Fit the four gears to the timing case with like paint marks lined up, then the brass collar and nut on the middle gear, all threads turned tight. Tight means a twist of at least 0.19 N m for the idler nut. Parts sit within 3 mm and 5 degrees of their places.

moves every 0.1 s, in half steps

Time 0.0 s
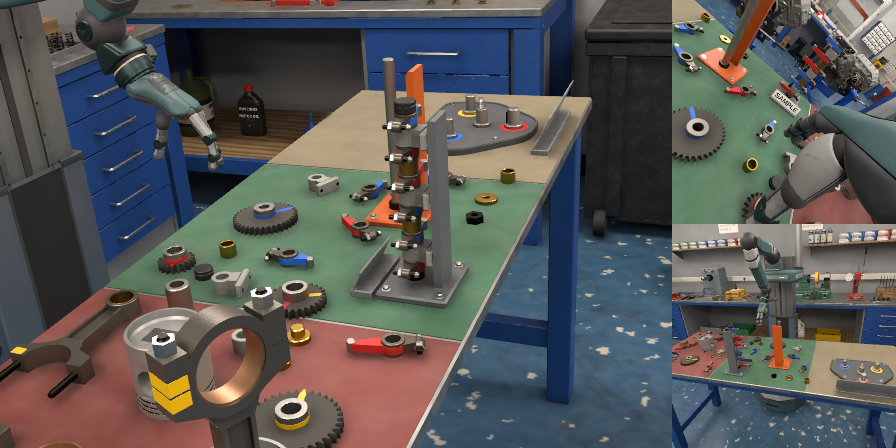C524 R433608570500600500587500451096t515488623i521606624m504606625e445479559

hold
B505500495
B518500484
B534499469
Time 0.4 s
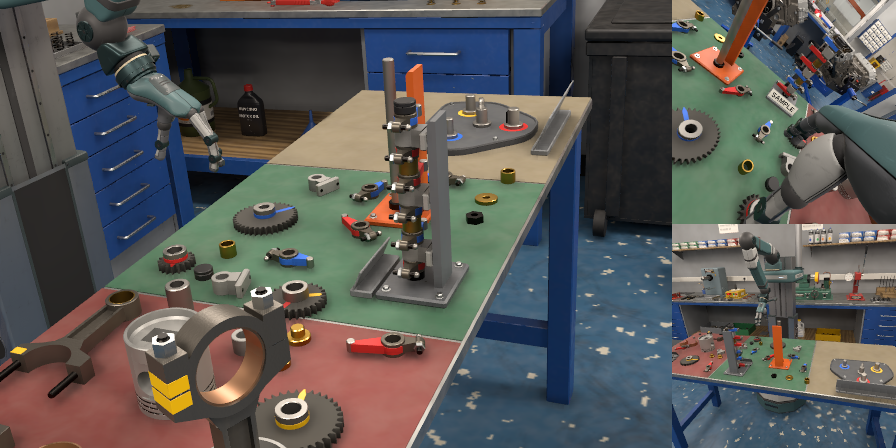C524 R435608566501600500586500449096t515488623i521606624m504606625e446479556

B546498459
B547498458
R500500498 B539499466
B523500480
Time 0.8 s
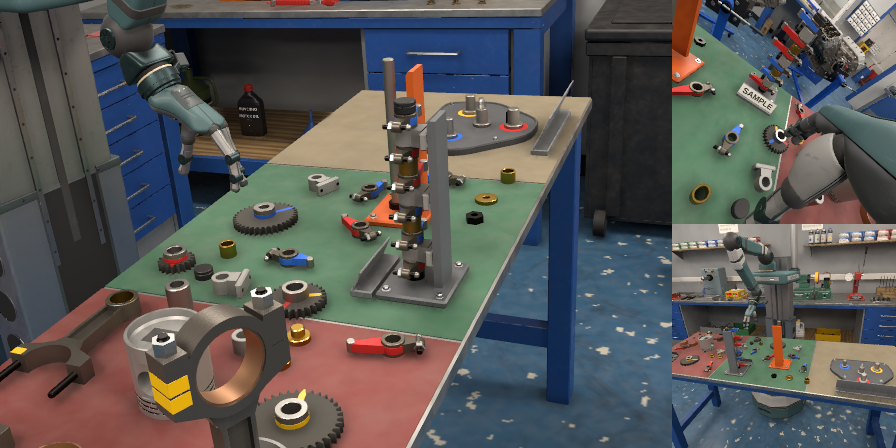C524 R446608547500600501580501440096t515488623i521606624m504606625e455479537

hold
hold
hold
hold
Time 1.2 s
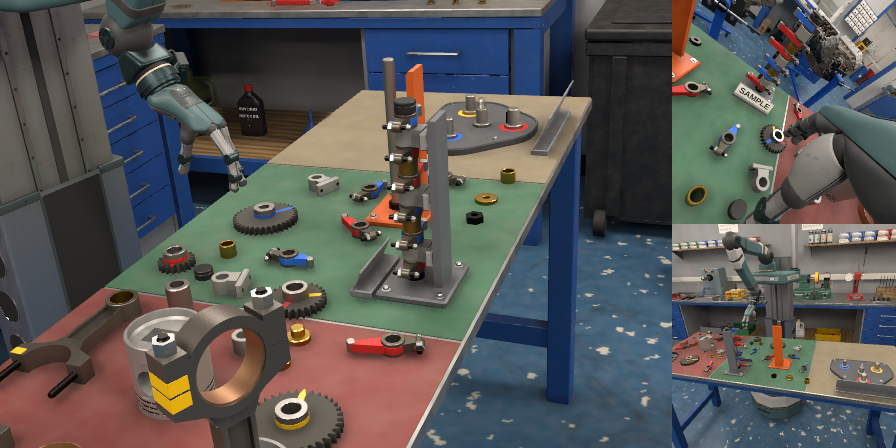C524 R446608547500600500579500439096t515488623i521606624m504606625e456479535

hold
hold
hold
R503502486500504500500t500505501i500495501m500494500
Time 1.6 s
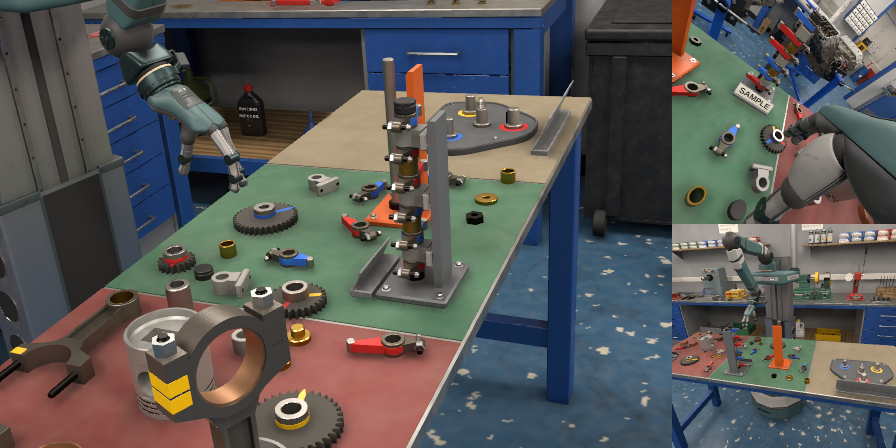C524 R446608547500600500579500439096t515488623i521605624m504606625e456479534

R510506469500508500500t500512501i500488501m500488500
R516510450500510500500t500512501i500486501m500488500
R520512435500514500500t500512500i500489500m500488500
R525514417500516500500t500512500i500489500m500488500
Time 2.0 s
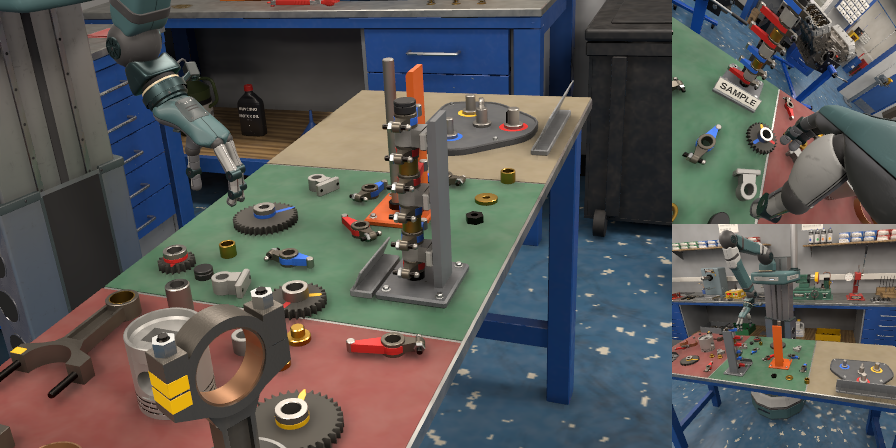C524 R450611536500600501574500432072t515503624i521589626m504591625e452477530

R530516404500516500500t500512500i500489500m500488500
R531518398500516500500t500504500i500499500m500499500
R531518398500514500500t501515499i500492499m500496499
R531518398498512500500t500503500i500496500m500495500
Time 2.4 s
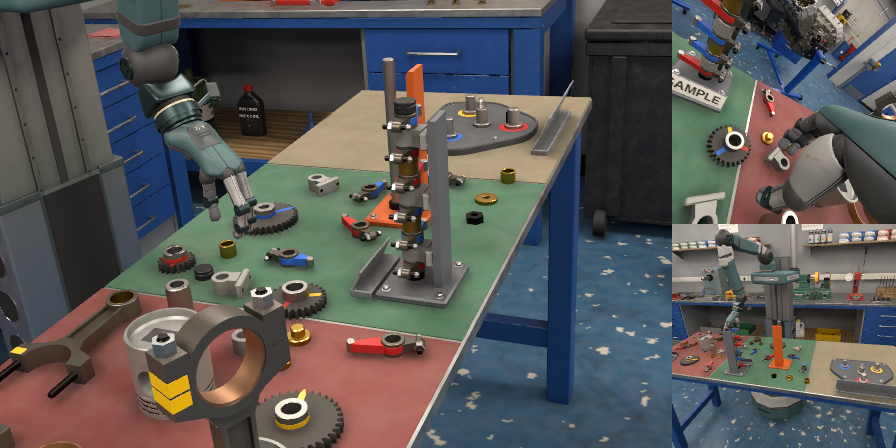C524 R456614515500600501566501425050t516516624i521580625m504583625e445474524

R531518398498512500500t500502500m500495500
R529518398500510500500t500505500i500495500
R529518398500510500500t500499500i500501500m500499500
R529518398498508500500i500501500
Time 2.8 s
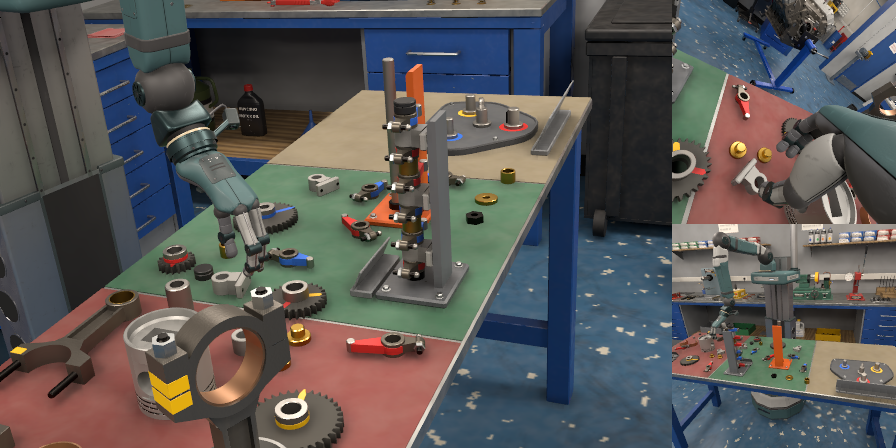C524 R463618494500600501560501420045t516518624i521577625m504579625e440477519

R531516398498508500500
R531518398498508500500i500501500
R531518398498508500500
R529520400500506500500
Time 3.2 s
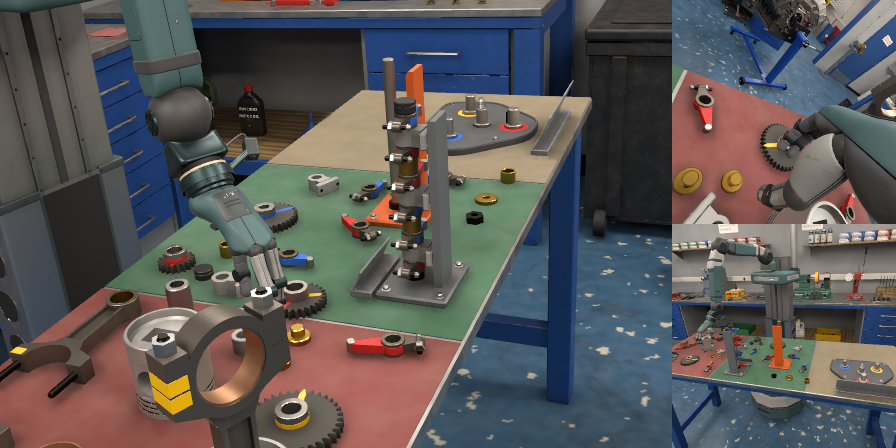C524 R470622473500600500556500417048t515515624i521579626m504579625e437484515

R530520402500506500500
R530522404498504500500
R527526410498504500500
R522526423498504500500
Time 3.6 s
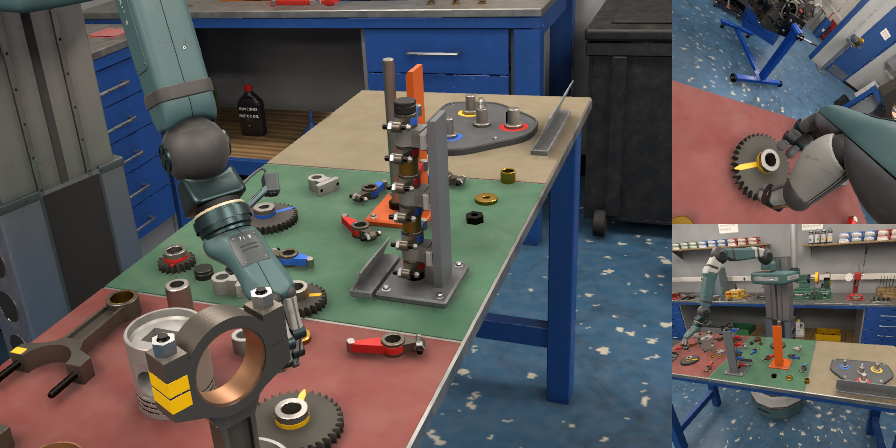C524 R476628454500600501553501415048t515515624i521579626m504579625e435496512

R518526440
R512524462
R506522481
R502512492
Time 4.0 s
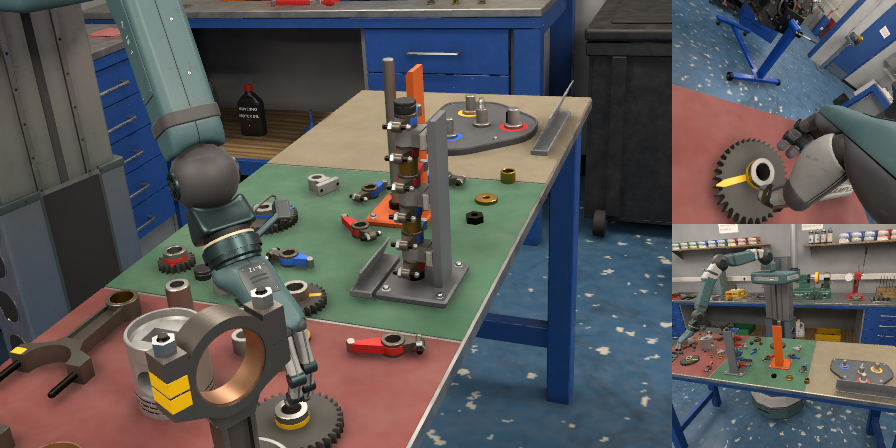C524 R478632447499600500552501415048t515515624i521579626m504579625e434506512

hold
hold
hold
R502514498
R503528496
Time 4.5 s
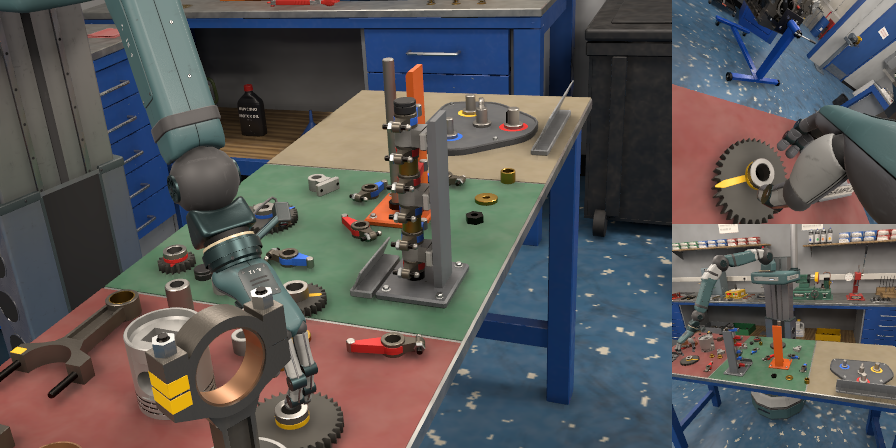C524 R478633447500600500552500415048t515515624i521579626m504579625e434508512

R503538496
R501540496
R500532500
R500518500
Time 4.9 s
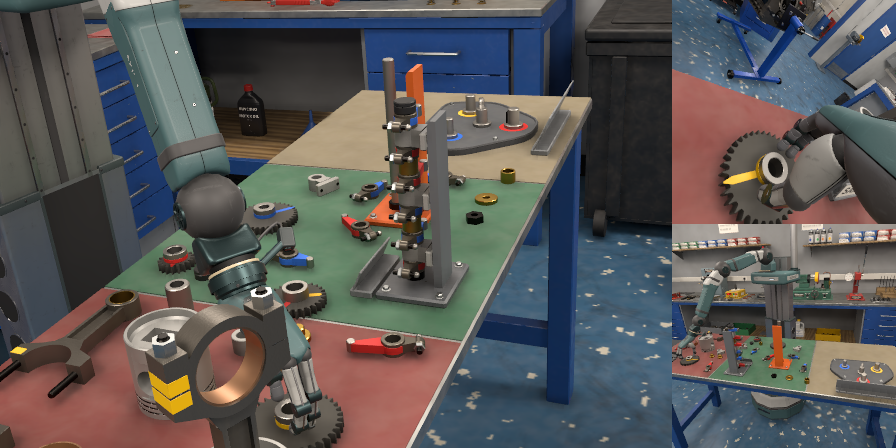C524 R478641446500600500552500415048t515515624i521579626m504579625e433517513

R500506500
hold
R500500500
hold
Rt500505500i500495500m500495500
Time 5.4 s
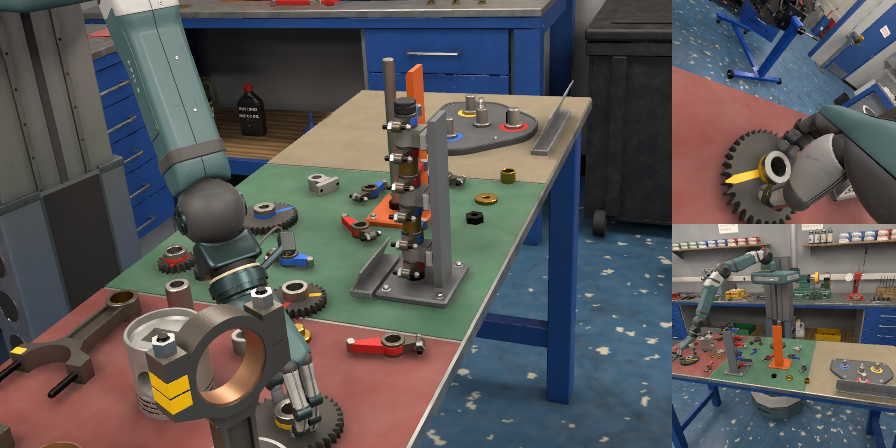C524 R479642446500600500552500415048t515515624i521579626m504579625e433518513

hold
Rt500505500i500495500m500495500
Rt500504500i500494500m500495500
Rt500504500i500494500m500495500
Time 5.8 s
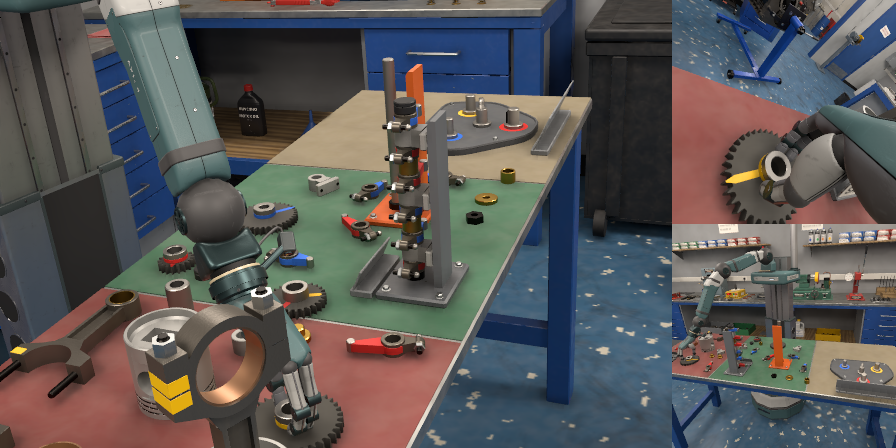C524 R478642446500600500552500415036t516521624i521571626m504572625e433518513

Rt500499500i500494500m500495500
Ri500499500m500495500
Rm500495500
Rt500507499i500494499m500499499
Rt501519496i499487497m500496498
Rt502525494i499483495m500493497
Rt502523494
Rt502523494i499482495m500491498
Rt501524493m501492497
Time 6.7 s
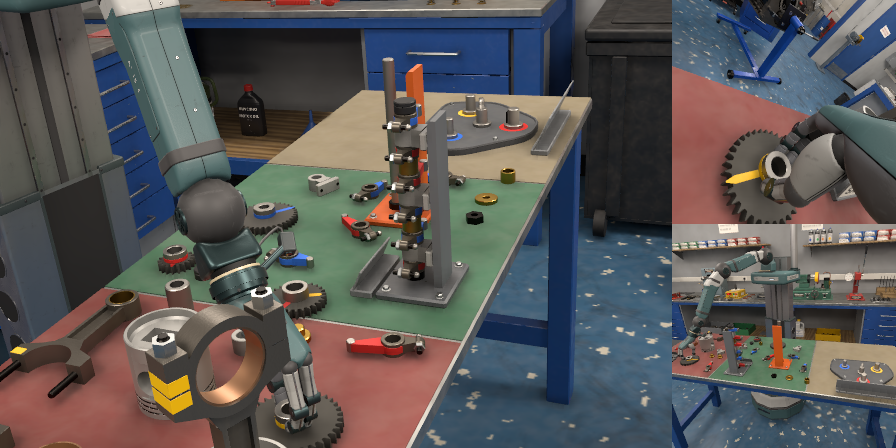C524 R479642446500600500552500415030t516522624i521568626m504567625e433518513

Ri499481494m501492497
Rt502525493m501492497
R500498500t502526492
R500496500t502527492i500480494
R500492500m500491497
R500490500t502529491i499479493
R500484500t502532489i498477492m501490496
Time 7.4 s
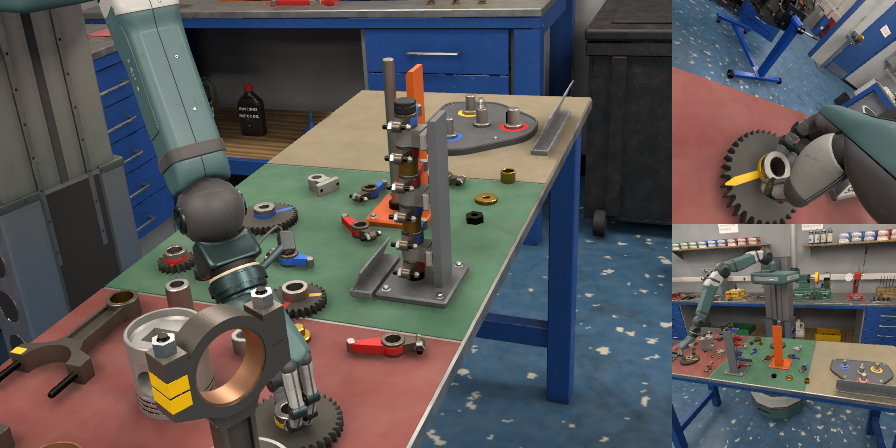C524 R478641446500600500552500415029t516523624i522568626m503566625e433517513

R500474500
R502454502
R502438509
R504418529500498500500
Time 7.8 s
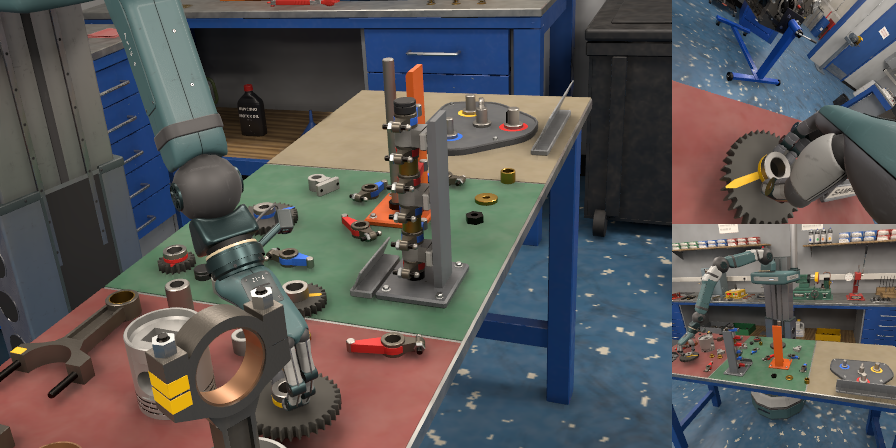C524 R479633447500600500553500415029t515523624i522568626m504566625e434509512

R505414554500494500500
R506422579500492500500
R506438597502490500500
R507452606502488500500
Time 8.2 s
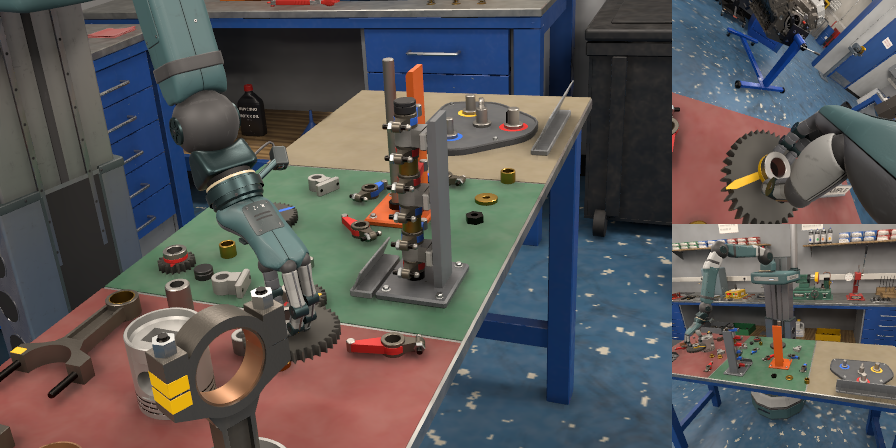C524 R480619464500600500558500418029t514523624i522567626m504566625e438488515

R508462610502486500500
R509468612502484500500
R510472610500484500500t505532489
R510476602500484500500
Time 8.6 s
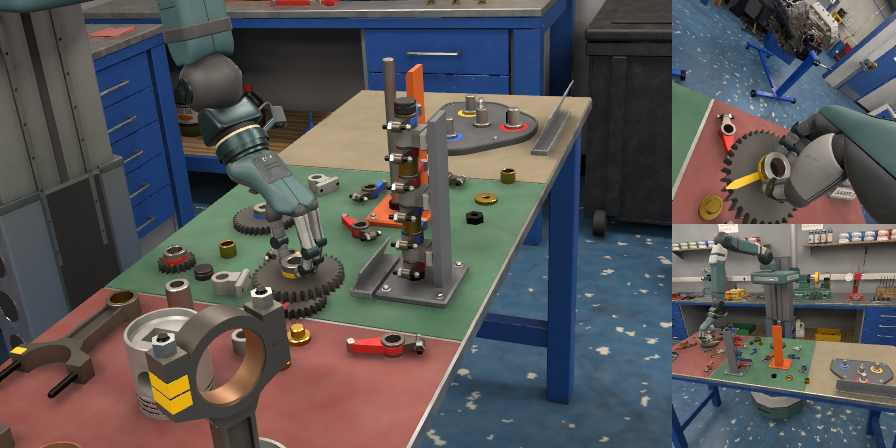C524 R481614486500600499566499425029t515523624i522567626m504566625e443477522

R508480591502486500500
R508482571502488500500
R505486554502492500500
R504490529
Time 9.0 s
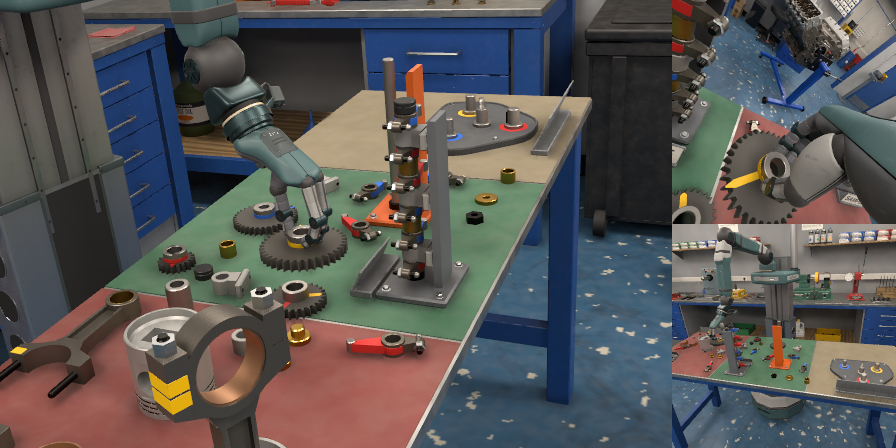C524 R482612499500600500571500430029t515523624i522567626m504566625e447472527

R501492513500498500500
hold
hold
B499500500
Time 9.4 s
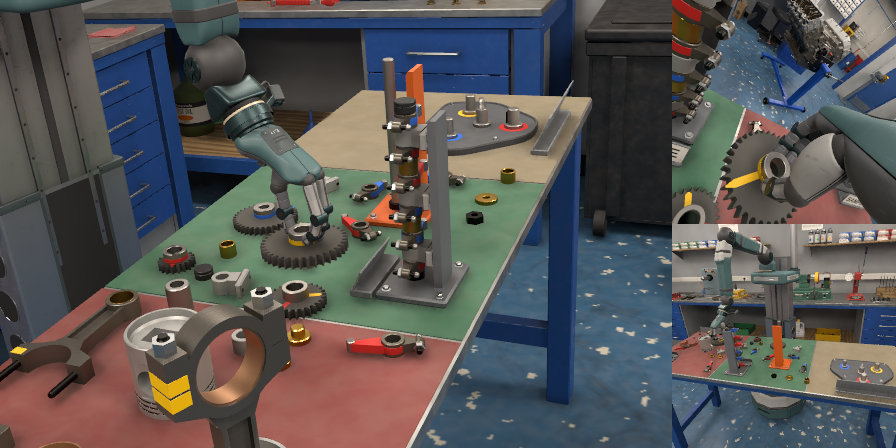C524 R482612500500600500572500430029t515523624i522567626m504566625e448472528

B493500498
B482500495
B469500492
R493490505500500500500 B457500492
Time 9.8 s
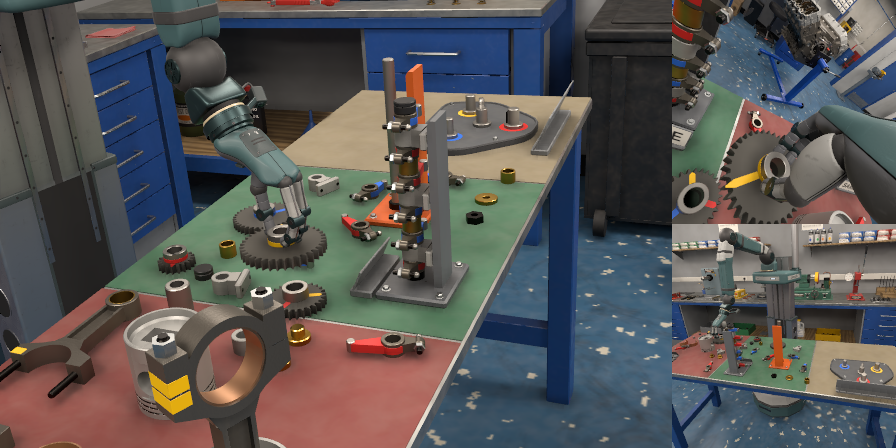C524 R473612502500600500570500428029t516523624i522567626m504566625e441472531

B447500490
B440500486
B435500483
B434500482
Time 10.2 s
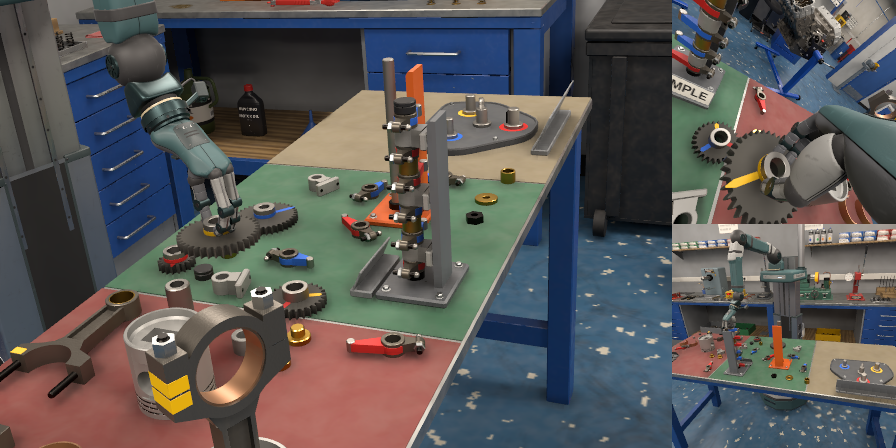C524 R449612514500600500567500425029t515523624i522567626m504566625e420472543

B434500481
B438500481
R502494500 B445500482
B454500485
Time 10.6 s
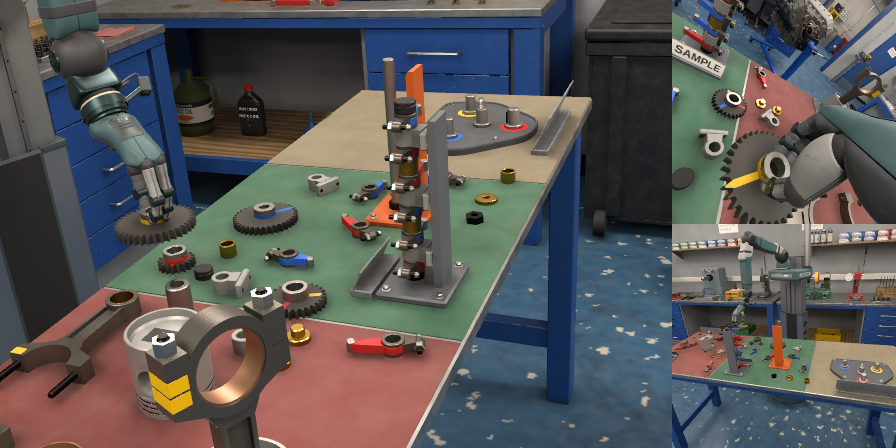C524 R426611527500600500563500422029t515523624i522567626m504566625e397472557

B465500488
B477500492
hold
Rt505532489i498477491m500491497 B498500503
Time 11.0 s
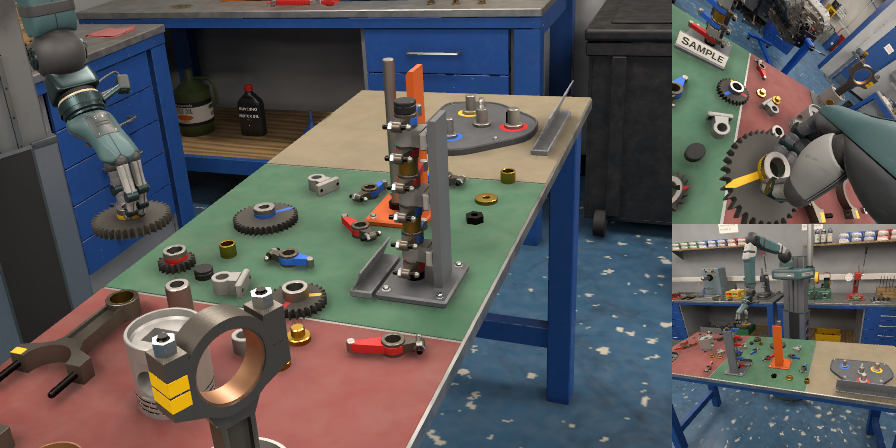C524 R418611531500600500562500421029t516523624i522567626m504566625e388472564

B501500511
B501500521
B500500531
R499492504 B500500540
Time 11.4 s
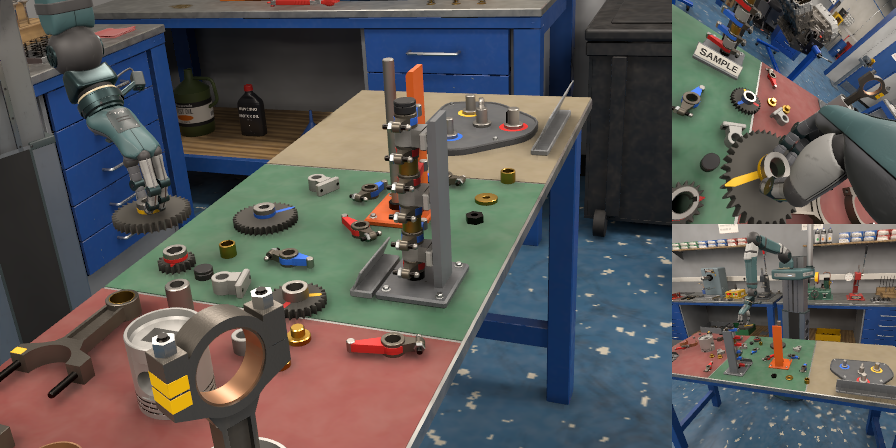C524 R426612537500600500567500426029t517523624i522567626m504566625e393472567

B500500548
B500500556
B500500563
R499492504 B500500569
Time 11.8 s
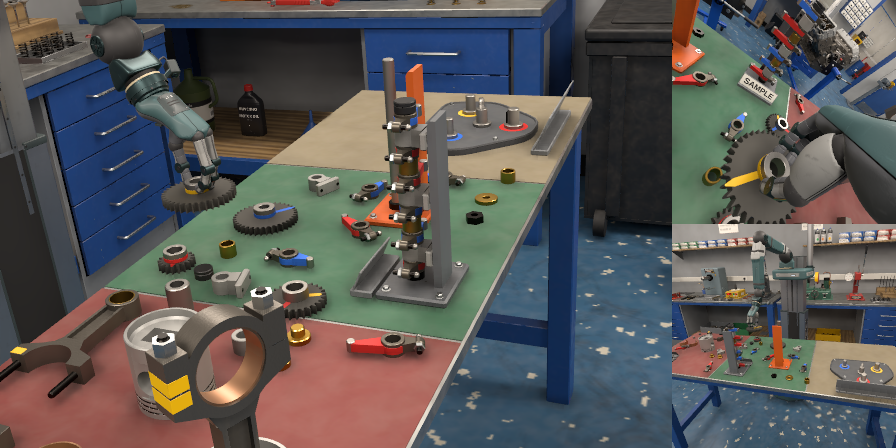C524 R441612555500600500578500438029t517523624i522567626m504566625e403472578

B500500574
B499500578
R500494500500500500500 B500500582
R500492502 B500500585
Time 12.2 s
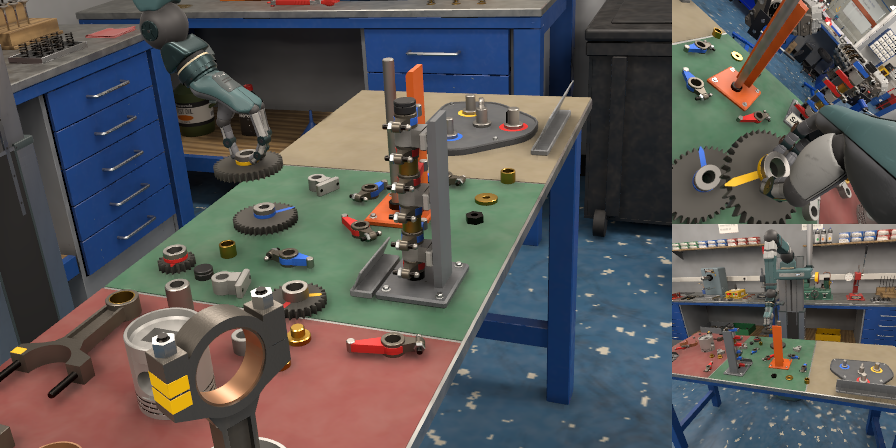C524 R457612583500600500590500457029t517523624i522567626m504566625e414472596

Rt502532488 B500500586
B499500586
B500500585
B500500584
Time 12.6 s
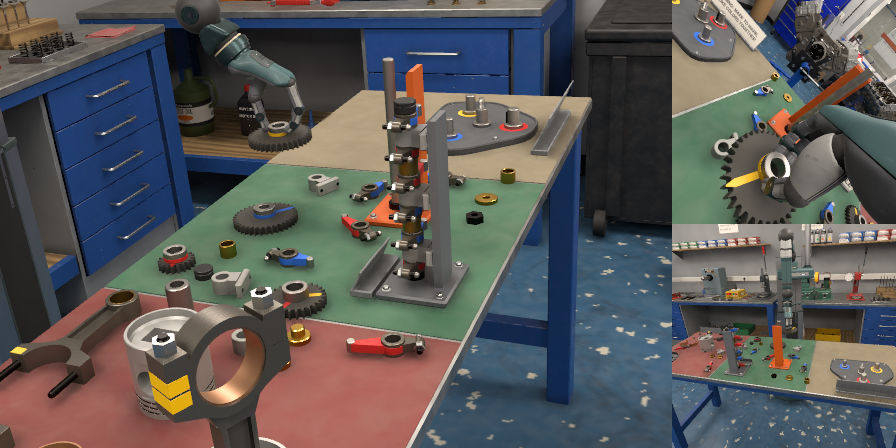C524 R467612616500600500598500481029t516523624i522568626m504566625e422472618

B500500581
R500494500 B500500577
B500500571
B500500566
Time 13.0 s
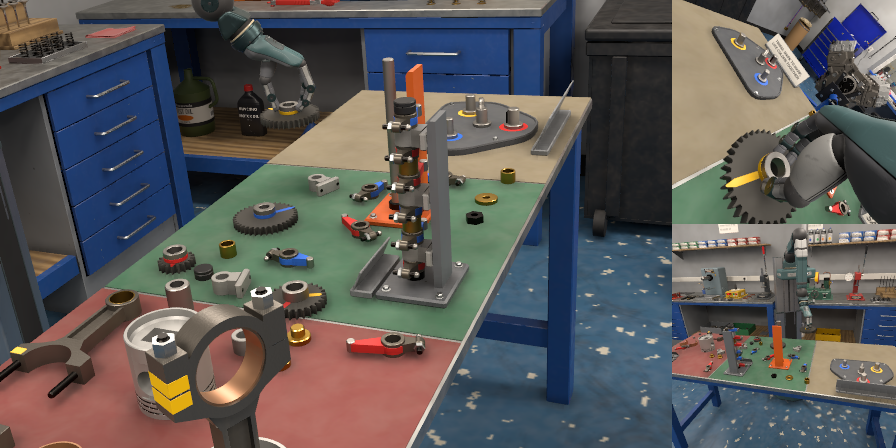C524 R468612647500600500600500502029t516523624i522568626m504566625e424472640

B500500559
B500500553
B499500544
R498492498 B499500536
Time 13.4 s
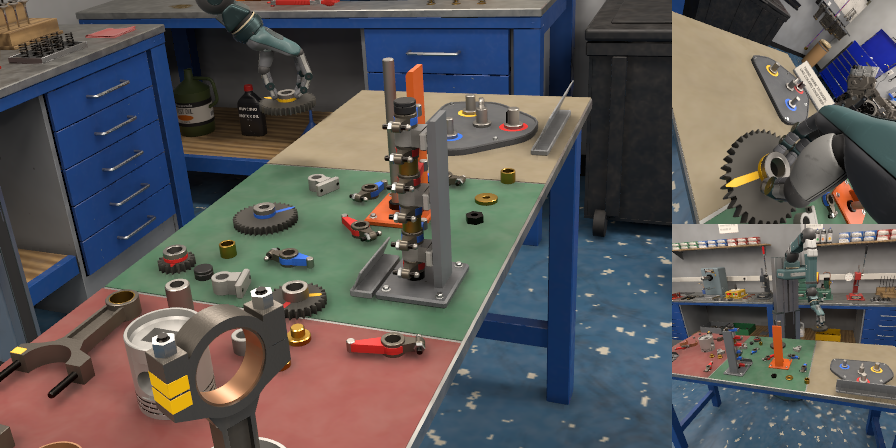C524 R466612667500600500599500517029t516523624i522568626m504566625e423472654

B500500527
B500500518
R502494498 B500500508
R500494498 B504500501
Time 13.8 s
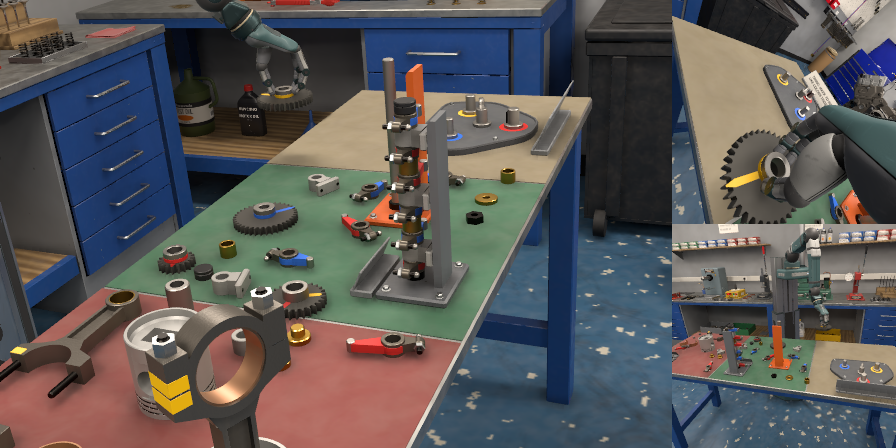C524 R464612673500600500598500521029t516523624i522568626m504566625e422472660

B513500497
B525500495
B536500493
B546499491
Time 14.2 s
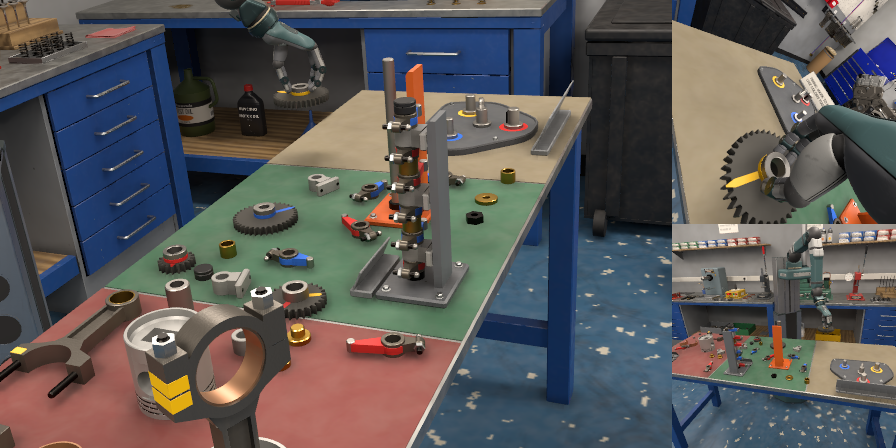C524 R475612674500600500598500520029t516523624i522568626m504566625e430472662

B554499489
B561499489
B566499490
B569499489
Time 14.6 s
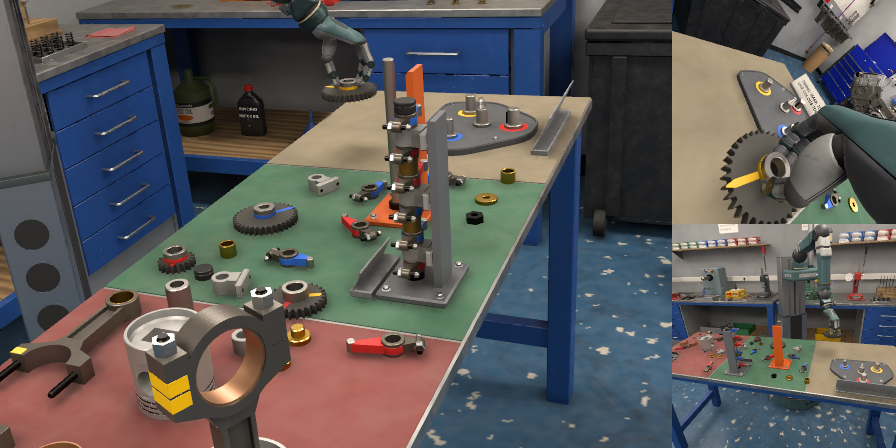C524 R501612677500600500599500516029t516523624i522568626m504566625e454472666

B570499489
B570499488
B568499488
B563499490
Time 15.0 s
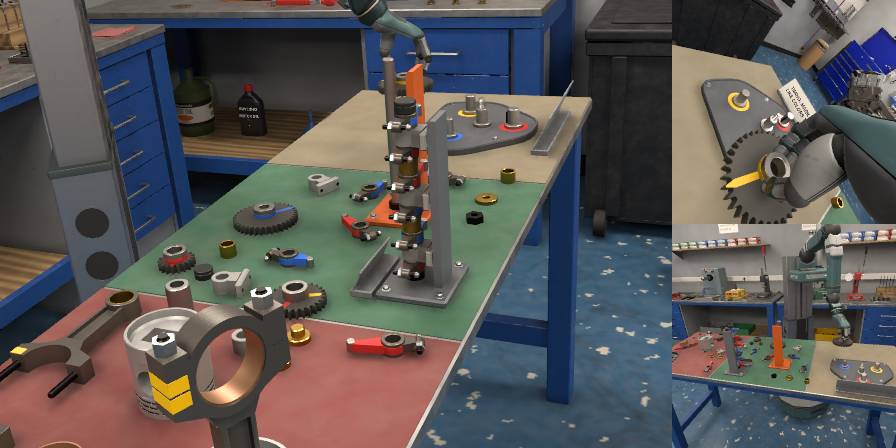C524 R530612680500600500599500513029t516523624i522568626m504566625e483472670

B556499492
B548500493
B539500494
B528500495
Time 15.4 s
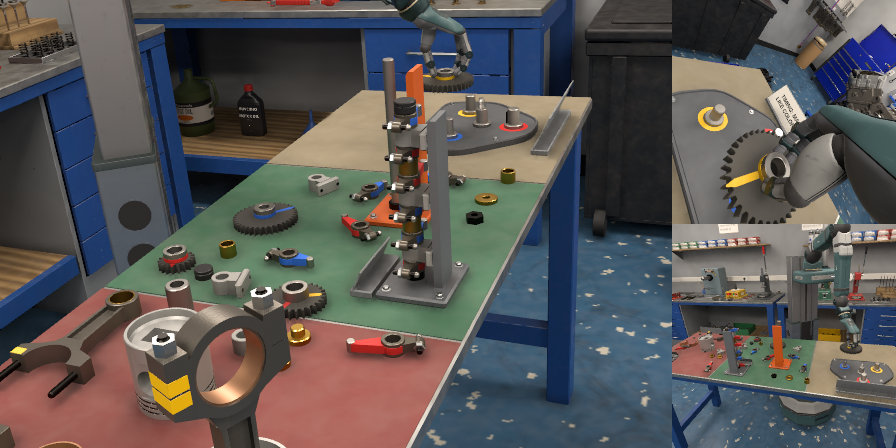C524 R549612681500600500599500511029t516523624i522568626m504566625e503472673

B517500496
hold
hold
hold
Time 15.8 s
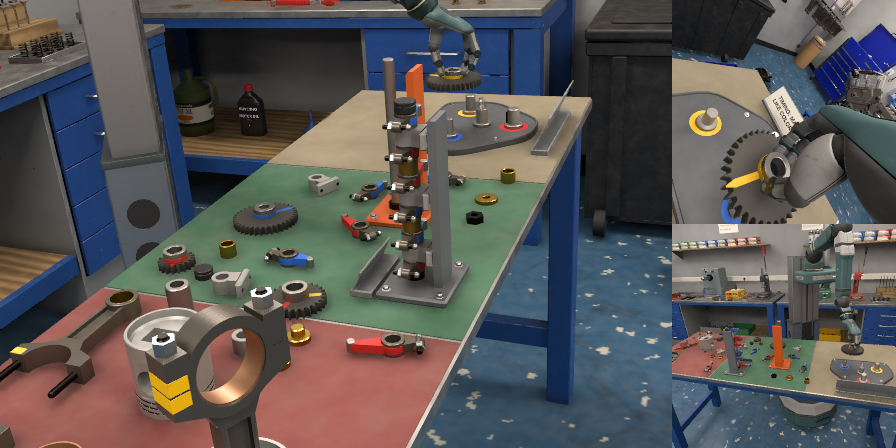C524 R551612681500600500599500511029t516523624i522568626m504566625e507472673

hold
hold
R504496511500498500500
R507496526500494500500
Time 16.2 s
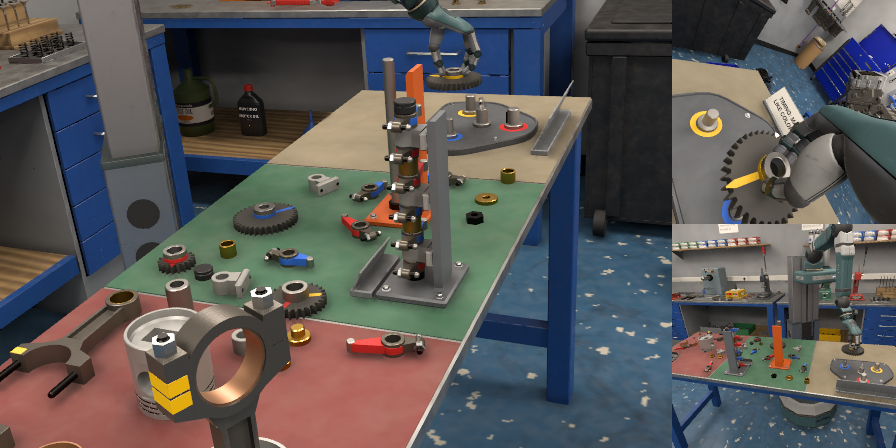C524 R551612683500600500599500512029t516523624i522568626m504566625e507472673

R515500544500490500500
R525502558500488500500
R530508574500486500500
R534512585500484498500
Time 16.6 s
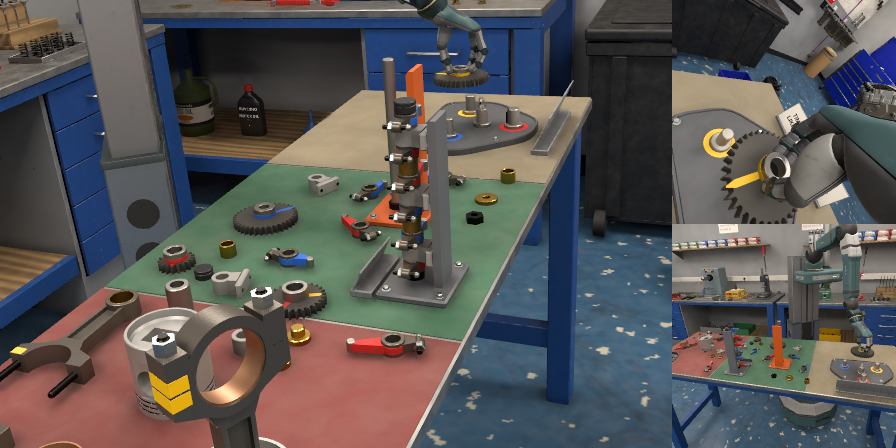C524 R557615695499600500598501521029t516523624i522567626m504566625e507476680

R531520586500484500500
R530524580500486500500
R524528562500490500500
R515530544502494498500t503531489i498476490m502490496
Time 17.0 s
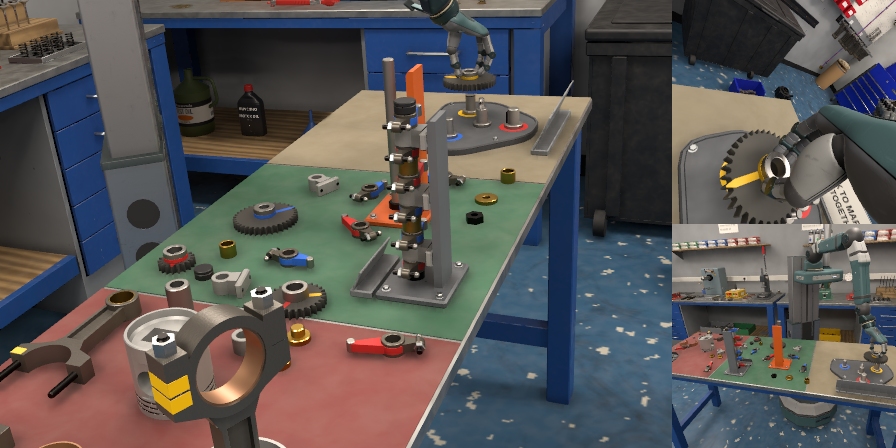C524 R563622710499600499596501530029t516523624i522568626m504566625e507485688

R507526526502496498500
R501518513
R501506504
Ri498477491m500491496
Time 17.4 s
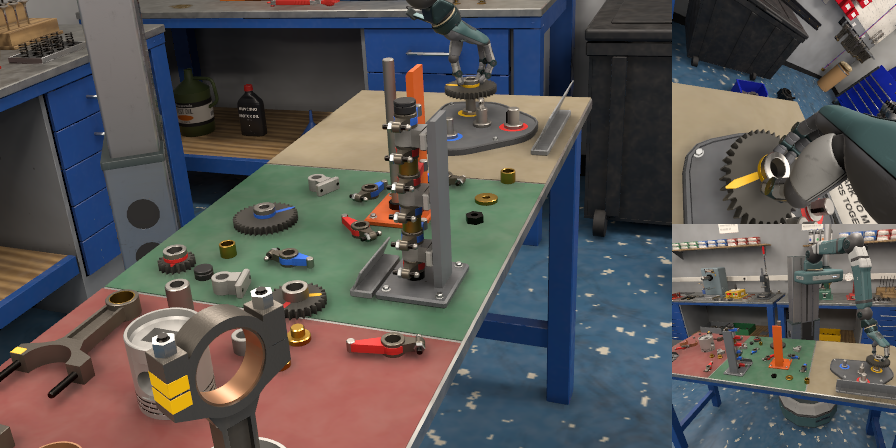C524 R564626712500600500595500531029t516523624i522567625m505566625e508491690

hold
hold
hold
R498492500
R498490500
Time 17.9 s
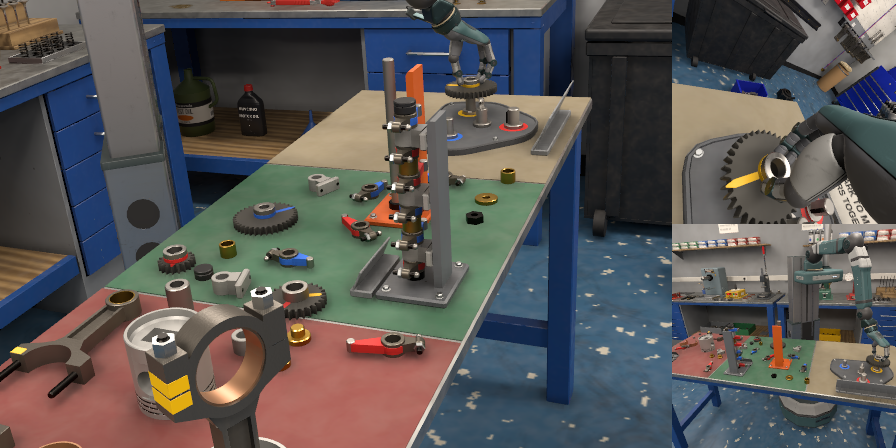C524 R564626712500600500595500531029t516523624i521567625m504566625e508491690

hold
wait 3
R498496500
R498500502
R498504502
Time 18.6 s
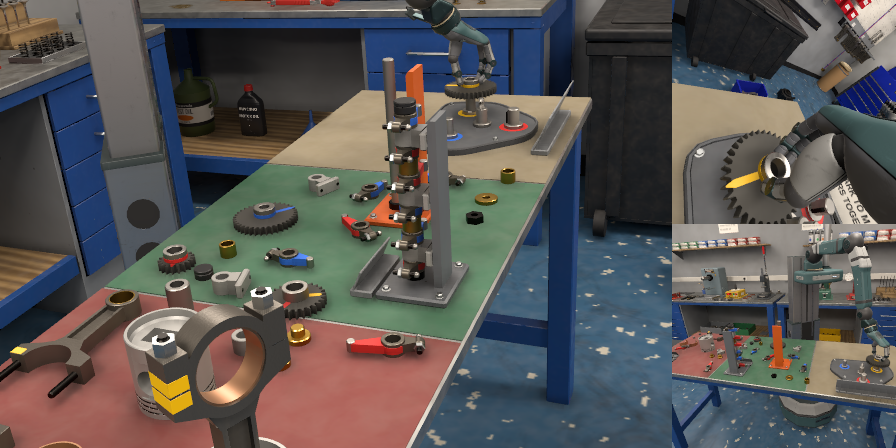C524 R563626713500600500595500531029t516523624i521567625m504566625e508491690

R500504502
R498504502
R498502500
R498502500
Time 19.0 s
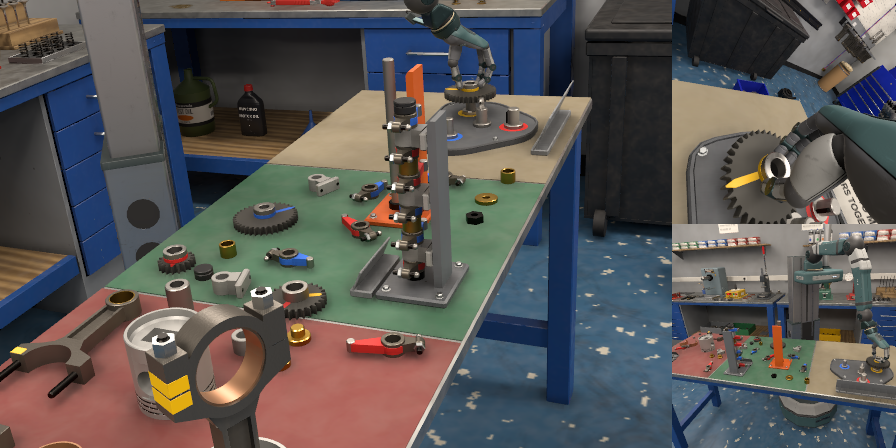C524 R563629713500600500595500531029t516523624i521567625m504566625e508493691

R500504500
R500504500
R498504500
R498504500
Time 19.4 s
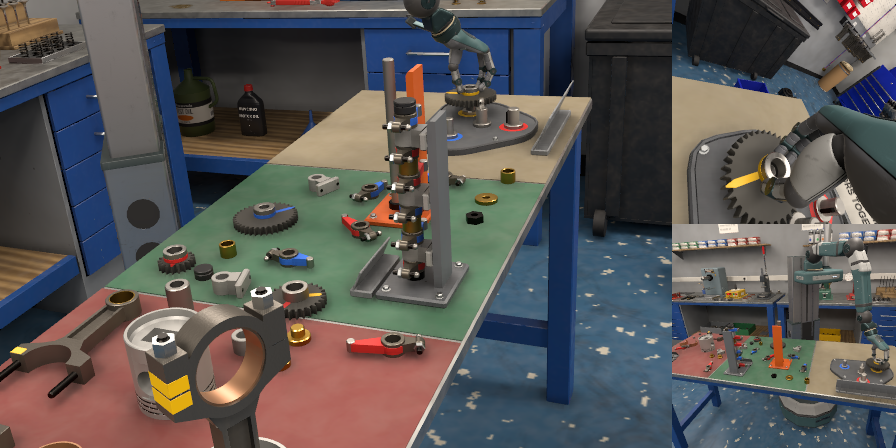C524 R563631713500600500595500531029t516523624i521567625m504566625e508495691

R498504500
R500504500
R500504500
R498504500
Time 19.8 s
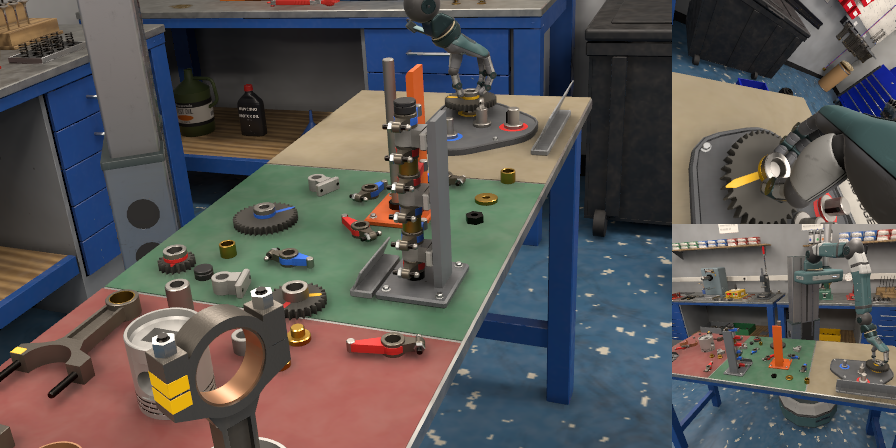C524 R563633713500600500595500531029t516523624i521567625m504566625e508498691

R498502498
R498502498
R498504500
R498504500
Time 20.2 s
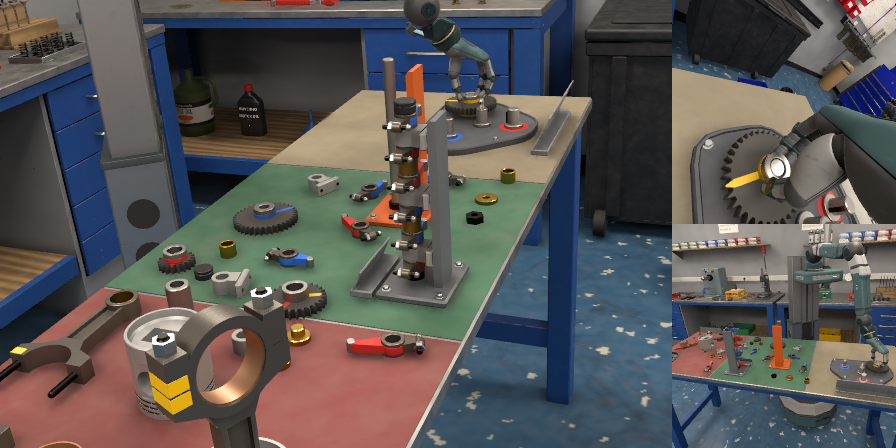C524 R563635713500600500595500531029t516523624i521567625m504566625e508500691

R498502500
hold
hold
R500500498t501524493i499482494m501493498
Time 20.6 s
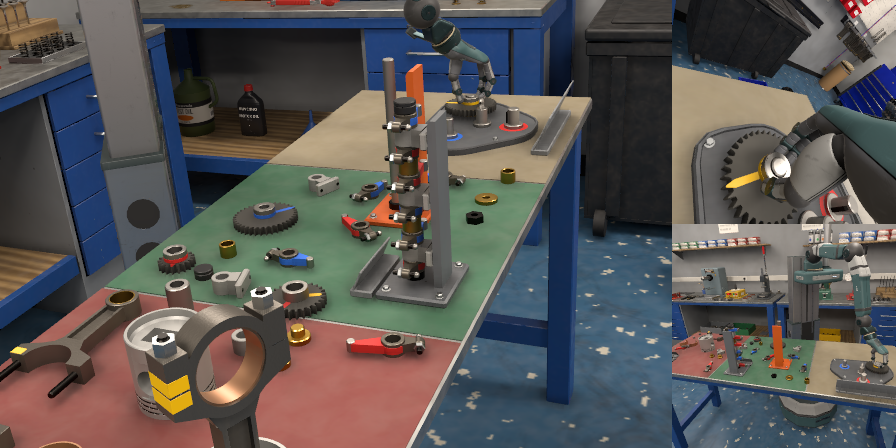C524 R563636713500600500595500531029t516523624i521567625m504566625e508501691

Rt500508498i500494498m500498499
R498498500t500499500i500501500m500501500
Rt500497500i500503500m500503500
Rt500495500i499504500m500505500
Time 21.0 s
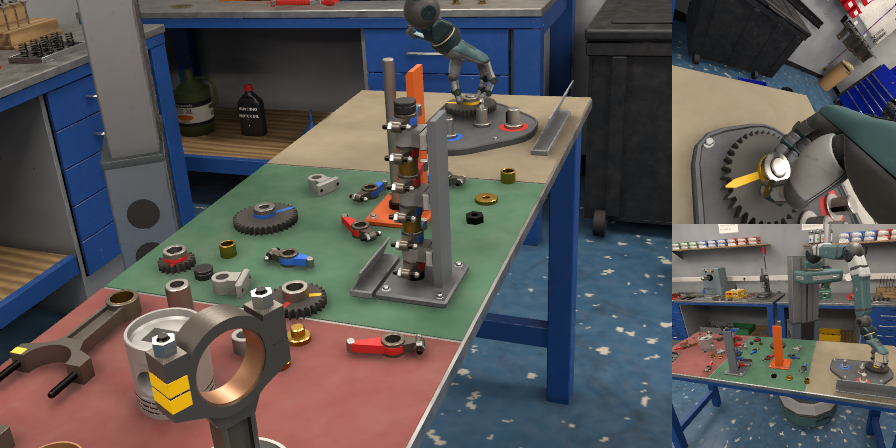C524 R563636713500600500595500531035t516520624i521570626m504569625e508501691

R498498500t500491500i500511500m500512500
Rt500494500i500509500
R500496500t500497500i500505500m500506500
R500484500t500501500
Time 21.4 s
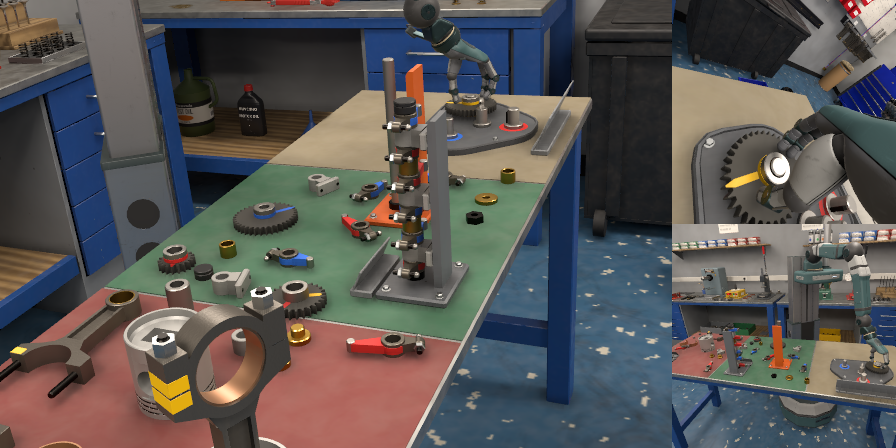C524 R563636713500600500595500531051t515514624i521579626m504579625e508501691

R498468498
R491452486
R480444469500504500500
R460452445500508500500
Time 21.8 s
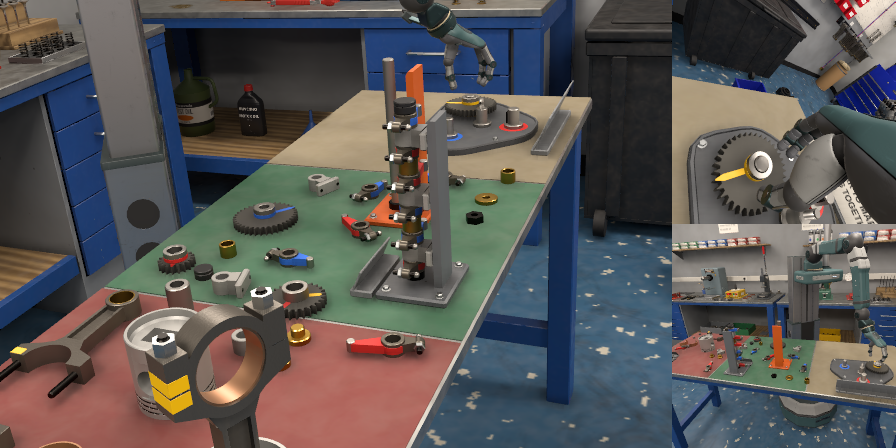C524 R560626709500600500596500529050t515515624i521579626m504579625e508491690

R445466421500512500500
R435482407500516502500
R434492403500518502500
R434500403500518502500
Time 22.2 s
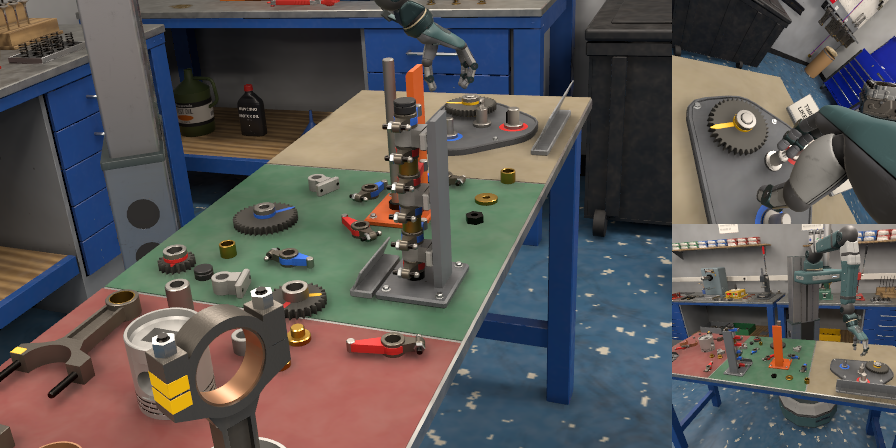C524 R547622690500600500598500518050t515515624i521579626m504579625e509482681

R434502403500520500500
R434502403500520500500
R434502403500522500500
R435504401500524502500
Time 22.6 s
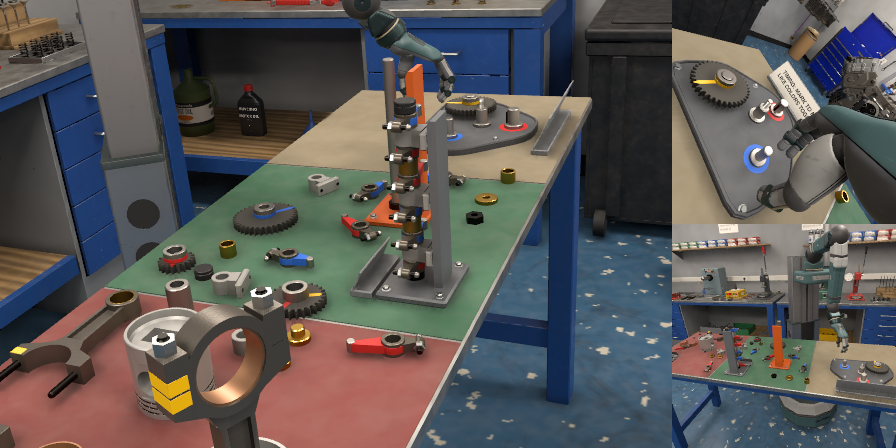C524 R533623671500600500600500502050t515515624i521579626m504579625e510482669

R433504400500526502500
R432504402500528500500
R430504404498528500500
R428504403498530500500
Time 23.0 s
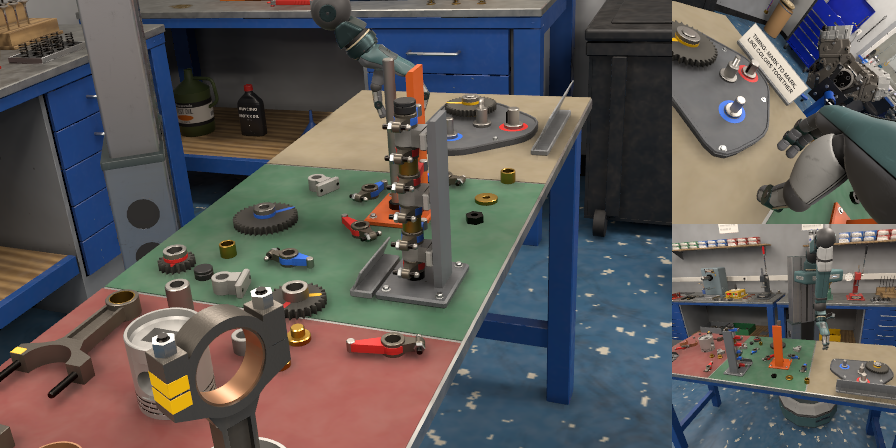C524 R519623652500600500598500483050t515515624i521579626m504579625e510484652

R428504403500532500500
R428504405500536500500
R423504407500536502500
R423504409500538502500
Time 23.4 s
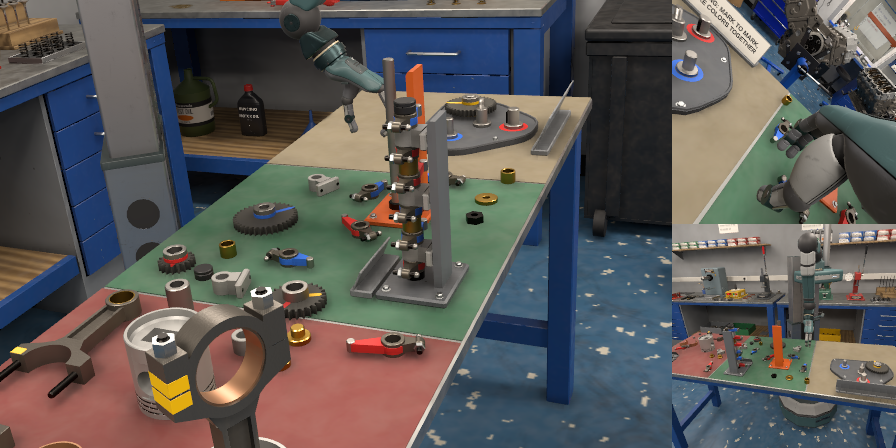C524 R504624633500600500591500458050t515515624i521579626m504579625e505488632

R421504410498538500500
R422504414498538500500
R421504418500538500500
R420504422500540500500
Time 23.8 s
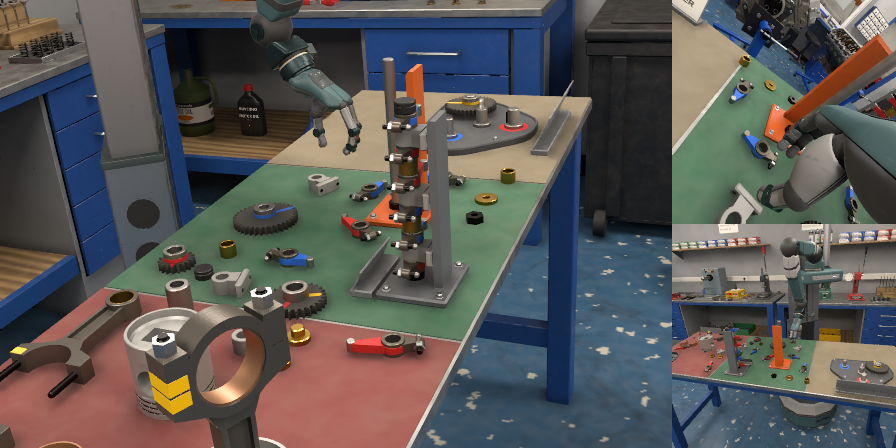C524 R488625617500600500576500435050t515515624i521579626m504579625e493491612

R417504426500540500500
R417506430500538502500
R417506430498538502500
R418510432498538500500
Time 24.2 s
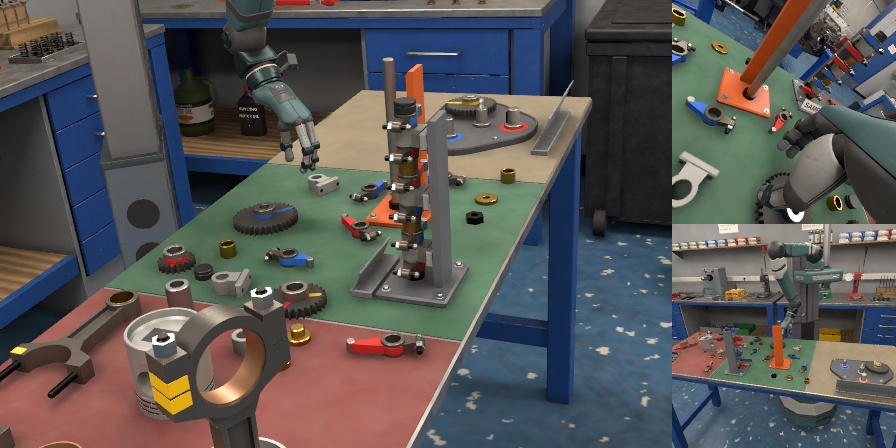C524 R472626603500600500555500416050t515515624i521579626m504579625e476493595

R422512435498536500500
R432516443500530502500
R442518453500524502500
R461520470500516502500
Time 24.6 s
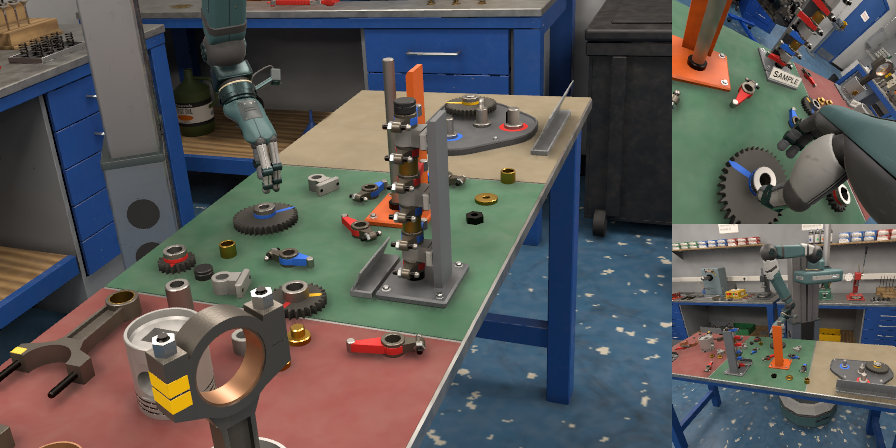C524 R459630592500600500536500407050t515515624i521579626m504579625e459495586

R477518483500510500500
R489512492
hold
hold
hold
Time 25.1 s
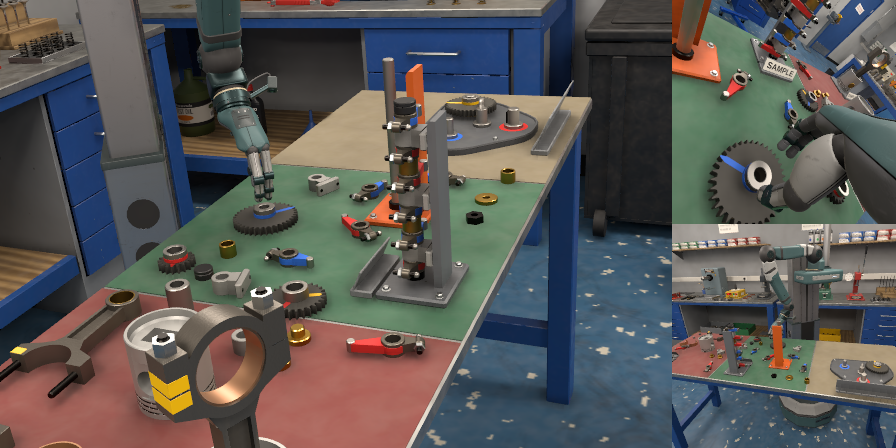C524 R457632591500600500534500406050t515515624i521579626m504579625e456498584

hold
hold
R502502500
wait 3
R502514500
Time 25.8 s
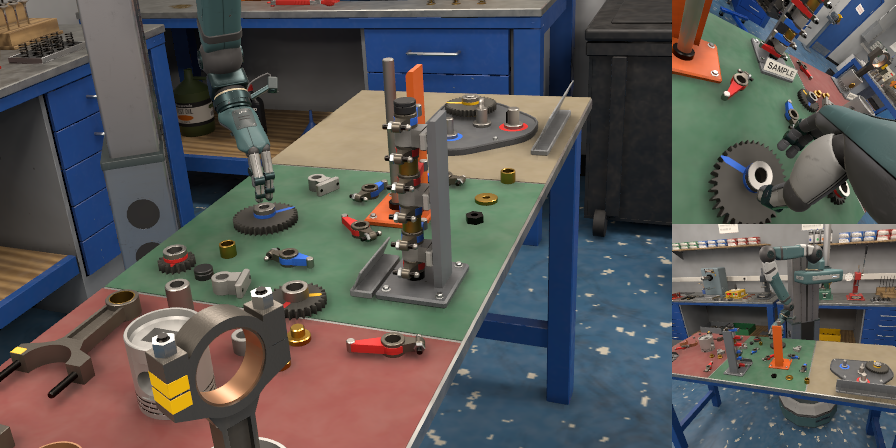C524 R458632591500600500534500406050t515515624i521579626m504579625e456498584

R502528502
R502538502
R500540502
R500532502
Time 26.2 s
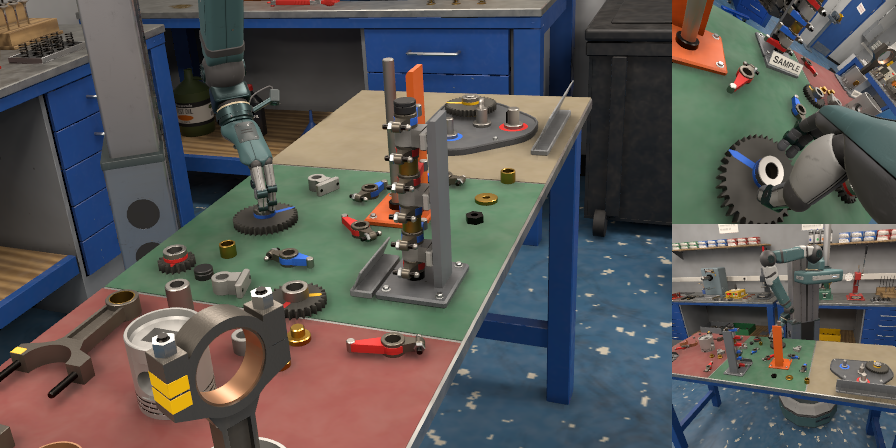C524 R458639591500600500534500406050t515515624i521579626m504579625e456505584

R500520500
hold
hold
hold
Rt500505500i500495500m500495500
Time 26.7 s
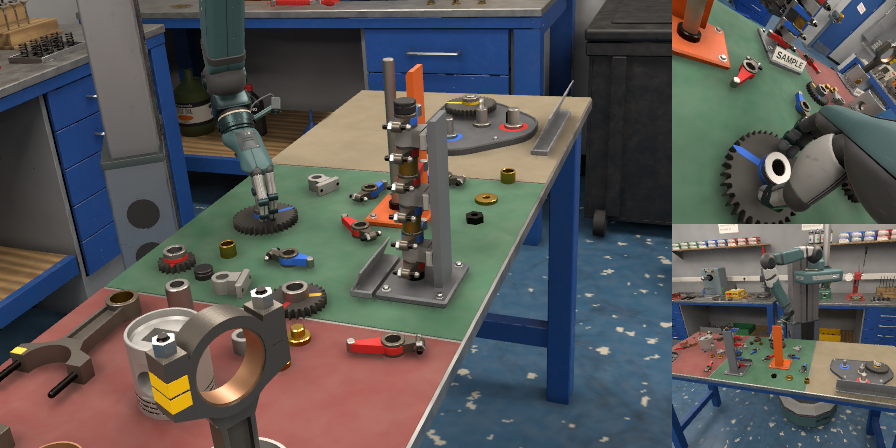C524 R458642591500600500534500406050t515515624i521579626m504579625e456507585

hold
Rt500505500i500495500m500495500
Rt500504500i500494500m500495500
Rt500504500i500494500m500495500
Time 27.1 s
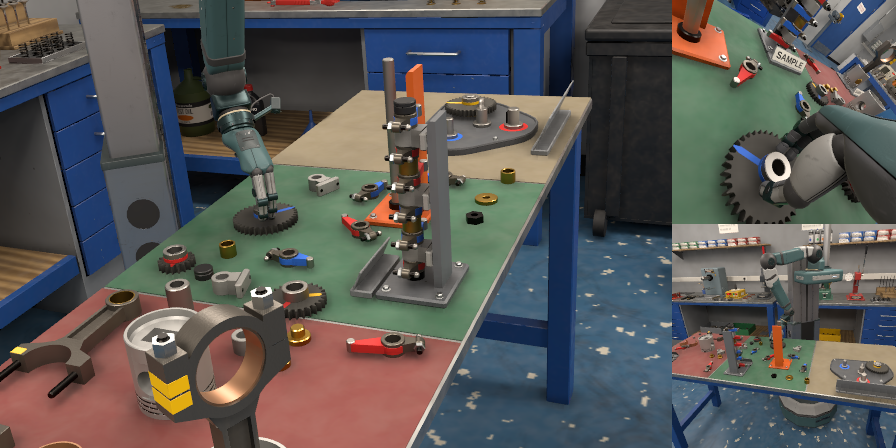C524 R458641591500600500534500406038t516520624i521573626m504573625e456507585

Rt500499500i500494500m500495500
Ri500494500m500495500
Ri500499500m500495500
Rm500495500
Rm500497500
Rt500512498i500490497m500497498
R500502502t501523495i500483495m501493497
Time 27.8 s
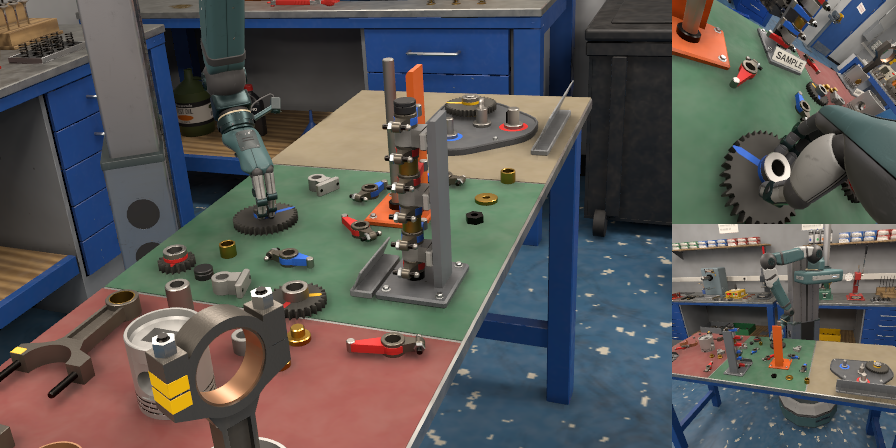C524 R458641591500600500534500406032t515520624i521568626m504566626e456507585

Rt503532490i499477492m501489495
R500500502t503531490i499477492
Rt503531490m500489496
Ri499477492
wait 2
R500498500
R500496500
R500494502
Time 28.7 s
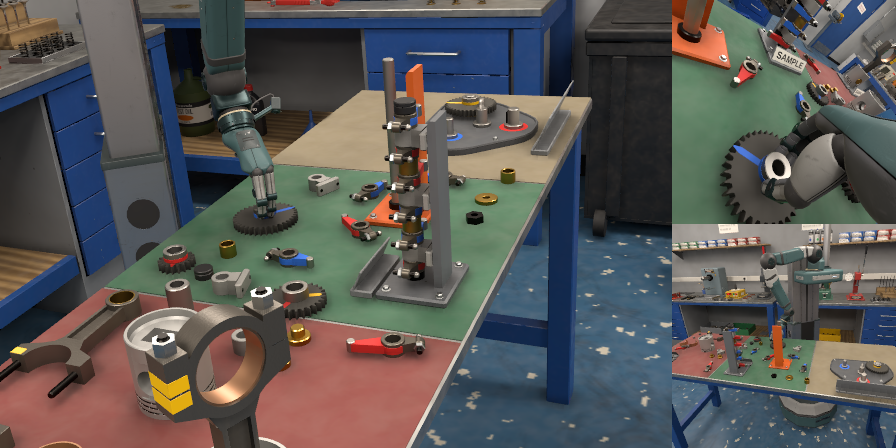C524 R458641591500600500534500406029t515522624i520567625m503565625e456507585

R500490502
R500484500
R500476498
R502458500498498500500
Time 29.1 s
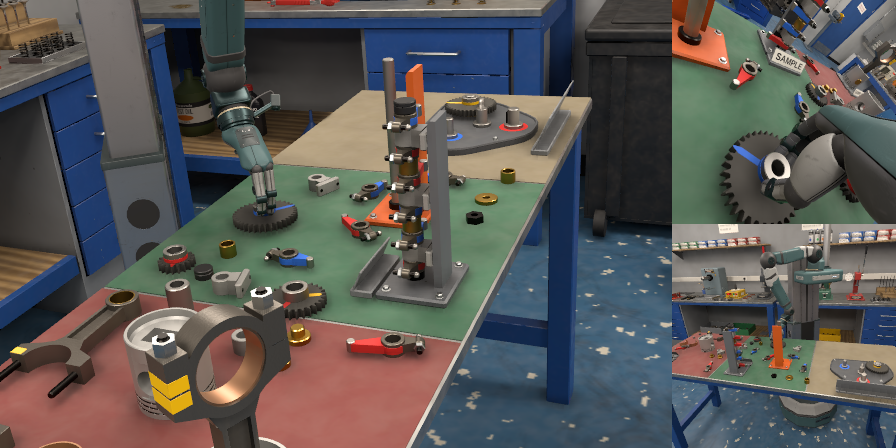C524 R458640591500600500534500406029t515522624i520567625m503565625e456506585

R507436506500496500500
R524424521500488500500
R545424538500480500500
R564440554500470500500
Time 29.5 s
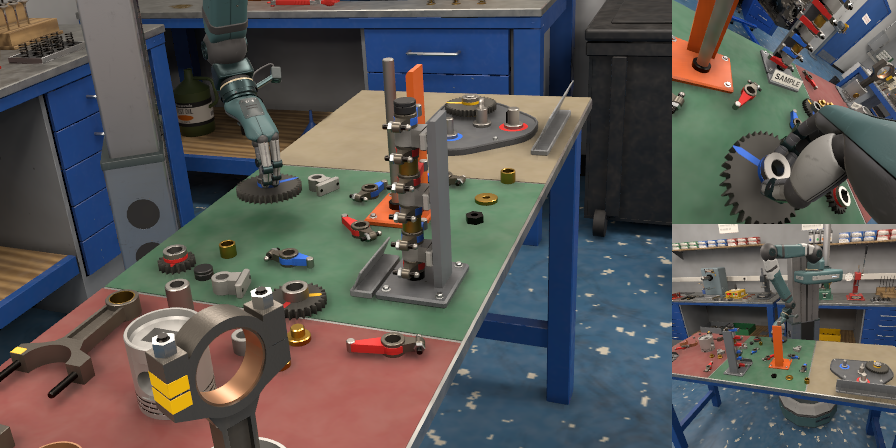C524 R462627595500600500542500409029t515522624i520567625m503565625e462493587

R575456562500466500500
R578470567500462500500
R578478567500462500500
R580488568500462500500
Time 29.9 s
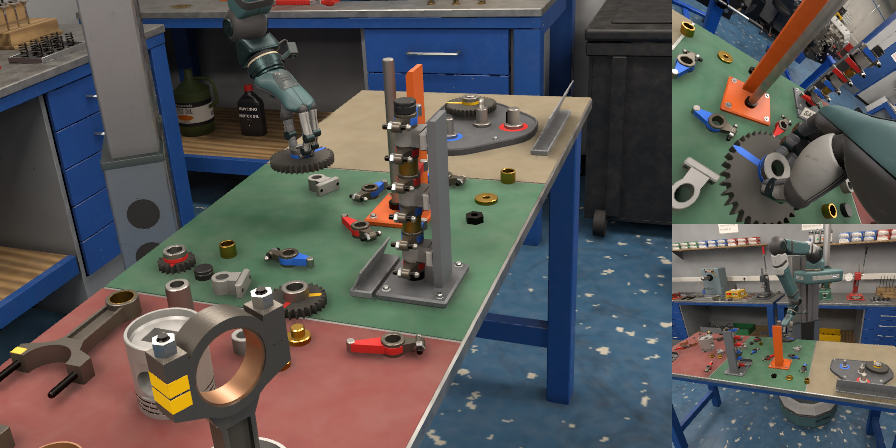C524 R477621608500600499564500423029t515522624i520567625m503565625e480488599

R580492568500464498500
R582492570502464498500
R583490572502462500500
R585490575500462500500
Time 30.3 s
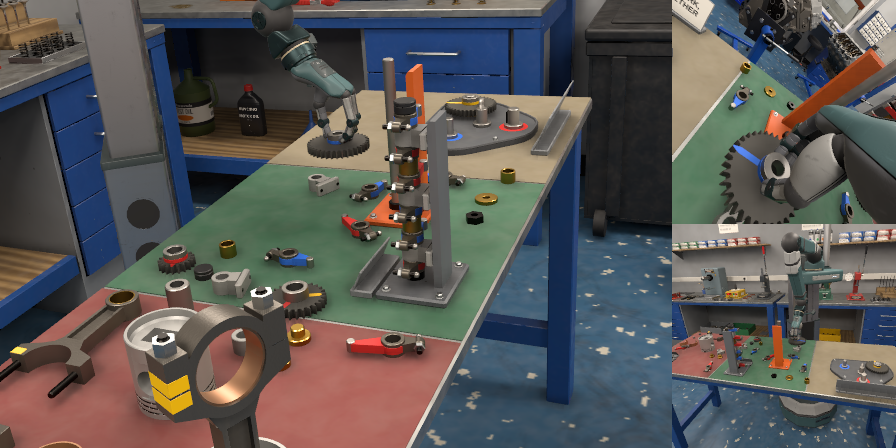C524 R494620621500600500582500442029t515522624i520567625m503565625e495485615

R584490577500464498500
R584490577500466498500
R584488579500466500500
R583488581500468500500
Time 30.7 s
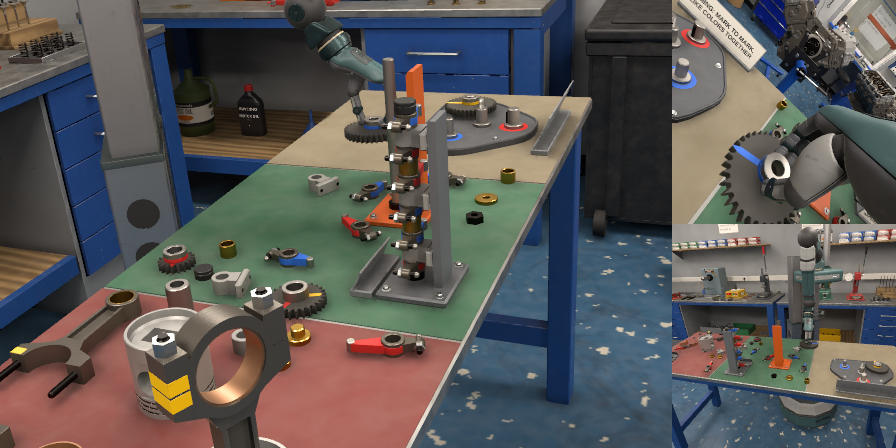C524 R511619636500600500594500465029t515522624i520567625m503565625e505482635

R583488581500470500500
R579488582502472500500
R579486582500474498500
R577486583500476498500
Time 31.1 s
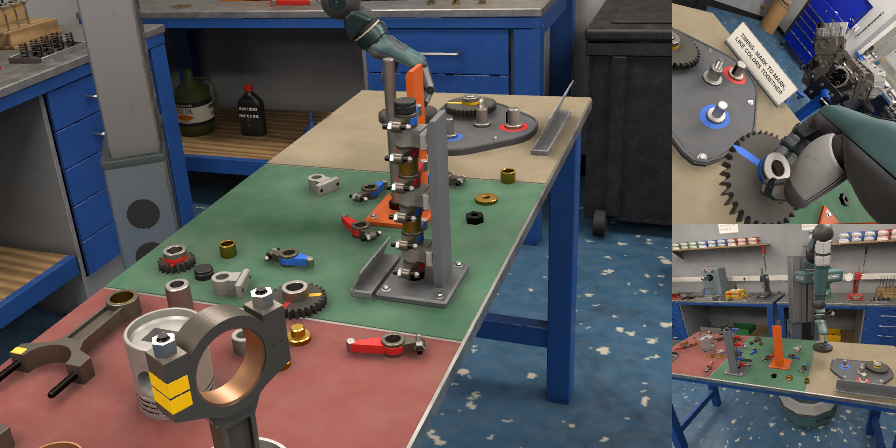C524 R528618652500600500599500485029t515522624i520567625m503565625e508478651

R574490587500476500500
R570496584500478500500
R565504579500480498500
R550518563500486498500
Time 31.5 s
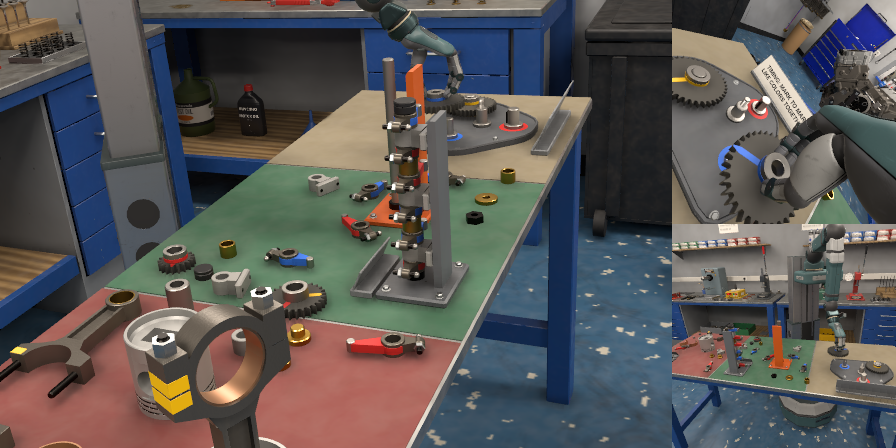C524 R542619669500600499600500501029t515522624i520567625m503565625e509478665

R536528544502490500500
R519528524
R508522510
R499510504
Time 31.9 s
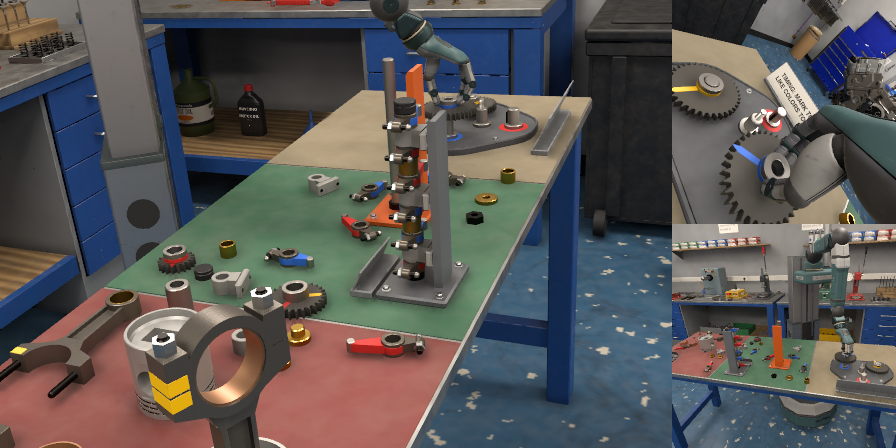C524 R548626675499600500600501505029t515522624i520567625m503565625e511485669

hold
hold
hold
R500496498
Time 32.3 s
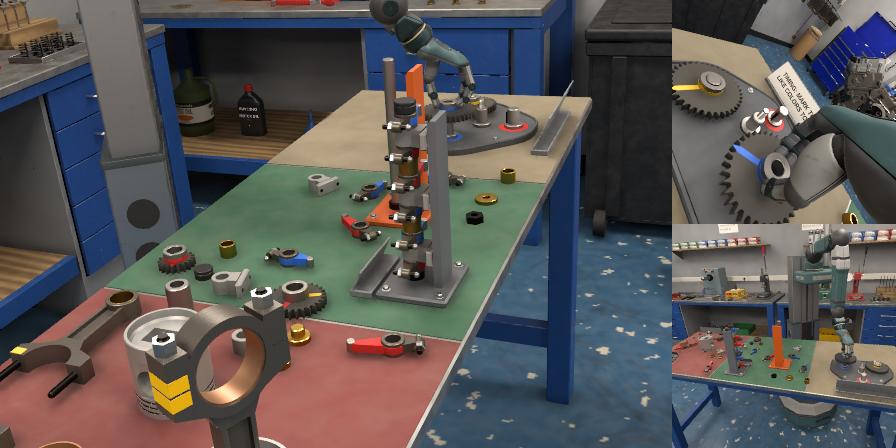C524 R548627675499600500600501505029t515522624i520567625m503565625e511486669

R500500498
R498502500500500498500
R498504500
R500504500t502532489i500477492m501491496
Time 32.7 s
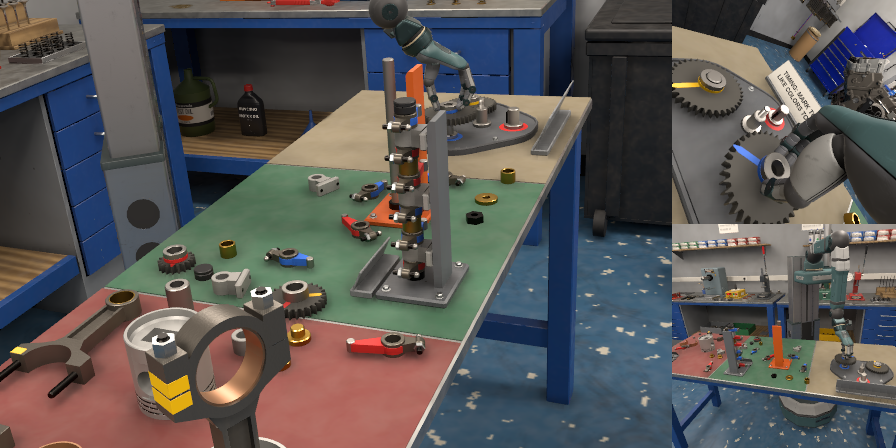C524 R548628675500600500600500505029t515522624i520567625m503565625e511488669

R500504500
R498504500
R498504500
R500504500
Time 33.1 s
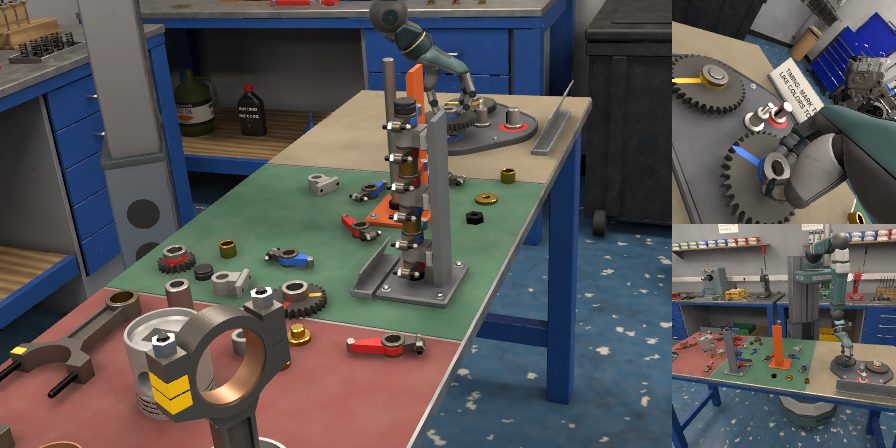C524 R548631675500600500600500505029t515522624i521567626m504565625e512490669

R500504500
R500504500
R500504500
R500504500
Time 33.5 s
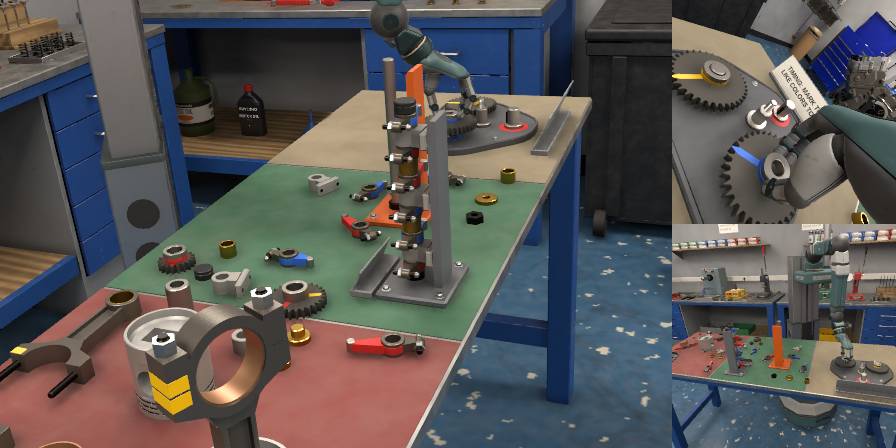C524 R548633675500600500600500505029t515522624i521567626m504565625e512492669

R500504500
R498504500
R498504500
R500504500
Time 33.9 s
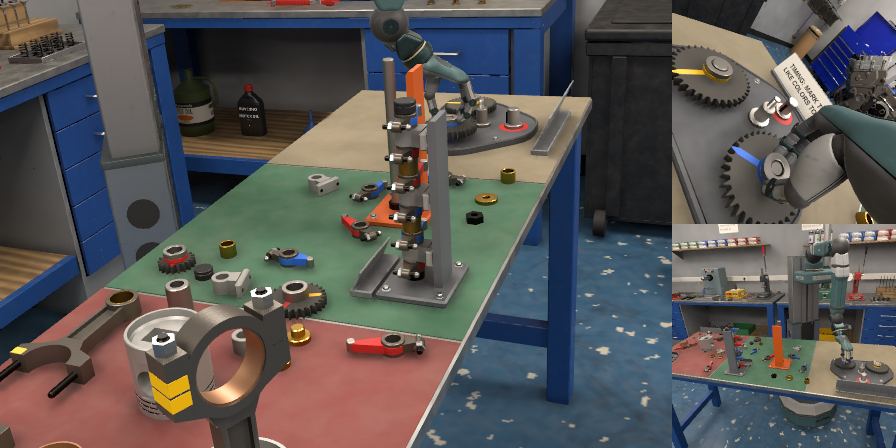C524 R548635675500600500600500505029t514522624i521567626m504565625e512495669

R500502500
R500500500
hold
Rt504532489m500491497
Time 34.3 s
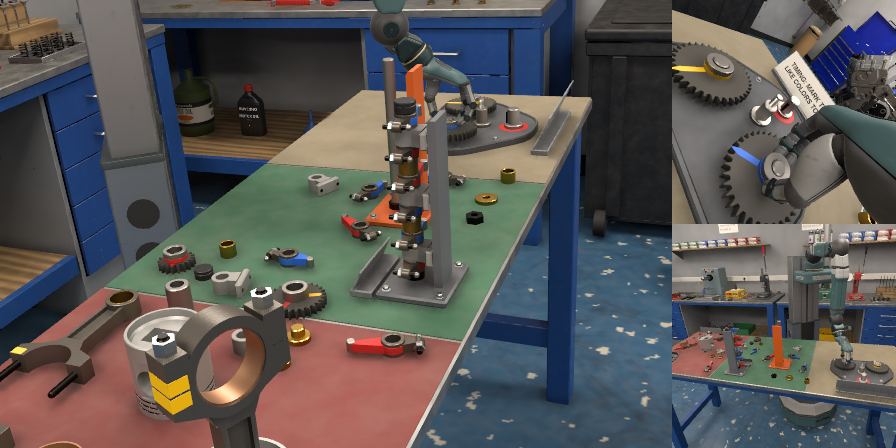C524 R548636675500600500600500505029t515522624i521567626m504565625e512496669

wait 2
R498502500t502517496i499488496m501495498
R500500500t500499500i500499500m501500500
Rt500498500i500502500m500502500
R498498500t500496500i500504500m500504500
Rt500492500i500511500m500512500
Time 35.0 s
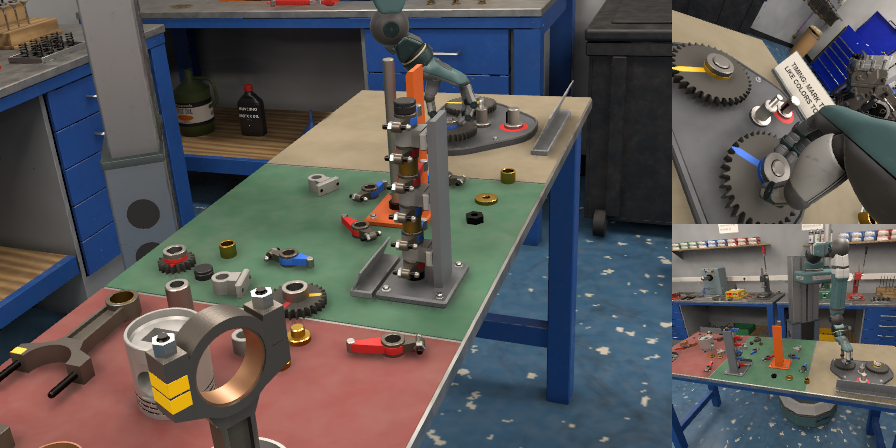C524 R548636675500600500600500505036t514518624i521570626m504568625e512496669

Ri500512500m500512500
Rt501497500i500507500
R500498500t501501500
R500488500
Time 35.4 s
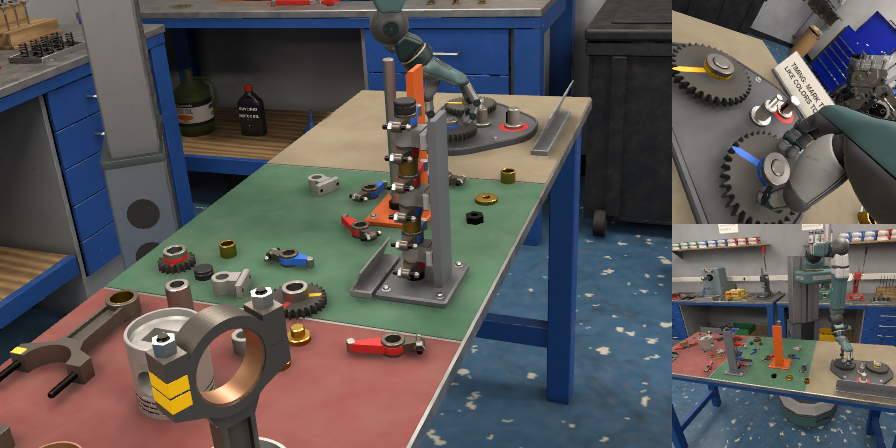C524 R548636675500600500600500505051t515513624i521579626m504579625e512496669

R500476500
R500460500t500501500
R498452500
R500452500
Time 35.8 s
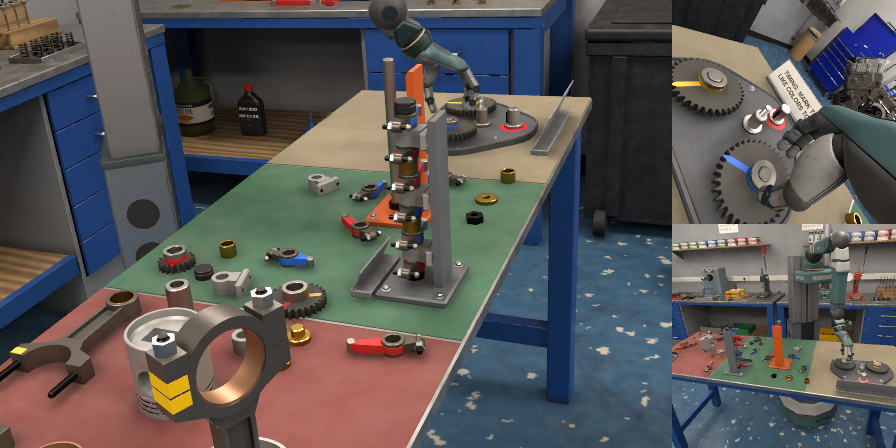C524 R548628675501600500600499505050t515514624i521579626m504579625e511488669

R500464500
R500480500
hold
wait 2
Rt504502500i500503500
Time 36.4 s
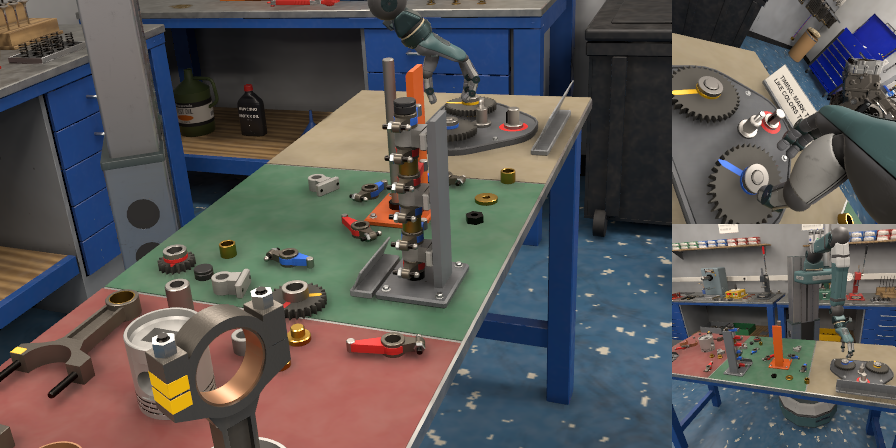C524 R547624675500600500600500505050t515515624i521579626m504579625e511484669

Rt529518498i501518498m500511502
Rt550540486i503543488m500535500
Rt548559468i505552478m500557489
Rt519566456i504539478m501557477
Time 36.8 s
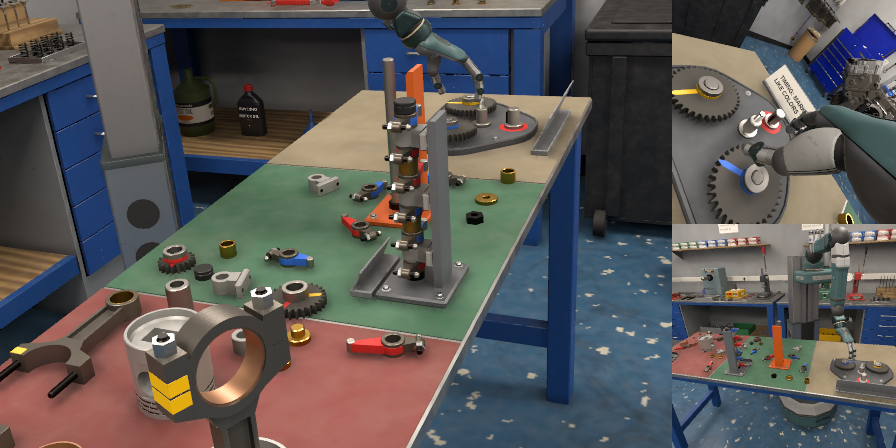C524 R547624675500600500600500505052t565550612i524620616m504615626e511484669

Rt489555461i502521483m501537477
Rt486530478i501510490
Rt491510493i501504496m500504496
Rt497496506i502495506m500481514
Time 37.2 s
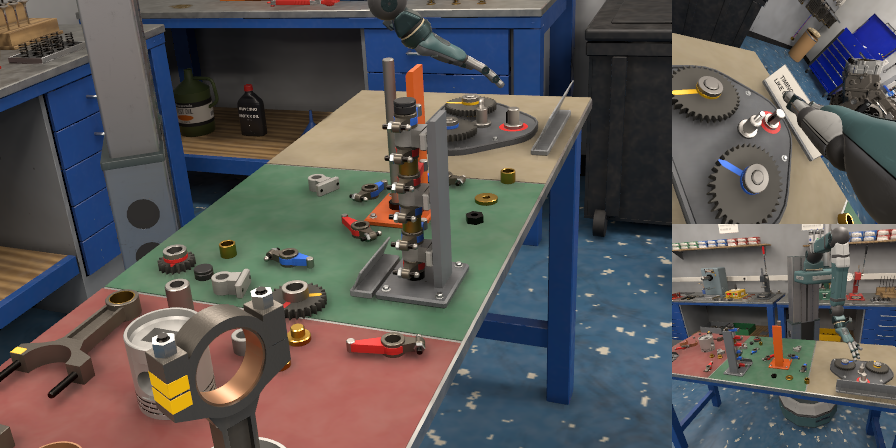C524 R547624675500600500600500505030t560602574i527642598m504651604e511484669

Rt493488515i502483515m500423519
Rt484482517i502478517m501394482
Rt477482513i501477515m501418445
Rt481488508i500485509m501465447
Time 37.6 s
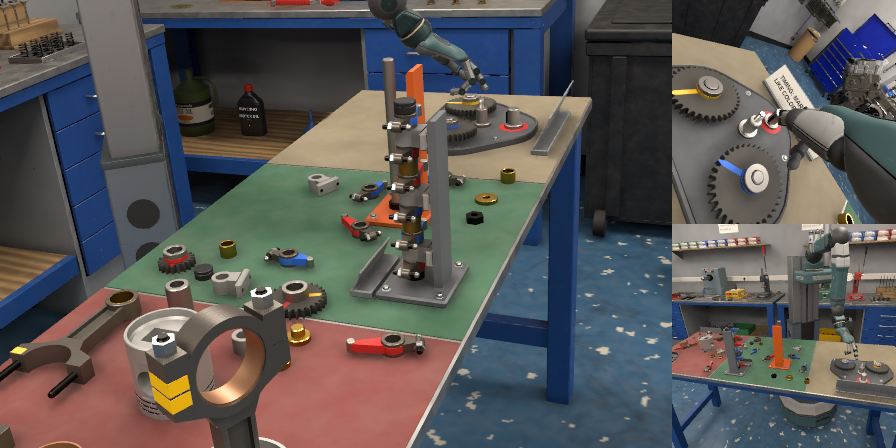C524 R547624675500600500600500505000t543585593i529620616m505544593e511484669

Rt490496499i500491504m500495475
Rt497498500i500495502m500500493
Rt499497501m500501495
R502498498499500504500t500497501
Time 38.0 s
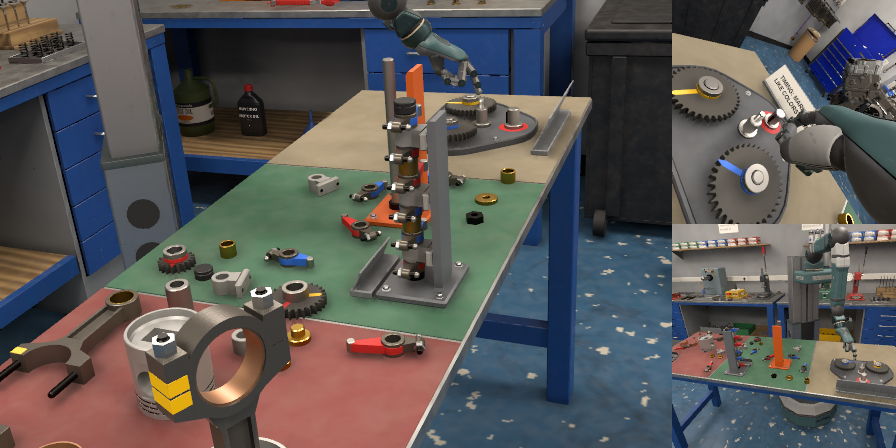C524 R547624675500600500600500505000t533580594i529610621m505540566e511484669

R507498497498500508500
R511498496499500516500
R512500492499502524500
R514510491498502528500
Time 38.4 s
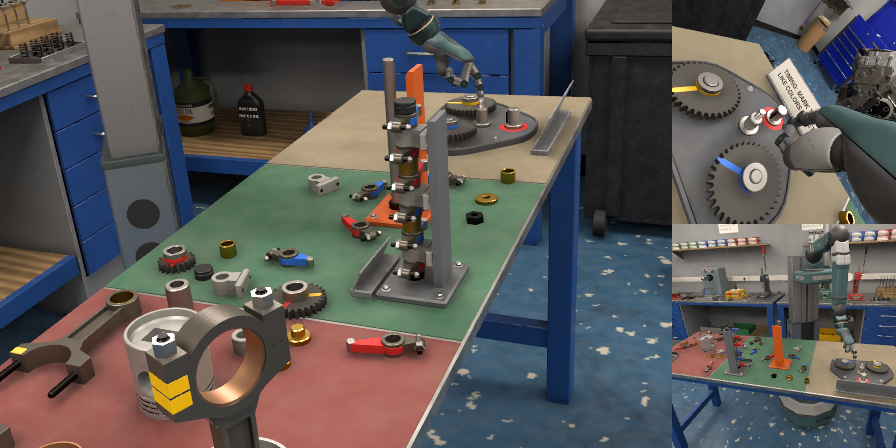C524 R549624674490599499599510505000t533578594i529610622m505540564e510482669

R514528491498502528500
R510544492499502522500
R503552495500502512500
R500548498
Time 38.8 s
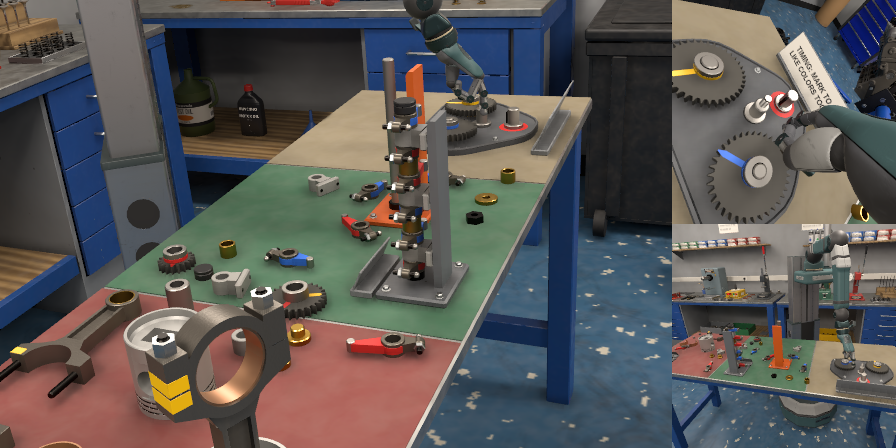C524 R550632673474597499597526504000t533578594i529610622m505540564e511489668

R498534500
R494518499
R490506498
R486502499
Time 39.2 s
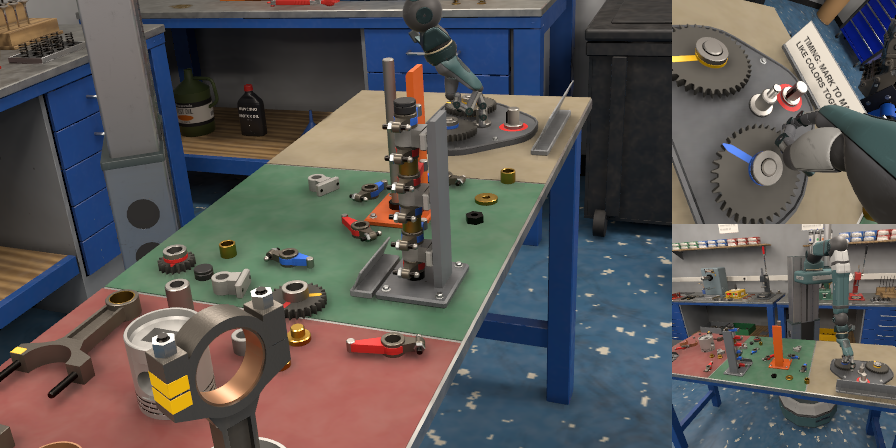C524 R549637673474597499597526503000t533578594i529610622m505540564e512493667

R486500499
R489500496
R494500491500502500500
R497500485500504500500
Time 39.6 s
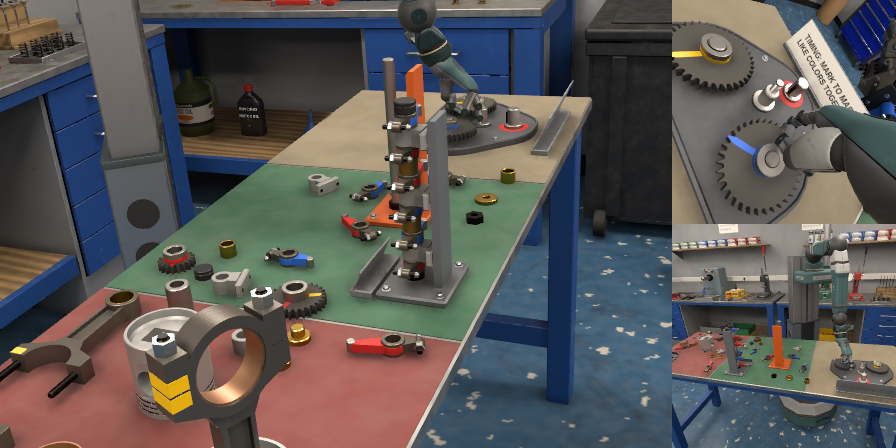C524 R547637672474597499597526503000t533578594i530612621m505540564e512493667

R495500476500506500500
R492500472500506500500i499497501
R488500469500506500500
R486498470500506500500i498496501
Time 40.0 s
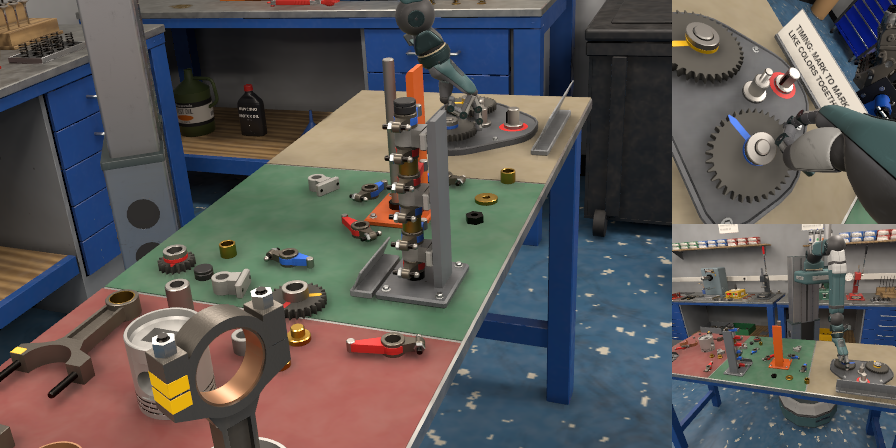C524 R546637667475597500597525499000t533578594i530612620m505540564e512492663

R481500474500506500500
R479500475500506500500i499495502
R474500478500506500500i499495502
R477500481
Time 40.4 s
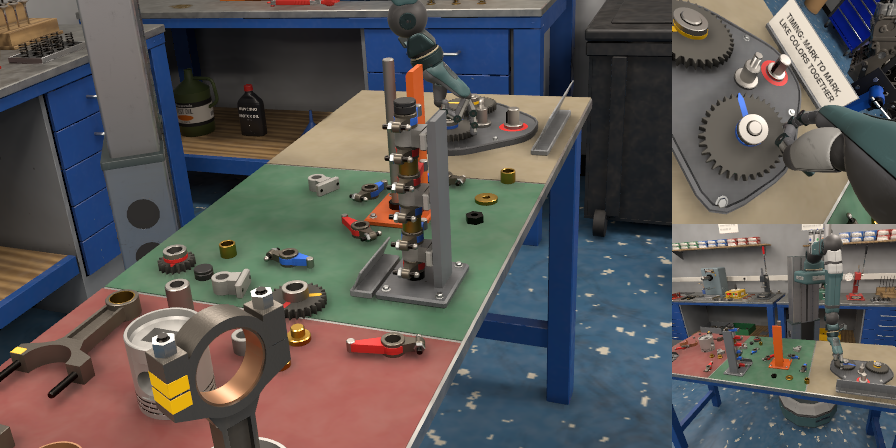C524 R542637662475597501597525495000t533578594i528611621m505540564e512492660

R482500486500504502500
R493500493i500495502
R501500494i501496502
R506500493500502500500i501497501
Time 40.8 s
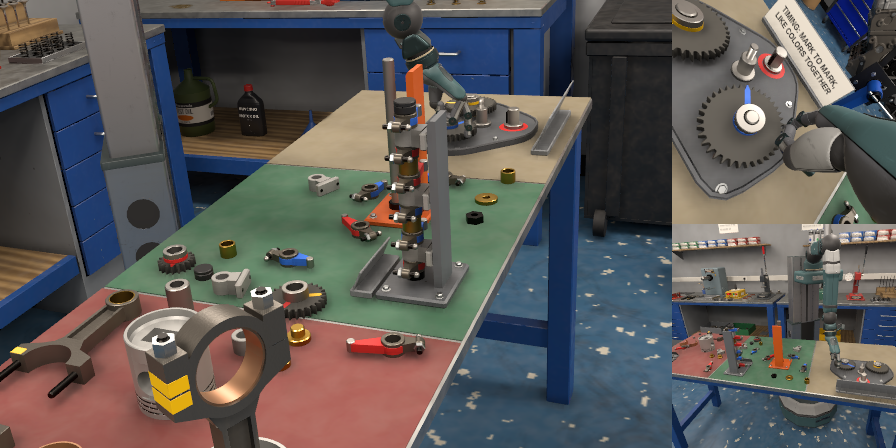C524 R540637660474597502596526493000t533578594i528608622m505540564e512491658

R508500489
R508500489500502500500i501500500
Ri500503499
Ri500503499
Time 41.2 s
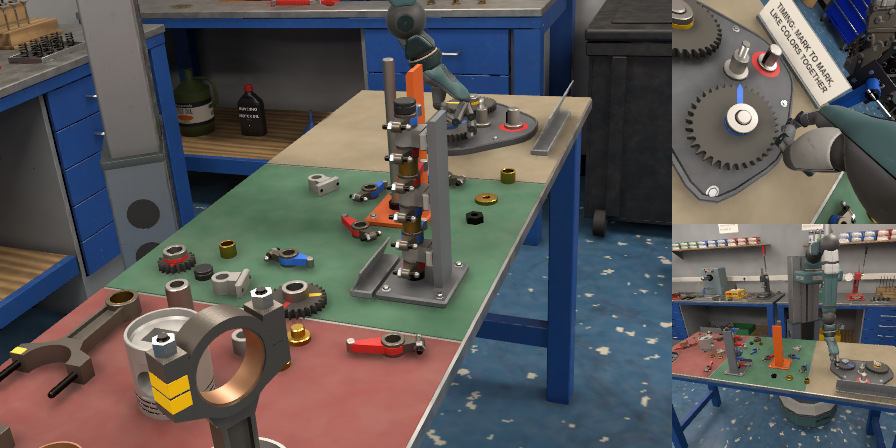C524 R541637658474597502596526492000t533578594i529607622m505540564e511492657

Ri500503499
hold
R500492500
R500474500
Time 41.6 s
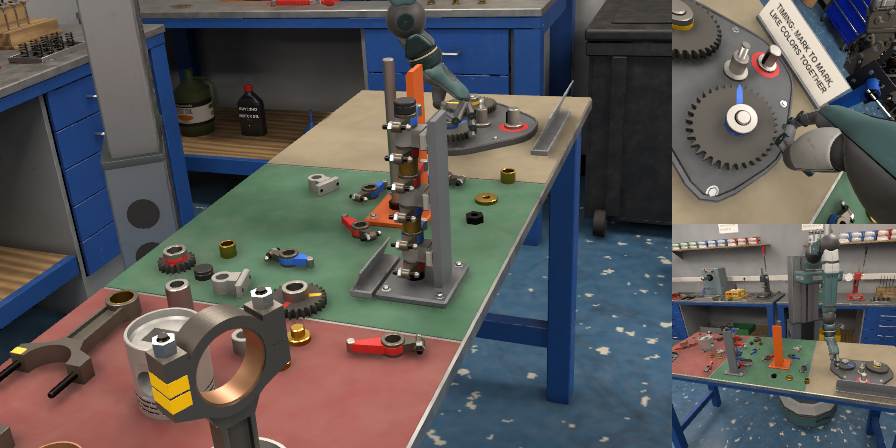C524 R541635658474597502596526492000t533578594i529610621m505540564e511491657

R500454508500498500500
R499440524500494500500
R495444552500488500500
R495458585500480500500
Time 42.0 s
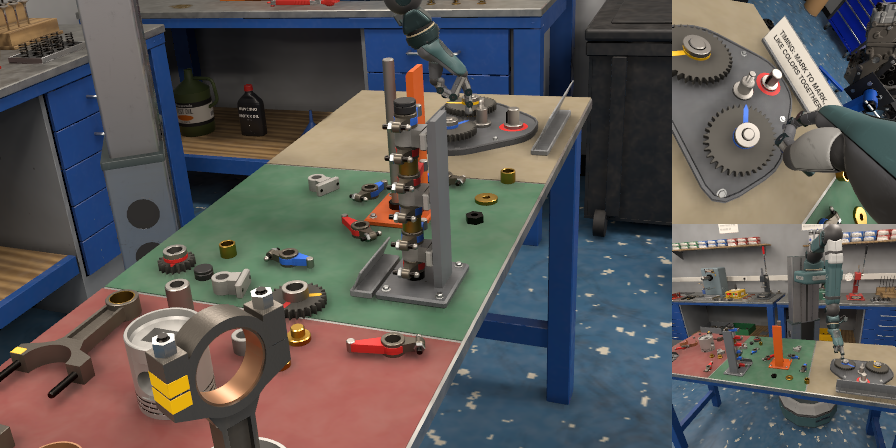C524 R541624665475597501597525497000t533578594i529610621m505540564e510481661

R494476607500474500500
R494490617500470500500
R492498619500470500500
R492500619500472500500
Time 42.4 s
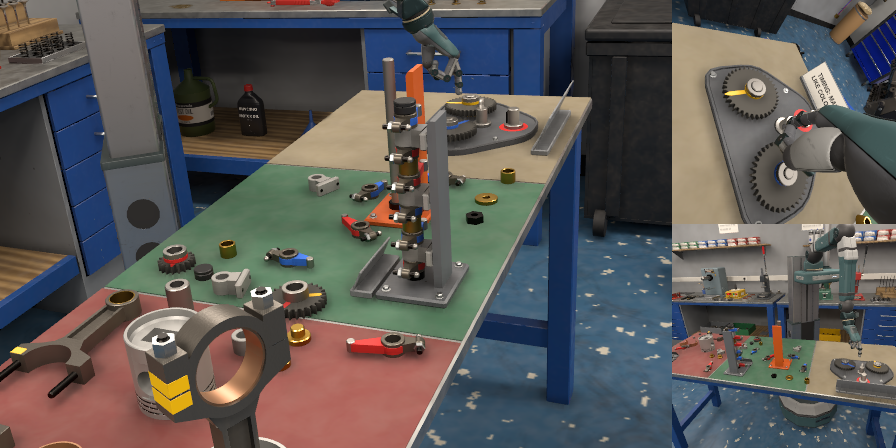C524 R540622688475597495595525518000t533578594i529610621m505540564e508478677

R492502619500474500500
R489506620500474502500
R491518613500476500500
R493534594500480500500
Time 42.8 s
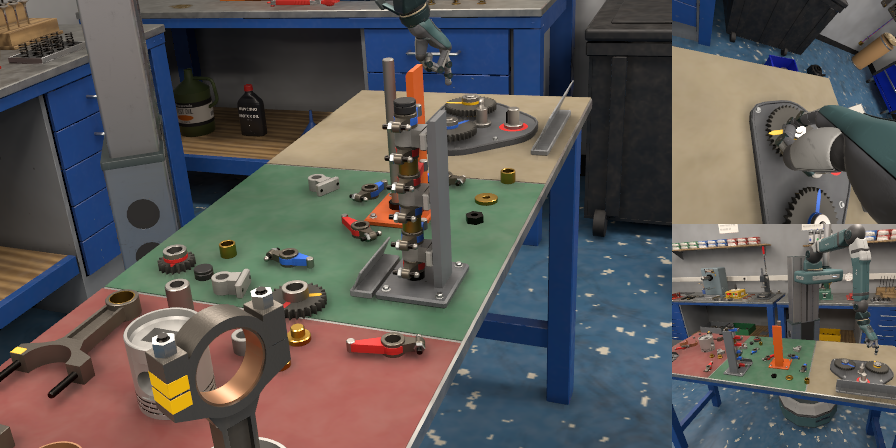C524 R538625711476597490590526535000t533578594i529610621m505540564e505480692

R497548565500486500500
R500556531
R500550508
R500534500
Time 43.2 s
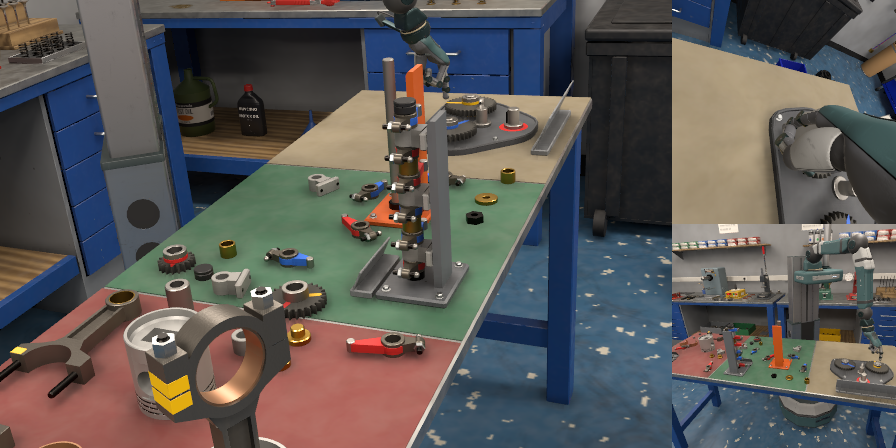C524 R538635716476596489588526539000t533578594i529610621m505540564e505491698

R502516498500502498500
R507506493
R510502490500504500500
R511500488500504500500
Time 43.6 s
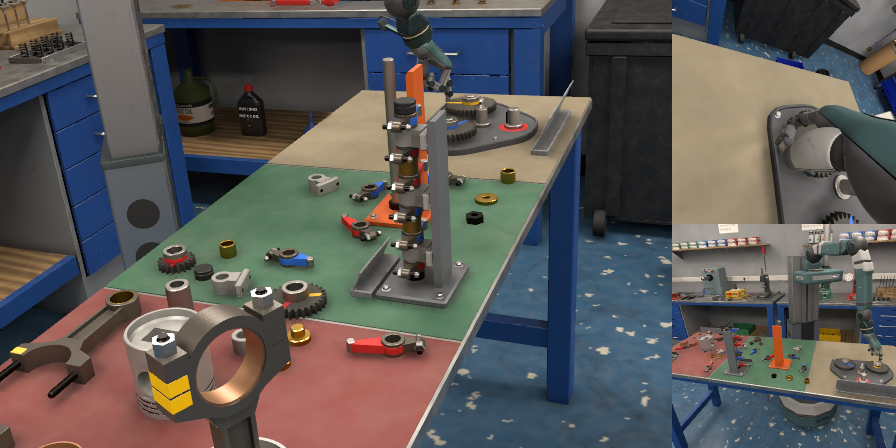C524 R540637715476597490589526537000t533578594i529610621m505540564e505494697

R504500489500504500500
R499500487
R491500482
R487500475500504500500i497499500
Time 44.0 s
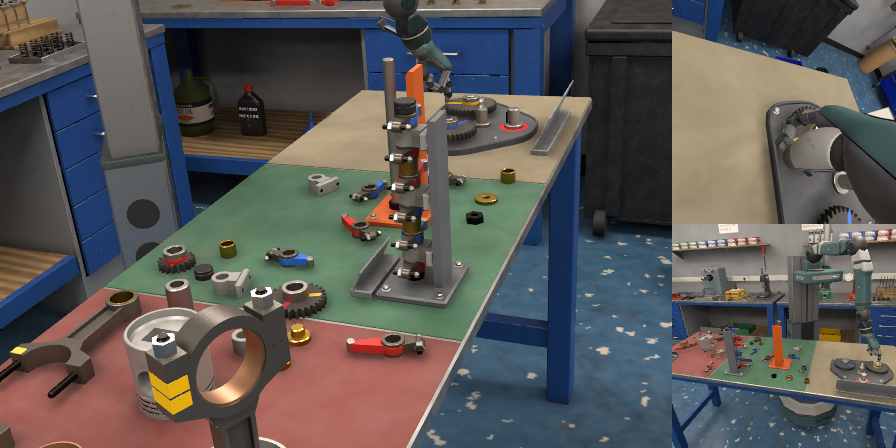C524 R538637713476597490590526536000t533578594i532610621m505540564e506493696

R484498470500506500500i496499500
R486498467500506500500i496500500
R488500467500506500500i496500500
R493500466500508500500
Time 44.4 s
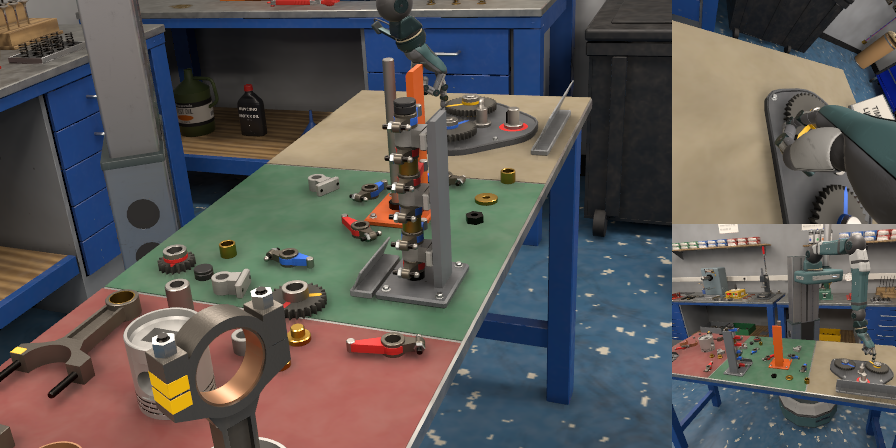C524 R535637708476597491591526533000t533578594i529609621m505540564e507492694

R497500465500508500500
R501498464500508500500i497501500
R505498464500508500500
R509500467500508500500
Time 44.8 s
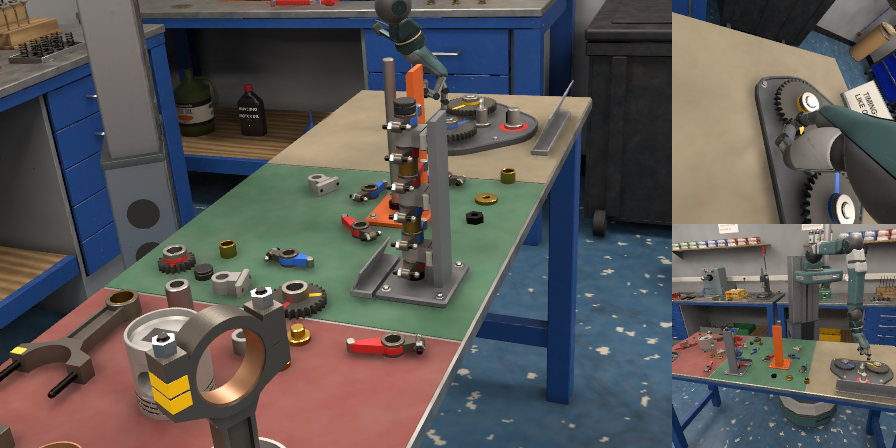C524 R535637701475597492592526528000t533578594i528607622m505540564e508492690

R513500468500508500500i498504499
R519500469500508500500
R522500472500508500500i500505498
R525500477500508500500
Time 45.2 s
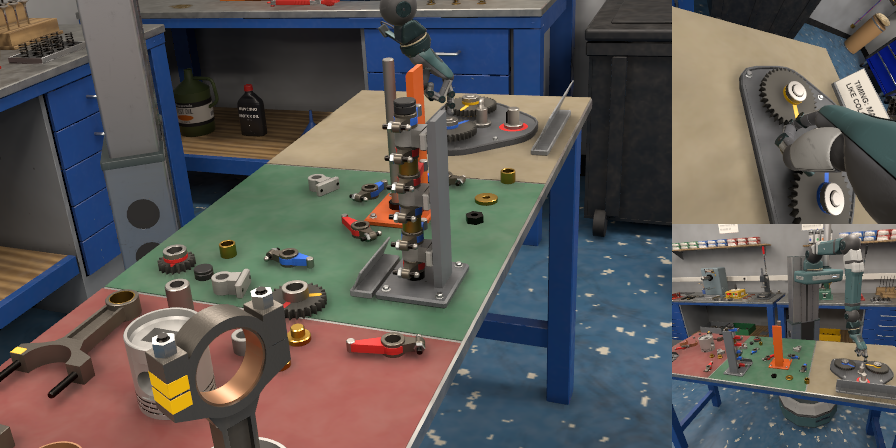C524 R538637696475597494594526523000t533578594i527607623m505540564e509492685

R529498479500508498500i501505498
R530498482500506498500i501507497
R528498485i502508497
R520498490500502500500i502508497
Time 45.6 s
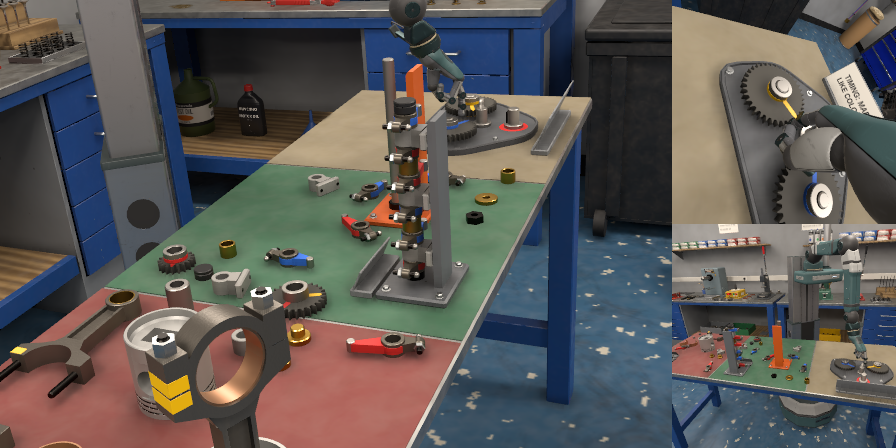C524 R543637693475597494594526520000t533578594i527609622m505540564e510493682

R511498494500502500500i502507497
R503500495i502505498
R497500493500502498500i502504498
R494500489i502503499
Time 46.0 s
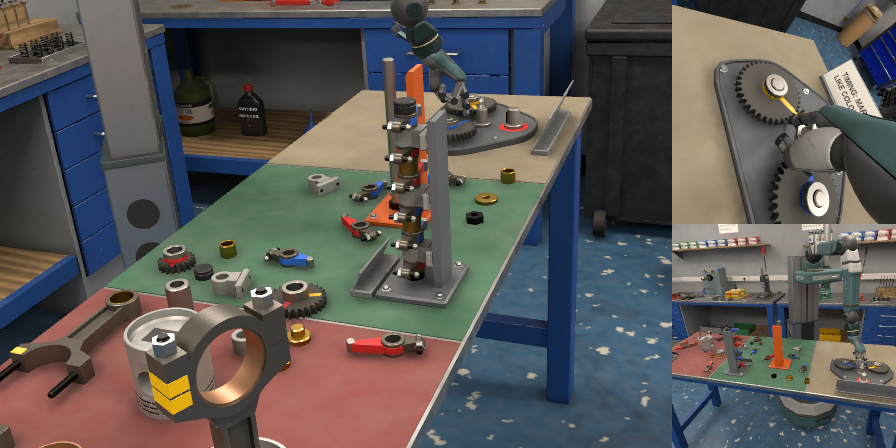C524 R543637691475597495595526519000t533578594i529614620m505540564e510493681

R494498489500502500500i501501499
Ri500497501
R498500498i499495502
hold
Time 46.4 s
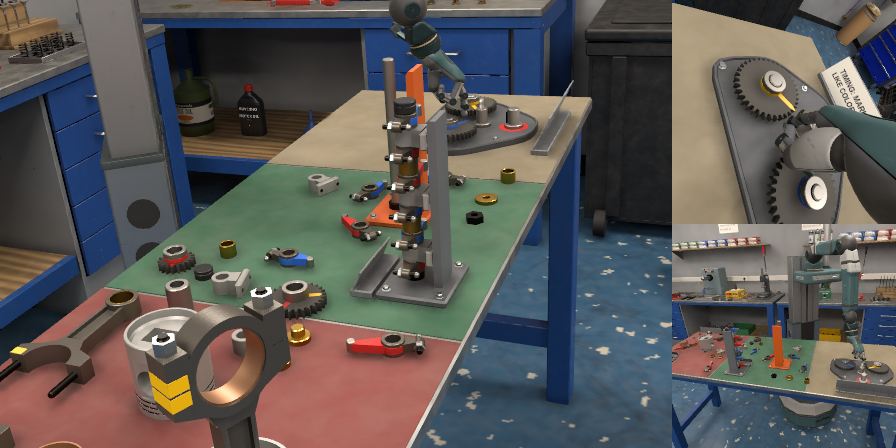C524 R543637690475597495595526518000t533578594i529611621m505540564e510492680

hold
R500492500500500498500
R498482500501500496500
R498468500502500492500
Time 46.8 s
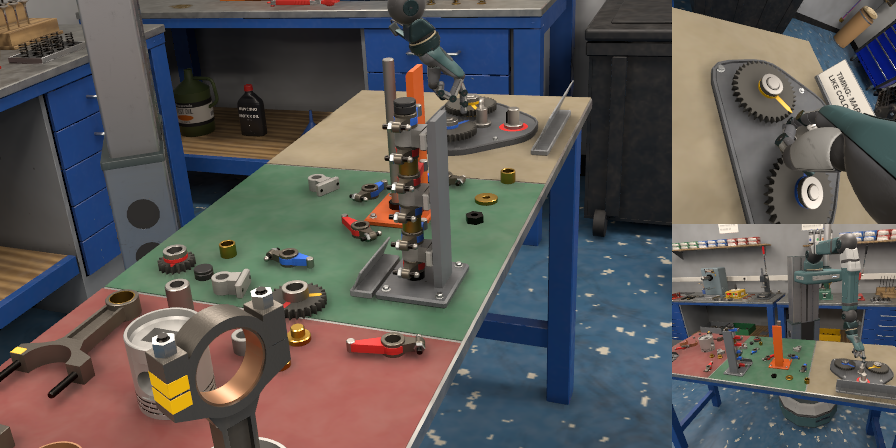C524 R543634690477597495595524518000t533578594i529610621m505540564e510491680

R498462500502500490500
R500462500502500492500
R498472500501500494500
R498484500
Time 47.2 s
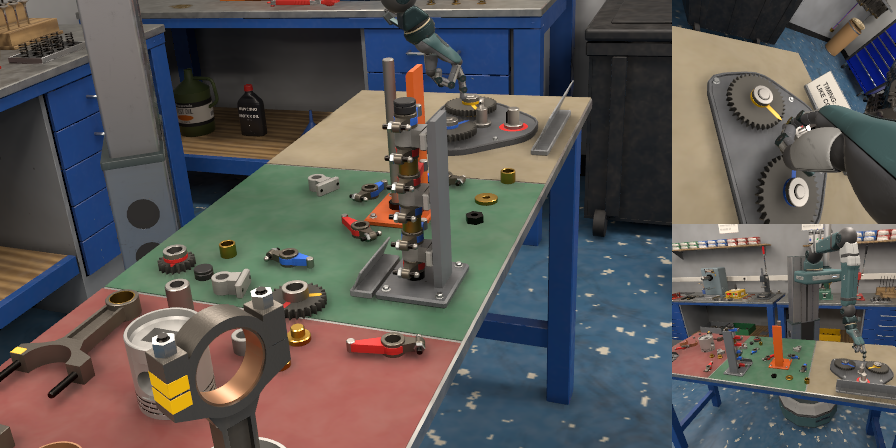C524 R543628690482598496597518518000t533578594i529610621m505540564e509484680

hold
hold
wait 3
Rt499493508i498500501
Rt496472524i493498501m500501503
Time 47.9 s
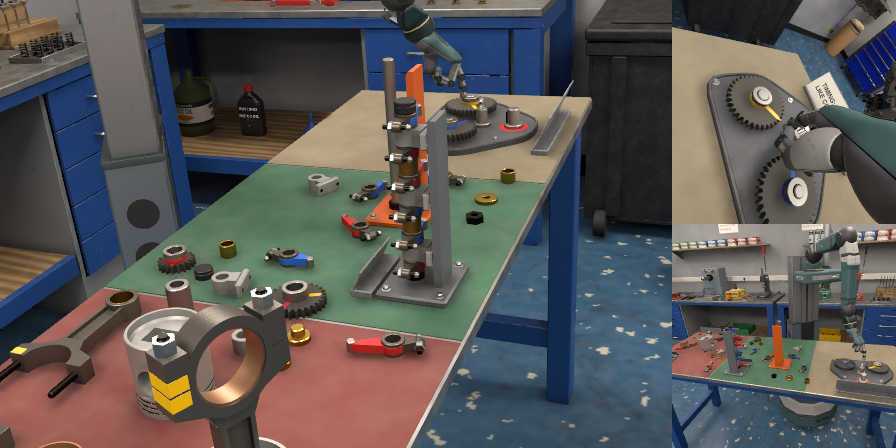C524 R543627690482598496597518518000t533574599i528610622m505540564e509484680

Rt491443531i491496502m501502507
Rt485423520i491496502m501501507
Rt486441507i493497501m501501506
Rt490462497m500502504
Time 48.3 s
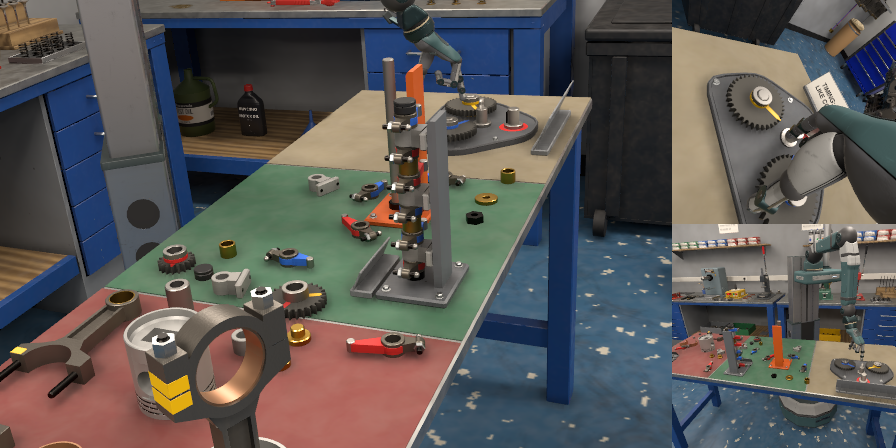C524 R543627690482598496597518518060t518499626i517606624m506542572e509484680

Ri498499500
hold
hold
R495490493500502500500t500516501i500482502
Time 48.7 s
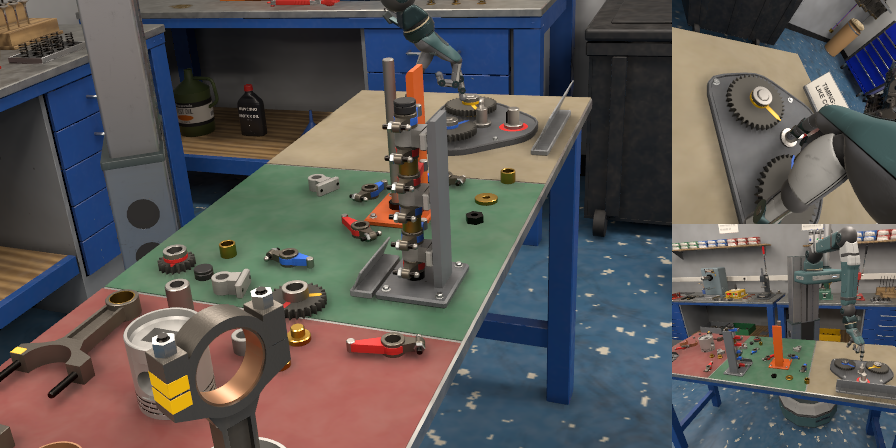C524 R542627690482598496597518518070t515489623i515605624m506543574e509484680

R487480483502506498500
R471478463502512498500t500514501i500485501
R457482442503518496500t500512500i500489500
R442488423505526497500t500505500i500497500
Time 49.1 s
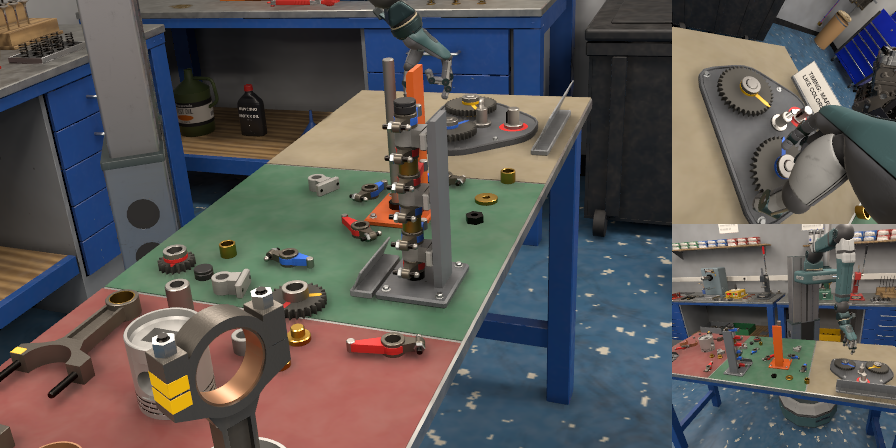C524 R536623681484599500598516509040t515509625i515583626m506543574e509479675

R434492413505532497500t501515499i501487499m500500498
R429498408505534495500t500504500i500496500m500501500
R430500406505536495500t500503500m500500501
R432502406505536495500i499502500m500500501
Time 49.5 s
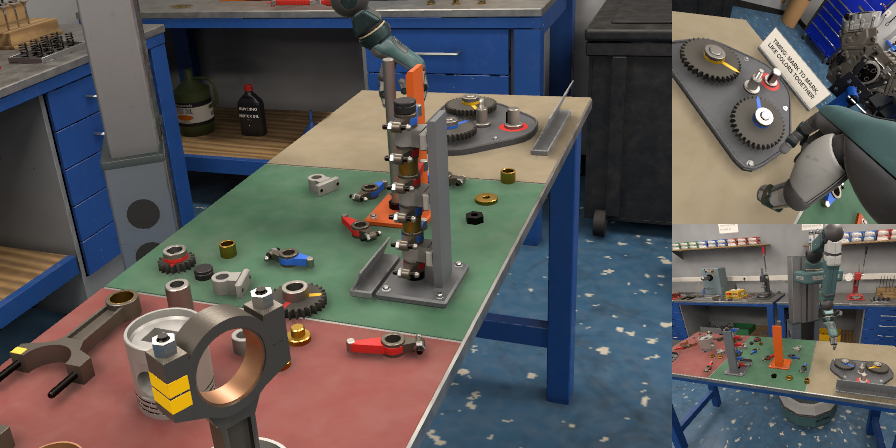C524 R522622664488599508598513485031t515515624i516578626m506544574e510479662

R433502409503538496500
R434504413503538496500
R437504418503538495500
R439504420503538495500
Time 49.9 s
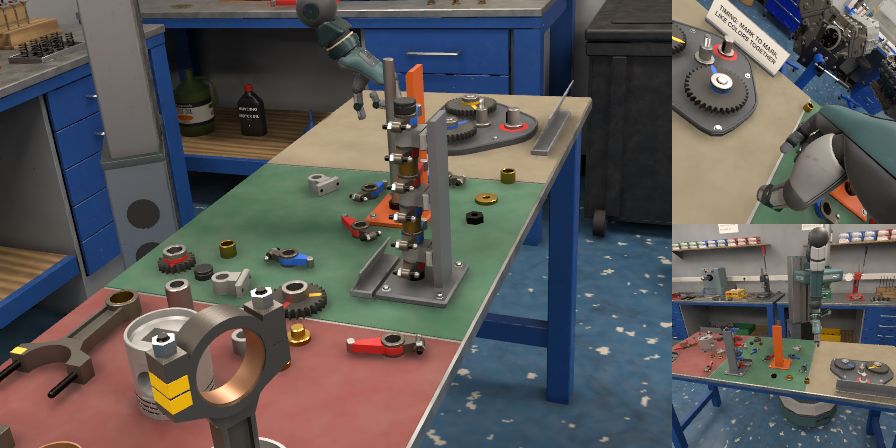C524 R509623647495599513591510459031t515515624i515579625m506544574e508483644

R440502422503538496500
R442502425501538496500
R444502427501538494500
R444504427501538494500
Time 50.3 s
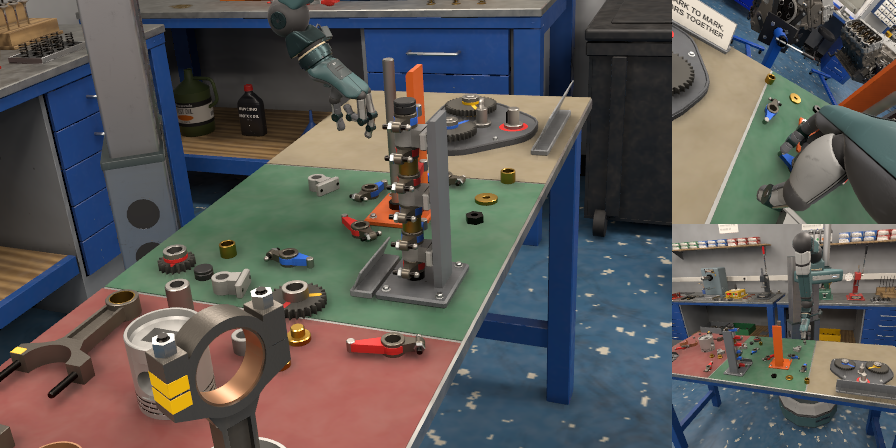C524 R497623632503599515576508436031t515515624i515579625m506544574e502487626

R445504429501538496500
R445502431501538496500
R444502433501538496500
R444502433499538496500
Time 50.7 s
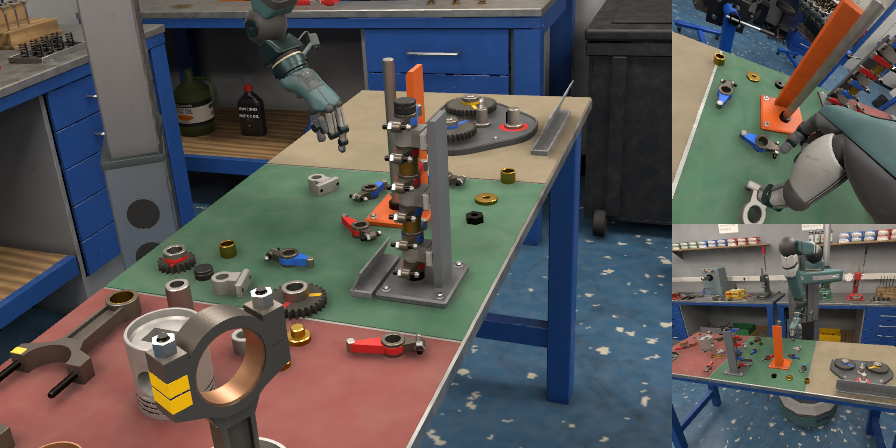C524 R487624619510598515556507418031t515515624i515579625m506544574e492490610

R444502433499538494500
R442502433499538494500
R442504433499538496500
R440504433499538496500
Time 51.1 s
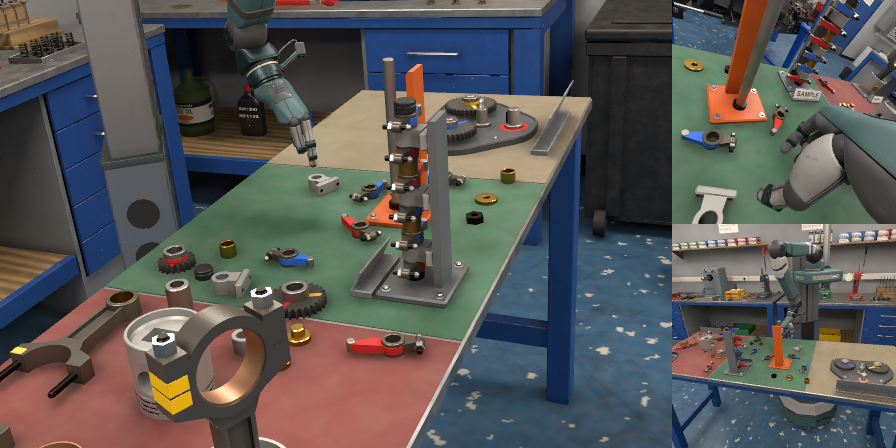C524 R476625605518598511532505405031t515515624i515579625m506544574e477492596

R438502432499538496500
R436502432499538494500
R435504429499538494500
R429504428497538493500
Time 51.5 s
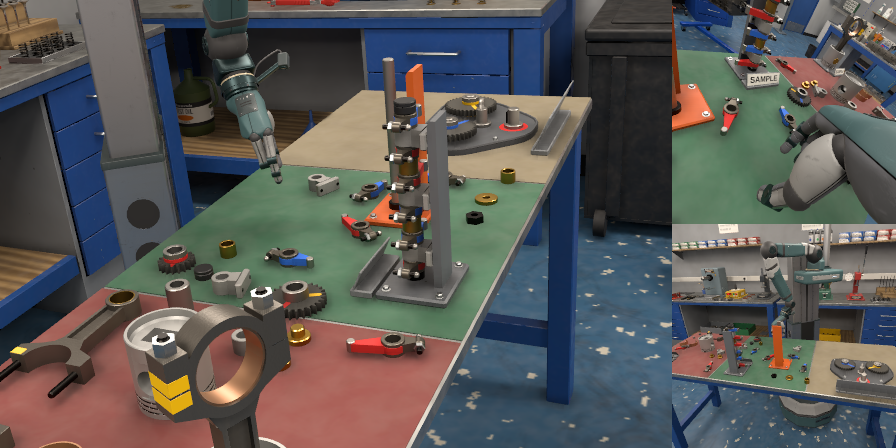C524 R464625591524597505505504400031t515515624i515579625m506544574e461492586

R426502425497538495500
R422504425497538495500
R420506424497538493500
R415506425495538493500
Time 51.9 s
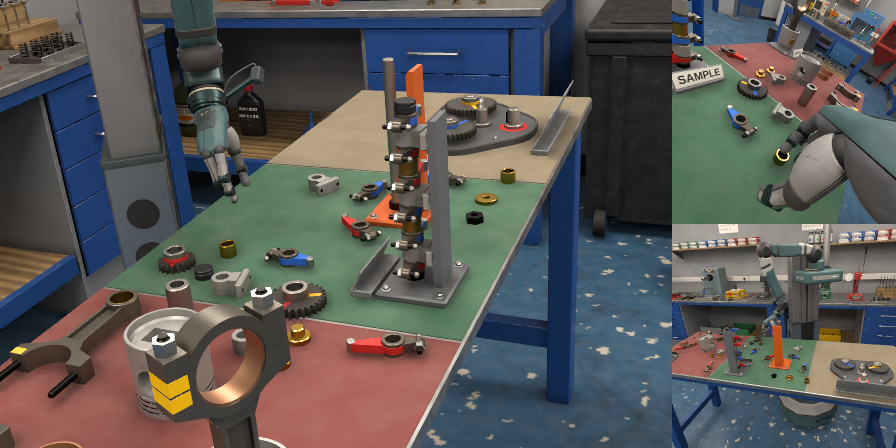C524 R448626575529596496478502402031t515515624i515579625m506544574e442492581

R411506425495536495500
R411510428495534495500
R416512434497530495500
R428516444496524497500
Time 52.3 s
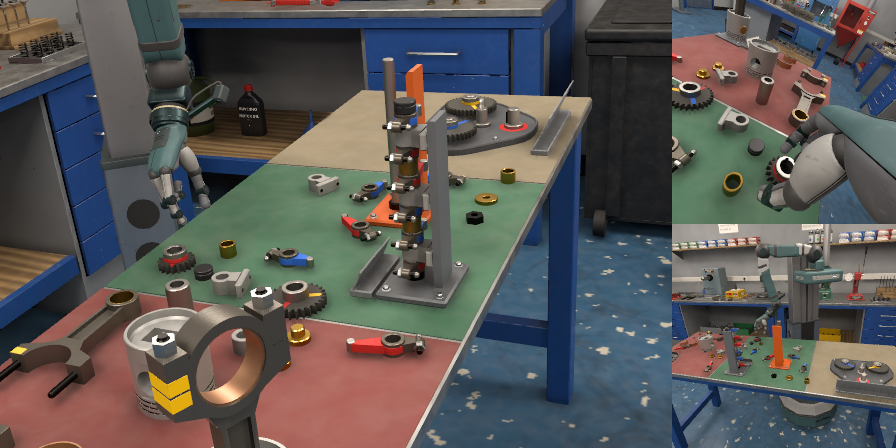C524 R432628560531594486456501410031t515515624i515579625m506544574e426493579

R444518456496518497500
R463522472498512500500
R477520485498506500500
R489512494
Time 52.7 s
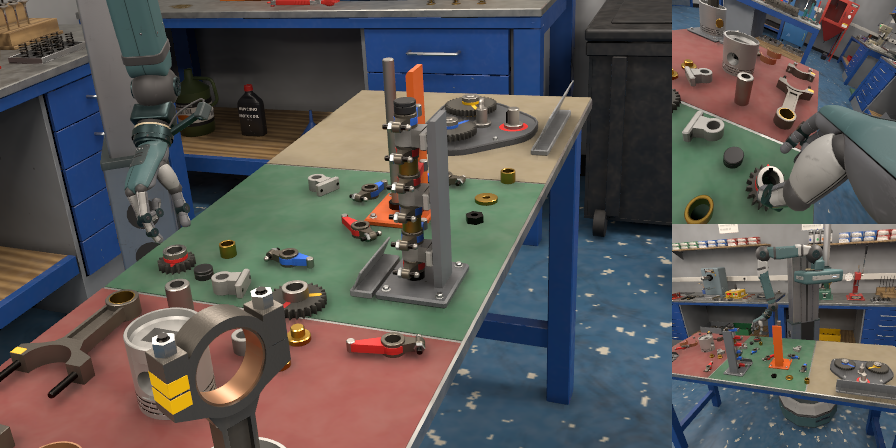C524 R425632555531594482450500413031t515515624i515579625m506544574e420496579

hold
hold
hold
hold
R500512500
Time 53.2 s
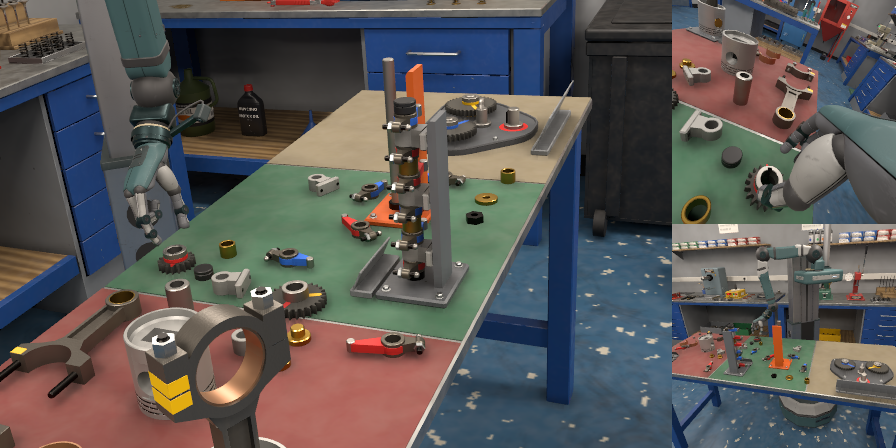C524 R425633555530594482450500413031t515515624i515579625m506544574e419497579

R500526500
R500536500
R500538500
R500530500
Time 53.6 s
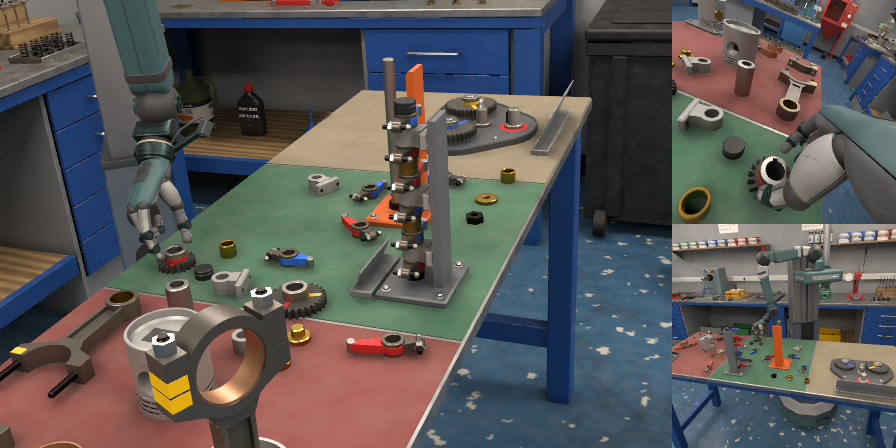C524 R425640555530594482450500413031t515515624i515579625m506544574e419504580

R500518500
hold
hold
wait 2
Rt500505500i500495500
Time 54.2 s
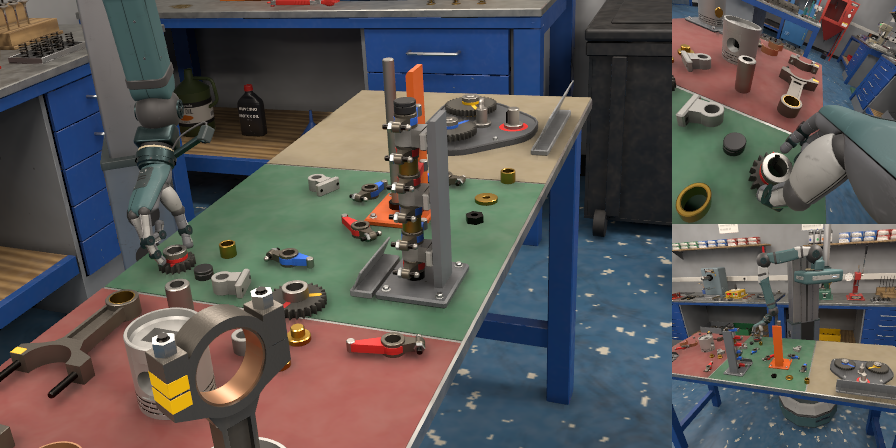C524 R425641555530594482450500413031t515515624i515579625m506544574e419506580

hold
Rt500505500i500495500
Rt500504500i500495500
Rt500504500i500495500
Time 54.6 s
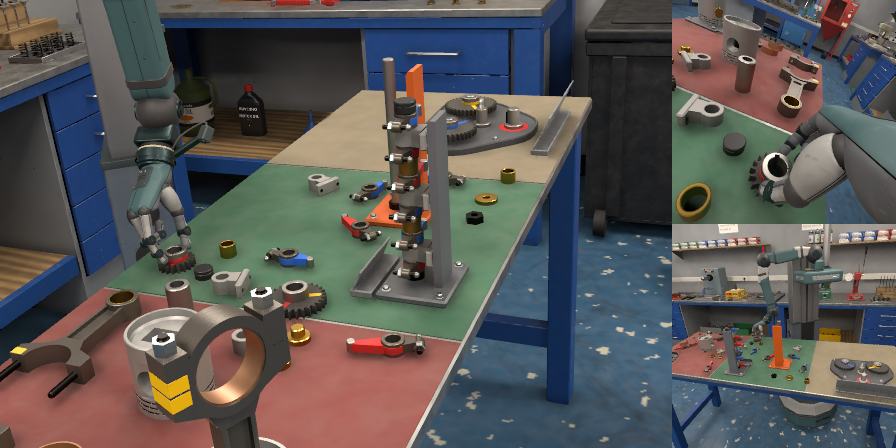C524 R425641555530594482450500413023t516520625i515573625m506544574e419506580

Rt500504500i500495500
Rt500499500i500495500
Rt500505499i501495499m500500499
Rt500512497i501490497m500500497
Rt501517496i502485496
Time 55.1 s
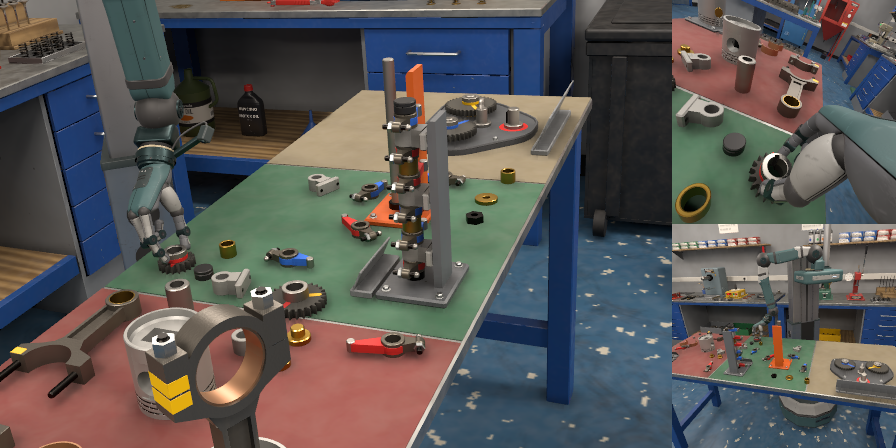C524 R425641555530594482450500413020t515522624i515569625m506544573e419506580

Rm500500497
Rt501516496i502485496m500500497
Rm500500497
Rm500500497
hold
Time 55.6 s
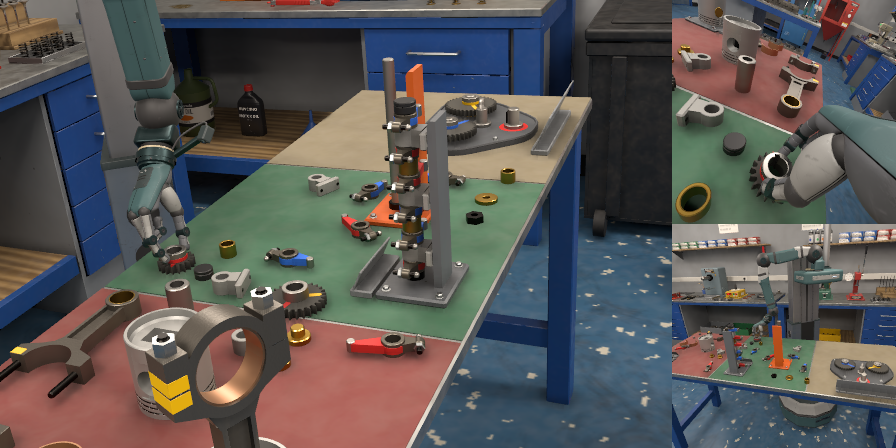C524 R425641555530594482450500413018t515523624i515569625m506544567e419506580

Rm500500497
R500500500502498502500
R502498498506486511500m500500497
R503498496510472522500
R505498497511462527500
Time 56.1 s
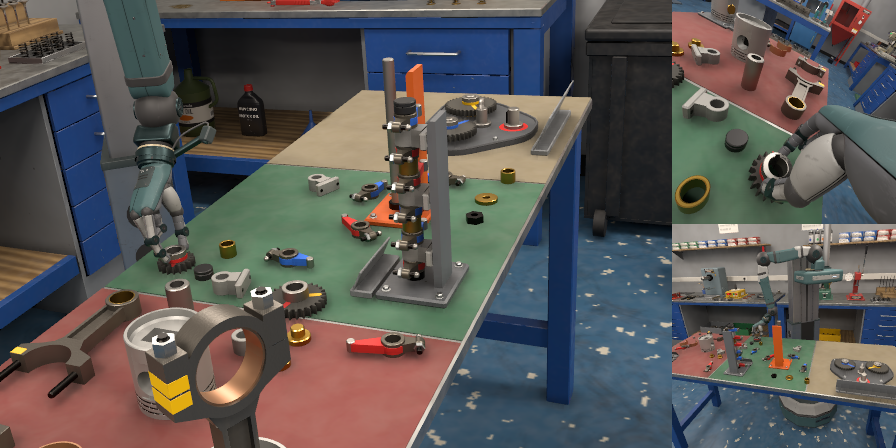C524 R425641555525596488459499409018t515523624i515569625m506544564e420504579

R505498497510460529500m500501498
R507498497508460528500
R507498497506460528500
R506500499505460527500
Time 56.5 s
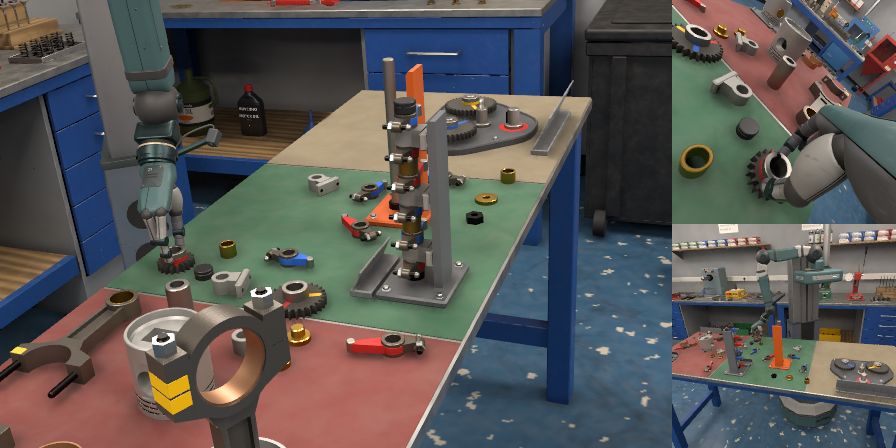C524 R425641554506600499486500401019t516523624i515569625m506545562e422501579

R506500499502460529500
R506500501498458528500
R508500502496460528500
R507500504494460527500
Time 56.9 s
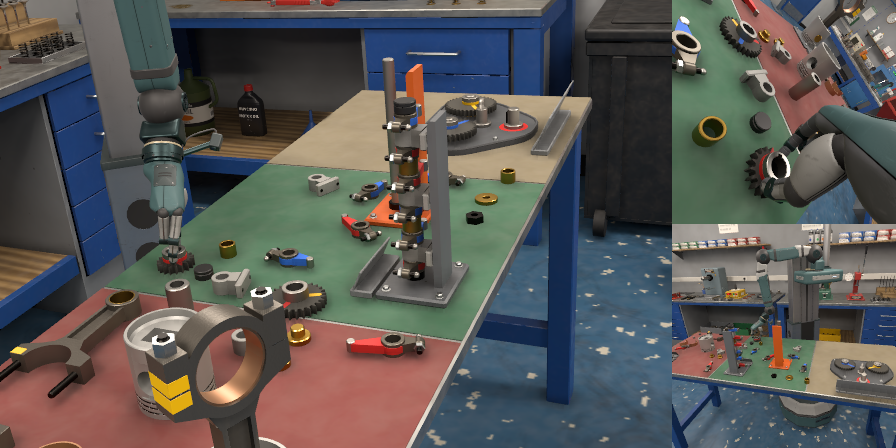C524 R425641554486599497515499401019t516523624i515569625m506545562e424501579

R505500503494460529500
R505502505492460531500
R505502505488460530500
R505502507483462531500
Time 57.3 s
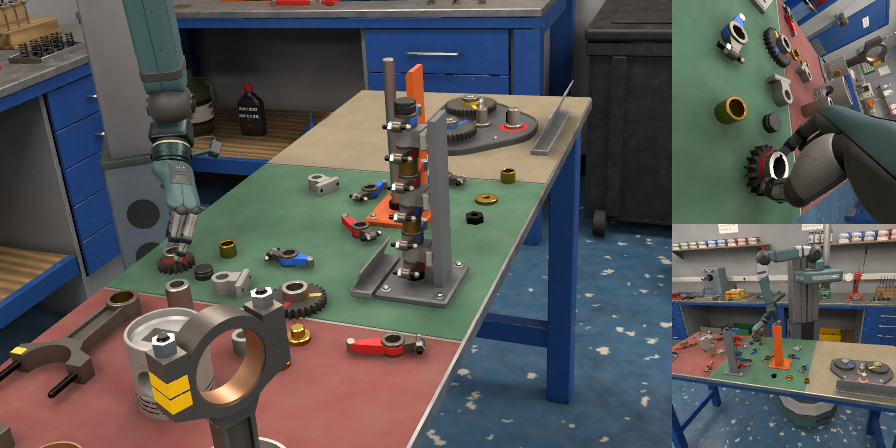C524 R426641555468593484543500410019t516523624i515569625m506545562e427503579

R505502507481464531500
R505504507479464532500
R505504507477468532500
R503502505483480521500
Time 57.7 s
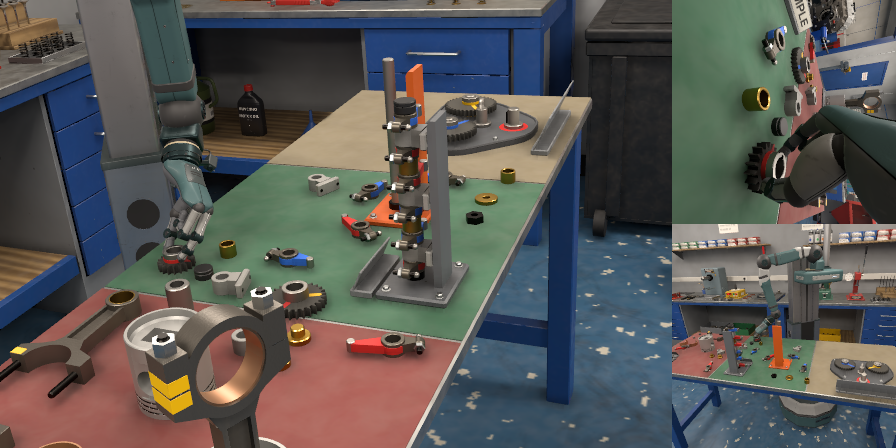C524 R426642555455580462564500423019t516523624i515569625m506545562e429510580

hold
R500500500
hold
R500500500500500500500t500511498i501488497
Rt500504499i500496499
Rt500499500i500501500
Rt500497500i500503500
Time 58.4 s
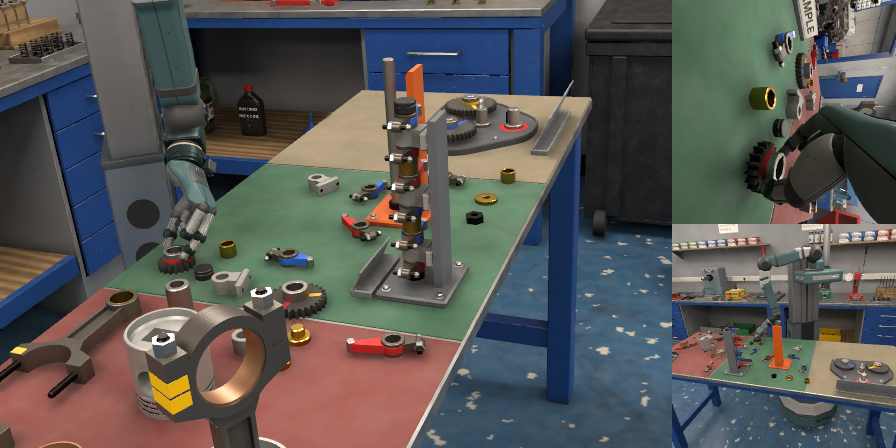C524 R426642555453578458567500426021t516521624i515571625m506545562e430511580

Rt500495500i500505500
Rt500494500i501507500m500499505
Ri500505500m500499506
Rt500498500m500500506
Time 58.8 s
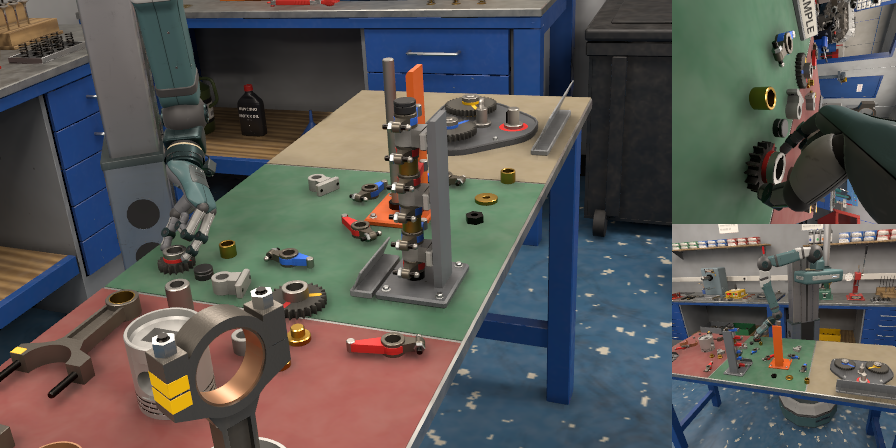C524 R426642555453578458567500426030t516516624i515577625m506544567e430511580

Rm500500506
Rm500500506
R500500500502502498500
R496498497511514484500
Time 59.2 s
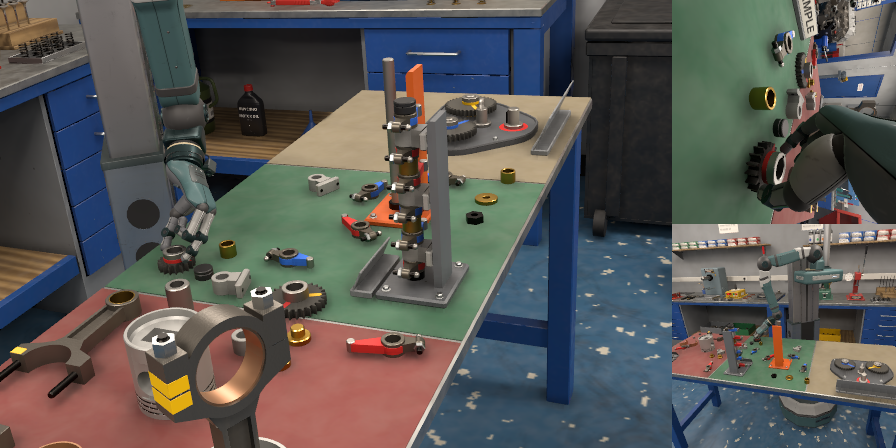C524 R426642555454579460566500425030t516516624i515578625m506544574e430511580

R495494493523530470500
R495494493526538464500t499500500
R495496493522542464500
R495498495517544465500
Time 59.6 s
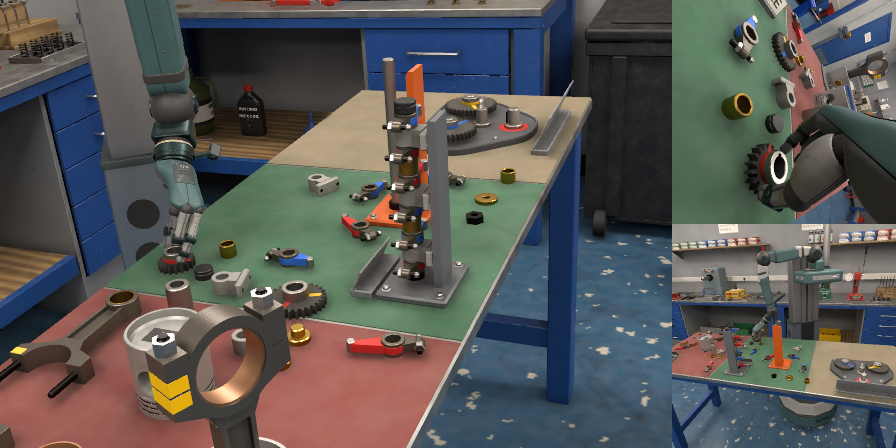C524 R426642555468593484543499409030t515516624i515578625m506544574e427504579

R495498495515544466500
R495496495511544468500
R495498497507546467500
R493498496505546468500
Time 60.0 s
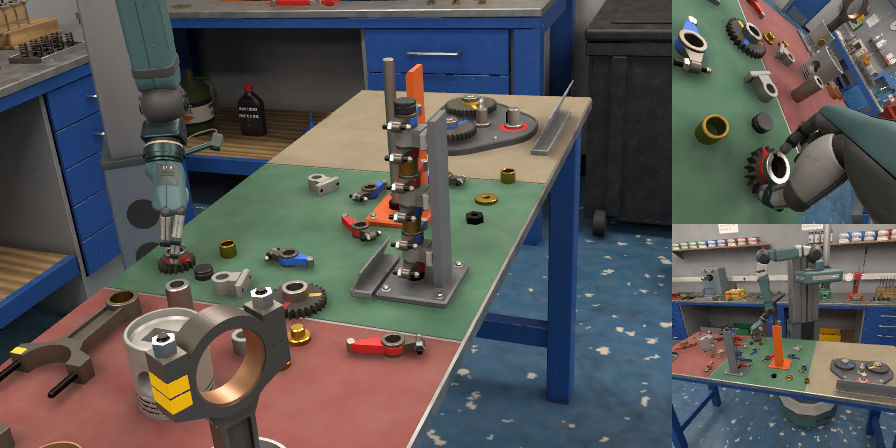C524 R425641555489599498511500401030t515516624i515578625m506544574e424501579

R492500498503546468500
R494500499498546469500
R493500503496546469500
R493500503494544468500
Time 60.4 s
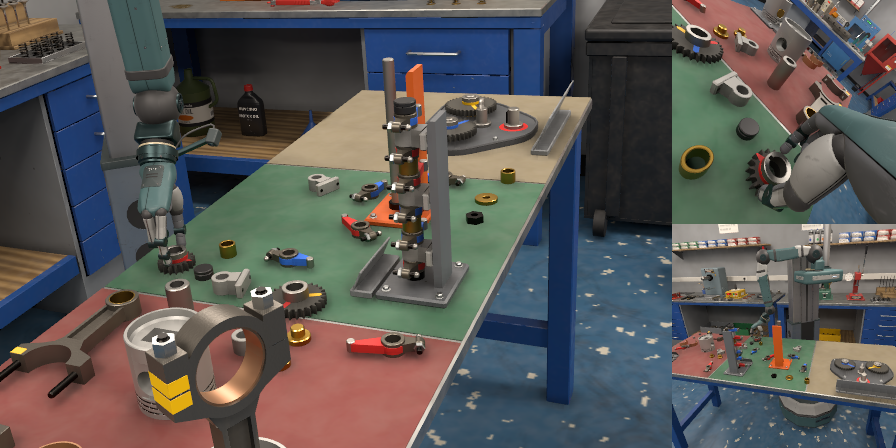C524 R425641554511599497478500402030t515516624i515578625m506544574e422501579

R493502503490544469500
R493502505488544469500
R494502507486544469500
R494502507482542468500
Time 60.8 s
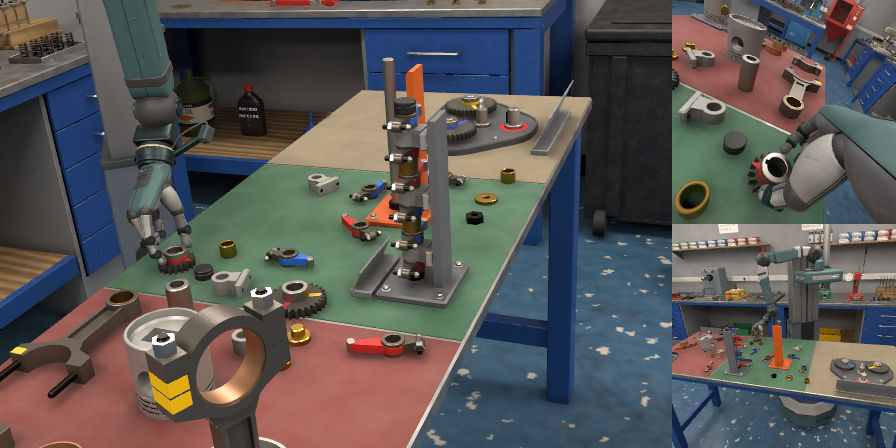C524 R425641555531593482449500414030t515516624i515578625m506544574e419505580

R494504507476540467500
R494504507472538466500
R496506507470534465500
R499504506480522478500
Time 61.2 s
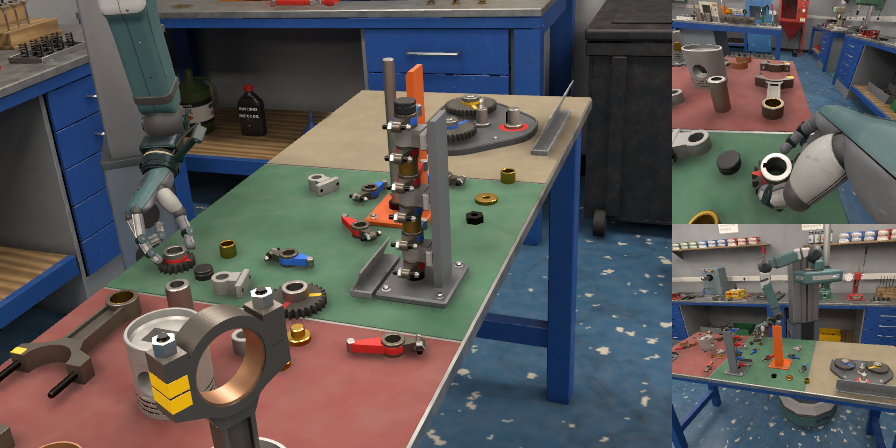C524 R424642555543579456429500430030t515516624i515578625m506544574e418515581

hold
hold
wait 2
Rt500505500i500495500
R500500498
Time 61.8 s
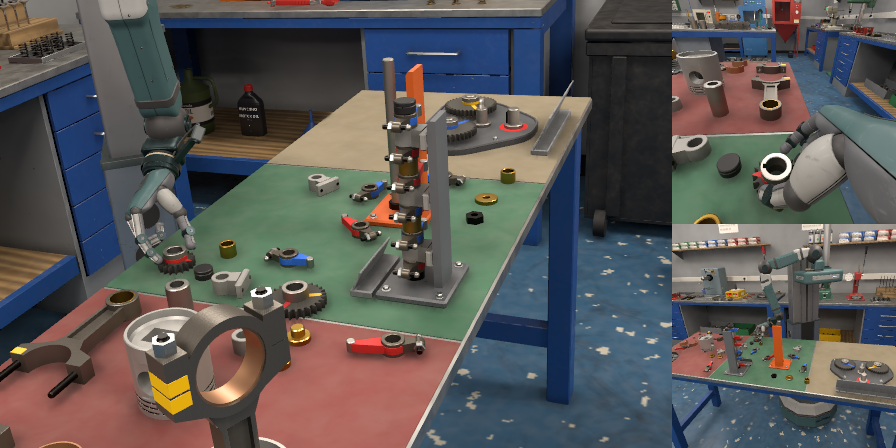C524 R424642555544577454428500431029t515516624i515577625m506544574e418517581

Ri500495500
Rt500504500i500496500
Ri500496500
Rt500499500i500496500
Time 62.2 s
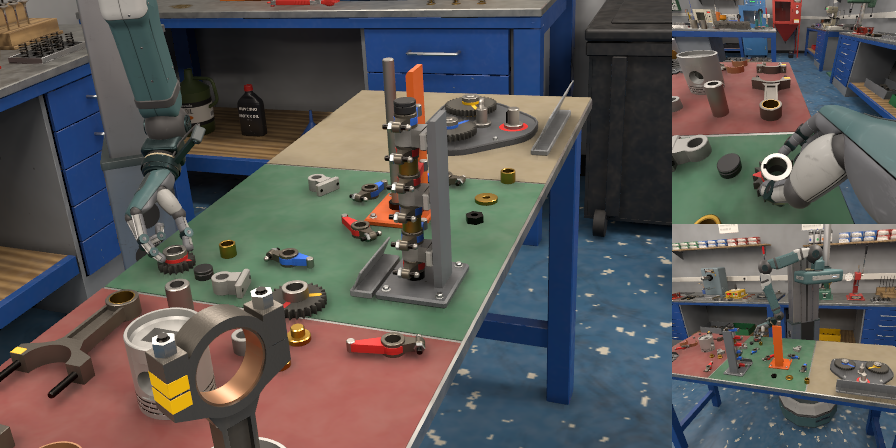C524 R424642555544577455428500431022t515521624i515571625m506544574e418517581

Rt501500500i500499500
R500498498502498502500t501506499i501495499m500500499
R503496496512488513500t501513498i502489498m500500497
R503496495523474525500t501516497i502485496
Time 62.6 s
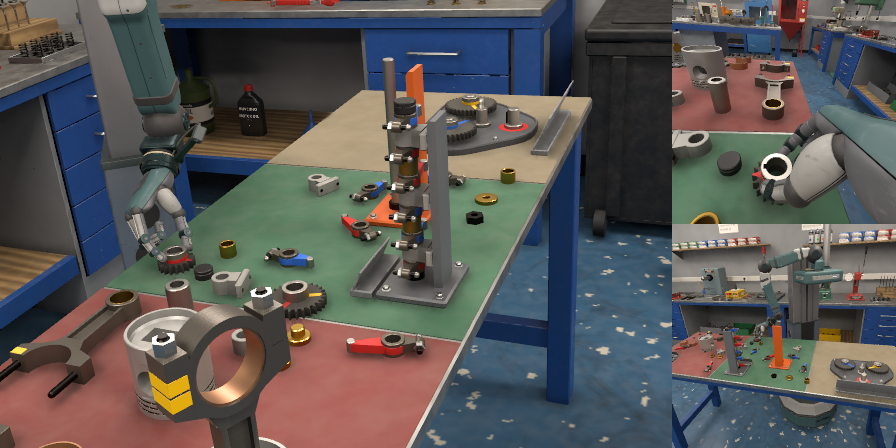C524 R425642555542582461432500427019t515522624i516570625m506544572e418515581

R504496493526466532500m500500497
R504494493524464533500t501515497i501484496m500500497
R505496495520462533500m500500497
R505496495518460530500i502485496m500500497
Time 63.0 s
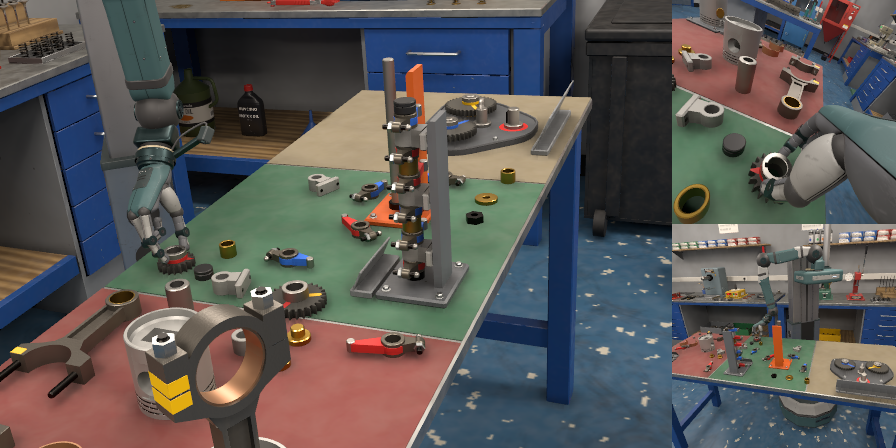C524 R425641554528595485454499411019t516522624i515569625m507544568e419506580

R507498497514460530500t501516496m500500497
R507498497512460529500
R507498497508458530500m500500497
R507498497506458530500
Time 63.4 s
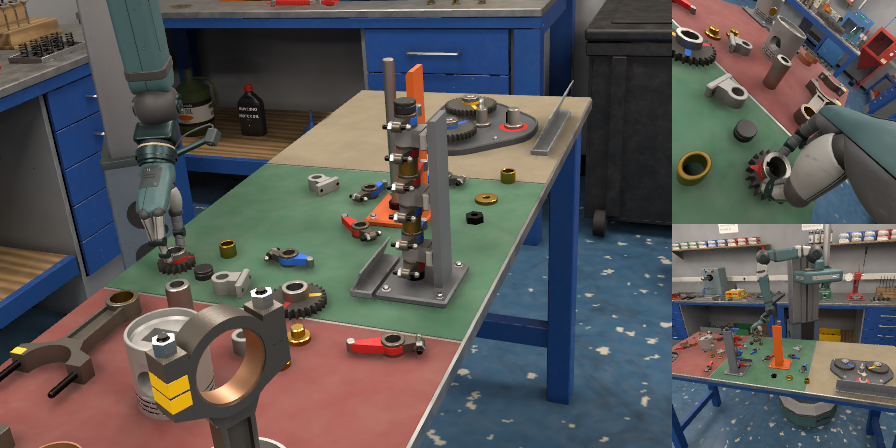C524 R425641554509600498482499402019t516523624i515569625m507544565e421502579

R506498499504458529500
R506500499502458529500t500515497m500501498
R506500499500458529500
R508500502496458530500
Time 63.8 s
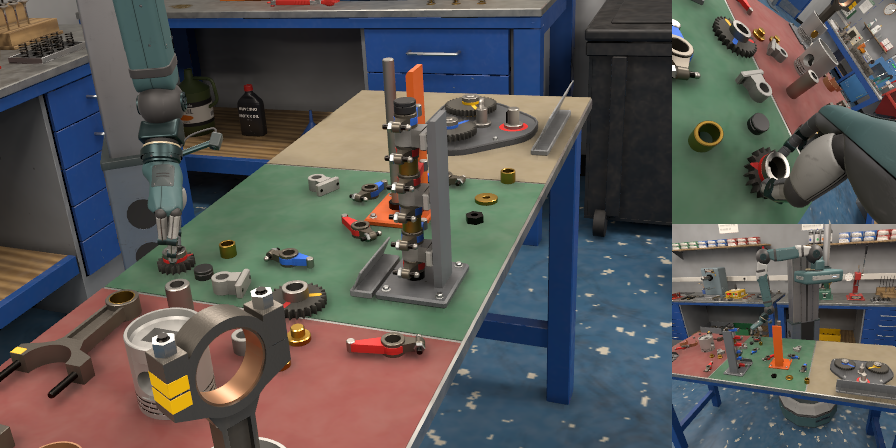C524 R425641554489599499512500401019t516522624i515569625m507545563e424500579

R507500504494458529500
R507500504492458531500
R505502505490458531500
R505502505487460532500
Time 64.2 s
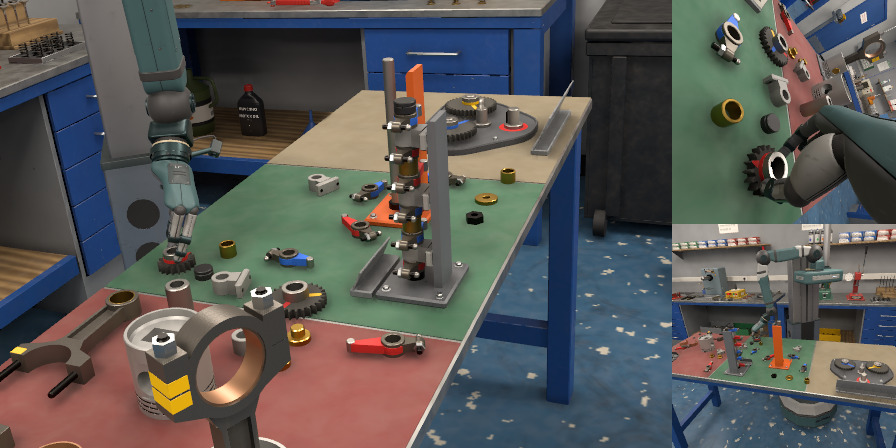C524 R426641554469594486541500409019t516522624i515569625m507545562e426502579

R505502507483460533500
R505502507481464531500
R503502505488478520500
hold
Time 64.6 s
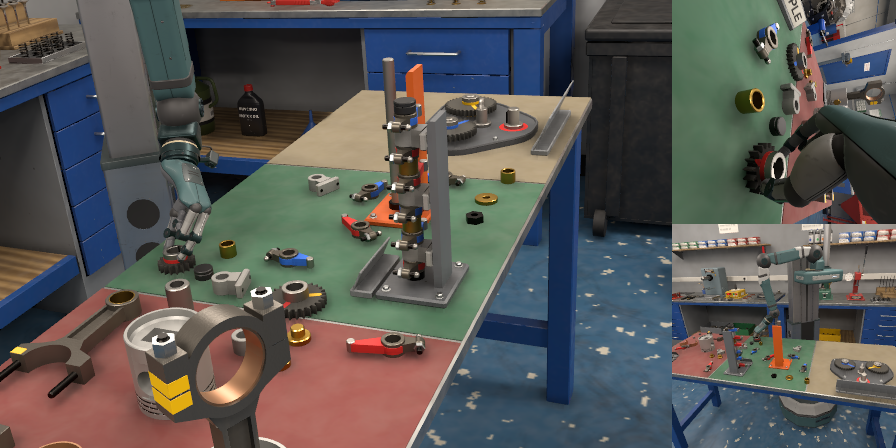C524 R426641555458585469559500419019t516522624i515569625m507545562e429507579

R500500500500498502500
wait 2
Rt500512498i501489498
Rt500504499i500496499
Rt500499500i500501500
Rt500497500i500503500
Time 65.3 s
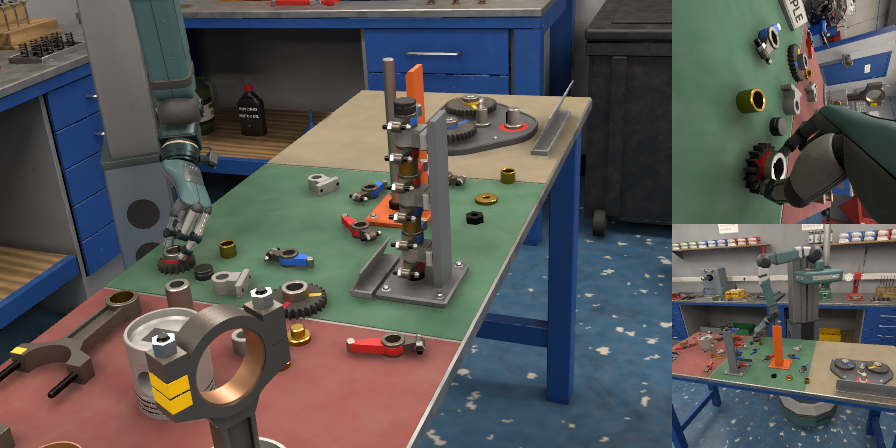C524 R426641555458585469559500419021t515521624i515570625m507545562e429507579

Rt500495500i500505500
Rt500494500i500507500m500499505
Rt500496500m500499506
Rm500500506
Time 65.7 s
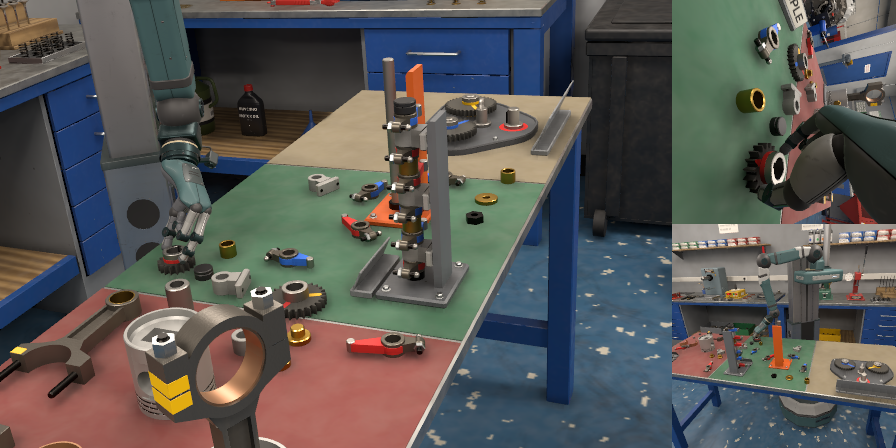C524 R426641555458585469559500419030t515515624i515577625m507544566e429507579

Rm500500506
Rt500501500m500500505
R500500500500502498500m500499504
R498498498510518484500
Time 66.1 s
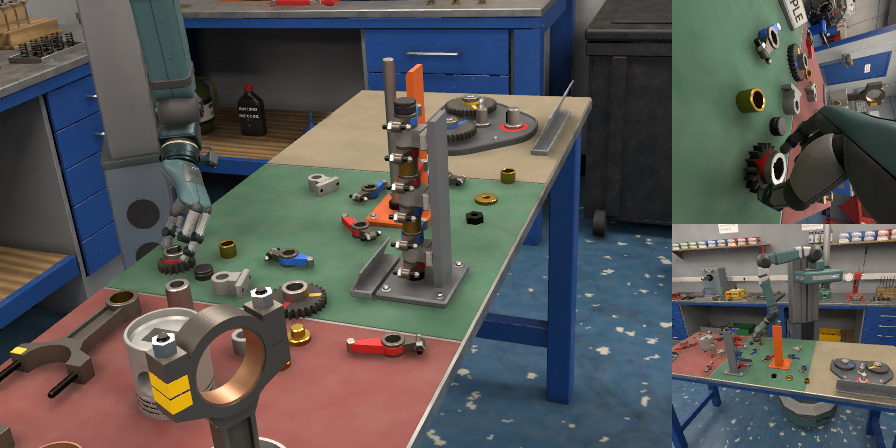C524 R426641555458585469559500419030t515516624i515578625m507544573e429507579

R495498495517534469500
R493496493520544463500
R493498494518546463500
R493498494514548464500
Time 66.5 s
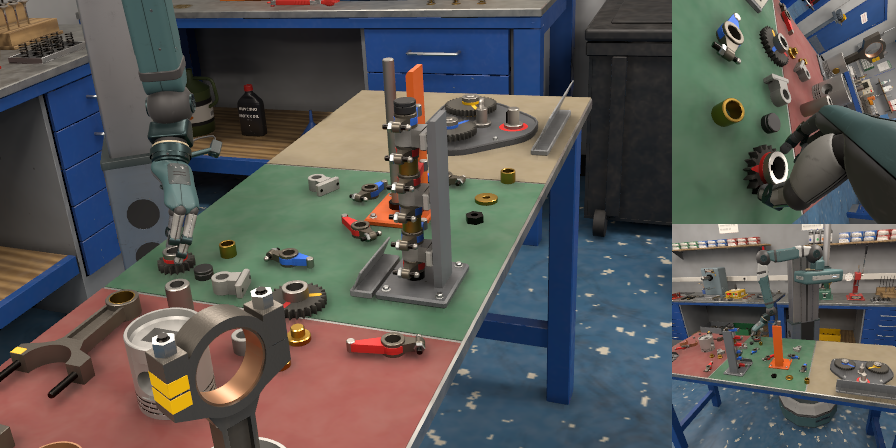C524 R426641554474596490534500406029t515516624i515578625m507543574e426502579

R493500496509548465500
R493500496505548466500
R493500496503546468500
R496500499500530480500
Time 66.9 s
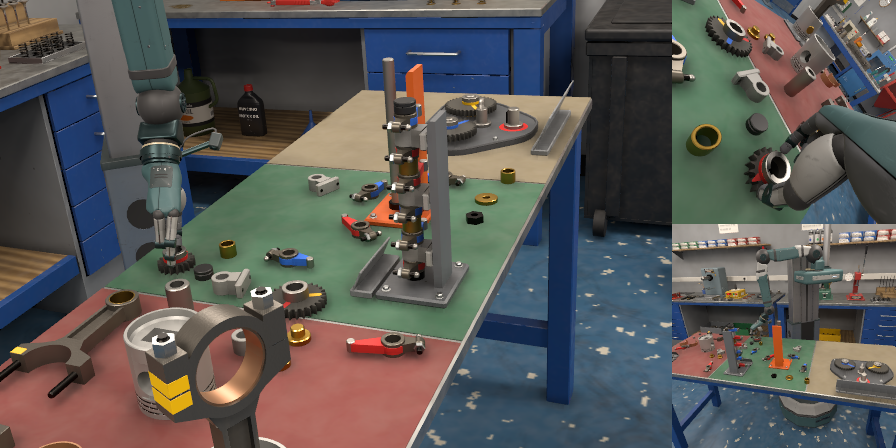C524 R425642554497600500500500400029t515516624i515578625m507543574e423501579

hold
hold
R500500500500500500500
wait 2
Rt500505500i500495500
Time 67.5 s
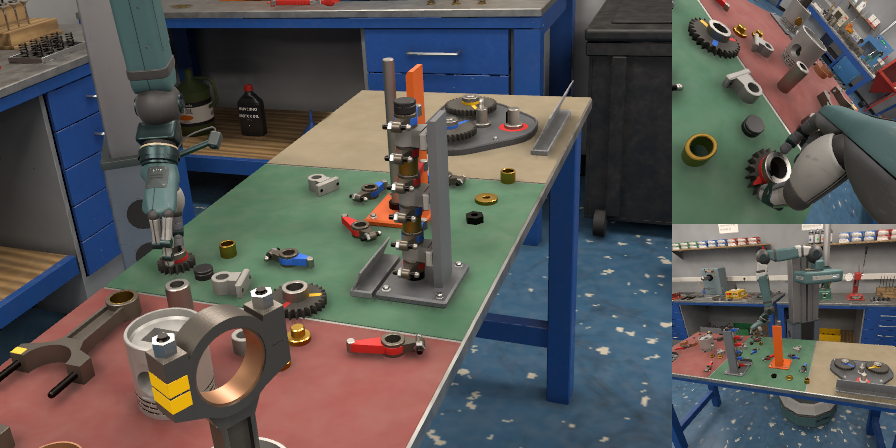C524 R425642554500600500495500400029t515516624i515578625m507543574e423501579

hold
Rt500505500i500495500
Rt500504500i500495500
Rt500499500
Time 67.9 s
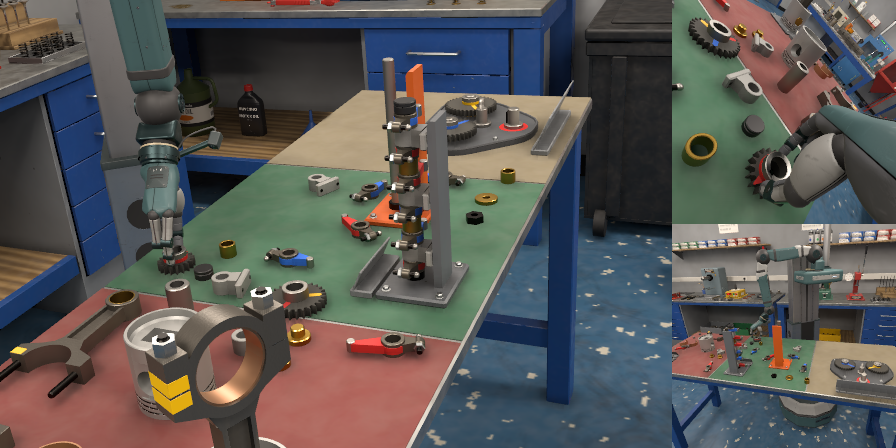C524 R425642554500600500495500400022t515521625i515572625m507543574e423501579

Ri500496500
Rt500504499
Rt500511498i501492498m500500498
Rt501517497i502487497m500500497
Rt501516497i502486496m500500497
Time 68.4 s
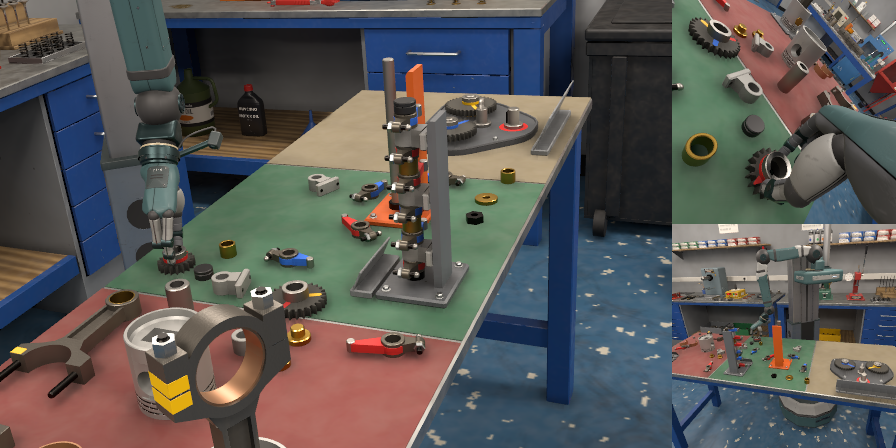C524 R425642554500600500495500400018t515523624i516569625m507543571e423501579

Rt501516497i502485496m500500497
Rm500500497
Rm500500497
Rm500500497
hold
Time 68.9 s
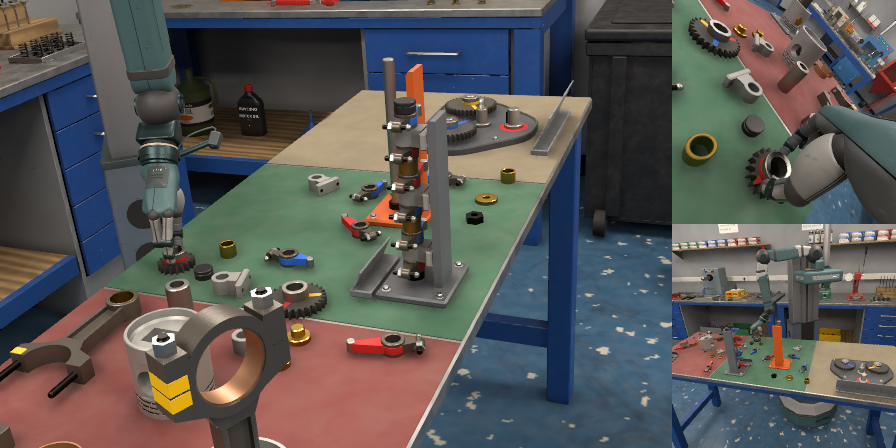C524 R425642554500600500495500400018t515523624i516569625m507543567e423501579

Rm500500497
R500496500
R500492500
R500480500m500501498
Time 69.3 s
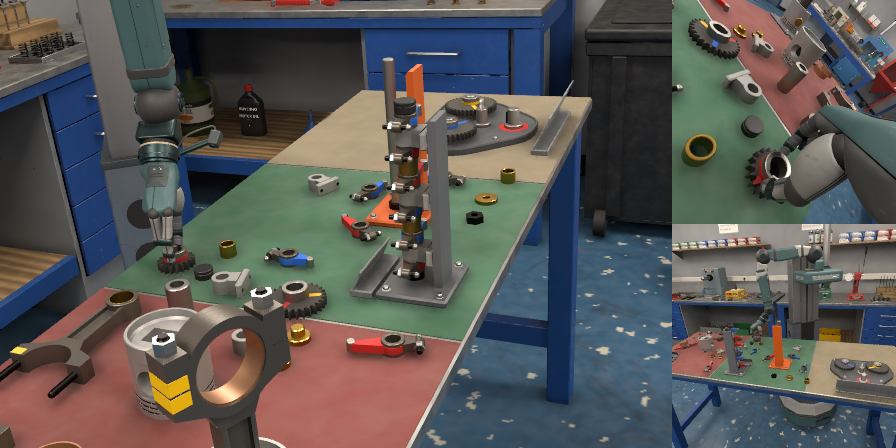C524 R425641554500600500495500400018t515523624i516569625m507543564e423500579

R502466502
R509448508500498500500
R521436519500494500500
R546438536500488500500
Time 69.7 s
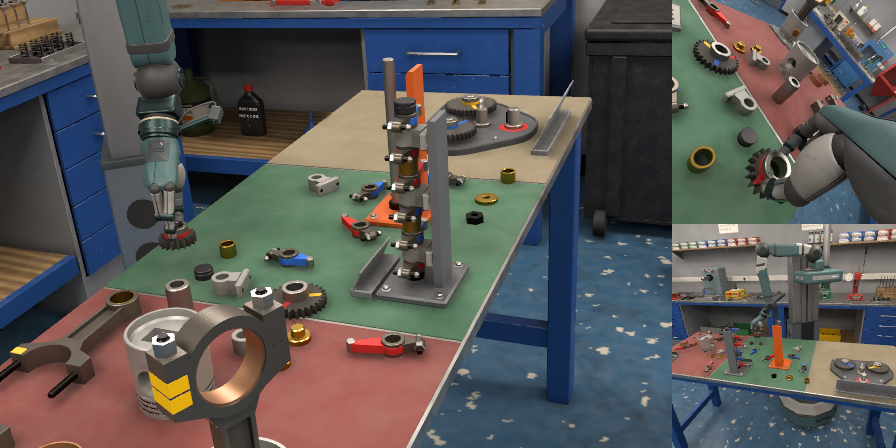C524 R428630556500600500498500400019t515523624i516569625m507544563e424491580

R566448555500482500500
R580462566500478500500
R586476569500476500500
R588486569500474498500
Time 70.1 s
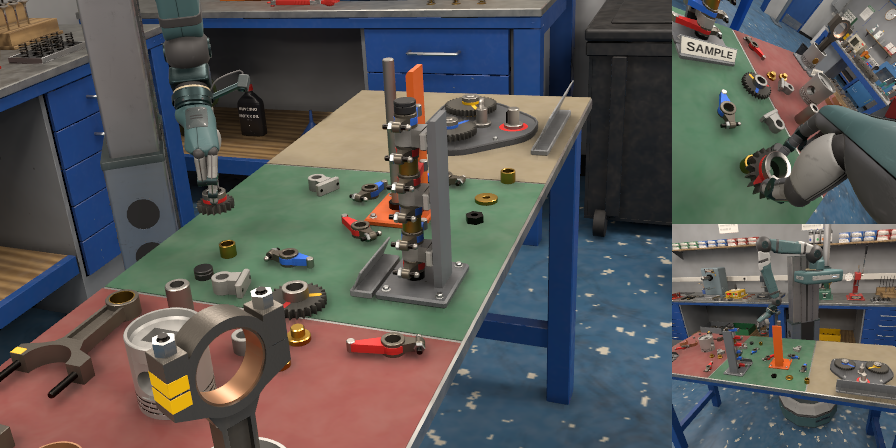C524 R444623570500600499514499401019t515523624i516569625m507544563e436484581

R587492571502472498500
R589494572502468500500
R591496572500466500500
R591496572500466498500
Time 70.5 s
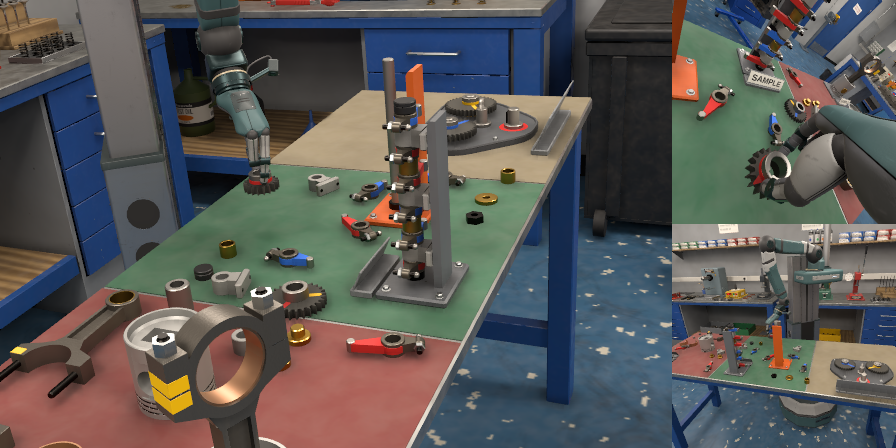C524 R462622584500600500536500407019t515523624i516569625m507544563e454485585

R589496572500466498500
R589496574500466498500t502516496m500501500
R589496574500464498500
R591496574502464498500
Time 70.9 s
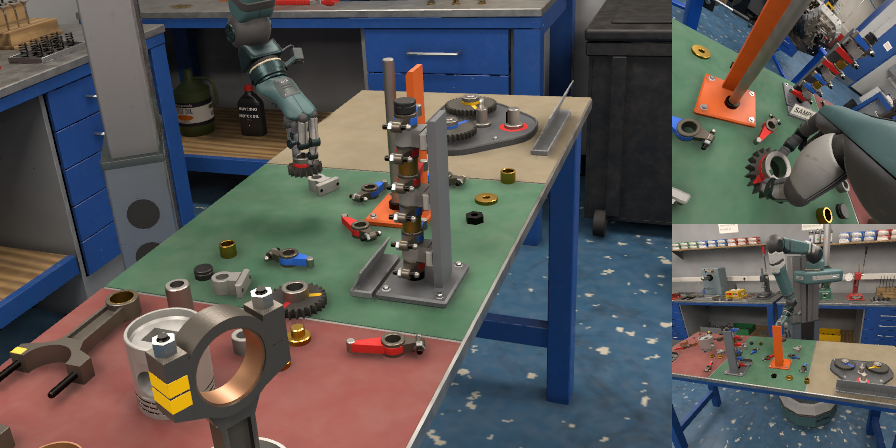C524 R479622598501600500558500419019t516523624i516569625m507545563e474486594

R591496574502462498500
R589494574500462498500
R589494574500464498500
R589494574502466498500
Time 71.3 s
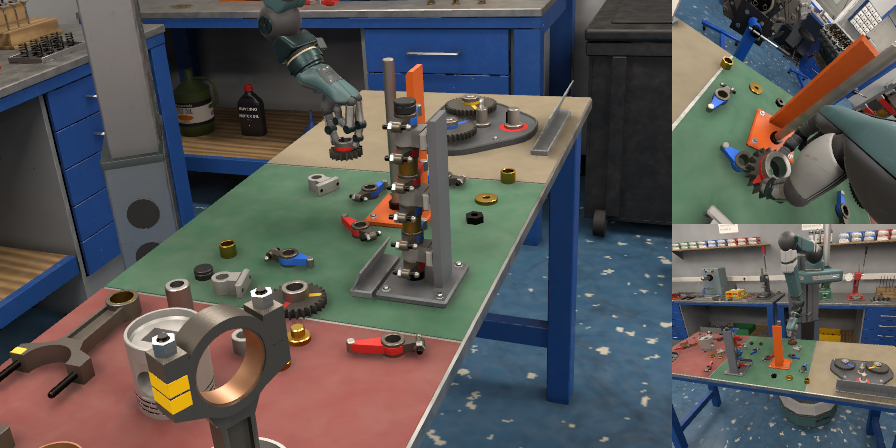C524 R497621613501600501577500436019t516523624i516569625m507545563e490484610

R589496574502466500500
R589496574500466500500
R589494574500468498500
R589494574500470498500
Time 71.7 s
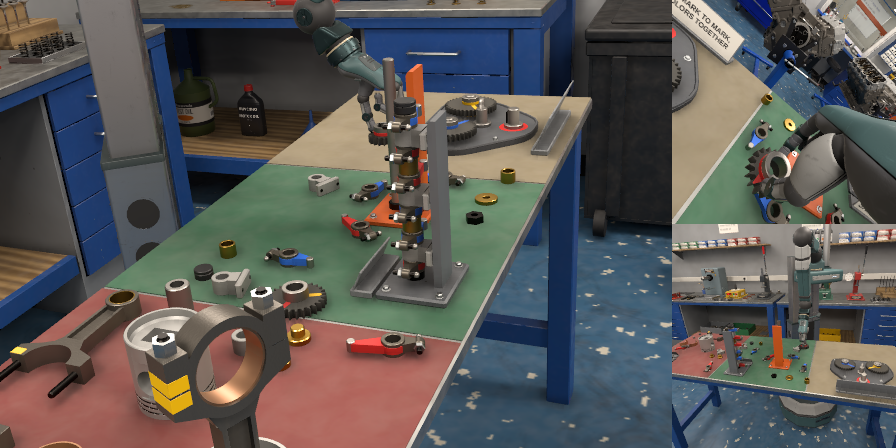C524 R515620627501600501590500456019t516523624i516569625m507545563e501481627

R589494575502472498500
R589494575502474498500
R587494575502476500500
R587494573500476500500
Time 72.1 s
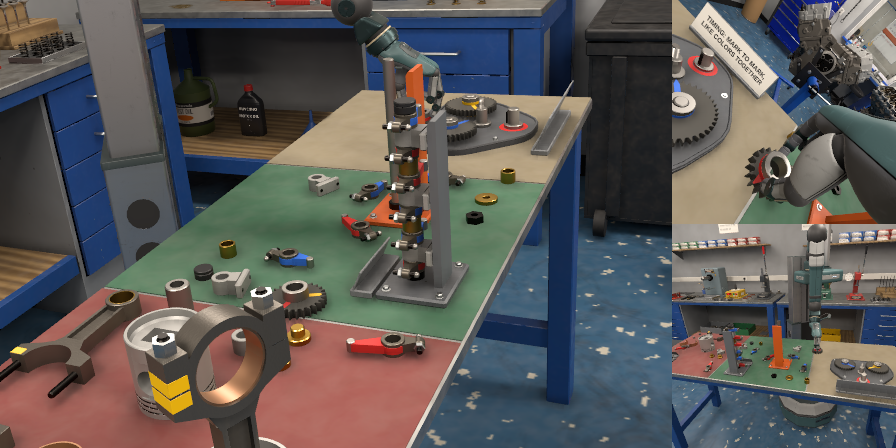C524 R533620642500600502596501473019t516523624i516569625m507545563e507479642

R587494573500478498500
R585494573500480498500
R585494575502482500500
R585494575502482500500
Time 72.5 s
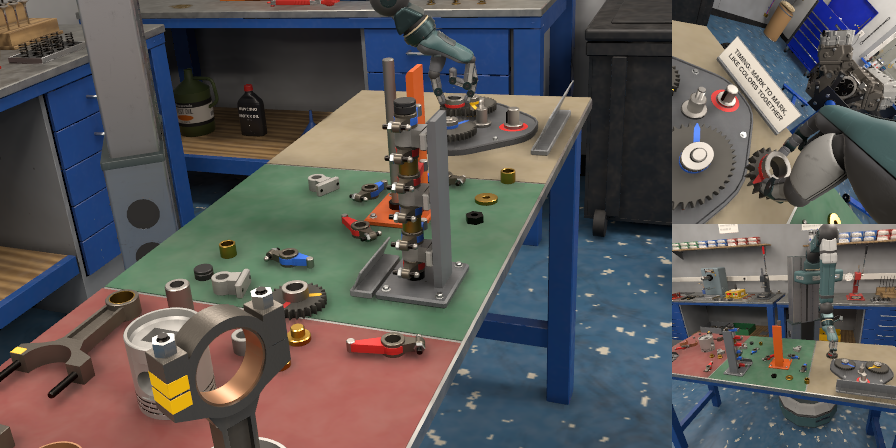C524 R551619656500600502599501488019t516523624i516569625m507545563e509479655

R585494573500484498500
R585496573500484498500
R585498573500486498500
R582504570500486500500
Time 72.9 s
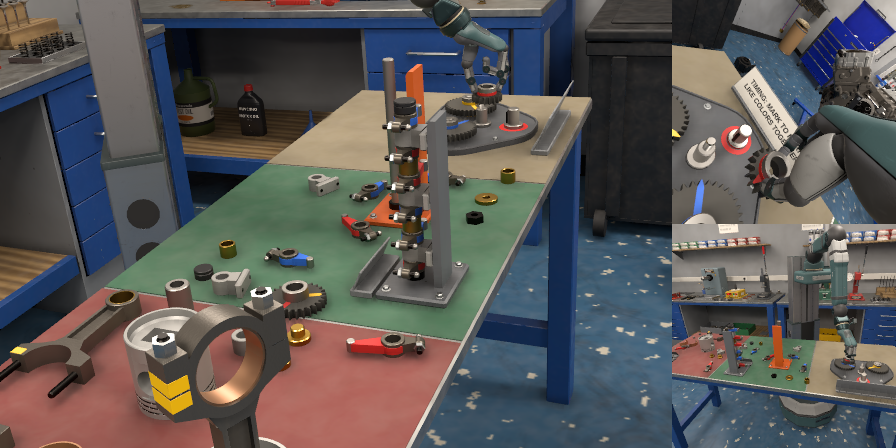C524 R568619671500600502600500499019t516523624i516569625m507545563e510482665

R578510567500488500500
R564516556500492498500
R548522543502494498500
R529524526
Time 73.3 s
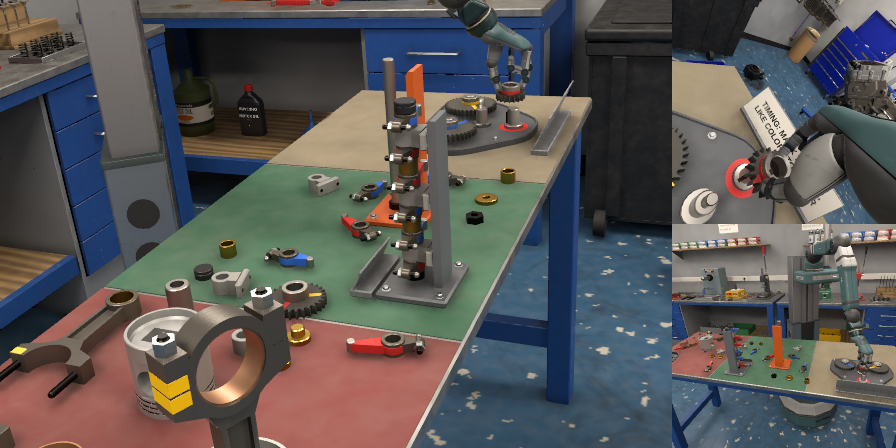C524 R581623681499600503600501505019t516523624i516569625m507545563e512491671

R514522511
R504512503
hold
hold
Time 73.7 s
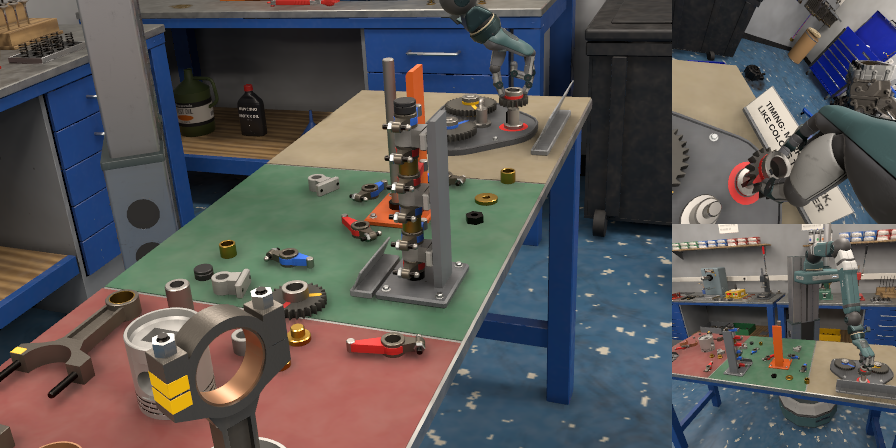C524 R582626682500600503600500505019t516523624i516569625m507545563e512496672

hold
R500498500
R500502502498498500500
R500506502498496500500
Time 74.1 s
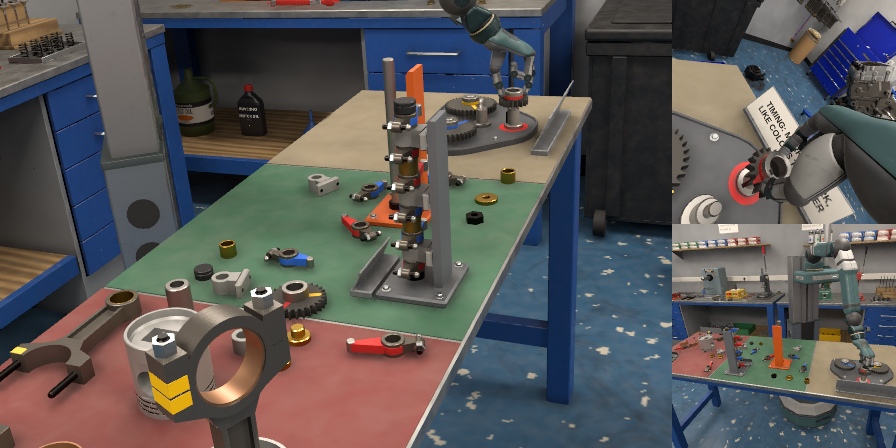C524 R582626682500600502600500506019t516523624i516569625m507545563e512496672

R500508502498496500500
R500508502
R500510502
R500510500500498500500
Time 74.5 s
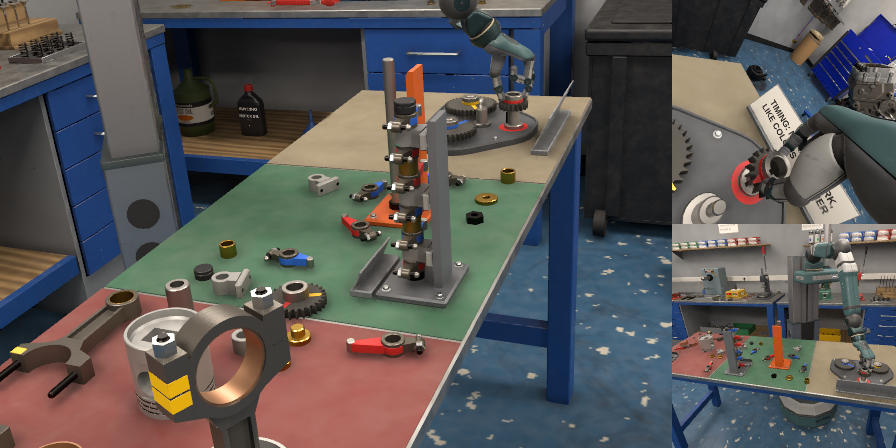C524 R582629683500600502600500507019t516523624i516569625m507545563e512498672

R500508500
R500508500
R500510500500500500500
R500510500
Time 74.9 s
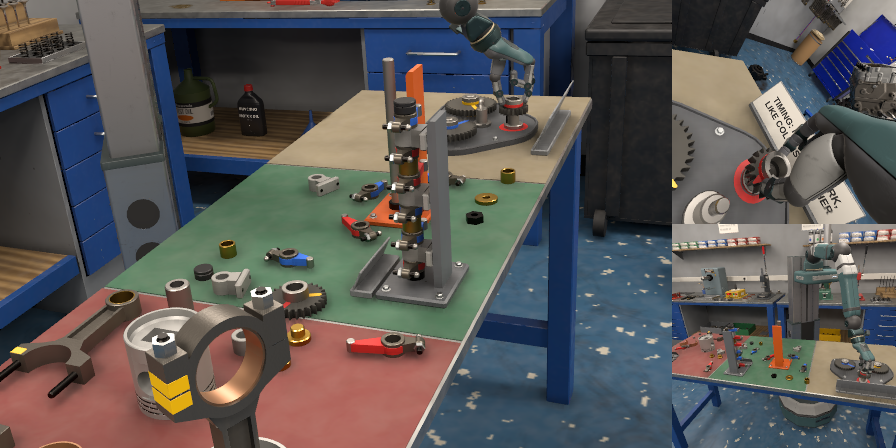C524 R582631683500600501600500508019t516523624i516569625m507545563e512500672

R500508500
R500508500
R500510500
R500510500
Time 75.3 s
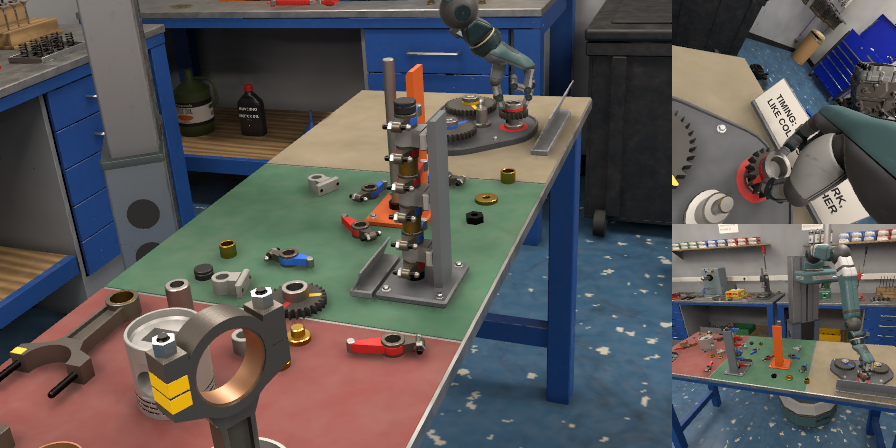C524 R582633683500600501600500508019t516523624i516569625m507545563e512503672

R500510500
R500508500
R500508500
R500510500
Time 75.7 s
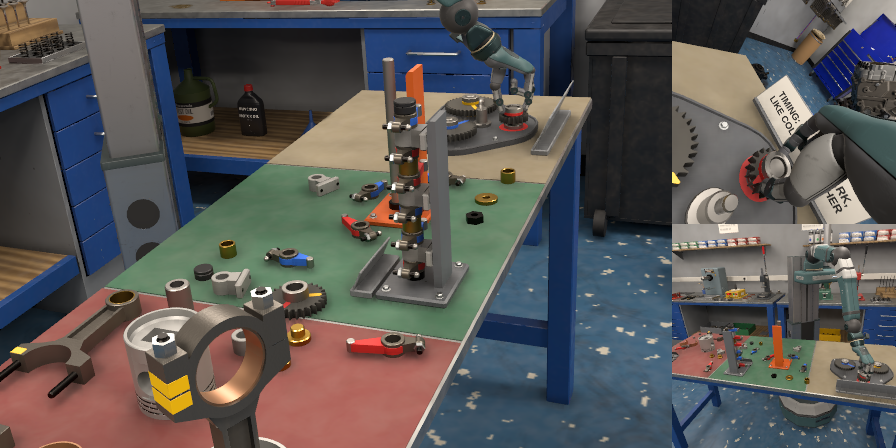C524 R582635683500600501600500508019t516523624i516569625m507545563e512505672

R500510500
R500508500
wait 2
Rt500512497i501489497
Rt500504499i500496499
Rt500499500i500501500
R500498500t500497500i500503500
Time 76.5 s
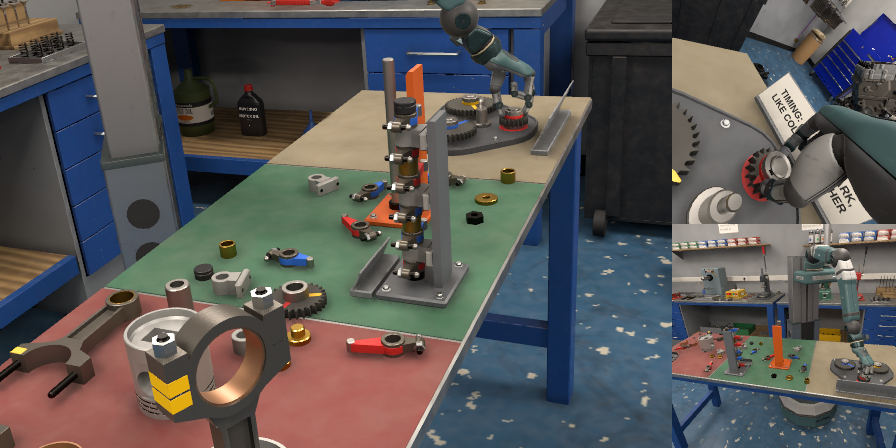C524 R582637683500600501600500508021t516521624i515570625m507545563e511507672

Rt500495500i500505500
R500496500t500493500i500509500m500499505
R498484500t500495500i500506500m500499506
R496468497m500500506
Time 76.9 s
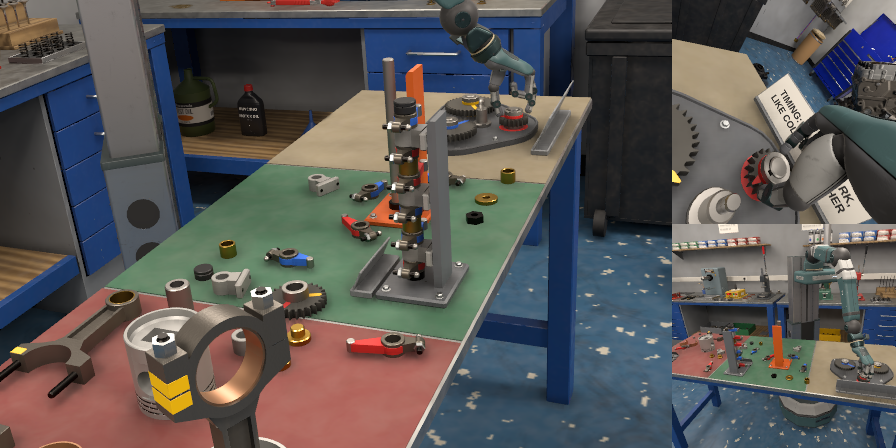C524 R582635683500600501600500508031t516515624i515578625m507544567e512505672

R490452490500502500500i500501500m500500506
R476444479500504500500m500499505
R451450459502510500500
R429464440502514500500
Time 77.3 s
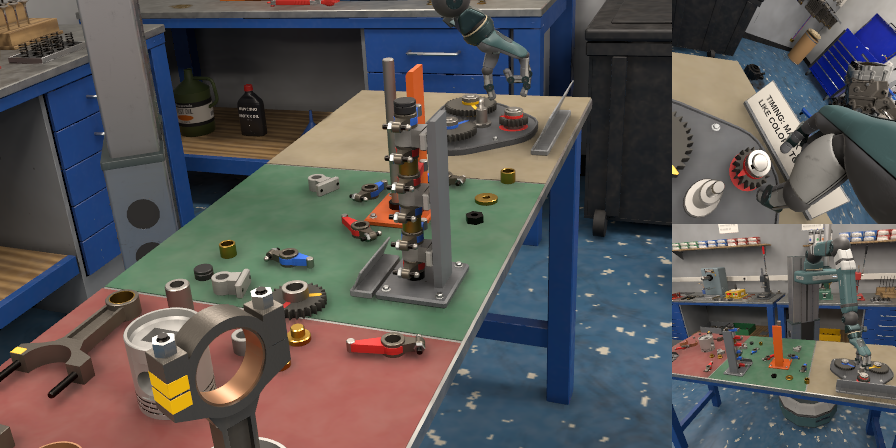C524 R577625679500600502600500504032t516514624i515579625m507543573e512492670

R417480430502516500500
R413490427502518500500t500501500m500500501
R413498427502520500500
R413502425502520500500
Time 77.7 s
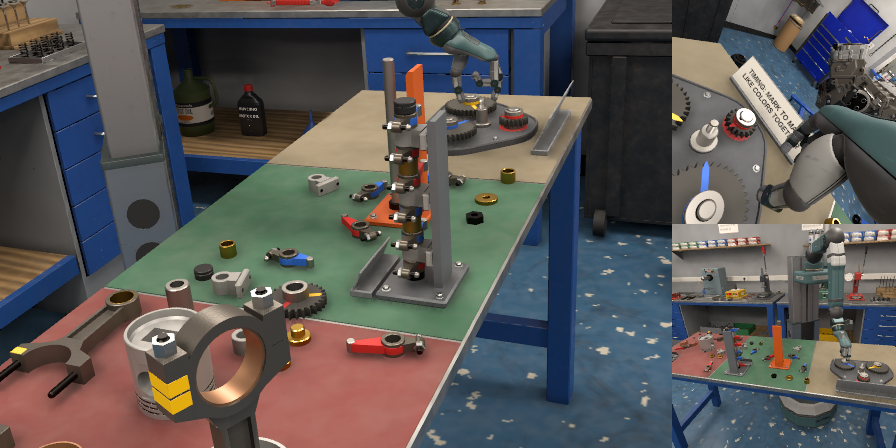C524 R559622664501600504600499492031t516515624i515579625m507543574e511484662

R413502425502520500500
R414504423502522500500
R414504423502524500500
R413504425502526500500
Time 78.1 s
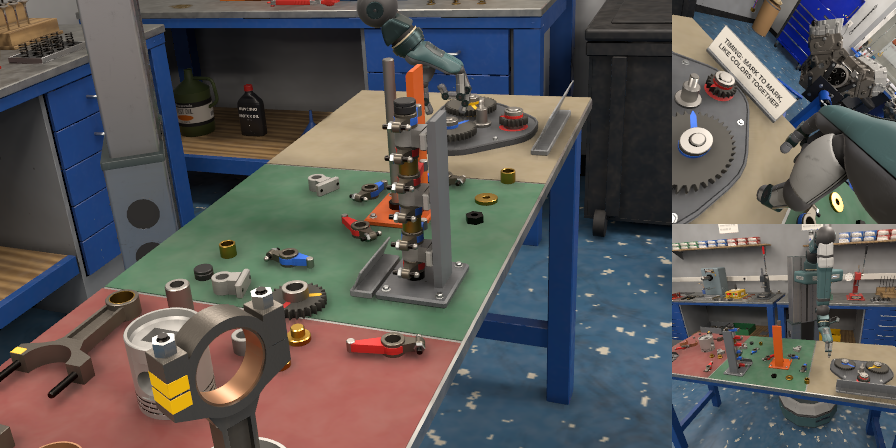C524 R541623649502600505597499476031t516515624i515579625m507543574e509482650

R411502425502526500500
R412502423502528500500
R414504421502530500500
R414504421502532500500
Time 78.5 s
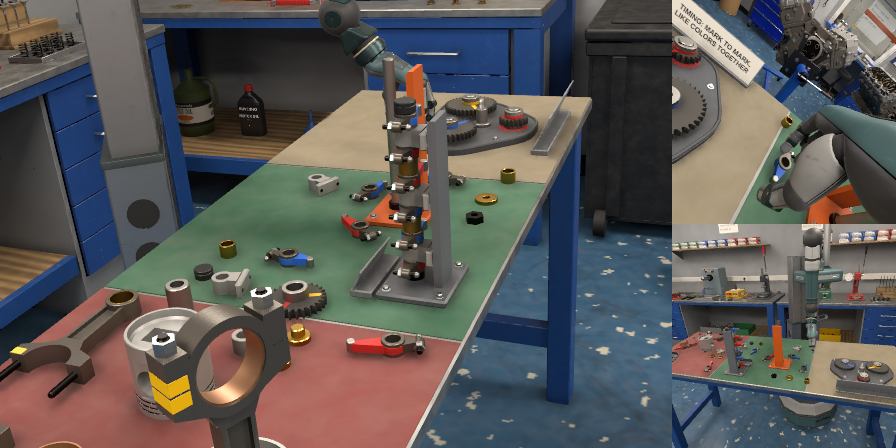C524 R523623634504600506590499457031t516515624i515579625m507543574e506484636

R415504419502534500500
R417502417500536498500
R422504414500536498500
R422504412502538500500
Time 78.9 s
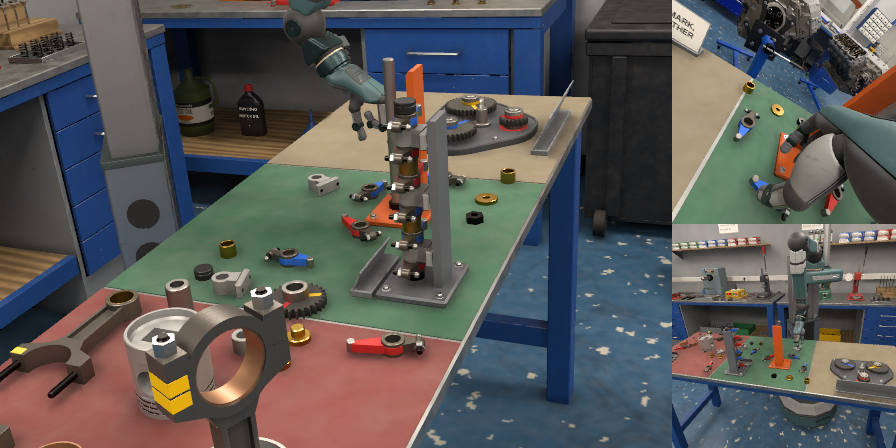C524 R507624618507600507577499436031t516515624i515579625m507543574e497486618

R424504411502538500500
R429502408500538498500
R432502404500538498500
R437502401500536498500
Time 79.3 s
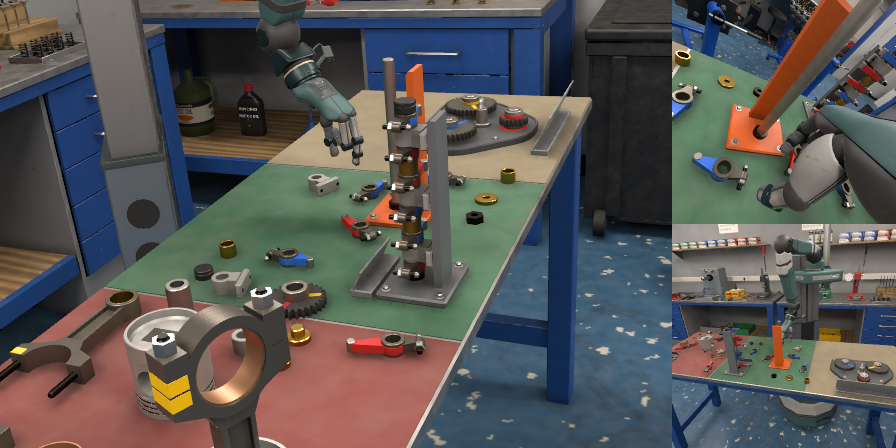C524 R493624600509599506556500417031t516515624i515579625m507543574e484487602

R441504400500534500500
R446504397500532500500
R450502394500530500500
R457502391500526500500
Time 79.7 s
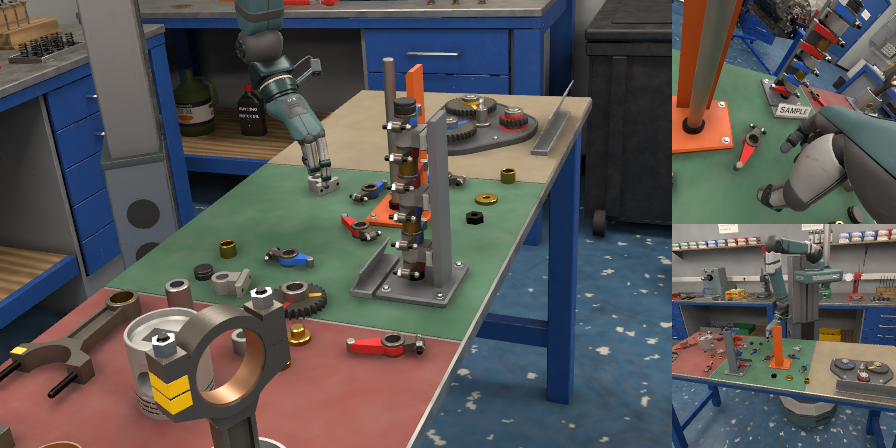C524 R482625579511599504535500407031t516515624i515579625m507543574e469486591

R468502389500522500500
R476504389498520498500
R483504386498516498500
R487504387500514500500
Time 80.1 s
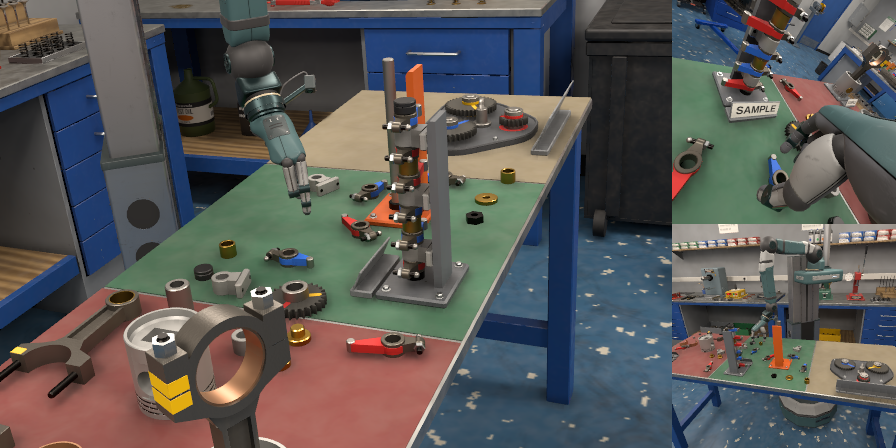C524 R477626556513599503521500402031t516515624i515579625m507543574e459486586

R491502388500512500500
R492504388500512498500
R492506390498510498500
R493510396498508500500
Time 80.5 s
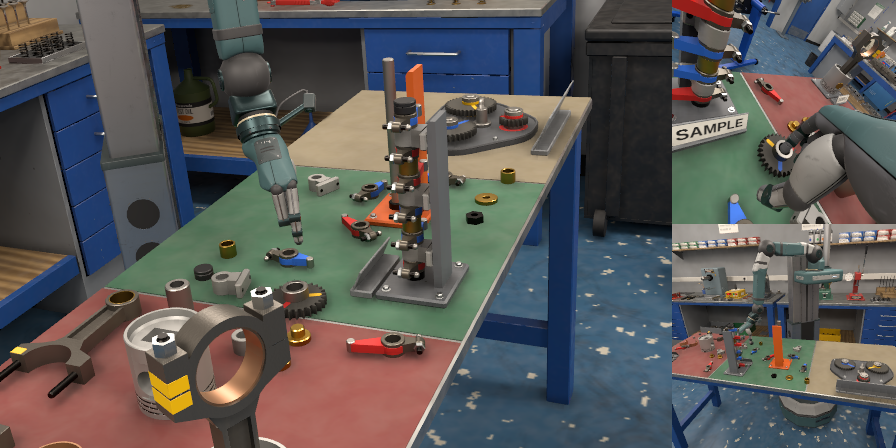C524 R476627533514599502513500401031t516515624i515579625m507543574e454491584

R492512412498508500500
R494516431
R495518456500504500500
R497518475
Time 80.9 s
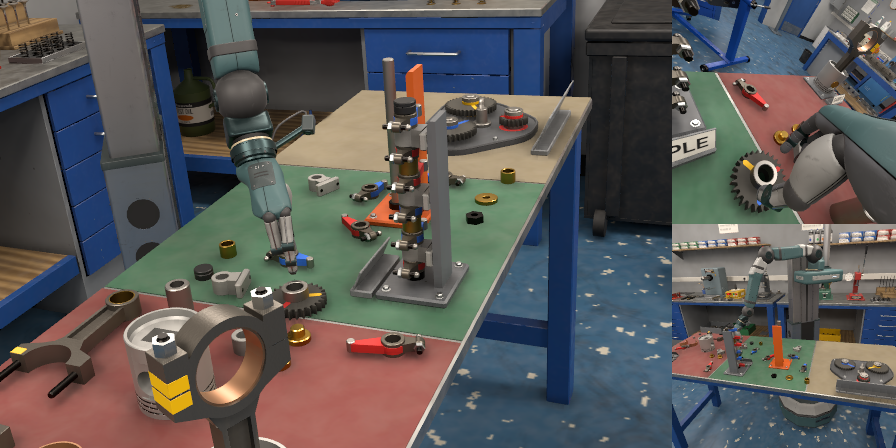C524 R475630518514599502509500400031t516515624i515579625m507543574e451499582

R498512489
hold
hold
hold
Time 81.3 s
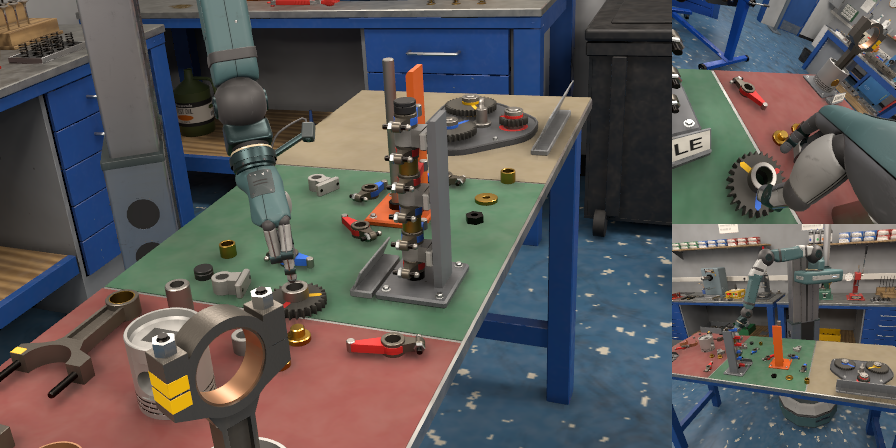C524 R475632517514599502509500400031t516515624i515579625m507543574e450502582

R502512500
R502526498
R502538500
R502540500
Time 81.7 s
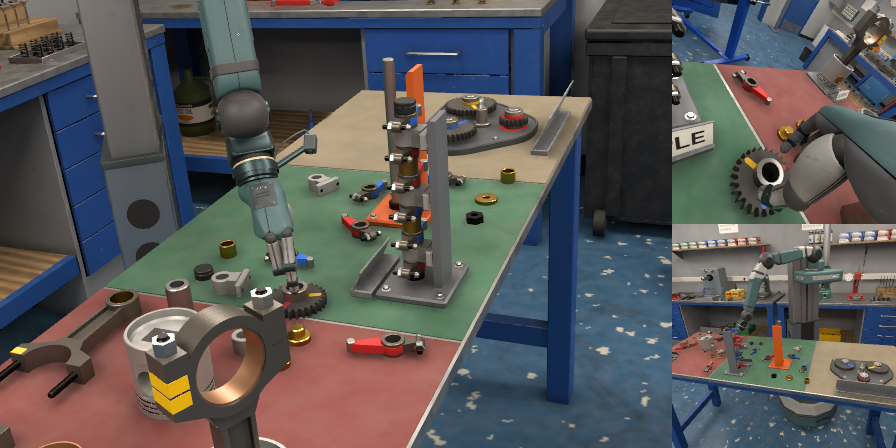C524 R475638517514599502509500400031t516515624i515579625m507543574e450506583

R500532500
R500520500
hold
hold
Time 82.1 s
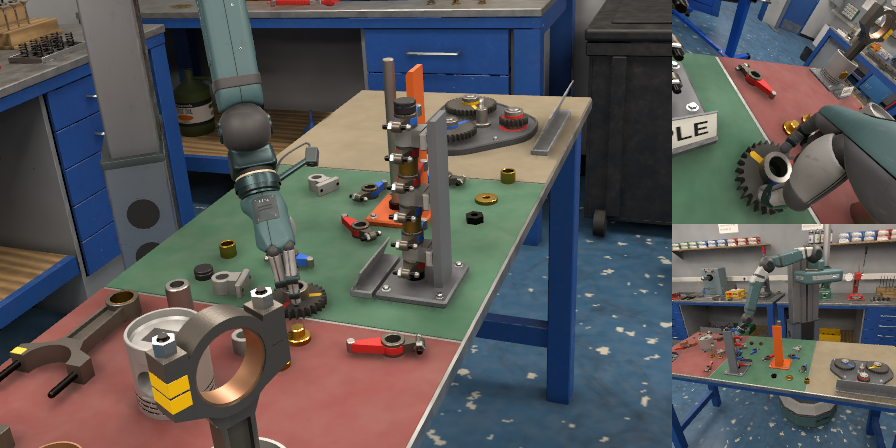C524 R475641517514599502509500400031t516515624i515579625m507543574e450512583

hold
Rt500505500i500495500
hold
hold
Rt500504500i500496500
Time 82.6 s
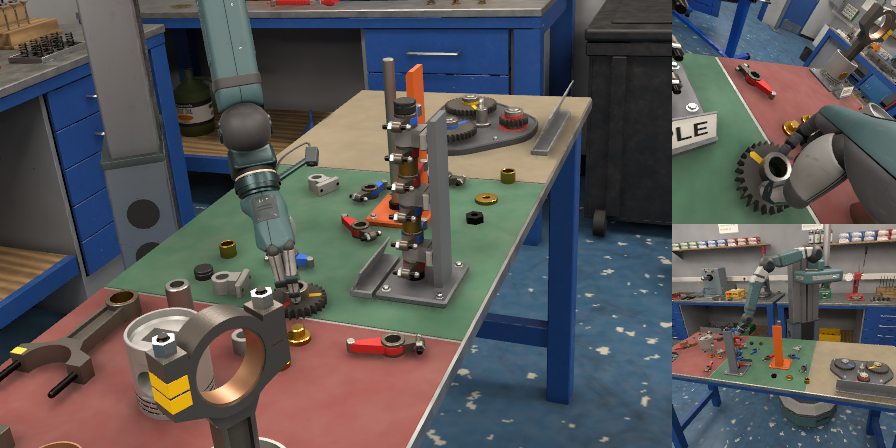C524 R475641517514599501509500400024t516519624i515574625m507543574e450511583

Rt499504500i500496500
Ri500496500
Rt500499500i500496500
Rt500504499
Rt501513497i501489497m500500497
Rt501520495i502482495
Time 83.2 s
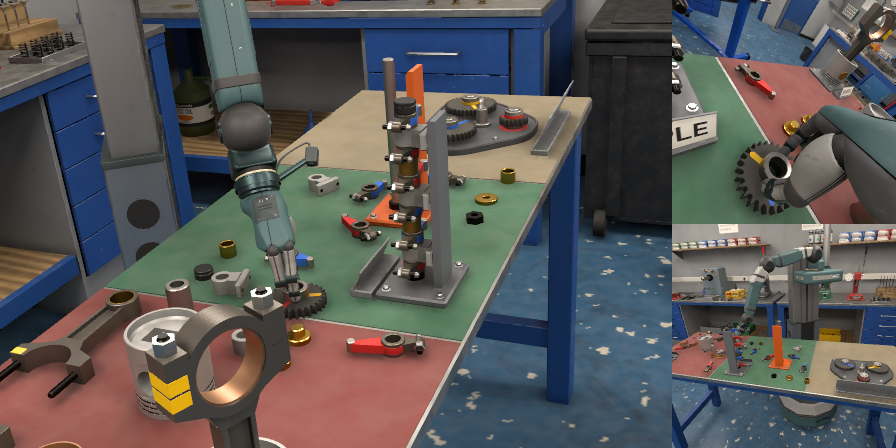C524 R475641517514599501509500400019t516523624i515570625m507543573e450511583

Rt501520495i502481495m500500497
Rt501521495i503480495m500500497
Rm500500497
Rm500500497
Rm500500497
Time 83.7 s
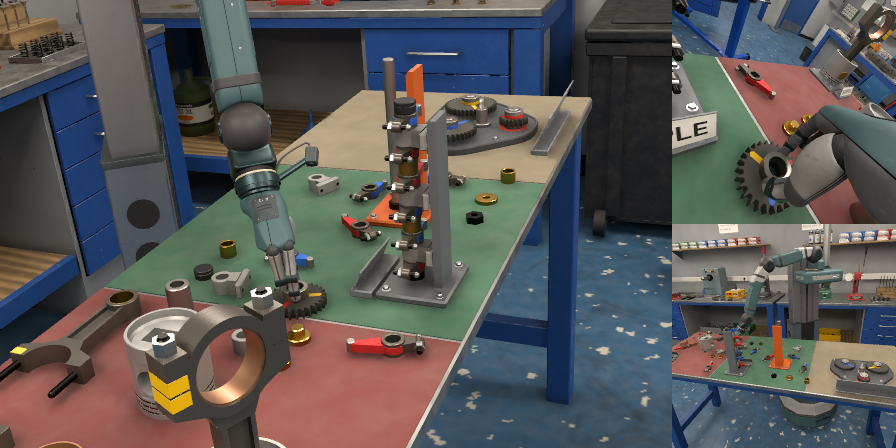C524 R475641517514599501509500400018t516524624i515569625m507543569e450511583

hold
R502500500499492506500m500500497
R504498501497478516500
R506498501495466524500
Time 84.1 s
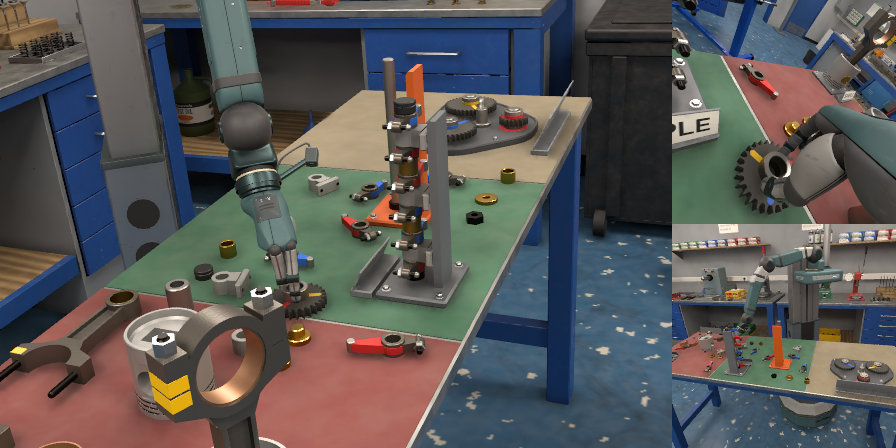C524 R475641517510600501516500401018t517524624i515570625m507543565e451511583

R506500499493462525500i503480494m500501498
R506500501494470521500
hold
hold
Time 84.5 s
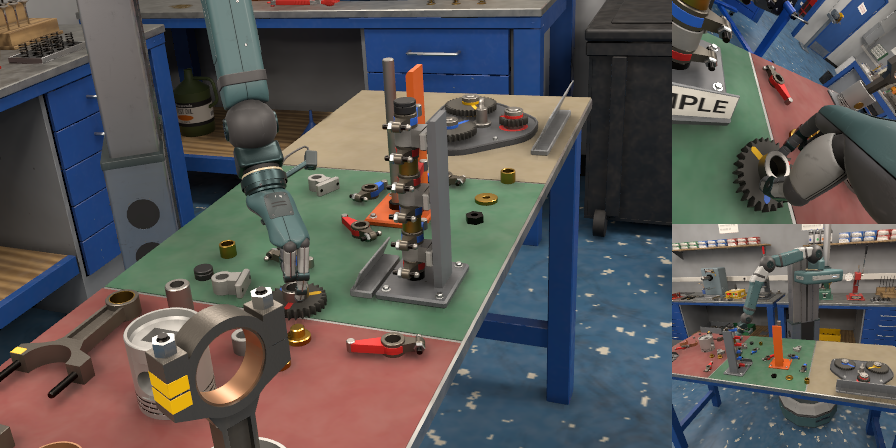C524 R475641517496600498535500406018t518524624i516570625m507544563e452511584

hold
R502500500
hold
Rt498520495m500501499
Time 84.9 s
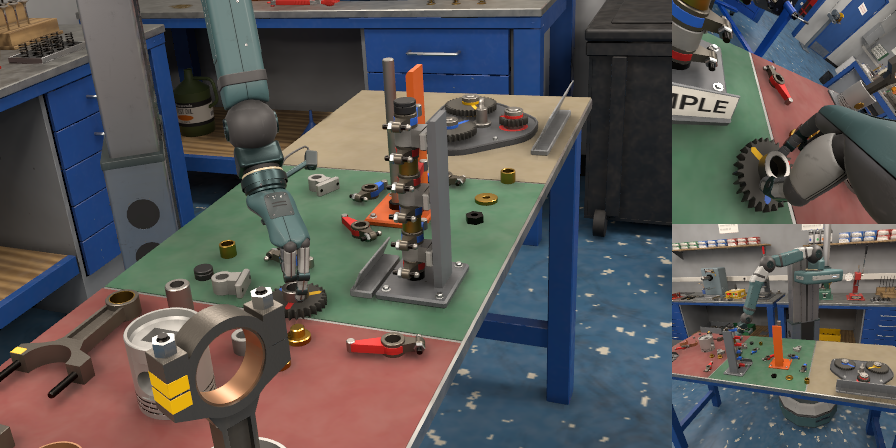C524 R475641517496600498535500406018t517524624i516570625m507544563e452511584

R502500500500498500500
hold
hold
Rt499510498i501490498
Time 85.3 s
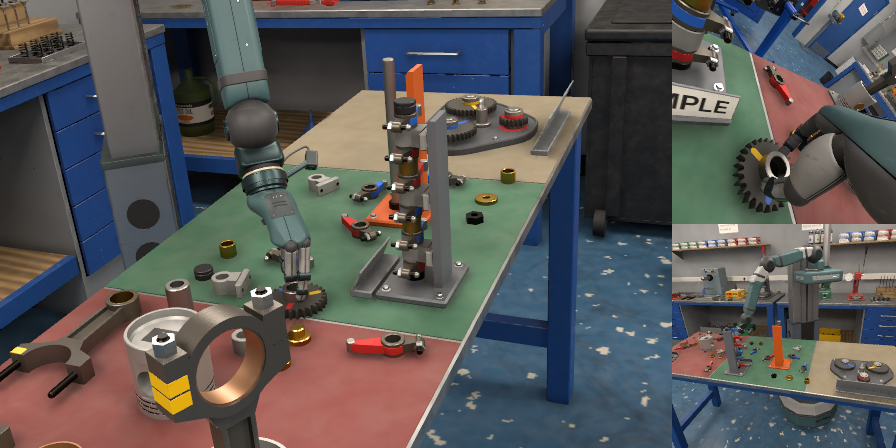C524 R476641517496600498535500406020t516523625i516570626m507545562e452511584

Rt501500500i500500501
Rt500498500i500502500
Rt500496500i500504500
Rt500493500i500507499m500499503
R502500500500500500500t499494500m500498507
Rm500498507
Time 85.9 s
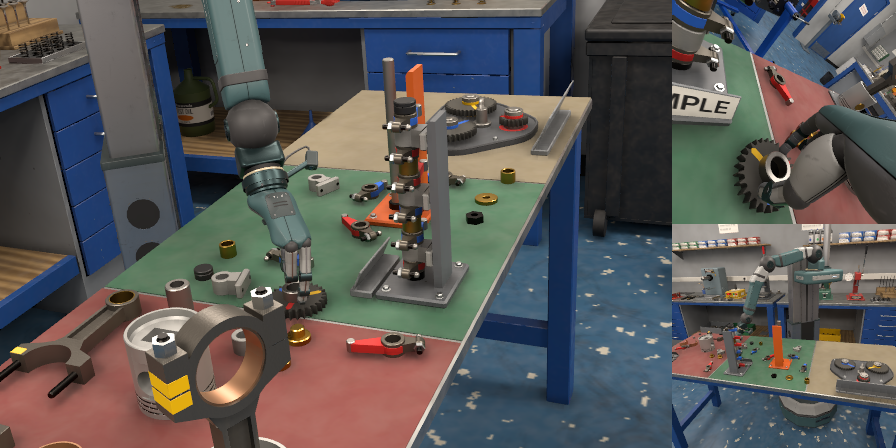C524 R476641517496600498535500406029t516517625i516577625m507544566e452511584

Rt499499500i500501500m499499507
Rm499500505
hold
R498500500500504498500m500501502
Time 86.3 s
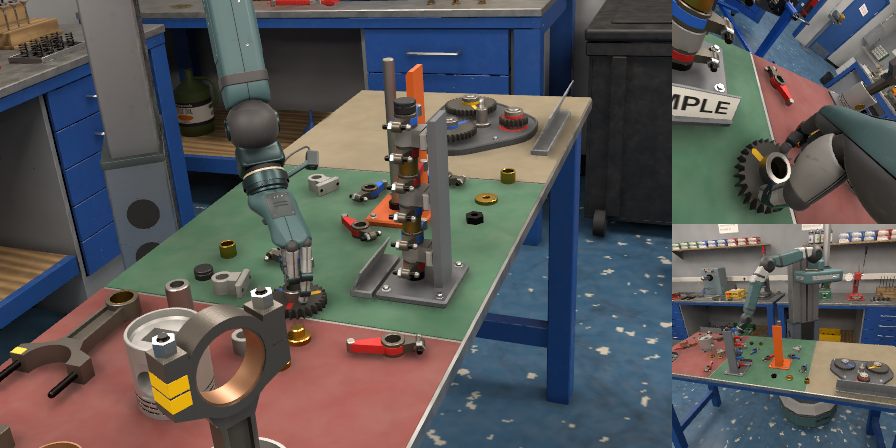C524 R476641517496600498535500406030t515515625i516578625m506543573e452511584

R498502498504510493500
R498502498504512493500
hold
R498500500500502498500
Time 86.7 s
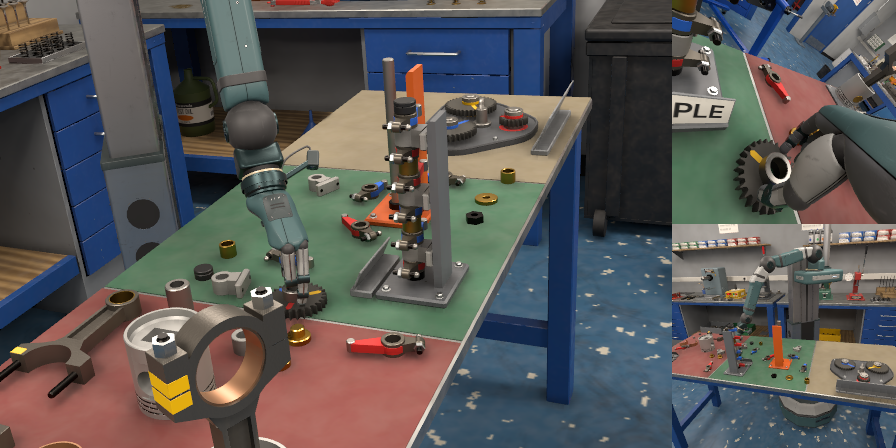C524 R476642516500600500529500404031t515515625i516578625m506544574e451512584

hold
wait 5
Rt500505500i500495500
hold
Rt500505500i500495500
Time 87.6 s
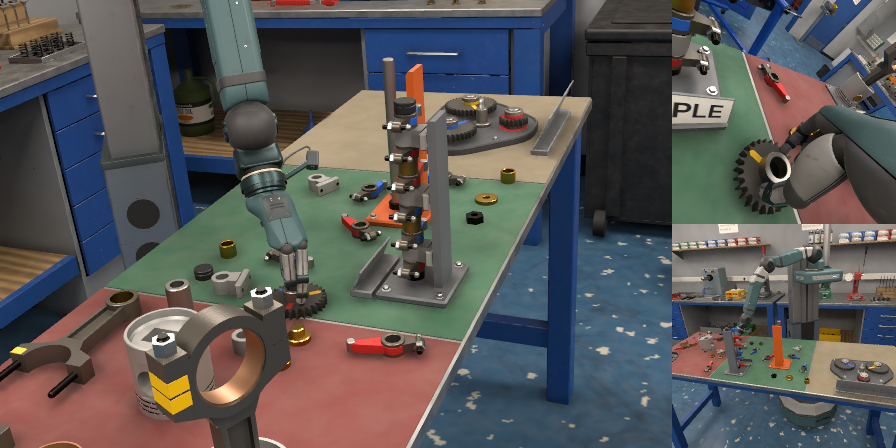C524 R476642516500600500529500404026t515519625i516575625m506544574e451512584

Rt500505500i500496500
Ri500496500
Rt500499500i500496500
Ri500496500
Rt500506499i500497499
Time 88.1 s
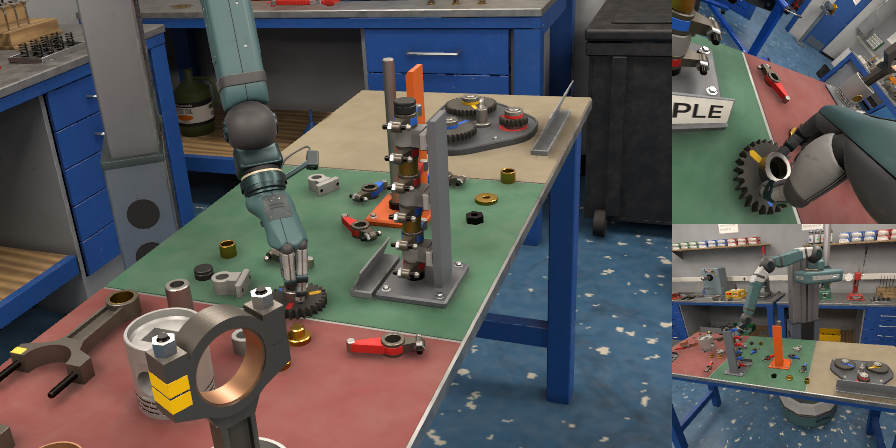C524 R476642516500600500529500404021t515520625i516569625m506544574e451512584

Rt501514497i501490497m500500498
R498500502t501522495i502483495m500500497
Rt501522494i502481494m500500497
Ri502480494m500500497
Rm500500497
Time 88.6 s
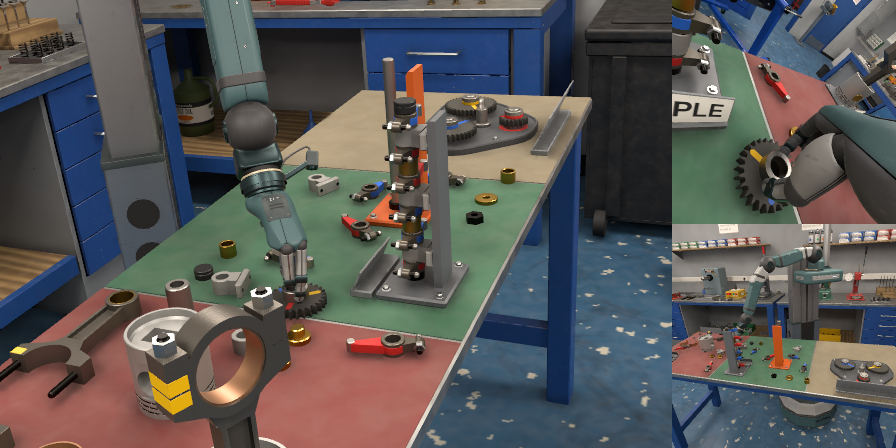C524 R476642517500600500529500404018t515523624i515569625m506544570e451512584

Rm500500497
Rm500500497
R500498500
R500494500m500500497
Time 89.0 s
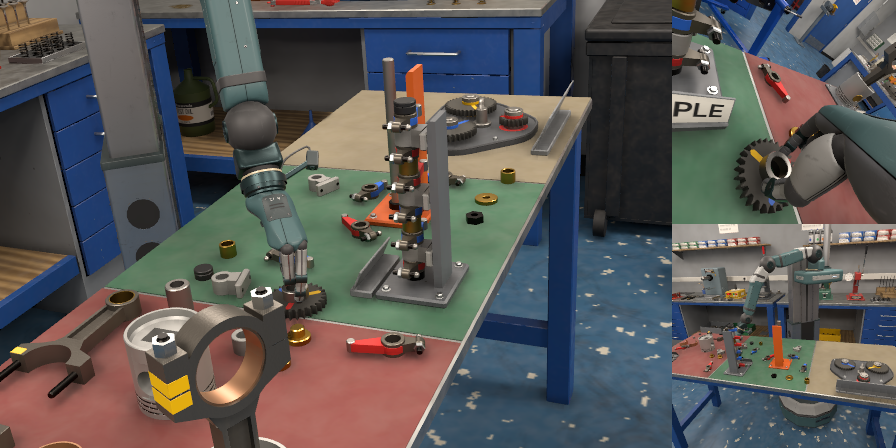C524 R476642517500600500529500404018t515523624i515569625m506544567e451512584

R500486500
R500472500m500500497
R499452504
R500434518
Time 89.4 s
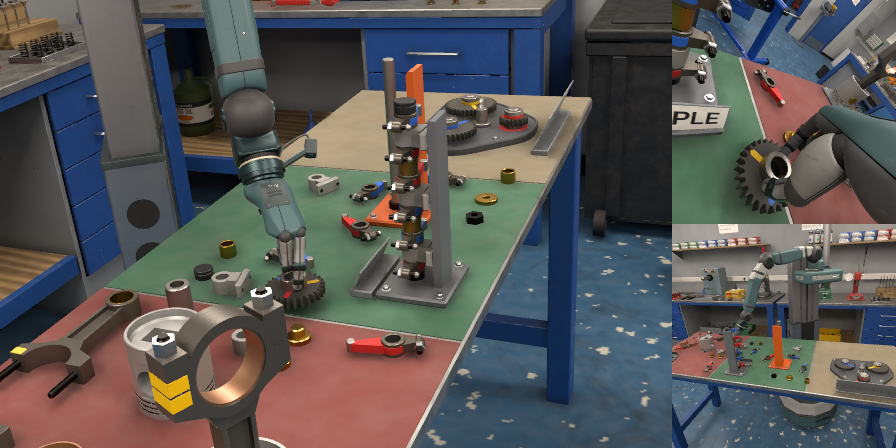C524 R475636517500600500529500404018t515523624i515569625m506544563e451507583

R502430541500498500500
R503438572500494500500
R505454595500492500500
R507466606500492500500
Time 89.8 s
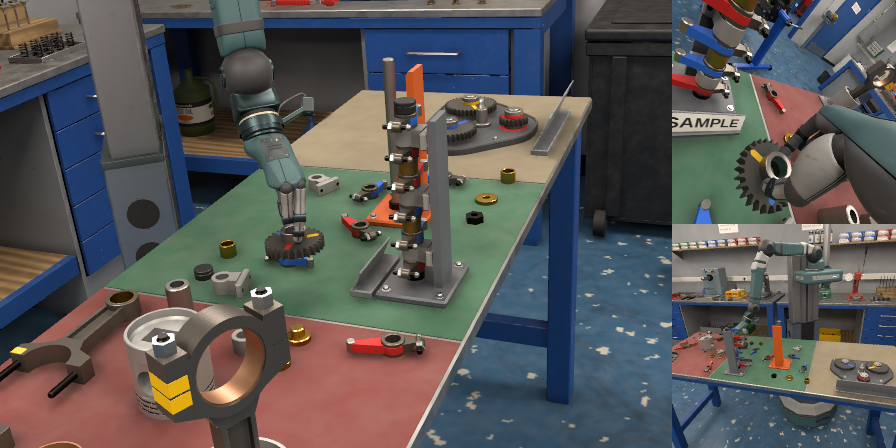C524 R476624532500600499533499406018t515523624i515569625m506544563e454490584

R506478609502490500500
R508486612502490500500
R508490612502488500500
R509494612502488500500
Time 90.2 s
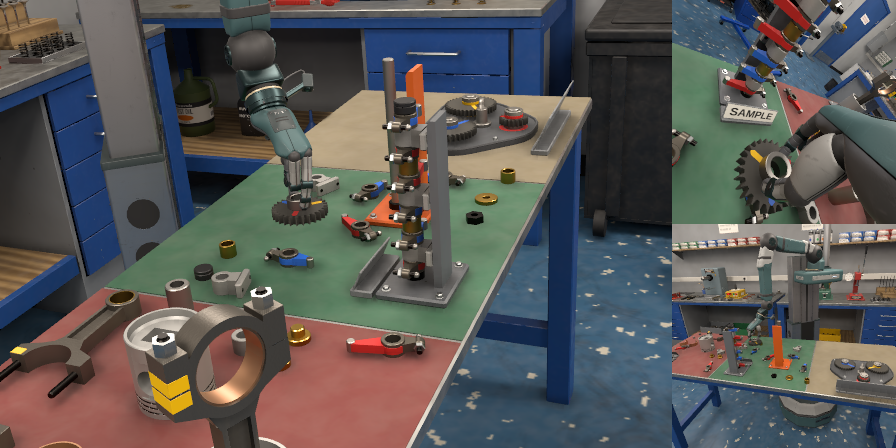C524 R477622555500600499540500408018t515523624i515569625m506544563e459482587

R514494609500486500500
R518494610500484500500
R524494609502482500500
R531494608502478500500
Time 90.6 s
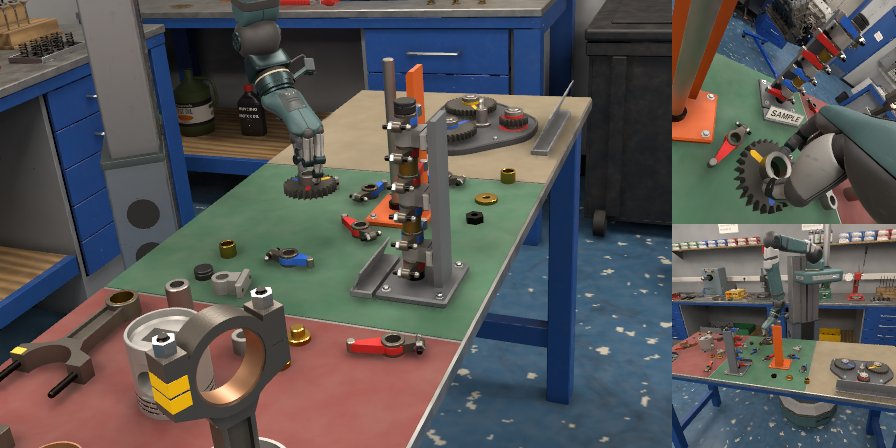C524 R481621577500600499551500414018t515523624i515569625m506544563e467481591

R537494606500476500500
R542496605500472500500
R546496601502470500500
R553494601502468500500
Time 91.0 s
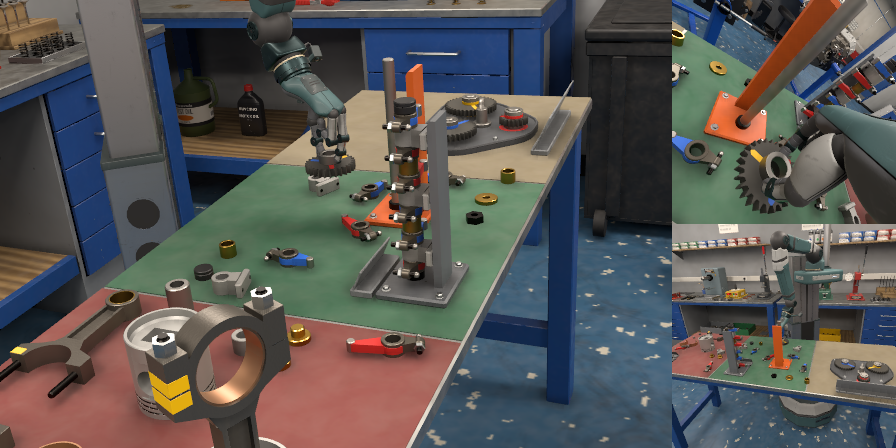C524 R489621598499600499567500426018t515523624i515569625m506544563e480482600

R557494600500466500500
R559494598500464500500
R562494596500464500500
R566494595500464498500
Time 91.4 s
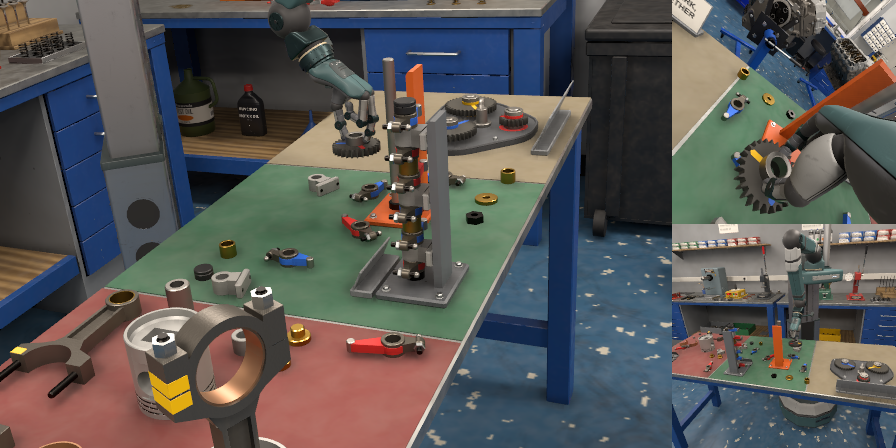C524 R501620617499600499584500445018t515523624i515569625m506544563e494483615

R568494594502464498500
R571494592502466500500
R574492589500466500500t500520494m500501499
R574492587500468500500
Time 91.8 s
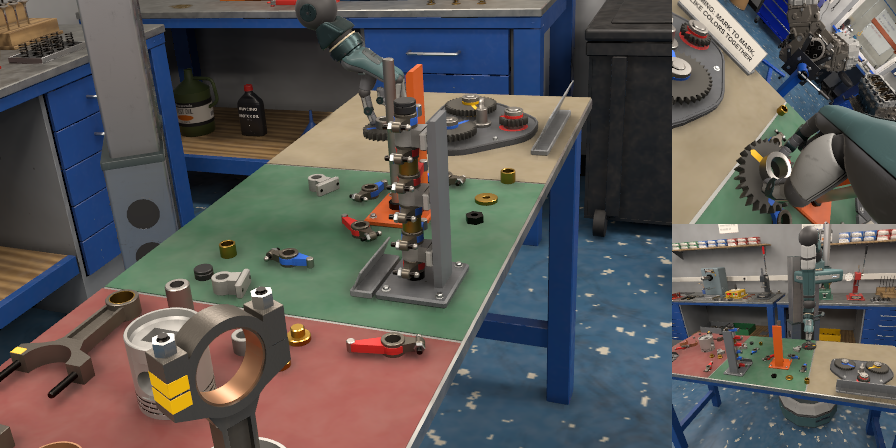C524 R516620635499600499594500467019t515523624i515569625m506545563e504481633

R574494587500470500500
R574494587500472500500
R576494585500472498500
R576492585500474498500
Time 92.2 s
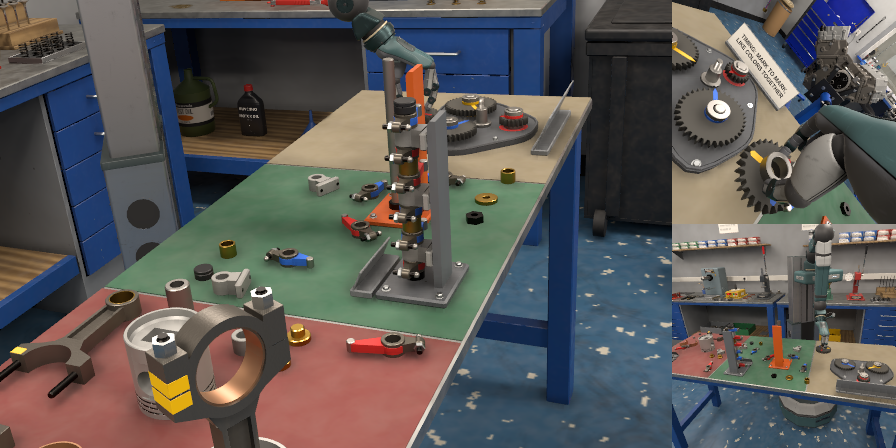C524 R531619652500600498599500487019t514523624i515569625m506545562e508479650

R576492585500476500500
R577492583500478500500
R575494583500480500500
R572494584500480500500
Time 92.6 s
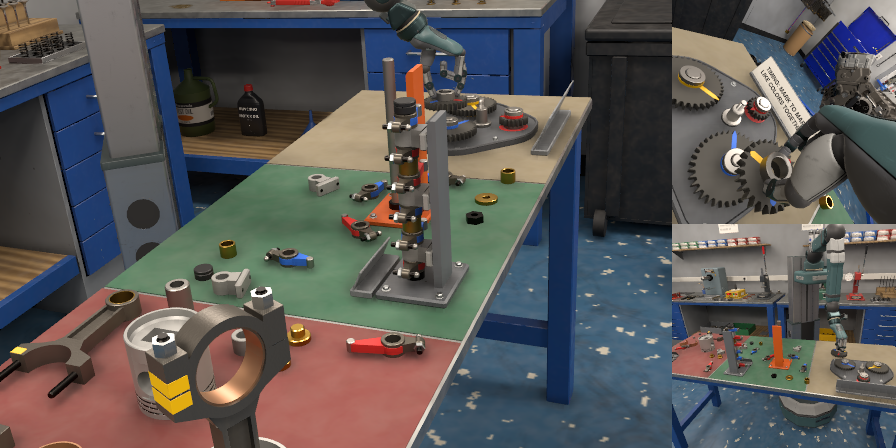C524 R547619669499600498600501503019t514523624i515569625m506545562e509478664

R573494582500482498500
R571496580500484498500
R565500573500486498500
R553500560500488500500
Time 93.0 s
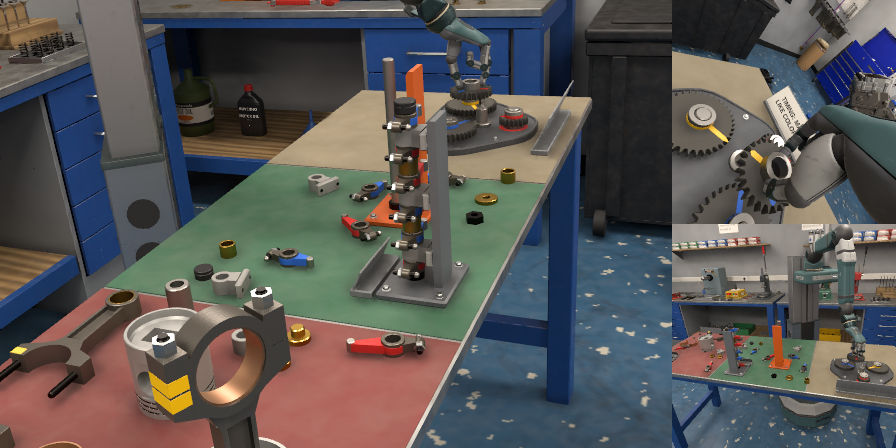C524 R561620684500600498599500515019t514523624i515569625m506545562e510481674

R538504545500492500500
R525506530
R513506515500498498500
hold
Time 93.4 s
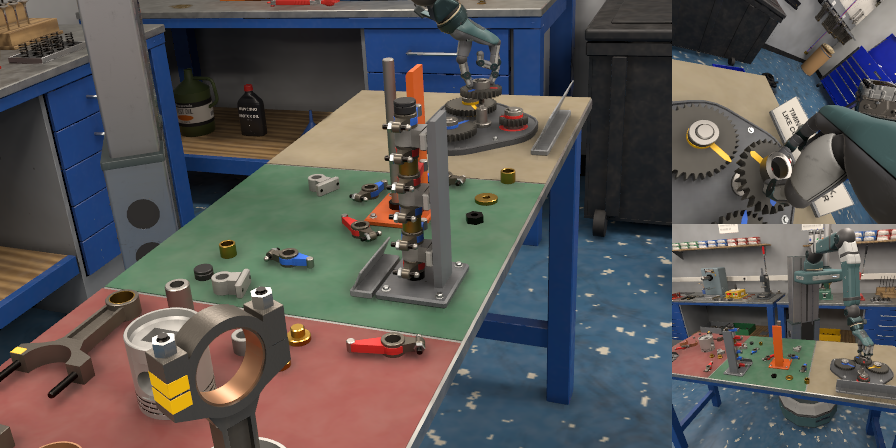C524 R566621690500600498598500518019t514523624i515569625m506545562e510485677

Rt503520495
hold
hold
hold
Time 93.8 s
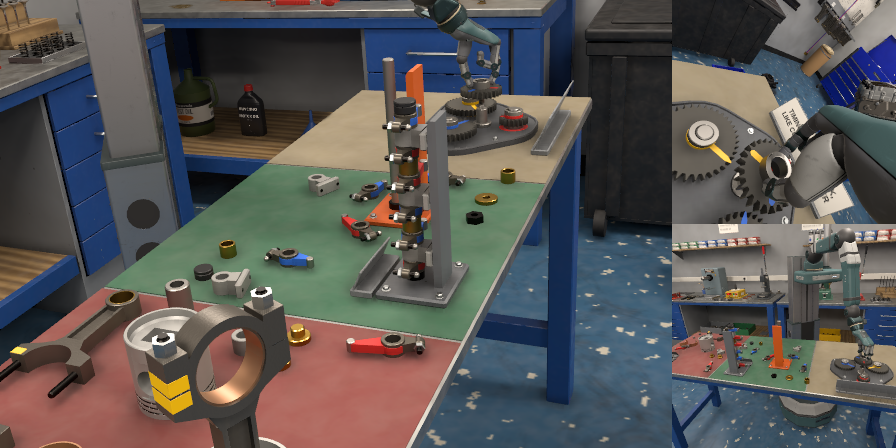C524 R566621690501600498598500518019t515523624i515569625m506545562e510485677

R500496500
R500500500
R500506500502502500500
R500508500
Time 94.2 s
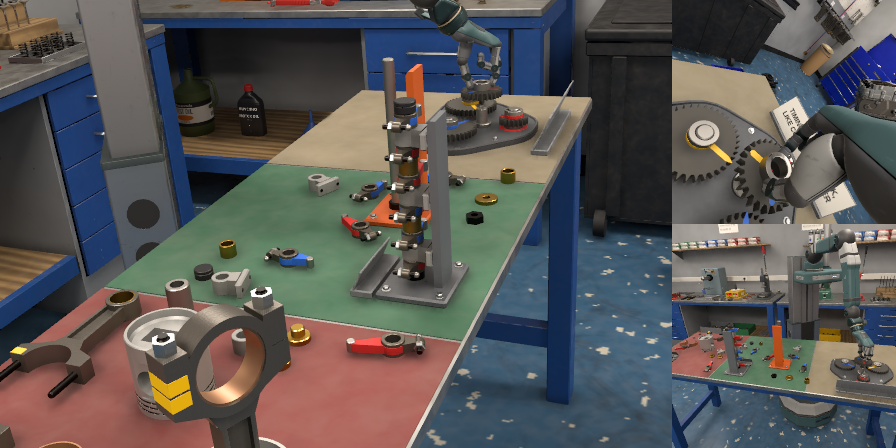C524 R566623690500600499599500517019t515523624i515569625m506545562e510486677

R500508500
R498508500
R498508500
R500508500
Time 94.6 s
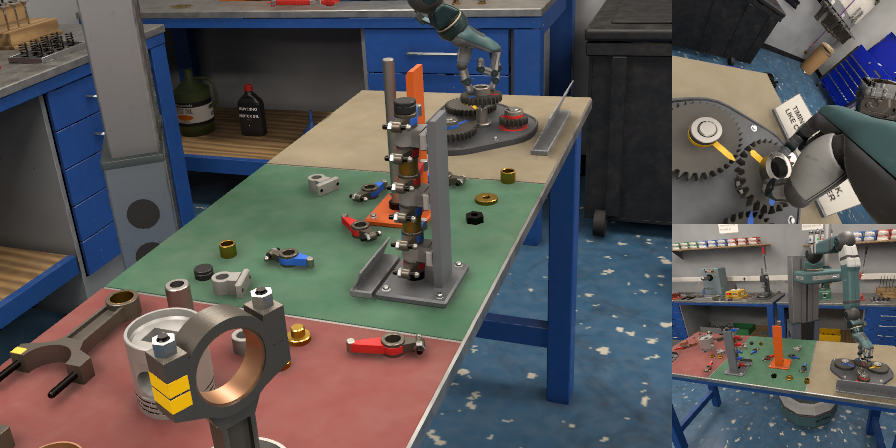C524 R566625690500600499599500517019t515523624i515569625m506545562e510488677

R500508500
R498508500
R498506500
R500506500
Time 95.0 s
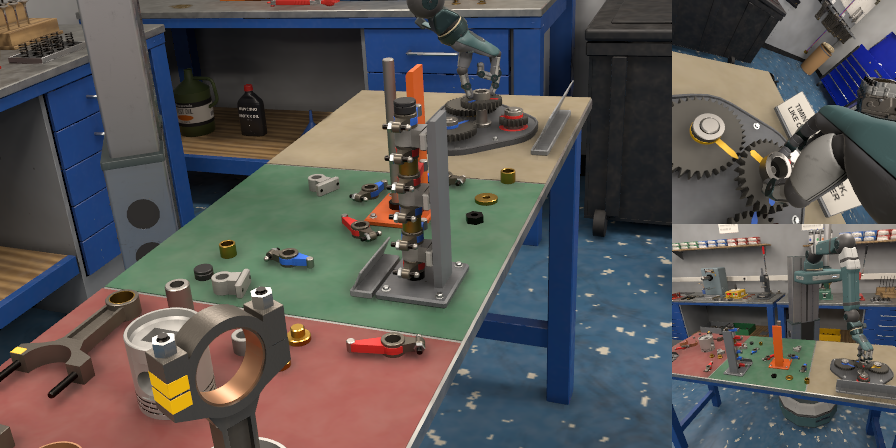C524 R566627690500600499599500517019t515523624i515569625m506545562e511491677

R500508500
R500508500
R500506500
R500506500
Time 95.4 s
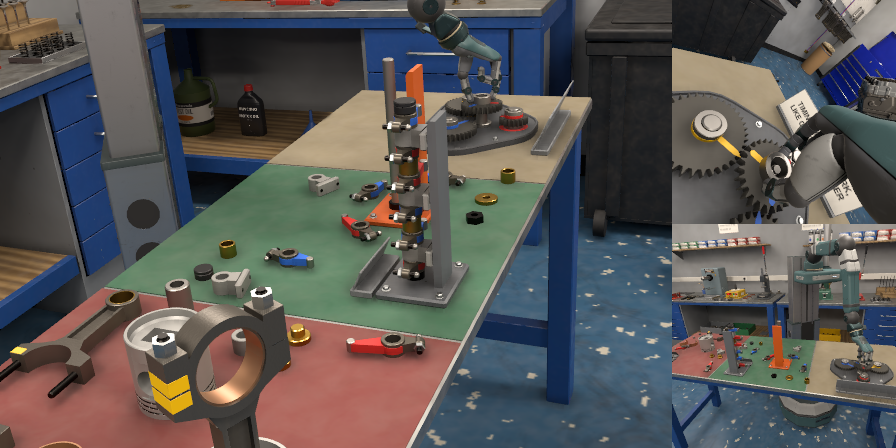C524 R566630690500600499599500517019t515523624i515569625m506545562e511493678

R498508500
R498508500
R500508498
R500508498
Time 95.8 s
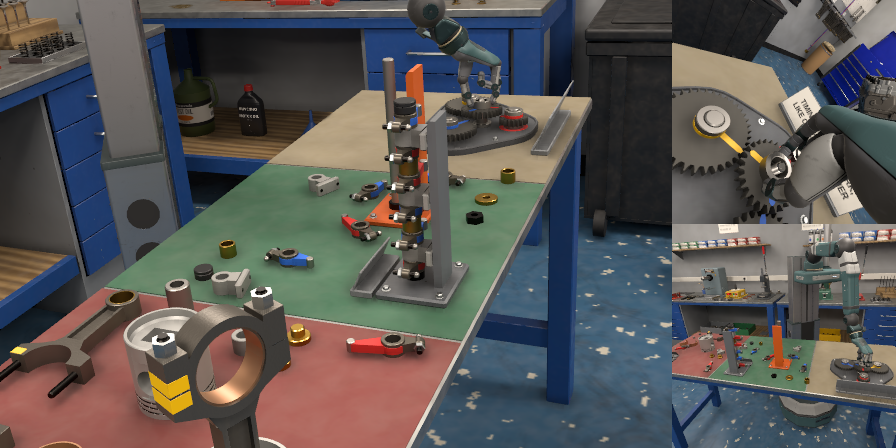C524 R566632690500600499599500517019t515523624i515569625m506545562e511496678

R500508500
R498508500
R498508500
R498508500
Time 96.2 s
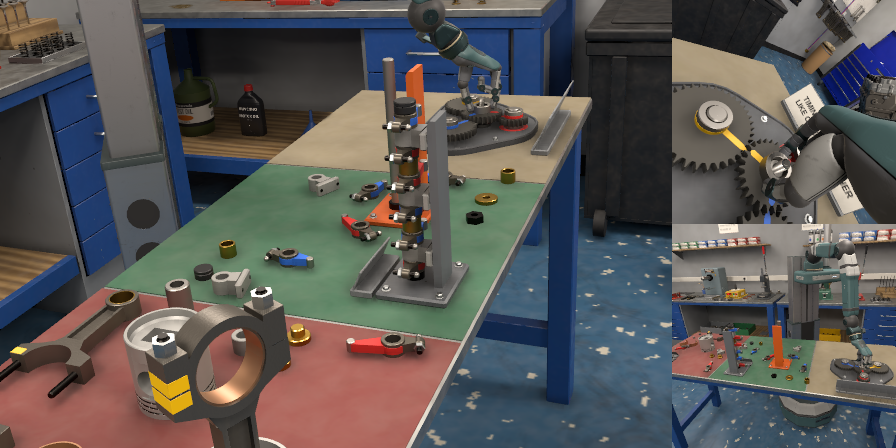C524 R566635690500600499599500517019t515523624i515569625m506545562e511498677

R500508500
R500506500
R500504500
R500500500
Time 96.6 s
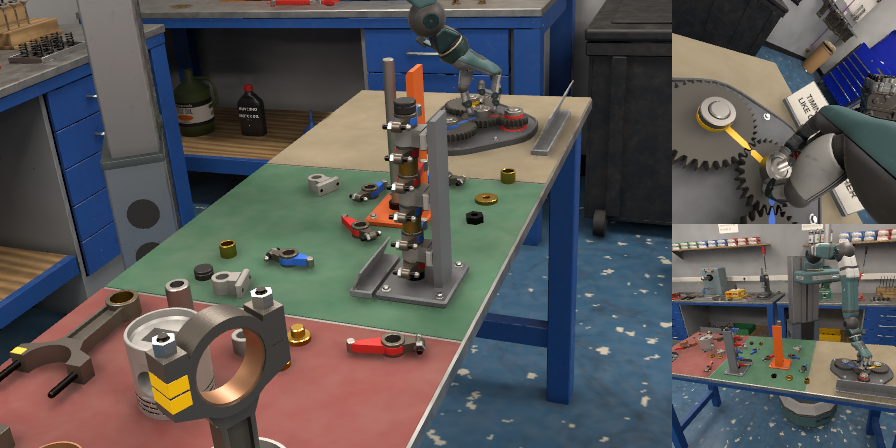C524 R566637690500600499599500517019t515523624i515569625m506545562e511500677

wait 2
R500500500t500511498i502490498
Rt500501500i500500501
Rt500498500i500502500
R498498500t500496500i500504500
Rt500493500i500508500m500499503
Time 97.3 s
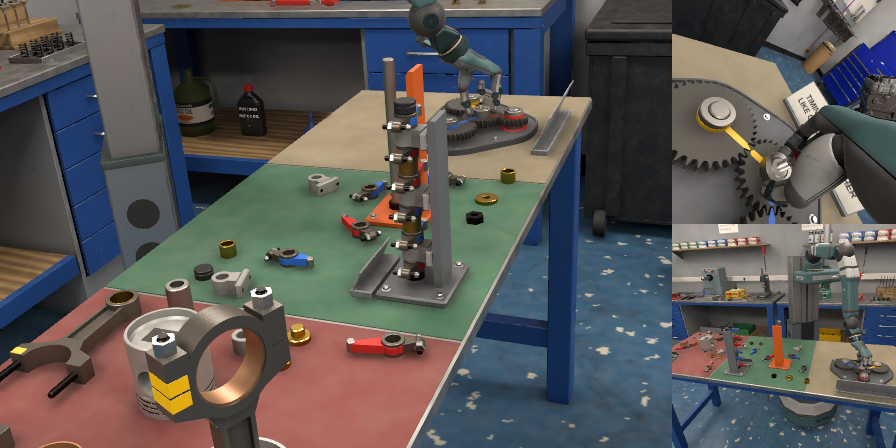C524 R566637690501600499599500517023t514520624i515572625m506545562e511500678

R500498500i500508500m500499506
R500490500i500505500
R500478500t501499500m500500506
R500460500m500500506
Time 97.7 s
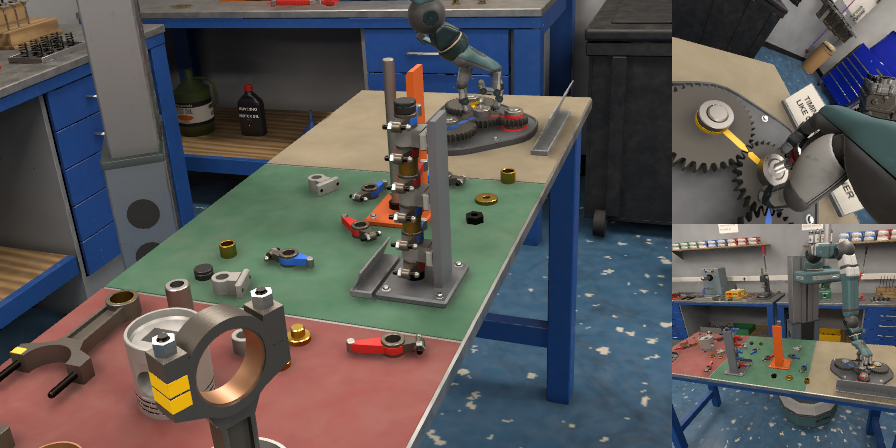C524 R566634690501600499599500517032t515515624i515579625m506544569e511498678

R498450500m500500505
R500452500m500500503
R500462500
R500478500
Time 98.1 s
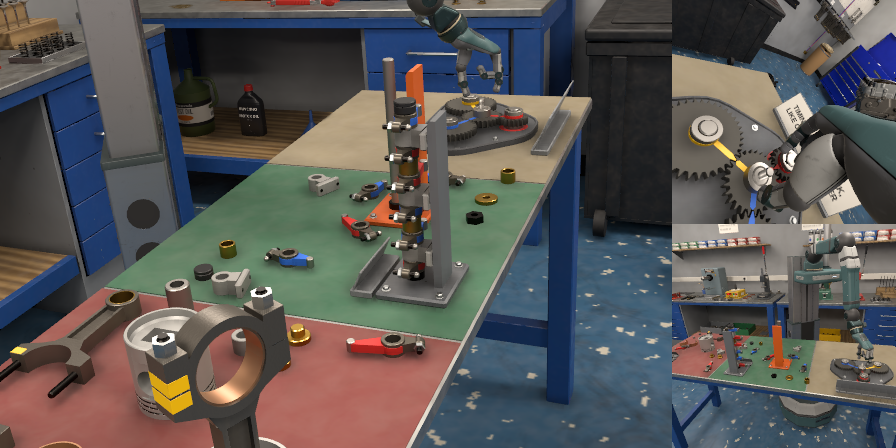C524 R566625690501600499599500517032t515515624i515579625m506544574e511489677

hold
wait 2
Rt500499500i500501500
Rt500494501i500508501
Rt500484501i500517501
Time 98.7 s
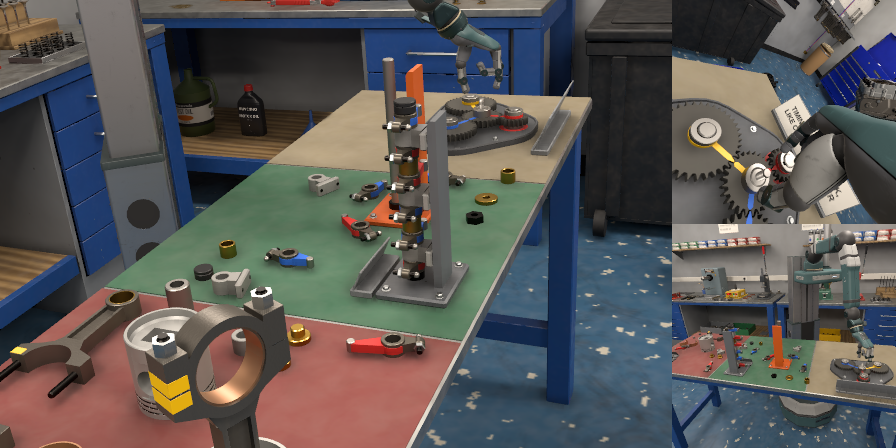C524 R566624690500600499599500517034t515513625i515581626m506544574e510488677

Rt500478499i501521499
Rt500480497i501518497
Rt500488498
hold
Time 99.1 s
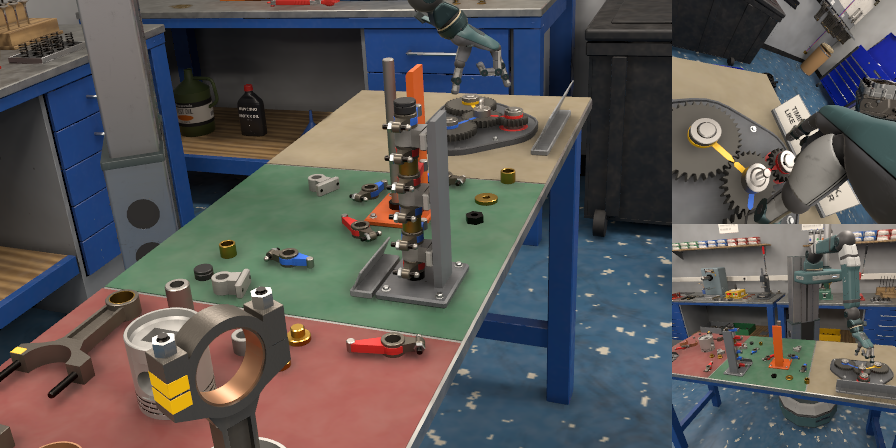C524 R566624690500600499599500517070t515490623i515605624m506544574e510488677

hold
hold
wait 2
R499500485500504500500t500514501i500484501
R497502467500508500500t500516501i500482499
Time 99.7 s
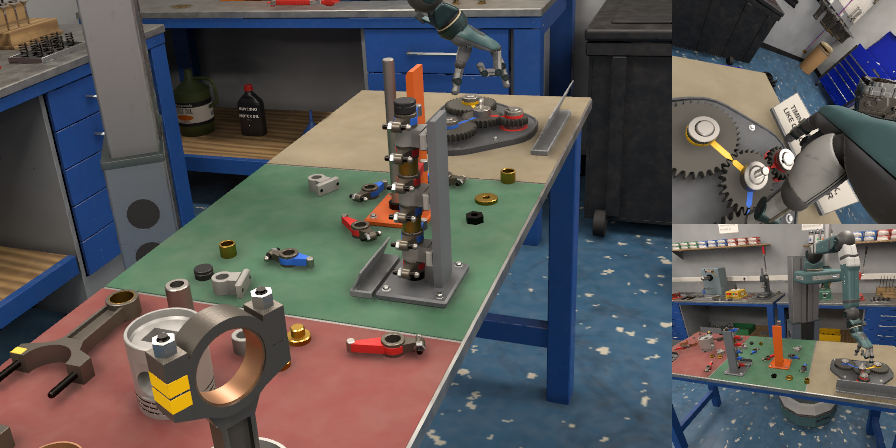C524 R566624688500600499599500515059t515496624i515596625m506544574e510488677

R493504445500512500500t500513498i500485495
R490506429500514500500t500509493i500486483
R488506410500518500500t501511486
R489506396500522500500t501510485i500498492
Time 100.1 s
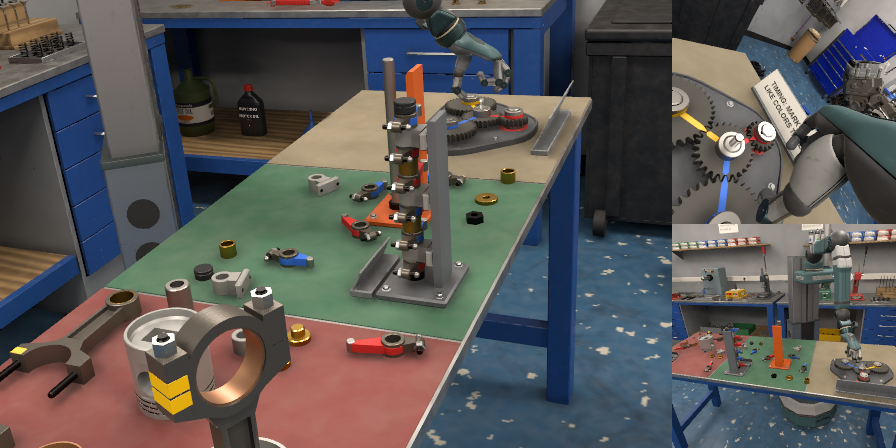C524 R564625673500600499600500504033t516512614i516578609m506544574e511488669

R486506389500524500500t500504491i501500497
R487508387500524500500t499500498i500500499
R487508387500524500500t499504500i501495498m500500499
R487508387500524500500t500502499i500499500m500500501
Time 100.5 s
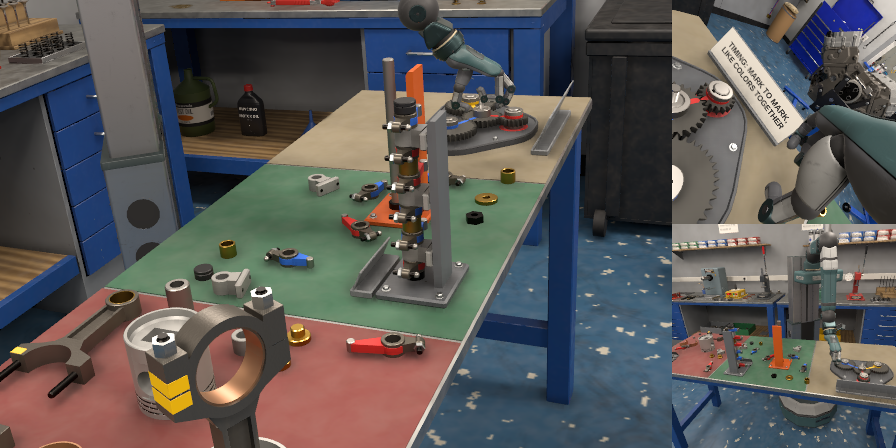C524 R561627650500600500599500487029t515516609i516576607m506544573e511489655

R487506387500524500500t501501498i500501500
R485506387500522500500m500500501
R485506385500522500500t500499499
R485508387500522500500
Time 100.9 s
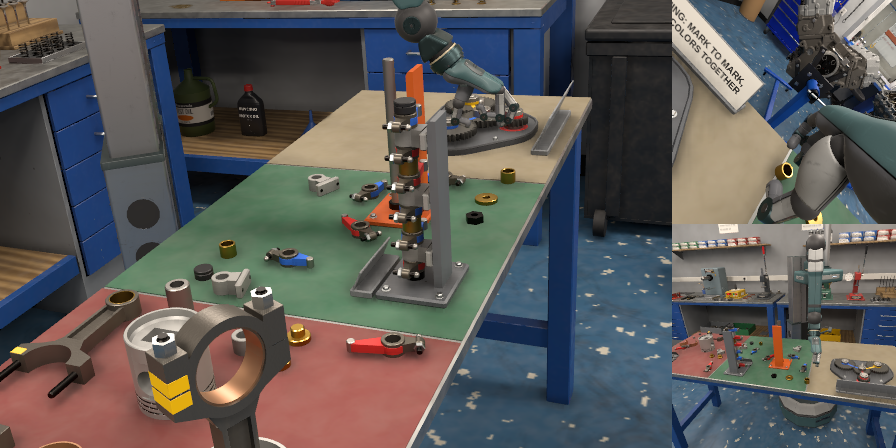C524 R558628627500600500595500470030t516516607i516578608m506544575e508490641

R487510387500522500500
R487514387500522500500
R486520391500520500500
R486526399500518500500
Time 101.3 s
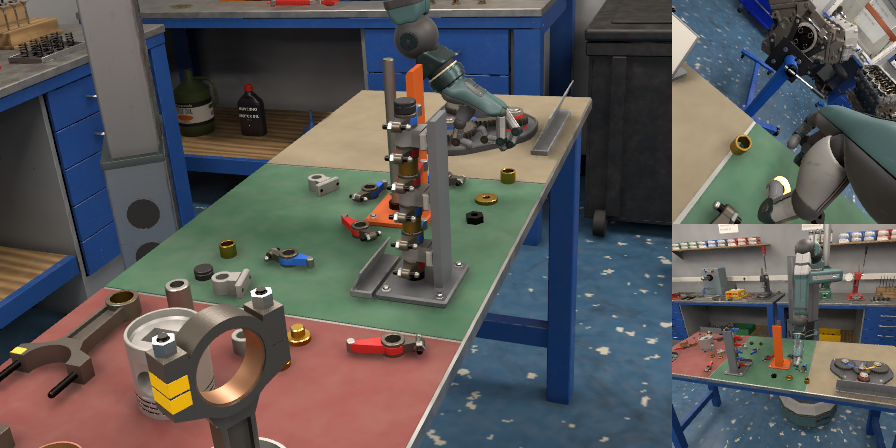C524 R556632606500600500590500456030t516516607i516578608m506544575e504494628

R486534420500516500500
R490536441498512500500
R495534464
R497528483498502500500
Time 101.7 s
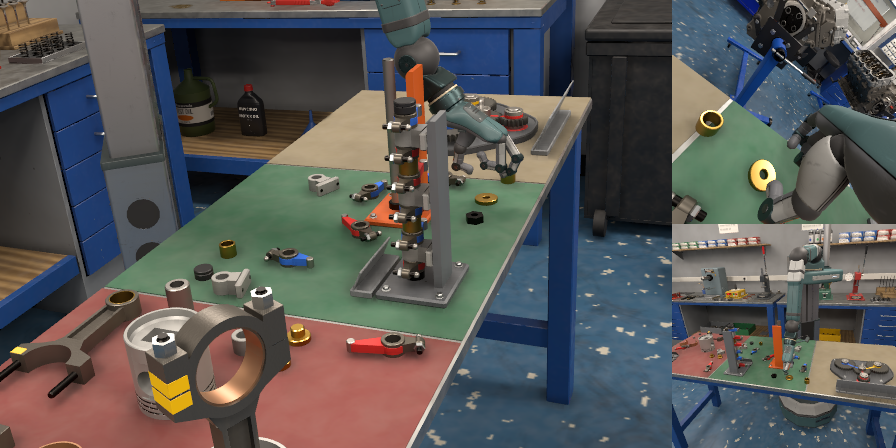C524 R554639595500600500587500450030t516516607i516578608m506544575e501503622

hold
R498504498
hold
hold
R500514502
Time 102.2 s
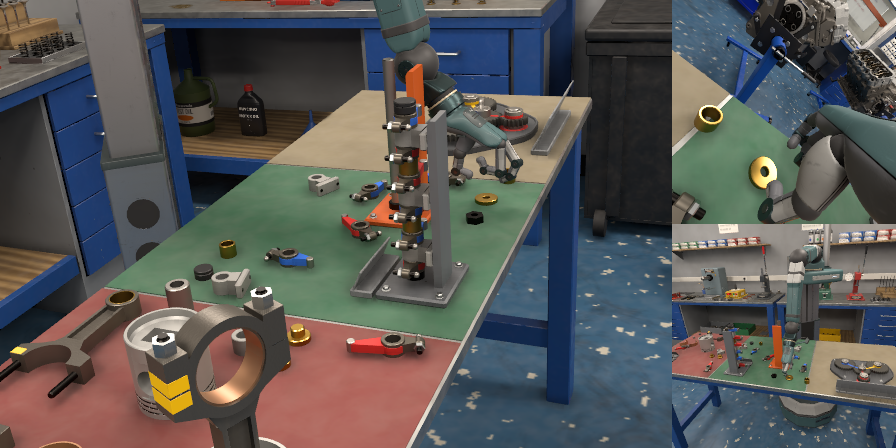C524 R554640595500600500587500450030t516516607i516578608m506544575e500505622

R502530502
R502542502
R500544500
R500534500
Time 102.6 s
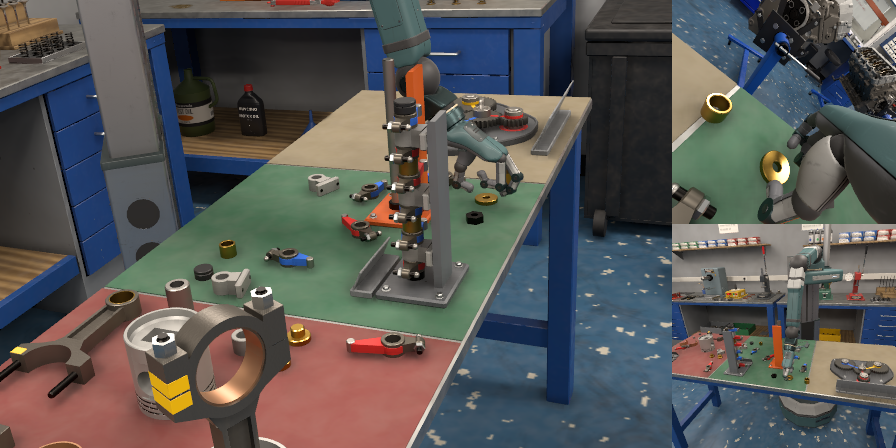C524 R554648595500600500587500450030t516516607i516578608m506544575e500513622

R500520500
R500508500
hold
hold
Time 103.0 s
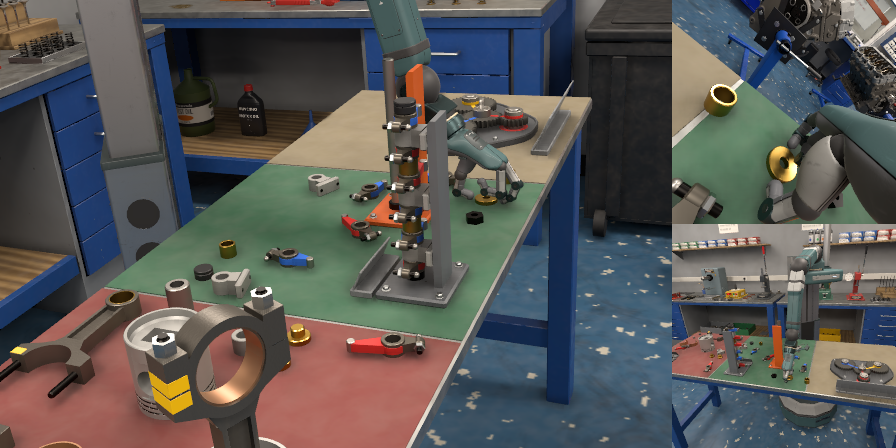C524 R554650595500600500587500450030t516516607i516578608m506544575e499516622

Rt500504500i500495500
hold
Rt501505499i501495500
Rt501504500i501495500
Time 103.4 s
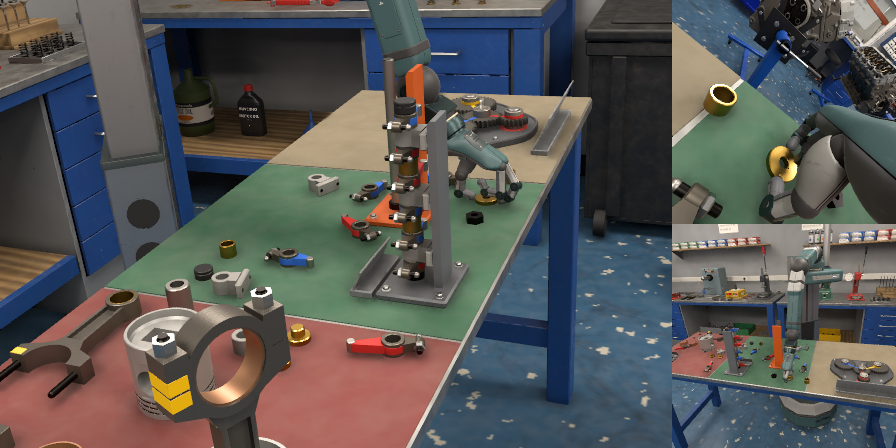C524 R554650595500600500587500450024t516520606i517573607m506544575e499516622

Rt501503500i501495500
Rt500498500i500498500
Rt500500499m500500499
Rt499502499i500497499m500500497
Rt500504499
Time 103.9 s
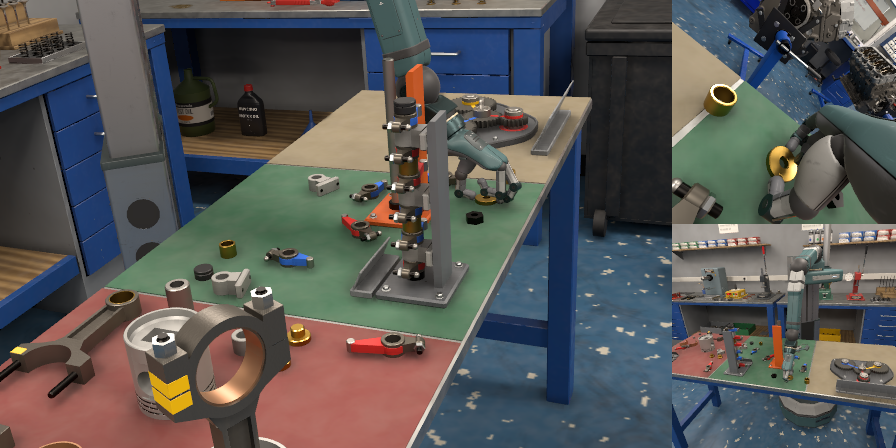C524 R554650595500600500587500450022t516520606i517572607m506544573e499516622

Rt501504499i501495499m500500497
Rm500500497
Rt500504499m500500497
Rm500500497
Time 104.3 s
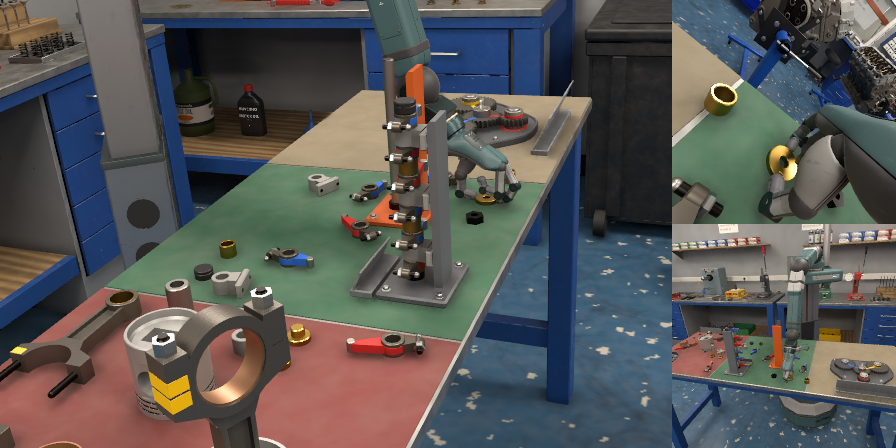C524 R554650595500600500587500450021t517522606i517571607m506544569e499516622

R500498500m500500497
R500486500m500500497
R502472502
R502452511500498500500m500500497
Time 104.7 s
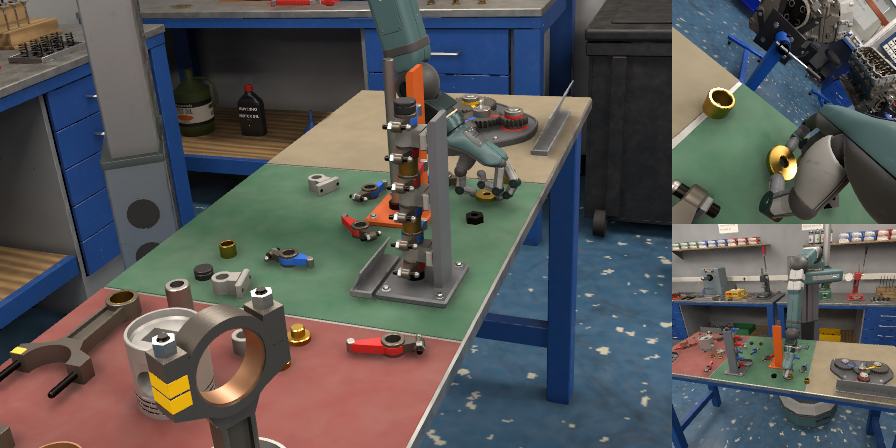C524 R554648595500600500587500450021t517522606i517571608m506544566e500513622

R503438523500496500500
R506436548500490500500
R511444576500486500500i501495498m500501498
R513458595500482500500
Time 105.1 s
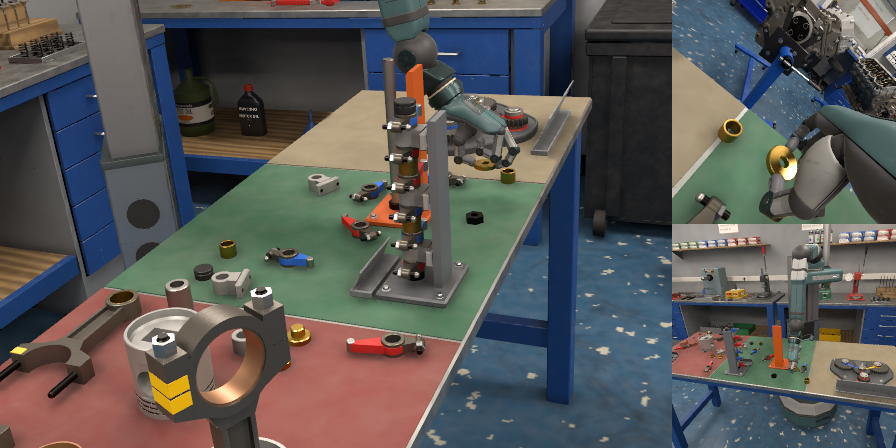C524 R555636604501600499590499455021t517522606i517571608m506544563e503499626

R514470601502480500500
R513480603502480502500
R513486605502480500500
R515492607500478500500
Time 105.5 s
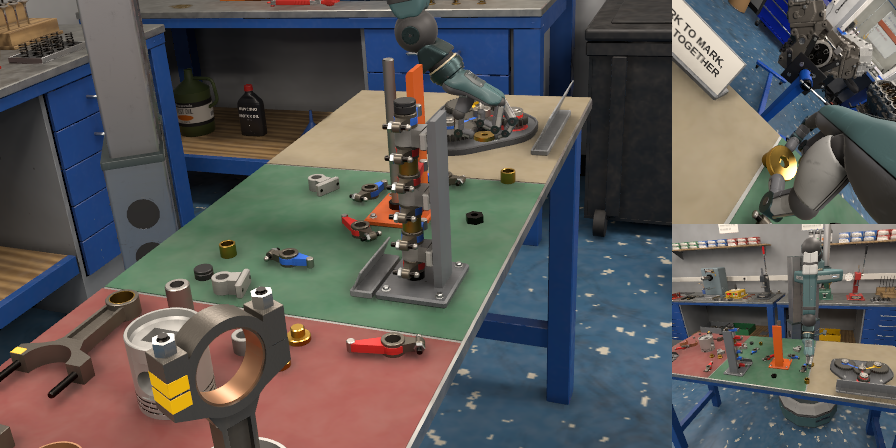C524 R558631625500600500595500468021t517522606i517571607m506545562e508493637

R514494609500478500500
R514494609500478500500
R514494609500478500500
R512494609500478500500
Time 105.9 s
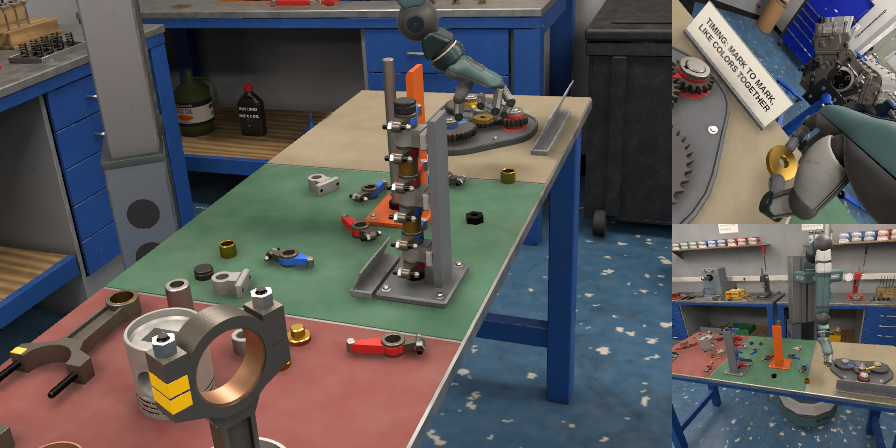C524 R561629646500600500599500484021t517522606i517571607m506545562e511491651

R512494609502478500500
R512494609502478500500
R513494607500478500500
R513496605500478500500
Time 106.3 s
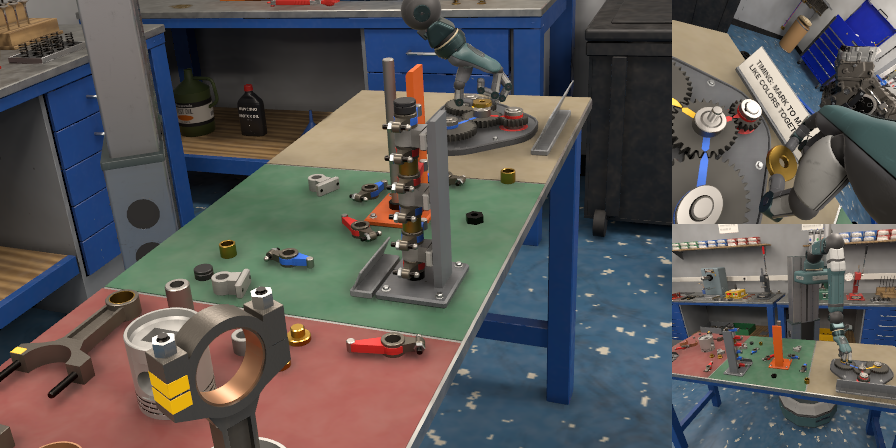C524 R563628668500600500600500500021t517522606i517571607m506545562e512491664

R512498599500480500500
R511502586502484500500
R508504571502488500500
R504508550500492500500
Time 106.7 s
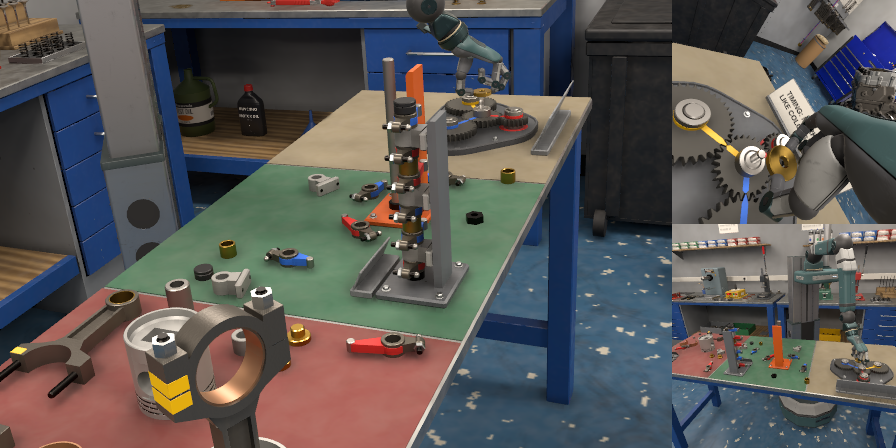C524 R566629685500600500599500512021t517522606i517571607m506545562e511492675

R502510531500494500500
R501506515
hold
R500500502500500498500
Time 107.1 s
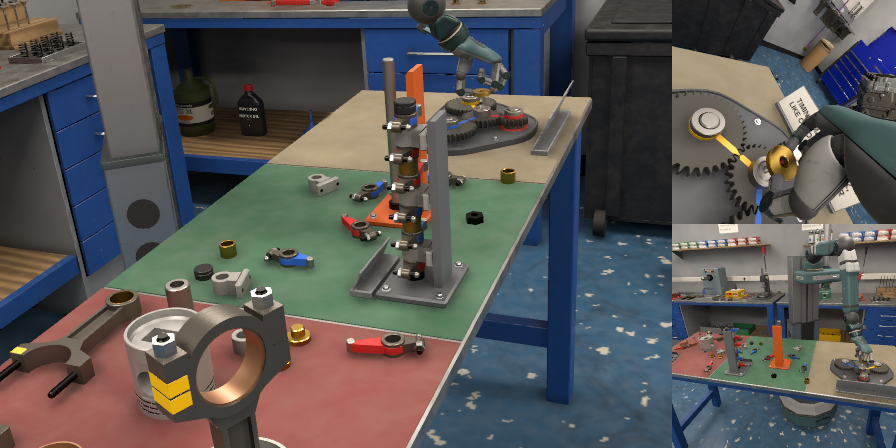C524 R566630689500600500599500515021t517522606i517571607m506545562e511494677

hold
hold
hold
R500504498
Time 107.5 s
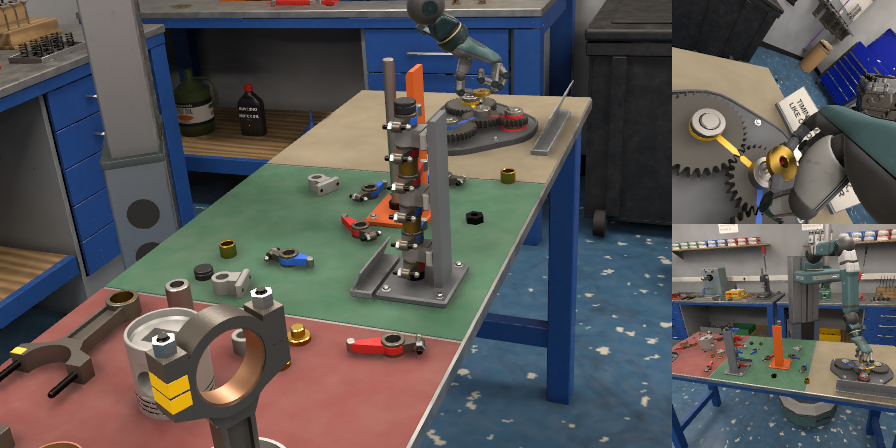C524 R566630689500600500599500515021t517522606i517571607m506545562e511494677

R500508498
R500510498
R500510500
R500510500
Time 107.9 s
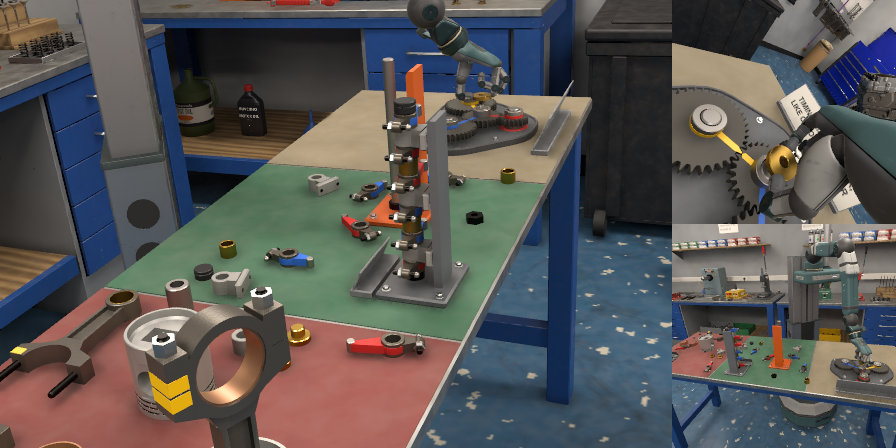C524 R566632689500600500599500515021t517522606i517571607m506545562e511496677

R500510500
R500510500
R500510500
R500510500
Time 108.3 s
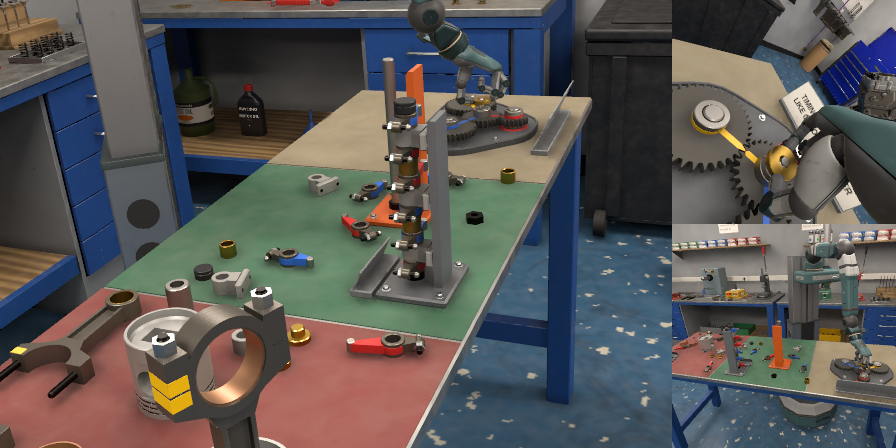C524 R566635689500600500599500515021t517522606i517571607m506545562e511498677

R500510500
R500510500
R500510500
R500510500
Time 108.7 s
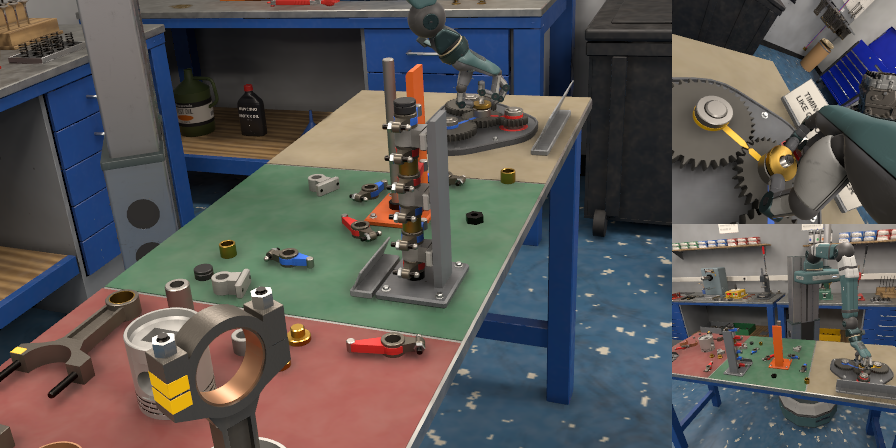C524 R566637689500600500599500515021t517522606i517571607m506545562e511500677

R500508500
hold
R500502500
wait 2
Rt500502500i500496499
R500500500t500501500i500499500
Rt500499500i500501500
R500498500t499497500i500503500
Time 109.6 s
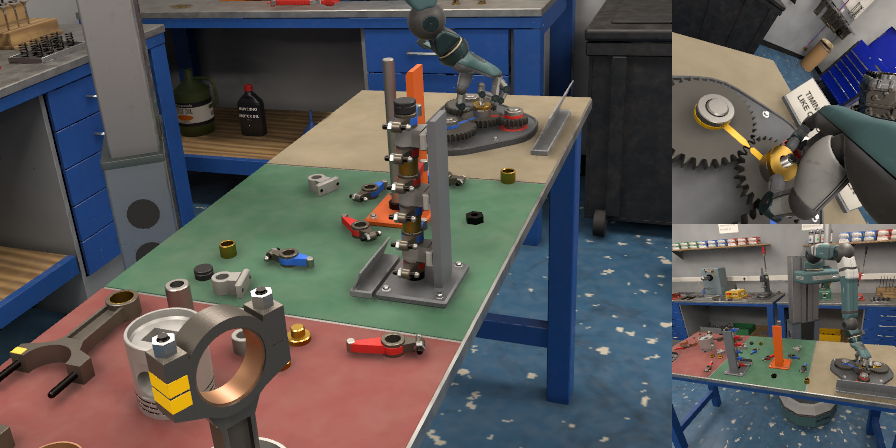C524 R566638689500600500599500515022t517522606i517572607m506545562e511501677

Rt498495501i500505500
R500496500t498488509i498515512m500499505
R500484498t499487512i498512512m500498507
R500468498t499491509i499507508m500498508
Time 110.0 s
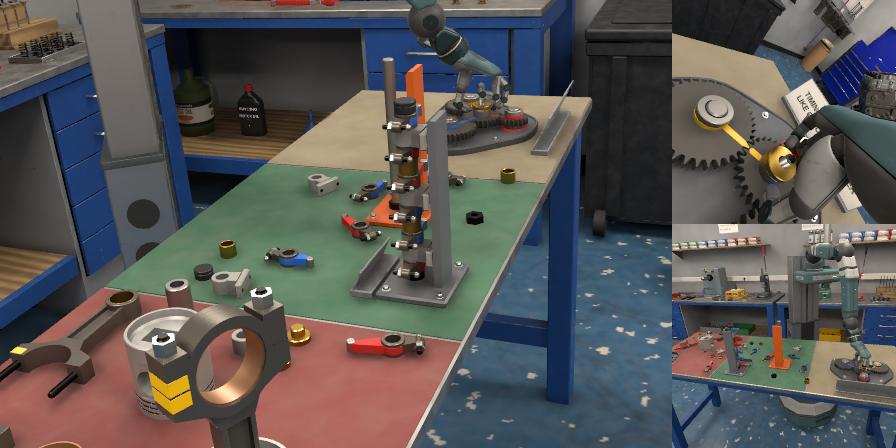C524 R566636689500600500599500515039t515510615i515586618m506544566e511500677

R499446494500502502500t498497504m500500506
R497432483499504504500t499500501m500501505
R495430454500510510500t501500500
R491440423498516518500
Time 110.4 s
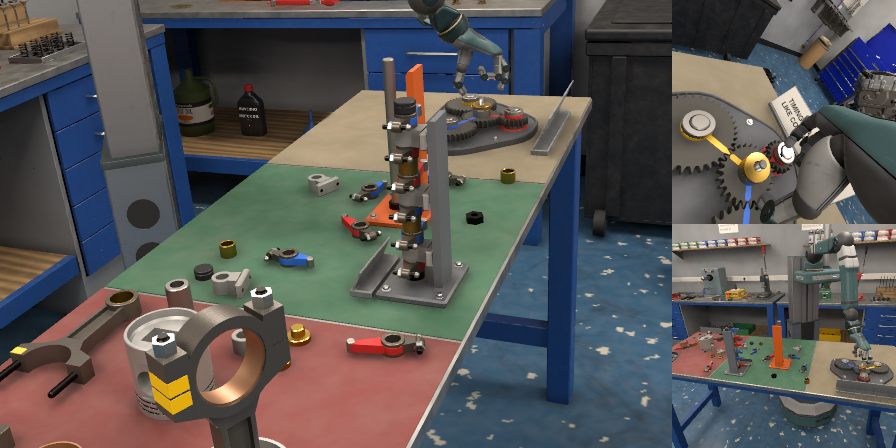C524 R566624685498600500599502512043t514507619i515586620m506544573e511487674

R490460400498520522500t501500500
R490480390499522524500
R489494385499524526500
R487502383501524527500
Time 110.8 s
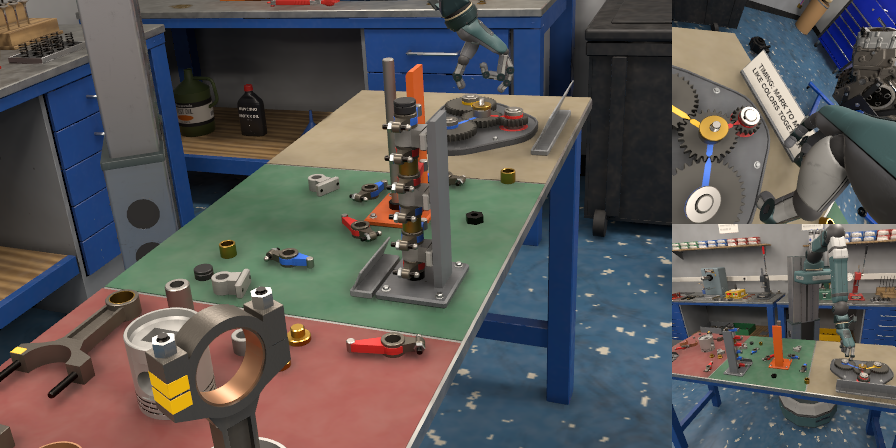C524 R563618664481598501598519496043t515507619i515586620m506544574e510480662

R488504381501524525500
R488506379503524525500
R488506381503524523500
R486506381505524524500
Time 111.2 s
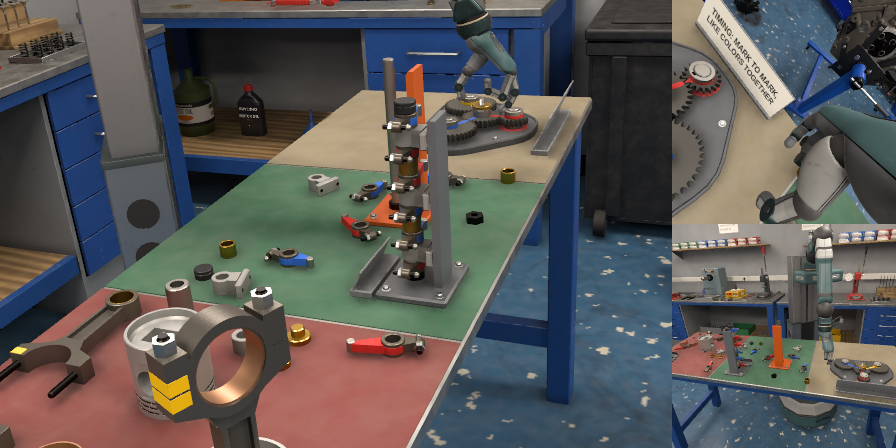C524 R559619640465593508591536480043t515507619i515586620m506544574e509483647

R483508382506524522500
R482512382506522520500
R477514383507522518500
R474516386507522516500
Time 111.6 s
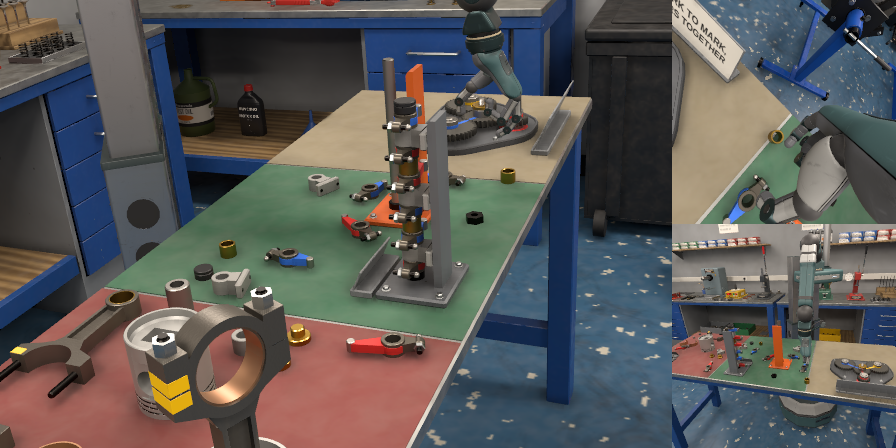C524 R555621617453586519580550468043t515507619i515586620m506544574e506491633

R470522390505524513500
R467526391506522509500
R462528396505522507500
R460530406503520505500
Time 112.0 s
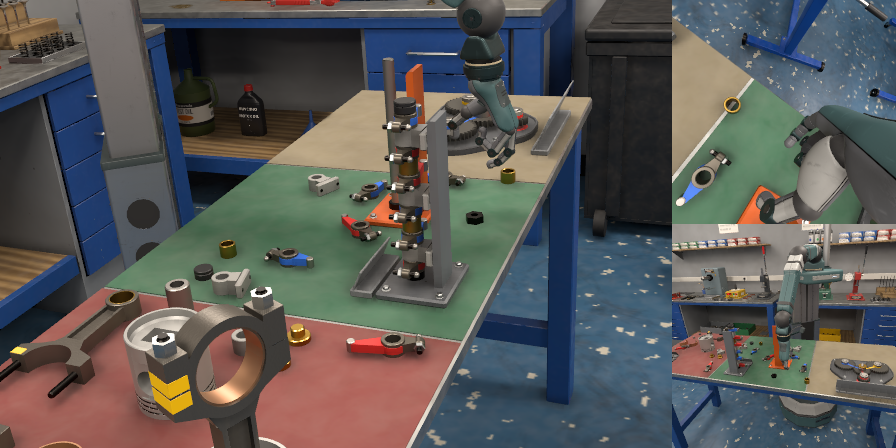C524 R548626595450581530569558457043t515507619i515586620m506544574e500503620

R463530423500516500500
R470526439500512500500
R478518457500510500500
R486512470
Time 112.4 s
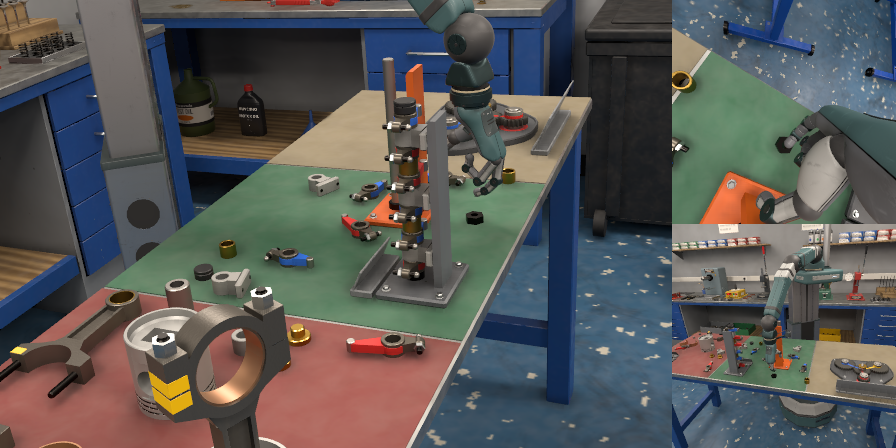C524 R542631581453580536564559451043t515507619i515586620m506544574e494512613

R493506484498504498500
hold
R500500502500500500500
hold
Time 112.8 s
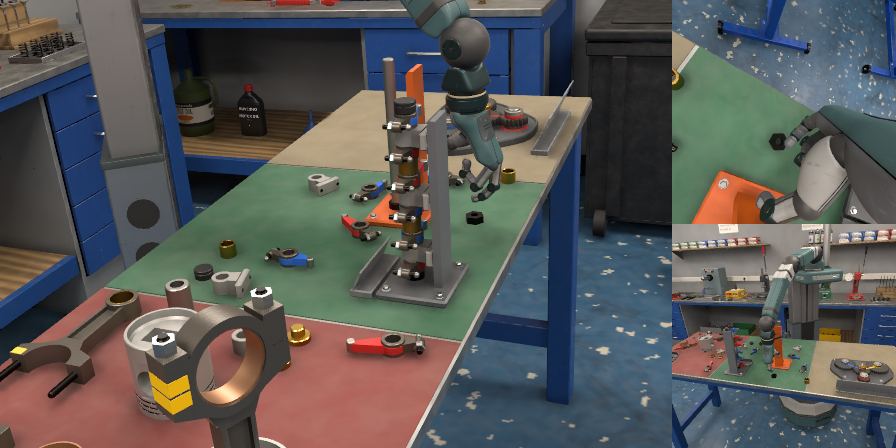C524 R541632579454581536563559450043t515507619i515586620m506544574e493513612

hold
R500512502
R499524506
R499530506
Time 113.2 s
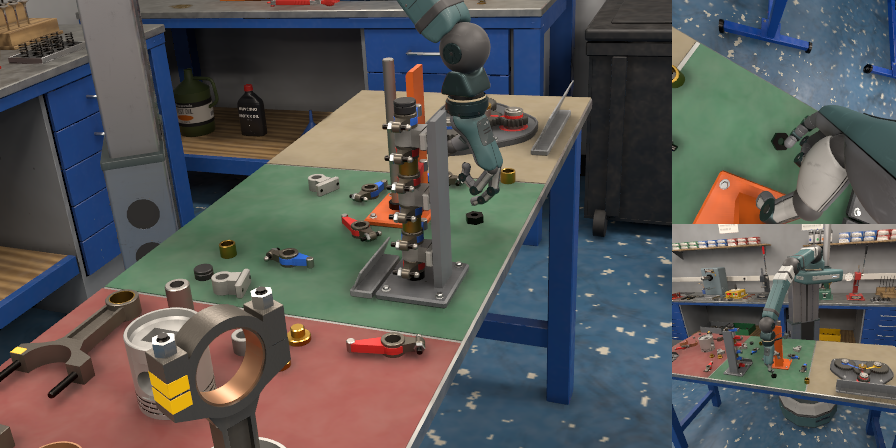C524 R541635580454581537563559450043t515507619i515586620m506544574e493515613

R502526502
R500520500
R500516500
R500510500
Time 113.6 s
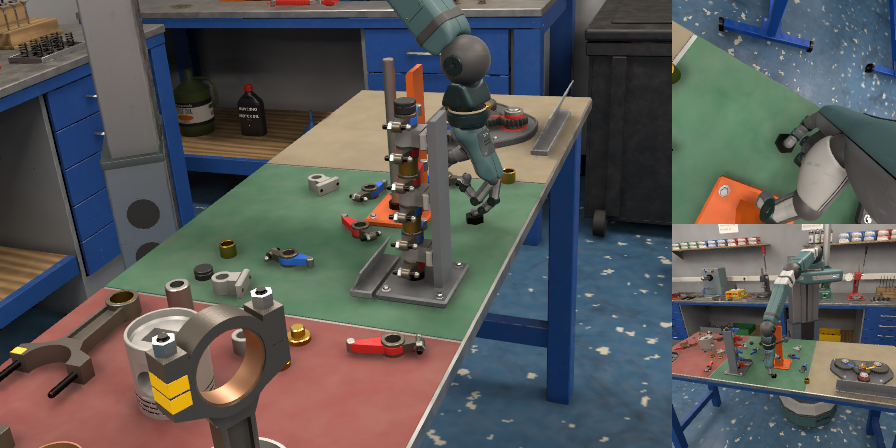C524 R541639580454581536563559450043t515507619i515586620m506544574e492521614

R500508500
hold
R500504502500498500500i500503500
R501504506
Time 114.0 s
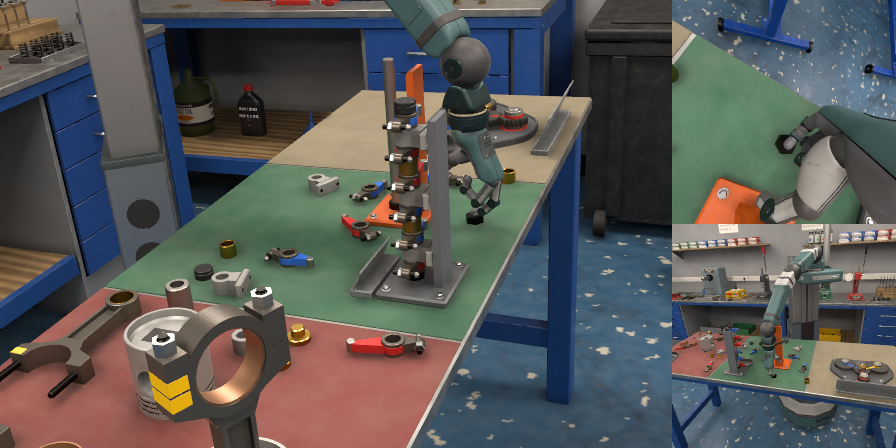C524 R541640580454581536564558450041t515507619i515583619m506544574e492522614

R501504513i500505500
R506504522502496500500
R512504533502492502500i500506500
R515504544502490502500
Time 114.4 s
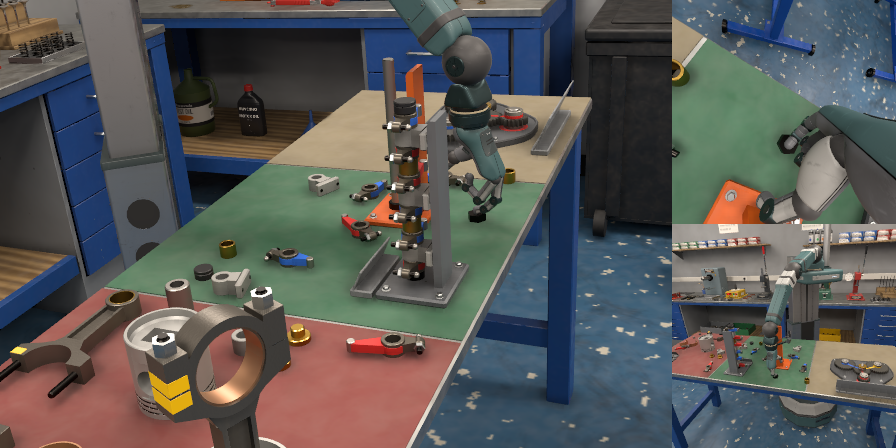C524 R542640583453581535566558452042t515508619i514585619m506544574e493521615

R518504551502490502500
R518504553502490502500i501505501
R518504553500488502500i502505501
R517506548500490502500i502505501
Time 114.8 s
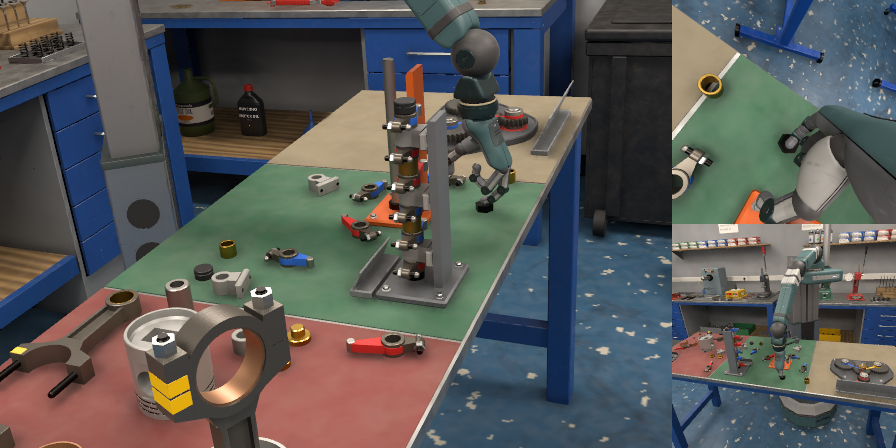C524 R546639593451582531569558456042t515508619i514586619m506544574e497518620

R515506544502490502500
R511506537502492502500
R506506528502494502500
R502506519
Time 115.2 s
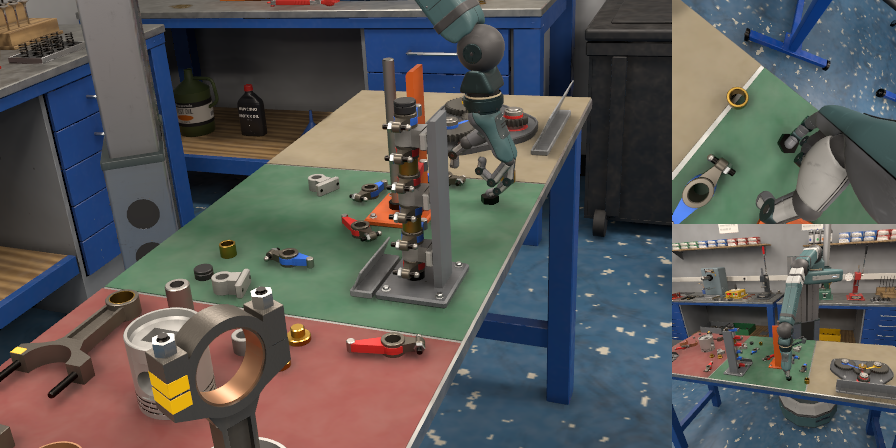C524 R549639599450582528571558460042t515507619i515586619m506544574e500517623

R501506513502498502500i502505501
hold
Ri502506500
hold
Ri501506500
R497504505t500502497i500499494
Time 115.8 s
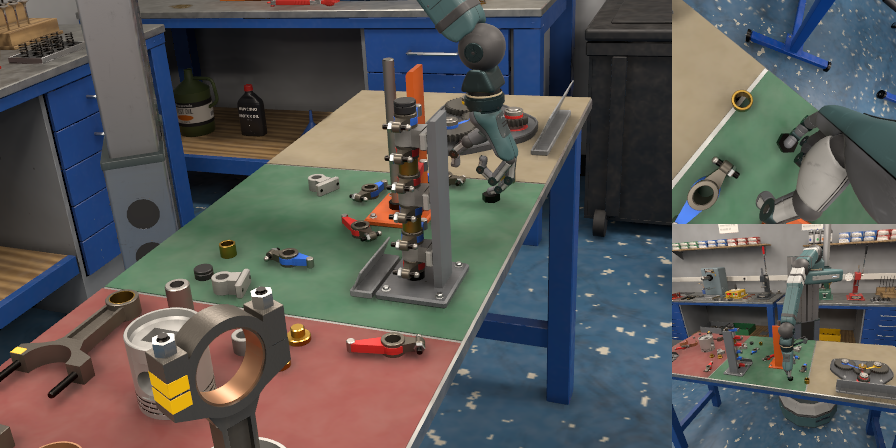C524 R550639600450582528571558460042t515507619i516586619m506544574e500517624

R497496505t501511488i500492492
R499488504t501507498i500497501
R502482498497502495500t500504499i500495500m500500497
R503484496493506486500t499502500i500495498
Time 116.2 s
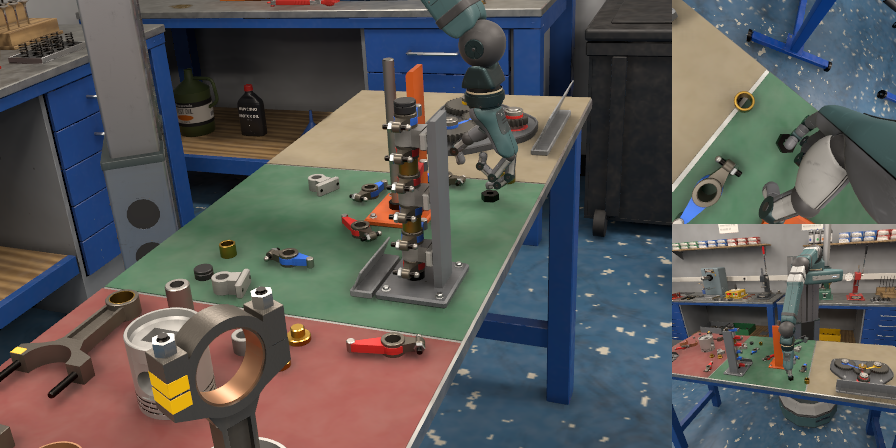C524 R550638601450582528572557460032t516515614i516581617m506544573e501513624

R506492493490510480500t500501493i500498492m500500501
R507500493489512475500i500500493
R509506494487512473500t500500496i500500496
R509508494486514469500i500501500
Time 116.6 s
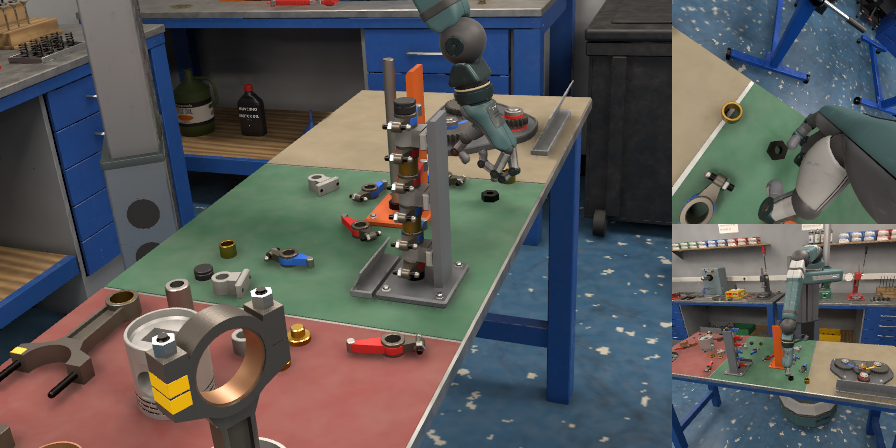C524 R552638600467591524576541450029t516517607i516577608m506544574e501506623

R510508492486514469500t500503499i500497499m500500499
R507508493488514469500t501502499m500500501
R507508493488512469500t501502499i500499499m500499500
R507510493490512469500t501500500i500499500m500500501
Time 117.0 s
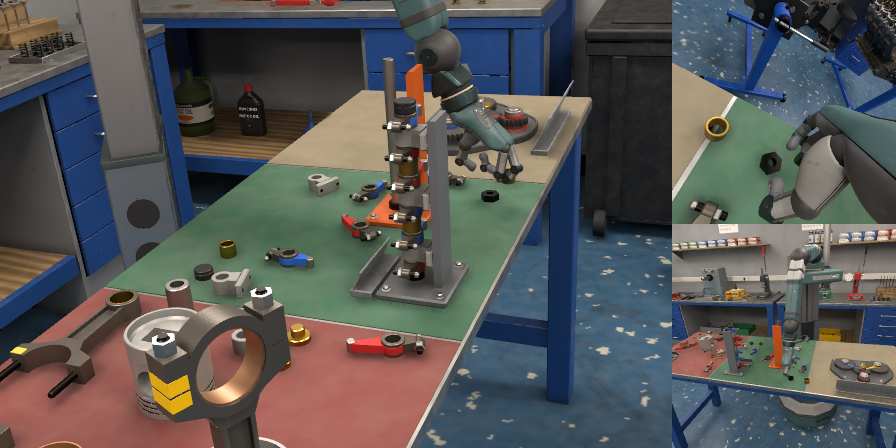C524 R555639598490598518578519440025t516519606i516575607m506544574e501504622

R507508495491510474500
R505508495492508478500
R505506497493506482500
R503504496497504487500
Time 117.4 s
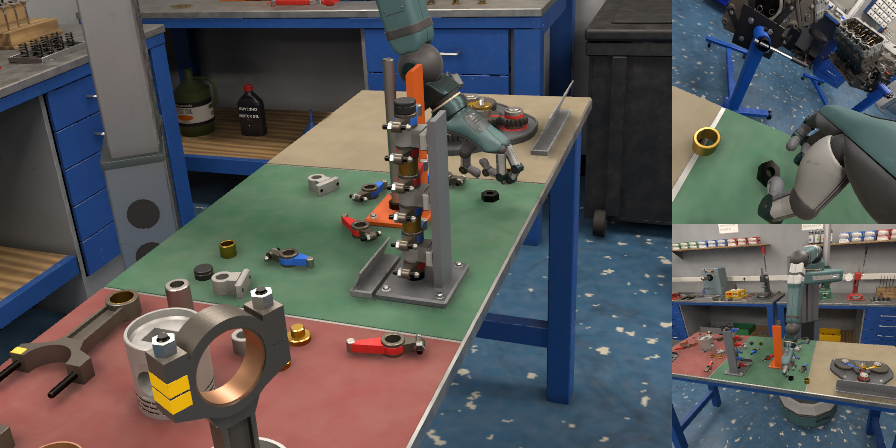C524 R557641597507599512576502435025t517519606i516574607m506544575e501507622

hold
hold
hold
R499512504
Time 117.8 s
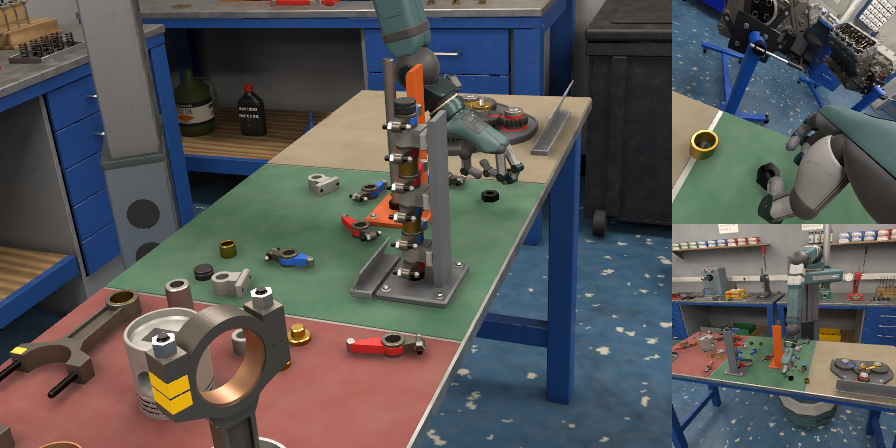C524 R557641596510599512575500434025t517519606i516574607m506544575e500507622

R497524505
R497534504
R500534500
R500528500
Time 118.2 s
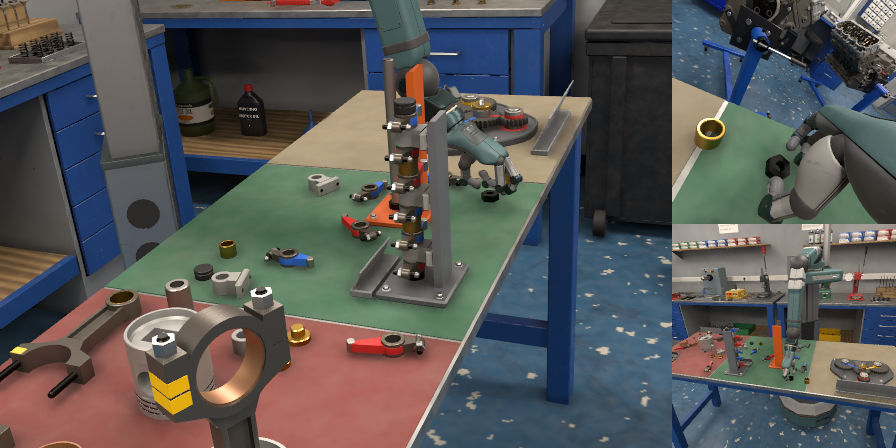C524 R557647597510599512575500434025t517519606i516574607m506544575e500513623

R500518500
hold
hold
hold
hold
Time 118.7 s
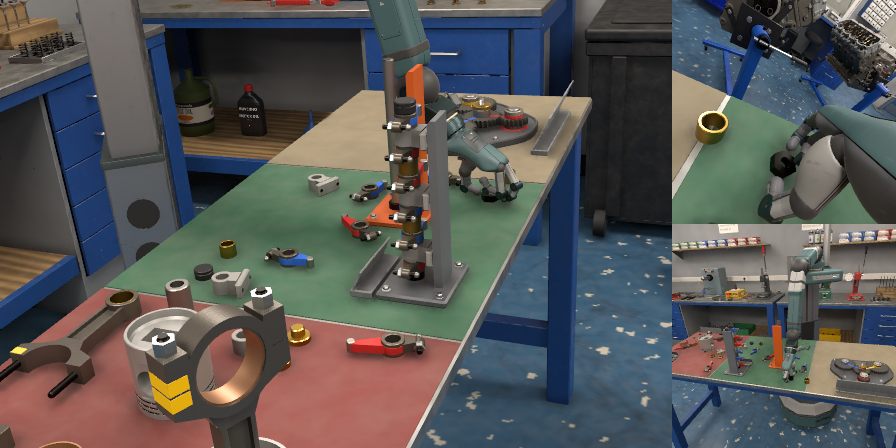C524 R557650597510599512575500434025t517519606i516574607m506544575e500516623

Rt500504500i500495500
hold
Rt500504500i500495500
Ri500495500
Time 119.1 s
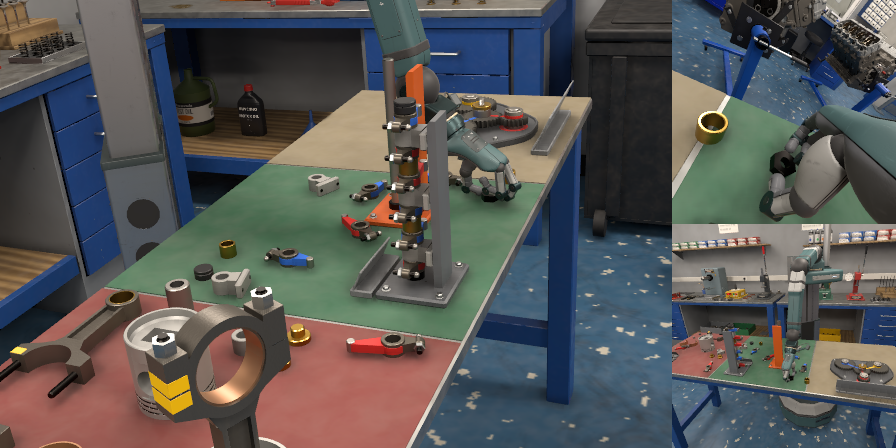C524 R557650597510599512575500434018t517523606i517569607m506544575e500516623

Ri500495500
Rt501503500i501495500
Rt501503500i501495500
Rt501504500i500499500
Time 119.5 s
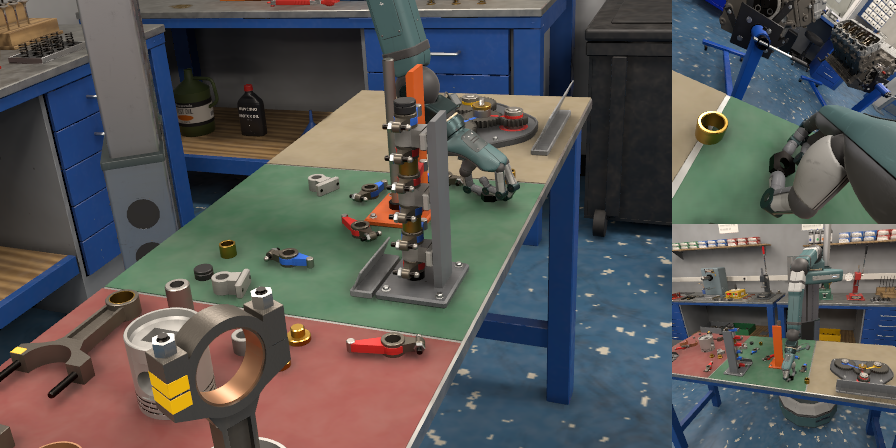C524 R557649597510599512575500434014t517525607i518564608m506544575e500516623

Rt500501499i500499499m500500499
Rt499503498i500497498m500500497
Rt500503498i501495497
Ri501495498m500500497
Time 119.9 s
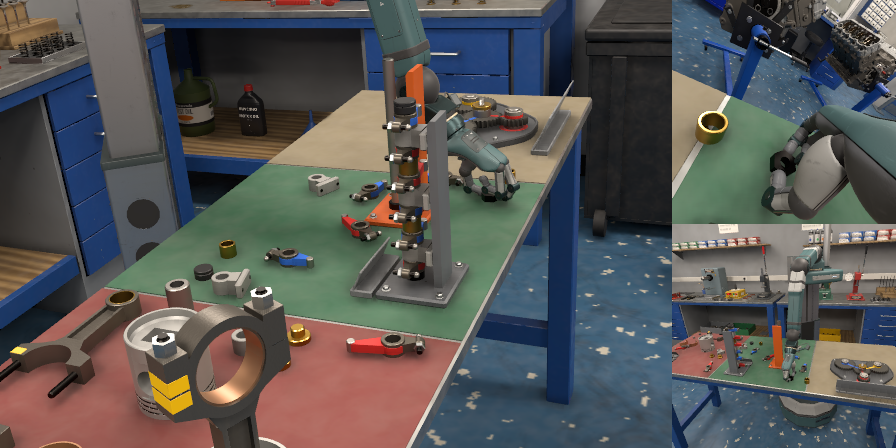C524 R557650597510599512575500434013t517527606i518565607m506544572e500516623

Rt500504499i501494498m500500497
Rm500500497
Rm500500497
hold
Rm500500497
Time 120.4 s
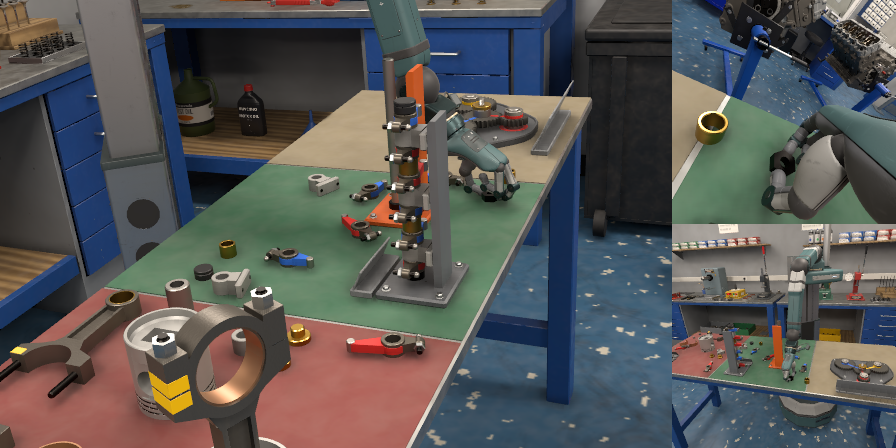C524 R557649597510599512575500434012t517527607i518565608m506544568e500516623

R500492500
R500478500m500500497
R500458508500498500500
R502440519500496500500m500501498
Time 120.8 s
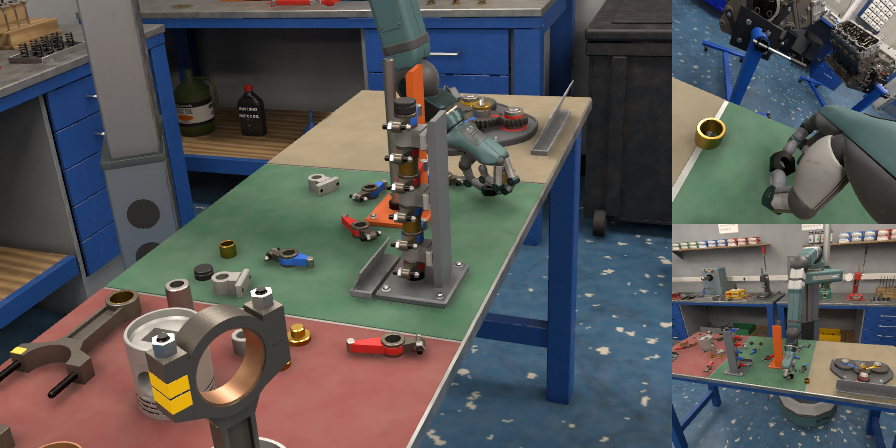C524 R557645597510599512575500434012t517527607i518565608m506544565e500511623

R503434544500492500500
R507438573500486500500
R511450596500482500500
R512464609502480502500
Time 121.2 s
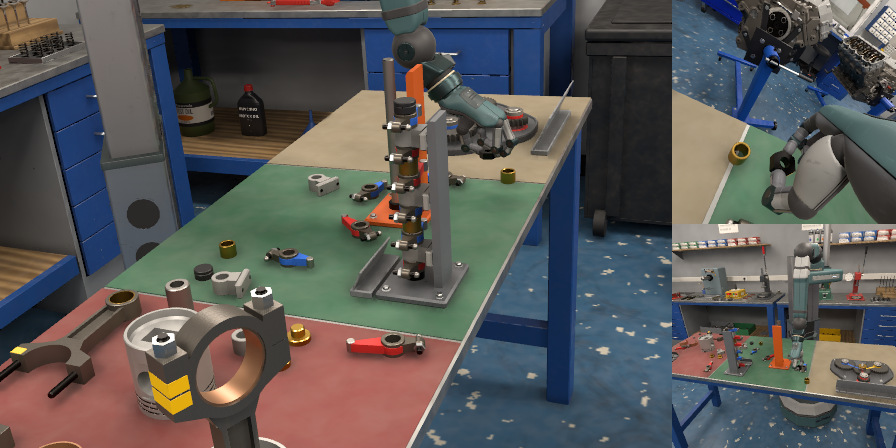C524 R558633610510599512581499441013t517527607i518565608m506545564e504497629

R513478613502478502500
R513486615502478500500
R512492619500476500500
R514492619500476500500
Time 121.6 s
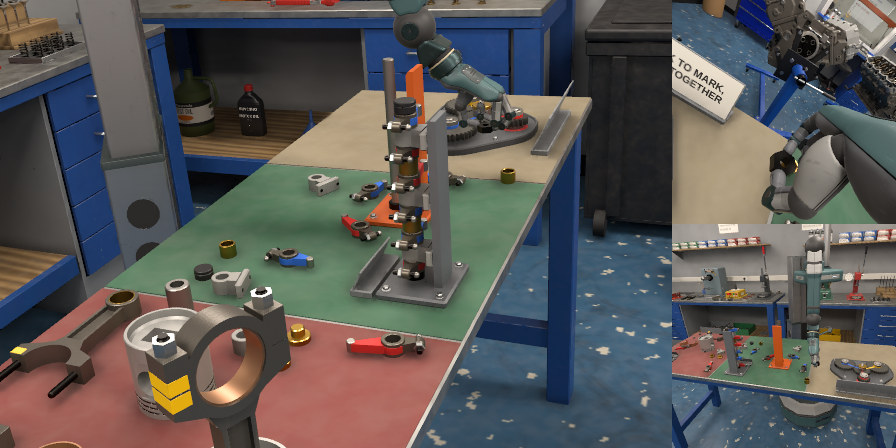C524 R560629633507599514589500455013t517527607i518565608m506545564e509492642

R514492619502476500500
R512494619502476500500
R512494619502476500500
R512494619502476500500
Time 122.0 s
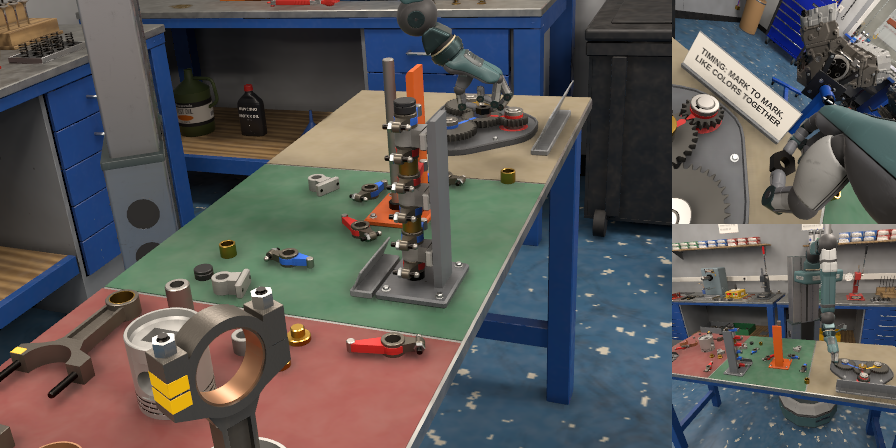C524 R563628657504599515596501471013t517527607i518565608m506545564e511491656

R513494617500476500500
R511496613500476500500
R510500602502480502500
R508504588502484502500
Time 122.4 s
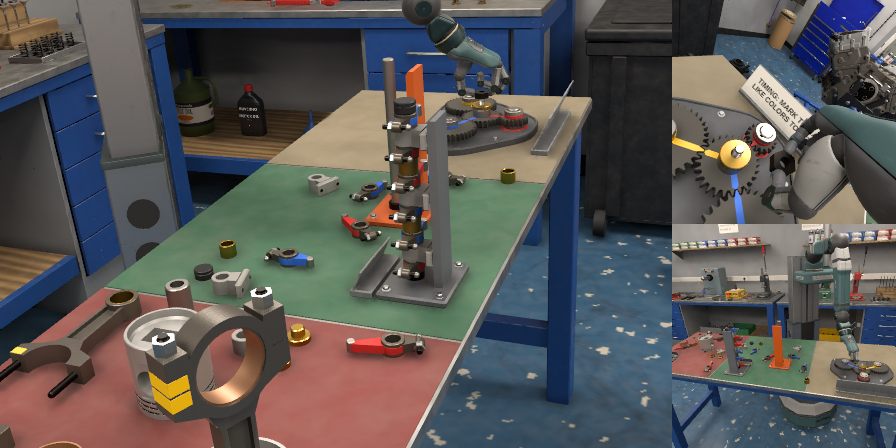C524 R565627679501599515599501486013t517527607i518565608m506545564e512491670

R507508565500488500500
R504510542500492498500
R501510525
hold
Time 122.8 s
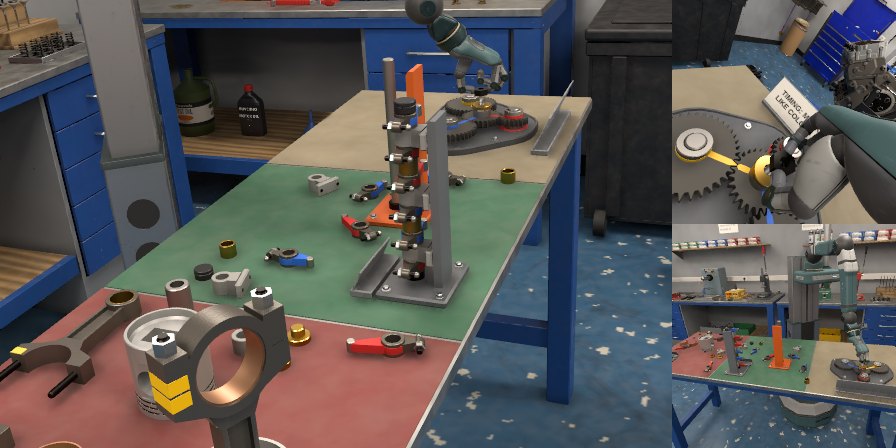C524 R566629689500599515600501493013t517527607i518565608m506545564e511493676

R499500504500500500500
R498500500
hold
R500502500
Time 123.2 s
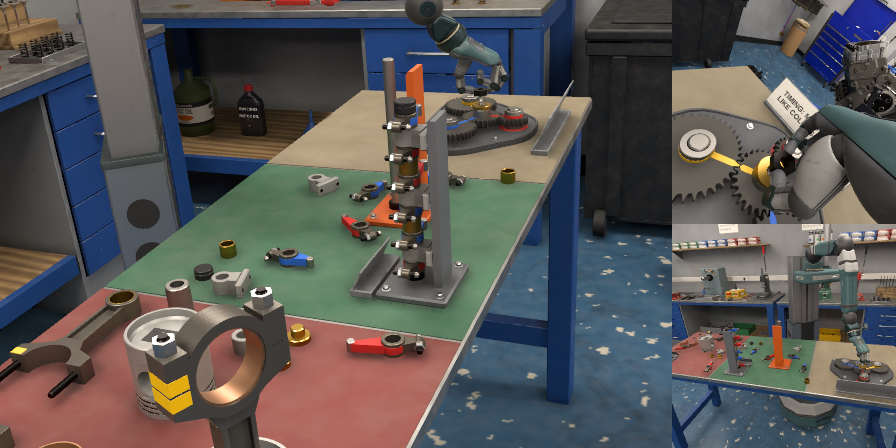C524 R566629689500599516600501493013t517527607i518565608m506545564e511493676

R502506500502502500500
R502510500
R500510498
R500510498500500502500
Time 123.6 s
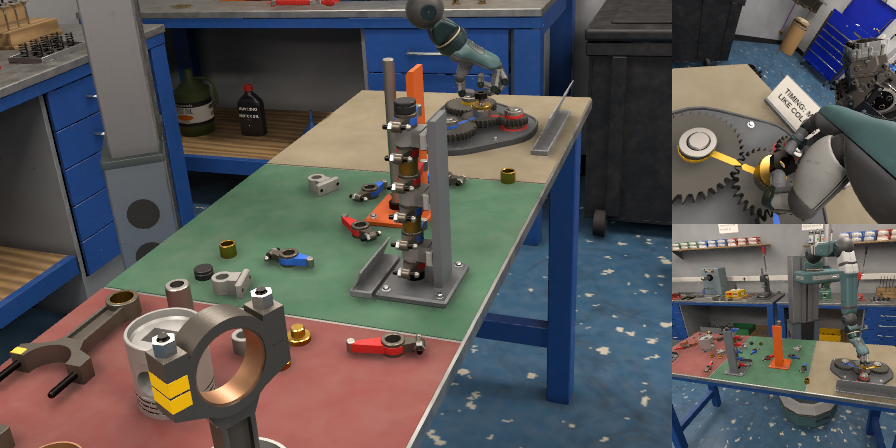C524 R566631689500599516600502492013t517527607i518565608m506545564e511495676

R500510500
R500510500
R500508500
R500506500
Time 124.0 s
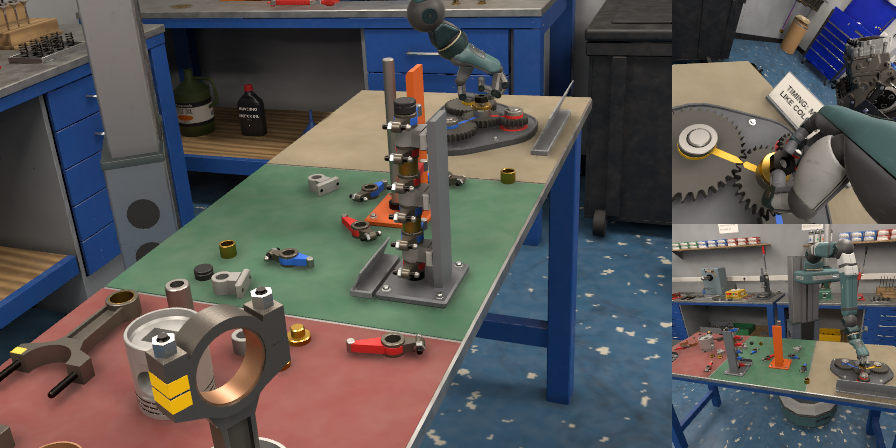C524 R566633689499599516600502492013t517527607i518565608m506545564e511497676

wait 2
R500504500t500502499i501497499
Rt500500501i500499500
Rt500498500i500502500
Rt499495501i499504500
Rt499491500i499511500m500499503
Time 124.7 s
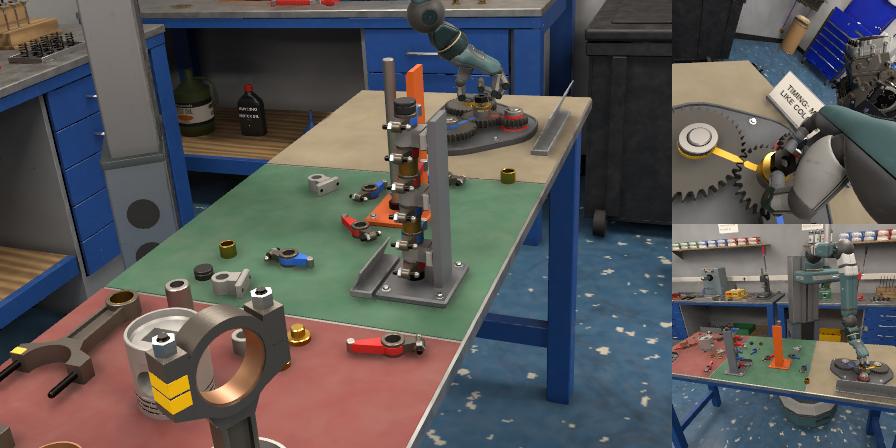C524 R566634689499599516600502492016t517525607i517567608m506545564e511498676

Rt498485508i498521512m500499506
R500494500494492499500t499482515i498524518m500499507
R500490500490486498500t500483515i499516514m500500506
R500486500486480497500t502490508m500500505
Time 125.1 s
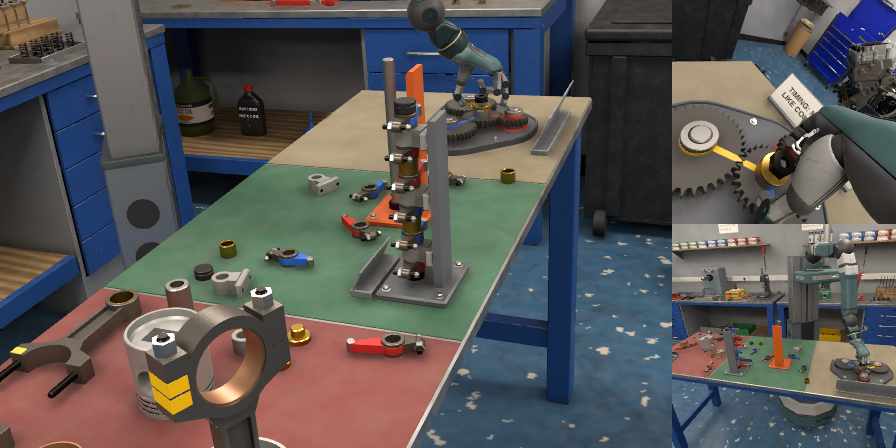C524 R566633689499599513600501497049t516505622i515594625m506544571e511497676

R498486502484478497500t500497502
R500486502484478497500t500499501i500499500
R500486502486480497500
R490490500490486498500t499499500
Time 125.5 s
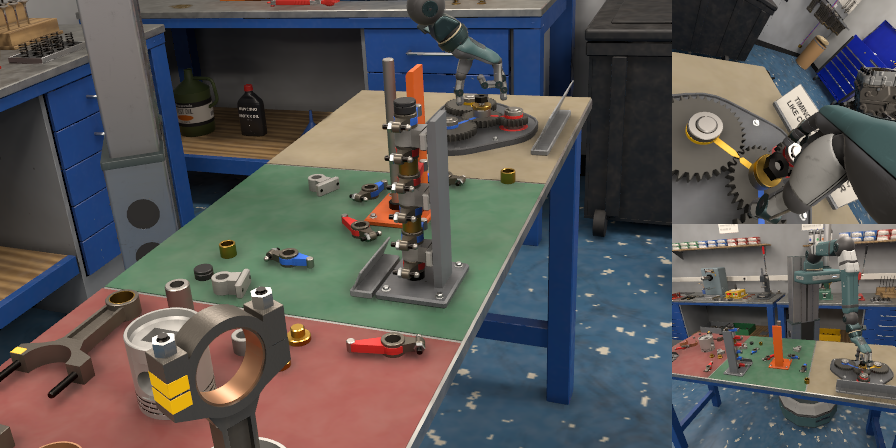C524 R566630689500600502599500512053t516501625i515593626m506544574e511494677

R480494498
R478498498
R480502498
R480504498
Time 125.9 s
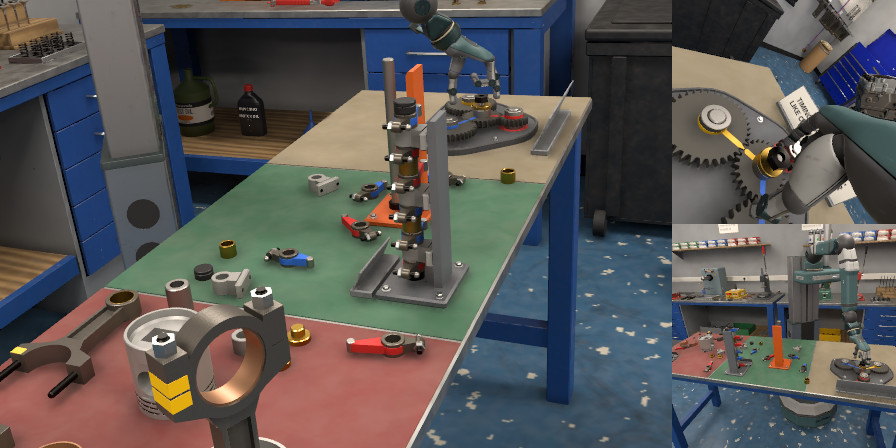C524 R562629689501600500599499515053t516500624i515593626m506544574e511492677

R478506496
R477502485500502502500
R475500474500504502500
R472498476500504500500
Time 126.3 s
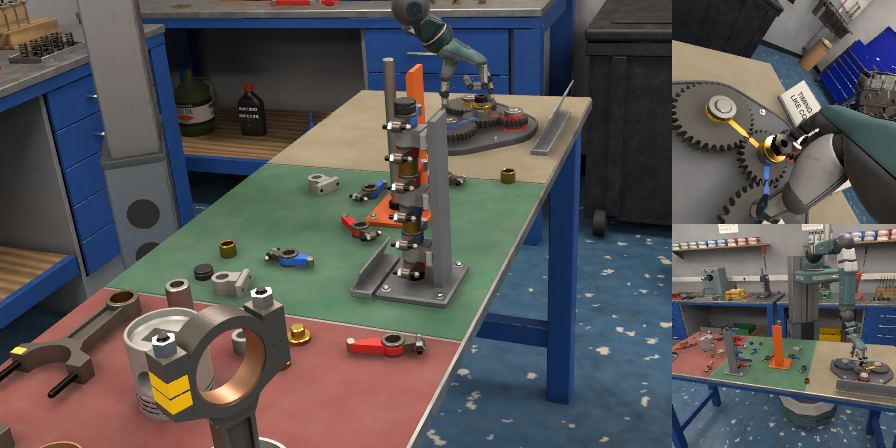C524 R558630686500600500599500514055t516500624i515598625m506544574e511491676

R471500484500504500500i500495501
R470498498500500500500i501493501
R471498510i502492501
R479498522500494500500i503493501
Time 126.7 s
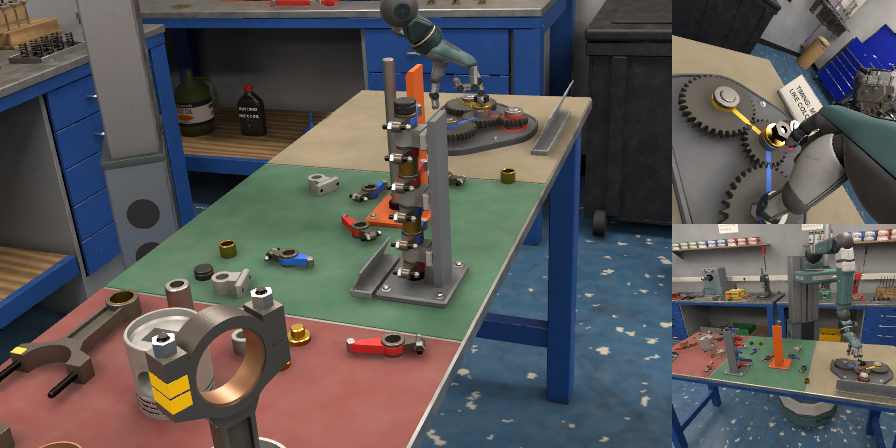C524 R552629684500600500599500512053t515500624i513593625m506544574e511490675

R490500531500492500500
R503500533500492500500
R514502531500494500500i502503500
R524502521i502505500
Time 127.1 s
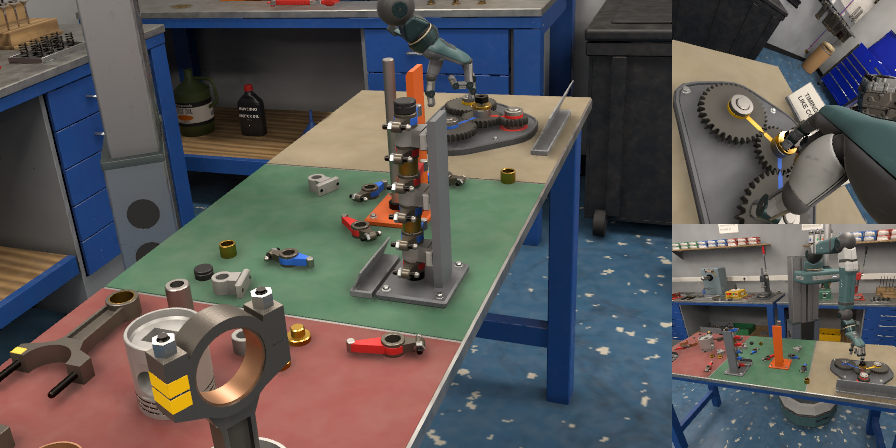C524 R551630690500600500599500517049t515500624i516586626m506544574e510490679

R531502510i501508499
R531502496500502500500i499510499
R526502481500504500500i499512499
R517500469500506500500i498510499
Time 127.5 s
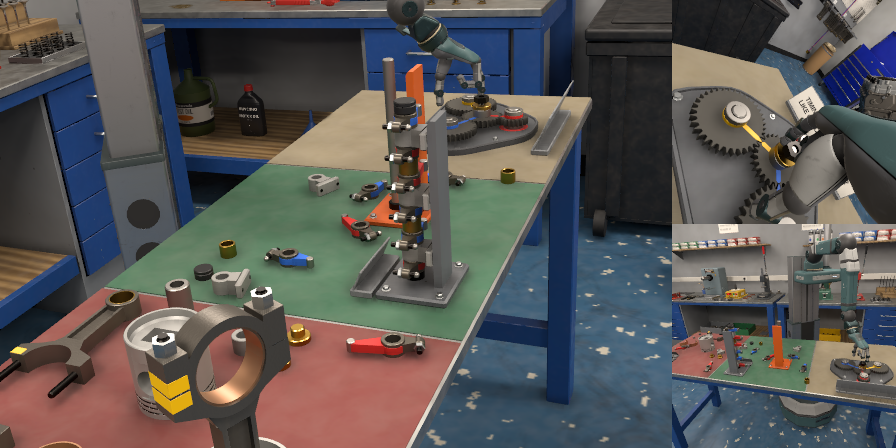C524 R556630691500600500599500517053t516500624i520593626m506544574e511491679

R504500462500508500500i497505499
R491498465500508500500i496499499
R479498475i496495500
R472498488i496492501
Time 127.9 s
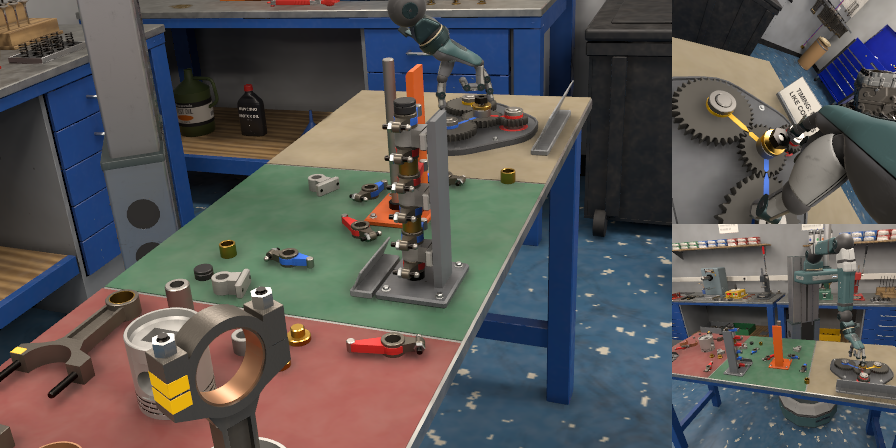C524 R556630684500600500599500513058t515501624i516603623m506544574e511490675

R471498500500500500500i497489502
R476498516500496500500i500488502
R482498529500494500500i502490502
R495500534500492500500i503494502
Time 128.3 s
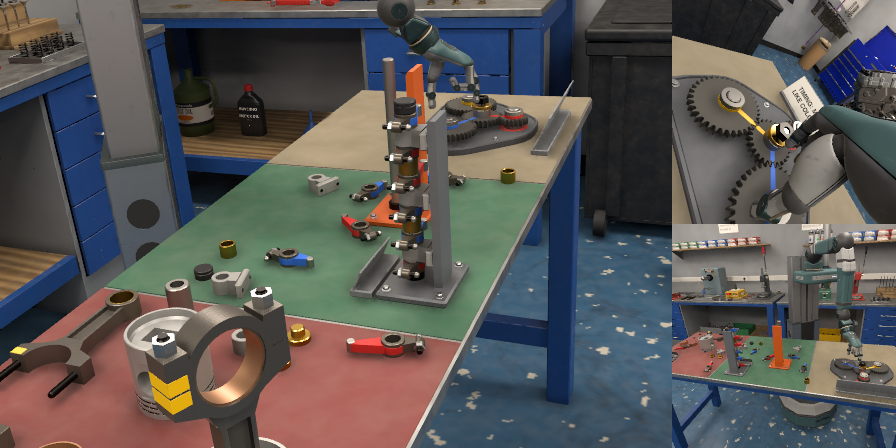C524 R551629686500600500599500514051t515501624i512589625m506544574e511489676

R509502537500492500500i503499501
R521502529i503503500
R528502514i502506500
R531502498500500500500i501510499
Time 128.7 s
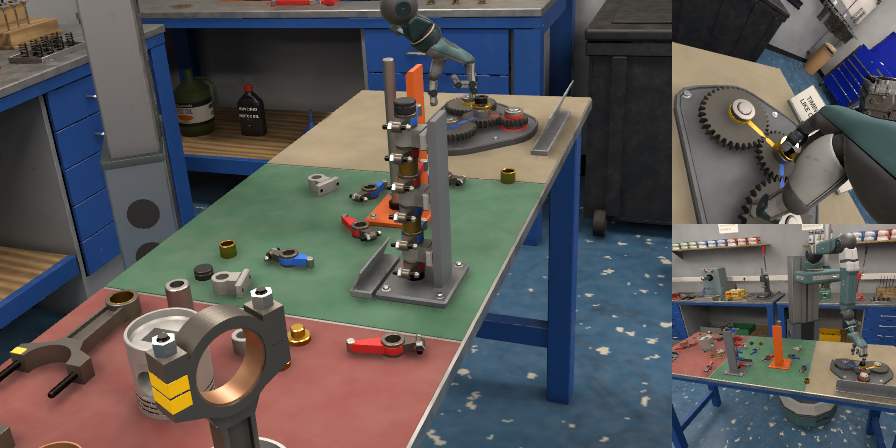C524 R553630691500600500598500518047t516500624i517582626m506544574e510490679

R530502486500504500500i499513499
R522502474500506500500i499514498
R512502464500508500500i496511498
R496500458500508500500i494504499
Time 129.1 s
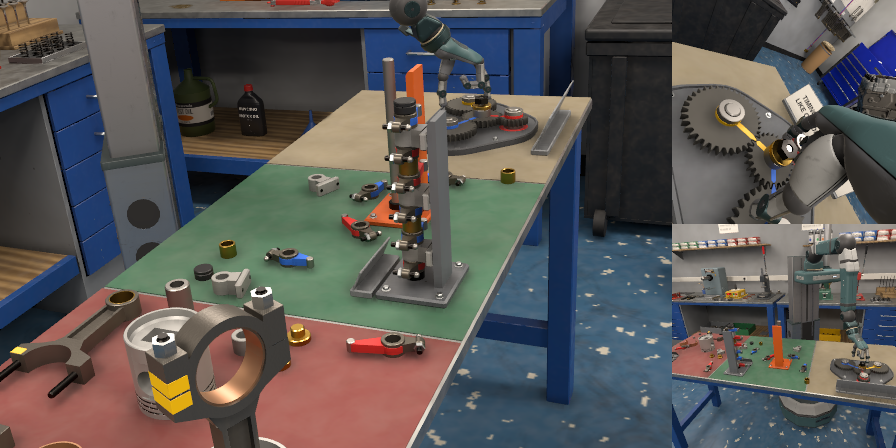C524 R557630688500600500599500515056t515501624i519600624m506544574e511491677

R485498466500508500500i494498500
R475498483500504500500i496494501
R472498496i499491502
R474500509500498500500i501492502
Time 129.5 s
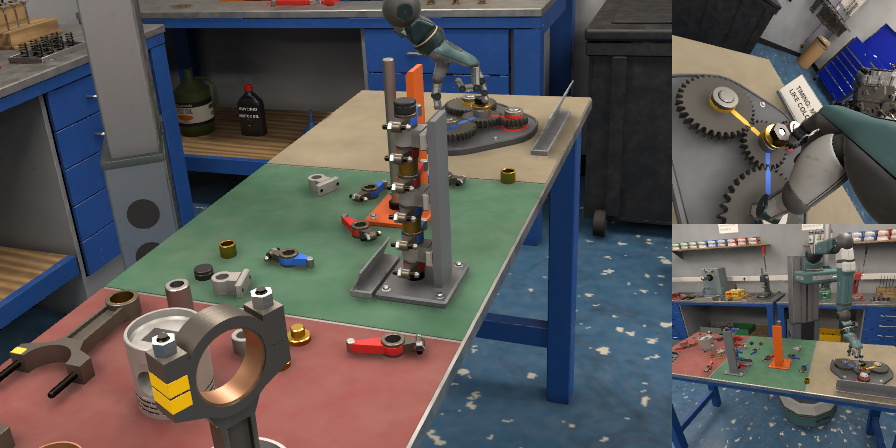C524 R553630684500600500599500512056t515501624i512599624m506544574e511490675

R481500523500494500500i503492501
R491500533500492500500
R504500538500492500500i504497501
R516502532500494500500i504502501
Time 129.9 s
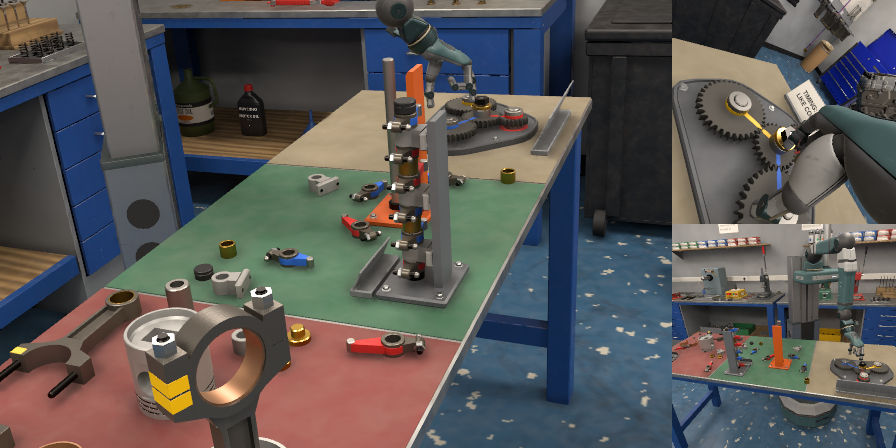C524 R551630688500600500599500516050t515501624i514587626m506544574e511490678

R524502521500496500500i502505500
R530502504500500500500i501508499
R532502492500502500500i500510499
R525502479500504500500i499512499
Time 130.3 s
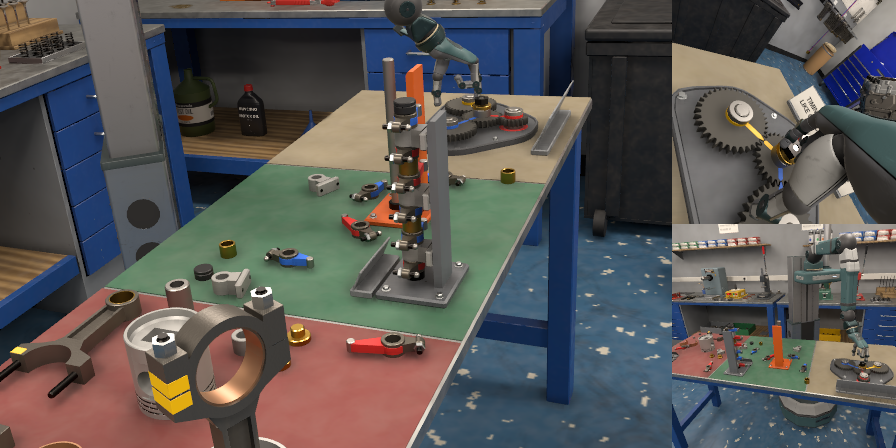C524 R555630691500600500598500517050t516500624i519587626m506544574e510491679

R517502467500508500500i498511499
R502500462i496506499
R489500465500508500500i496499499
R478498477i496494500
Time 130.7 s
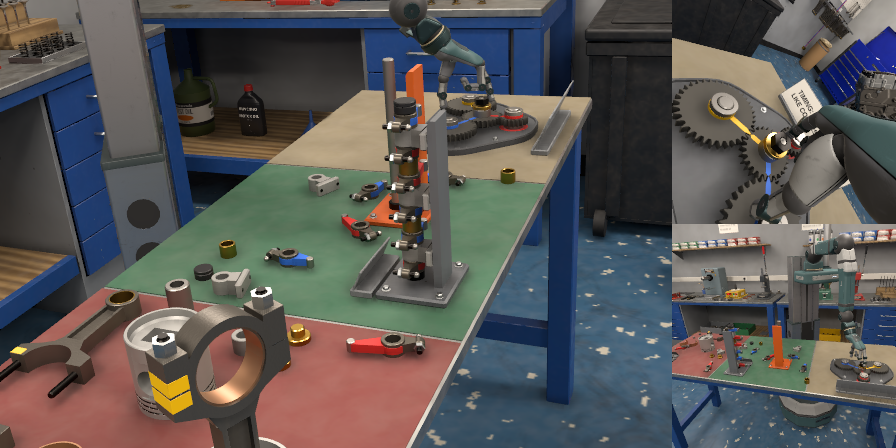C524 R557630685500600500599500513058t515501624i517603624m506544574e511491676

R472498488500502500500i496491501
R471498504500498500500i498489502
R476500517500496500500i500489502
R486500530500494500500i502491502
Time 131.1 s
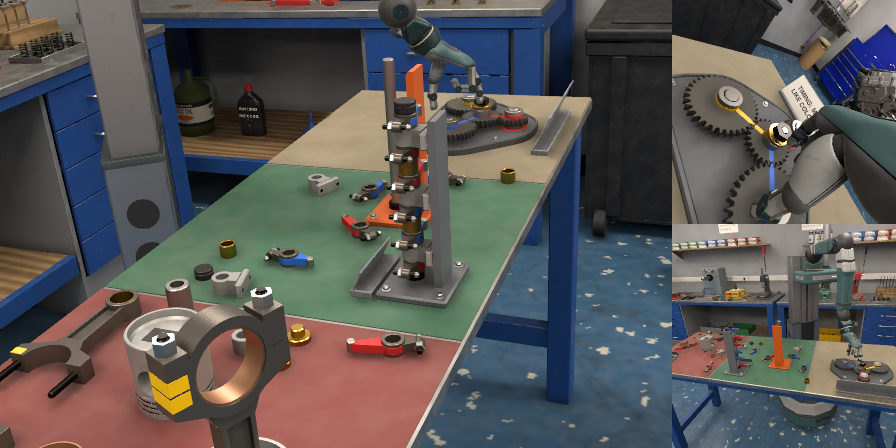C524 R551630685500600500599500513053t515501624i511594624m506544574e511490676

R497502536500492500500i503494501
R511502535500492500500i503499501
R523502527i503503500
R529502510500498500500i502507500
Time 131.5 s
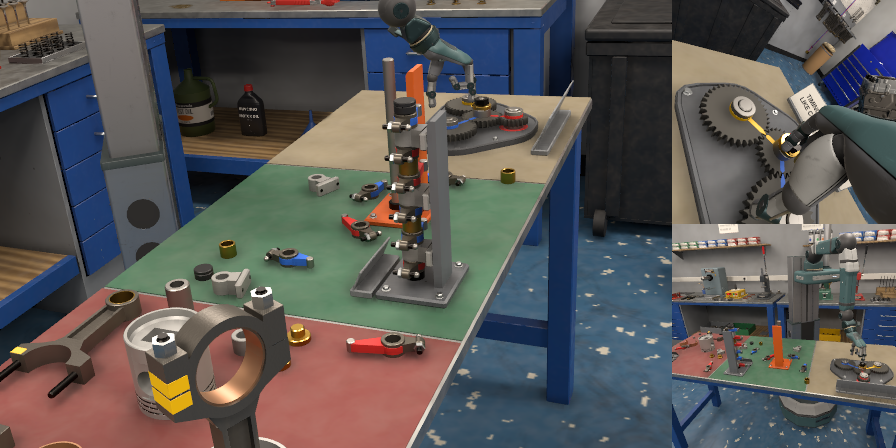C524 R552630691500600500599500517047t516500624i515582626m506544574e510491679

R531502498500500500500i501511499
R530504486500504500500i499514499
R522504472500506500500i499515498
R508500461500508500500i496511498
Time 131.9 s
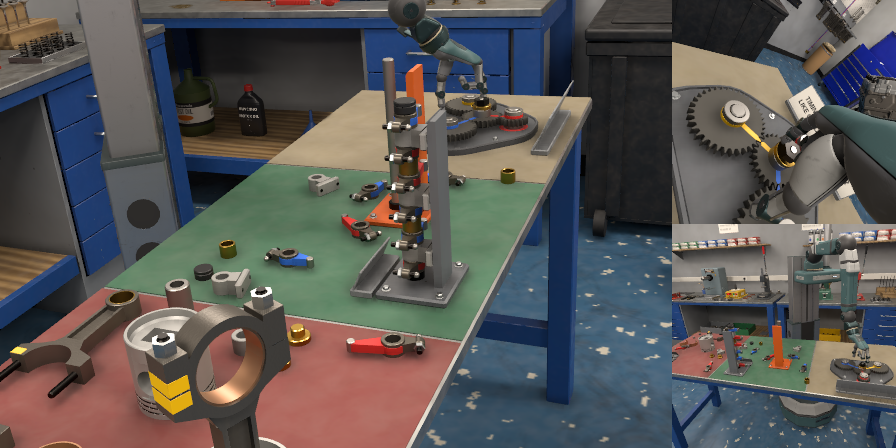C524 R557631690500600500599500517054t516500624i520596625m506544574e511492678

R494498458500508500500i495503499
R481498472i495497500
R475498483500504500500i497493501
R482500490i499491502
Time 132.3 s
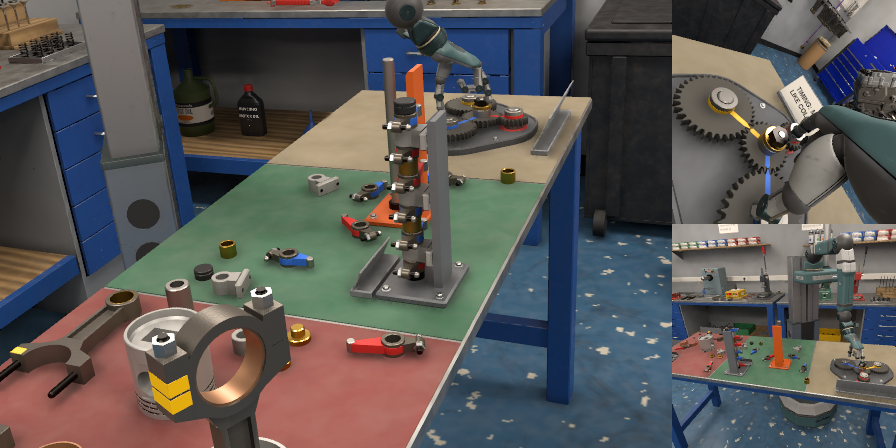C524 R555630684501600500599500513058t515500624i513603623m506544574e511491675

R491500496i500490502
Ri501490502
Ri502492502
Ri502496501
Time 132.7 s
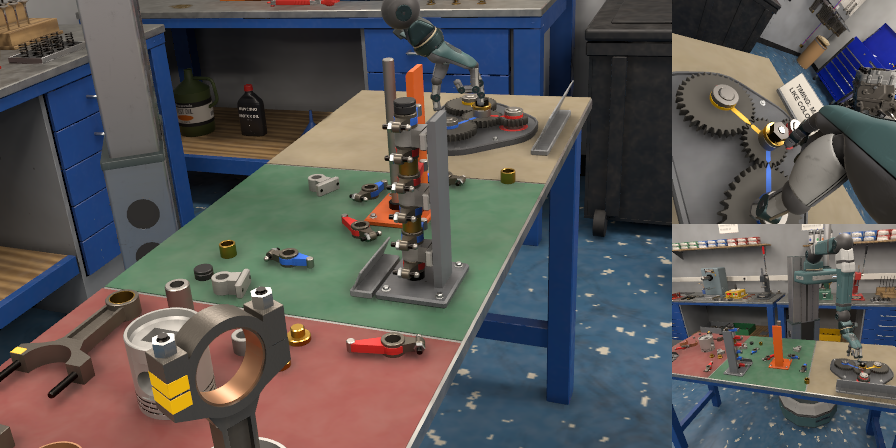C524 R553630684500600500599500512052t515501624i514591626m506544574e511491675

hold
R498500502i502501500
R495500503i501502500
R493500507500498500500i501503500
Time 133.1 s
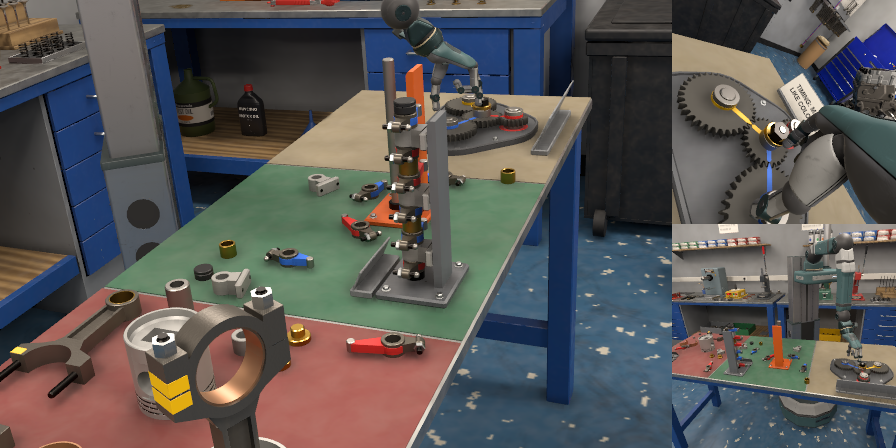C524 R553630684500600500599500512051t516501624i515589626m506544574e511491675

R492500509
R492500509i502503499
R494500511500498500500i502503499
R495500513500496500500i502504499
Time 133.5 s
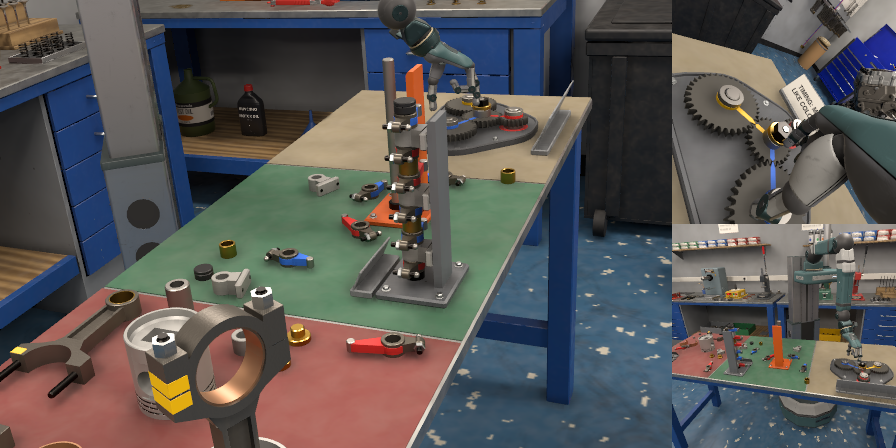C524 R551630685500600500599500513051t516501624i514590625m506544574e511491675

R497498516
R499498516500496500500i503506500
R501498516500496500500
R502500519i503508500
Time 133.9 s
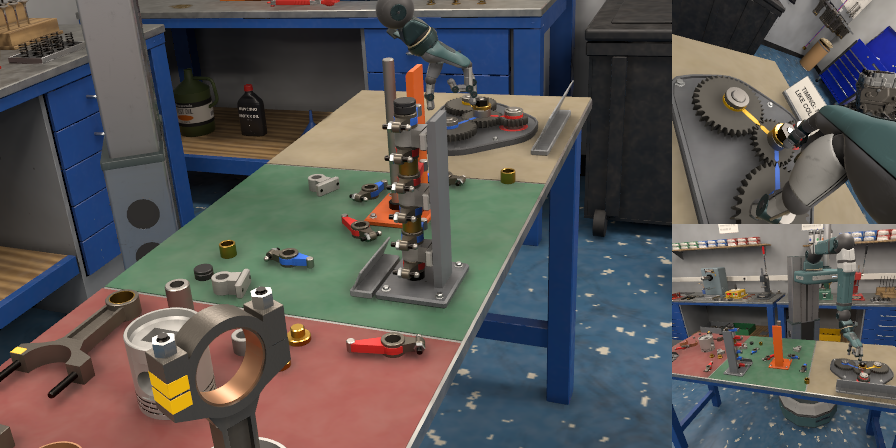C524 R550630686500600500599500514051t515501624i514589626m506544574e511490677

R504500519500496500500
R507500518i503510499
R509500516500496500500i502511498
R511500515i501512498
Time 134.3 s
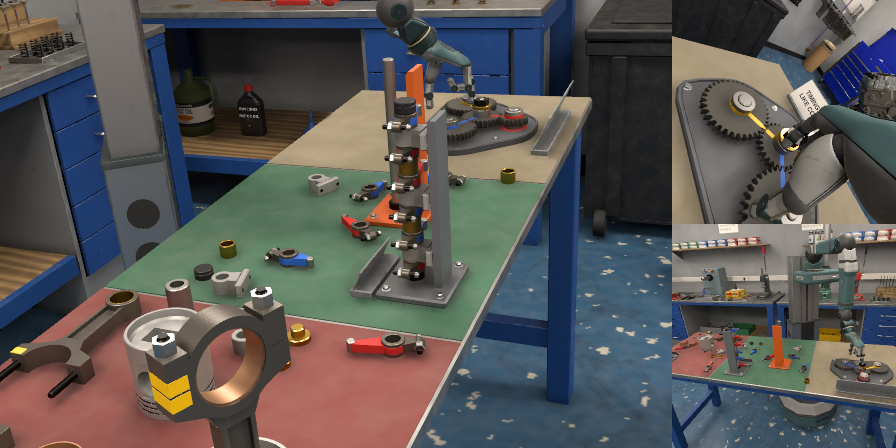C524 R550631689499600500599501516051t516500624i517589626m506544574e511491678

R512500511i500512498
R513500507500498498500i500510498
R513498505i499510498
R516498503
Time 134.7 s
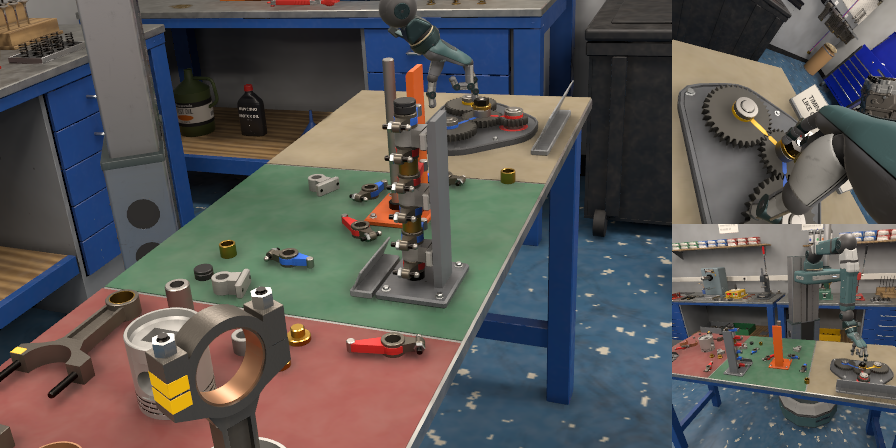C524 R552631691500600500598500518053t515501624i519594626m506544574e510491680

R515500499
R511502498i498502499
R509502498i497499500
R507500497i497497500
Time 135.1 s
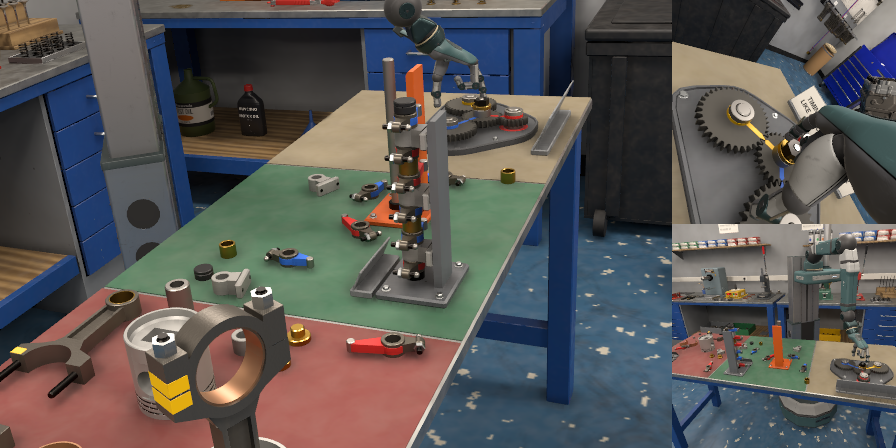C524 R554631691500600500598500518057t515501624i517601624m506544574e511492679

Ri497495500
Ri497495500
Ri497495500
Ri497494501
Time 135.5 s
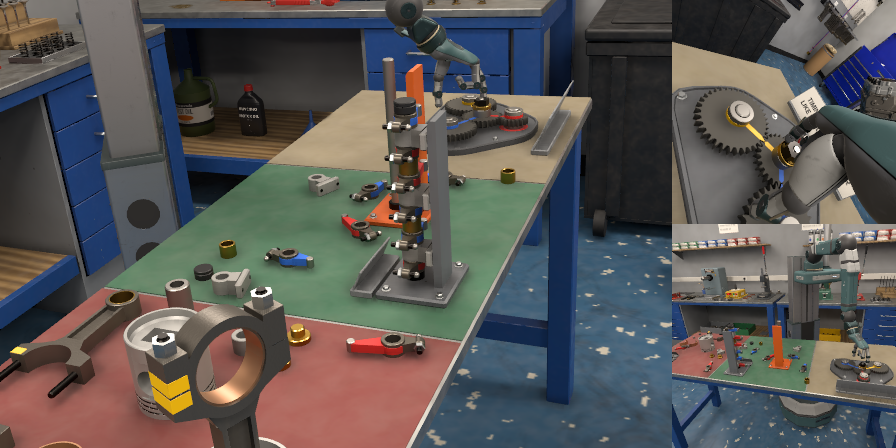C524 R555631692500600500598500518055t515501624i516598624m506544574e510492680

R496498499t500506498i498486494
R493496507500498500500t500511491i499483486
R492490511t500513483i500484484
R496480509500498500500t500509485i501493493
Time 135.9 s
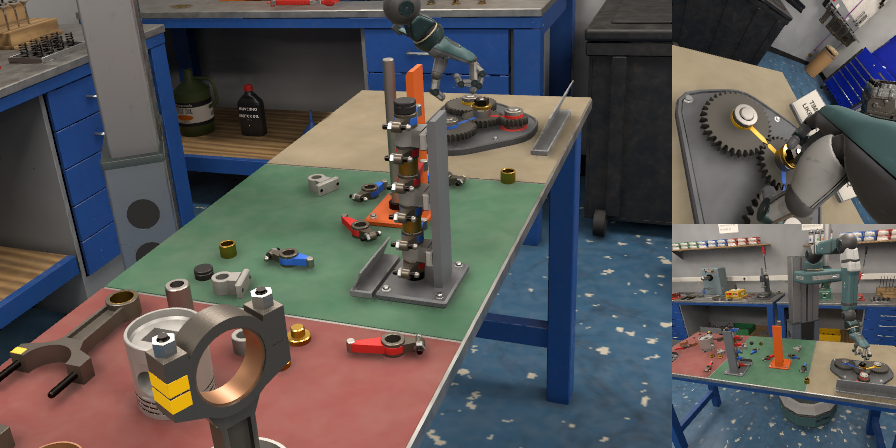C524 R554629693500600500598500519032t516514612i515579610m506544574e510491681

R507480504498496500500t500504495i500501502
R524494495492490498500i500497498m500500499
R538508485486486497500t500499500i500501500m500500501
R545516479483482494500t500502498i500498499m500500499
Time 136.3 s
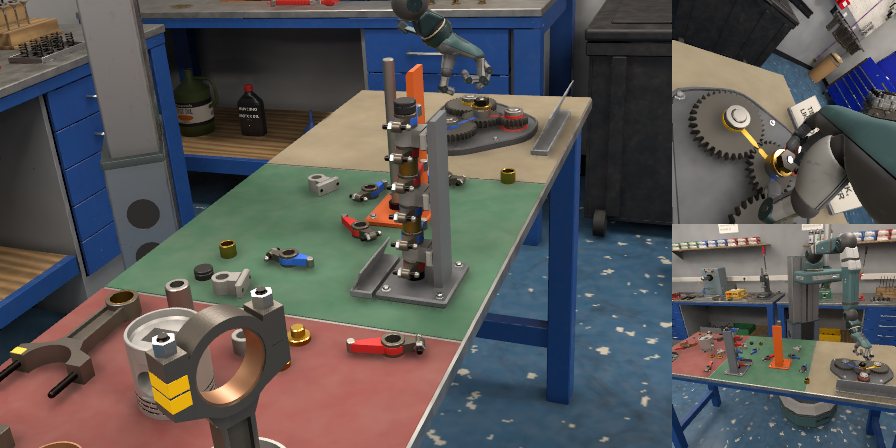C524 R559629691502600493596500527030t516516610i516578610m506544574e510490680

R545514481483482494500t500504497i500498500m500500497
R538512485487486495500t500505498i501496499
R527508489491490496500t500503499m500500497
Rt500499499i500500498m500500503
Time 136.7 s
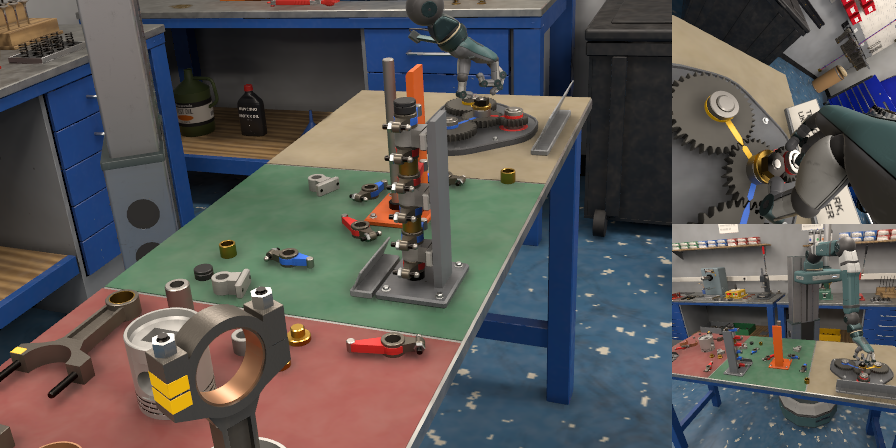C524 R566631688506599485593500536024t516520607i516575610m506544571e511494678

Rt500500499i499503500m500500503
Rt500498499i500501498m500500503
hold
R500504500
R500512500
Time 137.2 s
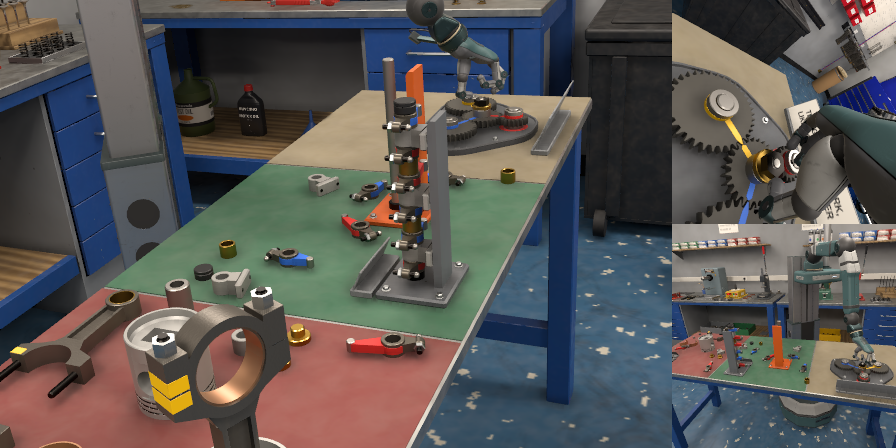C524 R566631688506599485593500536026t516518606i516576607m506544574e511495678

R500516500
R500514500
R500510500
hold
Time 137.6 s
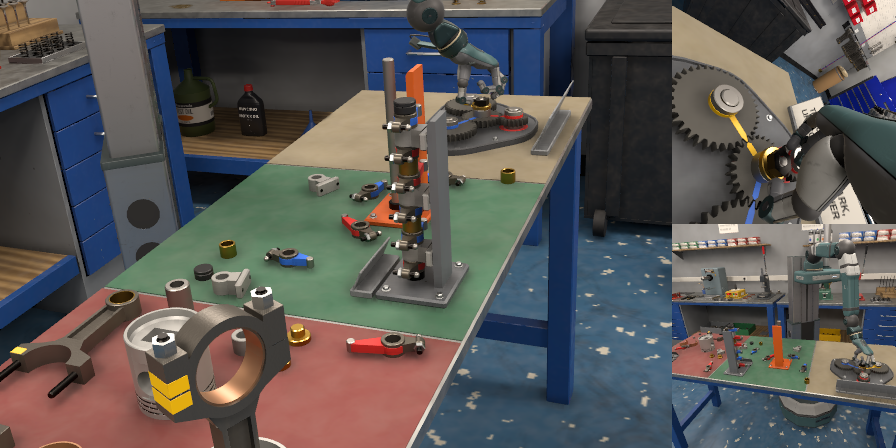C524 R566634688506599485593500536026t516518606i516576607m506544574e511498678

hold
hold
Rt501504500i501495500
hold
Rt501504500i501495500
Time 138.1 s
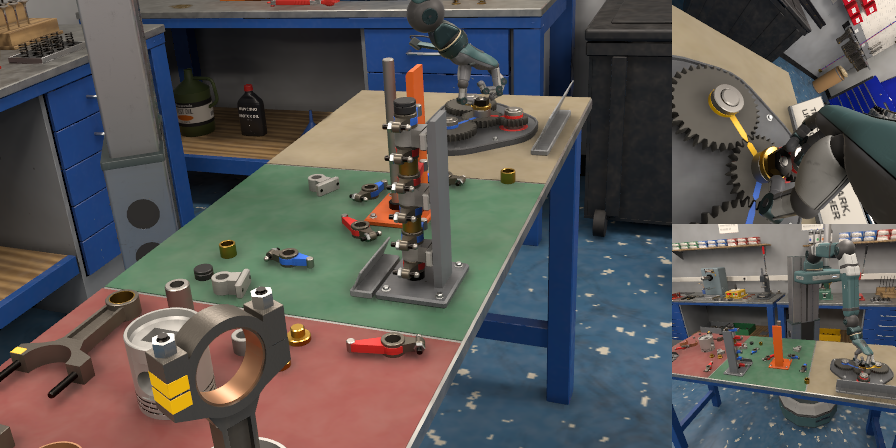C524 R566634688506599485593500536021t517521606i517571607m506544574e511498678

Ri500495500
Rt500502500i500495500
Rt499498500i500495500
Rt499496500i500495500
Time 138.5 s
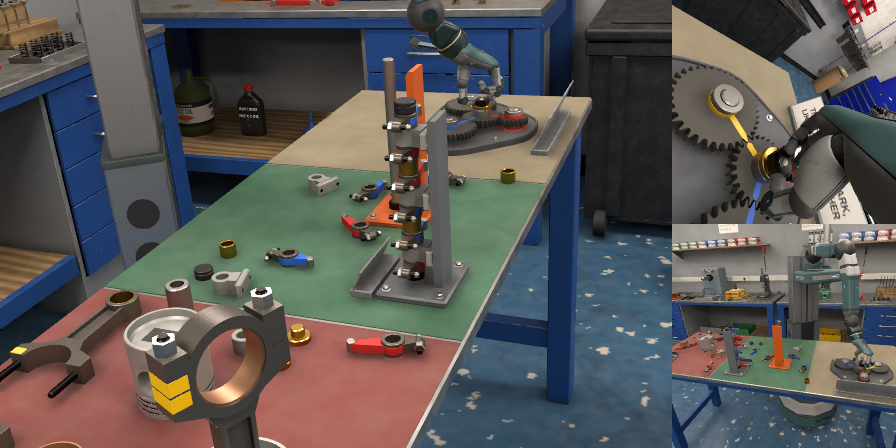C524 R567634688506599485593500536018t516522606i517566608m506544574e511498678

Rt500501500i500499500
Rt501509498i501494497m500500498
Rt501515496i502489494m500500497
Rt502517494i503485491m500500497
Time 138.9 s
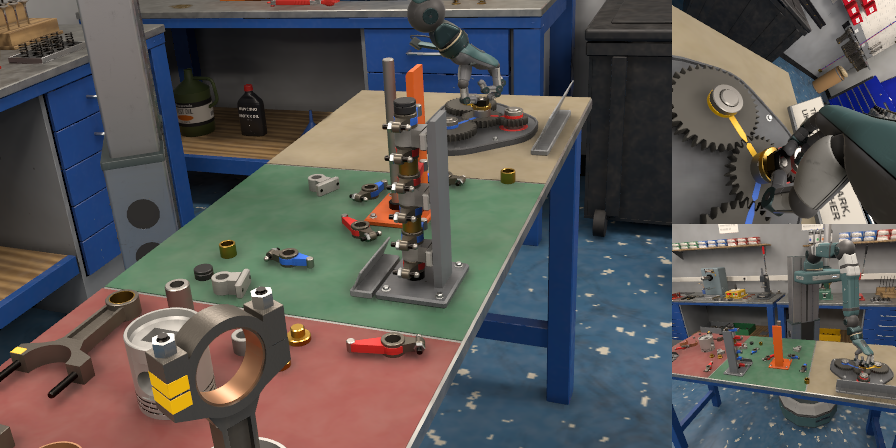C524 R567634688506599485593500536013t517527605i517565607m506544572e511498678

Rt502514495i503485492m500500497
R498502500505506503500t502516494i504483491m500500497
R498502498513518505500m500500497
R498502498519528506500i502482491m500500497
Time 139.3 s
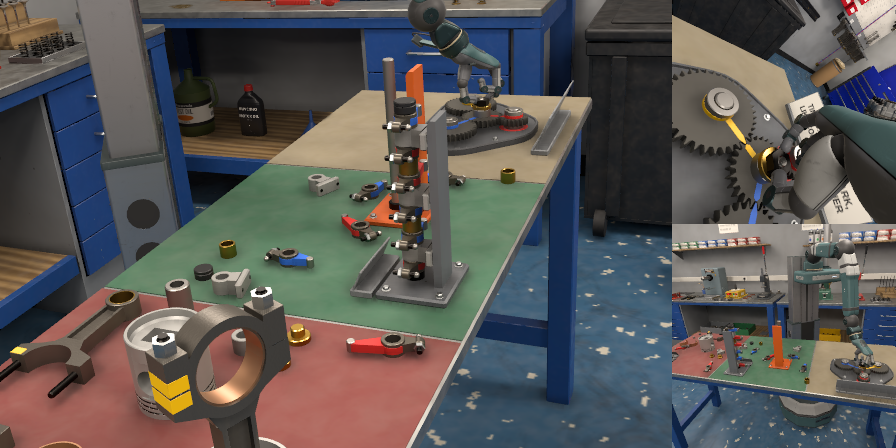C524 R566634688503599490596500528011t517528606i524565608m506544568e511498678

R498504500521532506500m500500497
R498504500522532504500
R498504500522532502500m500500497
R498504498522532501500
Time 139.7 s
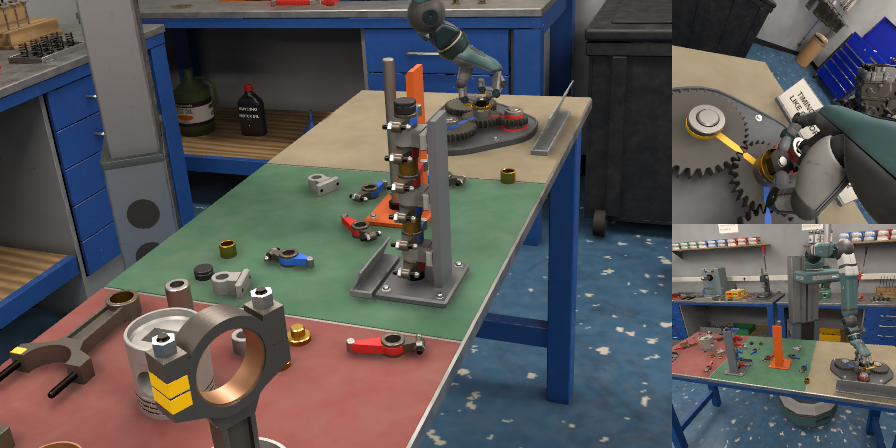C524 R566634689500600506600500506011t513528607i525564608m506544565e511498676

R498504498522532501500t507515492i496483489m500501498
R498504498525532499500
R498504498525532499500
R500504498519526498500t509515492
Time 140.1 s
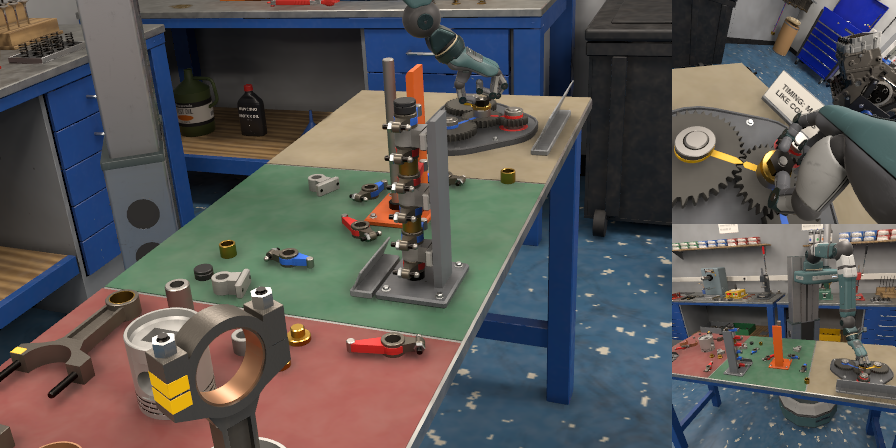C524 R566634689503598522599500485011t512529606i524565609m506545563e511499676

R500504498
hold
Rt511515492i497482489
hold
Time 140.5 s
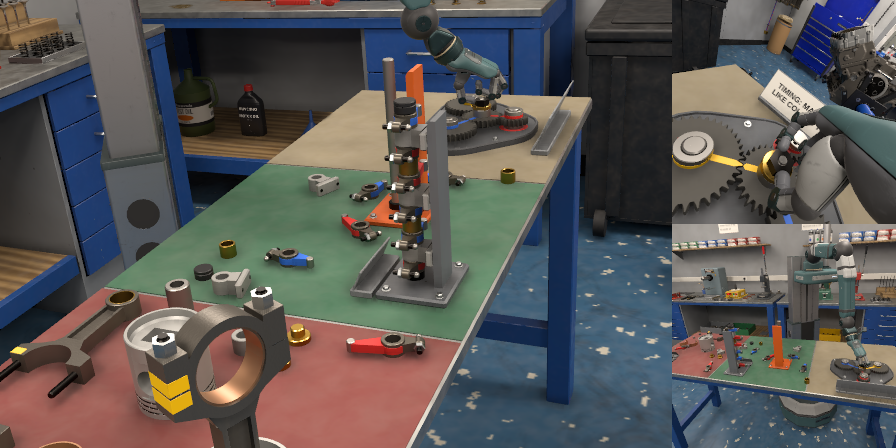C524 R566634689504597524598500482010t513529606i528564608m506545563e511499675

R502504500504504499500t511515492i495481488
R502502502509510498500
R502502500511514498500t511515492i493482488
R503504496513516499500
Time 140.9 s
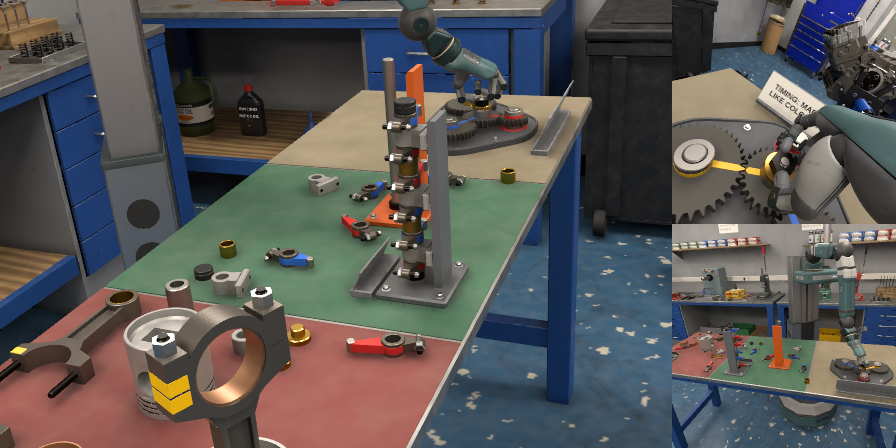C524 R566634690508595529597500476012t515528607i521566609m506545563e511500676

R501506494511514498500t513515491i498481489
Ri501482491
R494504491502504500500t500511495
R492502490
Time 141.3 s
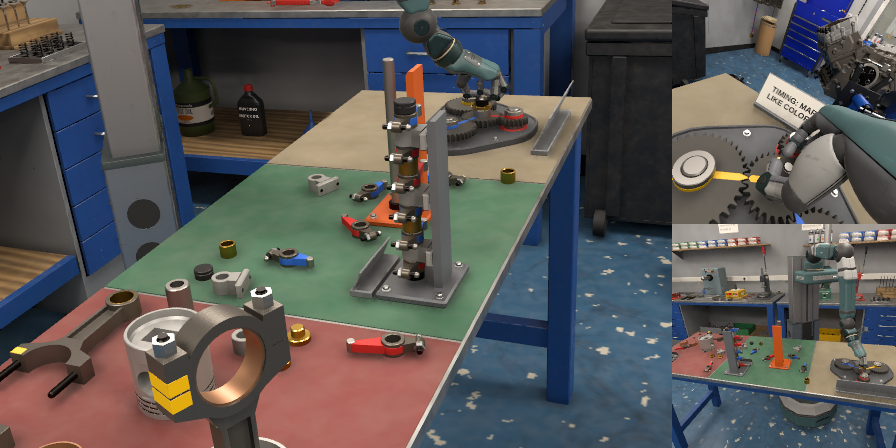C524 R568634691510594532596499472001t527536603i518561607m506545563e511501676

Rt492510495i503485491
R486502487506508499500t493509496i504483491
R484502489517518495500t493509496
R482504490524526493500t492509495i501484491
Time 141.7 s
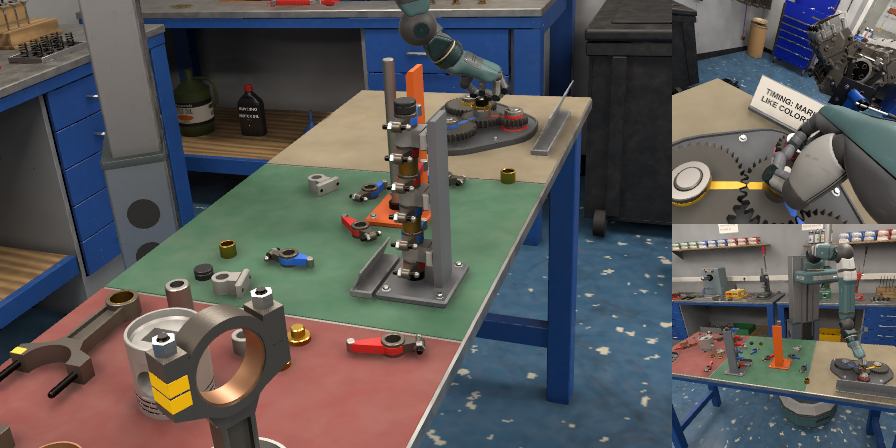C524 R569634691516591537593499464000t526543603i519556607m506545563e512502675

R478504489528528492500
R475504491522522492500
R477504493513512497500
hold
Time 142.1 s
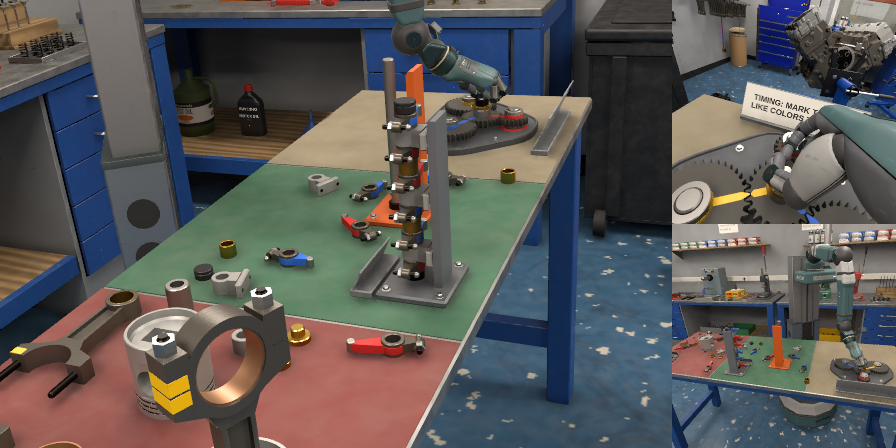C524 R569634691525585546588499453000t526542605i520554607m506545563e511505675

hold
R496496497500500500500t494507493
hold
Rt495512492i503484490
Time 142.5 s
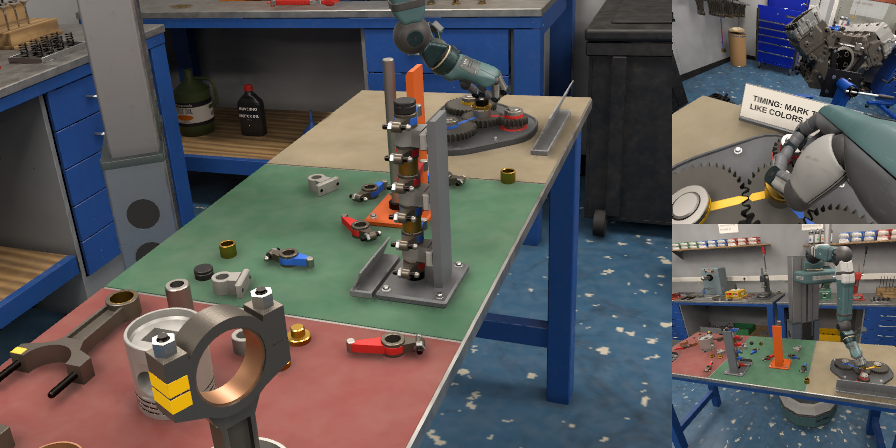C524 R570633690525585546588499453000t524542604i520552606m506545563e511504674

hold
R489502502t497512492
Rt497513491i503484490
hold
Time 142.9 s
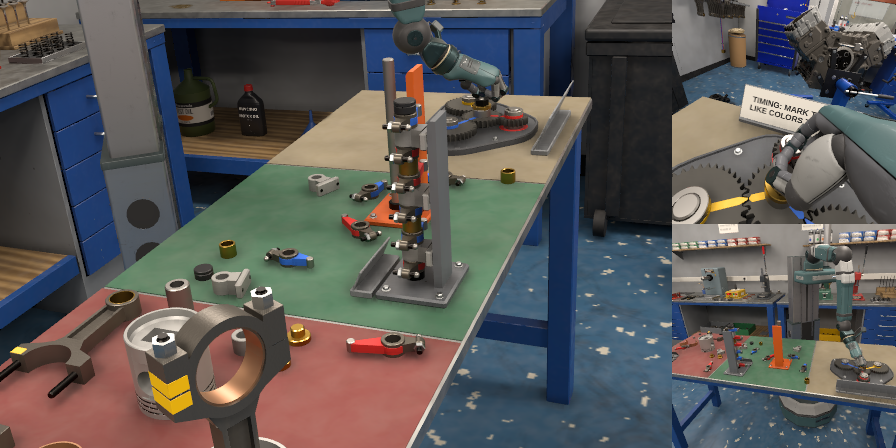C524 R570633690525585546588499453000t523543605i519552607m506545563e511504674

R498498500500500500500 B500500500
hold
hold
Rt498512489i503485488
hold
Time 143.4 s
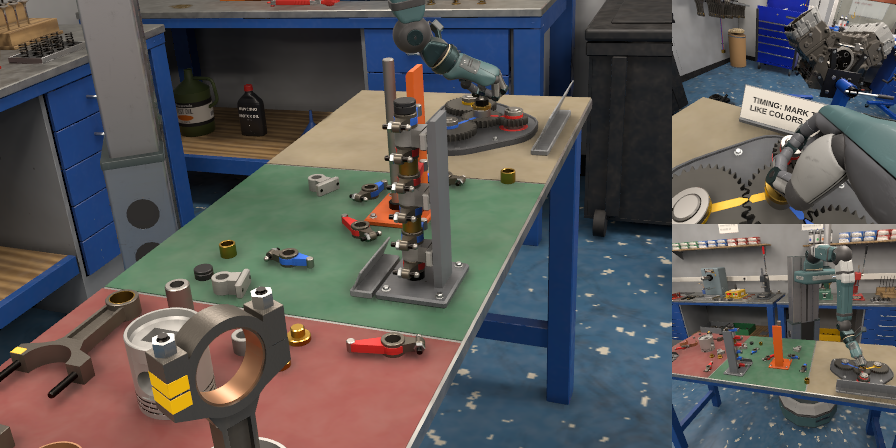C524 R570633690525585546588499453000t523542605i520551607m506545563e511504674

R500500500i503486488
Rt498511490i503487489
Ri503488490
R500500500t498511490i503489490
Rt500510491
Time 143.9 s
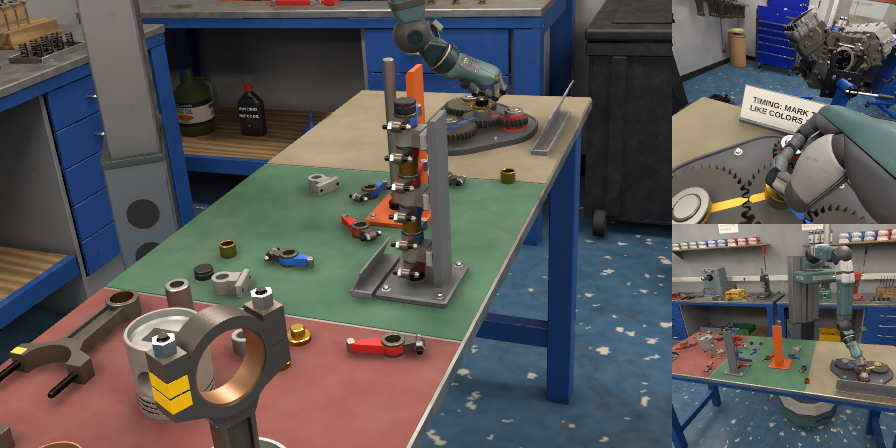C524 R570633690525585546588499453000t523542604i519551606m506545563e511504674

R488504500t499504495i501496495m500500501
R474510499500500502500t497489501i498513501m500498504
R476510497t494477503i497524503m500498508
Rt494473504i496528504m500500509
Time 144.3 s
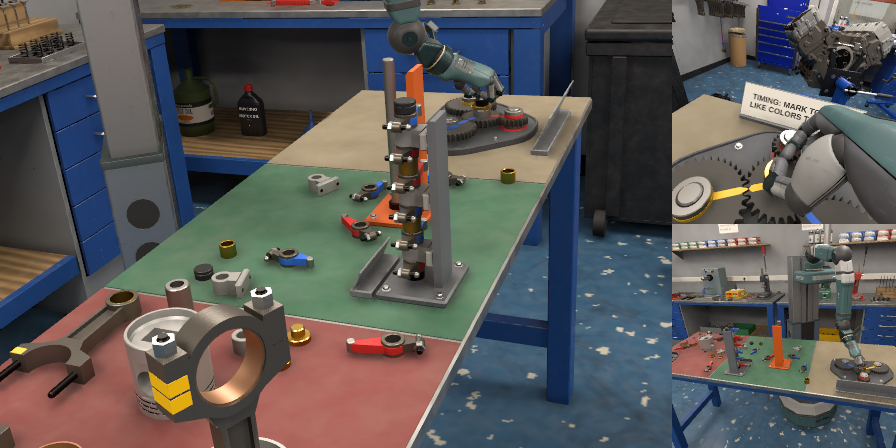C524 R567633690525585546588499453003t521533604i519560605m506543567e511504674

Rt495479502i496525503m500500506
Rt496489501i498512501m500501504
Rt499498500i500501500
R498498502t500501499i501495500
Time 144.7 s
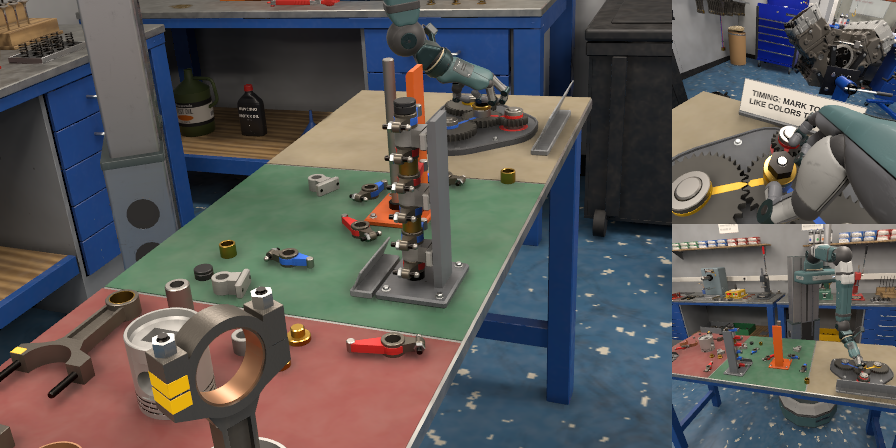C524 R566635690525585546588500453033t516514607i515582608m506543574e511505674

Rt500502499
Ri500497499
Rt500501499
Ri500499500
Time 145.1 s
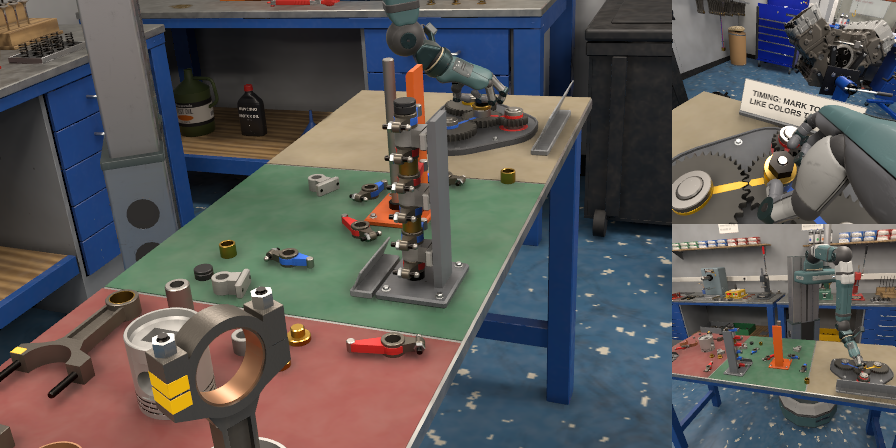C524 R566634690524585546588500453029t516517607i516577608m506544575e511505675

Rt500501500i500499500
hold
Rt500501500i500499500
Ri500499500
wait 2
R500500500498498500500
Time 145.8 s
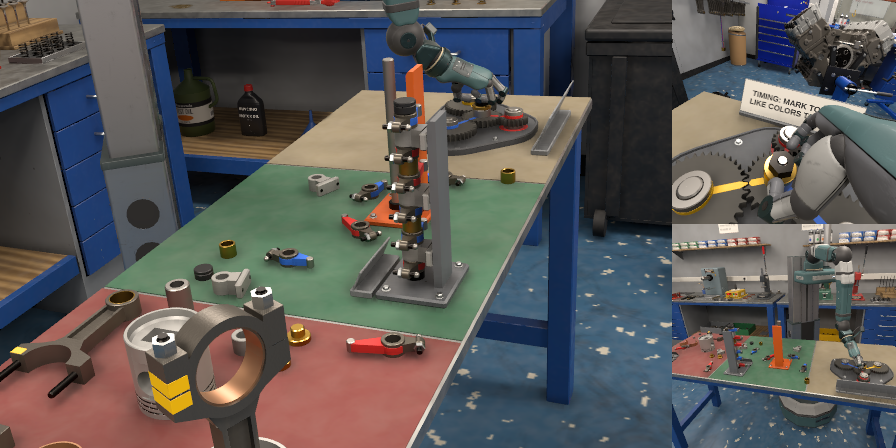C524 R566634690524585546588500453026t516518606i516576608m506544575e511504675

R500498500494494501500
R502498500487488501500
R502500500485484505500
R502500500480480506500
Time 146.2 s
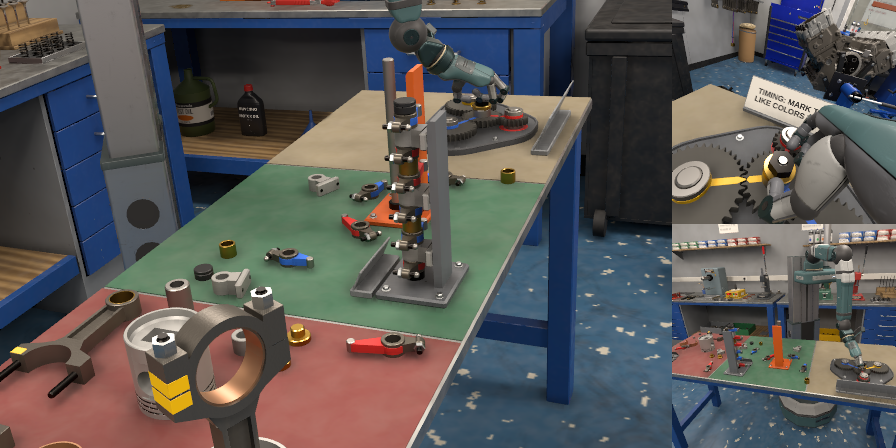C524 R566635690519590540592498461026t516518606i516576608m506544575e511503675

R502498500476478505500
R502498500476474505500
R502500500476474505500
R502500500476474505500
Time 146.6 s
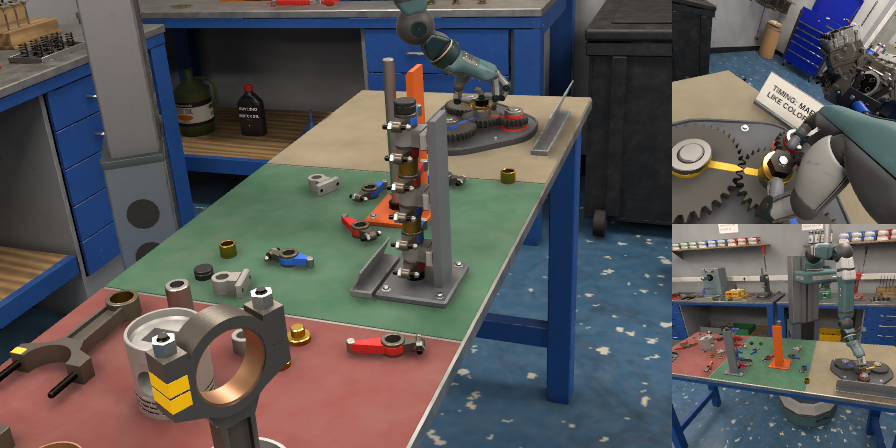C524 R566635689509596526598496479026t516518606i516576608m506544575e511501675

R502500500476472505500
R502500502476472505500
R500500502479474504500
R500500500483478505500
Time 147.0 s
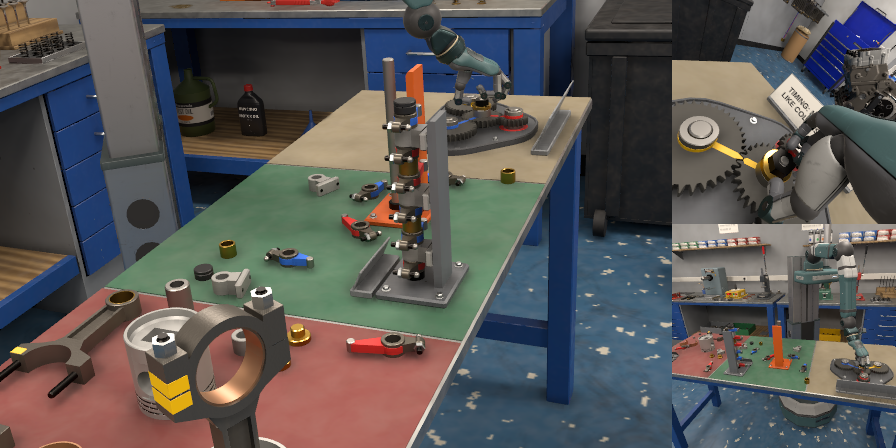C524 R566635689502599512600498498026t516518606i516576608m506544575e511499676

R500500500487484503500
R500500500491488502500
R500500500493492503500
hold
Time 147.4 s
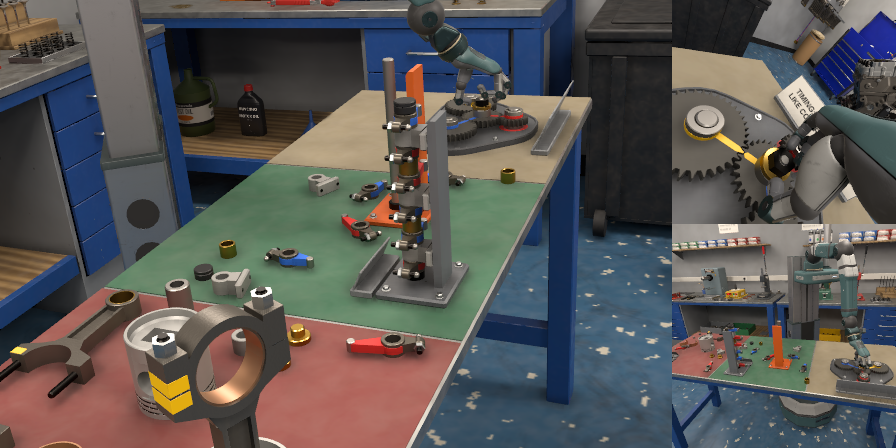C524 R566635689500600506600500506026t516518606i516576608m506544575e511499676

R500500500498498500500
hold
R500500500500500500500
Rt500503500i500496500
R500500500t501505500i501495500
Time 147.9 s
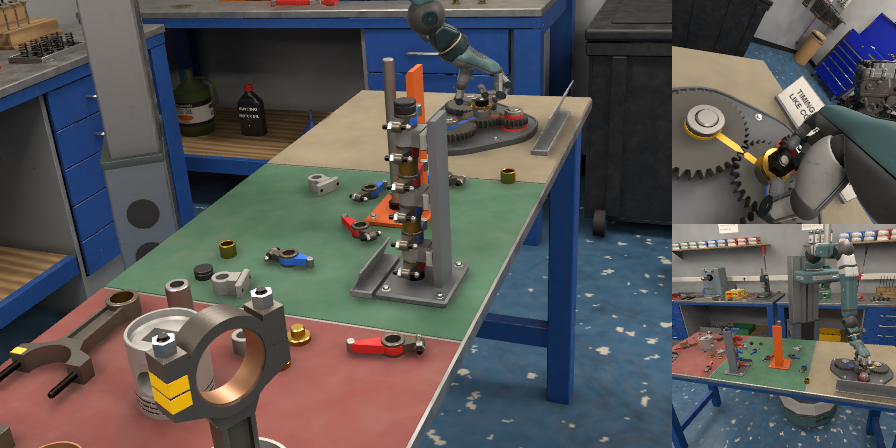C524 R566635689500600505600500507025t516519606i516575608m506544575e511499676

Ri501495500
Ri501495500
Rt500501500i500495500
Ri500495500
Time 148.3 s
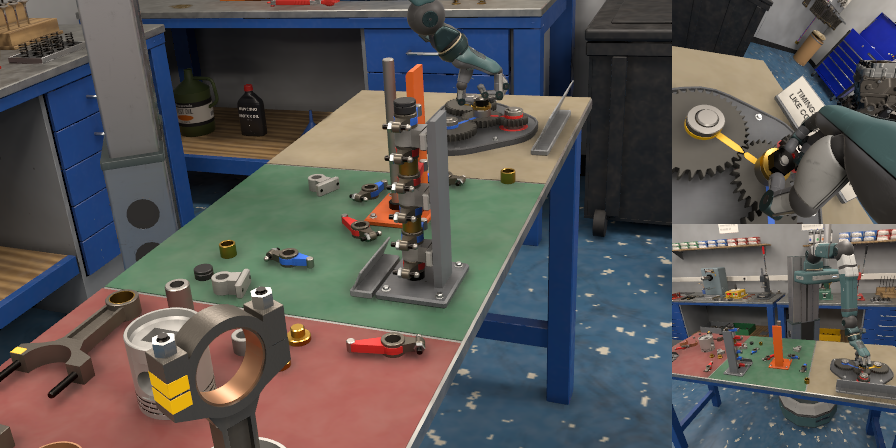C524 R566635689500600505600500507017t517523606i517568608m506544575e511499676

Rt500503500i500495500
Rt500504500i500499500
Rt501504500i500501500
hold
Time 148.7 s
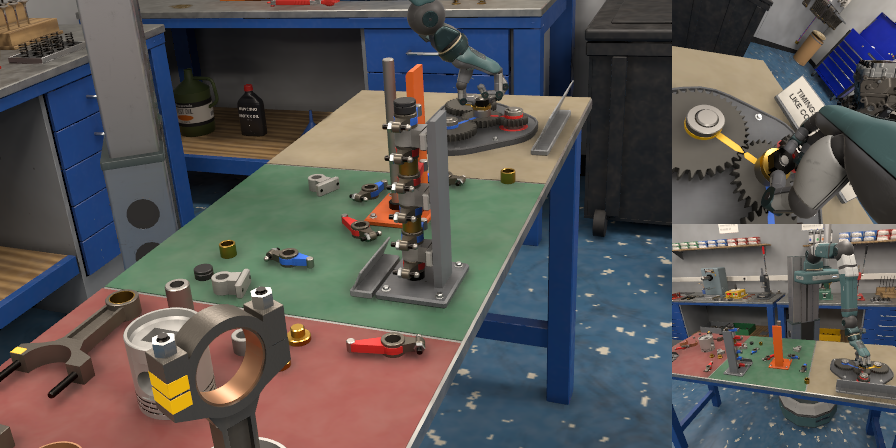C524 R566635689500600505600500507014t517527607i517567608m506544575e511499676

Rt500504498i501493497m500500499
Rt500510496i502486494m500500497
Rt501516493i503482491
R498500502506508501500m500500497
R498500502514520501500t502517493i504482491m500500497
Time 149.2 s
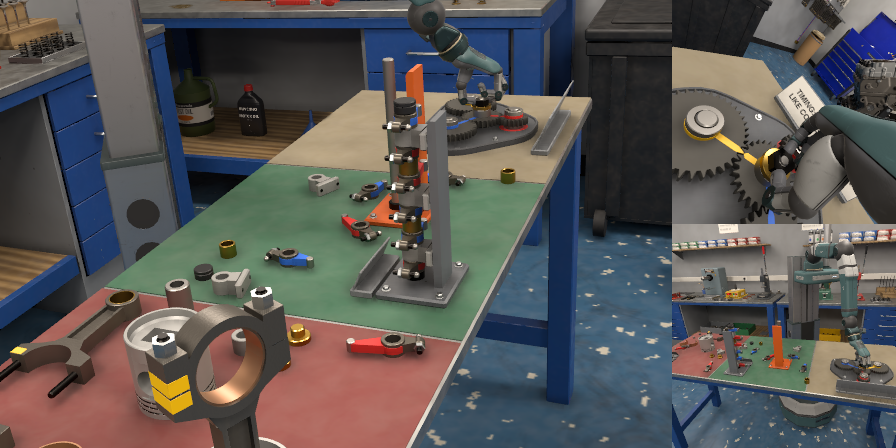C524 R566635689500600507600500505012t517528606i517565608m507544571e511499676

R498500500520526500500m500500497
R498502500521528498500i503481490m500500497
R498502502521528496500
R498502502521526496500m500500497
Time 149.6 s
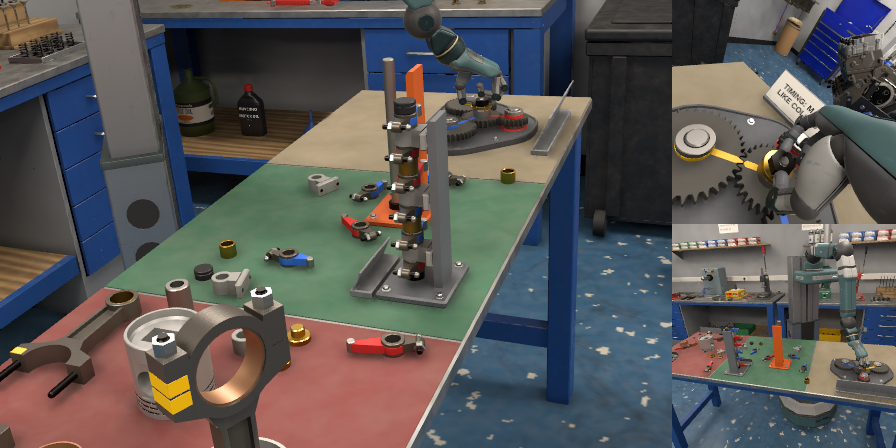C524 R566635690503598521599500486011t513528607i520565609m507544568e511499676

R498502498515518499500t508517492m500500497
R499504494508510500500
Rm500500497
hold
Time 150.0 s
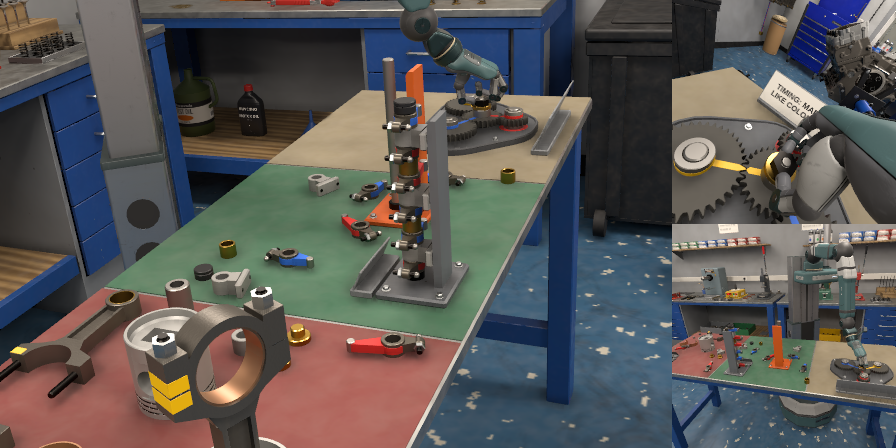C524 R566635690506596527598500478011t511528607i519565609m507544564e511500676

R499504494t509515494i502483490m500501499
R499502494t504506498i500493497m500500501
Rt500499500i500501500
Rt499497500i500503500
Rt499495501i500505500
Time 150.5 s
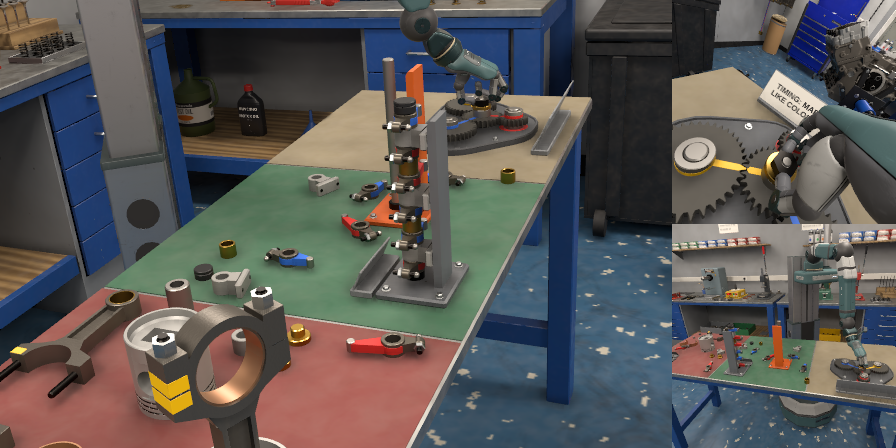C524 R566635690506596527598500478013t511527607i519567610m507544564e511500676

R499498494t501489501i499511498m500499504
R501496496500500500500t504493500i498509498m500500506
R500490500498496500500t505496499i498505499m500500506
R500482500494494501500i499500500m500500506
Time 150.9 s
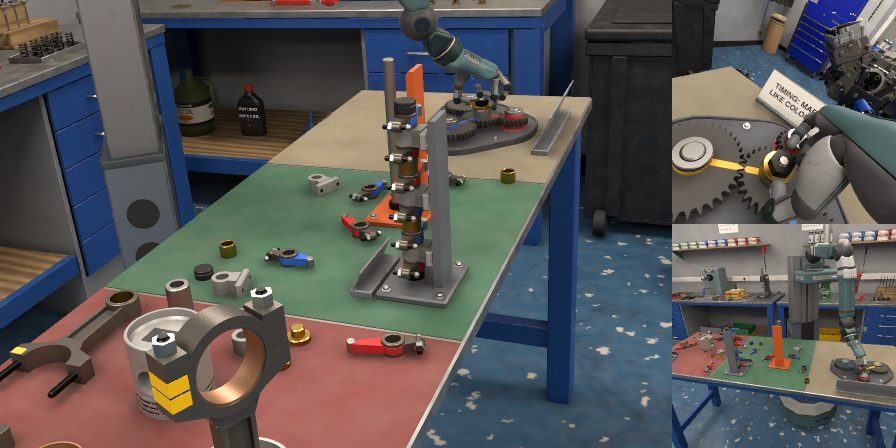C524 R566634690506596527598500478027t514518607i517577608m507543570e511499675

R500466500490488500500
R500452502487484501500t502500500
R489440502484478501500t501500500
R478432499479474502500
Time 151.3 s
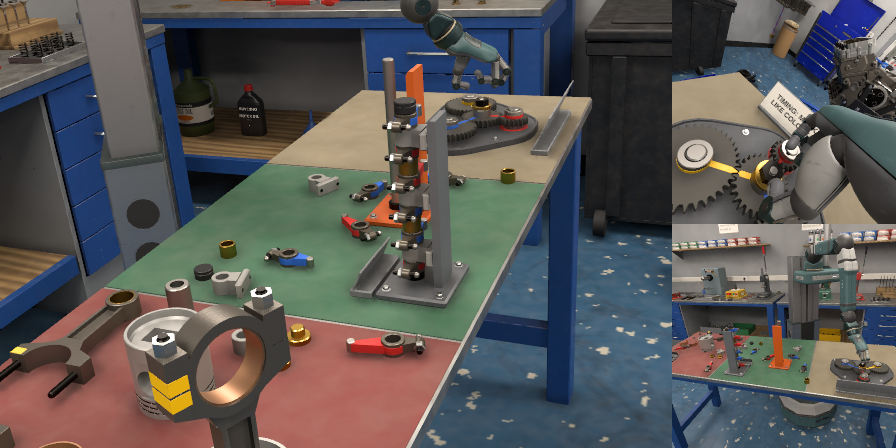C524 R565625689503598519599499489027t516518607i517576608m507543574e511490676

R454432495479472502500
R432440492479474502500
R424454490484478501500
R428468491487482501500
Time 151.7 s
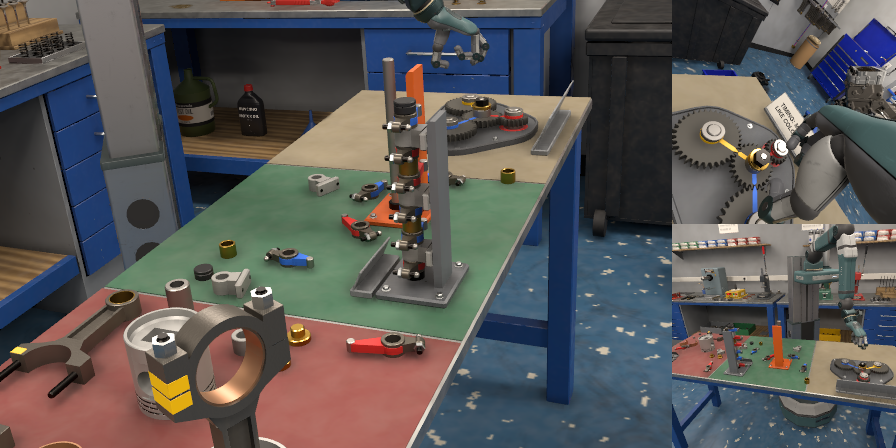C524 R553613687501600505600499508026t516518607i517576608m507543574e507474676

R444482493491488502500
R460488494494492501500
R478494498
hold
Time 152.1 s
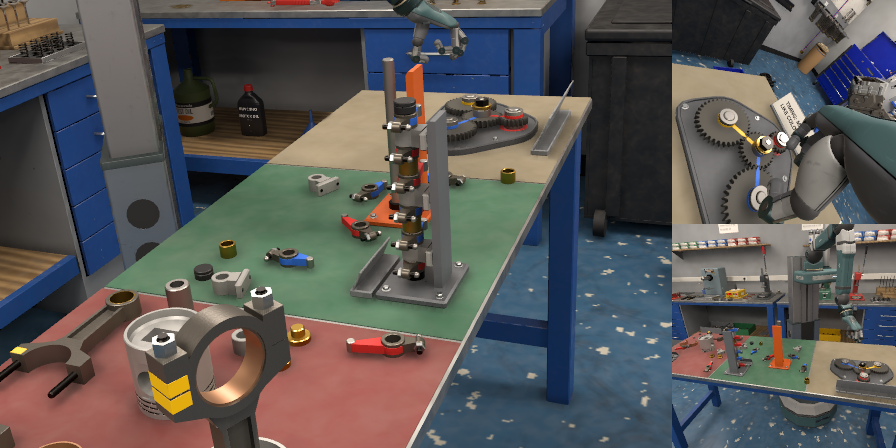C524 R544610686501600500599499515026t516518607i517576608m507543574e506469676

R498500500
hold
hold
hold
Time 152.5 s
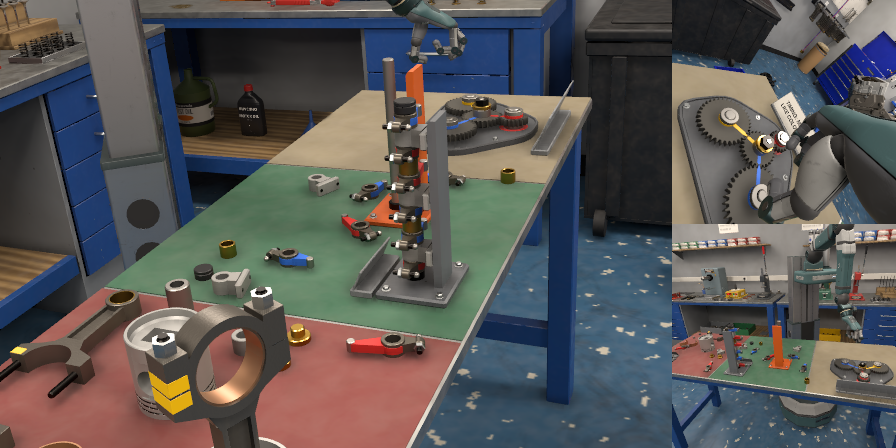C524 R544610685500600500599500514026t516518607i517576608m507543574e506469676

hold
hold
hold
hold
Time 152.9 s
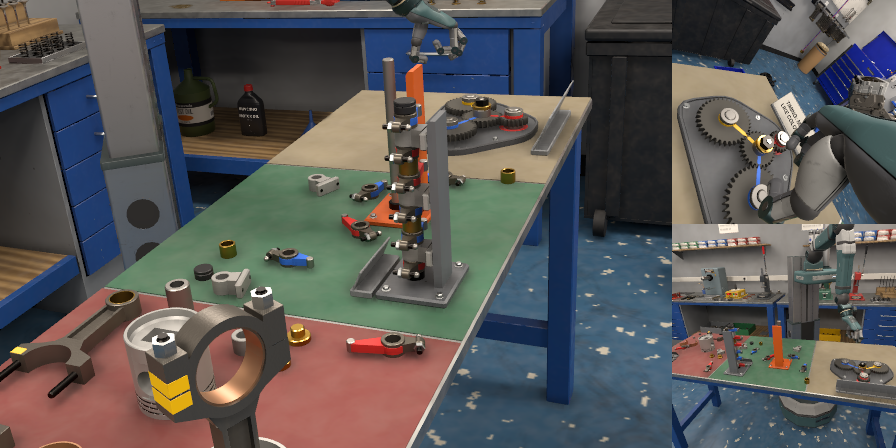C524 R544610685500600500599500514026t516518607i517576608m507543574e506469676

done
